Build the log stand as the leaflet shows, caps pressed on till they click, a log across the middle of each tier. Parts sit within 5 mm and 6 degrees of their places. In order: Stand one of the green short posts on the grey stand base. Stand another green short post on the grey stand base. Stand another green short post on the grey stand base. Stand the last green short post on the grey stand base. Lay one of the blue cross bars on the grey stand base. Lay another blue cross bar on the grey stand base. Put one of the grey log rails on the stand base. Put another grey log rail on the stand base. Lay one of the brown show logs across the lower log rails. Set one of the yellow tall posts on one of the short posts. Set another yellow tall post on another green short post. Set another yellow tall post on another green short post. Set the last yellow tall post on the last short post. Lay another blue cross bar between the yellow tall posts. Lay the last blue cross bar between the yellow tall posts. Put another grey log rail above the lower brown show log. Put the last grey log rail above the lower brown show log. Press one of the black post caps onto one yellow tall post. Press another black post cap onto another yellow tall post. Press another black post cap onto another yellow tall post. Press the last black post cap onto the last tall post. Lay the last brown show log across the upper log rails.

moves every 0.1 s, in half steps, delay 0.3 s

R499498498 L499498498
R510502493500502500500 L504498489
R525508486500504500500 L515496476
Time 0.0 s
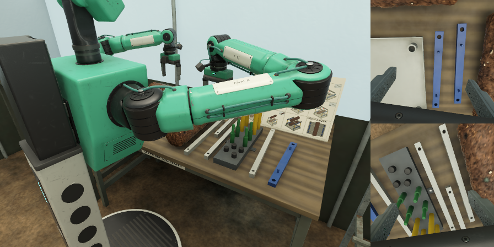C529 R530592464500600499429501570110e573548383 L477594554499600500571500430110e386552566

R551516475500508500500 L532496456
R577524463500512500460 L548494437500502500500
R594532455502514499460 L559494419
R601534452502514499460e494524425 L564496412500502500460e588488484
R604534452500514500460e492520429 L566500411500502500460e592488479
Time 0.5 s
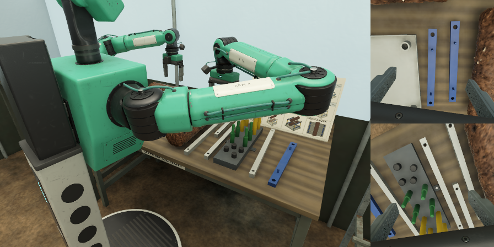C529 R538594460500600499432501574110e573550377 L482594547499600499571500430110e391552566

R604534452500514500467e491520437 L566502408500502497460e591492475
R604534452502516499500e488520444 L566508408499502498460e593498471
R601534452500516497500e488518454 L564510412500502500467e594500465
R600532453500516497500e491514464 L566514411e590500460
R595532457500514500500 L566518411499502498500
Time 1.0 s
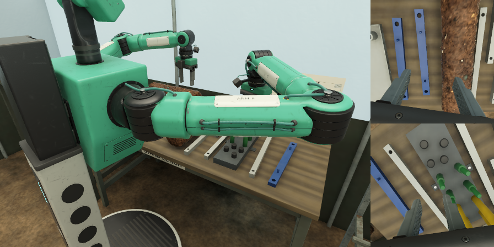C529 R567604448499600500443500582034e572556357 L501594524499600500570500428057e414549562

R577524465500512500500 L564520412499502498500
R554516475500508497500 L563524413499502498500
R529508486500504497500 L563528413500502497500
L562532416500502497500e579512436
L561534415
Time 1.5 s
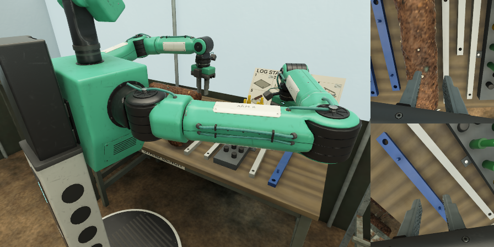C529 R592613437499600500454500589034e569560347 L520599500499600500569501427034e439549550

L561536417499502498500
L557538423
L553538428500502500500
L537534450502502499500
L519534471
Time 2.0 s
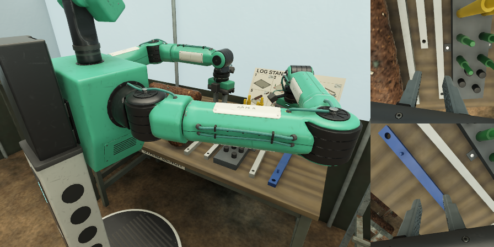C529 R594614436500600500455500589034e569561346 L537609477499600500567500426034e460554533

L506524491e506512491
Le502504496
hold
hold
hold
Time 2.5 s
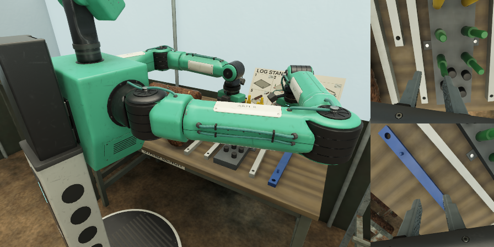C529 R594613436500600500455500589034e569560346 L545617467499600500567501425034e469559521

hold
L496498501
R496496501 L493496500
hold
hold
hold
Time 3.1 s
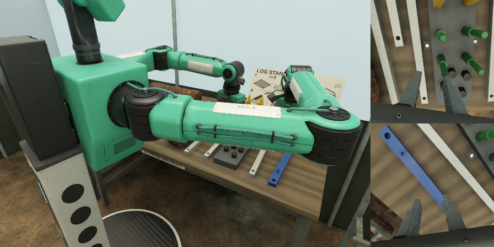C529 R594614436500600500455500589034e569561346 L545617467500600500567500425034e469559521

B500499500
B500492500
B500484500
B500483500
hold
L495498504
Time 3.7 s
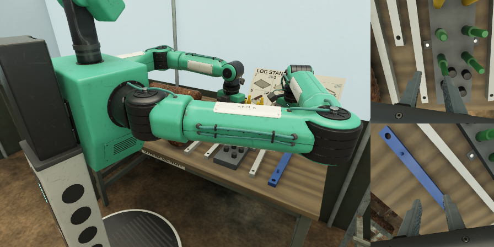C529 R594613435500600500455500589034e570561345 L545617467500600500567500425034e470559521

hold
L494496505499500498500
hold
hold
hold
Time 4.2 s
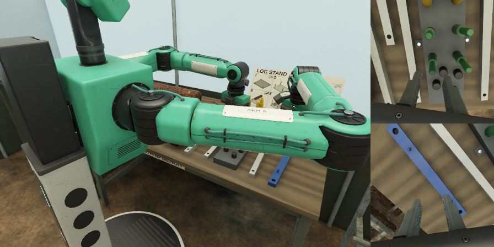C529 R598614432500600500455500589034e573561342 L548617463500600500567501425034e473559518

hold
L497500502
R497498500 L500510503
L502524506
L501540504
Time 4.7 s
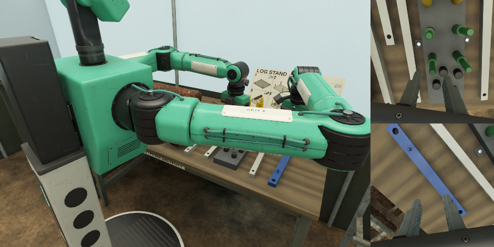C529 R598614432500600500455500589034e573561342 L548617463500600500566500425034e473559518

L500550503
L498544501
L497532500
L497516500
hold
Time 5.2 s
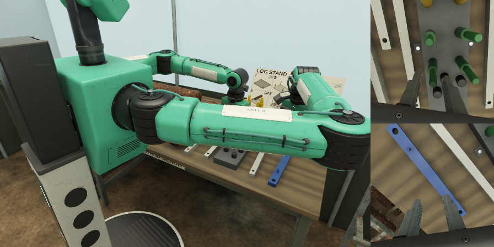C529 R598614432500600500455500589034e573561342 L549624464500600500566500425034e473564518

hold
L497496500499500498466
hold
L498498501500500500500
hold
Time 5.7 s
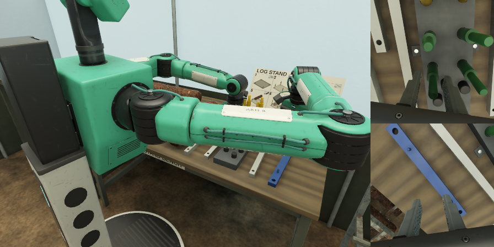C529 R598614432500600500455500589034e573561342 L549630464500600500566500425034e473567518

L497498500
hold
hold
L497480500
Re502502506 L496460501e502476499
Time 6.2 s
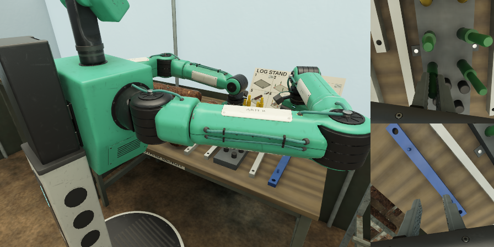C529 R598614432500600500455500589034e573561342 L549630464500600500566500425011e473567518

Re501504504 L492432503e500460503
L486410508e495452506
Re501496504 L467408522
L449416538
L442440543
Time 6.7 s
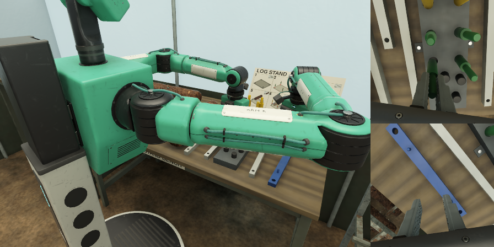C529 R598614432500600500455500589034e573561342 L548620465500600500567500425011e473561518

L444470542
L452486536
L453492535
L442492543
L426492558
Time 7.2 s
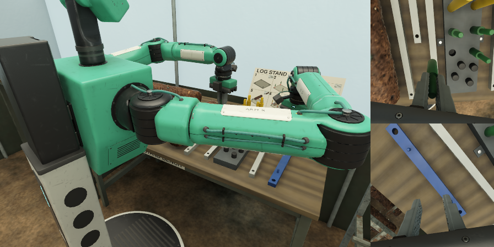C529 R598614432500600500455500589034e573560342 L536604475501600500567499425011e463552530

L413492567
L408492571e411496561
L405494573
L407496572
L407498572
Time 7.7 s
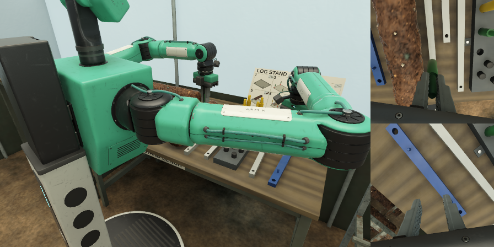C529 R598614432500600500455500589034e573560342 L520602487501600500566499425011e447552544

L407500572
L405502573e386506535
L406504575e383506527
L407506572e386510518
L408508571e381512511
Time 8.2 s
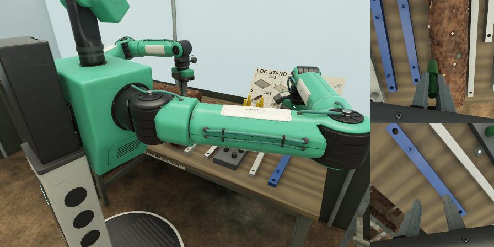C529 R598614432500600500455500589034e573561342 L492602508500600499566499425011e418553558

L409510572
L408510574
L407512572503500500500
L408514571
L409516572
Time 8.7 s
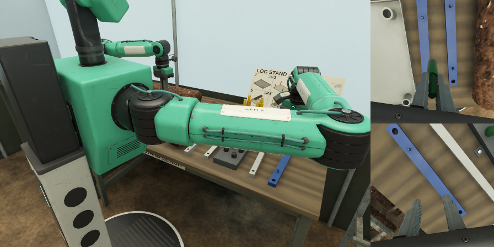C529 R598614432500600500455500589034e573561342 L467604528500600499566499425011e385556563

L411518571e396512468
L411520571e400508462
L413520570e410508460
L418520564e423508460
L431520554
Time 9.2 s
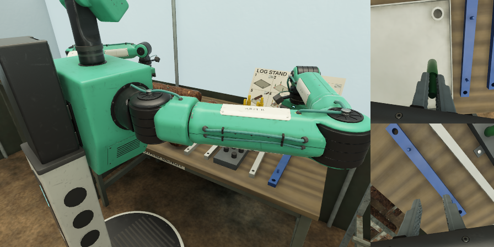C529 R598613432500600500455500589034e573560342 L443609547500600500566500425011e353561556

L456524535
L478528517
L492518506
hold
hold
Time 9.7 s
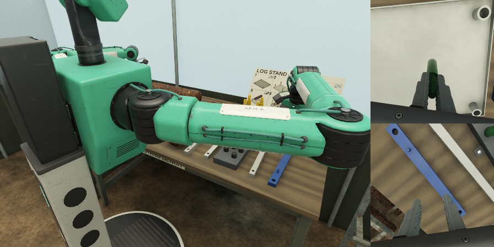C529 R598613432500600500455500589034e573560342 L425616561500600500566500425011e334563546

hold
hold
hold
L502498496
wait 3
B498501500
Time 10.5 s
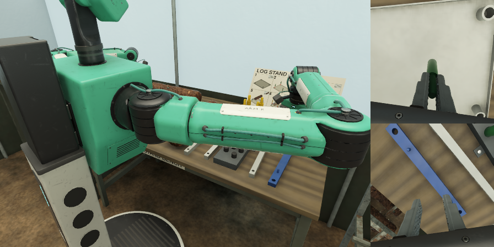C529 R598614432500600500455500589034e573560342 L425618561500600500566500425011e333563546

B492506500
B482513500
L493496498 B472521499
B464527499
B458532500
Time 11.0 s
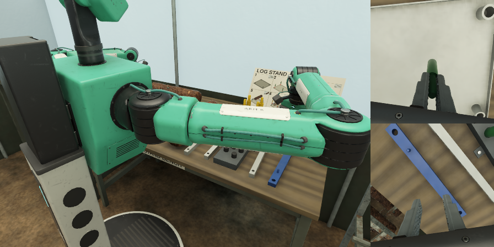C529 R597614432500600500455500589034e571560342 L424618561500600500566500425011e332563546

B453535500
B450538499
B448539499
B449538500
B453535500
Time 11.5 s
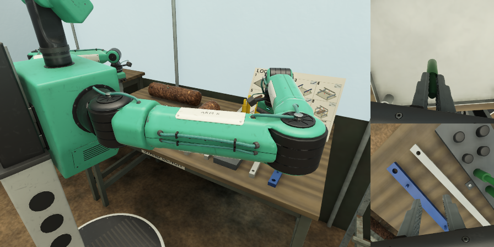C529 R571614428500600500455500589034e546560338 L399617557500600500566500425011e307563542

B458532499
B464527499
B472520500
B482514500
B492507500
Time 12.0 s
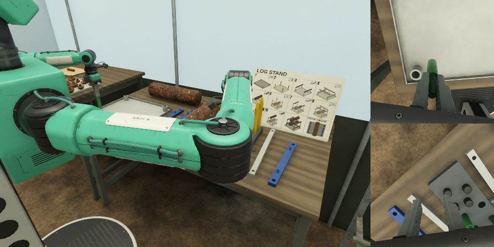C529 R538613423500600500455500589034e513560333 L366617553500600500566500425011e275563538

hold
hold
hold
hold
hold
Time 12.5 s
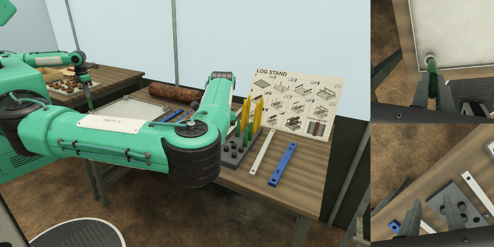C529 R528614421500600500455500589034e503560332 L356618552500600500566500425011e265563536

hold
hold
hold
hold
L493512500
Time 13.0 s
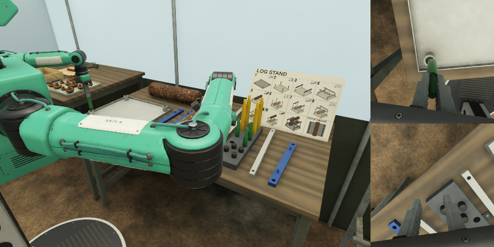C529 R528613421500600500455500589034e503560331 L356617551500600500566500425011e264563536

L487526502
L488530501
L494524499
L499512498
hold
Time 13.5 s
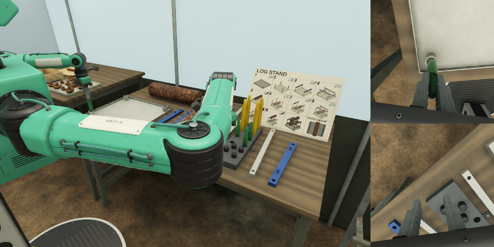C529 R528614421500600500455500589034e503560331 L354621552500600500566500425011e263563536

hold
L499512498
L499524498
L500530500
L500528500
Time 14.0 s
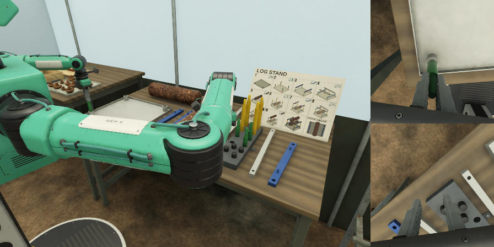C529 R528614421500600500455500590034e503560331 L354624552500600500566500425011e263564535

L499516498
L499504498500500500517
hold
hold
hold
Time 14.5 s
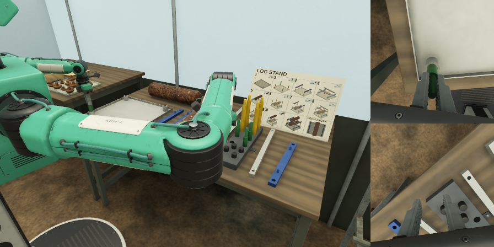C529 R528614421500600500455500589034e503560331 L354630552500600500566500425011e263565536

L499494498
L499478498
L497458500
L497430500
L499414496
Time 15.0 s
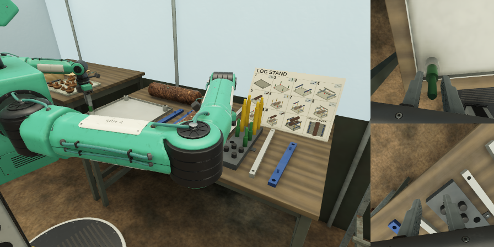C529 R528614421500600500455500589034e503560331 L354630552500600500566500425028e264565536

L513416490
L528436481500498500506
L556456468500496500500e557488533
L581472455500496500500e581488545
L597478446500494500500e599488549
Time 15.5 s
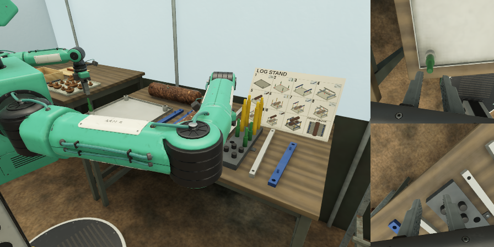C529 R528613421500600500455500590034e503560331 L356611551500600500566500425028e264563536

L601478442500494500500e609488546
L601478442500494500500e617486540
L603480441500494500500e619484533
L603482441499494498500e625486524
L601486442499494498500e624490515
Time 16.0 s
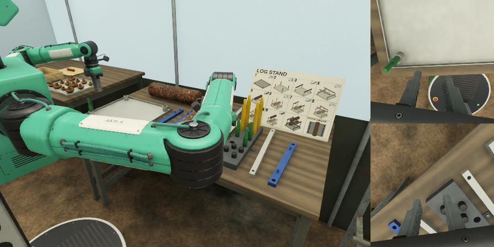C529 R528614421500600500455500589034e503560331 L380604538500600500570501428034e285560547

L603488444499494498500e620488508
L604490442499496498500e622486499
L603490441500494500500
L601492442502494499500
L603494441500494497500
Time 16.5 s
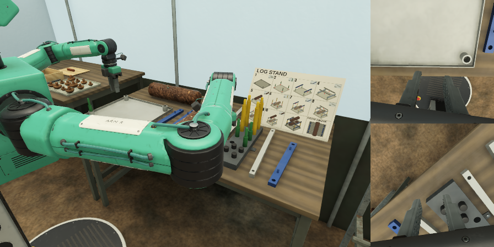C529 R528614421500600500455500589034e503560331 L409601523500600500574500433034e318556553

L600498443499494498500
L601500442499494498500e615496460
L601502442500494497500e605490454
L601502442500494497500
L601504445
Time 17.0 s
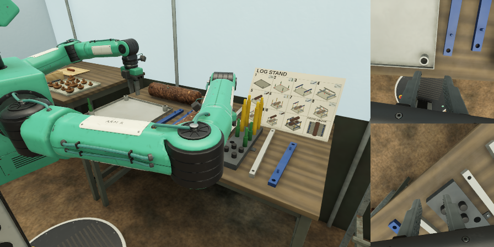C529 R528614421500600500455500589034e503560331 L438600507499600500578501437034e352553548

L601508445499496498500
L601510445500494497500
L599512446502494499500e594506418
L597514446502494499500e589506412
L583512454500494497500e570506420
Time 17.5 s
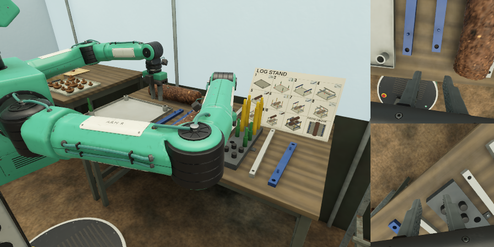C529 R528614421500600500455500589034e503561331 L467601492499600499581500441034e380553532

L562512466e551506435
L537518483
L514522495
L501516502
hold
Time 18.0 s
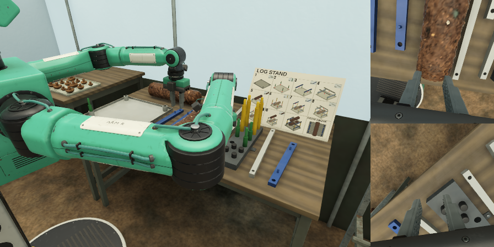C529 R528614421500600500455500589034e503560331 L488605480499600500583501445034e401554511

hold
L497498500500498500500
hold
hold
hold
hold
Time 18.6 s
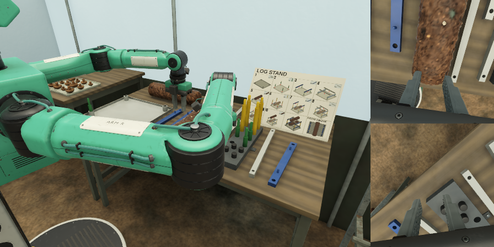C529 R528614421500600500455500589034e503560331 L490608479500600500583500445034e402556510

L496496501
L494496502
L494498502
hold
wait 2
B502498500
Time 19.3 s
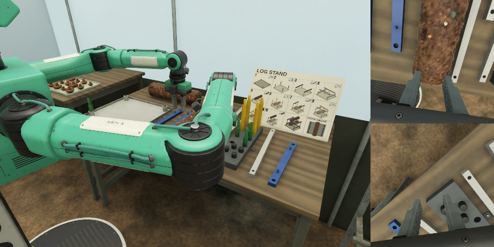C529 R528614421500600500455500589034e503560331 L490608479500600500584500445034e402556510

B507492500
B515484500
B524475500
B532467500
B537461500
B541457500
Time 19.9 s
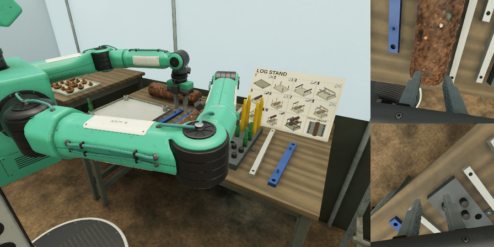C529 R532613421500600500455500589034e507561331 L494608479500600500584500445034e407556510

B544454499
B543454499
B541456500
B538460500
B533465500
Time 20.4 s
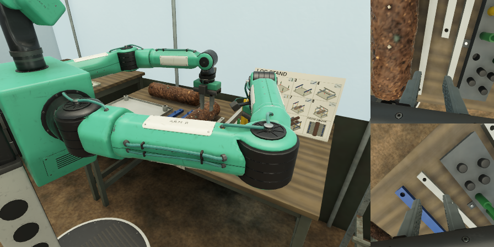C529 R563614420500600500455500590034e537561330 L524608478500600500584500445034e437556509

B527472500
B518481500
B510490499
hold
hold
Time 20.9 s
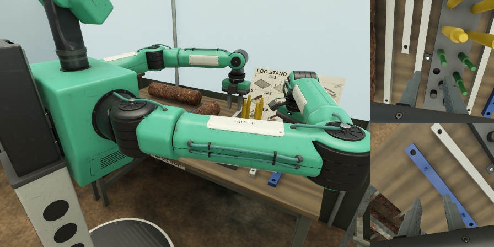C529 R590614419500600500455500590034e565560329 L551609477500600500584500445034e464556508

hold
hold
hold
hold
L496496501
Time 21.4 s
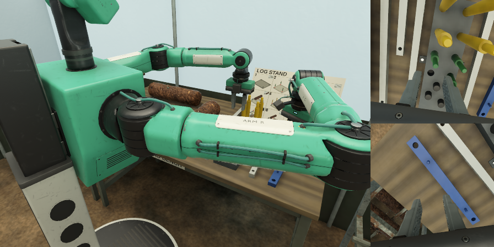C529 R594613419500600500456500590034e568560329 L556608477500600500584500445034e468556508

hold
hold
hold
L502502499
L505508496
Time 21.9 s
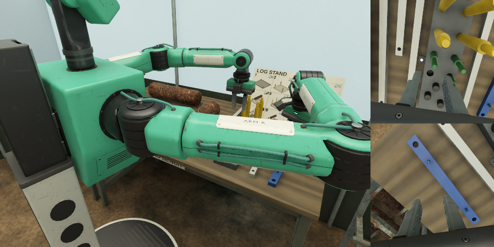C529 R594614419500600500456500590034e569560329 L556608477500600500584500445034e468556508

L503522498
L500536500
L498536501
L496528501
L494514499
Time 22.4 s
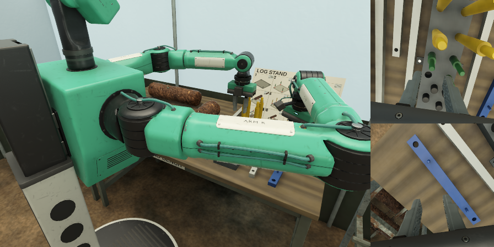C529 R594614419500600500456500590034e568560329 L557611477500600500584500445034e469557507

L497504500
hold
hold
L496510501
L496524501
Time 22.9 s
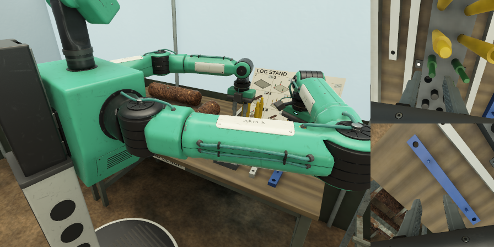C529 R594614419500600500456500590034e568560329 L557617477500600500584500445034e469561507

L497538500
L497548500
L497544500499500498500e500524497
L497530500e500516497
L496514501e502510496
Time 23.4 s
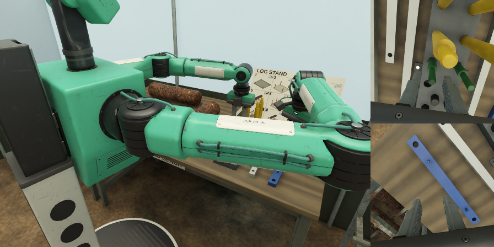C529 R594614419500600500456500590034e568560329 L557622477500600500584500445034e469564507

Le502506496
hold
L497498500500500500466
hold
hold
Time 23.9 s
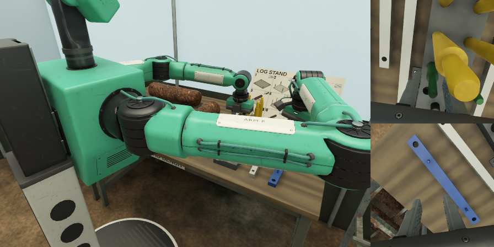C529 R594614419500600500456500590034e568560329 L557630477500600500584500445034e469568507

hold
hold
hold
L497480500
L497458500
L492430503
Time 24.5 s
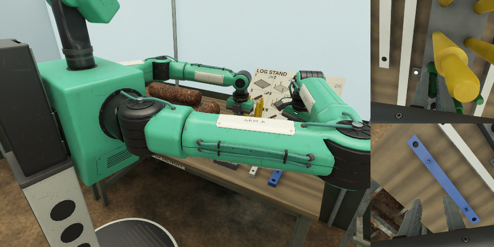C529 R594614419500600500456500590034e568560329 L557630477500600500584500445011e469568507

L484410509e496450508
L465406526
L444418542
L425444561
L413468570e431486574
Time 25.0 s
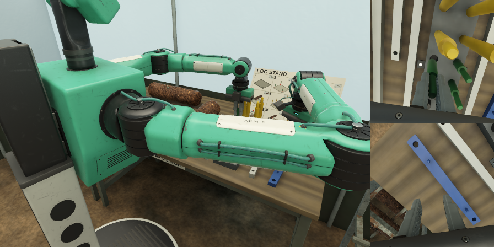C529 R594614419500600500456500590034e568560329 L555614478501600500583500445011e468560509

L408484574e419492575
L406490575e415498570
L406494575e415502563
L406494575e409502558
L406494575
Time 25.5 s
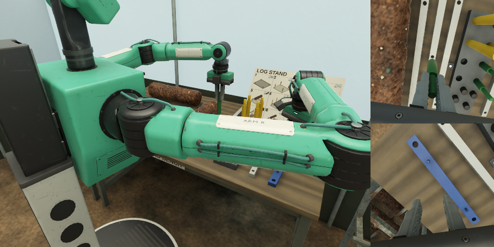C529 R594614419500600500456500590034e568561329 L537603493501600500584499445011e450553528

L406496575
L406496575
L408498574e407502532
L406498575
L408498574
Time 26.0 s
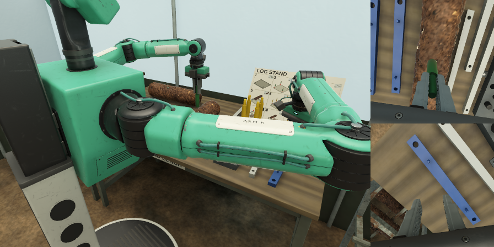C529 R594614419500600500456500590034e568561329 L509602515501600500584499445011e424554544

L406500575
L408502574
L409502572e408502504
L409502575
L409502572
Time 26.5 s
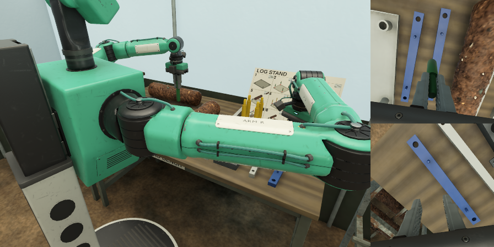C529 R594614419500600500456500590034e568561329 L484602535501600499584499445011e395556551

L408506574
L409506575
L411506574501500502500e426506485
L409508572e428500481
L409510572
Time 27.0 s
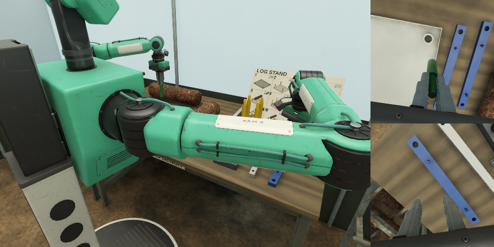C529 R594614419500600500456500590034e568561329 L459603555501600499584499445011e369558550

L412508573
L411508574
L411512571
L409512572
L412512573e464500482
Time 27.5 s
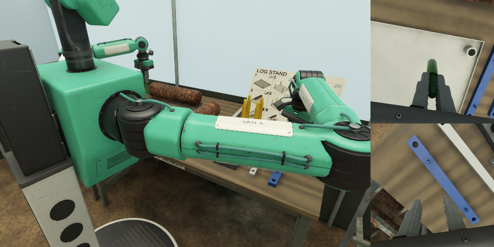C529 R594613419500600500456500590034e568561329 L435606576500600499583499445011e350560544

L412514573
L412516573
L413516570
L421514564503500500500
L432514556
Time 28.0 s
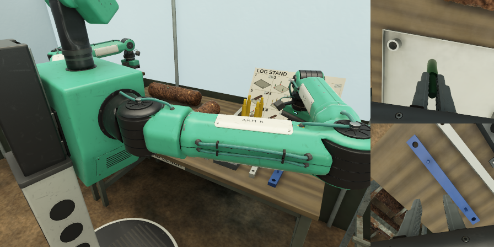C529 R594613419500600500456500590034e568561329 L410610596500600499583499445011e338562539

L456520535
L478524517
L491516504
hold
L500496497
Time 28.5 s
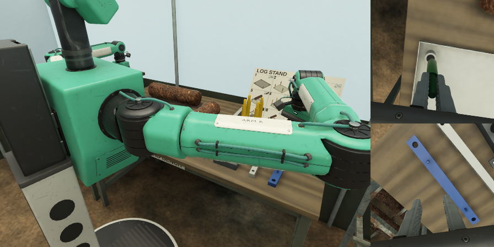C529 R594613419500600500456500590034e568561329 L393615610500600500583500445011e335563537

hold
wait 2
L502496496
L504496495
hold
hold
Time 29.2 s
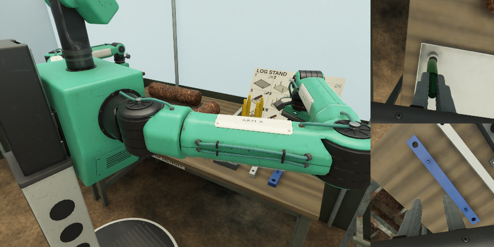C529 R594613419500600500456500590034e569561329 L392618610500600500583500445011e335564537

L500512497
L500526497
L499528498
L498522497
L498510497
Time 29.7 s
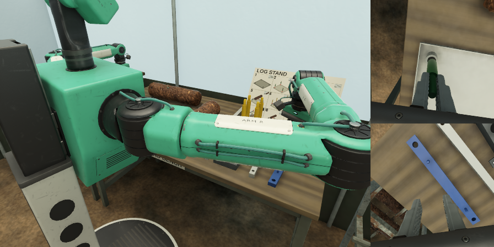C529 R594613419500600500456500590034e569561329 L393620610500600500583500445011e335564537

hold
L500498497
hold
L500500497
L499510498
L499522498
L500530500
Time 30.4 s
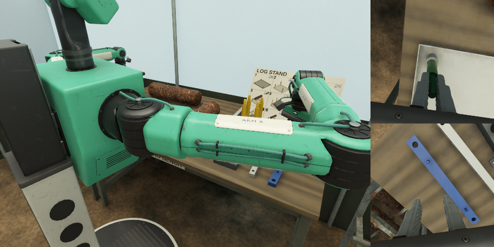C529 R594613419500600500456500590034e569561329 L393624610500600500583500445011e335565537

L502528499e508498507
L500516497
L499504498500500500517
hold
L499502498
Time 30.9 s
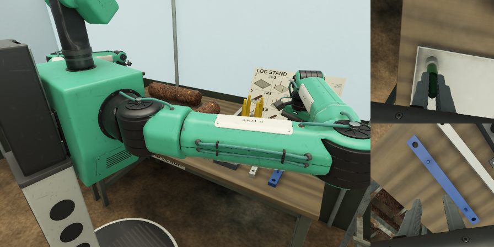C529 R594613419500600500456500590034e569561329 L393630610500600500583500445011e335565538

hold
L498492497
L499478498
L499458498
L499430496
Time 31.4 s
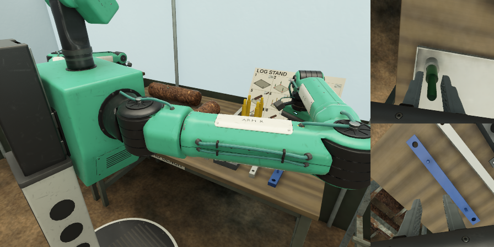C529 R594614419500600500456500590034e569561329 L393631610500600500583500445028e335565538

L501404492
L509396471497500502500
L516400448492500506526
L525424419487502510500
L532450399483502510500
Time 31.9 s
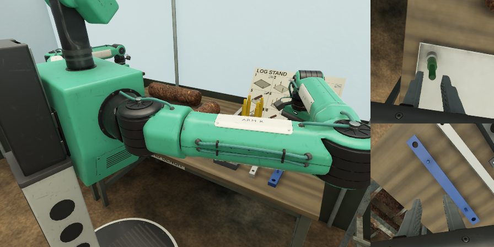C529 R594613419500600500456500590034e569561329 L393617609500600500583500445028e334563537

L535470387481502512500
L536480381481502512500e506490501
L536484381481502512500
L536482381480502513500
L536484381481502514500
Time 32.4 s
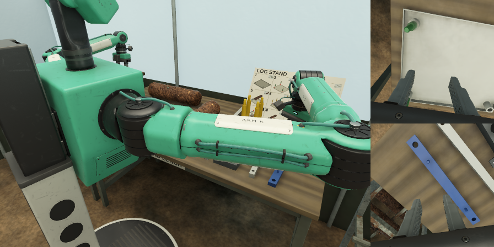C529 R594614419500600500456500590034e569561329 L400599588492599488583500444054e334561537

L538484380480502513500e523480510
L537484383480502513500e527468513
L536482384481502512500e531474515
L531486395483502510500e534482515
L528490410484502509500
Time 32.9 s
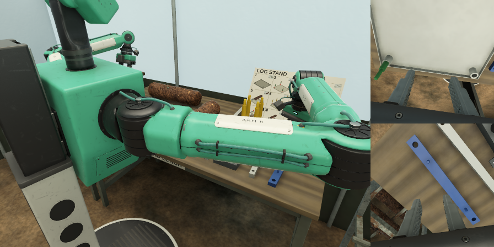C529 R594614419500600500456500590034e569561329 L409595560481595474582501442054e336558538

L517504440488500507500
L509518466
L502516486
hold
hold
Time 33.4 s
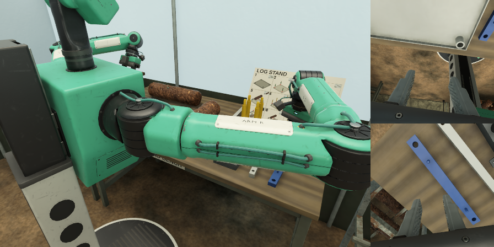C529 R594614419500600500456500590034e569561329 L418591533471588462580500441054e343554541

hold
hold
hold
L497500500
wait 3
B500504500
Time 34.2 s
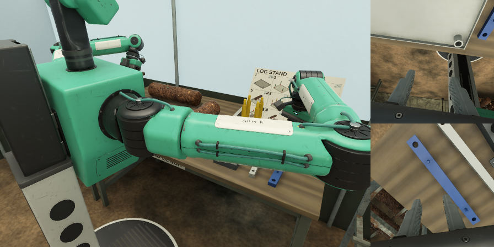C529 R594614419500600500456500590034e569561329 L419594531471587460581500441054e343554541

B500514500
B500529499
B500543499
B499553500
B499556500
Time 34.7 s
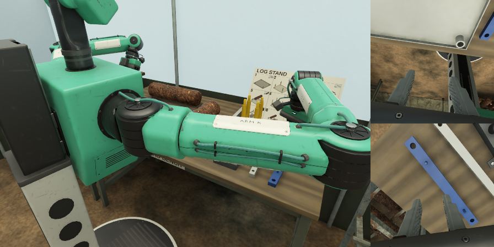C529 R592614421500600500456499590034e567561331 L417594533471587460581500441054e341554543

L500498497 B500557499
B500551499
B500541500
B500527500
L502494493501500502500 B500512500
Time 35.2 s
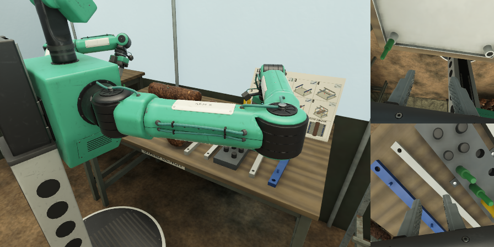C529 R573613439500600500456500590034e547561350 L398594552471587460581499441054e322554562

L504494492
hold
hold
hold
hold
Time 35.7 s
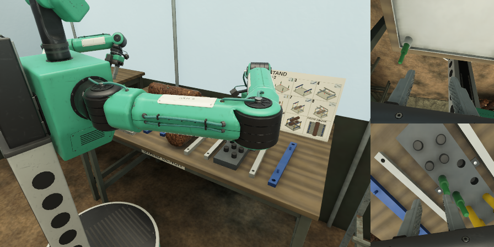C529 R564613448500600500456500590034e538561358 L389594561471587460581500441054e314554572

hold
L500498497
hold
hold
R492498516
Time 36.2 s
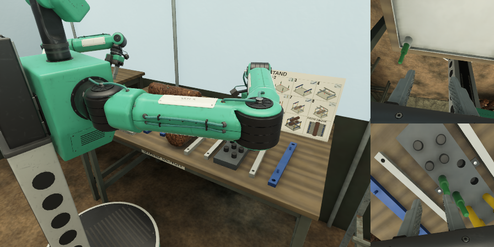C529 R564614448500600500456500590034e538561359 L389594561470587460581500441054e314554571

R487502532
R488512534500498500500
R494520522
R494516509
hold
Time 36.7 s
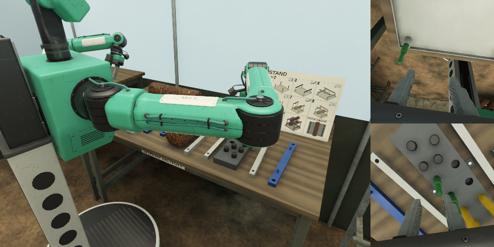C529 R563614453500600500456500590034e539561362 L389594561470587460581500441054e314554571

hold
hold
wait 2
R502498499
R503498498
R500498497
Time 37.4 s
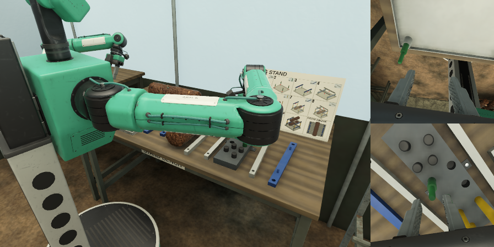C529 R562617455500600500455500589034e540562364 L389594561470587460581500441054e314554571

hold
hold
hold
R496510498
R493524498
R494540499
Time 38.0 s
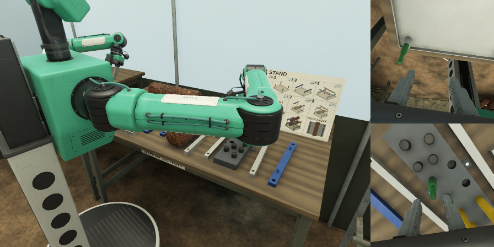C529 R563617455500600500455500589034e540562364 L389594561470587460581500441054e314554571

R497550500
R499544498
R499532498
R499514498
hold
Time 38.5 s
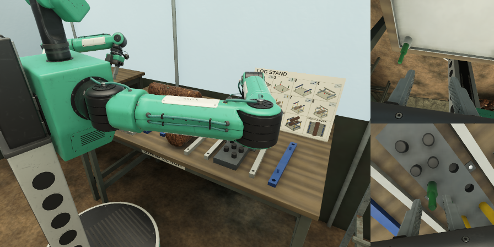C529 R562625455500600500455500589034e540564364 L389594561470587460581500441054e314554571

hold
R497498500500500500466
hold
R499498498
hold
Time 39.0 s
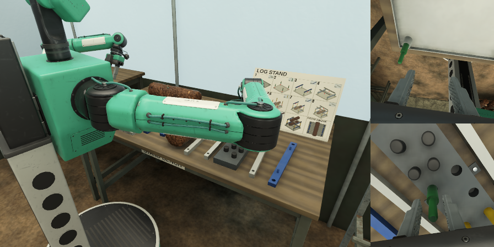C529 R562630454500600500455500589034e540566364 L389594561470587460581500441054e314554571

hold
hold
R499480498
R497458500
R494430502
R487410502e501470504
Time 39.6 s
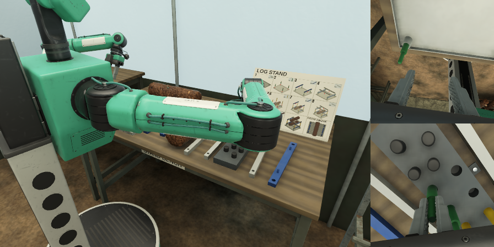C529 R562629454500600500455500589011e540566364 L389594561470587460581500441054e314554571

R464406512e502464509
R442418519
R434444522
R437466522
R444486519
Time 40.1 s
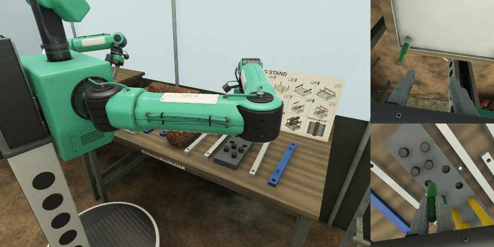C529 R556609456500600500455500589011e540560364 L389594560470587460581500441054e314554571

R446492518
R432492523
R411490531
R397490536
R391494538e509486563
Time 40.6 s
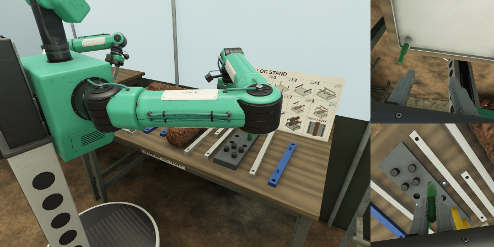C529 R540603462500600500455500589011e541557369 L389594561470587460581500441054e314555571

R391496538e507480570
R391496538
R390500540
R391502538
R389504538
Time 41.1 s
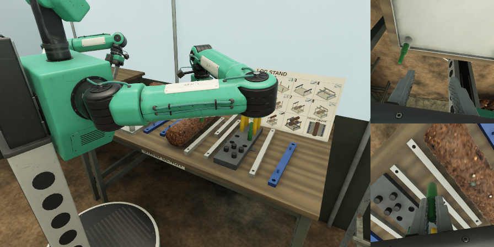C529 R512601472501600500455501589011e543553383 L389594561470587460581500441054e314554571

R391506538e488490601
R390508540e480486607
R390510540
R393512537
R393514537500500503500
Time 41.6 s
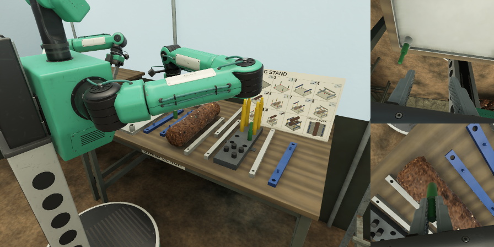C529 R482603483501600500455500589011e542551409 L389594561470587460581500441054e314554571

R393518537
R395520536e445504603
R393522537e435498601
R393522537e432506596
R403520534
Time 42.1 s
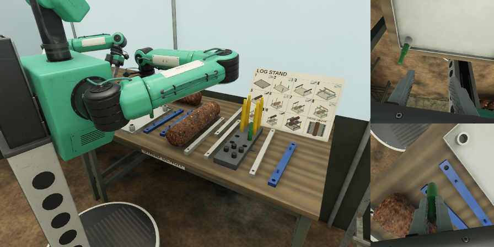C529 R453607494500600499455501589011e531550440 L389594561470587460581500441054e314554571

R419520528
R448526517
R475526506
R493516500
hold
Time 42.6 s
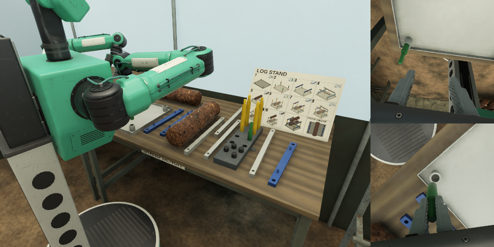C529 R427614504500600499455501589011e513551464 L389594561470587460581500441054e314554571

hold
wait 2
R500498497
hold
hold
R505514496
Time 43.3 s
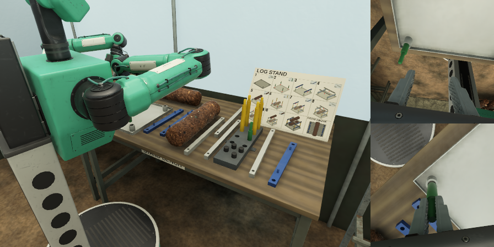C529 R426617504500600500455500589011e510554467 L389594561471587460581500441054e314554571

R509528496
R508530497
R503524498
R500512497
R500504497502500499500
hold
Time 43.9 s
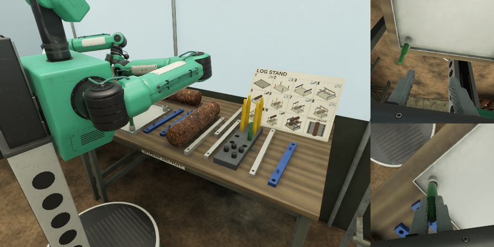C529 R427622504500600500455500589011e511556466 L389594561470587460581500441054e314554571

hold
R500512497
R500524497
R500530497
R500528497
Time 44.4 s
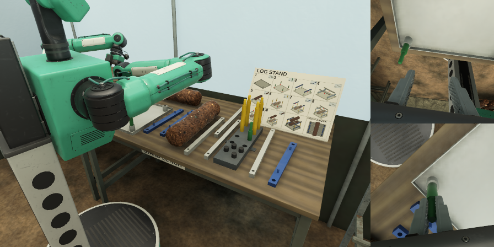C529 R427624504500600501455499589011e511557466 L389594561470587460581500441054e314554571

R500518497
R500506497500500500517
hold
hold
hold
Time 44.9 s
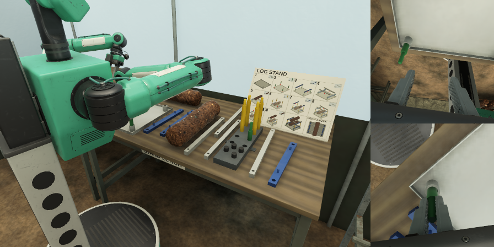C529 R427630504500600501455499589011e511561467 L389594561471587460581500441054e314554571

R500494497
R500480497
R500460497
R500434497
R500414497
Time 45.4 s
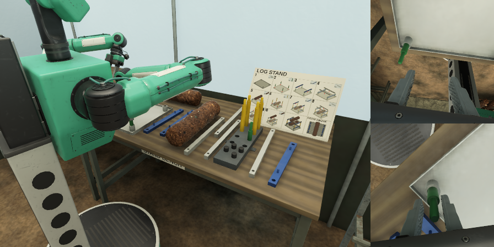C529 R427630504500600500455500589028e511561467 L389594561470587460581500441054e314554571

R510420493
R526436491499502498506
R557458483
R584476475500504500500
R602482469501506502500
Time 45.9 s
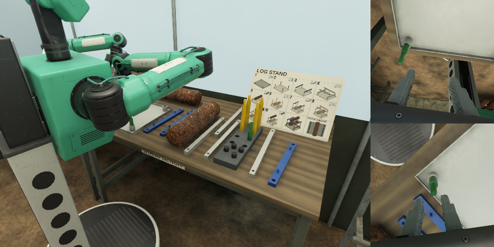C529 R429612504500600501455499589028e512552465 L389594561471587460581500441054e314554571

R609484469500506500500e567492405
R612486469499506498500e560494403
R612486466499506498500
R612490466500506500500
R613492468500506500500
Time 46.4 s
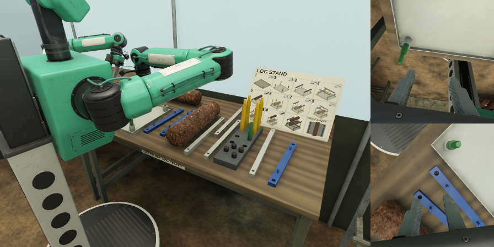C529 R454606498500600501460499591034e527549446 L389594561470587460581500441054e314554571

R613494468499506498500
R613496468500506497500
R611498468502506499500e519508408
R612500466500506500500e515506409
R613502468499506498500
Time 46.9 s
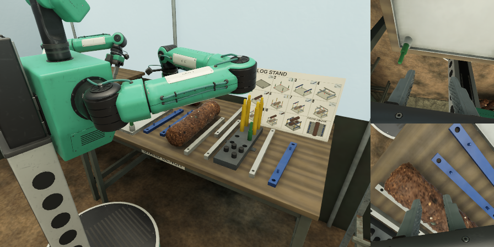C529 R481604490500600500464500593034e540551418 L389594561471587460581500441054e314554571

R612504469499506498500
R612506469500506497500
R612508469502506499500
R611510468500506500500
R612514466499506498500e498510457
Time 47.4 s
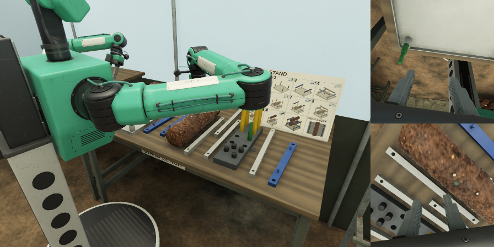C529 R515604481500600500470500595034e544554395 L389594561471587460581500441054e314554571

R609514469500506497500e497502465
R610516470502506499500
R610518470500506500500
R605520470499506498500
R590518473
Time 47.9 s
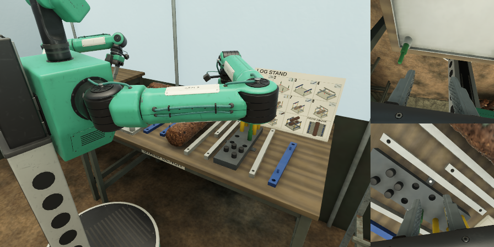C529 R545608473500600500475500597034e543557381 L389594561470587460581500441054e314554571

R569516479500504497500
R537518490
R515524496
R502516499
R499504498500500500500
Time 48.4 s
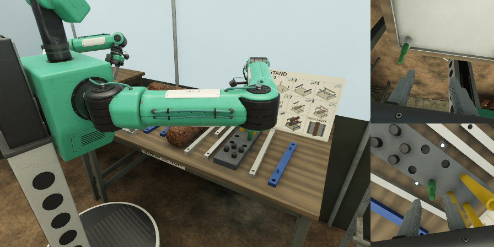C529 R569614467500600500480500598034e543560377 L389594561470587460581500441054e314555571

hold
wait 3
R497498500
hold
R497498500
hold
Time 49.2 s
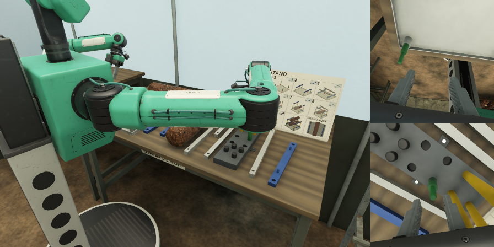C529 R570617467500600500480500598034e543561377 L389594561470587460581500441054e314555571

hold
R499512498
R499526498
R500542500
R500552500
R499546498
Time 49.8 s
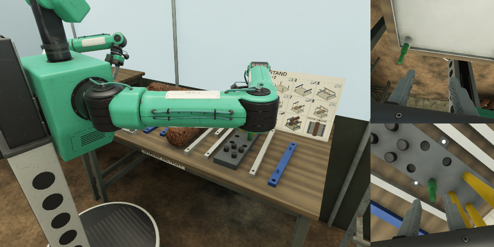C529 R570618467500600500480500598034e543562377 L389594561470587460581500441054e314555571

R499532498e501504504
R499514498e502500509
hold
hold
R499498498500500500466
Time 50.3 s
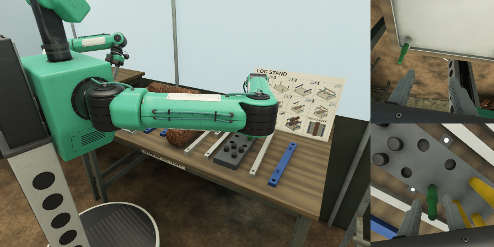C529 R570630467500600500480500598034e543565378 L389594561470587460581500441054e314555571

hold
hold
hold
hold
hold
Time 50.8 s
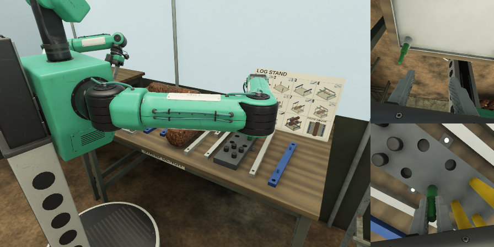C529 R570630467500600500480500598011e543565378 L389594561470587460581500441054e314554571

R499480498
R497460500
R496432501
R489412506
R472406523
R456416538
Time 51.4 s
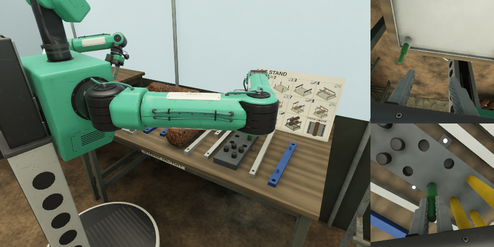C529 R570624467500600500480500598011e543564378 L389594561470587460581500441054e314554571

R449442545
R451466544e503482540
R456484538e501486532
R459490535
R449492545
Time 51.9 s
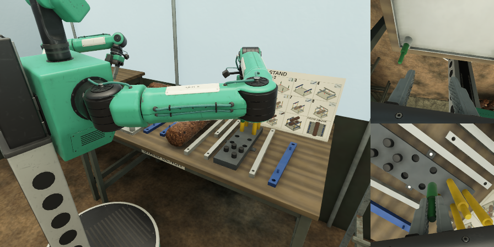C529 R561604476500600500480500598011e544557383 L389594561470587460581500441054e314554571

R434490559
R420492570
R415492573501500502500
R415494576e490488580
R416496575
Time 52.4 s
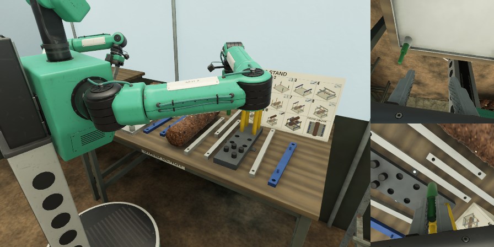C529 R546602489500600500480500598011e544554395 L389594561470587460581500441054e314554571

R416498575
R413500574
R413504574
R416506575
R416508575
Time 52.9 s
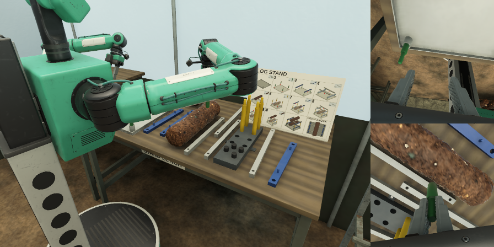C529 R523601510500600500480500598011e541552416 L389594561470587460581500441054e314555571

R416510575
R418512574
R417514572
R417516572
R419518572
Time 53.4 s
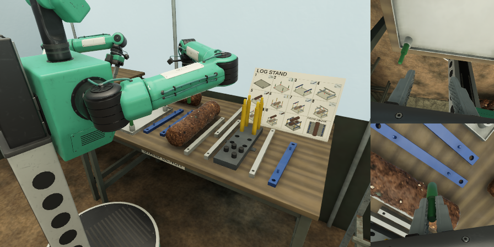C529 R502603529500600500480500598011e531552441 L389594561470587460581500441054e314555571

R418520574
R418522571
R426522565
R436522555
R459524535
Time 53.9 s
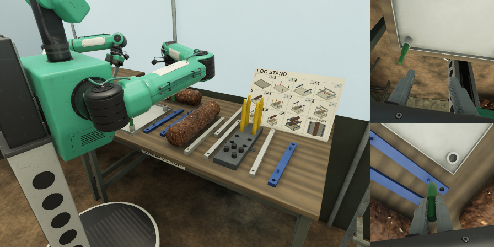C529 R477609552500600500480500598011e514555464 L389594561470587460581500441054e314555571

R479526516
R495516504
hold
hold
hold
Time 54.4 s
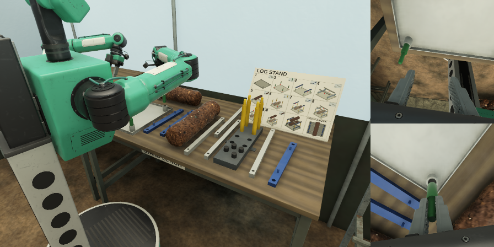C529 R465617563500600500480500598011e499559476 L389594561470587460581500441054e314555571

hold
hold
R502498493
hold
hold
hold
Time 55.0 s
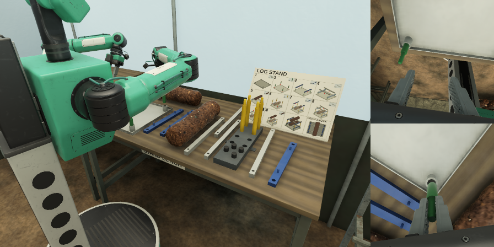C529 R465617563500600500480500598011e499560476 L389594561470587460581500441054e314555571

R499512498
R502528499
R502530499
R500524497
R498512497500500500500
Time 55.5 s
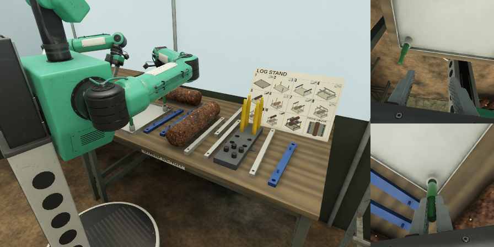C529 R465618563500600500480500598011e499560476 L389594561471587460581500441054e314555571

hold
R500496497
hold
R500500497
R500510497
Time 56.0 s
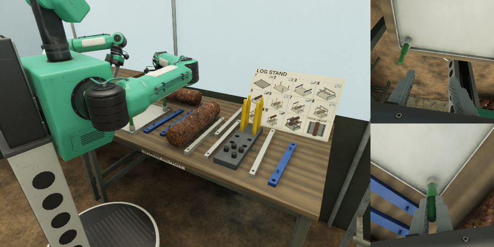C529 R465623563500600500480500598011e499563476 L389594561470587460581500441054e314555571

R500524497
R500530497
R499528496
R500514497
R500504497500500500517
hold
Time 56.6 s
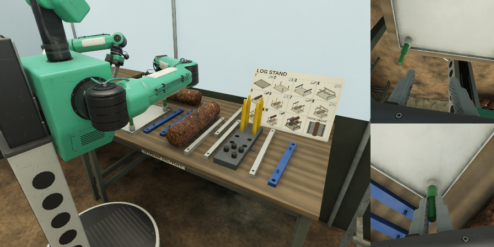C529 R465629563500600500480500598011e499566476 L389594561470587460581500441054e314555571

hold
hold
hold
hold
hold
hold
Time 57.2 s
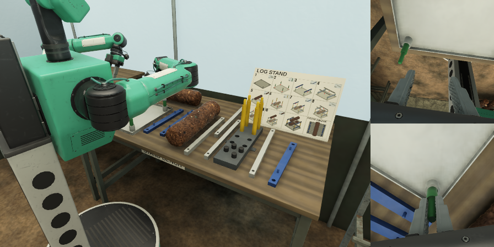C529 R465630563500600500480500598015e499567476 L389594561471587460581500441054e314555571

R500494497
R500480497
R500460497
R498430497
R499412496 L502498496
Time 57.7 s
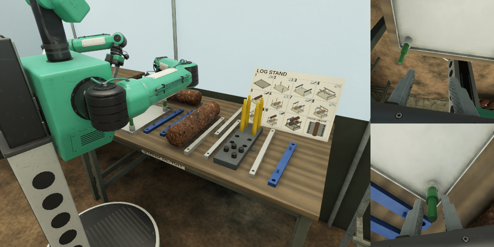C529 R465630563500600500480500598028e499567476 L389594561470587460581500441054e314555571

R509418488500504500500 L513506490
R521436474500512500526 L531516485
R544456455500522500500 L556528475
R564474435500532500500e565480447 L576538468
R578480420500540500500e576482431 L589546462
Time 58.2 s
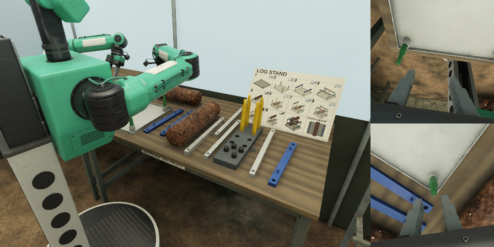C529 R466611562500600500482500598030e500558475 L391596560471587460581500441054e315554572

R581480415500544500500e576486421 L592550459
R581482415500544503500e571492417 L592550459
R581484415498544501500 L595548460
R581488415498542501500 L595548460e603508511
R583492414500544500500 L595552460
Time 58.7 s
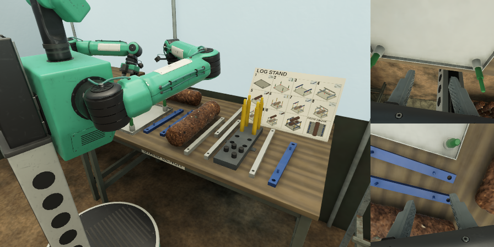C529 R483605545501600500512500599054e518552459 L410606552470586460581501441054e334554579

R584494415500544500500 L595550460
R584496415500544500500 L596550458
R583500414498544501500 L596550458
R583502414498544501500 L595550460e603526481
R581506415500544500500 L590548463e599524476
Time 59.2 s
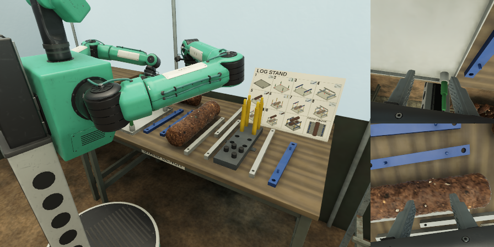C529 R508603521500600501554499584054e534550434 L439622541470586460581501441054e363558581

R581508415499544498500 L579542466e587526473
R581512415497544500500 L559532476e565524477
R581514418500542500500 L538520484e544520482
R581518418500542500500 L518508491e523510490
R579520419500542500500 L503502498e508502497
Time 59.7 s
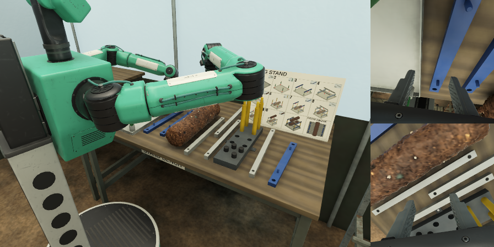C529 R531605498500600500584500554054e542552407 L463635531470586460580501441054e390565576

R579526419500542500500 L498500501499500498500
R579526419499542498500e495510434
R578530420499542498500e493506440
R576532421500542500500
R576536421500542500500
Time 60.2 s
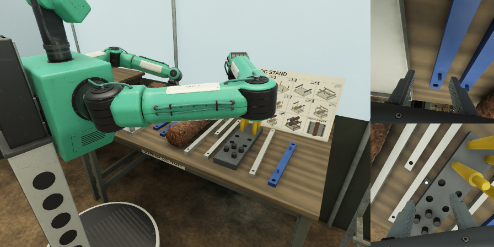C529 R551610478500600501598500521054e544556384 L467637530470587460581500441054e395567574

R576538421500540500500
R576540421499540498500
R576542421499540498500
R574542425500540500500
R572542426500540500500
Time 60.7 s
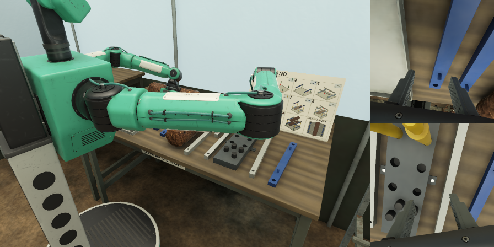C529 R575621454500600501598501478054e541560368 L467637530470587460581500441054e395567574

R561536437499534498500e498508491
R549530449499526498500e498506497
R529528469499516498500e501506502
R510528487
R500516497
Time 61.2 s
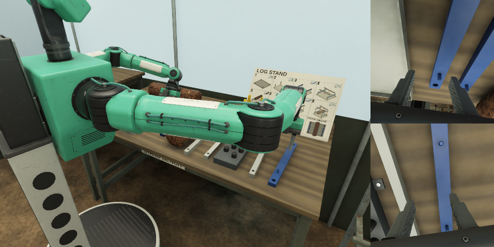C529 R594633435500600500584500445054e539564361 L467637530470587460581500441054e395567574

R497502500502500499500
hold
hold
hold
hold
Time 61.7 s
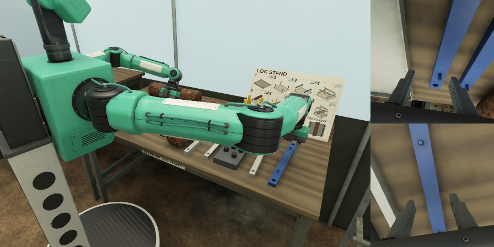C529 R597638432500600500581500441054e539565360 L467637530470587460581500441054e395567574

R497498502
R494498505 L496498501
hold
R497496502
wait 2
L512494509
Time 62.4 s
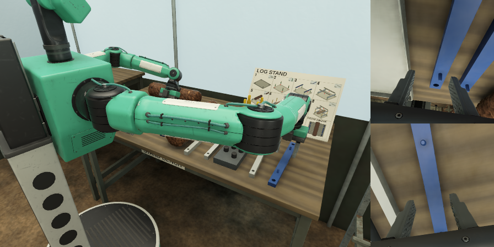C529 R596638432500600500581500441054e539565360 L466637530470587460581500441054e395567574

L527490520
L543486531
L549486536
L536500525
L518516514e525506486
L505514506
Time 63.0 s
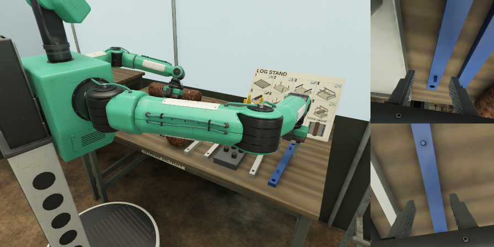C529 R597638433500600500581500441054e539565360 L472635534470587460581500441054e399567572

hold
hold
hold
hold
hold
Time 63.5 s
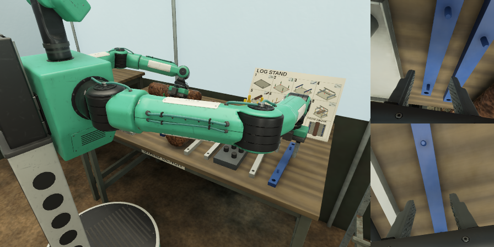C529 R596638433500600500581500441054e539565360 L478637538470586460581500441054e404568569

L500510500500498500500
L500524500
L497538500
L497544500
L497540500
L497530500
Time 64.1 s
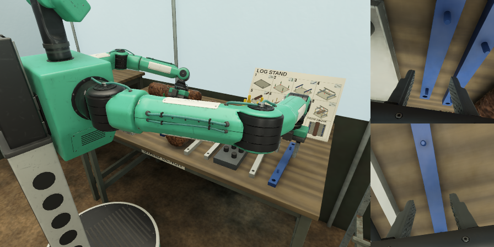C529 R596638433500600500581500441054e539565360 L478640538471587459581500441054e404569569

L497514500
hold
L498500501502500499460
L498500501500500500460
L498500501499500498460
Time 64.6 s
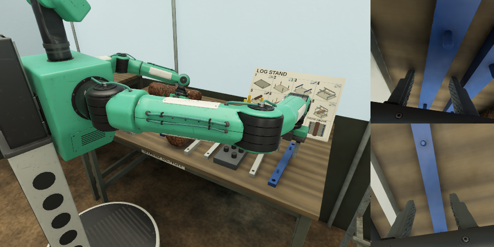C529 R596638433500600500581500441054e539565360 L478649538470587459581500441054e405575568

L499500498499500498468
hold
hold
L499482498
L497460500e500478503
L493428500e493458508
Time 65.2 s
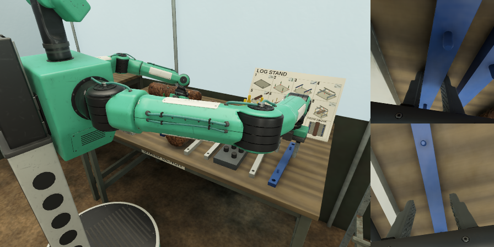C529 R596638433500600500581500441054e539565360 L478649538471586459581500441027e405575568

L488406501
L476394508
L459396515
L438408524500498500500e444450525
L425424531
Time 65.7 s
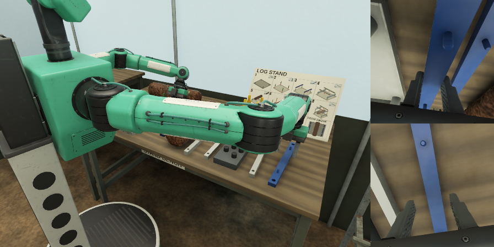C529 R597638433500600500581500441054e539565360 L478638538471587459581500442027e403567570

L429448528
L440468523
L446482521
L447484522
L427480529e432490513
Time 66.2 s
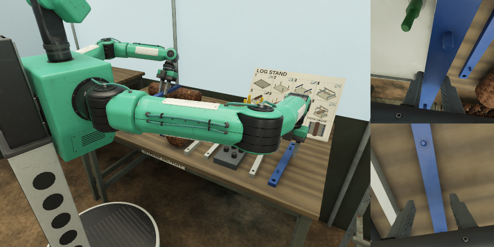C529 R596638433500600501581500441054e539565360 L462613545472587459582499442027e385555577

L407478536500498500500e412488513
L395480543e403494510
L391484544e401498504
L393486544
L392490546500498503500
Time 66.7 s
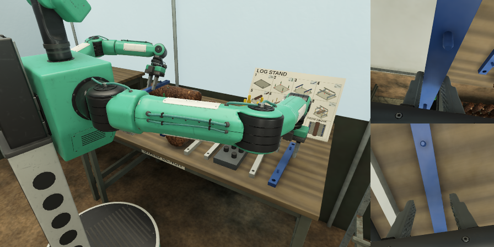C529 R597638433500600500581500441054e539565360 L447609551472587459582500442027e367553580

L392494546
L392500543
L391506544500500500500
L393510544e407510472
R499498498 L392514546500498500500e415510469
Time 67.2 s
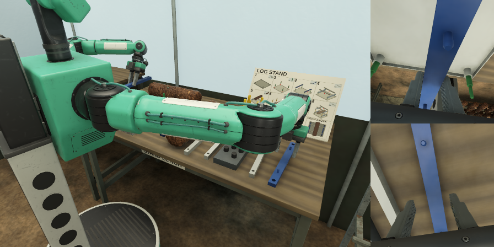C529 R596638433500600500581500441054e539565360 L415606564472587459583500444027e338554579

L396514545
L404516542
L416518535
L447522522
L473524510
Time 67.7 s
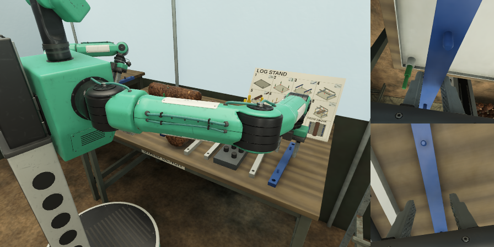C529 R596637433500600500581500441054e539565361 L386609575473587458583499445027e312558571

L491516504
hold
hold
hold
hold
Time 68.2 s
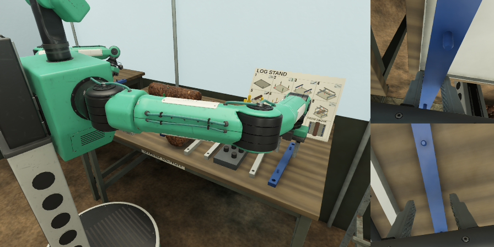C529 R596638433500600500581500441054e539565361 L373615581473587458583499445027e303561566

hold
L500498497
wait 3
L502508499501498502500
L503520498500498503500
L503522498
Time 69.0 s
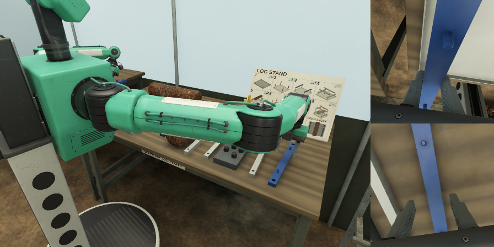C529 R596638433500600500581500441054e539565361 L373615581473587458583500445027e303561566

L502516499
L499508498
hold
hold
L499498498
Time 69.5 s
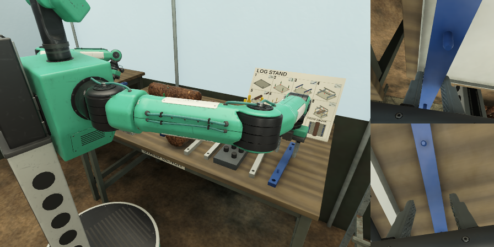C529 R596638433500600500581500441054e539565361 L374620581472586458584501445027e305562567

R499502498 L499500498
R500520497 L499516498
R502540496 L499532498
R502552496498500501500 L500542500
R499550496 L500540500
R499528498 L499522498
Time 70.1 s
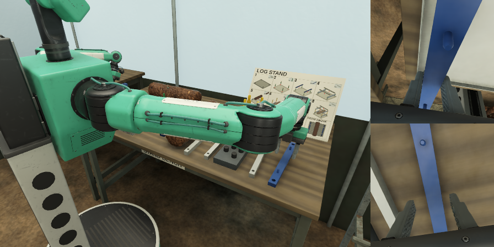C529 R596639432500600500581500441054e539566361 L374622580472586458584500445027e305562567

R499508498
hold
R499498498500500497460
R499498498500500500460
R499498498500500500460
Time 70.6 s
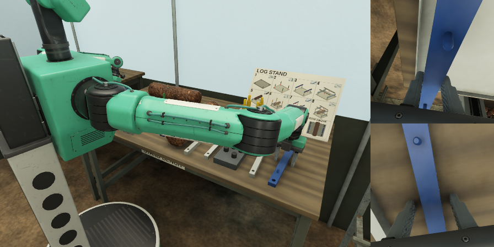C529 R597649432499600500581500441054e540569363 L374630580472586458584501445027e306564568

R499498498500500500471
L499498498502500499517
hold
hold
hold
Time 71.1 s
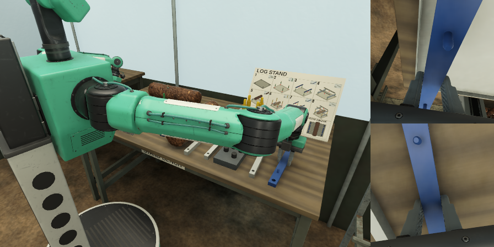C529 R597649432500600499581500441028e540569363 L374630580472586458584501445027e306564568

L500496500
L500482500
L502464499
L509440496e506484501
L522422493502500499500e512476506
L553420491506500495500e533478518
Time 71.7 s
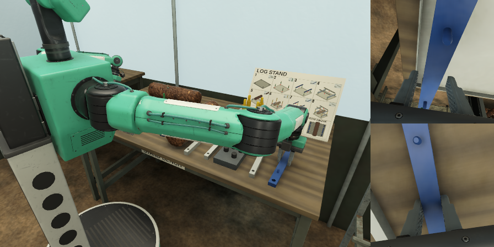C529 R597649432500600500581500441027e540569363 L374627581472587458584501445044e305564567

L579434486510500493490
L595442484510500493500
L600448483510500493500
L602450484511500492500
L601450485513500490500e581468525
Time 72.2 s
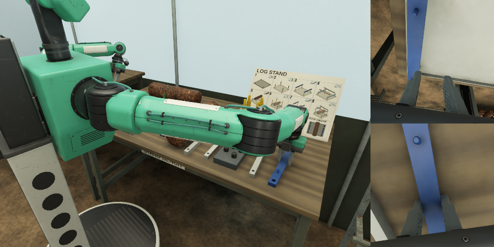C529 R597649432500600500581500441027e540569363 L388609579476590463584500445034e311559570

L598450484511500492500e582462519
L600450483511500492500
L600450483511500492500
L602448484513500490500
L601450485513500490500
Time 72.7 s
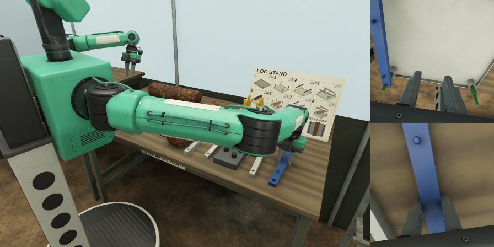C529 R597649432500600500581500441028e540569363 L415596575482594473584500445034e331551577

L598450484511500492500
L598450484511500492500e591462492
L601448485511500492500
L601448485513500490500
L599450486513500490500
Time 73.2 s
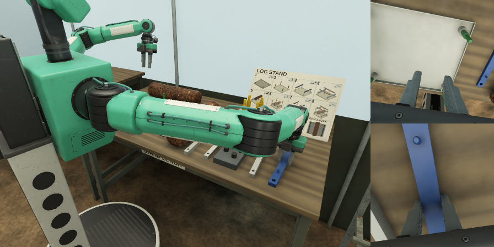C529 R597649432500600500581500441028e540569363 L444582571489598484584500445034e355542579

L596450486511500492500
L594452485511500492500e588468464
L582460486511502492500e575470464
L564470489508502491500
L539492496
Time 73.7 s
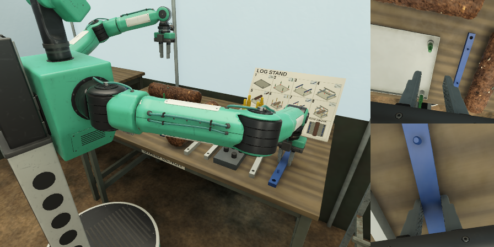C529 R597649432500600500581500441027e540569363 L472569568496600494584501445034e380532573

R497498502 L517510500503500498500
L506512501
hold
R497498500
hold
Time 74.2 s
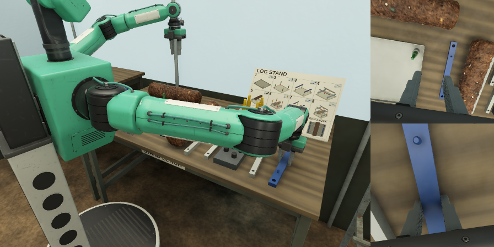C529 R597649432500600500581500441028e540569362 L485566566500600500583500445034e393528567

hold
hold
L496498501
L494498502
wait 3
R497480500
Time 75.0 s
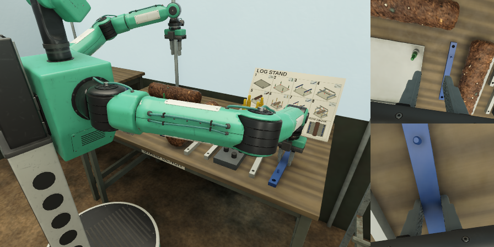C529 R597649432500600500581500441027e540569363 L485566566500600500583500445034e393529568

R497458500
R498428501 L494498499
R497402500
R497386500
R496382501
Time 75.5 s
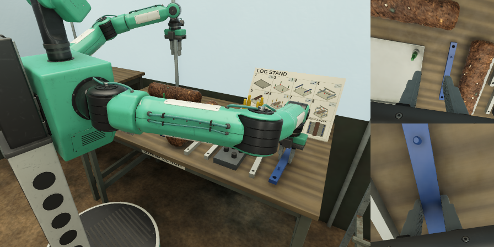C529 R597644432500600499581500441027e539568362 L485566566500600500583500445034e393529568

R489380506
R481384512
R465388523e500468507
R448402534e501466512
R430424547
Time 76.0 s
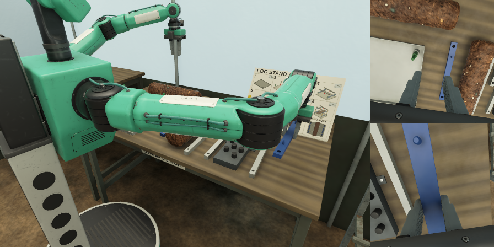C529 R596617432500600500581500441027e538560359 L485566566500600500583500445034e393529568

R419448552
R427468549
R440484540
R448492534501498502500
R448494534
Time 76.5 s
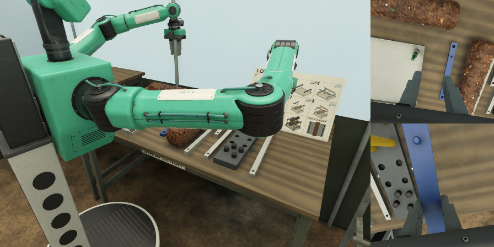C529 R580594444501600499581499441027e538553361 L485566566500600500583500445034e393529568

R437496542
R418496554e508486534
R405496563
R400496567
R402500566
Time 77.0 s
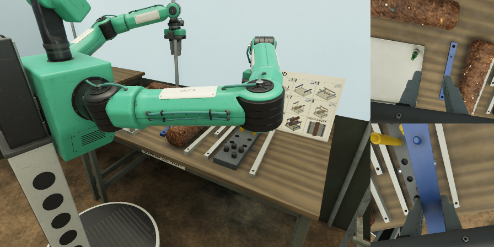C529 R564593454500600500581500442027e540552364 L485566566500600500583500445034e393529568

R402502566501498502500
R401504564e508488571
R399506565500498500500e506484578
R402506566e504488582
R402508566e500492587
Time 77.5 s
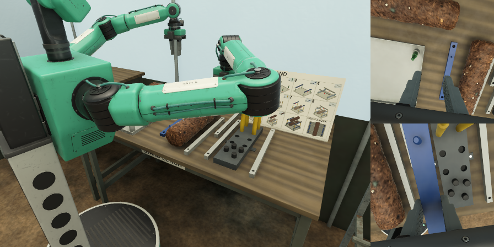C529 R538593472500600500582500443027e542549378 L485566566500600500583500445034e393529568

R403508564e495490591
R401510564
R403512564501498502500
R403514564
R405516563
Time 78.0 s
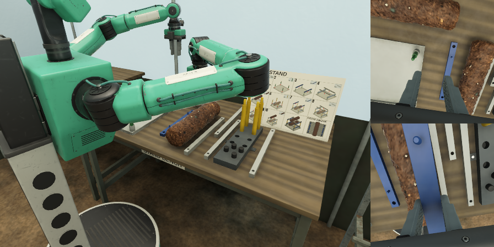C529 R512596490500600500582499443027e542546400 L485566566500600500583500445034e393529568

R402518563
R404520562500498500500
R402522563e457502599
R407522562e450504597
R407522562e446506592
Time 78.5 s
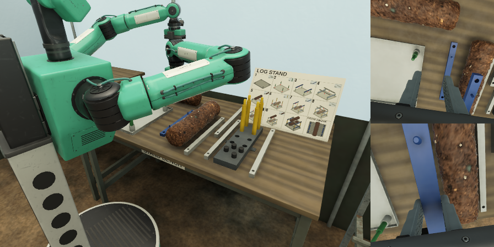C529 R485601507500600500583500444027e537545426 L484566567500600500583500445034e393529568

R407524562e441516591
R408524561e436518588
R415522553e437518577
R425522546e444516562
R453524530501498502500
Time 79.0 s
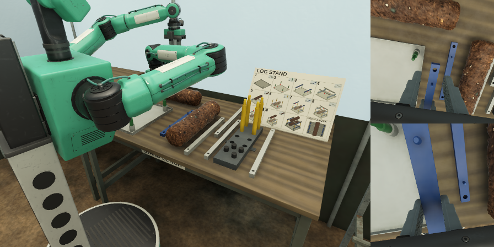C529 R462608523500600499583499444027e522547453 L484566567500600500583500445034e393529568

R476526515
R494516502 L502498496
R500502497502500499500
hold
hold
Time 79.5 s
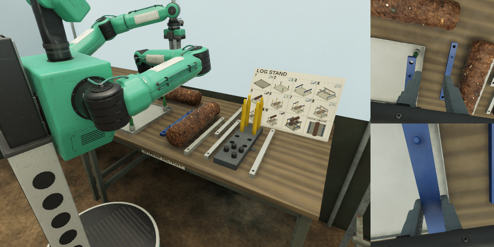C529 R446615534500600499584500445027e509551467 L484566567500600500583500445034e393529568

hold
R500498497
R502498496
R502500493
hold
hold
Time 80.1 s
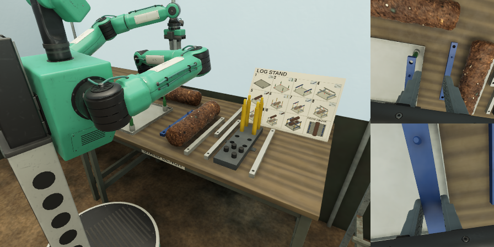C529 R446616534500600500584500445027e509551467 L484566567500600500583500445034e393529568

R500498497
R500506497
R499516498
R500520500
R500518500
hold
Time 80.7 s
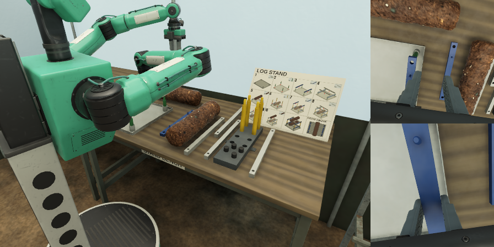C529 R446617534500600500584500445027e510552467 L484566567500600500583500445034e393529568

R499500496
hold
hold
R500514497
R500534497
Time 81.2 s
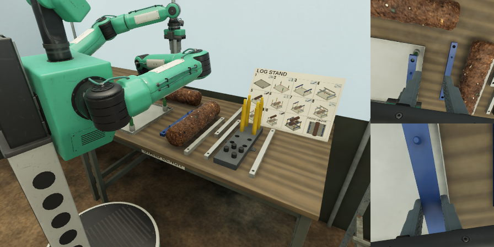C529 R446621534500600500584500445027e510554467 L484566567500600500583500445034e393529568

R499542498
R499538498
R500522497
R500506497500500500517
hold
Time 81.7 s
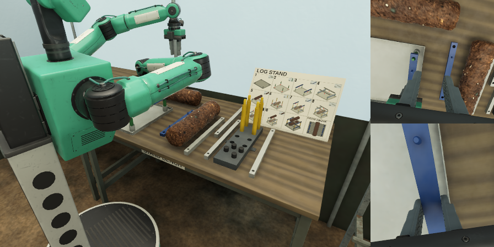C529 R446628534500600500584500445027e510558468 L484566567500600500583500445034e393529568

hold
hold
R500496497
R500480497
R500462497
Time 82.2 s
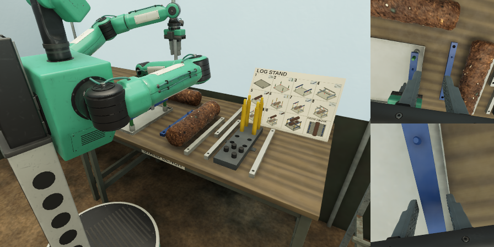C529 R446631534500600500584500445044e509559468 L484566567500600500583500445034e393529568

R502442496
R507432492502500499490
R527444480503500498500
R552462466506500498500
R577476453508500497500
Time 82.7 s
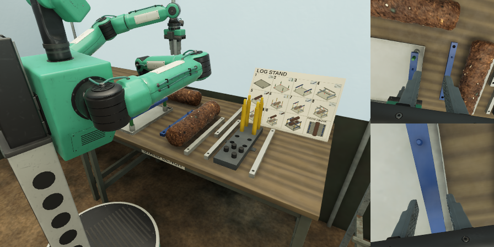C529 R446621534500600500584500445043e510555467 L484566567500600500583500445034e393529568

R591482442510500493500 L502500493
R596484438510500493500 L505506484
R596484438510500493500 L512516469
R597486440510500493500 L522530449
R597490440510500493500e548492397 L531542432e536512488
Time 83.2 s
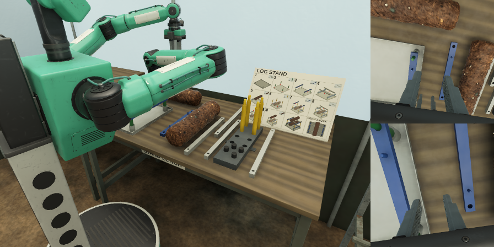C529 R465613523505600507584500445034e522549453 L485566566500600500583500445034e393529568

R600492440510500493500 L538552420e547514483
R597494440510500493500 L540554416e550520480
R599496439510500493500 L540558413e553524478
R597498440510500493500 L540556413e555524474
R597500440510500493500 L539558411e557526470
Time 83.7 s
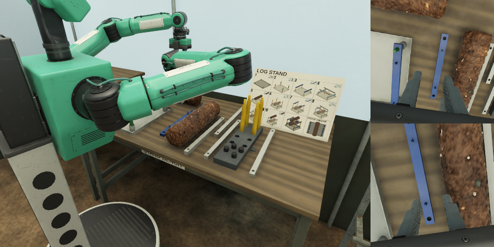C529 R489611509510598516584500445034e537546425 L492575552500600500583500445034e400531565

R597502440510502493500 L540558413e559528466
R597504440508502491500 L540556413e560528463
R596508441510500490500 L538556414e562532459
R594510442511500492500 L538556414e558530454
R597512440510500493500 L538558414e557530450
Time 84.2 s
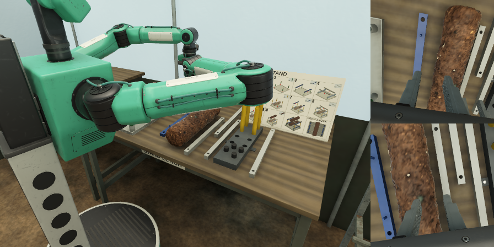C529 R519611491516595526583501445034e543550393 L505593526500600501583501445034e415537558

R597514440510500493500 L538558417e558536447
R594516442510500493500 L536562421e558542444
R591516445510500493500 L532572429e549542446
R588516447510500493500 L529582441499500498500
R575516454507502492500 L519588458
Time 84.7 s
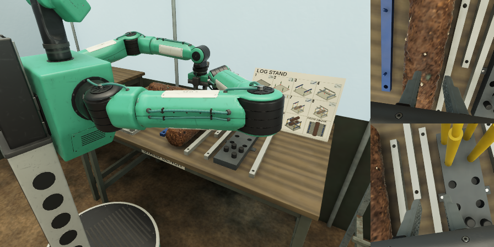C529 R546615475522591535584501445034e540556365 L516610503500600501583501445034e431545545

R558512464505502494500 L511582474
R533518481505500496500 L503566488
R511522492 L499544496
R500514497 L497520500e502512496
R497504500 Le502502496
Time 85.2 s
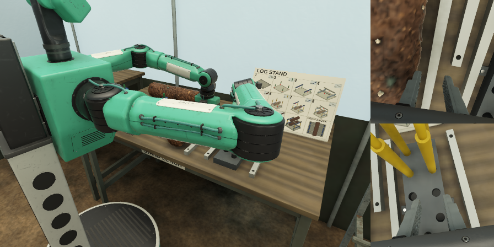C529 R567620462527587541583500445034e535561350 L522632491500600500583501445034e441558534

hold
hold
hold
hold
R497496502
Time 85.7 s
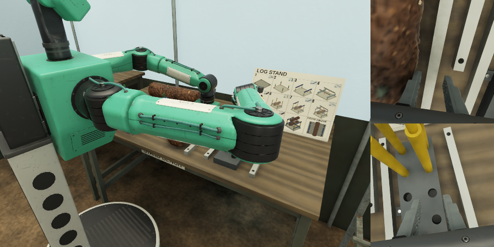C529 R567623462527587542584500445034e534562348 L522637490500600500583500445034e442562533

R495494504 L497496500
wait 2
L499500498
L499510498
R497498500 L497522500
L497536500
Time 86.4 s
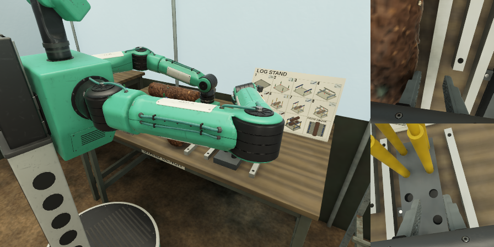C529 R567623462527587542584500445034e534561349 L522637490500600500583500445034e442561533

L497546500
L497542500
L496530501499498498500e504518495
L496516501e502506496
Le503504498
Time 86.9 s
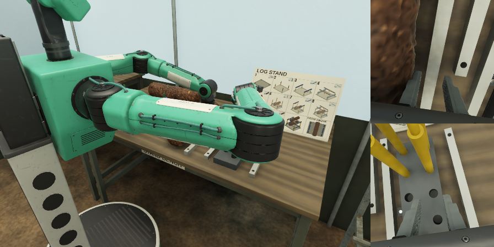C529 R567623462527587542584500445034e534561349 L523644490500600500583500445034e443566532

Re502500506 L497500502500500500500
L497500502500500500466
hold
hold
hold
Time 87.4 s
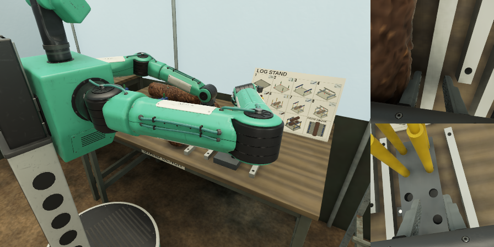C529 R567623462527587542584500445034e534562349 L523648490499600500584500445034e443568531

hold
hold
L497482500
L497460500
L497430500
L494406499
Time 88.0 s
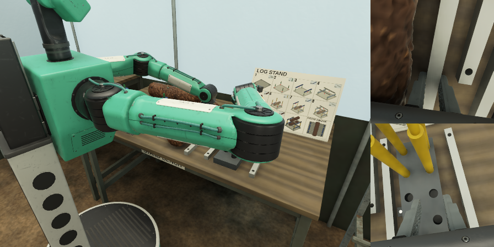C529 R567623462527587542584500445034e534561349 L523648490499600500584501445019e443567531

L489392506500504500500
L480394513500508500500e484444519
L458412534500518500500e467444539
L435434553500528500500
L422456566500534500500
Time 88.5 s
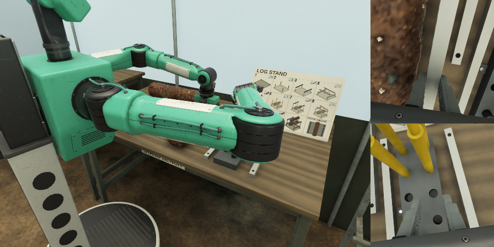C529 R567623462527587542584500445034e534561349 L522629491500600500583500444019e441558535

L415470573501536502500
L411478574501538502500e419486575
L409480575501538502500e415488570
L408482578501540502500e412494566
L410488577498540501500e408500561
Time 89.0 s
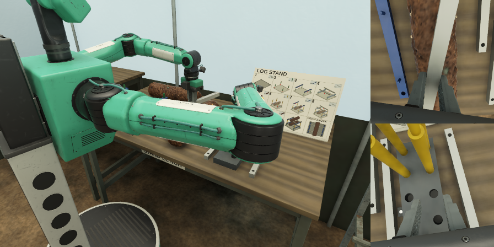C529 R567623463527587542584500445034e534562349 L503613507501600500563500423019e425547552

L410490577498538501500
L410492577501538502500
L411496574501538502500
L409498575501538502500e396508538
L408500578501538502500e395508530
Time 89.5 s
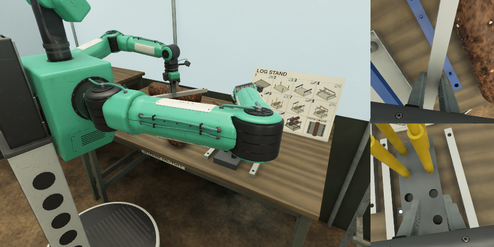C529 R567623462527587542584500445034e534561349 L479609527501600499531499405019e400545570

L410500580500540500500e394514524
L412504576500538500500e396516518
L412506576503538500500e394516512
L412510576503538500500e396518505
L412512576500538500500e399520498
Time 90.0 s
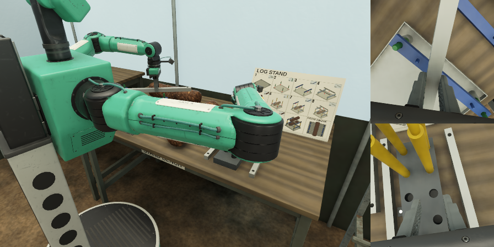C529 R567623462527587542584500445034e534561349 L455609547500600499494499400019e370548579

L413512574500538500500e402520493
L417514572501538502500e407518489
L430514560501530502500
L446512545501522502500
L467518527501514502500
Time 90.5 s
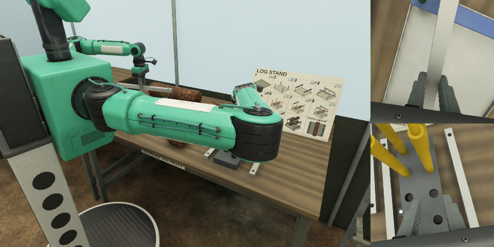C529 R567623462527587542584500445034e534562349 L433612566501600500462500408019e341553580

L487522510500506500500
L497514502
L500504500502500499500
hold
hold
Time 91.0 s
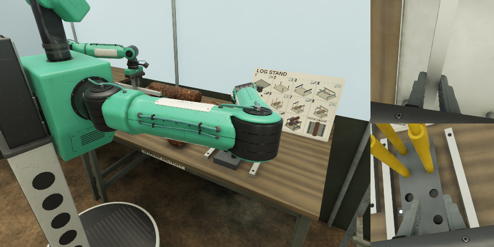C529 R567623463527587542584500445034e534561349 L421618576500600499445499416019e328557577

hold
hold
hold
L500498497
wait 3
L499508498
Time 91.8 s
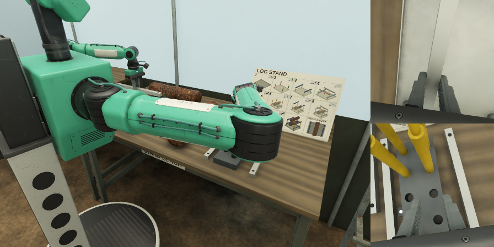C529 R567623463527587542584500445034e534561349 L421618576500600500445500416019e328557577

L502520499498500501500
L502522499
L499518498
hold
L497500500
hold
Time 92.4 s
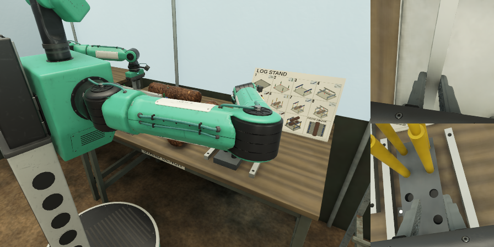C529 R567623463527587542584500445034e534561349 L422622576500600499445499416019e330558578

hold
R486506511 L499508498
R470514523 L499516498
R450526540
R432536553 L499502498500500500517
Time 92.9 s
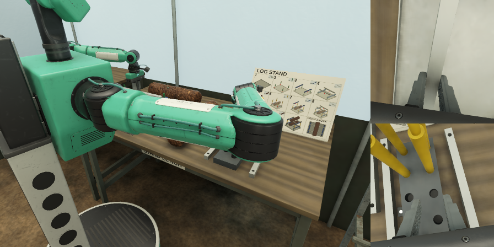C529 R567623463527587542583500445034e534561349 L422624576500600499445499416019e329559578

R424540559e525508566
R427536557e523508568 L497498500e503492500
R442528543e517510557 L497480500
R462520526 L502458499
R481508512 L511436502
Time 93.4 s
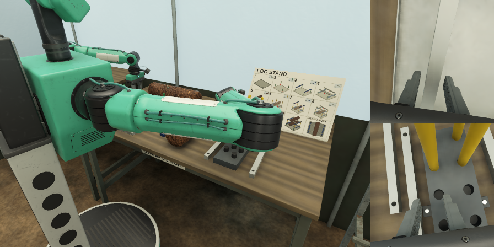C529 R551632476528587542583500445034e539563360 L422626576500600499445499416036e330560578

L529422509500500500540
L558436521500500500540
L588456532500500500540
L606472538500500500540e611476512
L606480538502500499525
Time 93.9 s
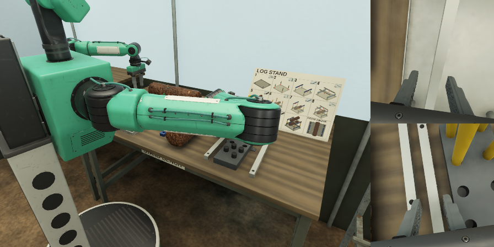C529 R544635481528586542583500445034e541565368 L426612578500600499445499416055e332555578

L599482536
L581490529
L554504519
L528518511
L509514506
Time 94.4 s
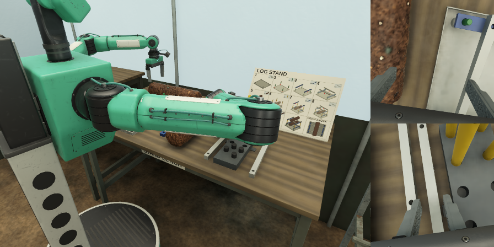C529 R544636481527587542583500445034e541565368 L453606589500600499445499416109e358550581

L500504500
hold
hold
hold
hold
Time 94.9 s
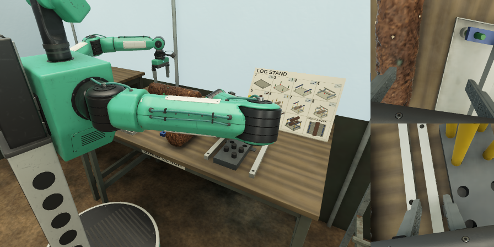C529 R544635481528586542583500445034e541565368 L459608591500600500445500416109e367552580

L497500500
R499500498
L497498500
L497498500
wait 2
R499510498
R499522498
R498538501
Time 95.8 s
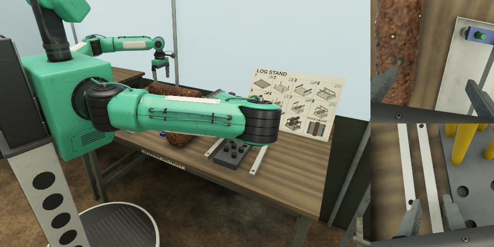C529 R544636481527586542583500445034e541565368 L459608591500600500445500416109e367552580

R500546503
R498542501
R499528498
R499512498
hold
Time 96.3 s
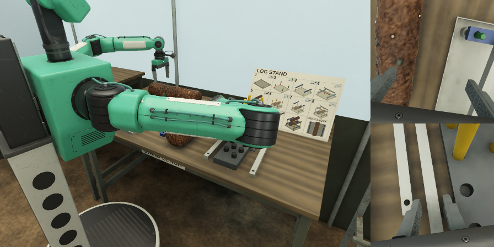C529 R544642481527587542583500445034e542569370 L459608591500600500445500416109e367552580

hold
R499504498498500501465
hold
hold
hold
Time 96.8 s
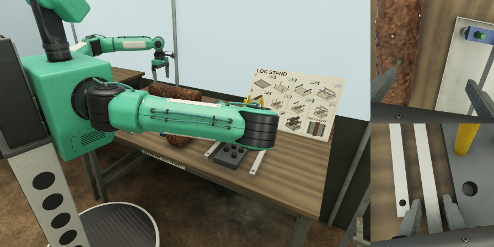C529 R544647481528586542583500445035e542570370 L459608591500600500445500416109e367552580

hold
hold
R496486501e502486506
R494464502e501480502
R494428502500498500500e499474496
R487404502500496500500e500468493
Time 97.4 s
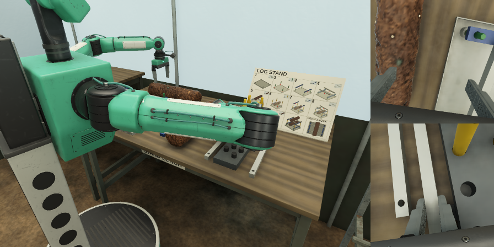C529 R545647481528587541583499445019e542570370 L459608591500600500445500416109e367552580

R472394509502492499500e499462498
R454396519502486499500e501460512
R431412529500480500500
R418434534500476500500
R424456532500476500500
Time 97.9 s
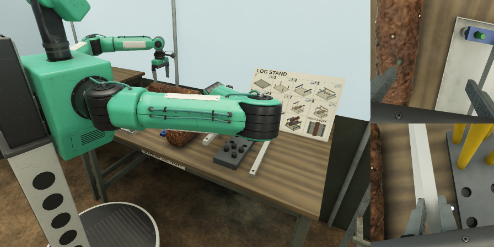C529 R540626483526587543586500449019e541562368 L459608591500600500445500416109e366551580

R436474525500480500500
R444484522500484500500
R442488523500482500500e505488536
R424486529500476500500e504486549
R406482538503472500500e504486562
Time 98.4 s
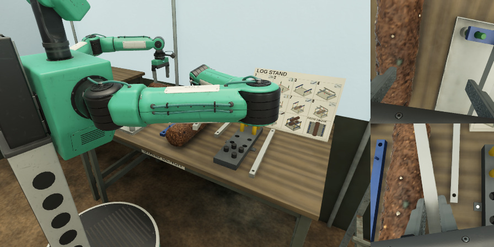C529 R522613490517587547594500467019e543556376 L459609591500600500445500416109e367551580

R394482542503468500500
R388484544500466500500
R386486545500466500500e493486598
R388488544500466500500
R389490542501466502500
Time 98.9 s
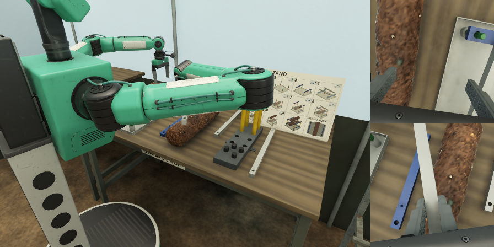C529 R498609500504587550600500492019e544553391 L459608591500600500445500416109e367552580

R387492542501466502500
R387496542500466500500e474492599
R387498542500466500500
R388498541501466502500
R388500541501466502500
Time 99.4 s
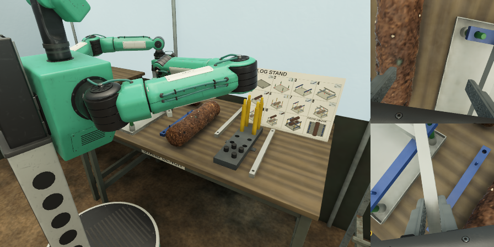C529 R468607512488587548597500524019e540550417 L459609591500600500445500416109e367552580

R388504541503466500500e450506594
R390506540503466500500
R391508538502468499500
R390510540500468500500
R390512540501466502500
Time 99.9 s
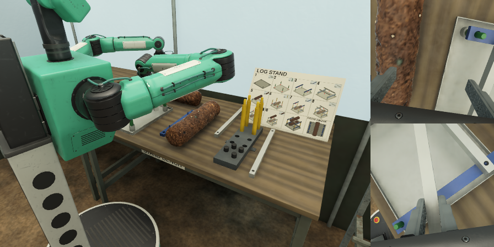C529 R437608524473587542584500554019e528550445 L459609591500600500445500416109e367552580

R393512537501466502500
R403512534501470502500
R417512529503476500500
R446518518503484500500
R475524506500492500500
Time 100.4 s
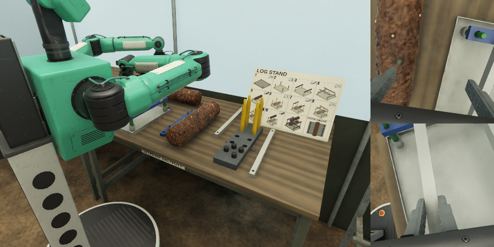C529 R407612535462587531563500577019e509556468 L459609591500600500445500416109e367552580

R493516500
hold
hold
hold
hold
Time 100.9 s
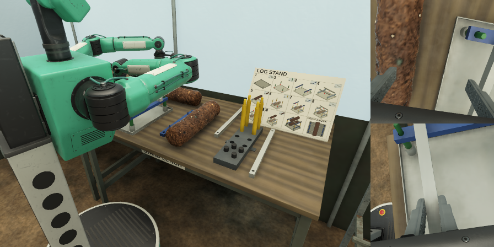C529 R397617539458587527555500584019e499561476 L459609591500600500445500416109e367552580

hold
R502498496
R504498495
R502496496
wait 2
R499510498
R499522498503500500500e497512502
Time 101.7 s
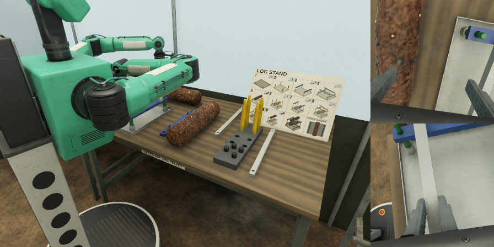C529 R397617539458587527555500583019e499561476 L459609591500600500445500416109e367552580

R498524497e498508501
R499518496e498508501
hold
R500500497500500500500
hold
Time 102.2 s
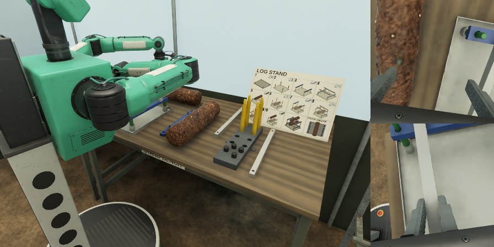C529 R397621539458586528555500583019e499562476 L459609591500600500445500416109e367552580

hold
R500506497
R500516497
R500512497
R500502497500500500517
R500500497
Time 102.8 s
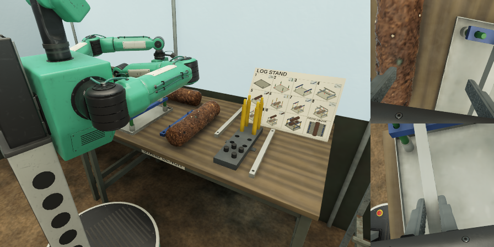C529 R397623539458587528555500583019e499563476 L459609591500600500445500416109e367552580

hold
hold
R500496497
R500480497
R502460496 L502498499
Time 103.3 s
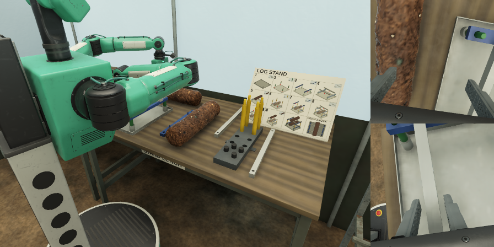C529 R397625539458587528555500584036e499564476 L459609591500600500445500416109e367552580

R508440491 L509504506
R522428483499500498500 L519510516
R551444467498500497500 L534520532
R575466454496500495504 L546528545e558514491
R591484442495500494500 L553532548e568512487
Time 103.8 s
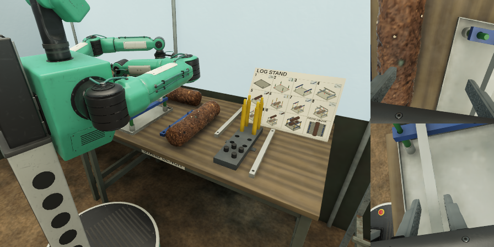C529 R398617538458587528555500583036e500560475 L460609592500600500445500416109e368552580

R598494437494500492500 L549530546
R601498435494500492500 L537522537
R602498436494500492500 L525514524
R602500436494500492500 L511506512
R604502435494500489500e559492409
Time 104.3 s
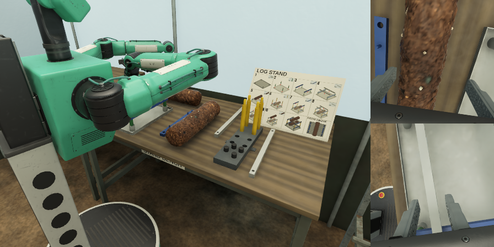C529 R421609524463590524555500583040e516553461 L472618605500600499445499416109e382556578

R602504436494498489500e552490406 L500496497
R602504436494498492500e549498401
R602506436494500492500e543506401
R604506435494500492500e536504398
R602508436494500492500e527506403
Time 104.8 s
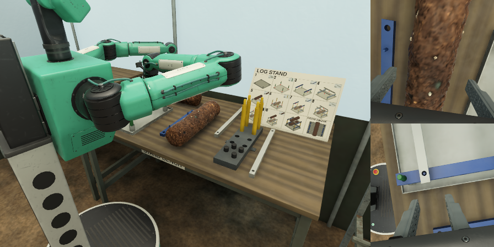C529 R449609508471593520555499584040e533551437 L475619608500600500445500416109e387558577

R602508436494500492500e524506398
R601510438494500492500e516506404
R603512438493500490500
R602514436493500490500
R599514439496500491500
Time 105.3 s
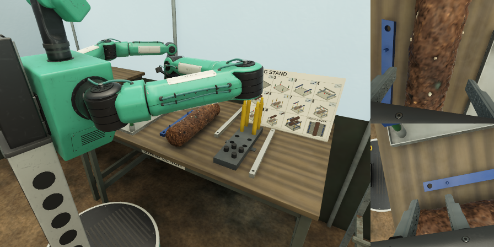C529 R477612491477596515555500584040e542552409 L475619607500600500445500416109e387557577

R601514438496500491500
R599516439494500492500e493508420
R601518438494502492500e489506428
R601518438493502490500e487506430
R599518439494500489500e486510438
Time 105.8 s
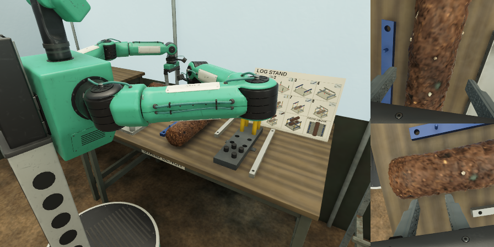C529 R505616474484598511555500584040e543556383 L475619607500600500445500416109e387557577

R600520440496500491500e485510444
R599522439494500492500
R599522439494500492500
R597522440494500492500
R596524441496500491500
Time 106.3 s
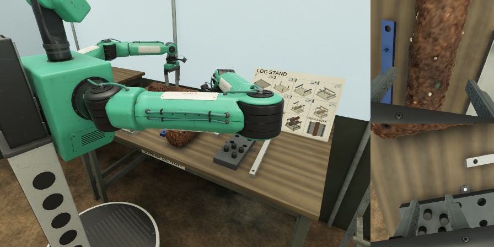C529 R533621458491599506555500583040e540558363 L475619607500600500445500416109e387557577

R587524446496500491500
R579522452494500492500
R552524469e499498498
R524526485e501498502
R506516495500500497500
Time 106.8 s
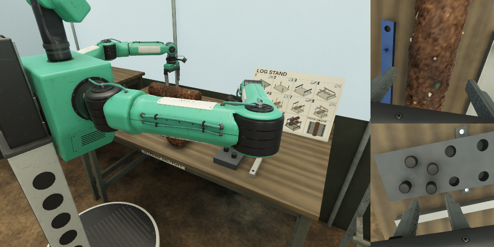C529 R559628442498600501555500584040e536561352 L475619607500600500445500416109e387558577

hold
hold
hold
hold
hold
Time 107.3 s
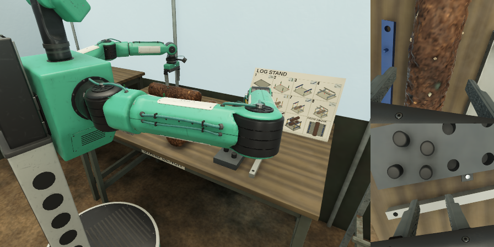C529 R564633439500600500555500584040e535561351 L475619607500600500445500416109e387557577

R495498504
hold
hold
R497496500
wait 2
R497498500 L497510500
L497526500
L497546500
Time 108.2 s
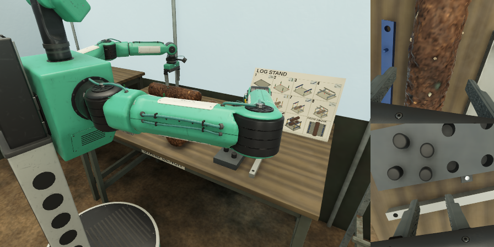C529 R564633440500600500555500584040e536561352 L475619607500600500445500416109e387557577

L498564501
L498572501
L497576500e514532495
L497562500e514528495
L497544500e514524495
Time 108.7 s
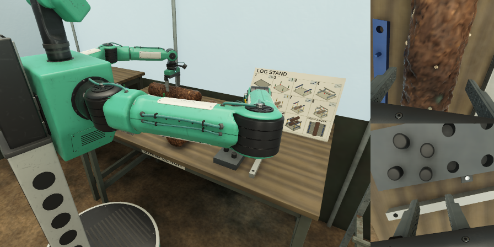C529 R564633440500600500555500584040e536561352 L475629607500600500445500416109e387562577

L497526500e509516496
Le508506497
hold
L497498500500500500460
L497498500500500500460
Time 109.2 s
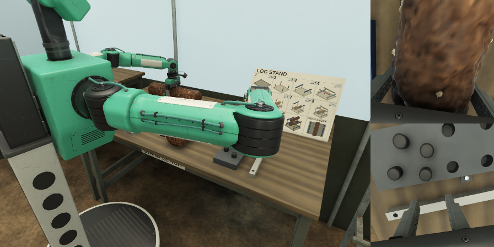C529 R564633440500600500555500584040e536561352 L475644607500600500445500416109e389569576

L499498498500500500460
L498498497500500500490
L498498497500500500490
L498498497500500500490
hold
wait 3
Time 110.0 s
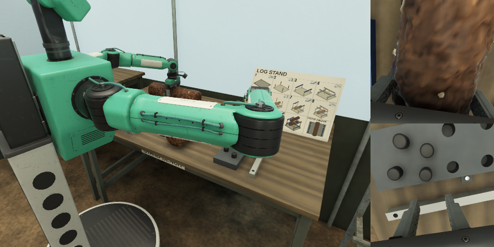C529 R564633440500600500555500584040e536561352 L475644608500600500445500416099e389569576

L498480497
L495456496500498500500
L491416494502494499500
L482386486502488499500
L463376470500478497500e455442513
L449394461500470497500e441448514
L449426465500470500500e447466509
L460452470499476498500e460482507
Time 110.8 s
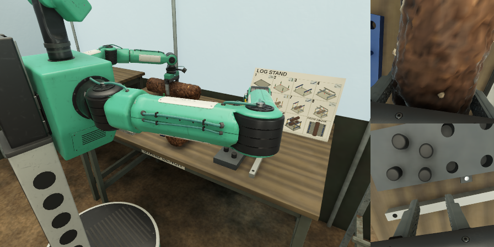C529 R564633440500600500555500584040e536561351 L473632606499600500450500413099e385563577

L461464471499476498500e462488506
L455462466500472500500e458482504
L441458454500464500500e445480503
L429456445500456500500e432484503
L423458443500452500500e430482500
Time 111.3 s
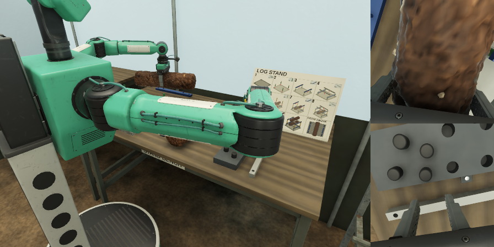C529 R564633440500600500555500584040e536561352 L461616597500600501475501403099e370555580

L420464442500452500500e430486497
L423470443500452500500e429494495
L423476443500454500500e432496493
L421482441500454500500e433496490
L420488440498452501500e432500489
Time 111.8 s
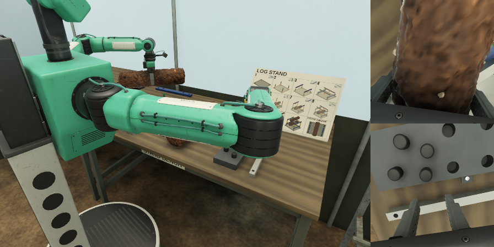C529 R564633440500600500555500584040e536562352 L443609584500600502519502402099e350551580

L423492443498452501500e438502487
L424496445500452500500e436510485
L428498447500456500500e438512484
L436502451498462501500e451510484
L458510467498476501500e470510490
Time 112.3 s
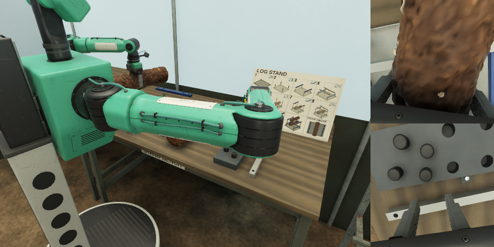C529 R564633440500600500555500584040e536561352 L425607570499600502559502419099e331551577

L476516481498486501500e484508495
L490508493e499504498
Le503500500
L499488498
hold
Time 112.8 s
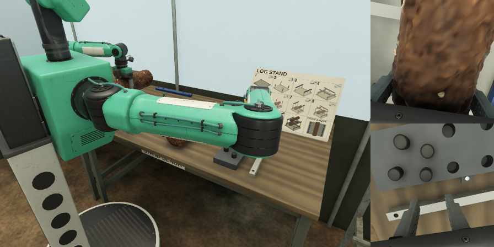C529 R564633440500600500555500584040e536561352 L409612558498600501583502445099e319554574

hold
hold
L500488497
hold
L499488496
hold
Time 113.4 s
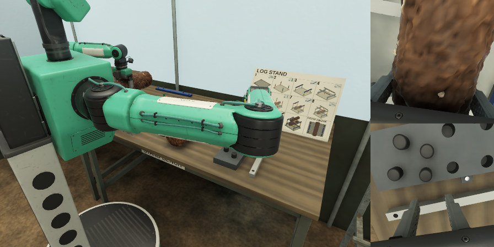C529 R564633440500600500555500584040e536561352 L409613558498600501583502445099e318555574

hold
hold
L500500497502498499500
L502512499
L499514498
L499506498
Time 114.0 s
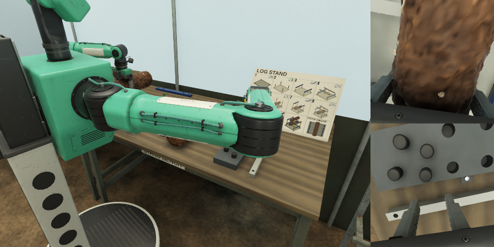C529 R564633440500600500555500584040e536561352 L409613558498600501583502445099e319555574

L498502497
hold
hold
L499490498500500500500
hold
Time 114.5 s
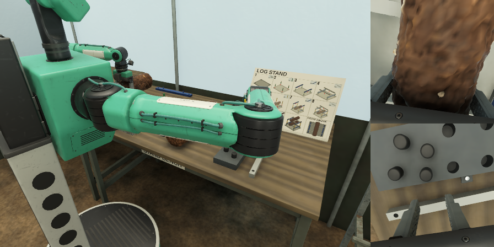C529 R564633440500600500555500584040e536561352 L409616558499600501584502446099e319556574

hold
hold
L498488497
hold
hold
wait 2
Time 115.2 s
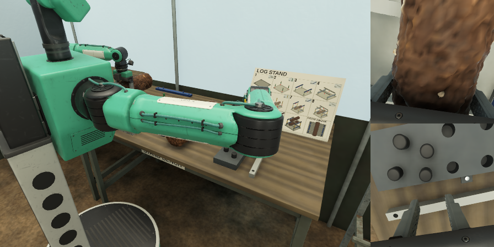C529 R564633440500600500555500584040e536561352 L409616558499600501584502446099e318556574

L499498498500500500511
hold
L499498498
hold
L499496498
L497486500
L496464498
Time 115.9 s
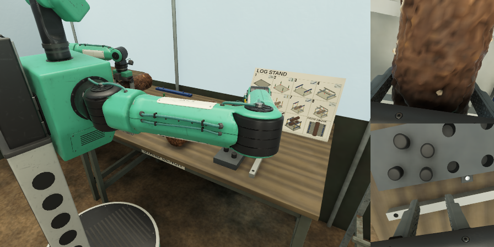C529 R564633440500600500555500584040e536561352 L409616558499600501584502446110e319556574

L496436498
L499416498501500502500
L499410498
L499420498500500500460
L496436498500500500460e506474498
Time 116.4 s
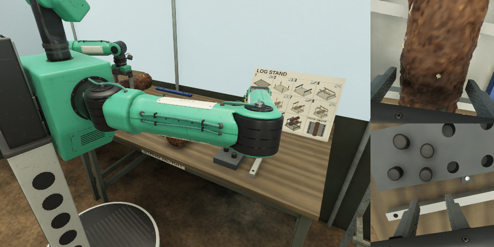C529 R564633440500600500555500584040e536561352 L409606558499600501584502446110e318554573

L497464500500500500460
L499496498500500500460
L499510498500500500476
hold
hold
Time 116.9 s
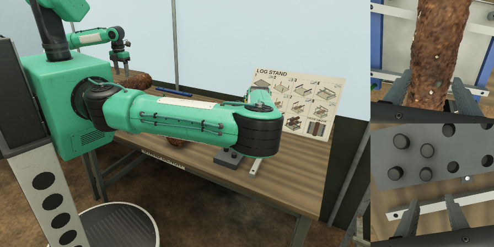C529 R564633440500600500555500584040e536561352 L409590558499600502584502446054e319548573

L499500498
hold
hold
hold
L497498500
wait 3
B500497500
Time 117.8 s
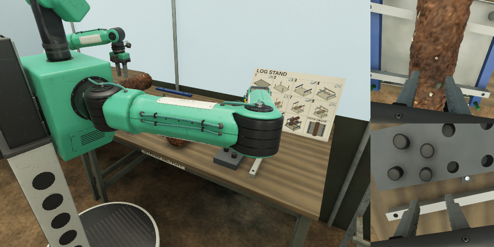C529 R564633440500600500555500584040e536561352 L409591558498600502584502446040e319549573

B500486500
B500472500
B500459500
B500449500
L502498496 B501443500
B501440500
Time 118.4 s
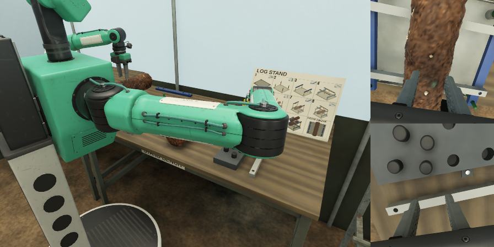C529 R566632438500600500555500584040e540561348 L411592556499600501584502446040e324549569

B500443500
B500450499
B500459499
B500471500
B500487500
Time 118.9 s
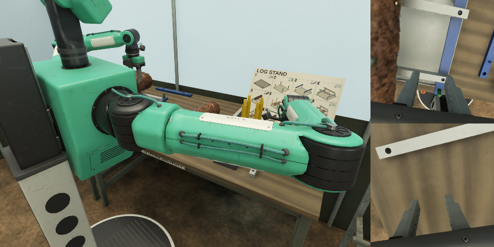C529 R590633414500600500555500584040e561561326 L435592532498600502584502446040e345549548

hold
hold
hold
hold
hold
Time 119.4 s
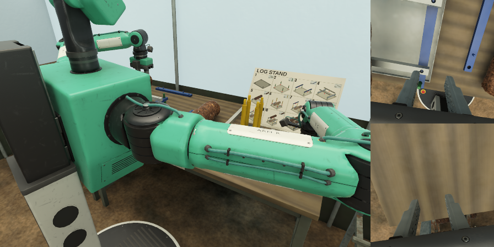C529 R599633404500600500555500584040e570561317 L444592523498600502584502446040e354549538

hold
hold
L514496495500502500500
L536492488500504500500
L563488481500508500500
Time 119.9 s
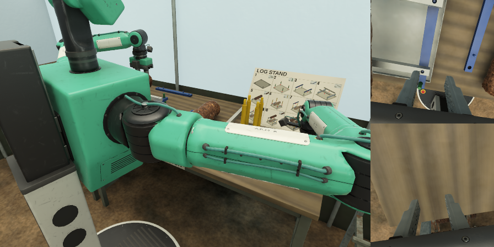C529 R599633404500600500555500584040e570561317 L444592523498600502584502446040e354549539

L584484475500510500500
L599482469499512498500
L606482468499514498500e617466510
L606484468500514500500e617466503
L605486467500514497500
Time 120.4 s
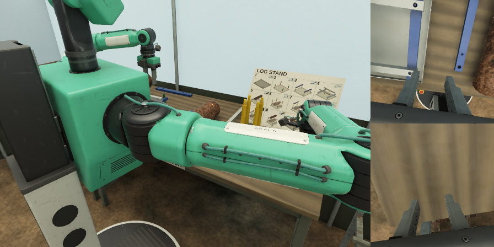C529 R598633405500600500555500584040e570561317 L456589520498600502581503441040e368544542

L608490467500514497500
L609494469499514498500
L606496468499514498500
L608498467500514497500e610492470
L606502468500514497500e608496464
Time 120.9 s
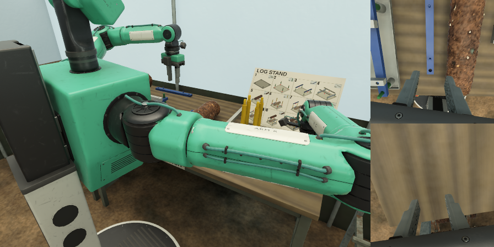C529 R598633405500600500555500584040e570561317 L486586511499600501572502431040e400537543

L606504468500514497500e605500460
L607508470499514498500
L607510470499514498500
L605514470500514497500
L606516468502514499500e595516434
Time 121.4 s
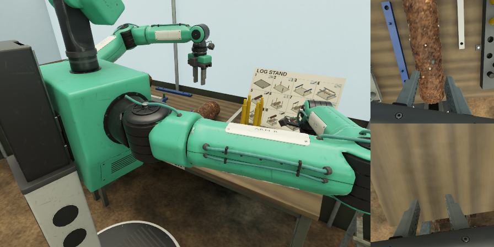C529 R599633404500600500555500584040e570561317 L514586504499600501564501423040e430536535

L606518471502514499500e594516425
L603522471500512497500e590522420
L594522475500512497500
L580522480500510497500
L552526486500506497500
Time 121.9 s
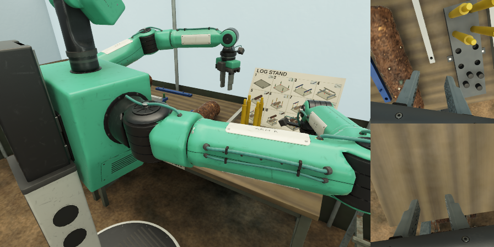C529 R599633405500600500555500584040e570561317 L547591494499600500552501414040e457540518

L524526495502504499500
L505518504
hold
hold
L497496500
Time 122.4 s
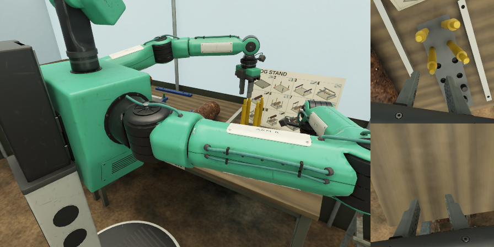C529 R599633404500600500555500584040e570561317 L565598489499600500545500411040e473546502

L497498500
L497510500
L496526501
L496544501
L497558500499500498500e504530502
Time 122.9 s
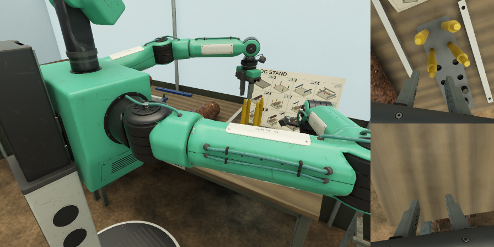C529 R599633405500600500555500584040e570561317 L566599489500600500545501411040e473547502

L497566500
L496562501
L497550500
L497534500
L497516500
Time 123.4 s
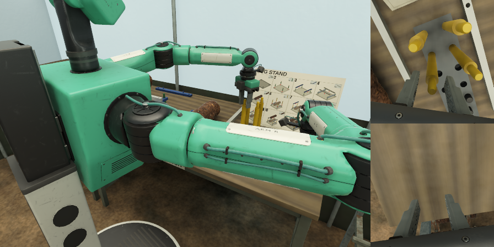C529 R599633405500600500555500584040e570561317 L565612489500600500545500411040e473553503

hold
hold
L497498500500500500460
hold
hold
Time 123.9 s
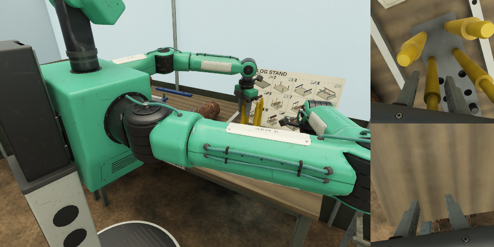C529 R599633405500600500555500584040e570561317 L565620489500600500545500411040e473558504

hold
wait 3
L494496499
hold
hold
hold
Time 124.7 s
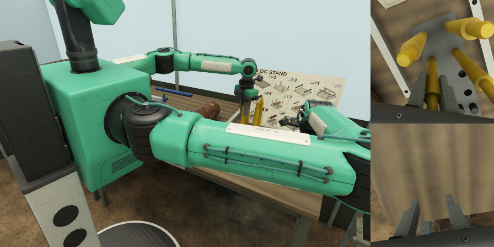C529 R599633405500600500555500584040e570561317 L565620489500600500545500411019e473558504

L497478500
L494456499
L491430502e499462496
L485408504e494450499
L464398512e476448521
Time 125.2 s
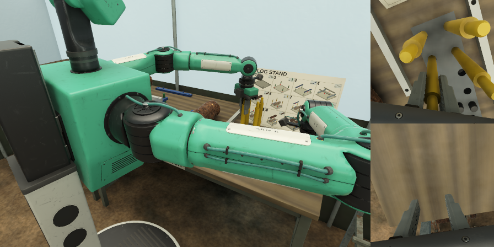C529 R599633405500600500555500584040e570561317 L565617489500600500545500411019e473557504

L443404520e458450541
L420422530e437454559
L403440534
L396452538
L393456537
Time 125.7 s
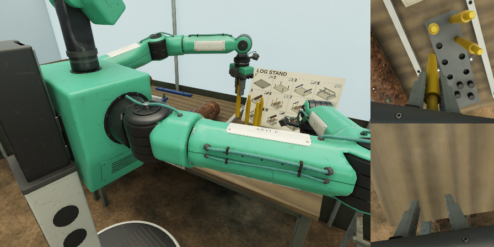C529 R599633405500600500555500584040e570561317 L557594492501600500545500411019e466544510

L393458537e413480557
L393460540e408480551
L391460538e409486545
L391460538e405488540
L391458538e402488536
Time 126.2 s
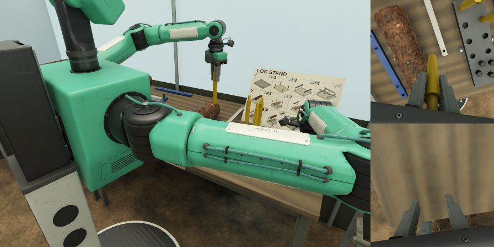C529 R599633405500600500555500584040e570561317 L529581502501600500545500411019e443536528

L393460537e409492528
L394460539e404496524
L393460540e403498520
L391460538e404500514
L393460537
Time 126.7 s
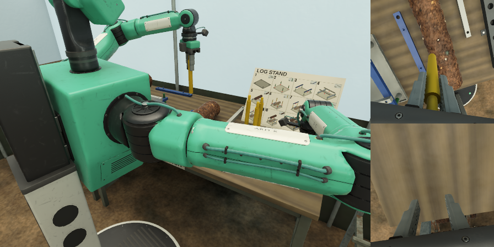C529 R598633405500600500555500584040e570561317 L501571512501600500545500411019e416532538

L408466534
L426474528
L450494517
L472512509
L488512504
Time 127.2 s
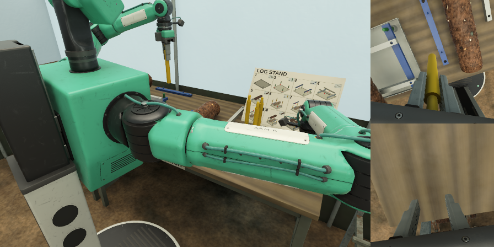C529 R598633405500600500555500584040e570561317 L474561521501600500545499411019e389532542

hold
L499500498
hold
hold
hold
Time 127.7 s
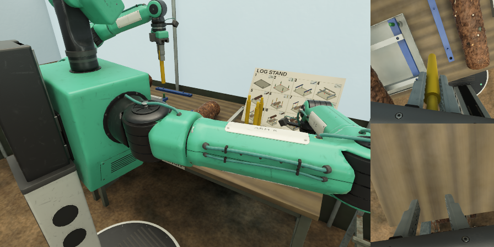C529 R598633405500600500555500584040e570561317 L469562523500600500545499411019e383535542

B498502500
B494509500
B487519500
B480529500
B474537500
B470544500
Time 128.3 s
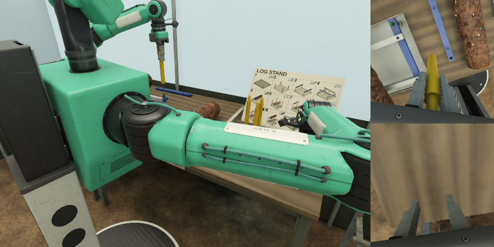C529 R597633405499600500555500584040e568561317 L468563523500600500545500411019e381535543

B466549501
L500498500 B464552501
B464553501
B464552500
B465550500
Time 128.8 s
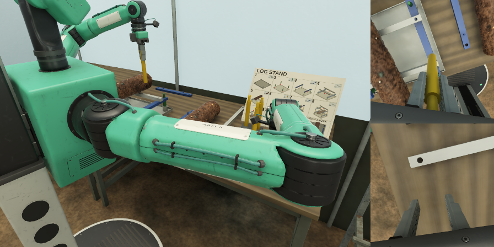C529 R572633410500600500555500584040e543561322 L443563528500600500545500411019e355535547

B469545501
B473539501
B477532500
B484523500
B491513500
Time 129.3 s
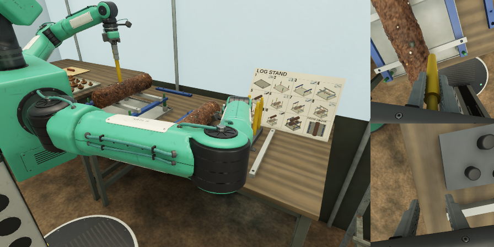C529 R541632416500600500555500584040e511561329 L412562534501600499545499411019e323535553

hold
hold
hold
hold
hold
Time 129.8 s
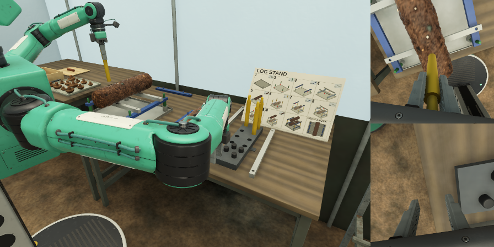C529 R526632419500600500555500584040e498561331 L396563538501600499545499411019e310535556

hold
hold
hold
L485504504
L467512509
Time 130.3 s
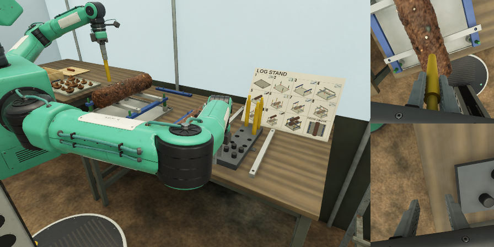C529 R526633419500600500555500584040e498561331 L396562537500600500545499411019e310535556

L444522519
L427530527
L415536530
L408540534
L406540535
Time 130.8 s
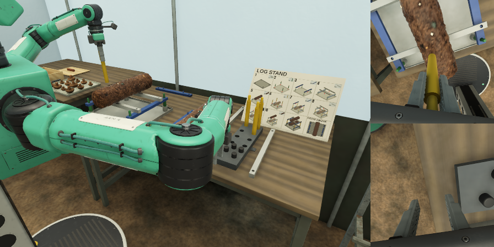C529 R526633419500600500555500584040e498561331 L390565539500600500545500411019e303538556

L408540534501500502500e407538472
L415538530e417534469
L428536524e433530470
L454534515
L478528507
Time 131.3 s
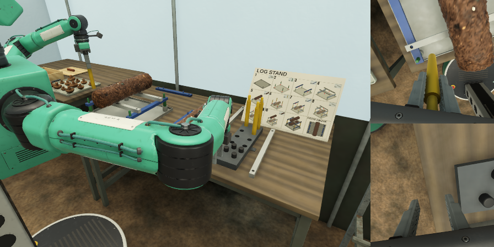C529 R526633419500600500555500584040e498561331 L366577548501600500545499411019e278549551

L492516503
hold
hold
hold
hold
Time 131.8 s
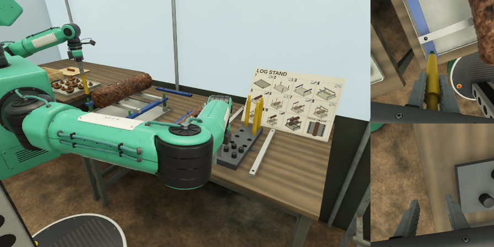C529 R526633419500600500555500584040e498561331 L356585552500600500545500411019e267555545

hold
L500498497
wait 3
L496510498
L495522496
L495526496
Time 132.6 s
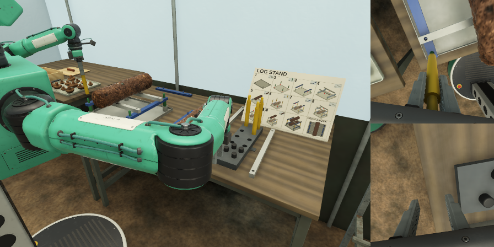C529 R526633419500600500555500584040e498561331 L356585552500600500545500411019e267555545

L495524496
L496520498
L497516500
hold
L499502498
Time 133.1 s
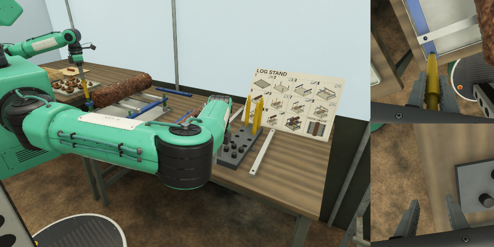C529 R526633419500600500555500584040e498561331 L355591552500600500545500411019e265557545

hold
hold
L499508498
L499520498
L499526498
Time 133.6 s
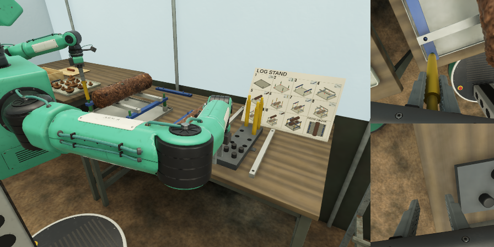C529 R526633419500600500555500584040e498561331 L355593552500600500545500411019e264557544

L499524498
L499514498
L499502498502500499517
hold
hold
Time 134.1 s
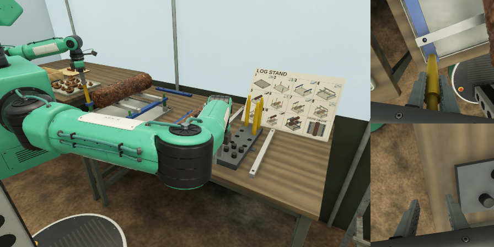C529 R526633419500600500555500584040e498561331 L355599552500600500545500411019e264559544

hold
L499496498
L499484498
L499466498
L499442498
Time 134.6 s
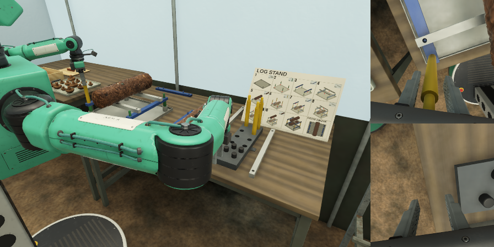C529 R526633419500600500555500584040e498561331 L355599552500600500545500411036e263559544

L499422498
L499412498
L496414498498500501504e520474510
L498430497e519474508
L499452498500500500500e512484506
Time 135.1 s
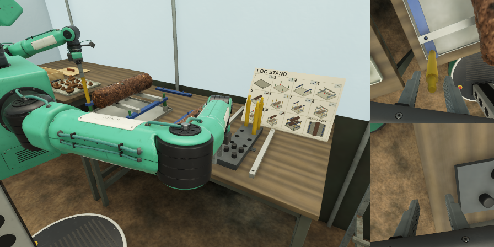C529 R526633419500600500555500584040e498561331 L355585552500600501545500411036e265557545

L499484498e507492502
L497506500
L497510500
hold
hold
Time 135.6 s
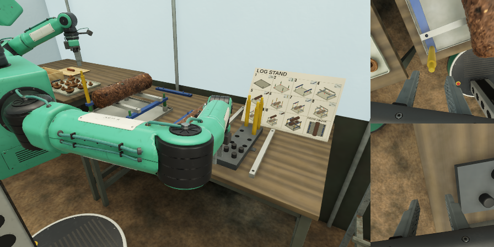C529 R526633419500600500555500584040e498561331 L355573552500600500545500411040e269552546

R499498498
hold
B503495500
B509487500
B516478500
B522470500
B527463500
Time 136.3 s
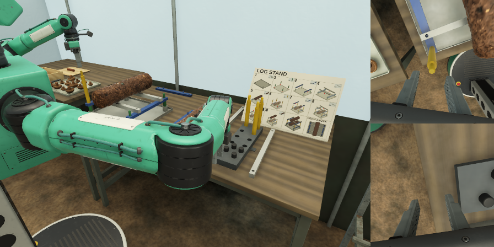C529 R526632419500600500555500584040e499561331 L355574552500600500545500411040e269552546

B531457500
B535451499
B537448499
B538448499
B539447500
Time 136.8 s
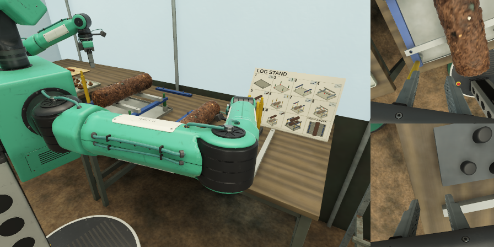C529 R547633415500600500555500584040e520561328 L376574548500600500545500411040e290552543

B538447500
B536450500
B533455499
B529460499
B524467499
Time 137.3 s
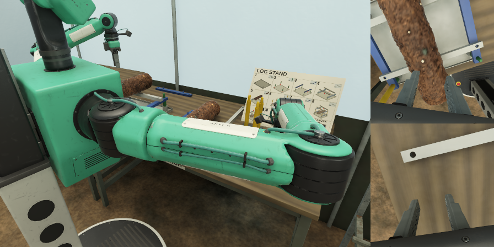C529 R583633409500600500555500584040e555561321 L412574542500600500545500411040e325552537

B518475500
B511484500
B505492500
hold
hold
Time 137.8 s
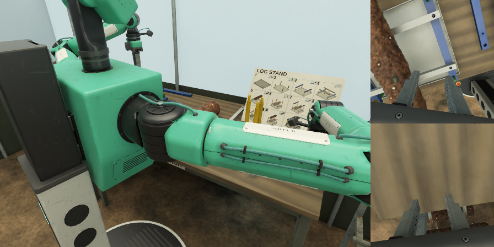C529 R608633404499600500555500583040e579561317 L437574538500600500544500410040e350552533

hold
hold
hold
hold
hold
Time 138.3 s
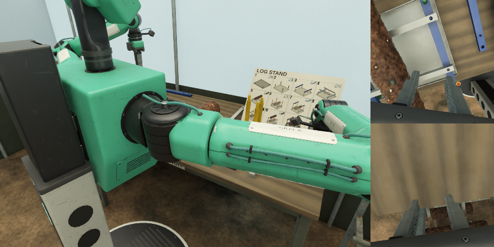C529 R609632404500600500555500583040e581561316 L438574538500600500545500410040e352552532

L515498494
L536498488
L566496481
L586496476
L600496470
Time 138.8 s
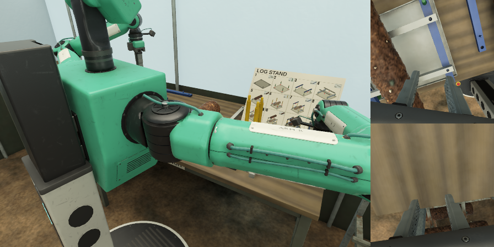C529 R609632404500600500555500583040e581561316 L440574537500600500545500410040e353552533

L608498467e605462527
L609500466
L611500468
L611504468
L611508468
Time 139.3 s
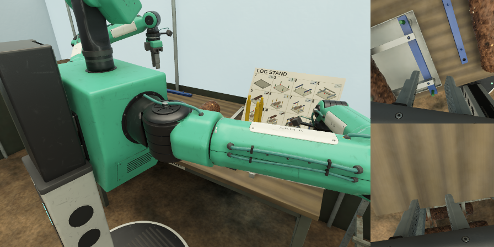C529 R609633404500600500555500583040e581561316 L464574531500600500545500410040e375544541

L609510469e610486498
L607510470e610486490
L607512470e608490484
L607516470e609496479
L609518469e610502473
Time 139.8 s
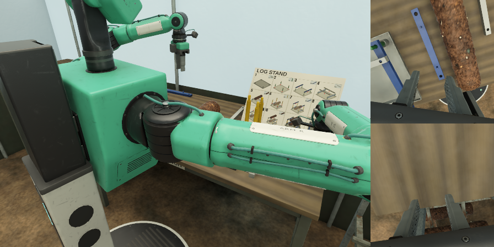C529 R610633404500600500555500583040e581561316 L495575523499600500545500410040e406538543

L607520470e606508468
L606524471e606508461
L606526471e604512455
L606526471e602516449
L604528472e601518442
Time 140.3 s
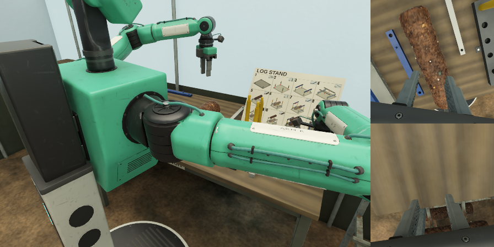C529 R610633404500600500555500583040e581561316 L522580515499600500545500410040e436537537

L603532471e598522434
L601534472e595526427
L594530475e592526422
L582530479e577524423
L550530487e551526447
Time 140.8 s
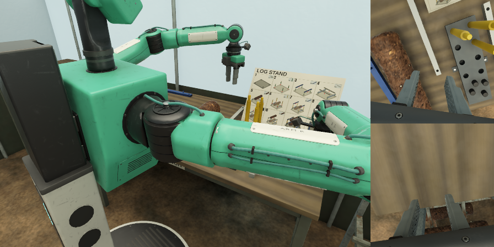C529 R610633404500600500555500583040e581561316 L552588507499600500545500410040e463541522

L522530496e525524474
L505518504
hold
hold
hold
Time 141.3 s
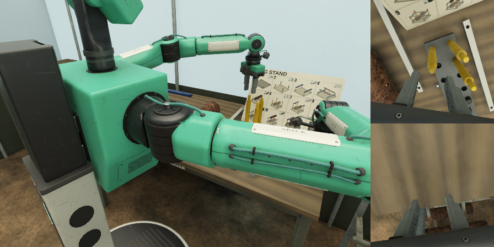C529 R610633404500600500555500583040e581561316 L573598501500600500545500410040e480547507

hold
hold
L497498502
hold
L496498501
hold
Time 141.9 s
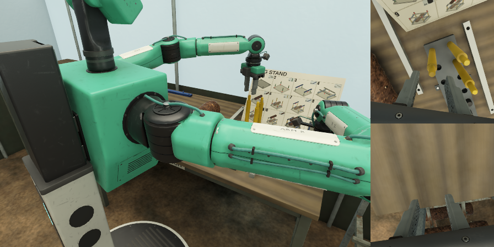C529 R610633404500600500555500583040e581561316 L573598502500600501545501410040e480547507

hold
L497510500
L497526500
L496546501497498500500
L496560501
L497566500
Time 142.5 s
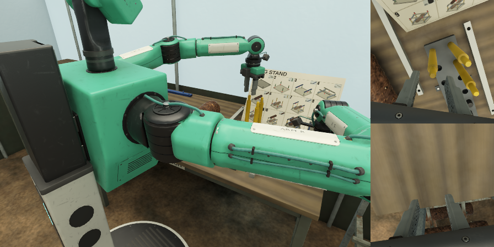C529 R609633404500600500555500583040e581561316 L573600502500600501545501410040e480548507

L499564498
L496550498e505526496
L497534500e504516495
L496516501
hold
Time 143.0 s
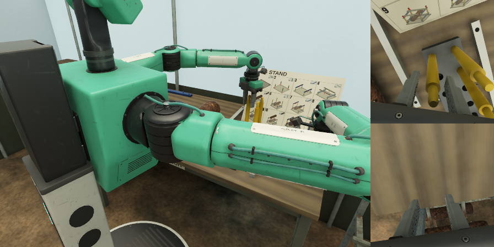C529 R610633404500600500555500583040e581561316 L573617502500600499545499411040e480557509

hold
L497498500500500500460
hold
hold
hold
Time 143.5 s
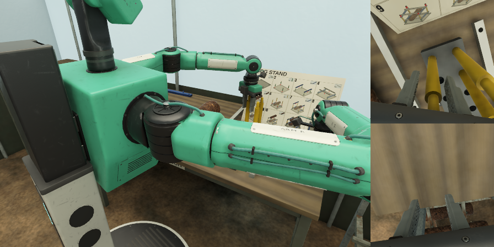C529 R610633404500600500555500583040e581561316 L573620502500600499545499411040e480559509

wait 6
L496478498
L496458498
L494442502
L485438506
L463444520
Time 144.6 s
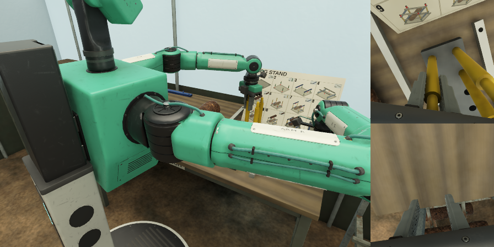C529 R610633404500600500555500583040e581561316 L573619502500600499545500411019e480558509

L437452537e451472551
L417454549e429468565
L406448555e422468566
L403446557e418474561
L403446557e416478555
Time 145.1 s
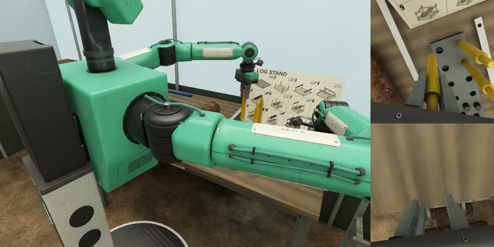C529 R610633404500600500555500583040e581561316 L566605506500600500545500411019e473550516

L403450557e414480549
L401452558e412480543
L400452560e413482537
L400454560e409486532
L400456560e409490528
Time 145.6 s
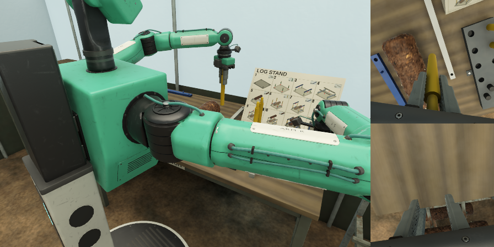C529 R609633404500600500555500583040e581561316 L541592521500600500545499411019e449543532

L398458561e408494524
L400462560e413494517
L400466560501500502500
L398466561
L398468561
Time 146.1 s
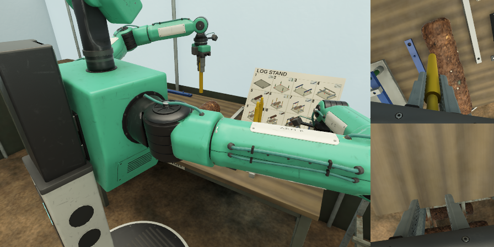C529 R609633404500600500555500583040e581561316 L515580537501600499545499411019e422539541

L397470562e417506502
L397474562e419506498
L398478561e424508495
L398478561e430510493
L398480561e430512490
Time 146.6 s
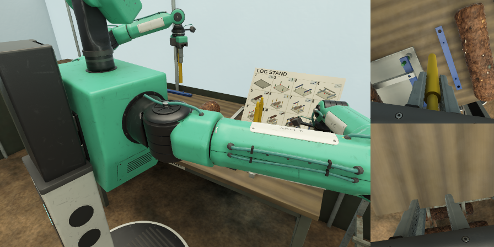C529 R609633404500600500555500583040e581561316 L487571553500600500545500411019e398539543

L398482561e437512489
L398486564e440514487
L398488564e448512487
L397490562
L398492561503500500500
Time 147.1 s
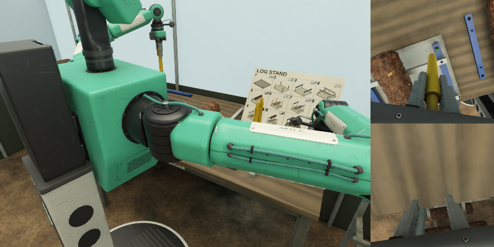C529 R609633404500600500555500583040e581561316 L459566570500600499545499411019e377542541

L397496562
L398496561
L399498562
L399502562e477502490
L398504561
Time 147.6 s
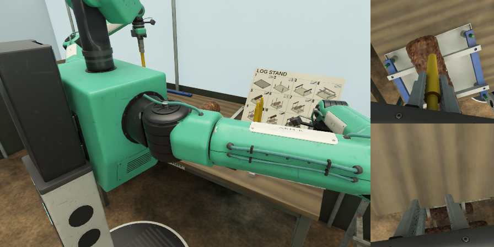C529 R609633404500600500555500583040e581561316 L431565587500600500545500411019e363547537

L400506560
L412518553
L432534543
L459558525
L483576510
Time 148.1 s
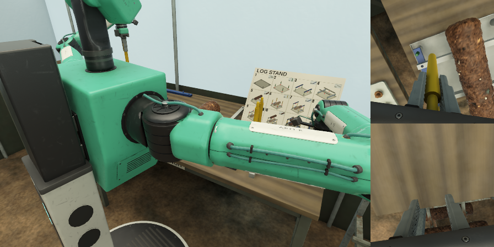C529 R609633404500600500555500583040e581561316 L406566603501600500545499411019e356549534

L497570502
L500550500
L500522497
hold
L500496497
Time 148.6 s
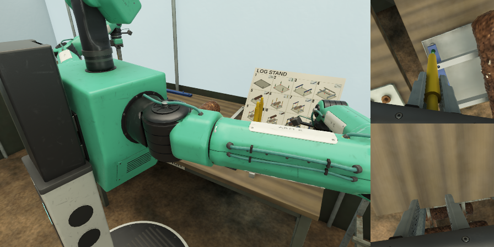C529 R609633404500600500555500583040e581561316 L393582611500600500545500411019e352554532

hold
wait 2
L502496496
L504496495
hold
hold
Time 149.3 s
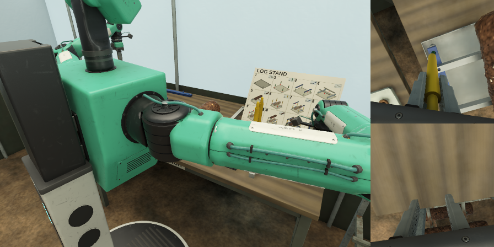C529 R609633404500600500555500583040e581561316 L393585611500600500545500411019e351555532

hold
L496508495
L495520494
L495526494
L495524494
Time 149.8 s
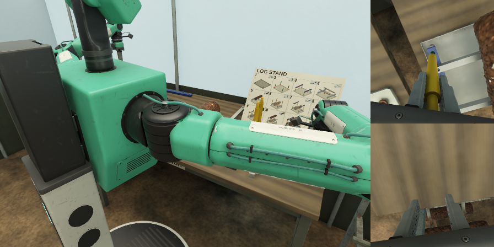C529 R609633404500600500555500583040e581561316 L394586611500600500545500411019e351555532

L496520495
L498514497
L500506497
hold
hold
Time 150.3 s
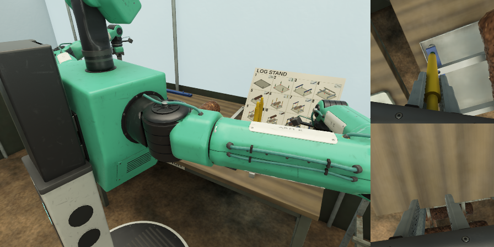C529 R609633404500600500555500583040e581561316 L392593610500600500545500411019e348558530

hold
L499508498
L499520498
L499524498
L500522497
L500512497
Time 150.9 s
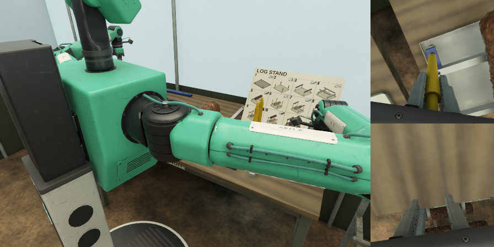C529 R609633404500600500555500583040e581561316 L393594610500600500545500411019e348558530

L500502497500500500517
hold
hold
hold
L498496497
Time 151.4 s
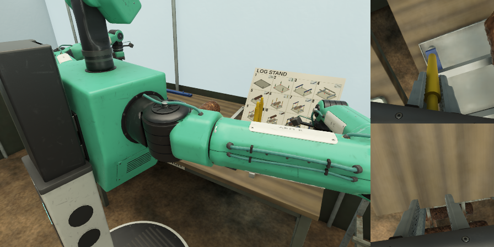C529 R609633404500600500555500583040e581561316 L393599610500600500545500411020e347559530

L498480497e506486501
L500460497e508484504
L500428497
L499410498
L499400498
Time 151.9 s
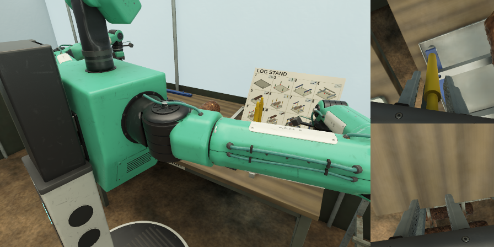C529 R609633404500600500555500583040e581561316 L392598610500600500545500411036e347558530

L502402496
L514428489500504500500
L533460481500508500518
L560486470500514500500
L583504461501520502500e515492506
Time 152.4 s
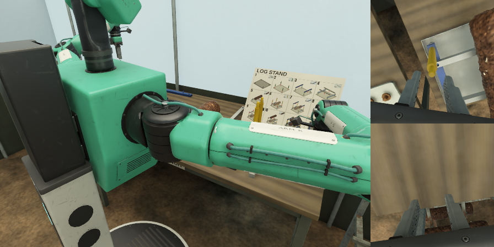C529 R609633404500600500555500583040e581561316 L393578610500600500545500411036e352552532

L598514454500524500500
L603516451500526500500
L603520451500524500500
L603522451500524500500
L603524451499524498500
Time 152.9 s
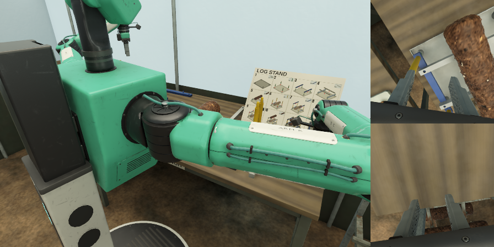C529 R609633404500600500555500583040e581561316 L411572602500600500531500405054e356550534

L603524451499526498500e545490517
L601526452499524498500
L601528452500524500500
L601534452500524500500
L600534453500524497500e562496516
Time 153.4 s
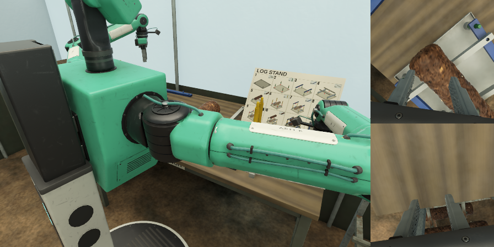C529 R609633404500600500555500583040e581561316 L436578591500600500511500401054e366549538

L595534454500524497500
L594536452500524500500
L597540453500524500500
L600542453500524500500
L594544455499522498500e582506506
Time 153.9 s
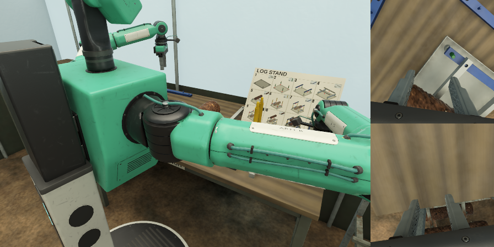C529 R609633404500600500555500583040e581561316 L464587578500600500488500401054e382548543

L594546455500522497500e584504502
L594546455502522499500
L591548455500522500500
L586548458500522500500
L579544462500520497500
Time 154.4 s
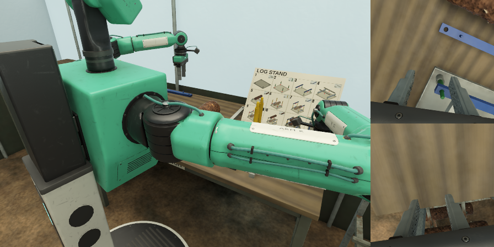C529 R609633404500600500555500583040e581561316 L494600565500600500464500407054e403550545

L559530469500514497500
L537518480502508499500
L516508491500504500500
hold
hold
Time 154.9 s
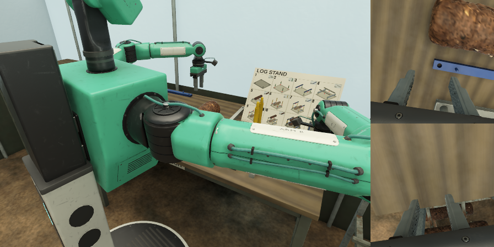C529 R610633404500600500555500583040e581561316 L516612555500600500448500415054e424556544

L497498500
Le506492498
hold
R497496500 L497496500
R497488500e502488506 L497490500e504496499
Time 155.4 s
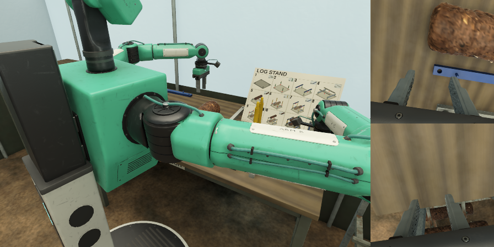C529 R609633404500600500555500583040e581561316 L518614554500600500446500416054e426556543

R497476500e502476506 L497476500e504482499
R498464501e502470506 L497466500e504472499
R497456500e502464506 L497458500e504466499
R497450500e501460504 L497450500e504460499
R497450500e502456506 L497450500e504456499
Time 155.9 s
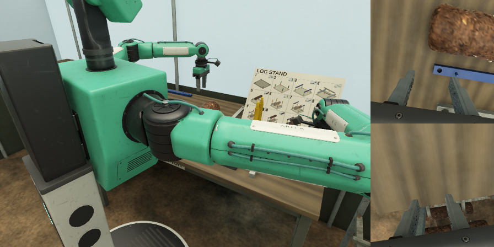C529 R609630404500600500555500583040e581559316 L519611554500600500446500416054e426553543

R497452500e502456506 L497454500e504458499
R497452500e502454506 L497454500e504458499
R497454500e502454506 L497454500e504456499
R497454500e502456506 L497454500e504456499
R497452500e502456506 L497452500e504458499
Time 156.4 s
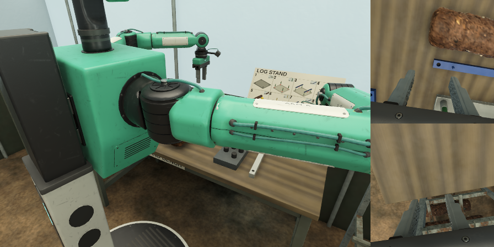C529 R609618404500600500555500583040e581548316 L519599554500600500446500416054e426542543

R500452500e502454506 L497452500e504458499
R497454500e502454506 L497456500e504458499
R497452500e502456506 L497454500e504456499
R497452500e502456506 L497454500e504456499
R497454500e503454508 L497454500e504456499
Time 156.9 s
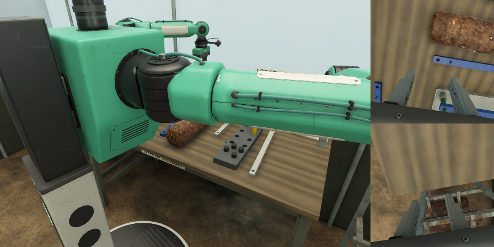C529 R610605404500600500555500583040e581535316 L519586554500600500446500416054e426529543

R497452500e502454506 L497454500e504456499
R497450500e502454506 L497452500e504456499
R497452500e502454506 L497452500e506456498
R497460500e503462508 L497460500e504464499
R497464500e503464508 L497466500e504466499
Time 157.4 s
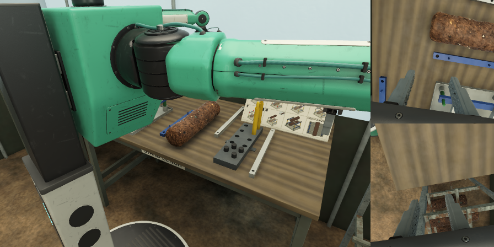C529 R609594404500600500555500583040e581523316 L519575554500600500446500416054e426517543

R497472500e503464508 L497474500e504468499
R498482501e502476506 L497482500e502480499
hold
hold
hold
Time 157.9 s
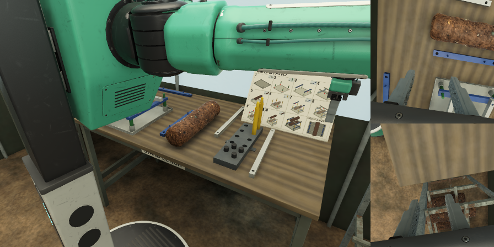C529 R609583404500600500555500583040e581512316 L519564554500600500446500416054e426506543

hold
hold
B500501500
B503507500
B507517500
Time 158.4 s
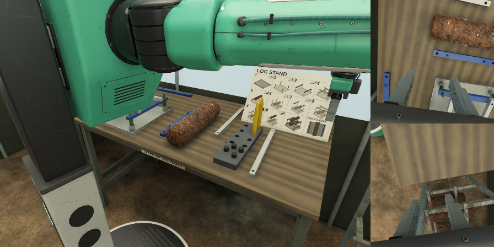C529 R610582404500600501555500583040e581511316 L519563554500600500446500416054e426505543

B512529500
B515538500
B519547500
B521553499
B523558499
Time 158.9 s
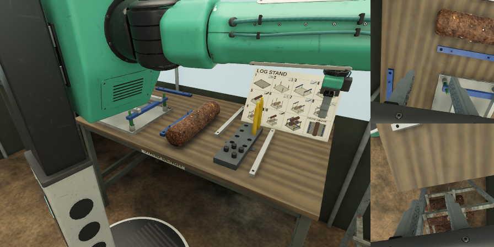C529 R606583412500600501555500583040e578511323 L515563562500600500446500416054e423505550

B524560500
B524560500
B523558500
B522555500
B520549500
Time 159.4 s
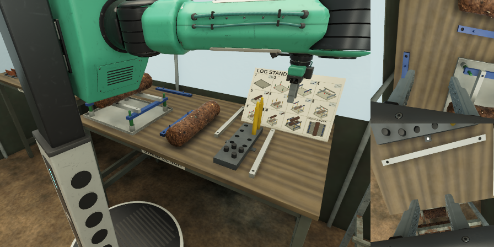C529 R595582439500600501555500583040e566511352 L504563589500600500446500416054e411505579

B517542500
R499498496 B513534500
B509523500
B505513500
hold
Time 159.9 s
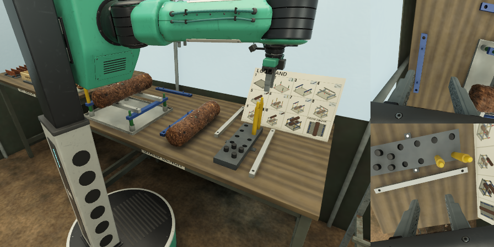C529 R583582468500600500555500583040e554511380 L492563618500600500446500416054e400505607

hold
hold
hold
hold
hold
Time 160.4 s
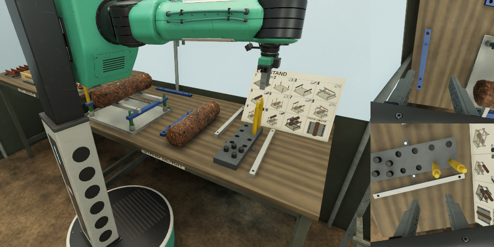C529 R580582474500600500555500583040e551511386 L490563624500600500446500416054e397505613

hold
hold
hold
hold
R493510510
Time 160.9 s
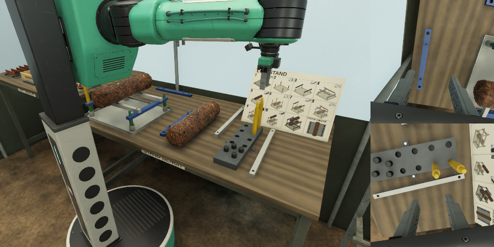C529 R580582474500600500555500583040e551511386 L490563624500600500446500416054e397505613

R488526521
R489546526
R489560526
R492556516
R495542506
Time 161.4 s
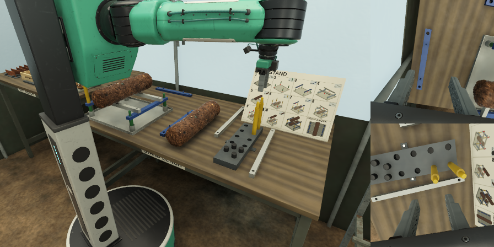C529 R579586477500600500555500583040e552511388 L490563624500600500446500416054e397505613

R497520500
hold
hold
hold
R497510500
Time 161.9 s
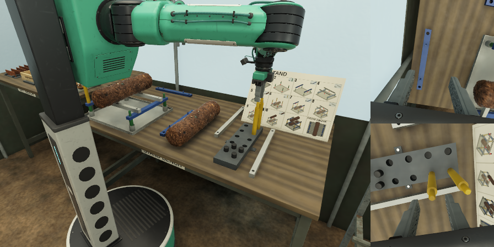C529 R578598479500600500555500583040e554515393 L490563624500600500446500416054e397505613

R497526500
R497546500499498498500
R497560500
R497566500e509516528
R499562498
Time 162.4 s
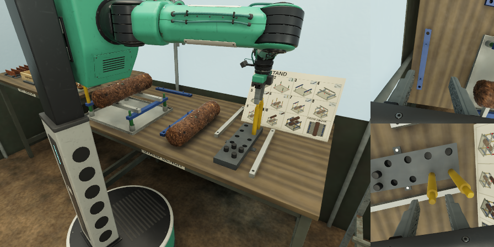C529 R578601479500600500555500583040e554516394 L490563624500600500446500416054e397505613

R497548500
R497534500
R497516500
hold
hold
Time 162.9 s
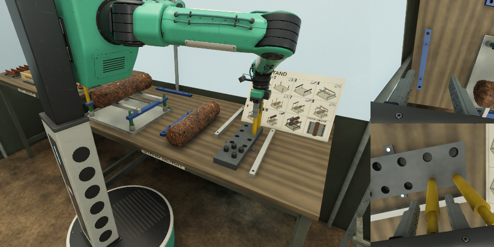C529 R578618480500600500555500584040e556521398 L490563624500600500446500416054e397505613

R497496500500500500460
hold
hold
hold
hold
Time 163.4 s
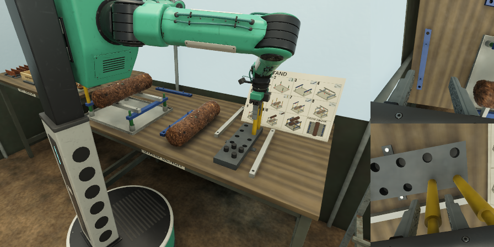C529 R578620479500600500554500584028e556522399 L490563624500600500446500416054e397505613

R498498501
hold
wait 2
R497480500
R497458500
R497432500
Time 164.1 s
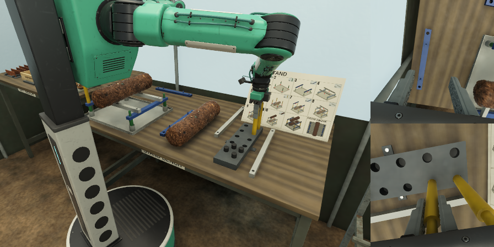C529 R578620480500600500554500584019e556522399 L490563624500600500446500416054e397505613

R491416502
R471422514
R446442525
R421454538e509482526
R404458549e512482536
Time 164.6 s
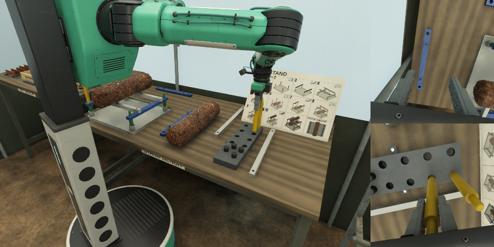C529 R578607480500600500554500584019e555518395 L490563624500600500446500416054e397505613

R399460552
R397462552
R394464552
R392466553
R393468554
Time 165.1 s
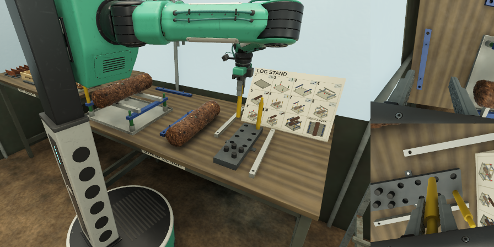C529 R557594490501600500555500584019e557514401 L490563624500600500446500416054e397505613

R395472553e510488590
R392476553e508488594
R392478553e502496600
R394480552500500503500e496496605
R392484553e489494613
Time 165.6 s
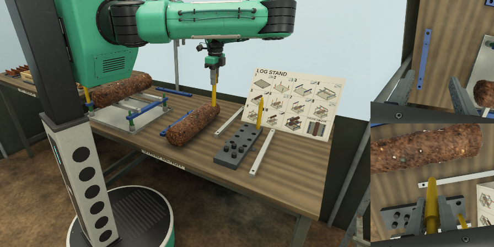C529 R529586505501600500555500584019e560511419 L490563624500600500446500416054e397505613

R392486553
R389488552
R392492553
R392496553
R392498553
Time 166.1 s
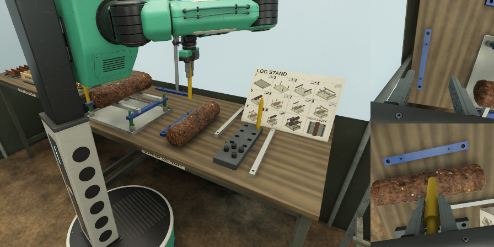C529 R500582519500600499555500584019e558510449 L490563624500600500446500416054e397505613

R399498548e445506603
R414500539e448500584
R434504529e460508560
R462514516e476516535
R485520506
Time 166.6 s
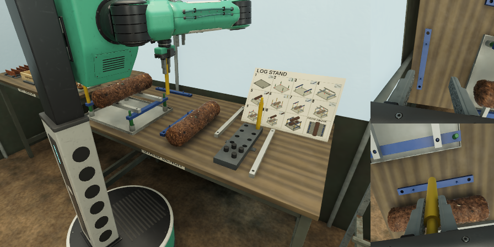C529 R471581534500600499555500584019e545511480 L489563624500600500446500416054e397504613

R497514500
hold
R500498497
hold
hold
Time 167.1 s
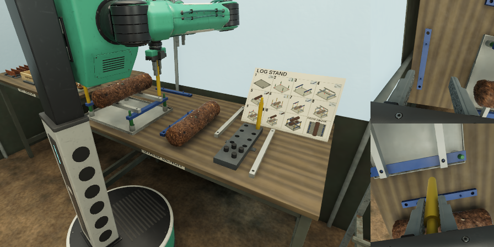C529 R462585539500600500555500584019e538514490 L489563624500600500446500416054e397505613

hold
R504498495
R504498492
hold
hold
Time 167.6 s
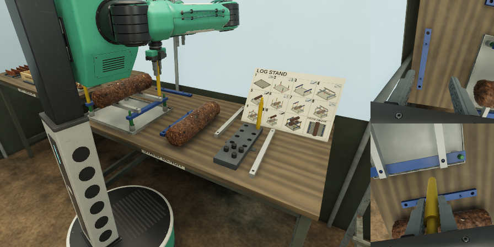C529 R462585539500600500555500584019e538514490 L489563624500600500446500416054e397505613

hold
B498500500
B490500500
B477499500
B463499500
B451499500
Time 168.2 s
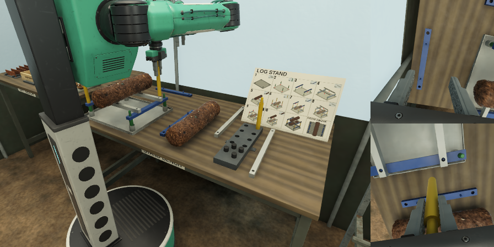C529 R462585538500600500555500584019e539514489 L489564624500600500446499416054e397505613

B443499500
B441498500
B442498499
B449499499
B458499500
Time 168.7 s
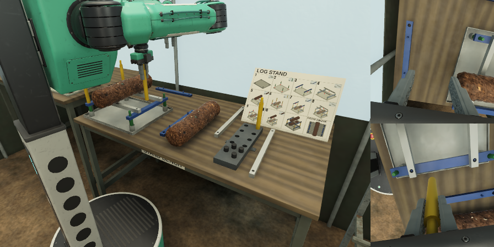C529 R447585523500600500554500584019e524514474 L474563608500600500446500416054e381505598

B470499500
B485499500
hold
hold
hold
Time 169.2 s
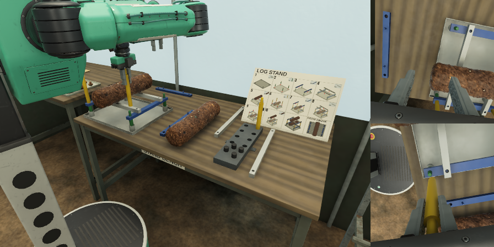C529 R429585504500600500555500584019e506514455 L457563590500600500446500416054e365505580

hold
hold
hold
hold
hold
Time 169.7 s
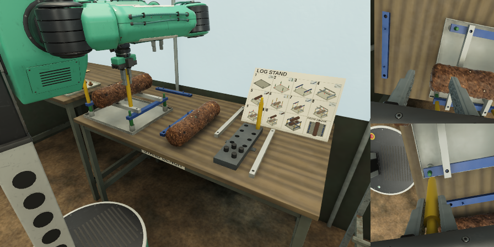C529 R429585504500600500555500584019e506514454 L457563590500600500446500416054e364505579

R497510500 L500498497
R490522500
R489528498
R493526500
R497522500
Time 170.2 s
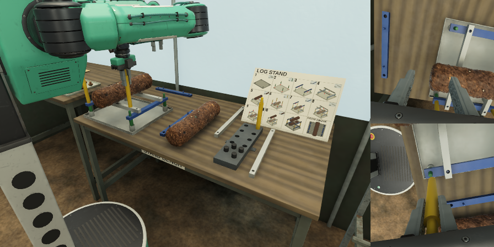C529 R429586504500600500555500584019e505514455 L457563590500600500446500416054e364505579

R499516498
R500508497
hold
hold
R500510497 L489508506
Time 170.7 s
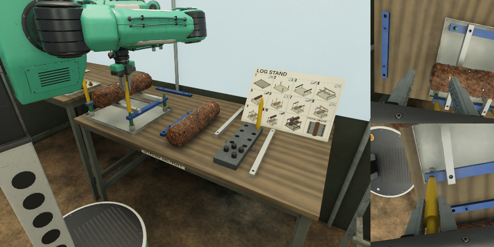C529 R427593505500600500555501584019e504519456 L456563590500600500446500416054e364505579

R500522497 L476522518
R500526497 L458538534
R500522497 L443550547
R500514497 L433560555e450528510
R500504497500500500517 L432564556e449528508
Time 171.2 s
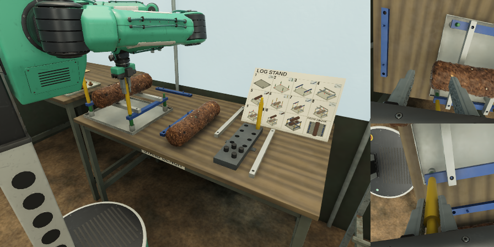C529 R427596504500600500555500584019e504521456 L453567592500600500446500416054e362506580

L432570556e454530505
R500498497 L433574555e457534502
R500478497 L441578549e467534499
R499460496 L447586542e479538498
R500432497 L456598535e489544496
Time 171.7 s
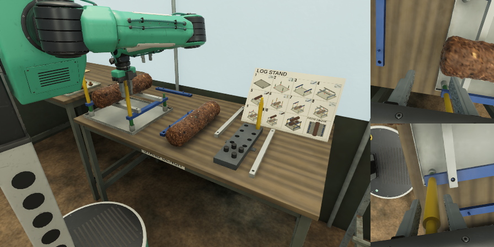C529 R427599504499600500555500584036e504523456 L435585608500600499446499416054e348514582

R500412497 L467600527502500499500e502548496
R500400497 L476600518e511546494
R502408496 L486592511
R514432492 L495570504
R531460485500500500504 L497548500
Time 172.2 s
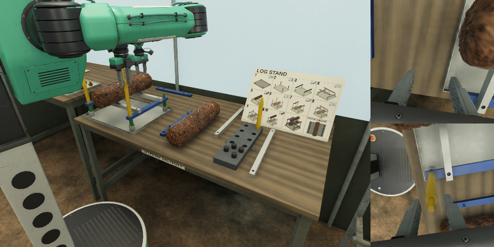C529 R427583504500600500555500584036e505515456 L422611618500600500446500416054e342524582

R558492474 L500520497
R581516468
R596526461
R603528458e550512403
R603528458e541508405
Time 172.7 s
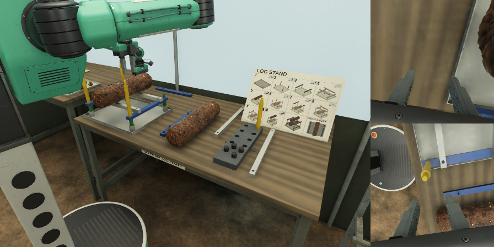C529 R436572501500600500555500584040e510507448 L421626620500600500446500416054e345533580

R605528460
R599528462
R590526463
R569518471500500497500
R546510481 L499498498
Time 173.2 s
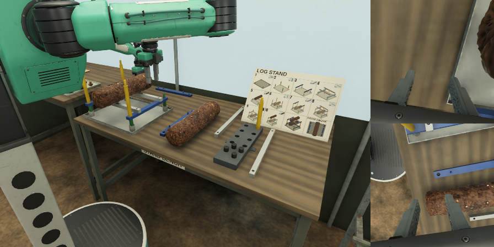C529 R462579492499600500555501584040e522510423 L421625619500600500446500416054e345532580

R520504490
R505500496
hold
hold
hold
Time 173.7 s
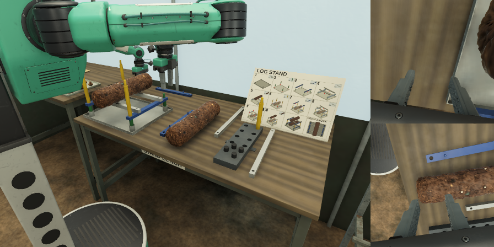C529 R478583486500600500555500584040e526513408 L421625619500600500446500416054e345533580

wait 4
B502500500
B510500500
R499500498 B520500500
B530501500
B538501500
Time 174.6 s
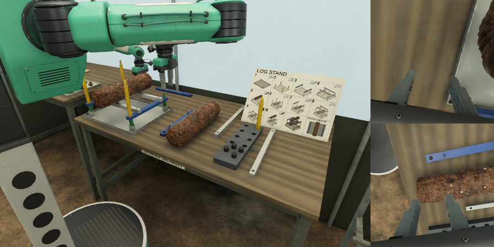C529 R478583486500600500555500584040e526512408 L421625620500600500446500416054e345533581

B544501500
B548501500
B550501500
B548501500
B545501500
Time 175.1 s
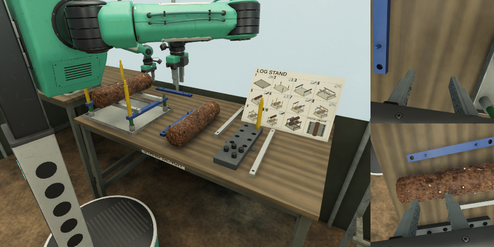C529 R492584500500600500555500584040e538513420 L435626634500600500446500416054e357533592

B539500499
B531500500
B522500500
B512500500
hold
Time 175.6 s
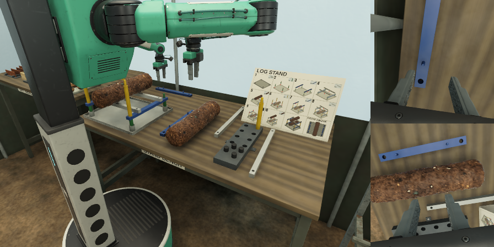C529 R509584518500600500555500584040e556512438 L452626651500600500446500416054e374532610

hold
hold
hold
hold
hold
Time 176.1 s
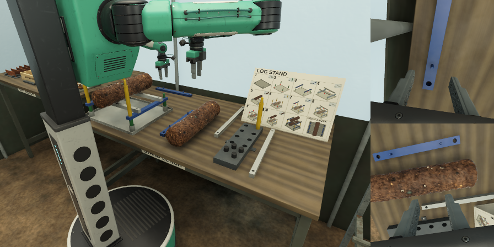C529 R511583520500600500555500584040e560512442 L455625654500600500446500416054e378532615

hold
hold
R516500491
R538504484 L500498497
R567510473
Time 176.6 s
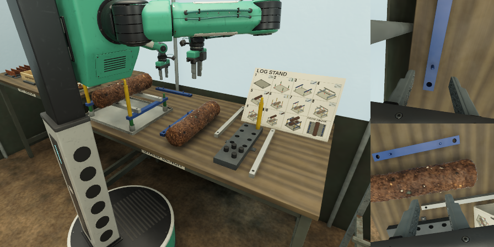C529 R512583520500600500555500584040e560513442 L455626654500600500446500416054e379533615

R587512463
R601514458
R605514454
R608514454e497502435
R609514456e495498444
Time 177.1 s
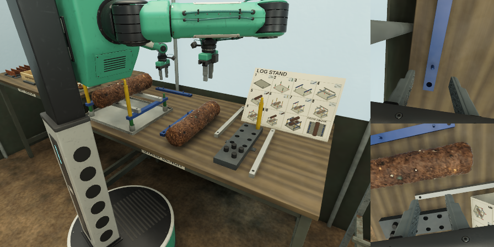C529 R528586514500600500555500584040e561513431 L455626654500600500446500416054e379533615

R609514456e494500452
R609514456e494504462
R607514456
R605514457
R599514459
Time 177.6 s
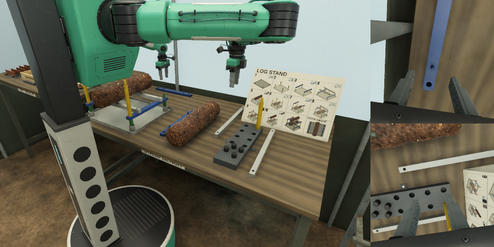C529 R558590503499600500555500584040e560514413 L455625654500600500446500416054e379533615

R584514465
R555520477
R527524490500500497500
R509516496
hold
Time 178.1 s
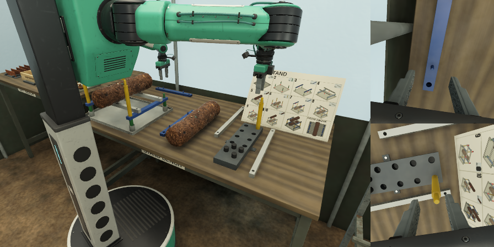C529 R584595492499600500555501584040e559516406 L455626654500600500446500416054e379533615

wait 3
R497498500
hold
hold
R497498500
hold
hold
R497510500
R498526501
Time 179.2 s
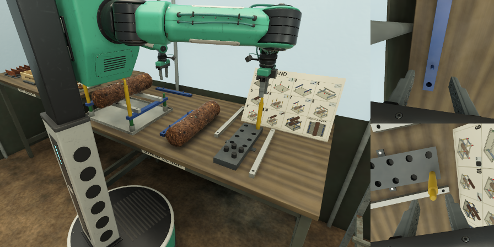C529 R586598492500600500555500584040e559517406 L455626654500600500446500416054e379532615

R500546500
R500560497e503518520
R499568498
R497564500
R499550498500502500500
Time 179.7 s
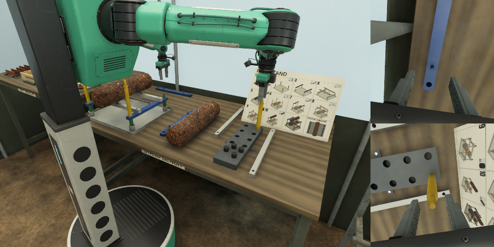C529 R586606492500600500555500584040e559520407 L455626654500600500446500416054e379532615

R499534498
R499516498
hold
hold
R499496498502500499460
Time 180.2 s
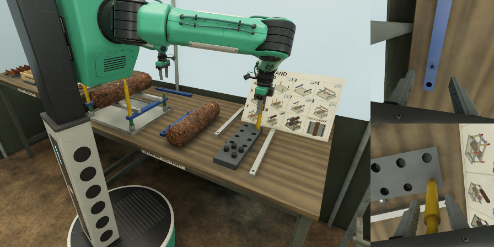C529 R586620492500600500555500583040e559525411 L455626654500600500446500416054e379532615

hold
hold
R498498501
hold
R497498500
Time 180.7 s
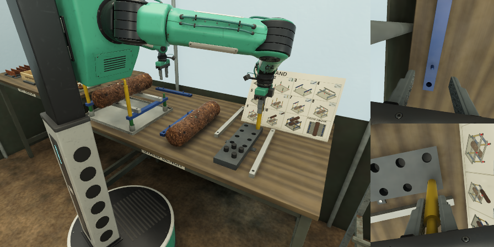C529 R586620492500600500555500583019e559525411 L455625654500600500446500416054e379532615

hold
hold
R499480498
R499460498
R497434500
R494418502500500500500
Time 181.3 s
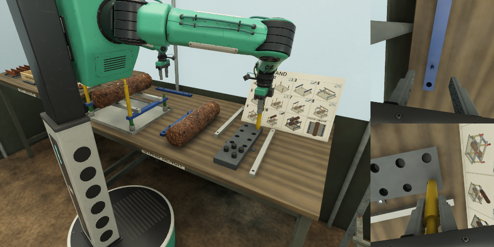C529 R586620492500600500555500583019e559525411 L455626654500600500446500416054e379532615

R475424514
R452442526e504478512
R428456541e506480525
R411460551
R403462554
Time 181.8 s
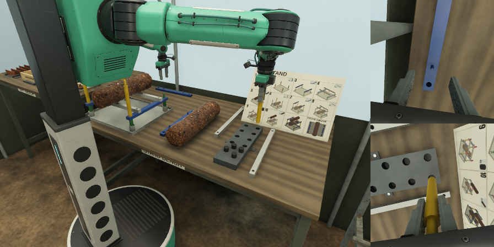C529 R584604493500600500555500583019e559520408 L455625654500600500446500416054e379532615

R402462556
R401466554
R402468556e505492564
R400470557e504488572
R400472557e502488576
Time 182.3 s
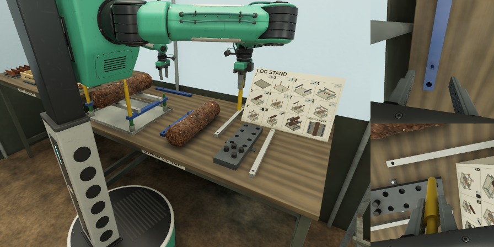C529 R564594505501600500555500583019e561516416 L455626654500600500446500416054e379533615

R399476555e498492581
R400476557
R397478556
R399482555500500503500
R399484555
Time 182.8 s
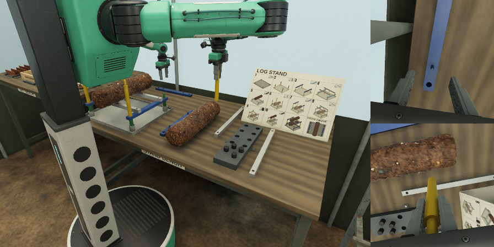C529 R535586522501600500555500583019e561513434 L455626654500600500446500416054e379533615

R399486558
R400488557e466498598
R397490556e460498597
R397494556e451500599
R399496555
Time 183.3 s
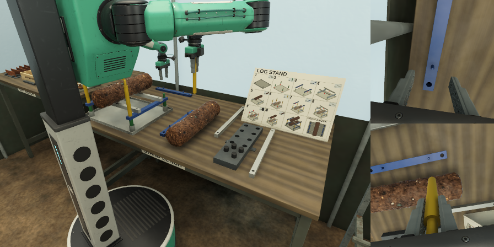C529 R507582538500600499555500583019e556512460 L455626654500600500446500416054e379533615

R399496555
R404498552
R419500542
R441504531
R466514518
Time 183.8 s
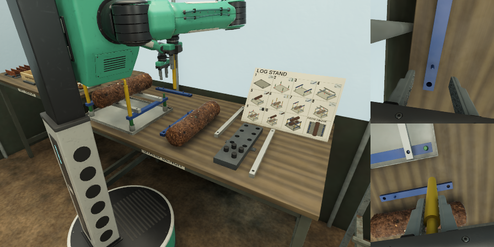C529 R480580554500600499555500583019e542512486 L455626654500600500446500416054e379533615

R486520505
R498514497
hold
R500498497
hold
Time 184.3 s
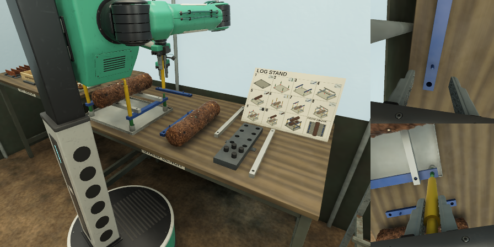C529 R466584562500600500555500583019e532515498 L455626654500600500446500416054e379533615

hold
hold
R501498494
hold
hold
hold
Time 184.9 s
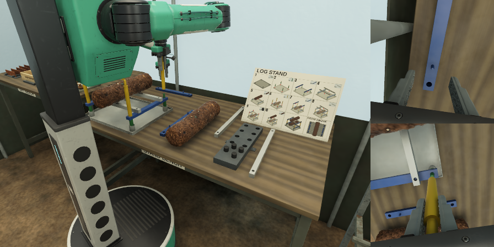C529 R466584562500600500555500583019e532515498 L455626654500600500446500416054e379533615

R499510498
R500522500
R500528500
R499528498
R499522498
R499516498
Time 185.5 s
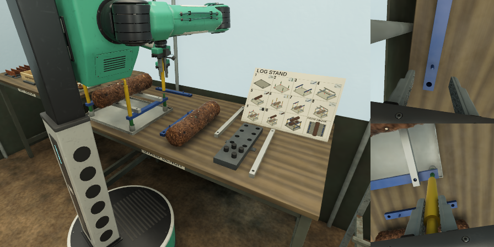C529 R466587562500600500555500583019e532517498 L455626654500600500446500416054e379533615

hold
hold
hold
R500508497
R500520497
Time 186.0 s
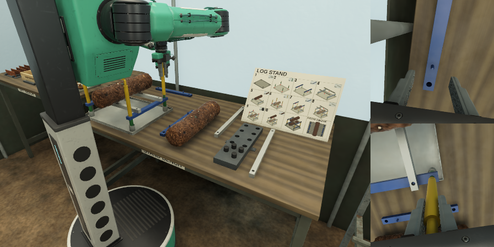C529 R465593563500600500555500583019e531520499 L455626654500600500446500416054e379533615

R499526496
R500524497
R500516497
R500504497500500500517
hold
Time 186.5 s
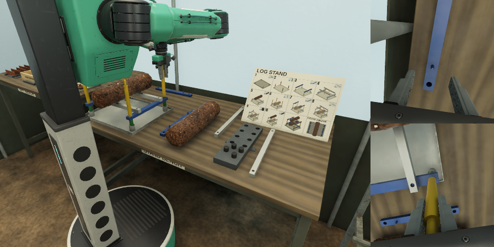C529 R465597563500600500555500583019e530523499 L455626654500600500446500416054e379533615

hold
hold
R499494496
R499478496
R500456497
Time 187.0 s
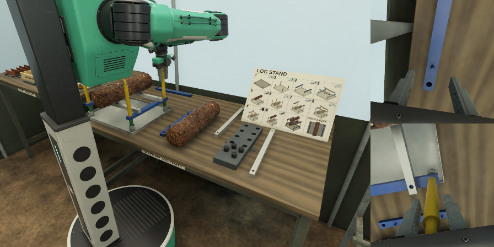C529 R465599563500600500555500583036e530524499 L455626654500600500446500416054e379533615

R500428497
R499410496
R499412496
R501428494500504500500
R508466484500516500500
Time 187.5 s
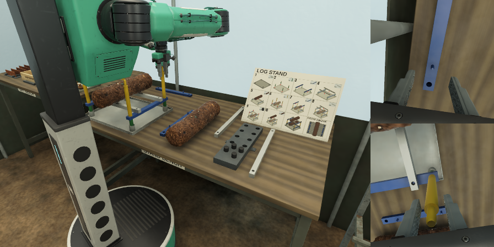C529 R466590563500600500555500583036e531519498 L455626654500600500446500416054e379533615

R515500469500530500518
R527526453500548500500
R533542441500564500500
R537554433500572500500
R537562430498574501500e539532446
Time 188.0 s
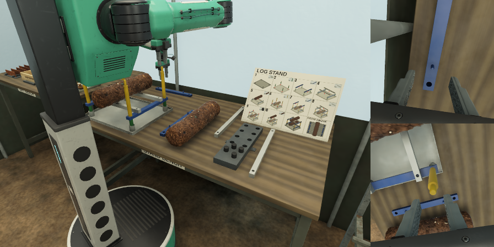C529 R467576561500600500562500579036e534512496 L455626654500600500446500416054e379533615

R536574431498576501500
R534584432500574500500
R534594435500570500500
R533598441500564500500
R531602442500560500500
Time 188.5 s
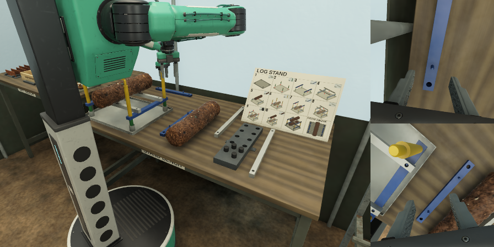C529 R477592543500600500598500521054e545519482 L455626654500600500446500416054e379533615

R530604443500558500500
R525602454500548500500e503562453
R516596468500536500500e495556469
R508576481500520500500e491544484
R504552492
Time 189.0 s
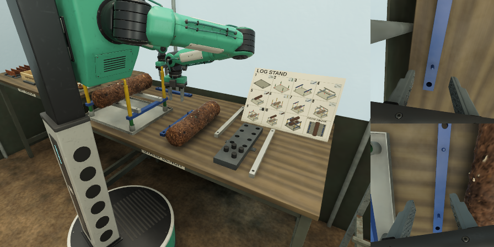C529 R486620527500600500592500461054e550538465 L455626654500600500446500416054e379533615

R500524497
R499506498
hold
hold
R500520500
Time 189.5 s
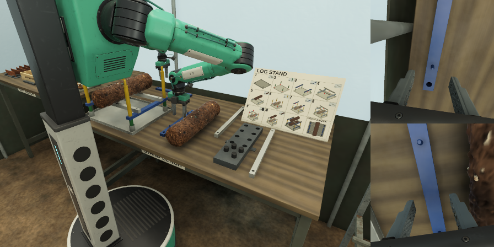C529 R488638522500600500584500446054e549548461 L455626654500600500446500416054e379533615

R500542500
R499550498500498500500
R500546500
R500530500
hold
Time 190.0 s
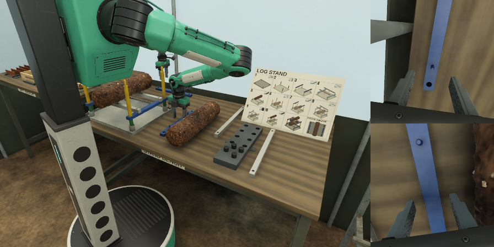C529 R488643523500600500584500446054e547551461 L455626654500600500446500416054e379533615

hold
R500498497500500500460
R500498497500500500460
R499498498502500499460
R499498498502500499473
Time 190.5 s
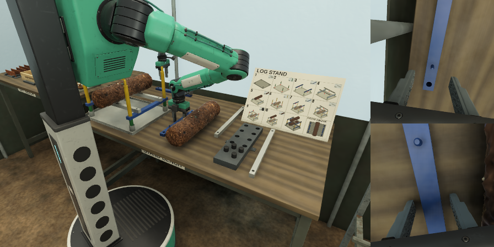C529 R488649523500600500585500447054e545554462 L455626654500600500446500416054e379533615

hold
R500498497
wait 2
R500480497
R499458498e510476503
R499430498e518456504
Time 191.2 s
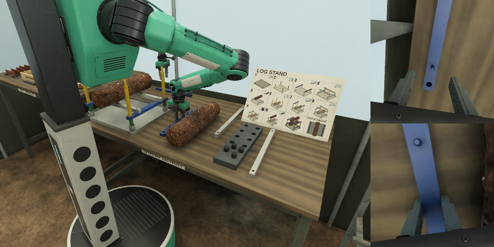C529 R488649523500600500585500447028e545554462 L455626654500600500446500416054e379533615

R496404498
R490388500
R484386502
R475386504e508444521
R465386506e503444530
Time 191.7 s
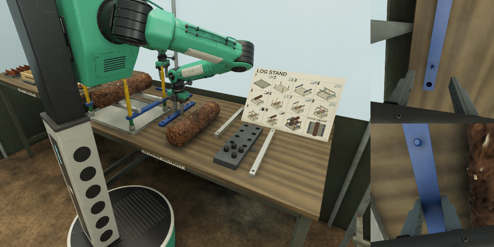C529 R487632523501600501585500447028e549546462 L455626654500600500446500416054e379533615

R454390509498502501500e494450539
R446396511e487456547
R436402515e480458557
R429406515e472458566
R422412516e465458571
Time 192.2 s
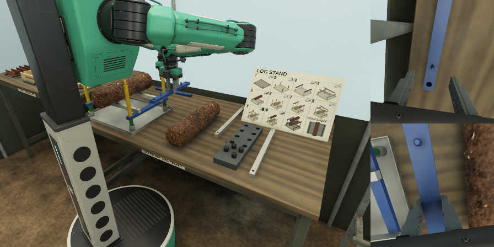C529 R478602525500600500584500446028e551532468 L455626654500600500446500416054e379533615

R420414517
R422420516500502500500
R426430515
R440458513
R456488508501500502500
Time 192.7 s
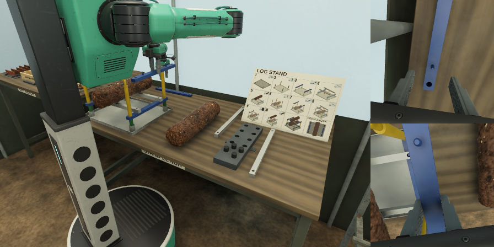C529 R459578530501600500584499446028e542520486 L455626654500600500446500416054e379533615

R475516504
R489530498
R496522498
hold
R499498496
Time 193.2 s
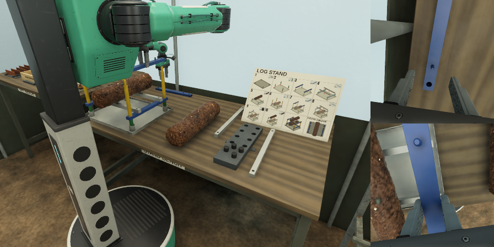C529 R446573533500600500584500445028e532516498 L455626654500600500446500416054e379533615

R499498496
R500500497
R503512500
R502522503
R501524502
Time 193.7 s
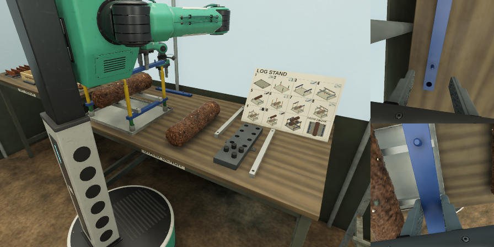C529 R446575533500600500584500445028e531518498 L455626654500600500446500416054e379533615

R502520499
R500512497
hold
hold
hold
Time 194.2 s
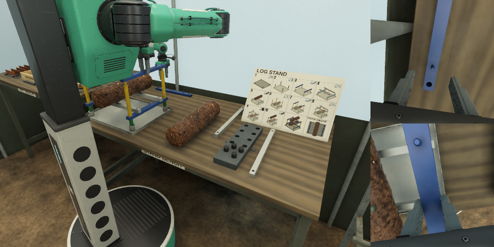C529 R446581534500600500584500445028e531521498 L455626654500600500446500416054e379533615

R500508497 L496480488
R500518497 L491462474
R499522496 L485436459
R499520496 L478418447e455456506
R499512496 L474410442
R499504496502500499517 L472416436
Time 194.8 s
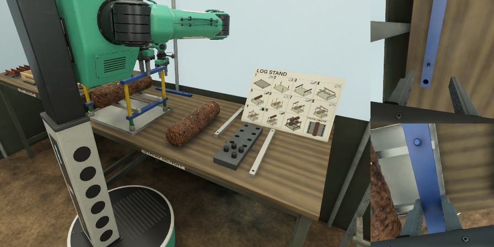C529 R446584534500600500584500445028e531523498 L454622652500600500446500416054e376531615

L469448435
R500498497500500500500 L467482439
R502480499 L472508449
R503462498 L482522459
R511446492 L506540471
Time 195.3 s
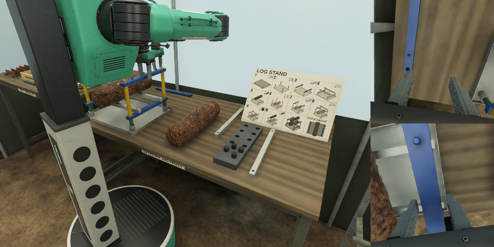C529 R446587534500600500584500445045e531524498 L447602635501600501446501416054e361521616

R525442486 L531554482e548522504
R553462478 L563566498e579526506
R578490467 L584572512
R596510461500498500500 L592574519
R603520458 L591570525
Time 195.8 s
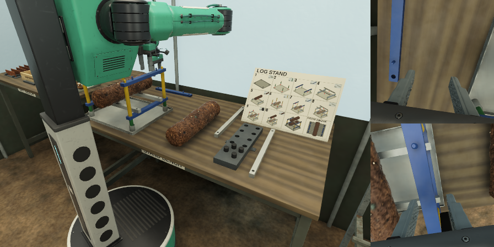C529 R450576533500600501584500445045e534518496 L449612627500600500446500416054e360524615

R604526455 L586566528
R603526454 L579560529
R604526455 L560546523
R602528456e537504385 L539526516
R602530456e530500386 L519510508
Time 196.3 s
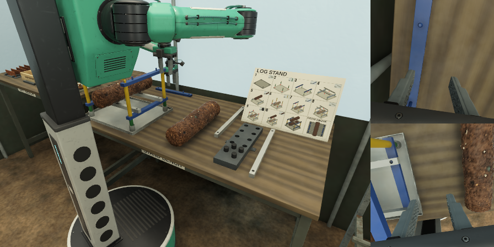C529 R477580523500600500584500446045e551519472 L472633634500600500446499416054e388536613

R602530456502498499500
R603530458
R603532458
R601534458499500498500 L499498498
R602536459e497498422
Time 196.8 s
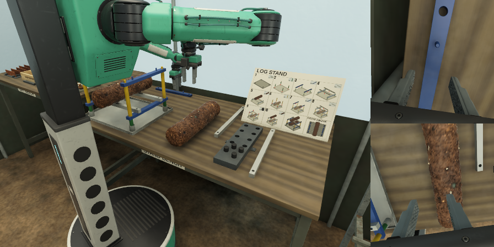C529 R505588511500600501585501447045e560521440 L480638637500600500446500416054e401542609

R602536459
R599536459500498500500
R601538458
R599538459
R599540459500500497500
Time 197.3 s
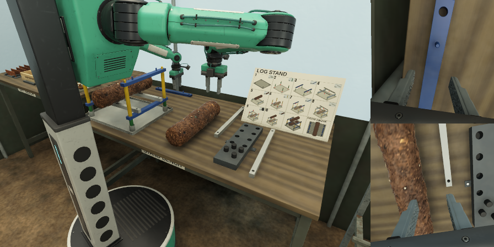C529 R530597501500600500585500447045e560521415 L480638637500600500446500416054e401542609

R597542460e494502475
R597542460
R596540461
R595544460499498498500
R597546460
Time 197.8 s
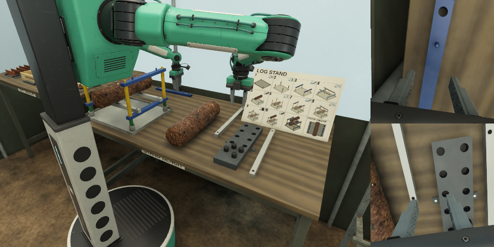C529 R561610489500600500585500448045e558523402 L480638637500600500446500416054e401542609

R594546462
R594546462
R594546462
R593546464502498499500e504522532
R590546463
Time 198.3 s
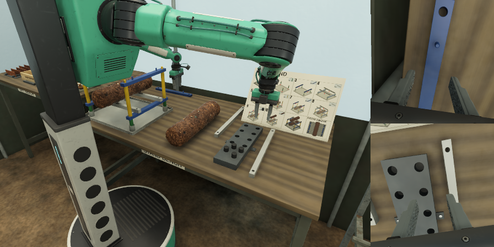C529 R585622480500600500586500449045e557527400 L480638637500600500446500416054e401542609

R581540468
R559530476
R536518485
R517508492
hold
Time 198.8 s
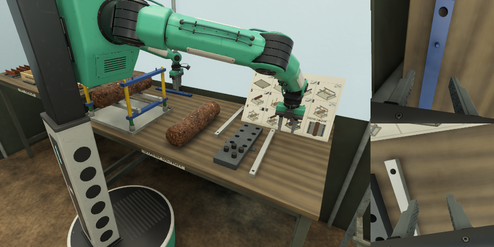C529 R612636469499600500586501449045e557534408 L480638637500600500446500416054e401542609

hold
hold
hold
hold
R497496502 L497500500
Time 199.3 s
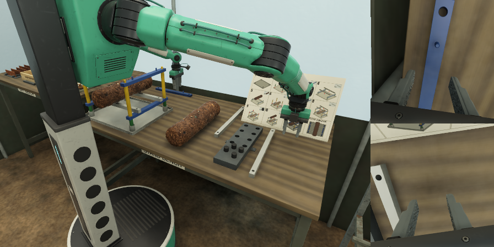C529 R616638468500600500586501449045e557536411 L480638637500600500446500416054e400542609

R495496504 L496500501
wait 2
R497496500
hold
L497506500
L499526498e524512489
L500546497500498500500e530526480
L503552498e532536476
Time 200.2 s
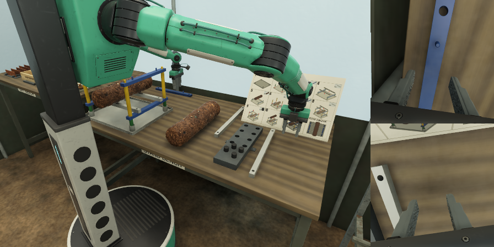C529 R615637468500600500586500449045e557536411 L480638638500600500446500416054e400543609

L499544498
L499522498
hold
L497500500500500500460
L497500500500500500460
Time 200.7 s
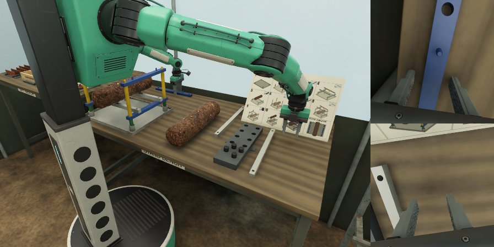C529 R615638468500600500586500449045e557536411 L480649637500600500446500416054e405548605

L497500500502500499460
L498500501502500499472
hold
hold
hold
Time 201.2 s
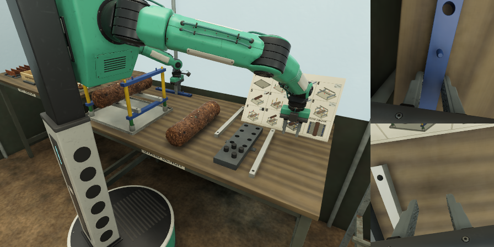C529 R615637468500600500586500449045e557536411 L480650637499600500447500416027e406549605

hold
L498480501
L497458500
L496426498
L491400492500496500500
L482388483500488500500e460436530
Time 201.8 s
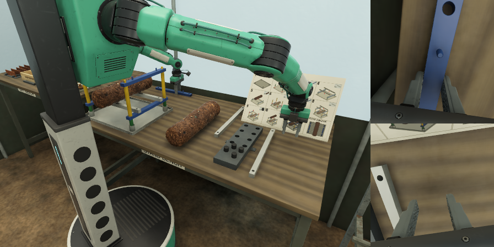C529 R615638468500600500586500449045e557536411 L480648637500600501446500416027e405548605

L473388470497480500500e451434529
L461394457497470500500
L452408446498464501500
L453432447498466501500
L461452454498470501500
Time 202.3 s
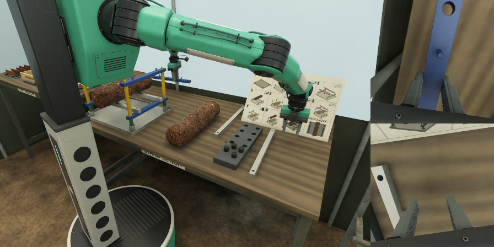C529 R615637468500600500586500449045e557536411 L476621632501600500457501410027e393533613

L466466461498474501500
L467468465498474501500
L455462459498466501500e460480503
L441454451500458500500e451474501
L430446450500452500500
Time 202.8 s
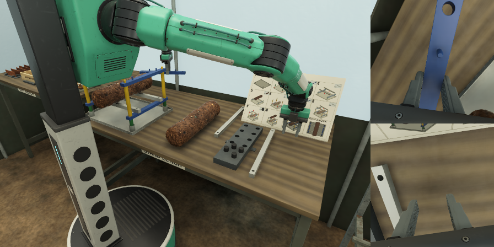C529 R615637468500600500586500449045e557536411 L467607621501600500482500402027e378525616

L424446455498450501500
L418446464498450501500
L415446473498450501500
L410444482498450501500
L407444489498450501500
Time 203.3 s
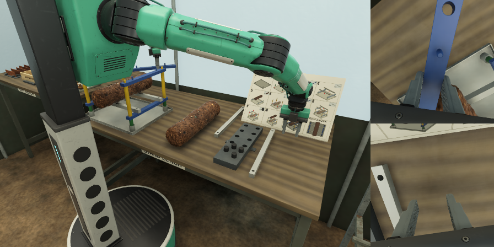C529 R615637468500600500586500449045e557536411 L450594608500600501526500404027e361519616

L405446496500450500500
L406448498500452500500
L414454499498456501500
L432464499498464501500
L454488499498476501500
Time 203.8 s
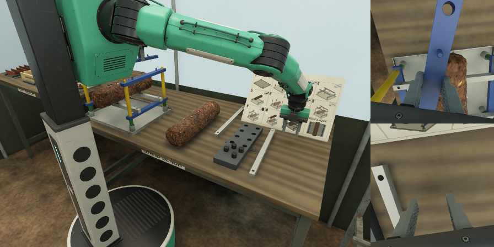C529 R615637468500600500586500449045e557536411 L428581604500600501564500423027e336514609

L474506499498486501500
L490510500
hold
hold
hold
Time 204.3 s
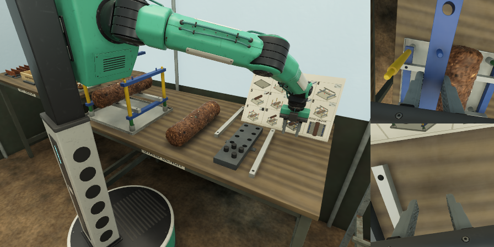C529 R615637468500600500586500449045e557536411 L412575604500600500584500445027e320513601

hold
B499500500
B492503500
B479508500
B464513499
L486494495 B453517499
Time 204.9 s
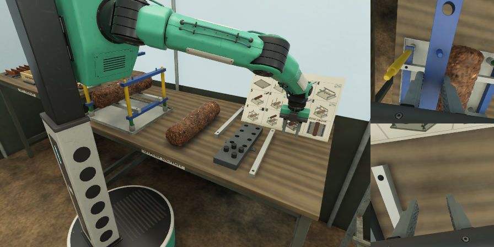C529 R615637468500600500586500449045e557536411 L412576604500600500584500445027e320513601

B449518500
B450518500
B457515500
B469511499
B482506500
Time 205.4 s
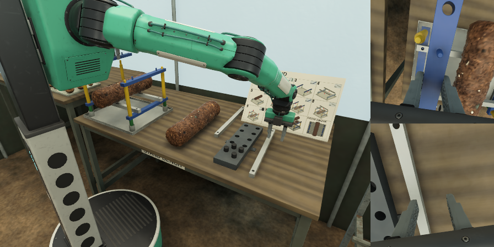C529 R592636458500600501586500449045e538535402 L389575594500600501584500445027e300513592

hold
hold
hold
hold
hold
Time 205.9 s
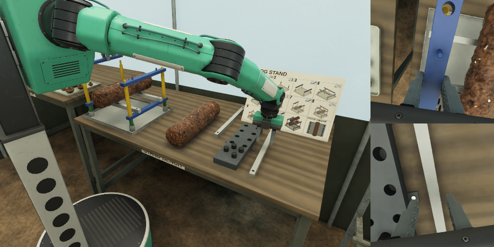C529 R582637453500600500586500449045e524536397 L379576589500600500583500445027e287513586

hold
hold
hold
hold
hold
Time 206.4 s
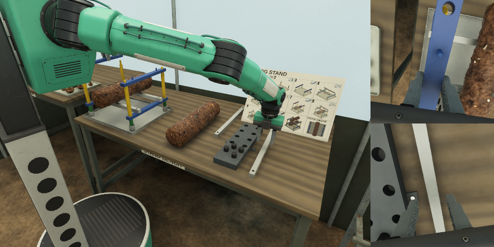C529 R582637453500600500586500449045e524536396 L379575589500600500583500445027e287513586

L488500484
L480504473
L474508465500498500500
L473508460
L475512464
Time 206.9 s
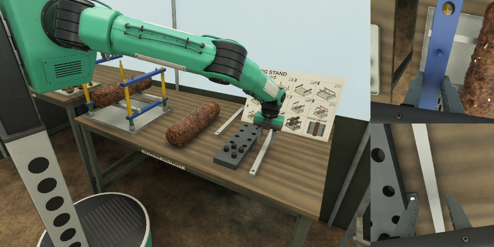C529 R582637453500600500586500449045e524536396 L378576587500600500583500445027e286513585

L481514472
L489516486498500501500
L494516495
L499510498
L500504500
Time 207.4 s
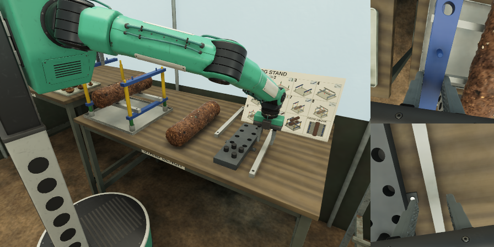C529 R582637453500600500586500449045e524536396 L373580579500600500584500446027e281514582

hold
hold
L497486500505500496500
L496474498508500494500
L496478495
hold
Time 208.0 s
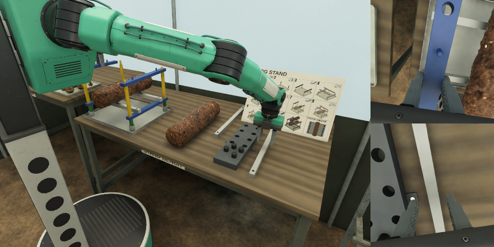C529 R582637453500600500586500449045e524536396 L373581579499600499584500446027e281514582

hold
hold
L507496512
L516496525
L523498535
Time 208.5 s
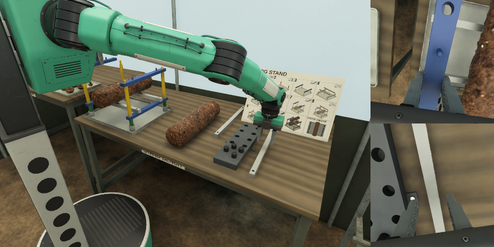C529 R582637453500600500586500449045e524536396 L372578578501600503584500446027e279513580

L526500538
L522502533
L516506525
L508512514
L502514503
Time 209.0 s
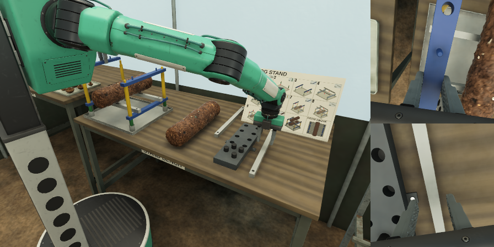C529 R582637453500600500586500449045e524536396 L377578586501600502584500446027e284514584

L499508498
hold
hold
R499510498 L499508498
R498522497 L499520498
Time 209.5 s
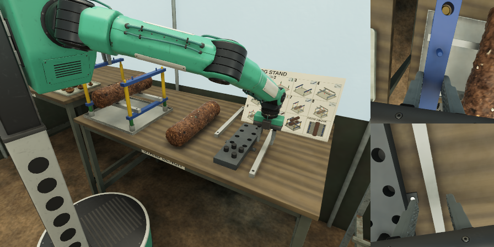C529 R582637453500600500586500449045e524536396 L380582590501600502584500446027e287515586

R498538497 L499524498
R500544497 L499520498
R499540496 L499512498
R498528497
R498514497
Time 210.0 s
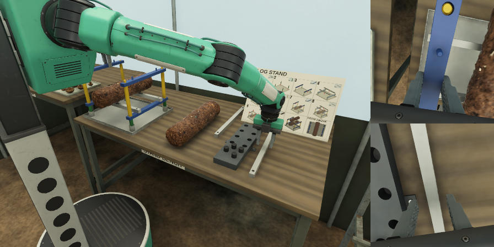C529 R582642453500600500586500449045e524539398 L380585590501600502584500446027e287515586

hold
R499504498499498498460 L499500498500500500517
R499504498499498498460
R499502498499500498466
hold
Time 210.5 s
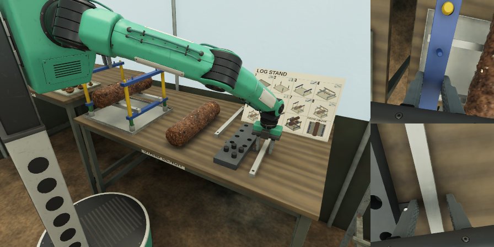C529 R582648452500600501586501449044e523543401 L379587590501600503584500446027e288516586

L499488498
L499474498
L501456502
L509438508
L525442524e529486519
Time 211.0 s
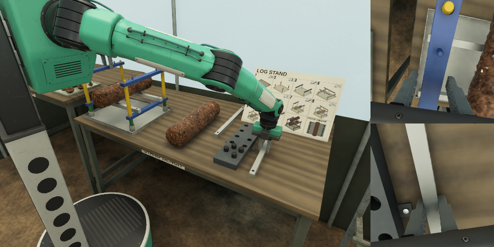C529 R582649452500600500586500450019e523543401 L380587590501600502584500446044e287516586

L545460544e553488531
R500498500 L561482559498500501493e570496537
L571496569e581502539
L578502574e587502537
L578504574e589502533
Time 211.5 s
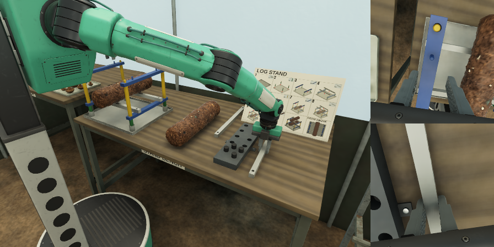C529 R582649452500600500586500450019e523543401 L385574595501600502584500446044e292513589

L578504574500500500500e591500529
L577506573
L577516573
L570536567502502499500
L558556554
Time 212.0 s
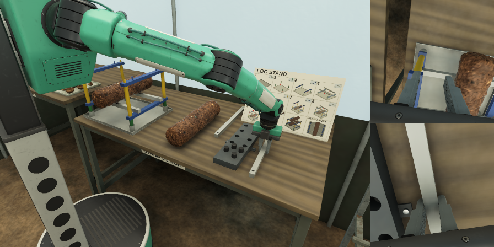C529 R582649452500600500586500450019e523543401 L406575615500600501584500446037e314513598

L536572535502500499500
L518572521e537528500
L506556508e522520499
L500530503e512512499
L497512500
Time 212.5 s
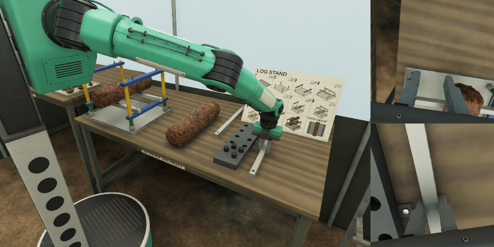C529 R582649452500600500586500450019e523543401 L423586631500600500584500445037e335519601

L499502498
hold
hold
hold
hold
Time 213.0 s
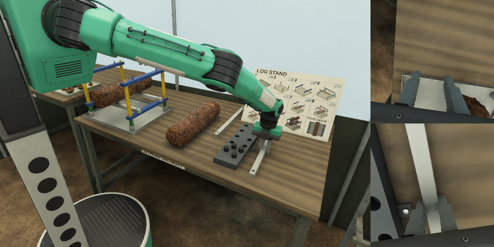C529 R582649452500600500586500450019e523543401 L424595633500600501584500445037e338521601

R499500498
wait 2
R499480498
R497458500
R494426502
R485400504500496500500
R471388511501492502500
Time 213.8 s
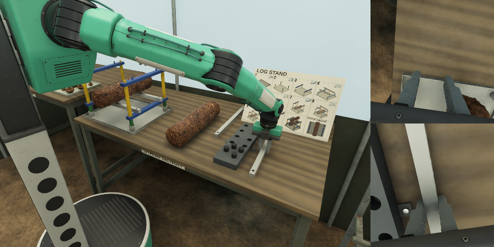C529 R582648452500600500586500450019e523542400 L424595633500600501584500445037e338521601

R457388519501490502500
R442398526500488500500
R428408534500484500500
R414420539500480500500
R408430541498478501500e500470490
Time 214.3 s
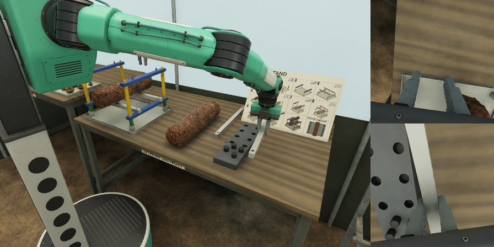C529 R577623455500600500589500454019e524528388 L424595633500600501584500445037e338521601

R403440544500478503500
R399442548501476502500
R399448545500476500500
R397450546500476500500
R396450548500476503500
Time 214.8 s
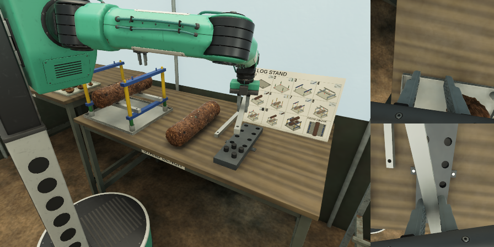C529 R554603465500600500596500471019e523519381 L424595633500600501584500445037e338521601

R394452549500476503500e512486543
R394456549500476500500e513484545
R396460548500476500500e513488555
R393462547501476502500e512494563
R394462549501476502500e513488570
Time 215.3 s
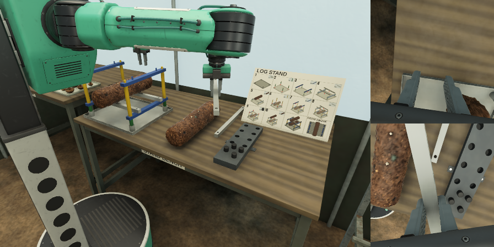C529 R527590478500600500600500493019e525516386 L424595633500600501584500445037e338521601

R391466548500474500500
R391468548498474501500
R391470548500474503500
R393474547501476502500
R393476547500476500500e493490608
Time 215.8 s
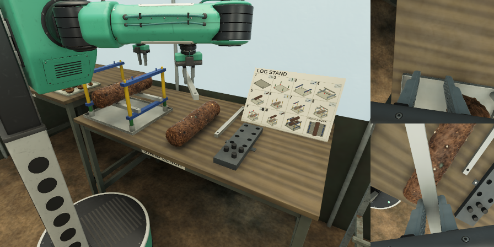C529 R499580491501600500599499516019e528513403 L424595633500600501584500445037e338522601

R391478548500474500500e485486614
R391482548501474502500e474490616
R391484548501476502500
R391484548500476500500
R390486547500474500500
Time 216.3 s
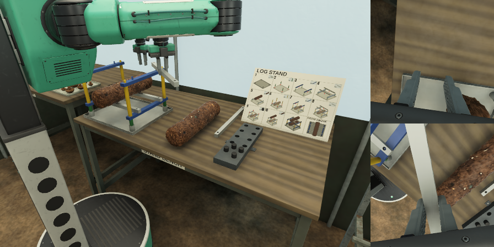C529 R470574504500600500592500539019e526510432 L424595633500600501584500445037e338521601

R393490547501474502500
R393494547501474502500
R393496547501474502500
R393498547503476500500
R393500547503476500500
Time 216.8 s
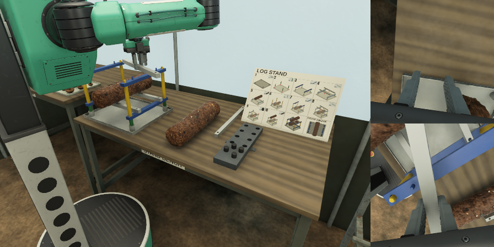C529 R440571518500600499580500560019e514509463 L424595633500600501584500445037e338522601

R392502546500474500500
R404502542500478500500
R416504535501480502500
R447514522501486502500
R474522509
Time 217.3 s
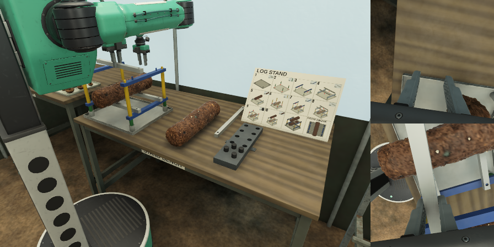C529 R411571532501600499563500577019e492510489 L424595633500600501584500445037e338522601

R492514503503498500500
hold
R502498496
hold
hold
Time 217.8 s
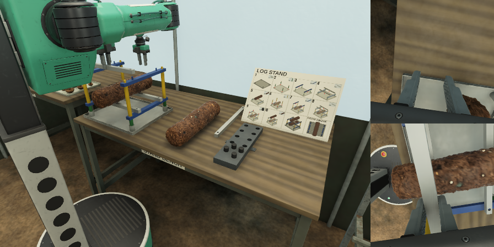C529 R397575538500600500555500584019e480513497 L424595633500600501584500445037e338522601

hold
hold
R502498496
hold
hold
hold
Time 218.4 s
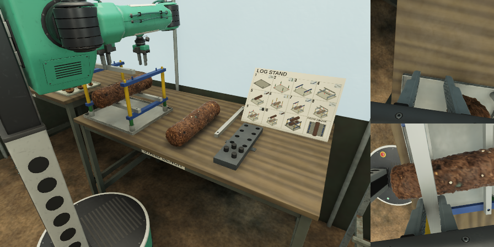C529 R398575538500600500555500584019e481513497 L424595633500600501584500445037e338522601

R500508497498502501500
R501518502
R501522502
R499518498
R499508496
hold
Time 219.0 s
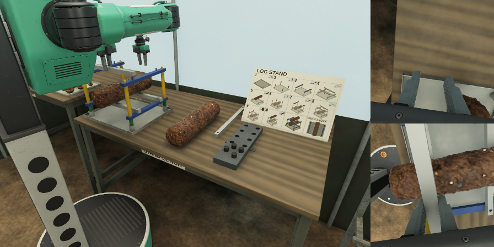C529 R398577538500600499555501583019e481514497 L424595633500600501584500445037e338522601

hold
R500508497
R500516497
R500510497
R500502497500500500517
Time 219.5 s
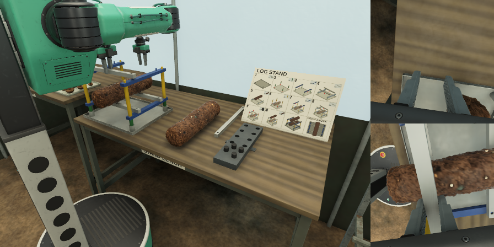C529 R398580538500600499555501583019e481516497 L424595633500600501584500445037e338522601

hold
hold
hold
R499496496
R499480496
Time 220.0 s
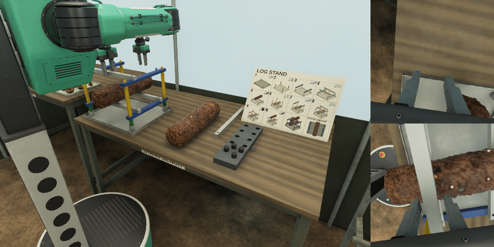C529 R398583538500600499555501583036e481517497 L424595633500600501584500445037e338522601

R500464497
R503454498500502500500
R512454496500504500500
R534470495503510500500
R560488490502516503510
R586496488504524505500
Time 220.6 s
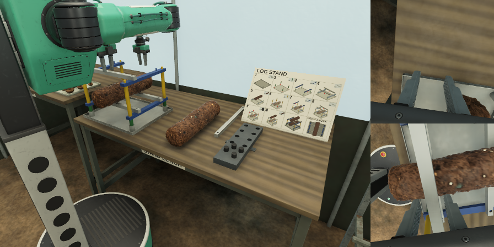C529 R398578538500600499555501583036e481514497 L424595633500600501584500445037e338522601

R603498488504530505500
R609502486505532504500
R612504486505532504500
R612506486505532504500
R612508486505532504500
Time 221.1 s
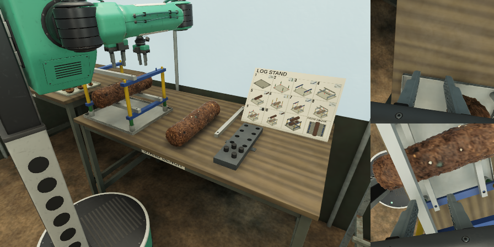C529 R413573537497600502567501574046e496512485 L424595633500600501584500445037e338522601

R612514486504530502500e554506418
R613516488506530501500
R610520488506532501500
R610524488506532501500
R610526488507530502500
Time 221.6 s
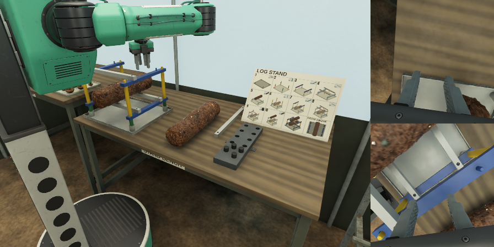C529 R447575534495600508588501548046e514514463 L424595633500600501584500445037e338522601

R612530486507530502500
R608532487506530501500
R609536489506530498500
R606538488506530498500
R605542487507530500500e508514457
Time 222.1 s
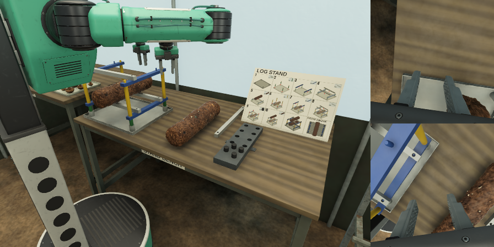C529 R474581532496599514597501523046e524518441 L424595633500600501584500445037e338521601

R603546488507528500500e505514464
R603548488506528498500e501526472
R600550488506528498500e499530476
R600554488506528498500e498528484
R598558487506526498500e497528492
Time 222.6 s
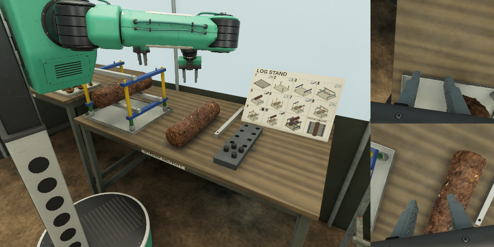C529 R504592529501598520600500495046e526523428 L424595633500600501584500445037e338522601

R594558490506526498500
R596560488505526496500
R595562487505526496500
R592558489506526495500
R587558490506526495500
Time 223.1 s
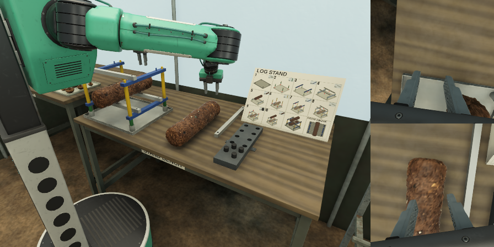C529 R531608526507597524595501470046e526531423 L424595633500600501584500445037e338521601

R566564491505520496500
R539564496503510498500
R517556500502504499500
R503540500
R497520500
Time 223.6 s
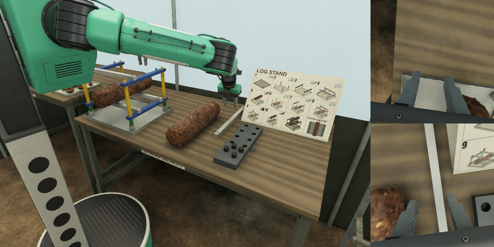C529 R558627524516595526585500447046e523540426 L424595633500600501584500445037e338521601

R496506498
hold
hold
R499496498
hold
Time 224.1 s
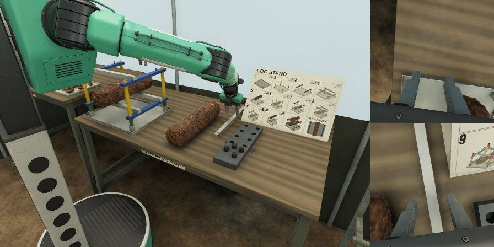C529 R560636524517595526584500445046e521545429 L424595633500600501584500445037e338521601

R497496500
R497496500
R497496500
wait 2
R499510498
R499522498
R497538500
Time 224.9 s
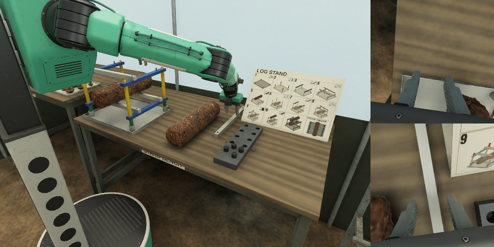C529 R560636524517595526584500445046e521545429 L424595633500600501584500445037e338521601

R498548501
R499542498
R499528498
R499514498
hold
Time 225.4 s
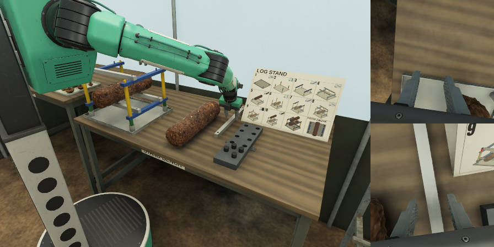C529 R560644524517595526584500445046e519550432 L424595633500600501584500445037e338521601

hold
R499498496500500500460
R499498496500500500460
R499498498500500500460
R499498498500500500479
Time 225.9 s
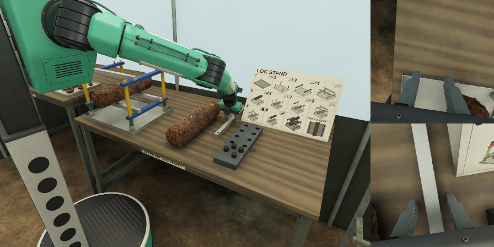C529 R560648525517595526584500445046e517552434 L424595633500600501584500445037e338521601

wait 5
R498500497
hold
hold
R498482497
R496458498
R494424502
R488402504500496500500e523446480
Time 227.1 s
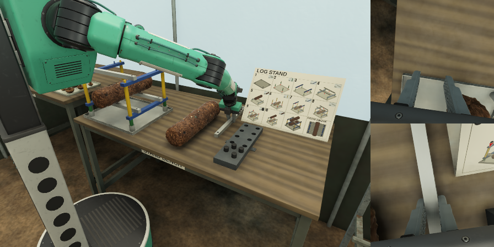C529 R560648524517595526584500445019e517552434 L424595633500600501584500445037e338521601

R476388508500492500500
R462386513500488500500
R449392518500484500500
R438398524500480500500
R425406531500476500500
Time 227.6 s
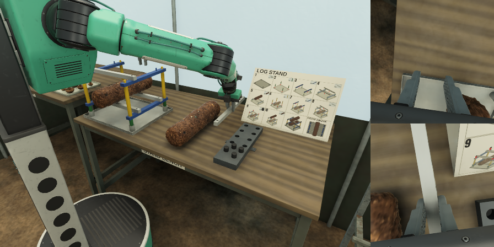C529 R557629525516595526585500448019e523541428 L424595633500600501584500445037e338521601

R415416533501472502500
R409424535501470502500
R406430535500470500500e500470527
R402434536500468500500e499468536
R399436538500466500500
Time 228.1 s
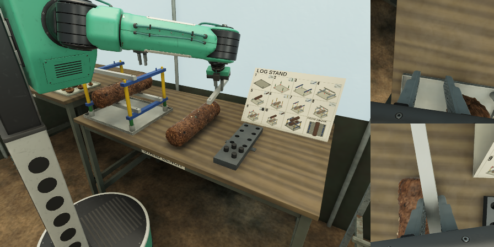C529 R539603532511595529594500466019e526529425 L424595633500600501584500445037e338521601

R396442538500468500500
R397446536500468500500
R396450538501466502500
R394452539501464502500
R393460537500466500500
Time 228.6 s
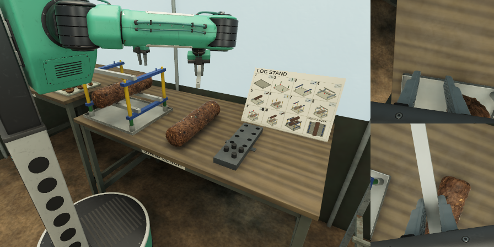C529 R516587541503595531600499492019e525522434 L424595633500600501584500445037e338522601

R390464540500466500500
R387468539501464502500
R389472538500464500500e466488575
R389478538500464500500e460492577
R390482540501464502500e454500579
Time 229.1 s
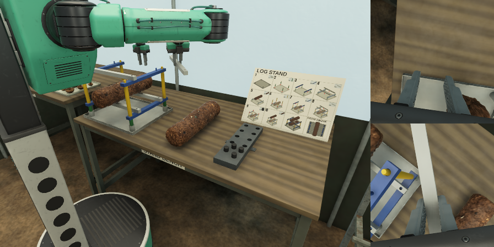C529 R484575553492595529596500527019e521518450 L424595633500600501584500445037e338522601

R389488538501464502500e450502577
R389492538502464499500
R389494538502464499500
R390498537501464502500
R399502532501468502500
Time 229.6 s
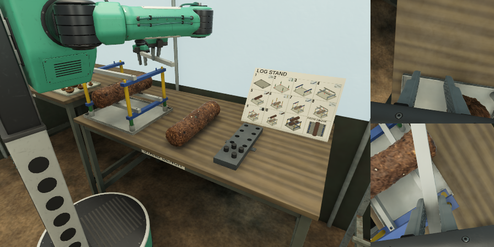C529 R453570565482595524581500559019e509516470 L424595633500600501584500445037e338521601

R415506526501472502500
R443514517500482500500
R470520507500492500500
R492514499
hold
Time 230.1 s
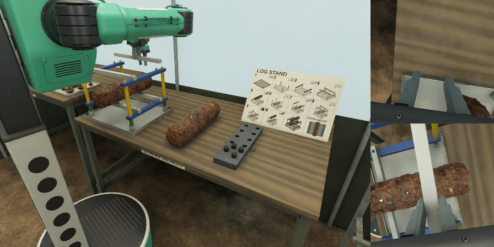C529 R425571575475595518558500581019e493518488 L424595633501600501584500445037e338521601

hold
hold
R502510499503498500500
R503520498
R503524498
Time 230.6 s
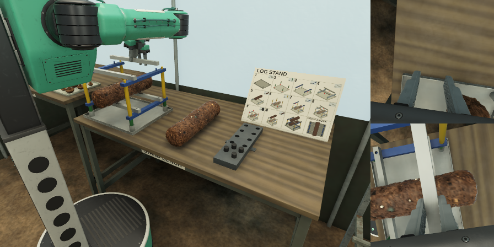C529 R422574576474595517555500583019e490520491 L424595633500600501584500445037e338521601

R502518496
R499510496
hold
hold
hold
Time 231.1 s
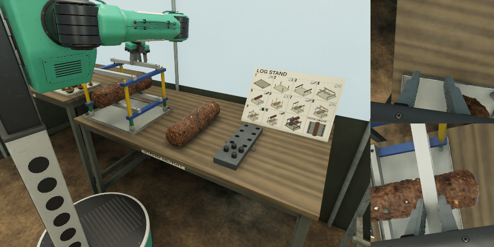C529 R422579576474595517555500584019e490523490 L424595633500600501584500445037e338521601

R500496497
hold
R502496496
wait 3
R500506497
R500514497
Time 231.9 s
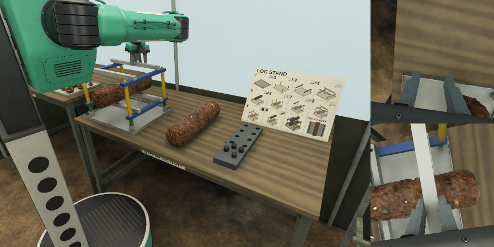C529 R422580576474595517555500584019e490523490 L424595633500600501584500445037e338521601

R499510496
R499502496500500500517
hold
hold
hold
R500496497
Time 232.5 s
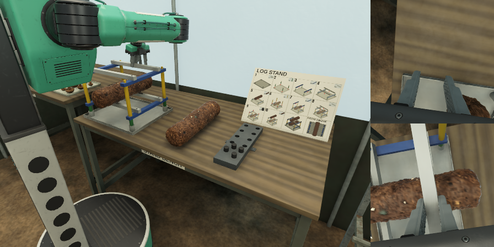C529 R422582576474595517555500584023e490524490 L424595633500600501584500445037e338521601

R500482497
R502462496
R507440490500502500500
R518428481500506500500
R544446462499514498500
R565468444498520497500
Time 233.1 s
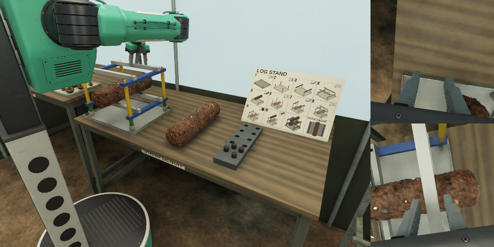C529 R423578576474595517555500584036e490522490 L424595633500600501584500445037e338521601

R583488431496524495500
R589500426496526495500
R592506422495526496500
R590506423495526496500
R590508423495528496500
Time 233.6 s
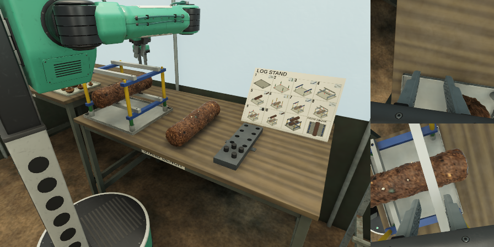C529 R434567567478596519564499577036e502514479 L424595633500600501584500445037e338521601

R590510423495528496500
R592514422495528496500
R592518422493528498500e538496410
R590520423493526498500
R591520425495526496500
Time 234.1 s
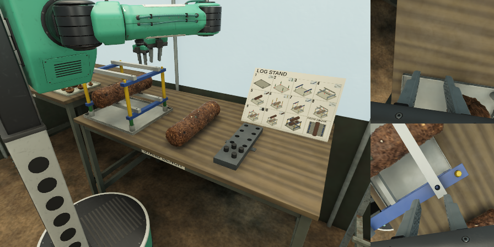C529 R461569545487597520583499556036e518514456 L424595633500600501584500445037e338521601

R588524424496526498500
R587526426494526499500
R588528424494526499500
R587532426493526498500e505506424
R585536424493528498500e503504423
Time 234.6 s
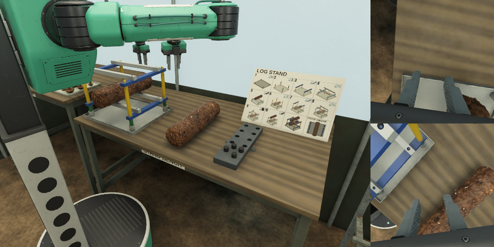C529 R486575525494598518594500533036e527514430 L424595633500600501584500445037e338521601

R585536427494526499500
R585538427494526499500
R583538428494526499500
R582544429494526499500
R582546429496524501500
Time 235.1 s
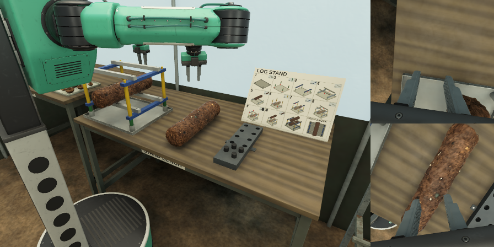C529 R507583507499599514599500510036e528517407 L424595633500600501584500445037e338522601

R580548430496524501500e491508454
R579548432494524499500e492506466
R577552430494524499500e493510473
R577554433496524501500
R575554434496524501500
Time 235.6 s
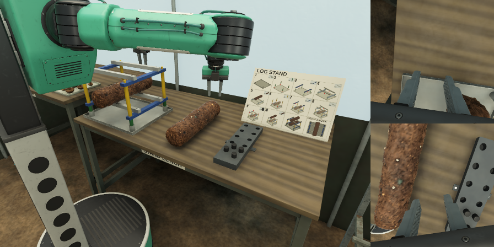C529 R532597486501600509599500484036e526520391 L424595633500600501584500445037e338521601

R575556434496524501500
R576558431496524501500
R574556435496524501500
R569554439496522501500
R561550447497518500500
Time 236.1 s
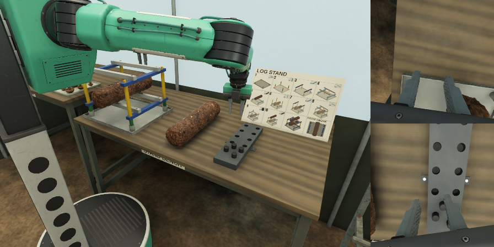C529 R554612468501600503593500462036e524524384 L424595633500600501584500445037e338521601

R540544463497512500500
R517534482499506498500e503512518
R504518495
hold
R497498500500500500500
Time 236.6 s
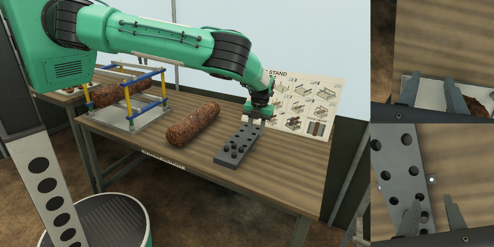C529 R571627454500600500584500446036e523530385 L424595633500600501584500445037e338521601

hold
R499498498
B500494500
B500483500
B500471500
B501461500
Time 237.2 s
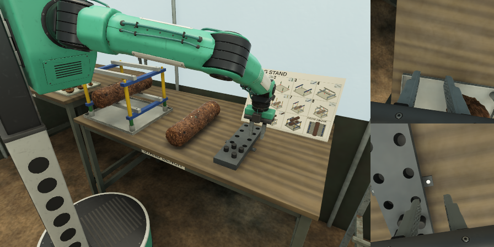C529 R572630453500600500584500445036e523530386 L424595633500600501584500445037e338522601

B501451500
B501443500
B500438500
B500437499
B501435499
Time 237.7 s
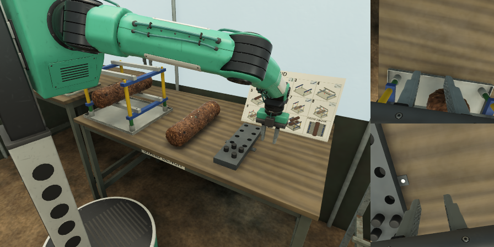C529 R582629443500600500584500445036e535530374 L434595623501600501584500445037e350522590

B501437500
B501440500
B501445499
B501454499
B500464500
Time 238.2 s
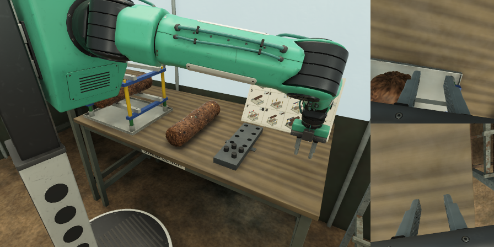C529 R608630416500600500584500445036e559530350 L460594596500600501583500445037e374522565

B500475500
B500486500
hold
hold
hold
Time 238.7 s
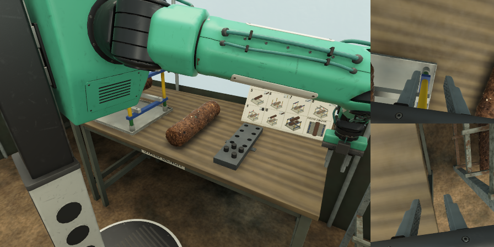C529 R625630400500600500584500445036e575530333 L477594580500600501583501445037e390522549

hold
hold
hold
hold
hold
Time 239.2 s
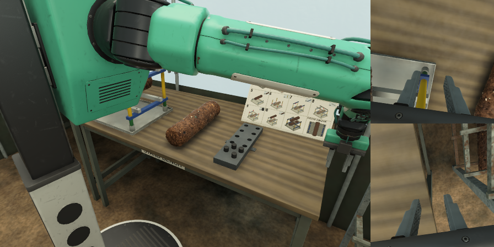C529 R625629399500600500584500445036e576530333 L477595580500600501583500445037e391522548

L505500484
L516502461
L528504434
L540506413
L545508399e539508499
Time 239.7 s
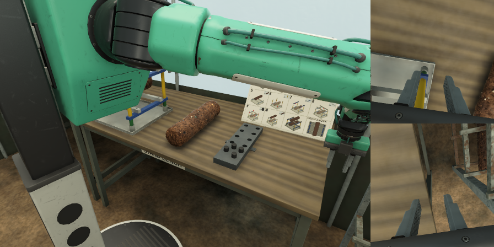C529 R625630399500600500584500445036e576530333 L478595579500600501583500445037e391522548

L547510393e546506498
L547514393e552510496
L549516391e558512494
L550516390
L547518393
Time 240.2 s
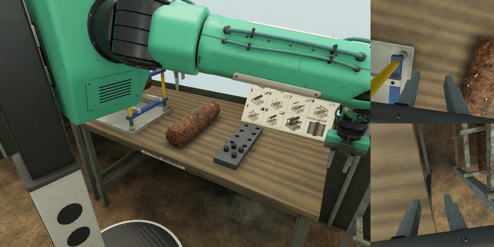C529 R625629399500600500584500445036e576530333 L488597558500600501583500445037e398523548

L546522391497500500500
L546524394e574522479
L546526394e576522475
L547526395e582526469
L546530394e583530464
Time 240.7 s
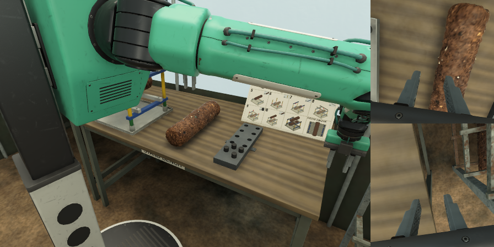C529 R625630399500600500584500445036e576530333 L502602529500600501583501445037e414528545

L545532397e579532459
L544534398e581532452
L544534398
L544538398
L544540398
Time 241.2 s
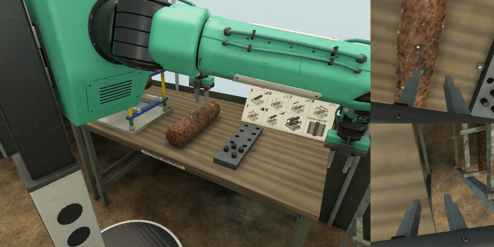C529 R625630399500600500584500445036e576530333 L517611497500600501583500445037e436535537

L544542398e573536428
L543542401e569528426
L541542405
L537536413500500500500
L527528433
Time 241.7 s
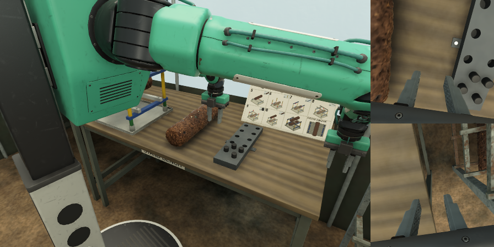C529 R625630399500600500584500445036e576530333 L530622469500600501583500445037e456544520

L516518458499500498500
L506508481
hold
L497498500
L497498500
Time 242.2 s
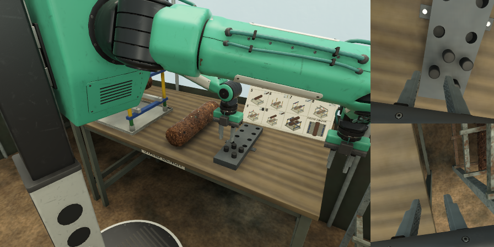C529 R625630399500600500584500445036e576530333 L539631449500600500583501445037e468551503

L497502500
L496520498
L493538498
L493546498e500522483
L497544500e501518482
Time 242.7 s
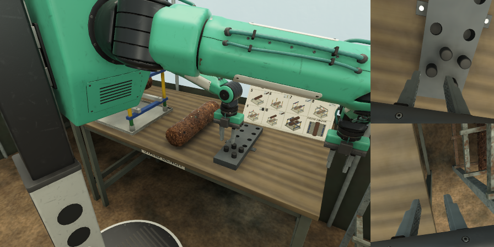C529 R625630399500600500584500445036e576530333 L540632448500600500583500445037e469552503

L499528498
hold
hold
L498496501500498500463
hold
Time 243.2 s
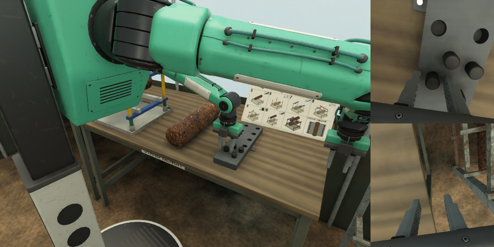C529 R625630399500600500584500445036e576530333 L539643447500600500583500445037e468557499

L497498500
hold
hold
hold
L496480501
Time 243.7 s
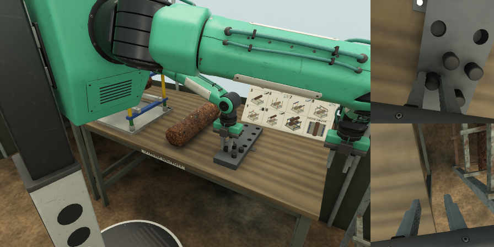C529 R625630399500600500584500445036e576530333 L539642447500600500584500446021e468557499

L496458501
L490430507
L482412516e495454541
L468406534e482450556
L453410550e466450568
L441424564498500501500e451456574
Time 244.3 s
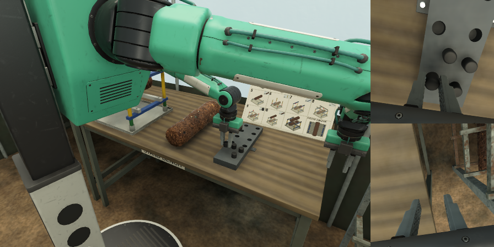C529 R625630399500600500584500445036e576530333 L539634448500600500584500446021e468553503

L432438573e438464574
L426444578e428466574
L426446578e424464569
L427450579e419466562
L425450581e411468558
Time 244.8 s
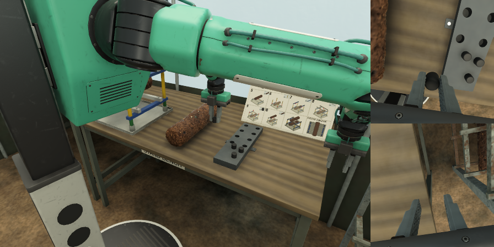C529 R625630399500600500584500445036e576530333 L528614460500600500584500446021e456540522

L424452582e408466554
L425454581e407466546
L425454583e401466541
L424458582e398470534
L423458585e393472527
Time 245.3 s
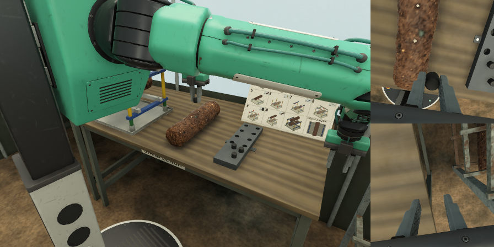C529 R625630399500600500584500445036e576530333 L506598483500600499584499446021e433531539

L424462582e397470519
L423462585
L423464585
L423468585
L423470585
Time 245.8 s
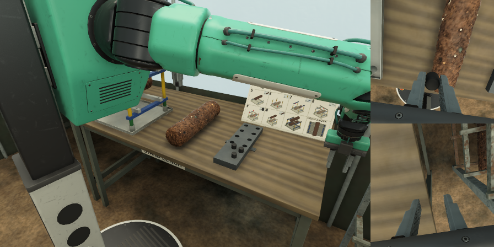C529 R625630399500600500584500445036e576530333 L486587506500600499584499446021e404522548

L422472583503500500500e406478488
L422472586
L422474586
L420476587
L423480587
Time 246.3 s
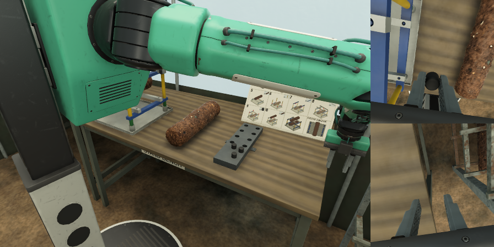C529 R625630399500600500584500445036e576530333 L467579526500600499584499446021e374516546

L423480587
L422484586
L421484588e450492477
L423486587e463492480
L423488587e470496483
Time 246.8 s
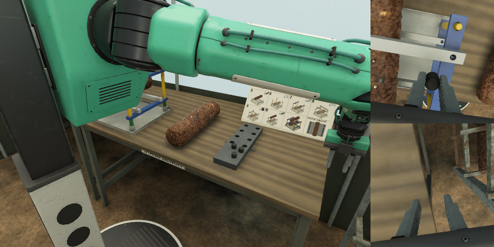C529 R625630399500600500584500445036e576530333 L444572552500600500584500445021e352514539

L420492587e474498485
L422494586
L423496587
L423496587
L422498586
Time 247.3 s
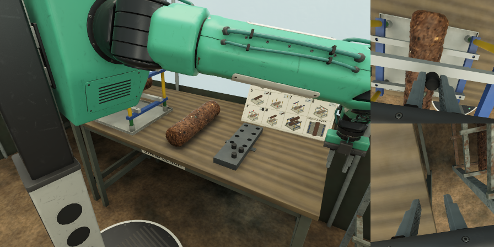C529 R625630399500600500584500445036e576530333 L423569576500600499584499445021e341513533

L425500583
L431500579
L442504566
L462514543
L483520520
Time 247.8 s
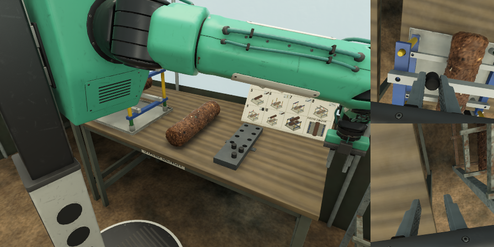C529 R625630399500600500584500445036e576530333 L402569600500600499584499446021e339513532

L495514506
hold
hold
hold
hold
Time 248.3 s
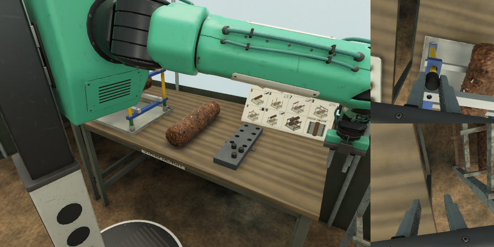C529 R625629399500600500584500445036e576530333 L392573611500600500584500446021e341514533

hold
L502496496
hold
hold
L499498496
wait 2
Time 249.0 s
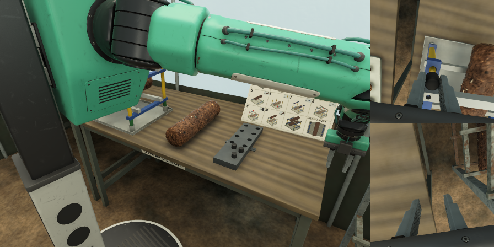C529 R625629399500600500584500445036e576530333 L393573611500600500584500446021e341514533

L499512496
L498524494
L496528495
L498526497
L499522496
L500516497
L500508497
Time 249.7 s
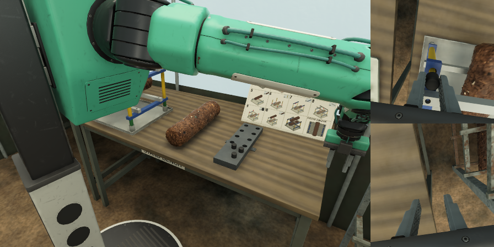C529 R625630399500600500584500445036e576530333 L392577610500600500584500446021e341515533

Le504494505
hold
hold
L498498497
hold
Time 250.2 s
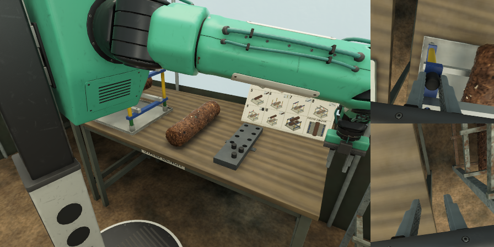C529 R625630399500600500584500445036e576530333 L393582610500600500584500446021e341515533

hold
L499506498
L499516498
L500520497
L499526498
L497528500
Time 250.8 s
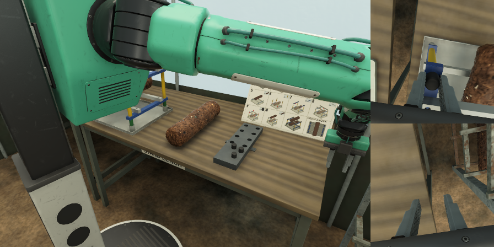C529 R625629399500600500584500445036e576530333 L392581610500600500584500446021e341515533

hold
L496518501
L494506499
L496498498
L496490498
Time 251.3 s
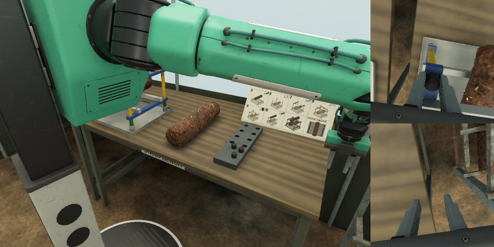C529 R625630399500600500584500445036e576530333 L393583610500600501584500446021e341515533

hold
hold
L500494497
hold
hold
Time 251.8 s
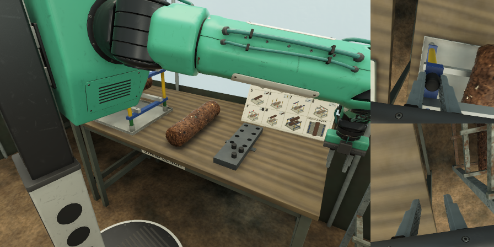C529 R625629399500600500584500445036e576530333 L392582610500600500584500446021e341515533

hold
L499502498
L499506498500500500513
L500506497
hold
hold
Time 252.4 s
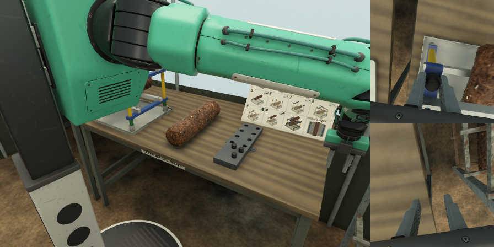C529 R625629399500600500584500445036e576530333 L392582610500600500584500446021e341515533

L498496497
L498486497
L498474497
L499468498
L499470498
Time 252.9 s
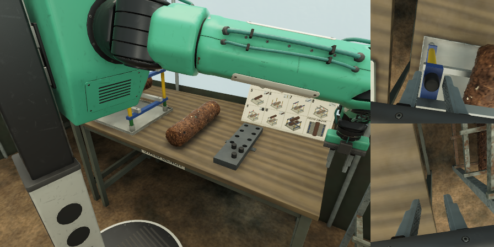C529 R625629399500600500584500445036e576530333 L392582610500600500584500446034e341515533

L499482498
hold
hold
L500498497502500499466
hold
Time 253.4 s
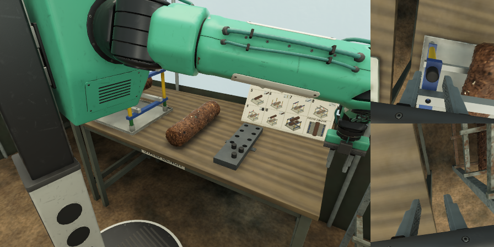C529 R625629399500600500584500445036e576530333 L392577610500600500584500446034e341514533

hold
hold
hold
L499506498
L499516498
L500522497
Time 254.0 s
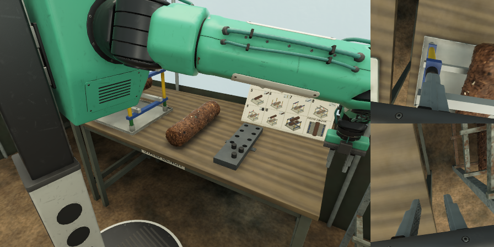C529 R625629399500600500584500445036e576530333 L392577610500600500584500446000e340514533

L499526496
L499536498
L496544501
L496544501
L494542502
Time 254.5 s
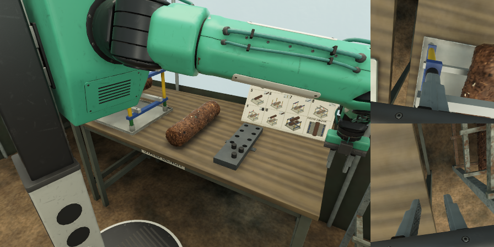C529 R625630399500600500584500445036e576530333 L393578609501600501584500446000e340514533

L494530502
L494516502
L496500501
L496488498
L498486497
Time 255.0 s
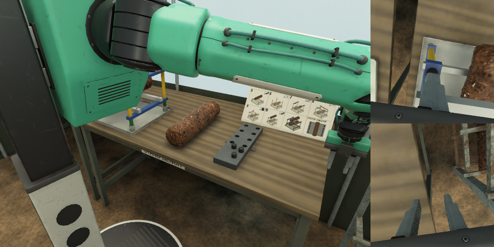C529 R625630398500600500584500445036e576530333 L393578609501600502584500446000e341515533

L496488495500500500534
hold
hold
hold
L500502497
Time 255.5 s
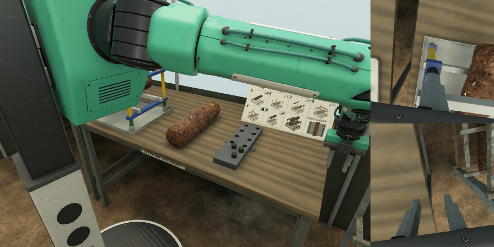C529 R625629399500600500584500445036e576530333 L393577610500600500584500446000e340514533

L500510497
L500520497
L499524498
L499524498
L499514498
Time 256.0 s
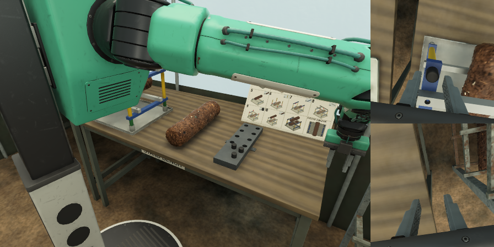C529 R625629399500600500584500445036e576530333 L392578610500600500584500446034e340515533

hold
hold
L499498496500500500466
hold
hold
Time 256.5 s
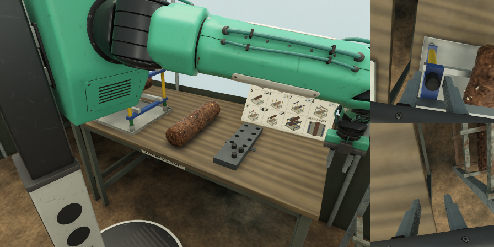C529 R625629399500600500584500445036e576530333 L392582610500600500584500446034e341515533

L499498498
hold
L499494498
L499490498
hold
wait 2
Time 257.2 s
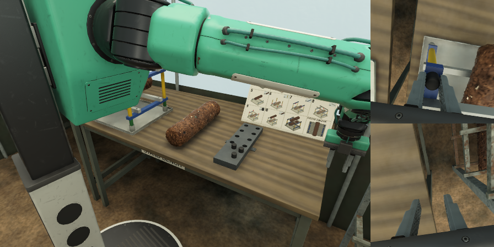C529 R625629399500600500584500445036e576530333 L392582610500600500584500446021e341515533

L500500497
L500504497
L500504497
L500500497500500500513
hold
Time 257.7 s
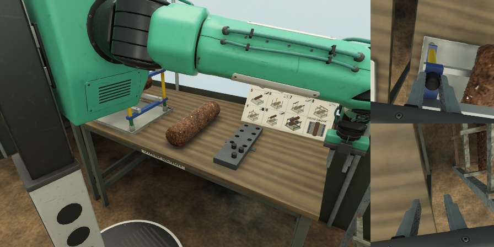C529 R625629399500600500584500445036e576530333 L392582610500600500584500446021e341515533

L499500498
hold
L498494497
L498480497
L499458496
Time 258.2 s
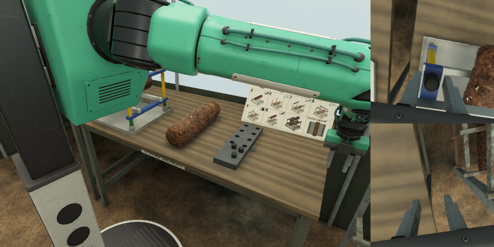C529 R625630399500600500584500445036e576530333 L393583610500600500584500446034e341516533

L506430491
Re501500504 L514410482e499482498
L534418462500498500500
L554436442500494500504
L569468426500492500500
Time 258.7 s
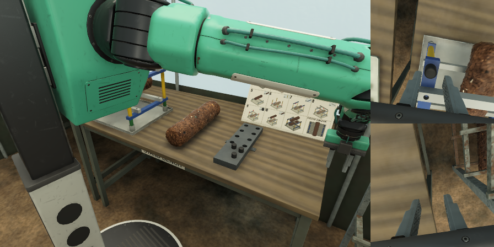C529 R625629399500600500584500445036e576530333 L393574609500600500584500446034e340514533

L578492417500492500500
L583506414500492500500
L583510414499492498500
L581512415499492498500e525500516
L584514412497492500500e533498521
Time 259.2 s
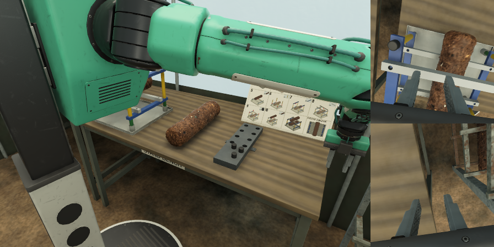C529 R625630399500600500584500445036e576530333 L411562592500600501587501451038e339512532

L583518414497492500500e541500525
L581520415499492498500e544504525
L581520415499492498500e550504527
L581520415500494500500e561504529
L581522415500494500500e569506529
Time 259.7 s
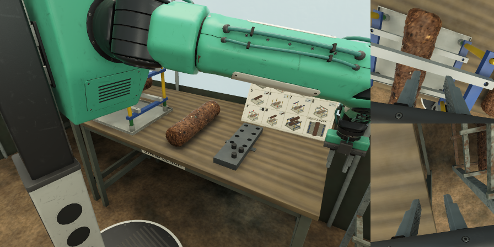C529 R625630399500600500584500445036e576529333 L434566569500600500591500458038e346512536

L580524416499492498500e573504528
L578528414499492498500
L578528417499492498500
L576530418499492498500
L576532418499492498500
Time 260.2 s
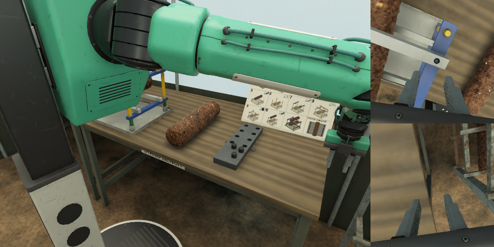C529 R625630399500600500584500445036e576530333 L456573546500600500593500464038e362513543

L576534418500492500500e601516512
L578536420500494500500
L576538418499494498500
L573540421499492498500
L573542421499492498500e606528486
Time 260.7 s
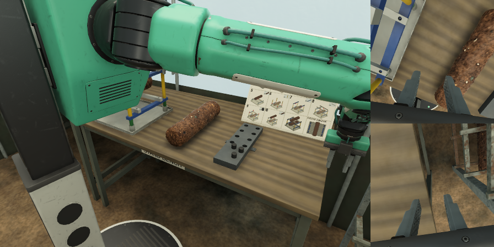C529 R625630399500600500584500445036e576530333 L476581527500600500596500471038e386518548

L573544421499492498500e606530478
L573544421500494500500e606532471
L572546422502494499500e601536465
L572550422500492497500e601536458
L573550423499492498500
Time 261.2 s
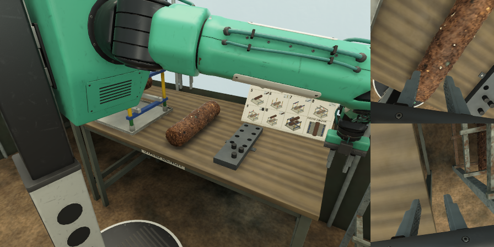C529 R625630399500600500584500445036e576530333 L499594503500600500598500478038e415525546

L569550426499494498500
L569554426499494498500
L568556427499494498500
L568554427500492497500e579536429
L569554426502492499500e576534421
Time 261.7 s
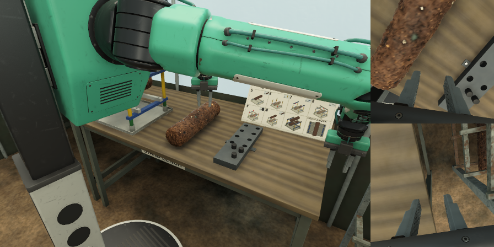C529 R625630399500600500584500445036e576530333 L518606484500600500599500484038e441535534

L569556426502494499500e573536413
L563554431499494498500e563538413
L559548436499494498500e554532415
L544536452e540524430
L527524470500498497500e527516453
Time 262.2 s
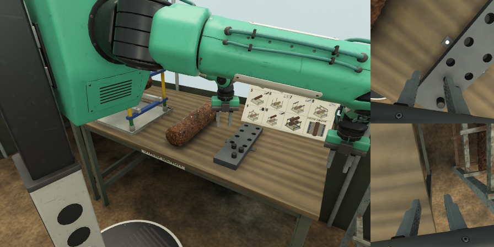C529 R625630399500600500584500445036e576530333 L540624462499600500600501491038e463546514

L513512488
hold
hold
hold
hold
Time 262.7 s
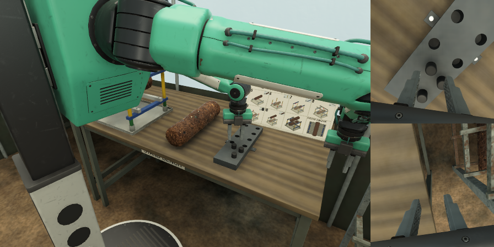C529 R625630399500600500584500445036e576530333 L549632452500600500600500494038e472551498

hold
L496498501
L494498502
hold
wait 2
L497518500
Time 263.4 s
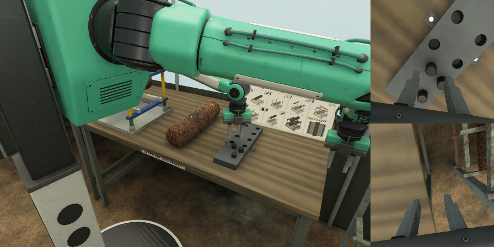C529 R625630399500600500584500445036e576530333 L549632453500600500600500494038e472551499

L497540500500498500500
L496550498
L497544500
L496526501
hold
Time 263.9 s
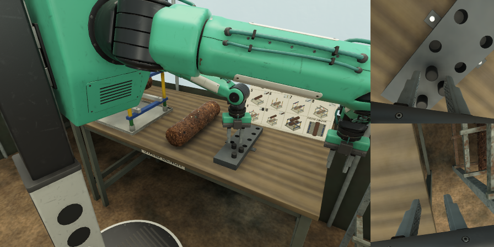C529 R625630399500600500584500445036e576530333 L548637453500600500600500494038e471554497

L497498500
L497498500500500500462
hold
hold
hold
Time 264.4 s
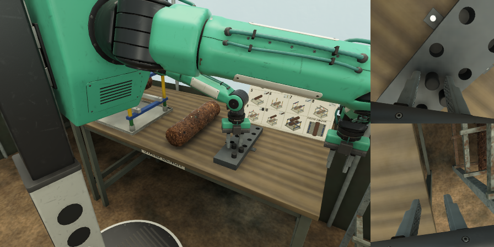C529 R625630399500600500584500445036e576530333 L548642453500600500600500495037e471557495

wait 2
L497478500
L492458503e504476515
L474442515500504500500
L452430526500506500500
L430424537500508500500
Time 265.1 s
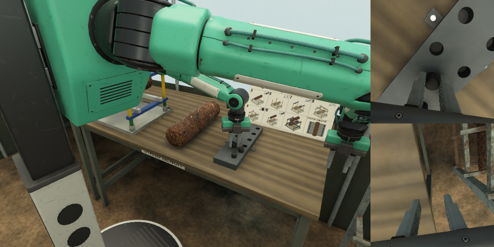C529 R625630399500600500584500445036e576530333 L548641452500600500600500495020e471557496

L419424545498510501500e449460585
L413426547498512501500e444456582
L413426547501512502500e439456575
L411426548501512502500e435456571
L410428547500510503500e432454566
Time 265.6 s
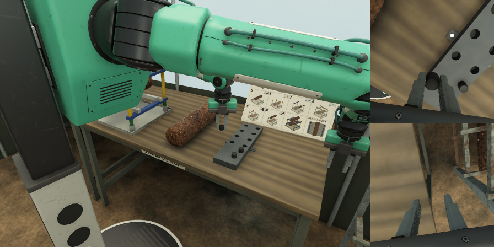C529 R625630399500600500584500445036e576530333 L535623460501600500599499488020e462547514

L409430548500510503500
L410432550501512502500
L407434552500512500500
L408436551500512500500
L407438552501512502500e404456542
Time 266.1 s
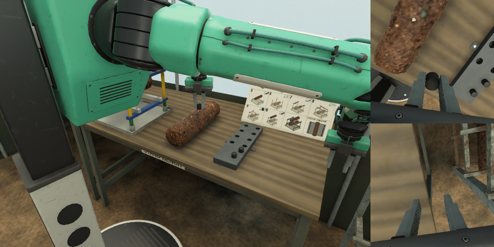C529 R625630399500600500584500445036e576530333 L509601474500600500597500477020e443534533

L405440553500512503500e399452535
L405442553500512503500
L402442556501512502500
L399446555500514500500
L401450554500514500500
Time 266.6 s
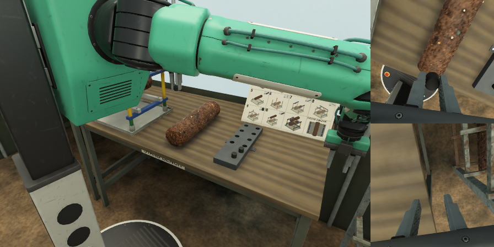C529 R625630399500600500584500445036e576530333 L485585488500600500594500466020e416523545

L402450556501512502500
L400452557500512503500
Re501502504 L402454556500512503500e364476471
L402456556501512502500e369478461
L414462549500512500500
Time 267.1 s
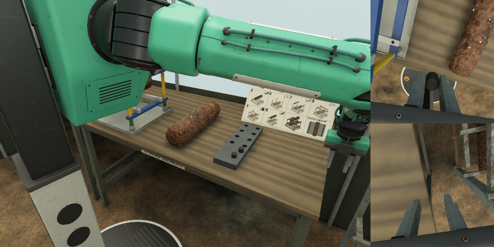C529 R625630399500600500584500445036e576530333 L461572501501600500590499456020e381515548

L428472541500510500500
L453494527501506502500
L474512515
L489512506
hold
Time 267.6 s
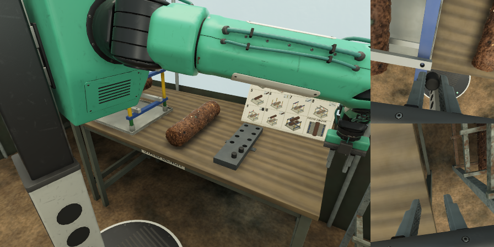C529 R625629399500600500584500445036e576530333 L436561515501600500584499446020e347511537

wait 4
L499500498
hold
L499500498
hold
hold
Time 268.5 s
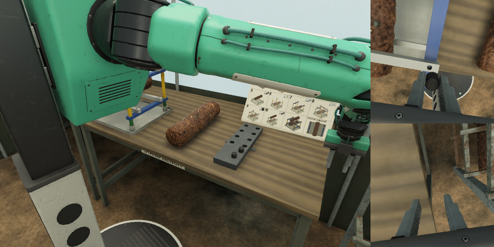C529 R625630399500600500584500445036e576530333 L434563516500600500584500446020e343512535

hold
B498505500
B494514500
B490525500
B487534500
B484542500
B480549500
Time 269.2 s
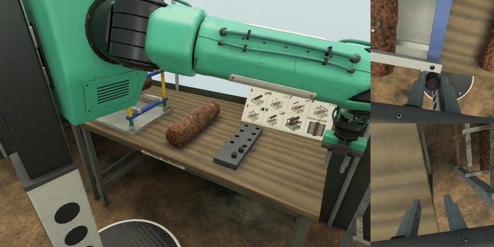C529 R622631400500600500584500445036e574530334 L432563517499600500584501446020e341512536

B478555500
B477559500
B476561501
B475562501
B476561500
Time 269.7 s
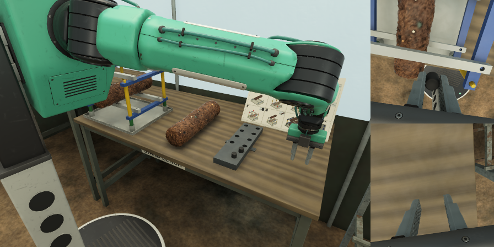C529 R596630412500600500584500445036e550530345 L405563529500600500584500446020e317512546

B477558500
B479553501
B481548501
B484541500
B488532500
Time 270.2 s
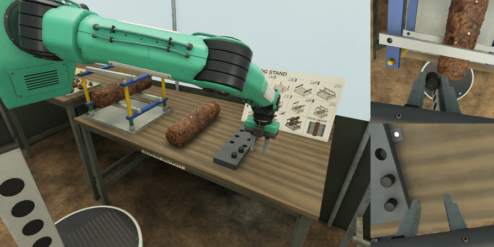C529 R566629426500600500584500445036e518530360 L376564543500600500584500446020e285512561

B491522500
B495512500
hold
hold
hold
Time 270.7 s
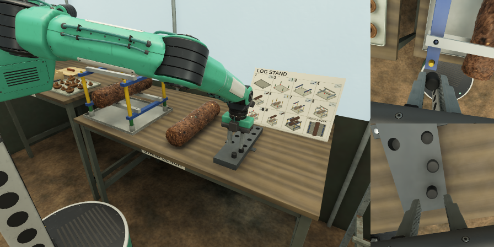C529 R546629436500600500584499445036e498530369 L355564552500600500584500446020e265512570

hold
hold
hold
hold
hold
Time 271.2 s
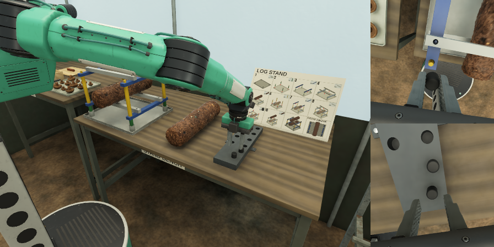C529 R546630435500600500584500445036e498530369 L355563552500600500584500446020e264512570

L500514500
L498530501
L497540500500502500500
L497542500
L497526500
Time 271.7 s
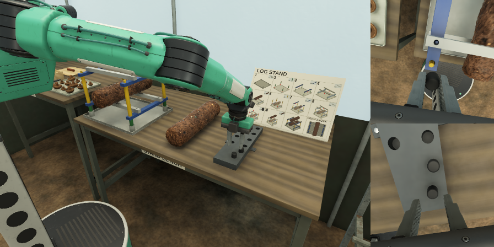C529 R546630436500600500584500445036e497530369 L355565552500600500584500446020e264512570

hold
hold
hold
L499512498
L498524497
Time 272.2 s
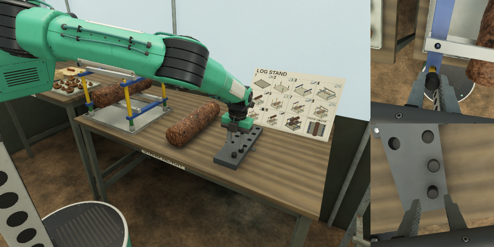C529 R546630436500600500584500445036e497530369 L355573552500600500584500445020e264514570

L498528497
L499526498
L499522498
L497516500
L497508500
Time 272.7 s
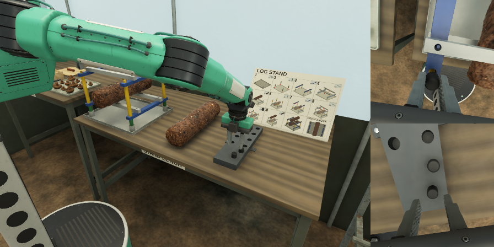C529 R546630436500600500584500445036e497530369 L355577552500600500584500445020e264515570

hold
hold
L499504498
L499510498499500498513
hold
hold
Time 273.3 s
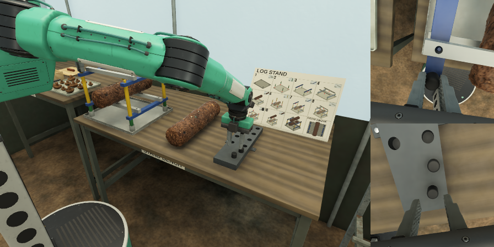C529 R546630436500600500584500445036e497530369 L355581552500600500584500445020e265516571

hold
hold
L499486498
L499474498
L497470500
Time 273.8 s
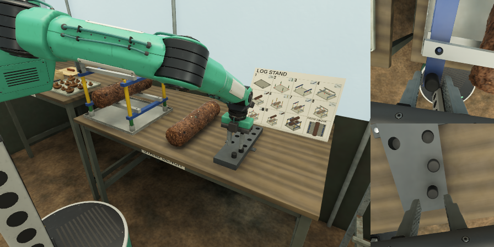C529 R546630436500600500584500445036e497530369 L355582552500600500584500445033e264516570

L497474500
L499482498
hold
hold
L497500500500500500466
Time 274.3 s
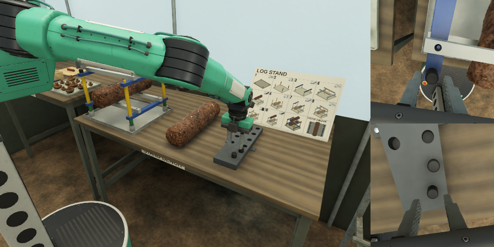C529 R546630436500600500584500445036e497530369 L355577552500600500584499445033e264515570

hold
hold
hold
L499500498
L499508498
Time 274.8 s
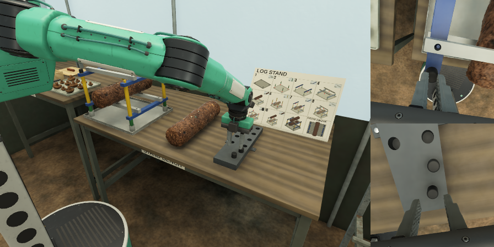C529 R546630436500600500584500445036e497530369 L355576552500600500584500445002e264515570

L499516498
L497522500
L497526500
L497534500
L496542501
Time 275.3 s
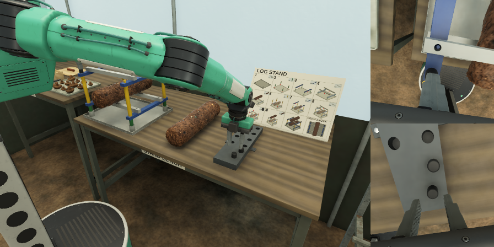C529 R546630436500600500584500445036e497530369 L355578552500600500584499445000e264515570

hold
hold
L495528504
L494514502
L496500501
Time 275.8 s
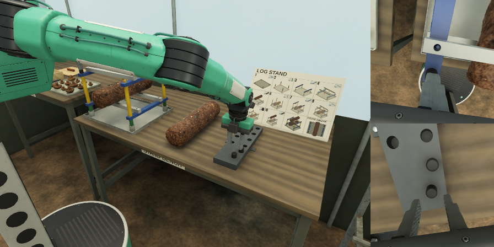C529 R546630435500600500584500445036e497530370 L355578551501600501584500445000e264515570

L496488498
L498486497
L498490497500500500534
hold
hold
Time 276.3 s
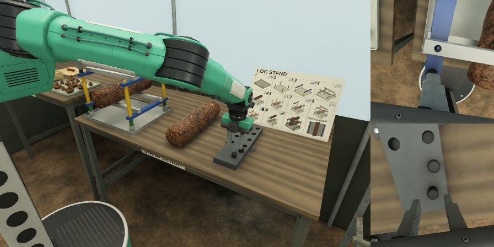C529 R546630436500600500584500445036e497530370 L355577552500600499584500445000e264516570

hold
L497500500
L497510500
L498522497
L499528498
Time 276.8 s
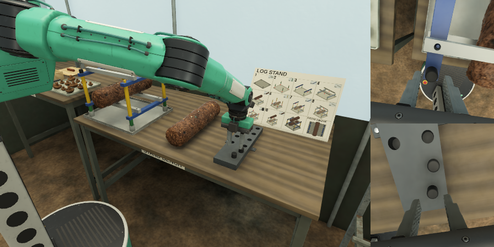C529 R546630436500600500584500445036e497530369 L355576552500600499584500445034e264515570

L497524500e505498504
L497514500
hold
hold
L499500498502500499466
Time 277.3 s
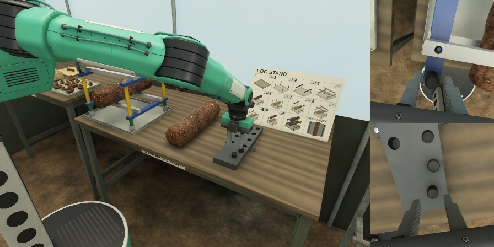C529 R546630436500600500584500445036e497530369 L355581552500600499584500445034e264516571

L499500498
hold
hold
hold
L499494498
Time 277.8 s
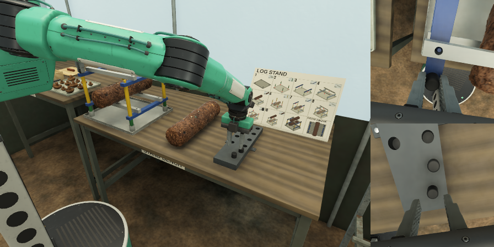C529 R546630436500600500584500445036e497530369 L355582552500600500584500445021e264516571

L499492498
L497492500
hold
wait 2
R499510498 L499502498
R498524497 L499506498
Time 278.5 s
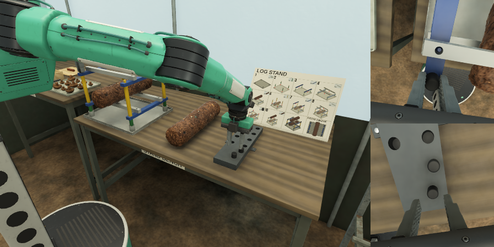C529 R546630436500600500584500445036e497530369 L355581552500600500584500445020e264515570

R498540497 L499504498
R499546498 L499500498500500500514
R497542500
R499530498500500500464 L499498498
R499514498 L497484500
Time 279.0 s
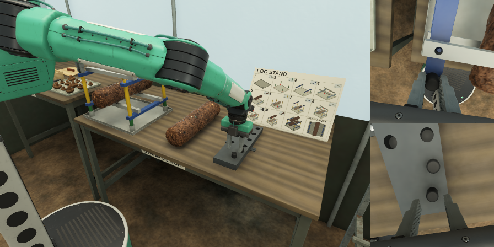C529 R546635435500600500584500445036e497532371 L355582552500600500584500445020e264516570

L497464500
L496440498
L498422497500500500535
L499428498
L499446498
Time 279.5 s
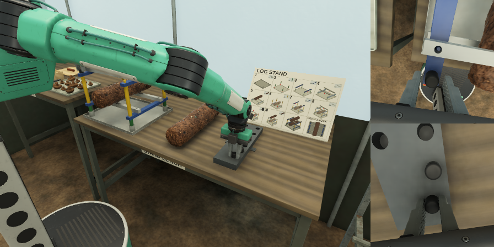C529 R546642435500600500584500445021e497536374 L355580552500600500584500445034e264515570

L499478498
L497506500
L497512500
hold
hold
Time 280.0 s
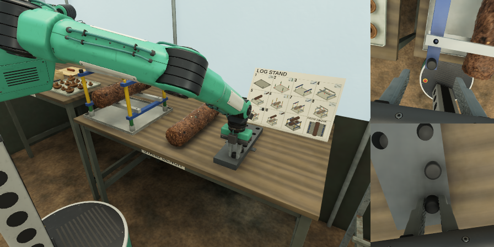C529 R546642435500600500584500445021e497536374 L355564552500600500584500445069e264512570

hold
hold
hold
R496498501
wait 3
R497480500
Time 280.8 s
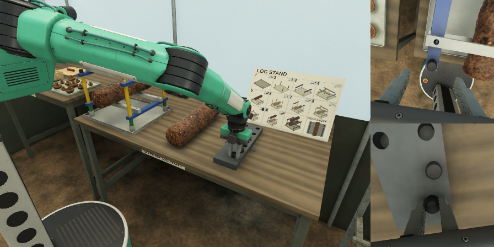C529 R546642435500600500584500445021e497536374 L355565552500600500584500445069e264512570

R495460504
R484444522
R469438545
R456434568
R446436582
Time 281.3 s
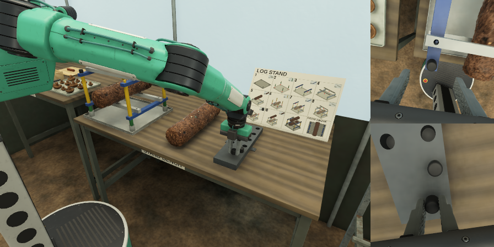C529 R545636436500600500584500445021e497534372 L355565552500600500584500445069e264512570

R443436587
R440436587e511478542
R443436587e510480547
R441438589e510482557
R441442589e508482561
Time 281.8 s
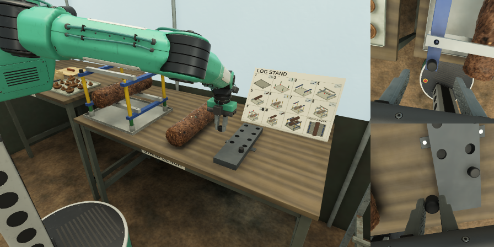C529 R532619456500600500584500445021e499528376 L355566552500600500584500445069e264513570

R441444589e506484565
R440444590e504486572
R441446589e501486574
R440448590e497486577
R439448593501500502500e494486582
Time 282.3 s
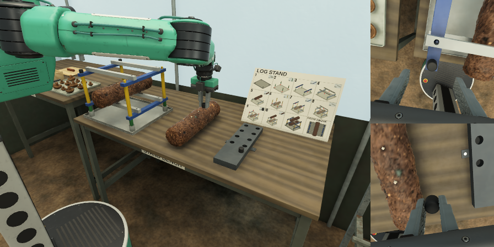C529 R517603481500600500584499445021e502522391 L355566552500600500584500445069e264513570

R439452593e489486586
R441452591e484486589
R438454591e479484596
R438456594
R439458593
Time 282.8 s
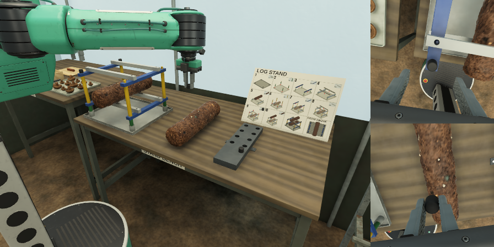C529 R500590506500600500584500445021e500518412 L355565552500600500584500445069e264513570

R438458594 L500498497
R438462594
R438464594
R438466594
R441468591
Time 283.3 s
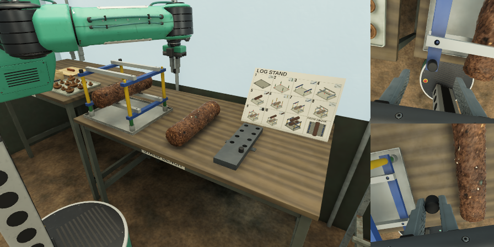C529 R485580530500600499584500445021e492514437 L355566552500600500584500445069e264513570

R445470583
R454478569
R469496543
R484514519
R496514505
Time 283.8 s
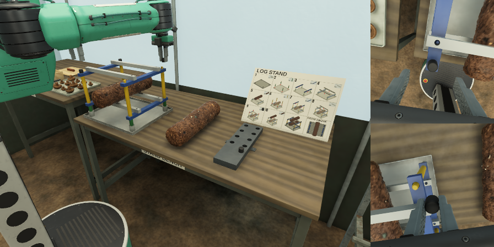C529 R467571557500600499584500445021e476511462 L355566552500600500584500445069e264513570

hold
hold
hold
hold
hold
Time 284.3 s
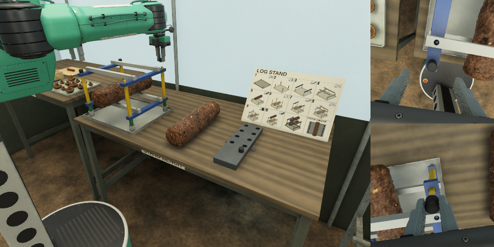C529 R464572562500600500584500445021e469512469 L355566552500600500584500445069e264513570

hold
R501498494
hold
hold
hold
R500510497
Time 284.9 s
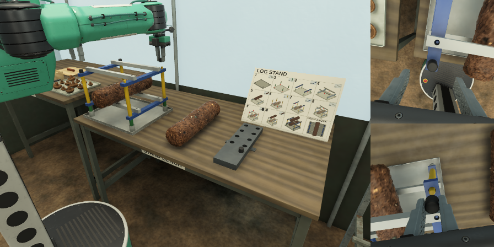C529 R464572562500600500584500445021e469512469 L355566552500600500584500445069e264513570

R500524497
R500530497
R500528497
R500522497
R500516497
hold
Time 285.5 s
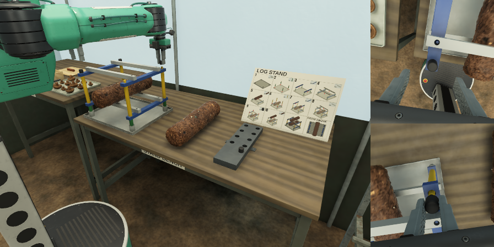C529 R465577562500600500584500445021e469514469 L355566552500600500584500445069e264513570

R499502496
hold
hold
R499502496
R499508496500500500513
hold
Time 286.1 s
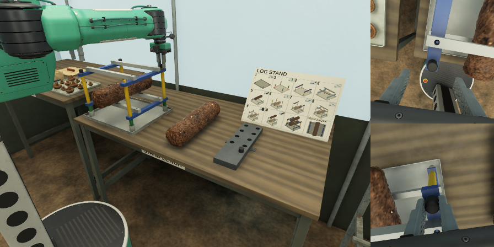C529 R465581562500600500584500445021e468517469 L355566552500600500584500445069e264513570

hold
R500498497
R500496497
R500486497
R498474497
R499468496
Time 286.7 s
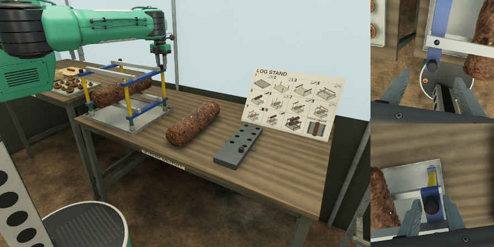C529 R465582562500600500584500445034e468517469 L355566552500600500584500445069e264513570

R499470496
hold
R500492497
R500498497500500500466
hold
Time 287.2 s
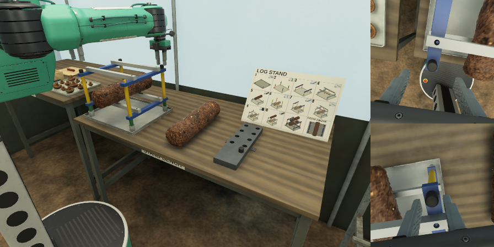C529 R465577562500600500584500445034e469514469 L355566552500600500584500445069e264513570

R499498496
hold
R499498496
R499506496
R500516497
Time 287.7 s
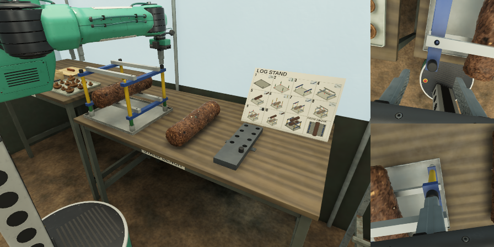C529 R465576563500600500584500445000e469514469 L355566552500600500584500445069e264513570

R500522497
R499528496
R500538497
R500544497
hold
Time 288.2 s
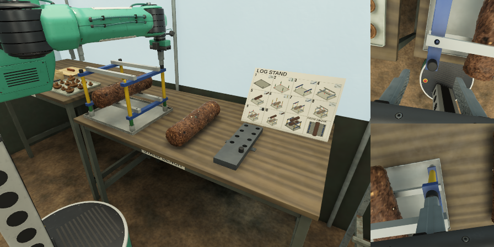C529 R465577562500600500584500445000e468515469 L354566552500600500584500445069e264513570

hold
R502530496
R501516494
R499502496
R499490496
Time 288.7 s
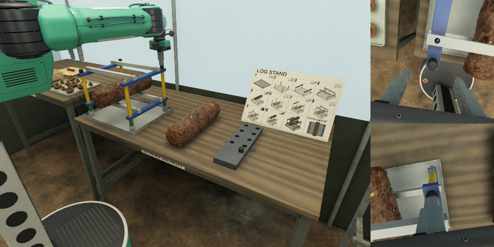C529 R465578563501600501584500445000e468515470 L354566552501600500584500445069e264513570

R499488496
R498488494503500500534
hold
R499496496500500500500
hold
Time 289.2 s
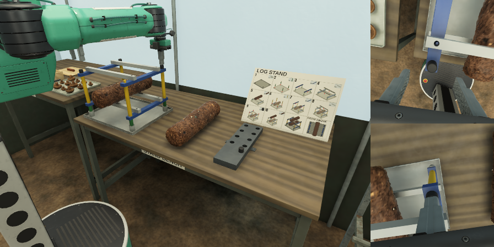C529 R465577563500600500584500445000e468514469 L355566552500600500584500445069e264513570

R500502497
R499510496
R499520496
R500526497
R500524497
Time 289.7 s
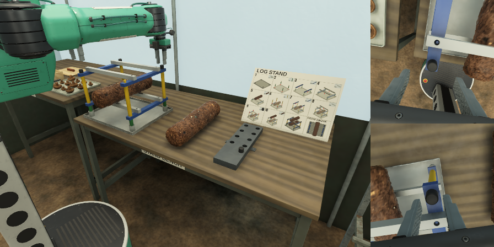C529 R465576563500600500584500445034e469514469 L355566552500600500584500445069e264513570

R499514496
R499504496
hold
R499498496500500500466
hold
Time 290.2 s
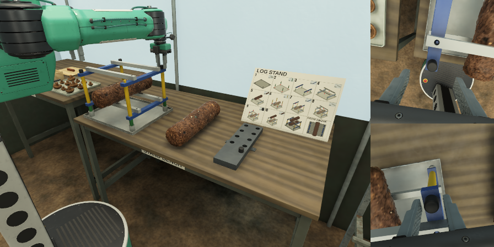C529 R465582563500600500584500445034e468517469 L355566552500600500584500445069e264513570

hold
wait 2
R500494497
R500490497
hold
hold
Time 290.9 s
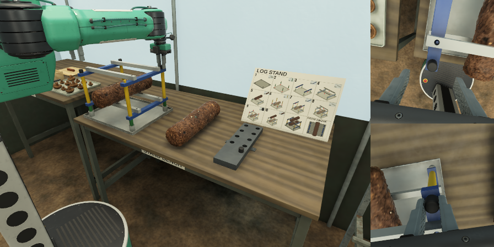C529 R465582562500600500584500445021e468517469 L355566552500600500584500445069e264513570

hold
R499500496
R499504496
R499504496
R500500497500500500513
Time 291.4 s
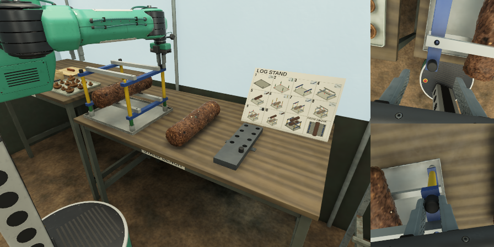C529 R465582563500600500584500445021e468517469 L355566552500600500584500445069e264513570

hold
hold
hold
R499494496
R499480496
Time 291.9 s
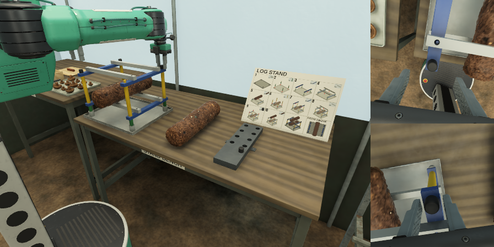C529 R465582563500600500584500445034e468518469 L355566552500600500584500445069e264513570

R499460496
R499440496
R503432490
R515450476
R529480459500500500504
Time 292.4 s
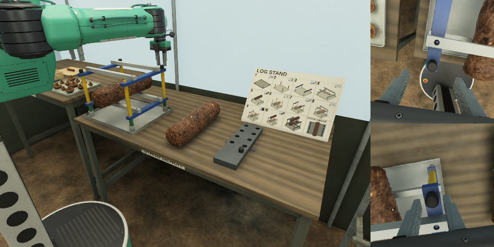C529 R465577562500600500584500445034e468515469 L355566552500600500584500445069e264513570

R545506437
R559522419
R568528410
R566528408
R568532407
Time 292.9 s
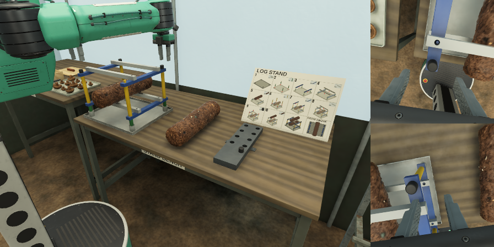C529 R472570552500600500584500445038e477510461 L355566552500600500584500445069e264513570

R565534409
R568536407
R568536407e532510416
R568538410
R566540411500500500500
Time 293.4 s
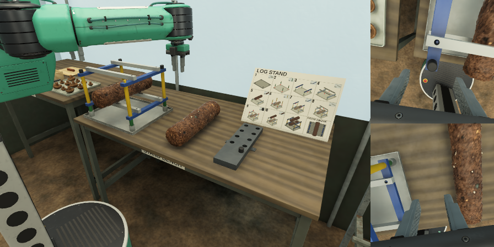C529 R491579528500600500584500445038e492514437 L355566552500600500584500445069e264513570

R566544411
R564542412
R563544413
R564546412
R564550412
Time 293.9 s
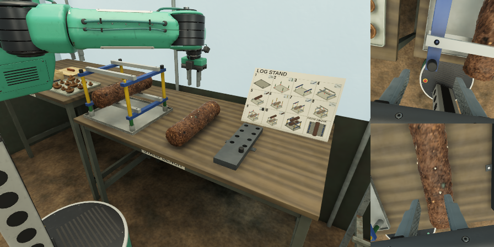C529 R509591504500600500584500445038e500518415 L355566552500600500584500445069e264512570

R563550413
R563552413
R562552416e498514457
R562556416
R562554419
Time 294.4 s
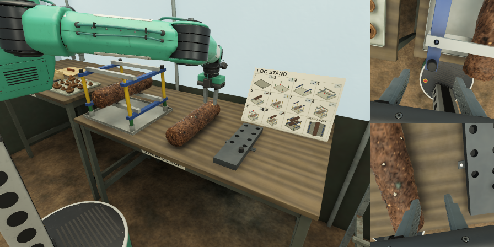C529 R527604481499600500584500445038e501524396 L355566552500600500584500445069e264512570

R561556417
R559556419
R558556420
R552550429500500497500
R539538446
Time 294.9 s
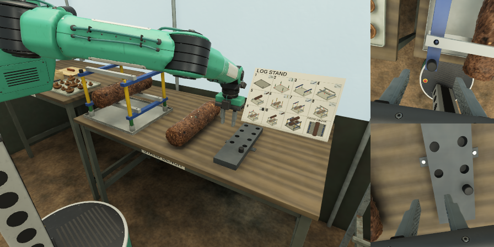C529 R544620459499600500584501445038e500529385 L355566552500600500584500445069e264513570

R525524464
R510510483
R501500494
hold
hold
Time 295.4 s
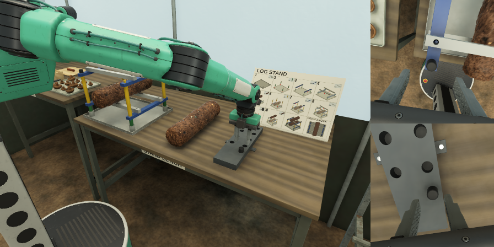C529 R555631445500600500584500445038e499535382 L355566552500600500584500445069e264513570

hold
hold
R498498501
R497498502
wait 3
R497518500
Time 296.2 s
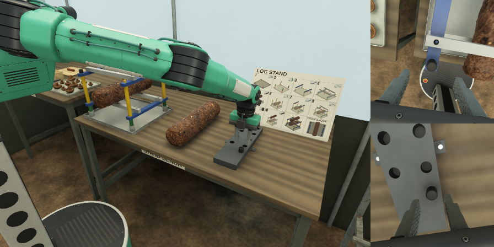C529 R555631444500600500584500445038e499535382 L355566552500600500584500445069e264513570

R497538500500502500500
R497548500
R499544498
R496526498
hold
hold
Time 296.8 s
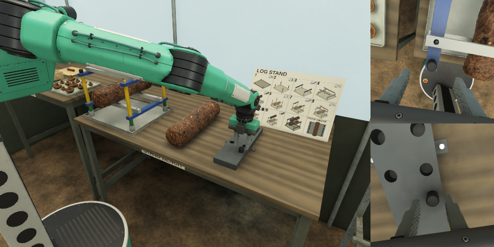C529 R555638445500600500583500445038e498539385 L355566552500600500584500445069e264513570

R499498498500500500462
hold
hold
hold
R499498498
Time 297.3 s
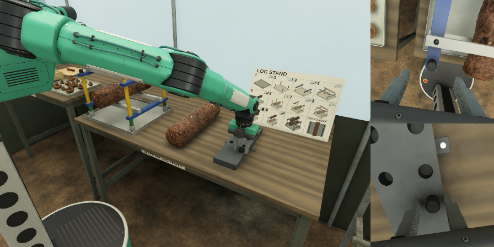C529 R555642444500600500583500445028e498541386 L355566552500600500584500445069e264513570

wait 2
R499480498
R494462502
R476444508e508464481
R454436519
R433432530
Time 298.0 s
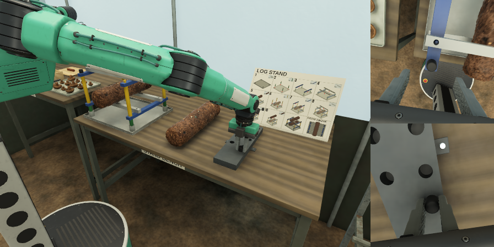C529 R555641444500600500583500445021e498540386 L355566552500600500584500445069e264513570

R416436538
R408436541
R408436541
R409436542
R409438542
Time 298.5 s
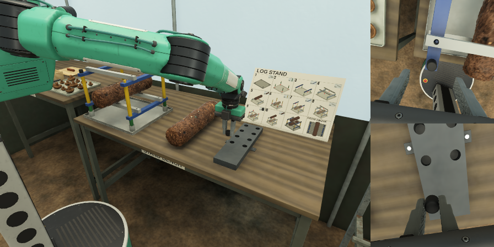C529 R539623452501600500583499445021e499530377 L355566552500600500584500445069e264513570

R405440543
R407442542e506480518
R407444542e507478527
R403444544
R404448542
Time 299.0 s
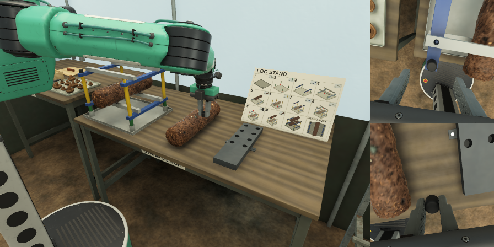C529 R514606463501600500583499445021e500524375 L355566552500600500584500445069e264513570

R404450542
R402452543
R403454544e505486561
R403454544e505482566
R401456544e502484573
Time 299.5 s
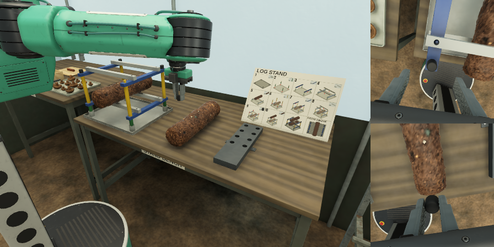C529 R488592475501600500583499445021e501519383 L355566552500600500584500445069e264513570

R399460542500500503500e499490576
R401458544e493486588
R401462544 Le505498504
R401462544
R399464545
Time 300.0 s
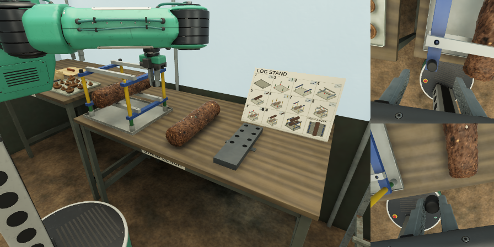C529 R462580487500600500583500445021e502515402 L355566552500600500584500445069e264513570

R399468542
R413472537
R430480530
R454498519
R476514508
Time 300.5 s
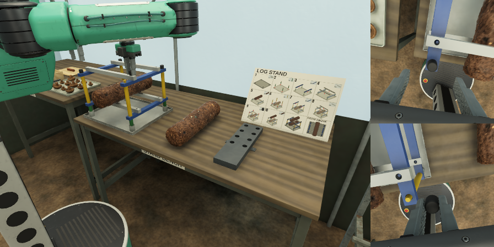C529 R435571500500600500583500445021e496511427 L355566552500600500584500445069e264512570

R490514500
hold
hold
hold
hold
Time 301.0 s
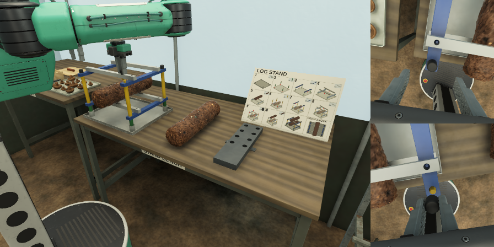C529 R426572504500600500583500445021e492511439 L355566552500600500584500445069e264512570

R502498496
R504498495
hold
hold
hold
R502514499
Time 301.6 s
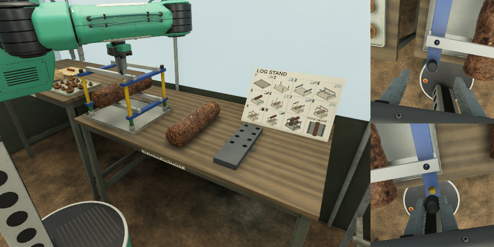C529 R426572504500600500583500445021e492511438 L355566552500600500584500445069e264512570

R503528500
R502530499
R500528497
R499524498
R499518498
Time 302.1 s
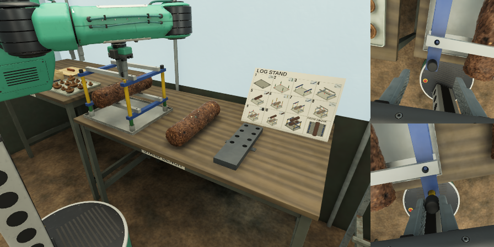C529 R426575504500600500583500445021e492513438 L355566552500600500584500445069e264512570

R500508497
hold
hold
R500504497
R500510497500500500513
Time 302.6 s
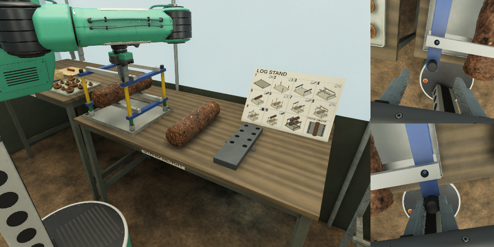C529 R426581504500600500583500445021e492516439 L355566552500600500584500445069e264512570

hold
hold
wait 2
R500486497
R500474497
R500470497
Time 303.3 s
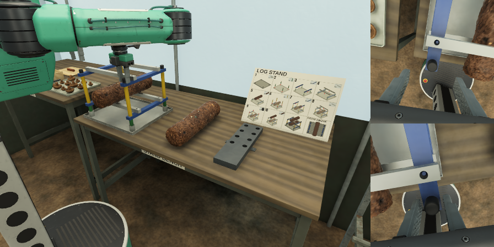C529 R427582504500600500583500445034e492517439 L355566552500600500584500445069e264512570

R499472496
R498482497
hold
hold
R500498497500500500466
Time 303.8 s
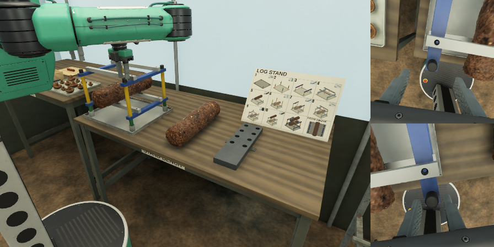C529 R427577504500600500583500445034e492514438 L355566552500600500584500445069e264512570

hold
hold
hold
R500500497
R500508497
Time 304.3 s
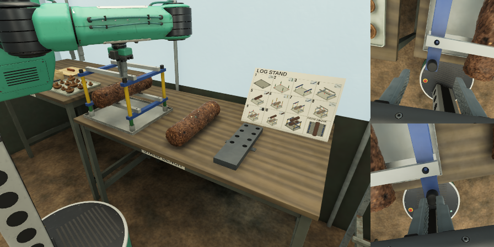C529 R426576504500600500583500445013e492514438 L355566552500600500584500445069e264512570

R500518497
R500522497
R500526497e500512500
R500536497500500500500e500516500
R502544496e500518500
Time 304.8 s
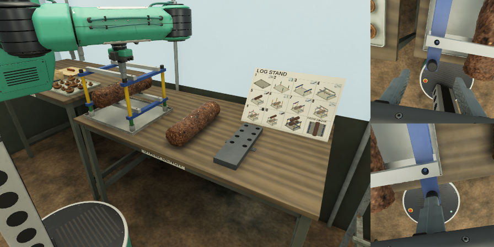C529 R427578504500600500583500445000e492515438 L355566552500600500584500445069e264512570

R502546496e498526501
R504544495e498524501
R504532495
R502516493
R501502494
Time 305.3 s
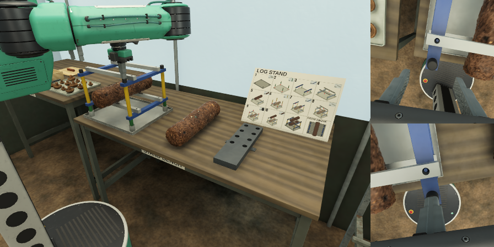C529 R426578505500600501583500445000e492514439 L354566552500600500584500445069e264512570

R499490496
R499488496
R499490496500500500534
hold
hold
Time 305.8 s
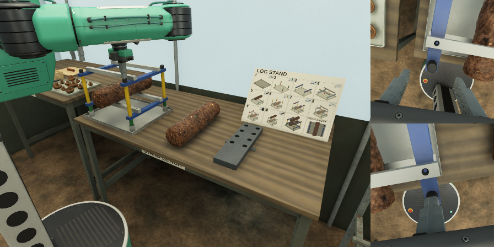C529 R427577504500600500583500445000e492514439 L355566552500600500584500445069e264513570

hold
R500502497
R499510496
R499520496
R500526497
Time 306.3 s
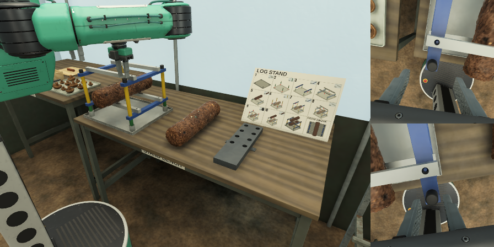C529 R427576504500600500583500445034e492513439 L355566552500600500584500445069e264513570

R500526497
R499516496
hold
R499498498
R499498498502500499466
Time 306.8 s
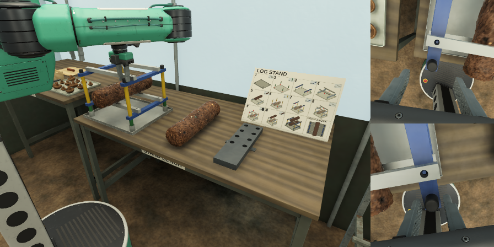C529 R427581504500600500583500445034e492516439 L355566552500600500584500445069e264513570

hold
hold
hold
R500498497
R500494497
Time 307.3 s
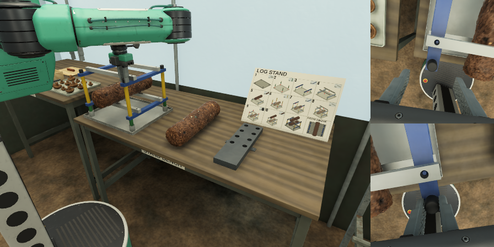C529 R426582504500600500583500445021e492517439 L355566552500600500584500445069e264513570

R500492497
R500492497
hold
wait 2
R500502497
R500506497
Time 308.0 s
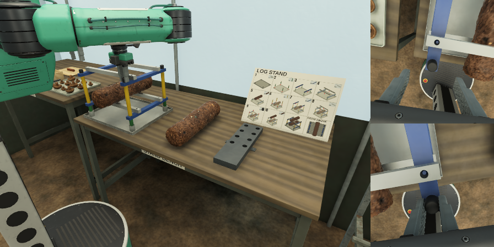C529 R427581504500600500583500445021e492516439 L355566552500600500584500445069e264513570

hold
R500500497500500500513
hold
hold
hold
R499496496
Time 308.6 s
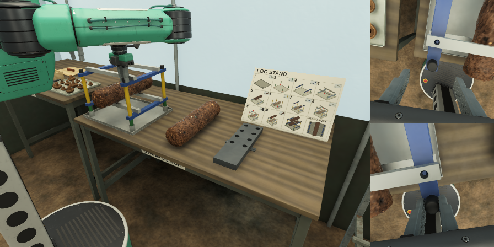C529 R427582504500600500583500445024e492517439 L355566552500600500584500445069e264513570

R499480496
R500460497
R508434497
R519420496
R545436497
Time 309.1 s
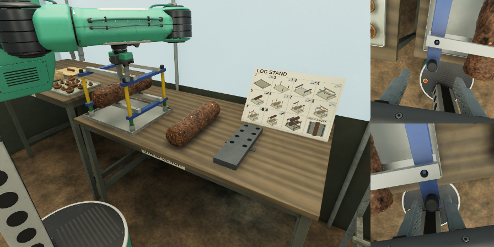C529 R427580504500600500583500445034e492516439 L355566552500600500584500445069e264513570

R570468497501500502540
R593506498500500500540
R605534497500500500540
R610548498500500500540e518522447
R608552497502500499530e515518456
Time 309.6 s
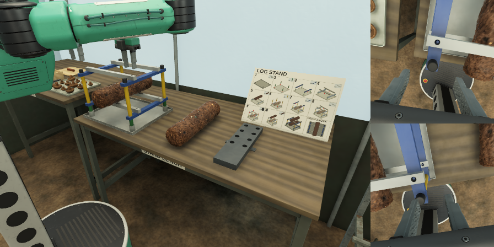C529 R438566504500600500583500445050e495508432 L354566552500600500584500445069e264513570

R608550497e510522460
R608550497
R610552498
R608552497
R608552497
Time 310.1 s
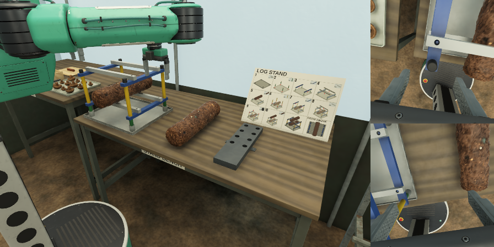C529 R468579505500600500583500445110e499514418 L355566552500600500584500445069e264513570

R606554498
R598564497
R586578498
R562588499
R537590500
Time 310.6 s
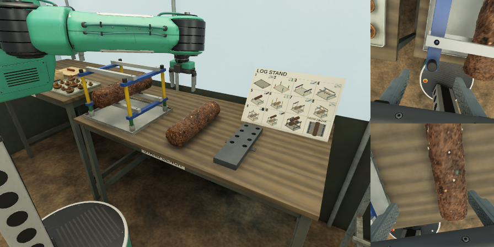C529 R497594505499600500583501445110e500521413 L355566552500600500584500445069e264513570

R519574498
R504550499
R500526500
hold
hold
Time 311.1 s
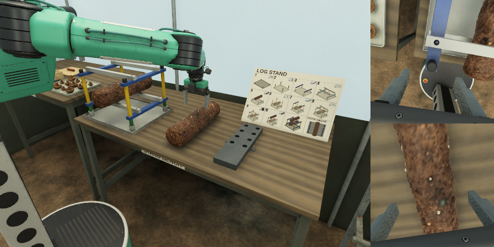C529 R510615505499600500583501445110e498532416 L355566552500600500584500445069e264513570

hold
hold
hold
R497498500
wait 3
R498512497
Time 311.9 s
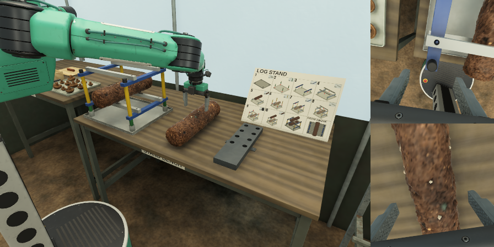C529 R510618505500600500583500445110e497534417 L355566552500600500584500445069e264513570

R498530497500502500500
R499554496e490522520
R500568497e486530525
R498574497499500498500
R496572495
R498558497
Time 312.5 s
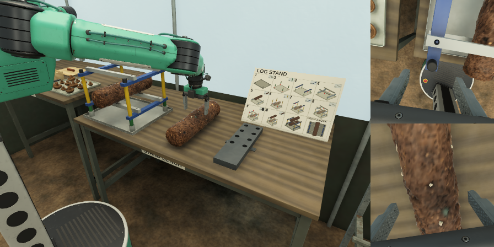C529 R509623505500600500583500444110e496537418 L355566552500600500584500445069e264513570

R500538497
R499518498
R500504497
hold
R499498498500500500460
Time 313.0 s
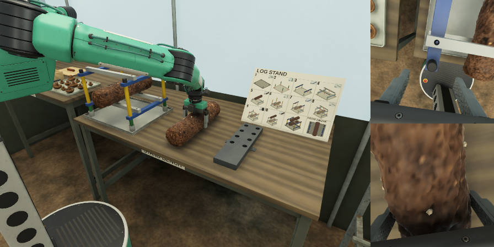C529 R509642505500600499583500444110e492545423 L355566552500600500584500445069e264513570

R499498498500500500460
R499498498502500499460
R500498497502500499490
R500498497500500500490
R500498497500500500490
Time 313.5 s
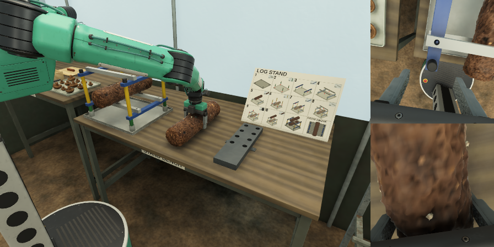C529 R509643505500600499583499444099e492546423 L355566552500600500584500445069e264513570

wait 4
R500480497
R500458497
R500422500
R497392502
R491366504
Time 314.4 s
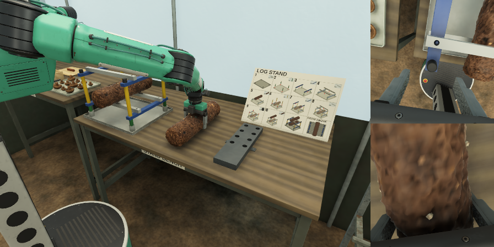C529 R509642504500600499583499444099e492546423 L355566552500600500584500445069e264513570

R486362508
R478370514
R466378518
R455382523
R446384528
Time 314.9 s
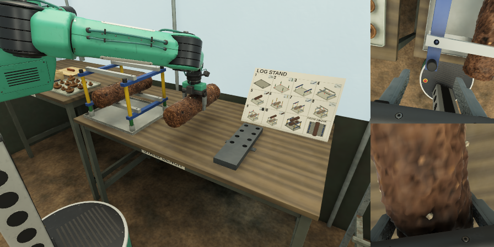C529 R508618505501600499583499444099e497533417 L355566552500600500584500445069e263513570

R441396531e497456527
R441408531e495458534
R449428525e494470529 Le505496504
R459446518e494482525
R459450518e494480525
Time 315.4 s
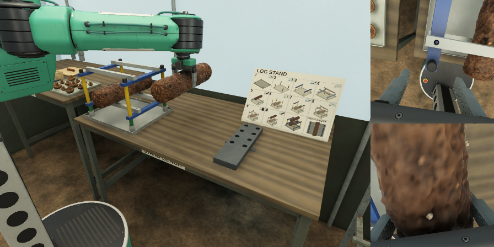C529 R496591511501600499583499444099e499521419 L355566552500600500584500445069e263513570

R451448521e489480533 Le505504504
R437438532e486478545
R421430541e481470552
R408436544e473472565
R405440546e469472568
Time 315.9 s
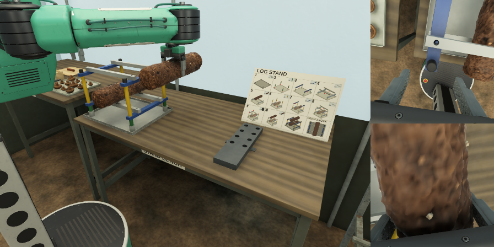C529 R484578518500600499583499444099e497515426 L355566552500600500584500445069e263513570

R403450547e464478569
R404454549e460480570
R401464548e453484575
R401472548500496500500e447490577
R399480548e442492576
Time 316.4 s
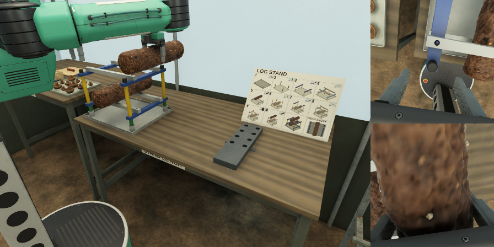C529 R460565531501600499582499443099e490508442 L355566552500600500584500445069e263512570

R399490548e436494575
R397496549e434502569
R401498548e430504567
R408504544e428506564
R425508536e435510553
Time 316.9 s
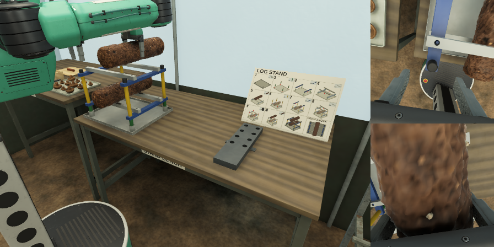C529 R433561545501600498583498444099e475505462 L355566552500600500584500445069e264513570

R451512521e458514531
R478514507e478510517
R496506498e490508507
Re495504504
hold
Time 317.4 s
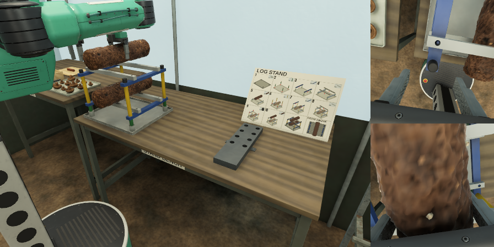C529 R410566557501600499583498445099e459508477 L354566552500600500584500445069e264512570

hold
hold
hold
hold
R500488493
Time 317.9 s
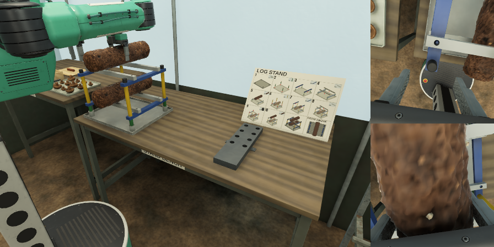C529 R410568557501600499583499445099e458509477 L355566552500600500584500445069e264512570

hold
hold
hold
R498500497
R498512497503500500500
R499516496
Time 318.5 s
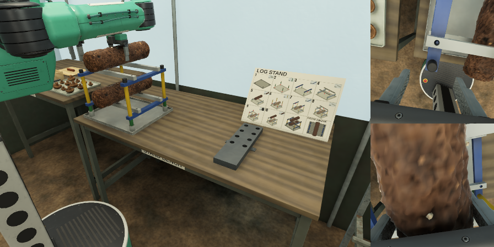C529 R410568557501600499583499445099e458509477 L355566552500600500584500445069e264512570

R501508494
hold
hold
hold
R500488497
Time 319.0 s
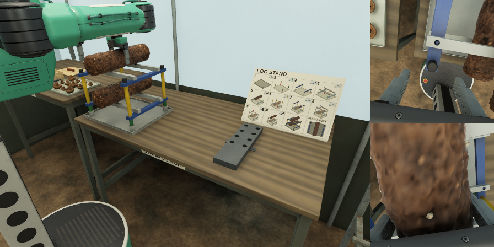C529 R410572557501600500583499445099e458512477 L355566552500600500584500445069e264512570

hold
hold
hold
R499488496
hold
hold
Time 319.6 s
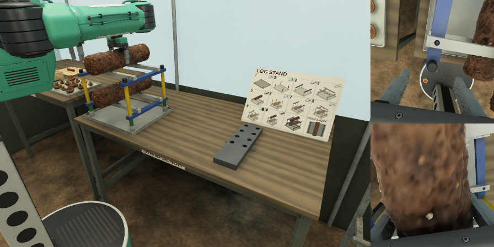C529 R410572557501600500583499445099e458512477 L355566552500600500584500445069e264512570

hold
R499488496500500500511
R499496496
hold
R499498496
R500482497
R500454497
R499422496
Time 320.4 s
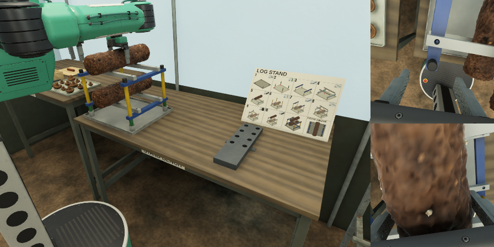C529 R410571557501600500583499445110e458511477 L355566552500600500584500445069e264512570

R499402496
R499398496
R502412486
R507438470
R518466444
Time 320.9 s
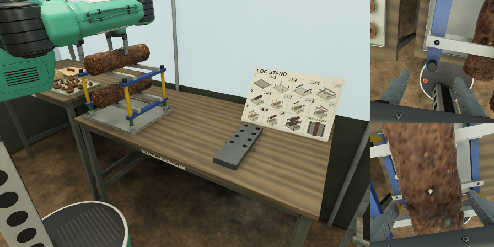C529 R410556557501600500583499445110e458504477 L355566552500600500584500445069e264512570

R526486418
R532498399
R534500388
R531500387
R531500387498500501500
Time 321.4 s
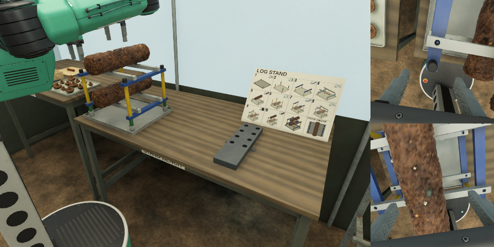C529 R412542549501600500583499445110e466496470 L355566552500600500584500445069e264512570

R528502400
R525502419
R515510446498500501500
R505520474
R501520492
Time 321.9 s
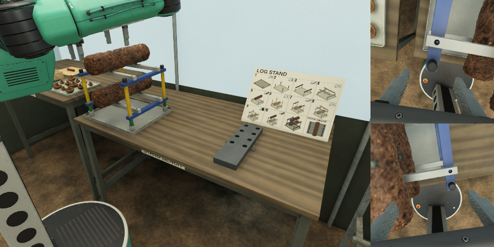C529 R422543518501600501583500445110e484496449 L355566552500600500584500445069e264512570

hold
hold
hold
hold
hold
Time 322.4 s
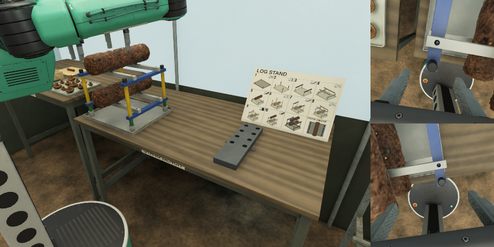C529 R424546511500600500583500445110e488499444 L355566552500600500584500445069e264512570

R500500497
hold
hold
hold
hold
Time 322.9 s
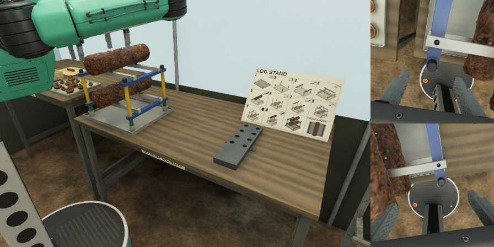C529 R424546511500600500583500445110e488499444 L355566552500600500584500445069e264512570

hold
hold
hold
hold
hold
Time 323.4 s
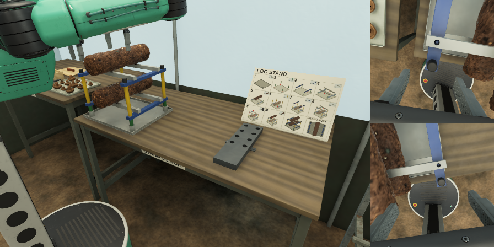C529 R424546511500600500583500445110e488499444 L355566552500600500584500445069e264512570

hold
hold
hold
hold
hold
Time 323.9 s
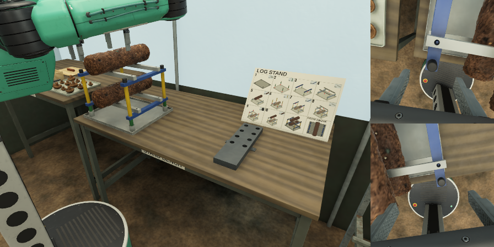C529 R424546511500600500583500445110e488499444 L355566552500600500584500445069e264512570

done
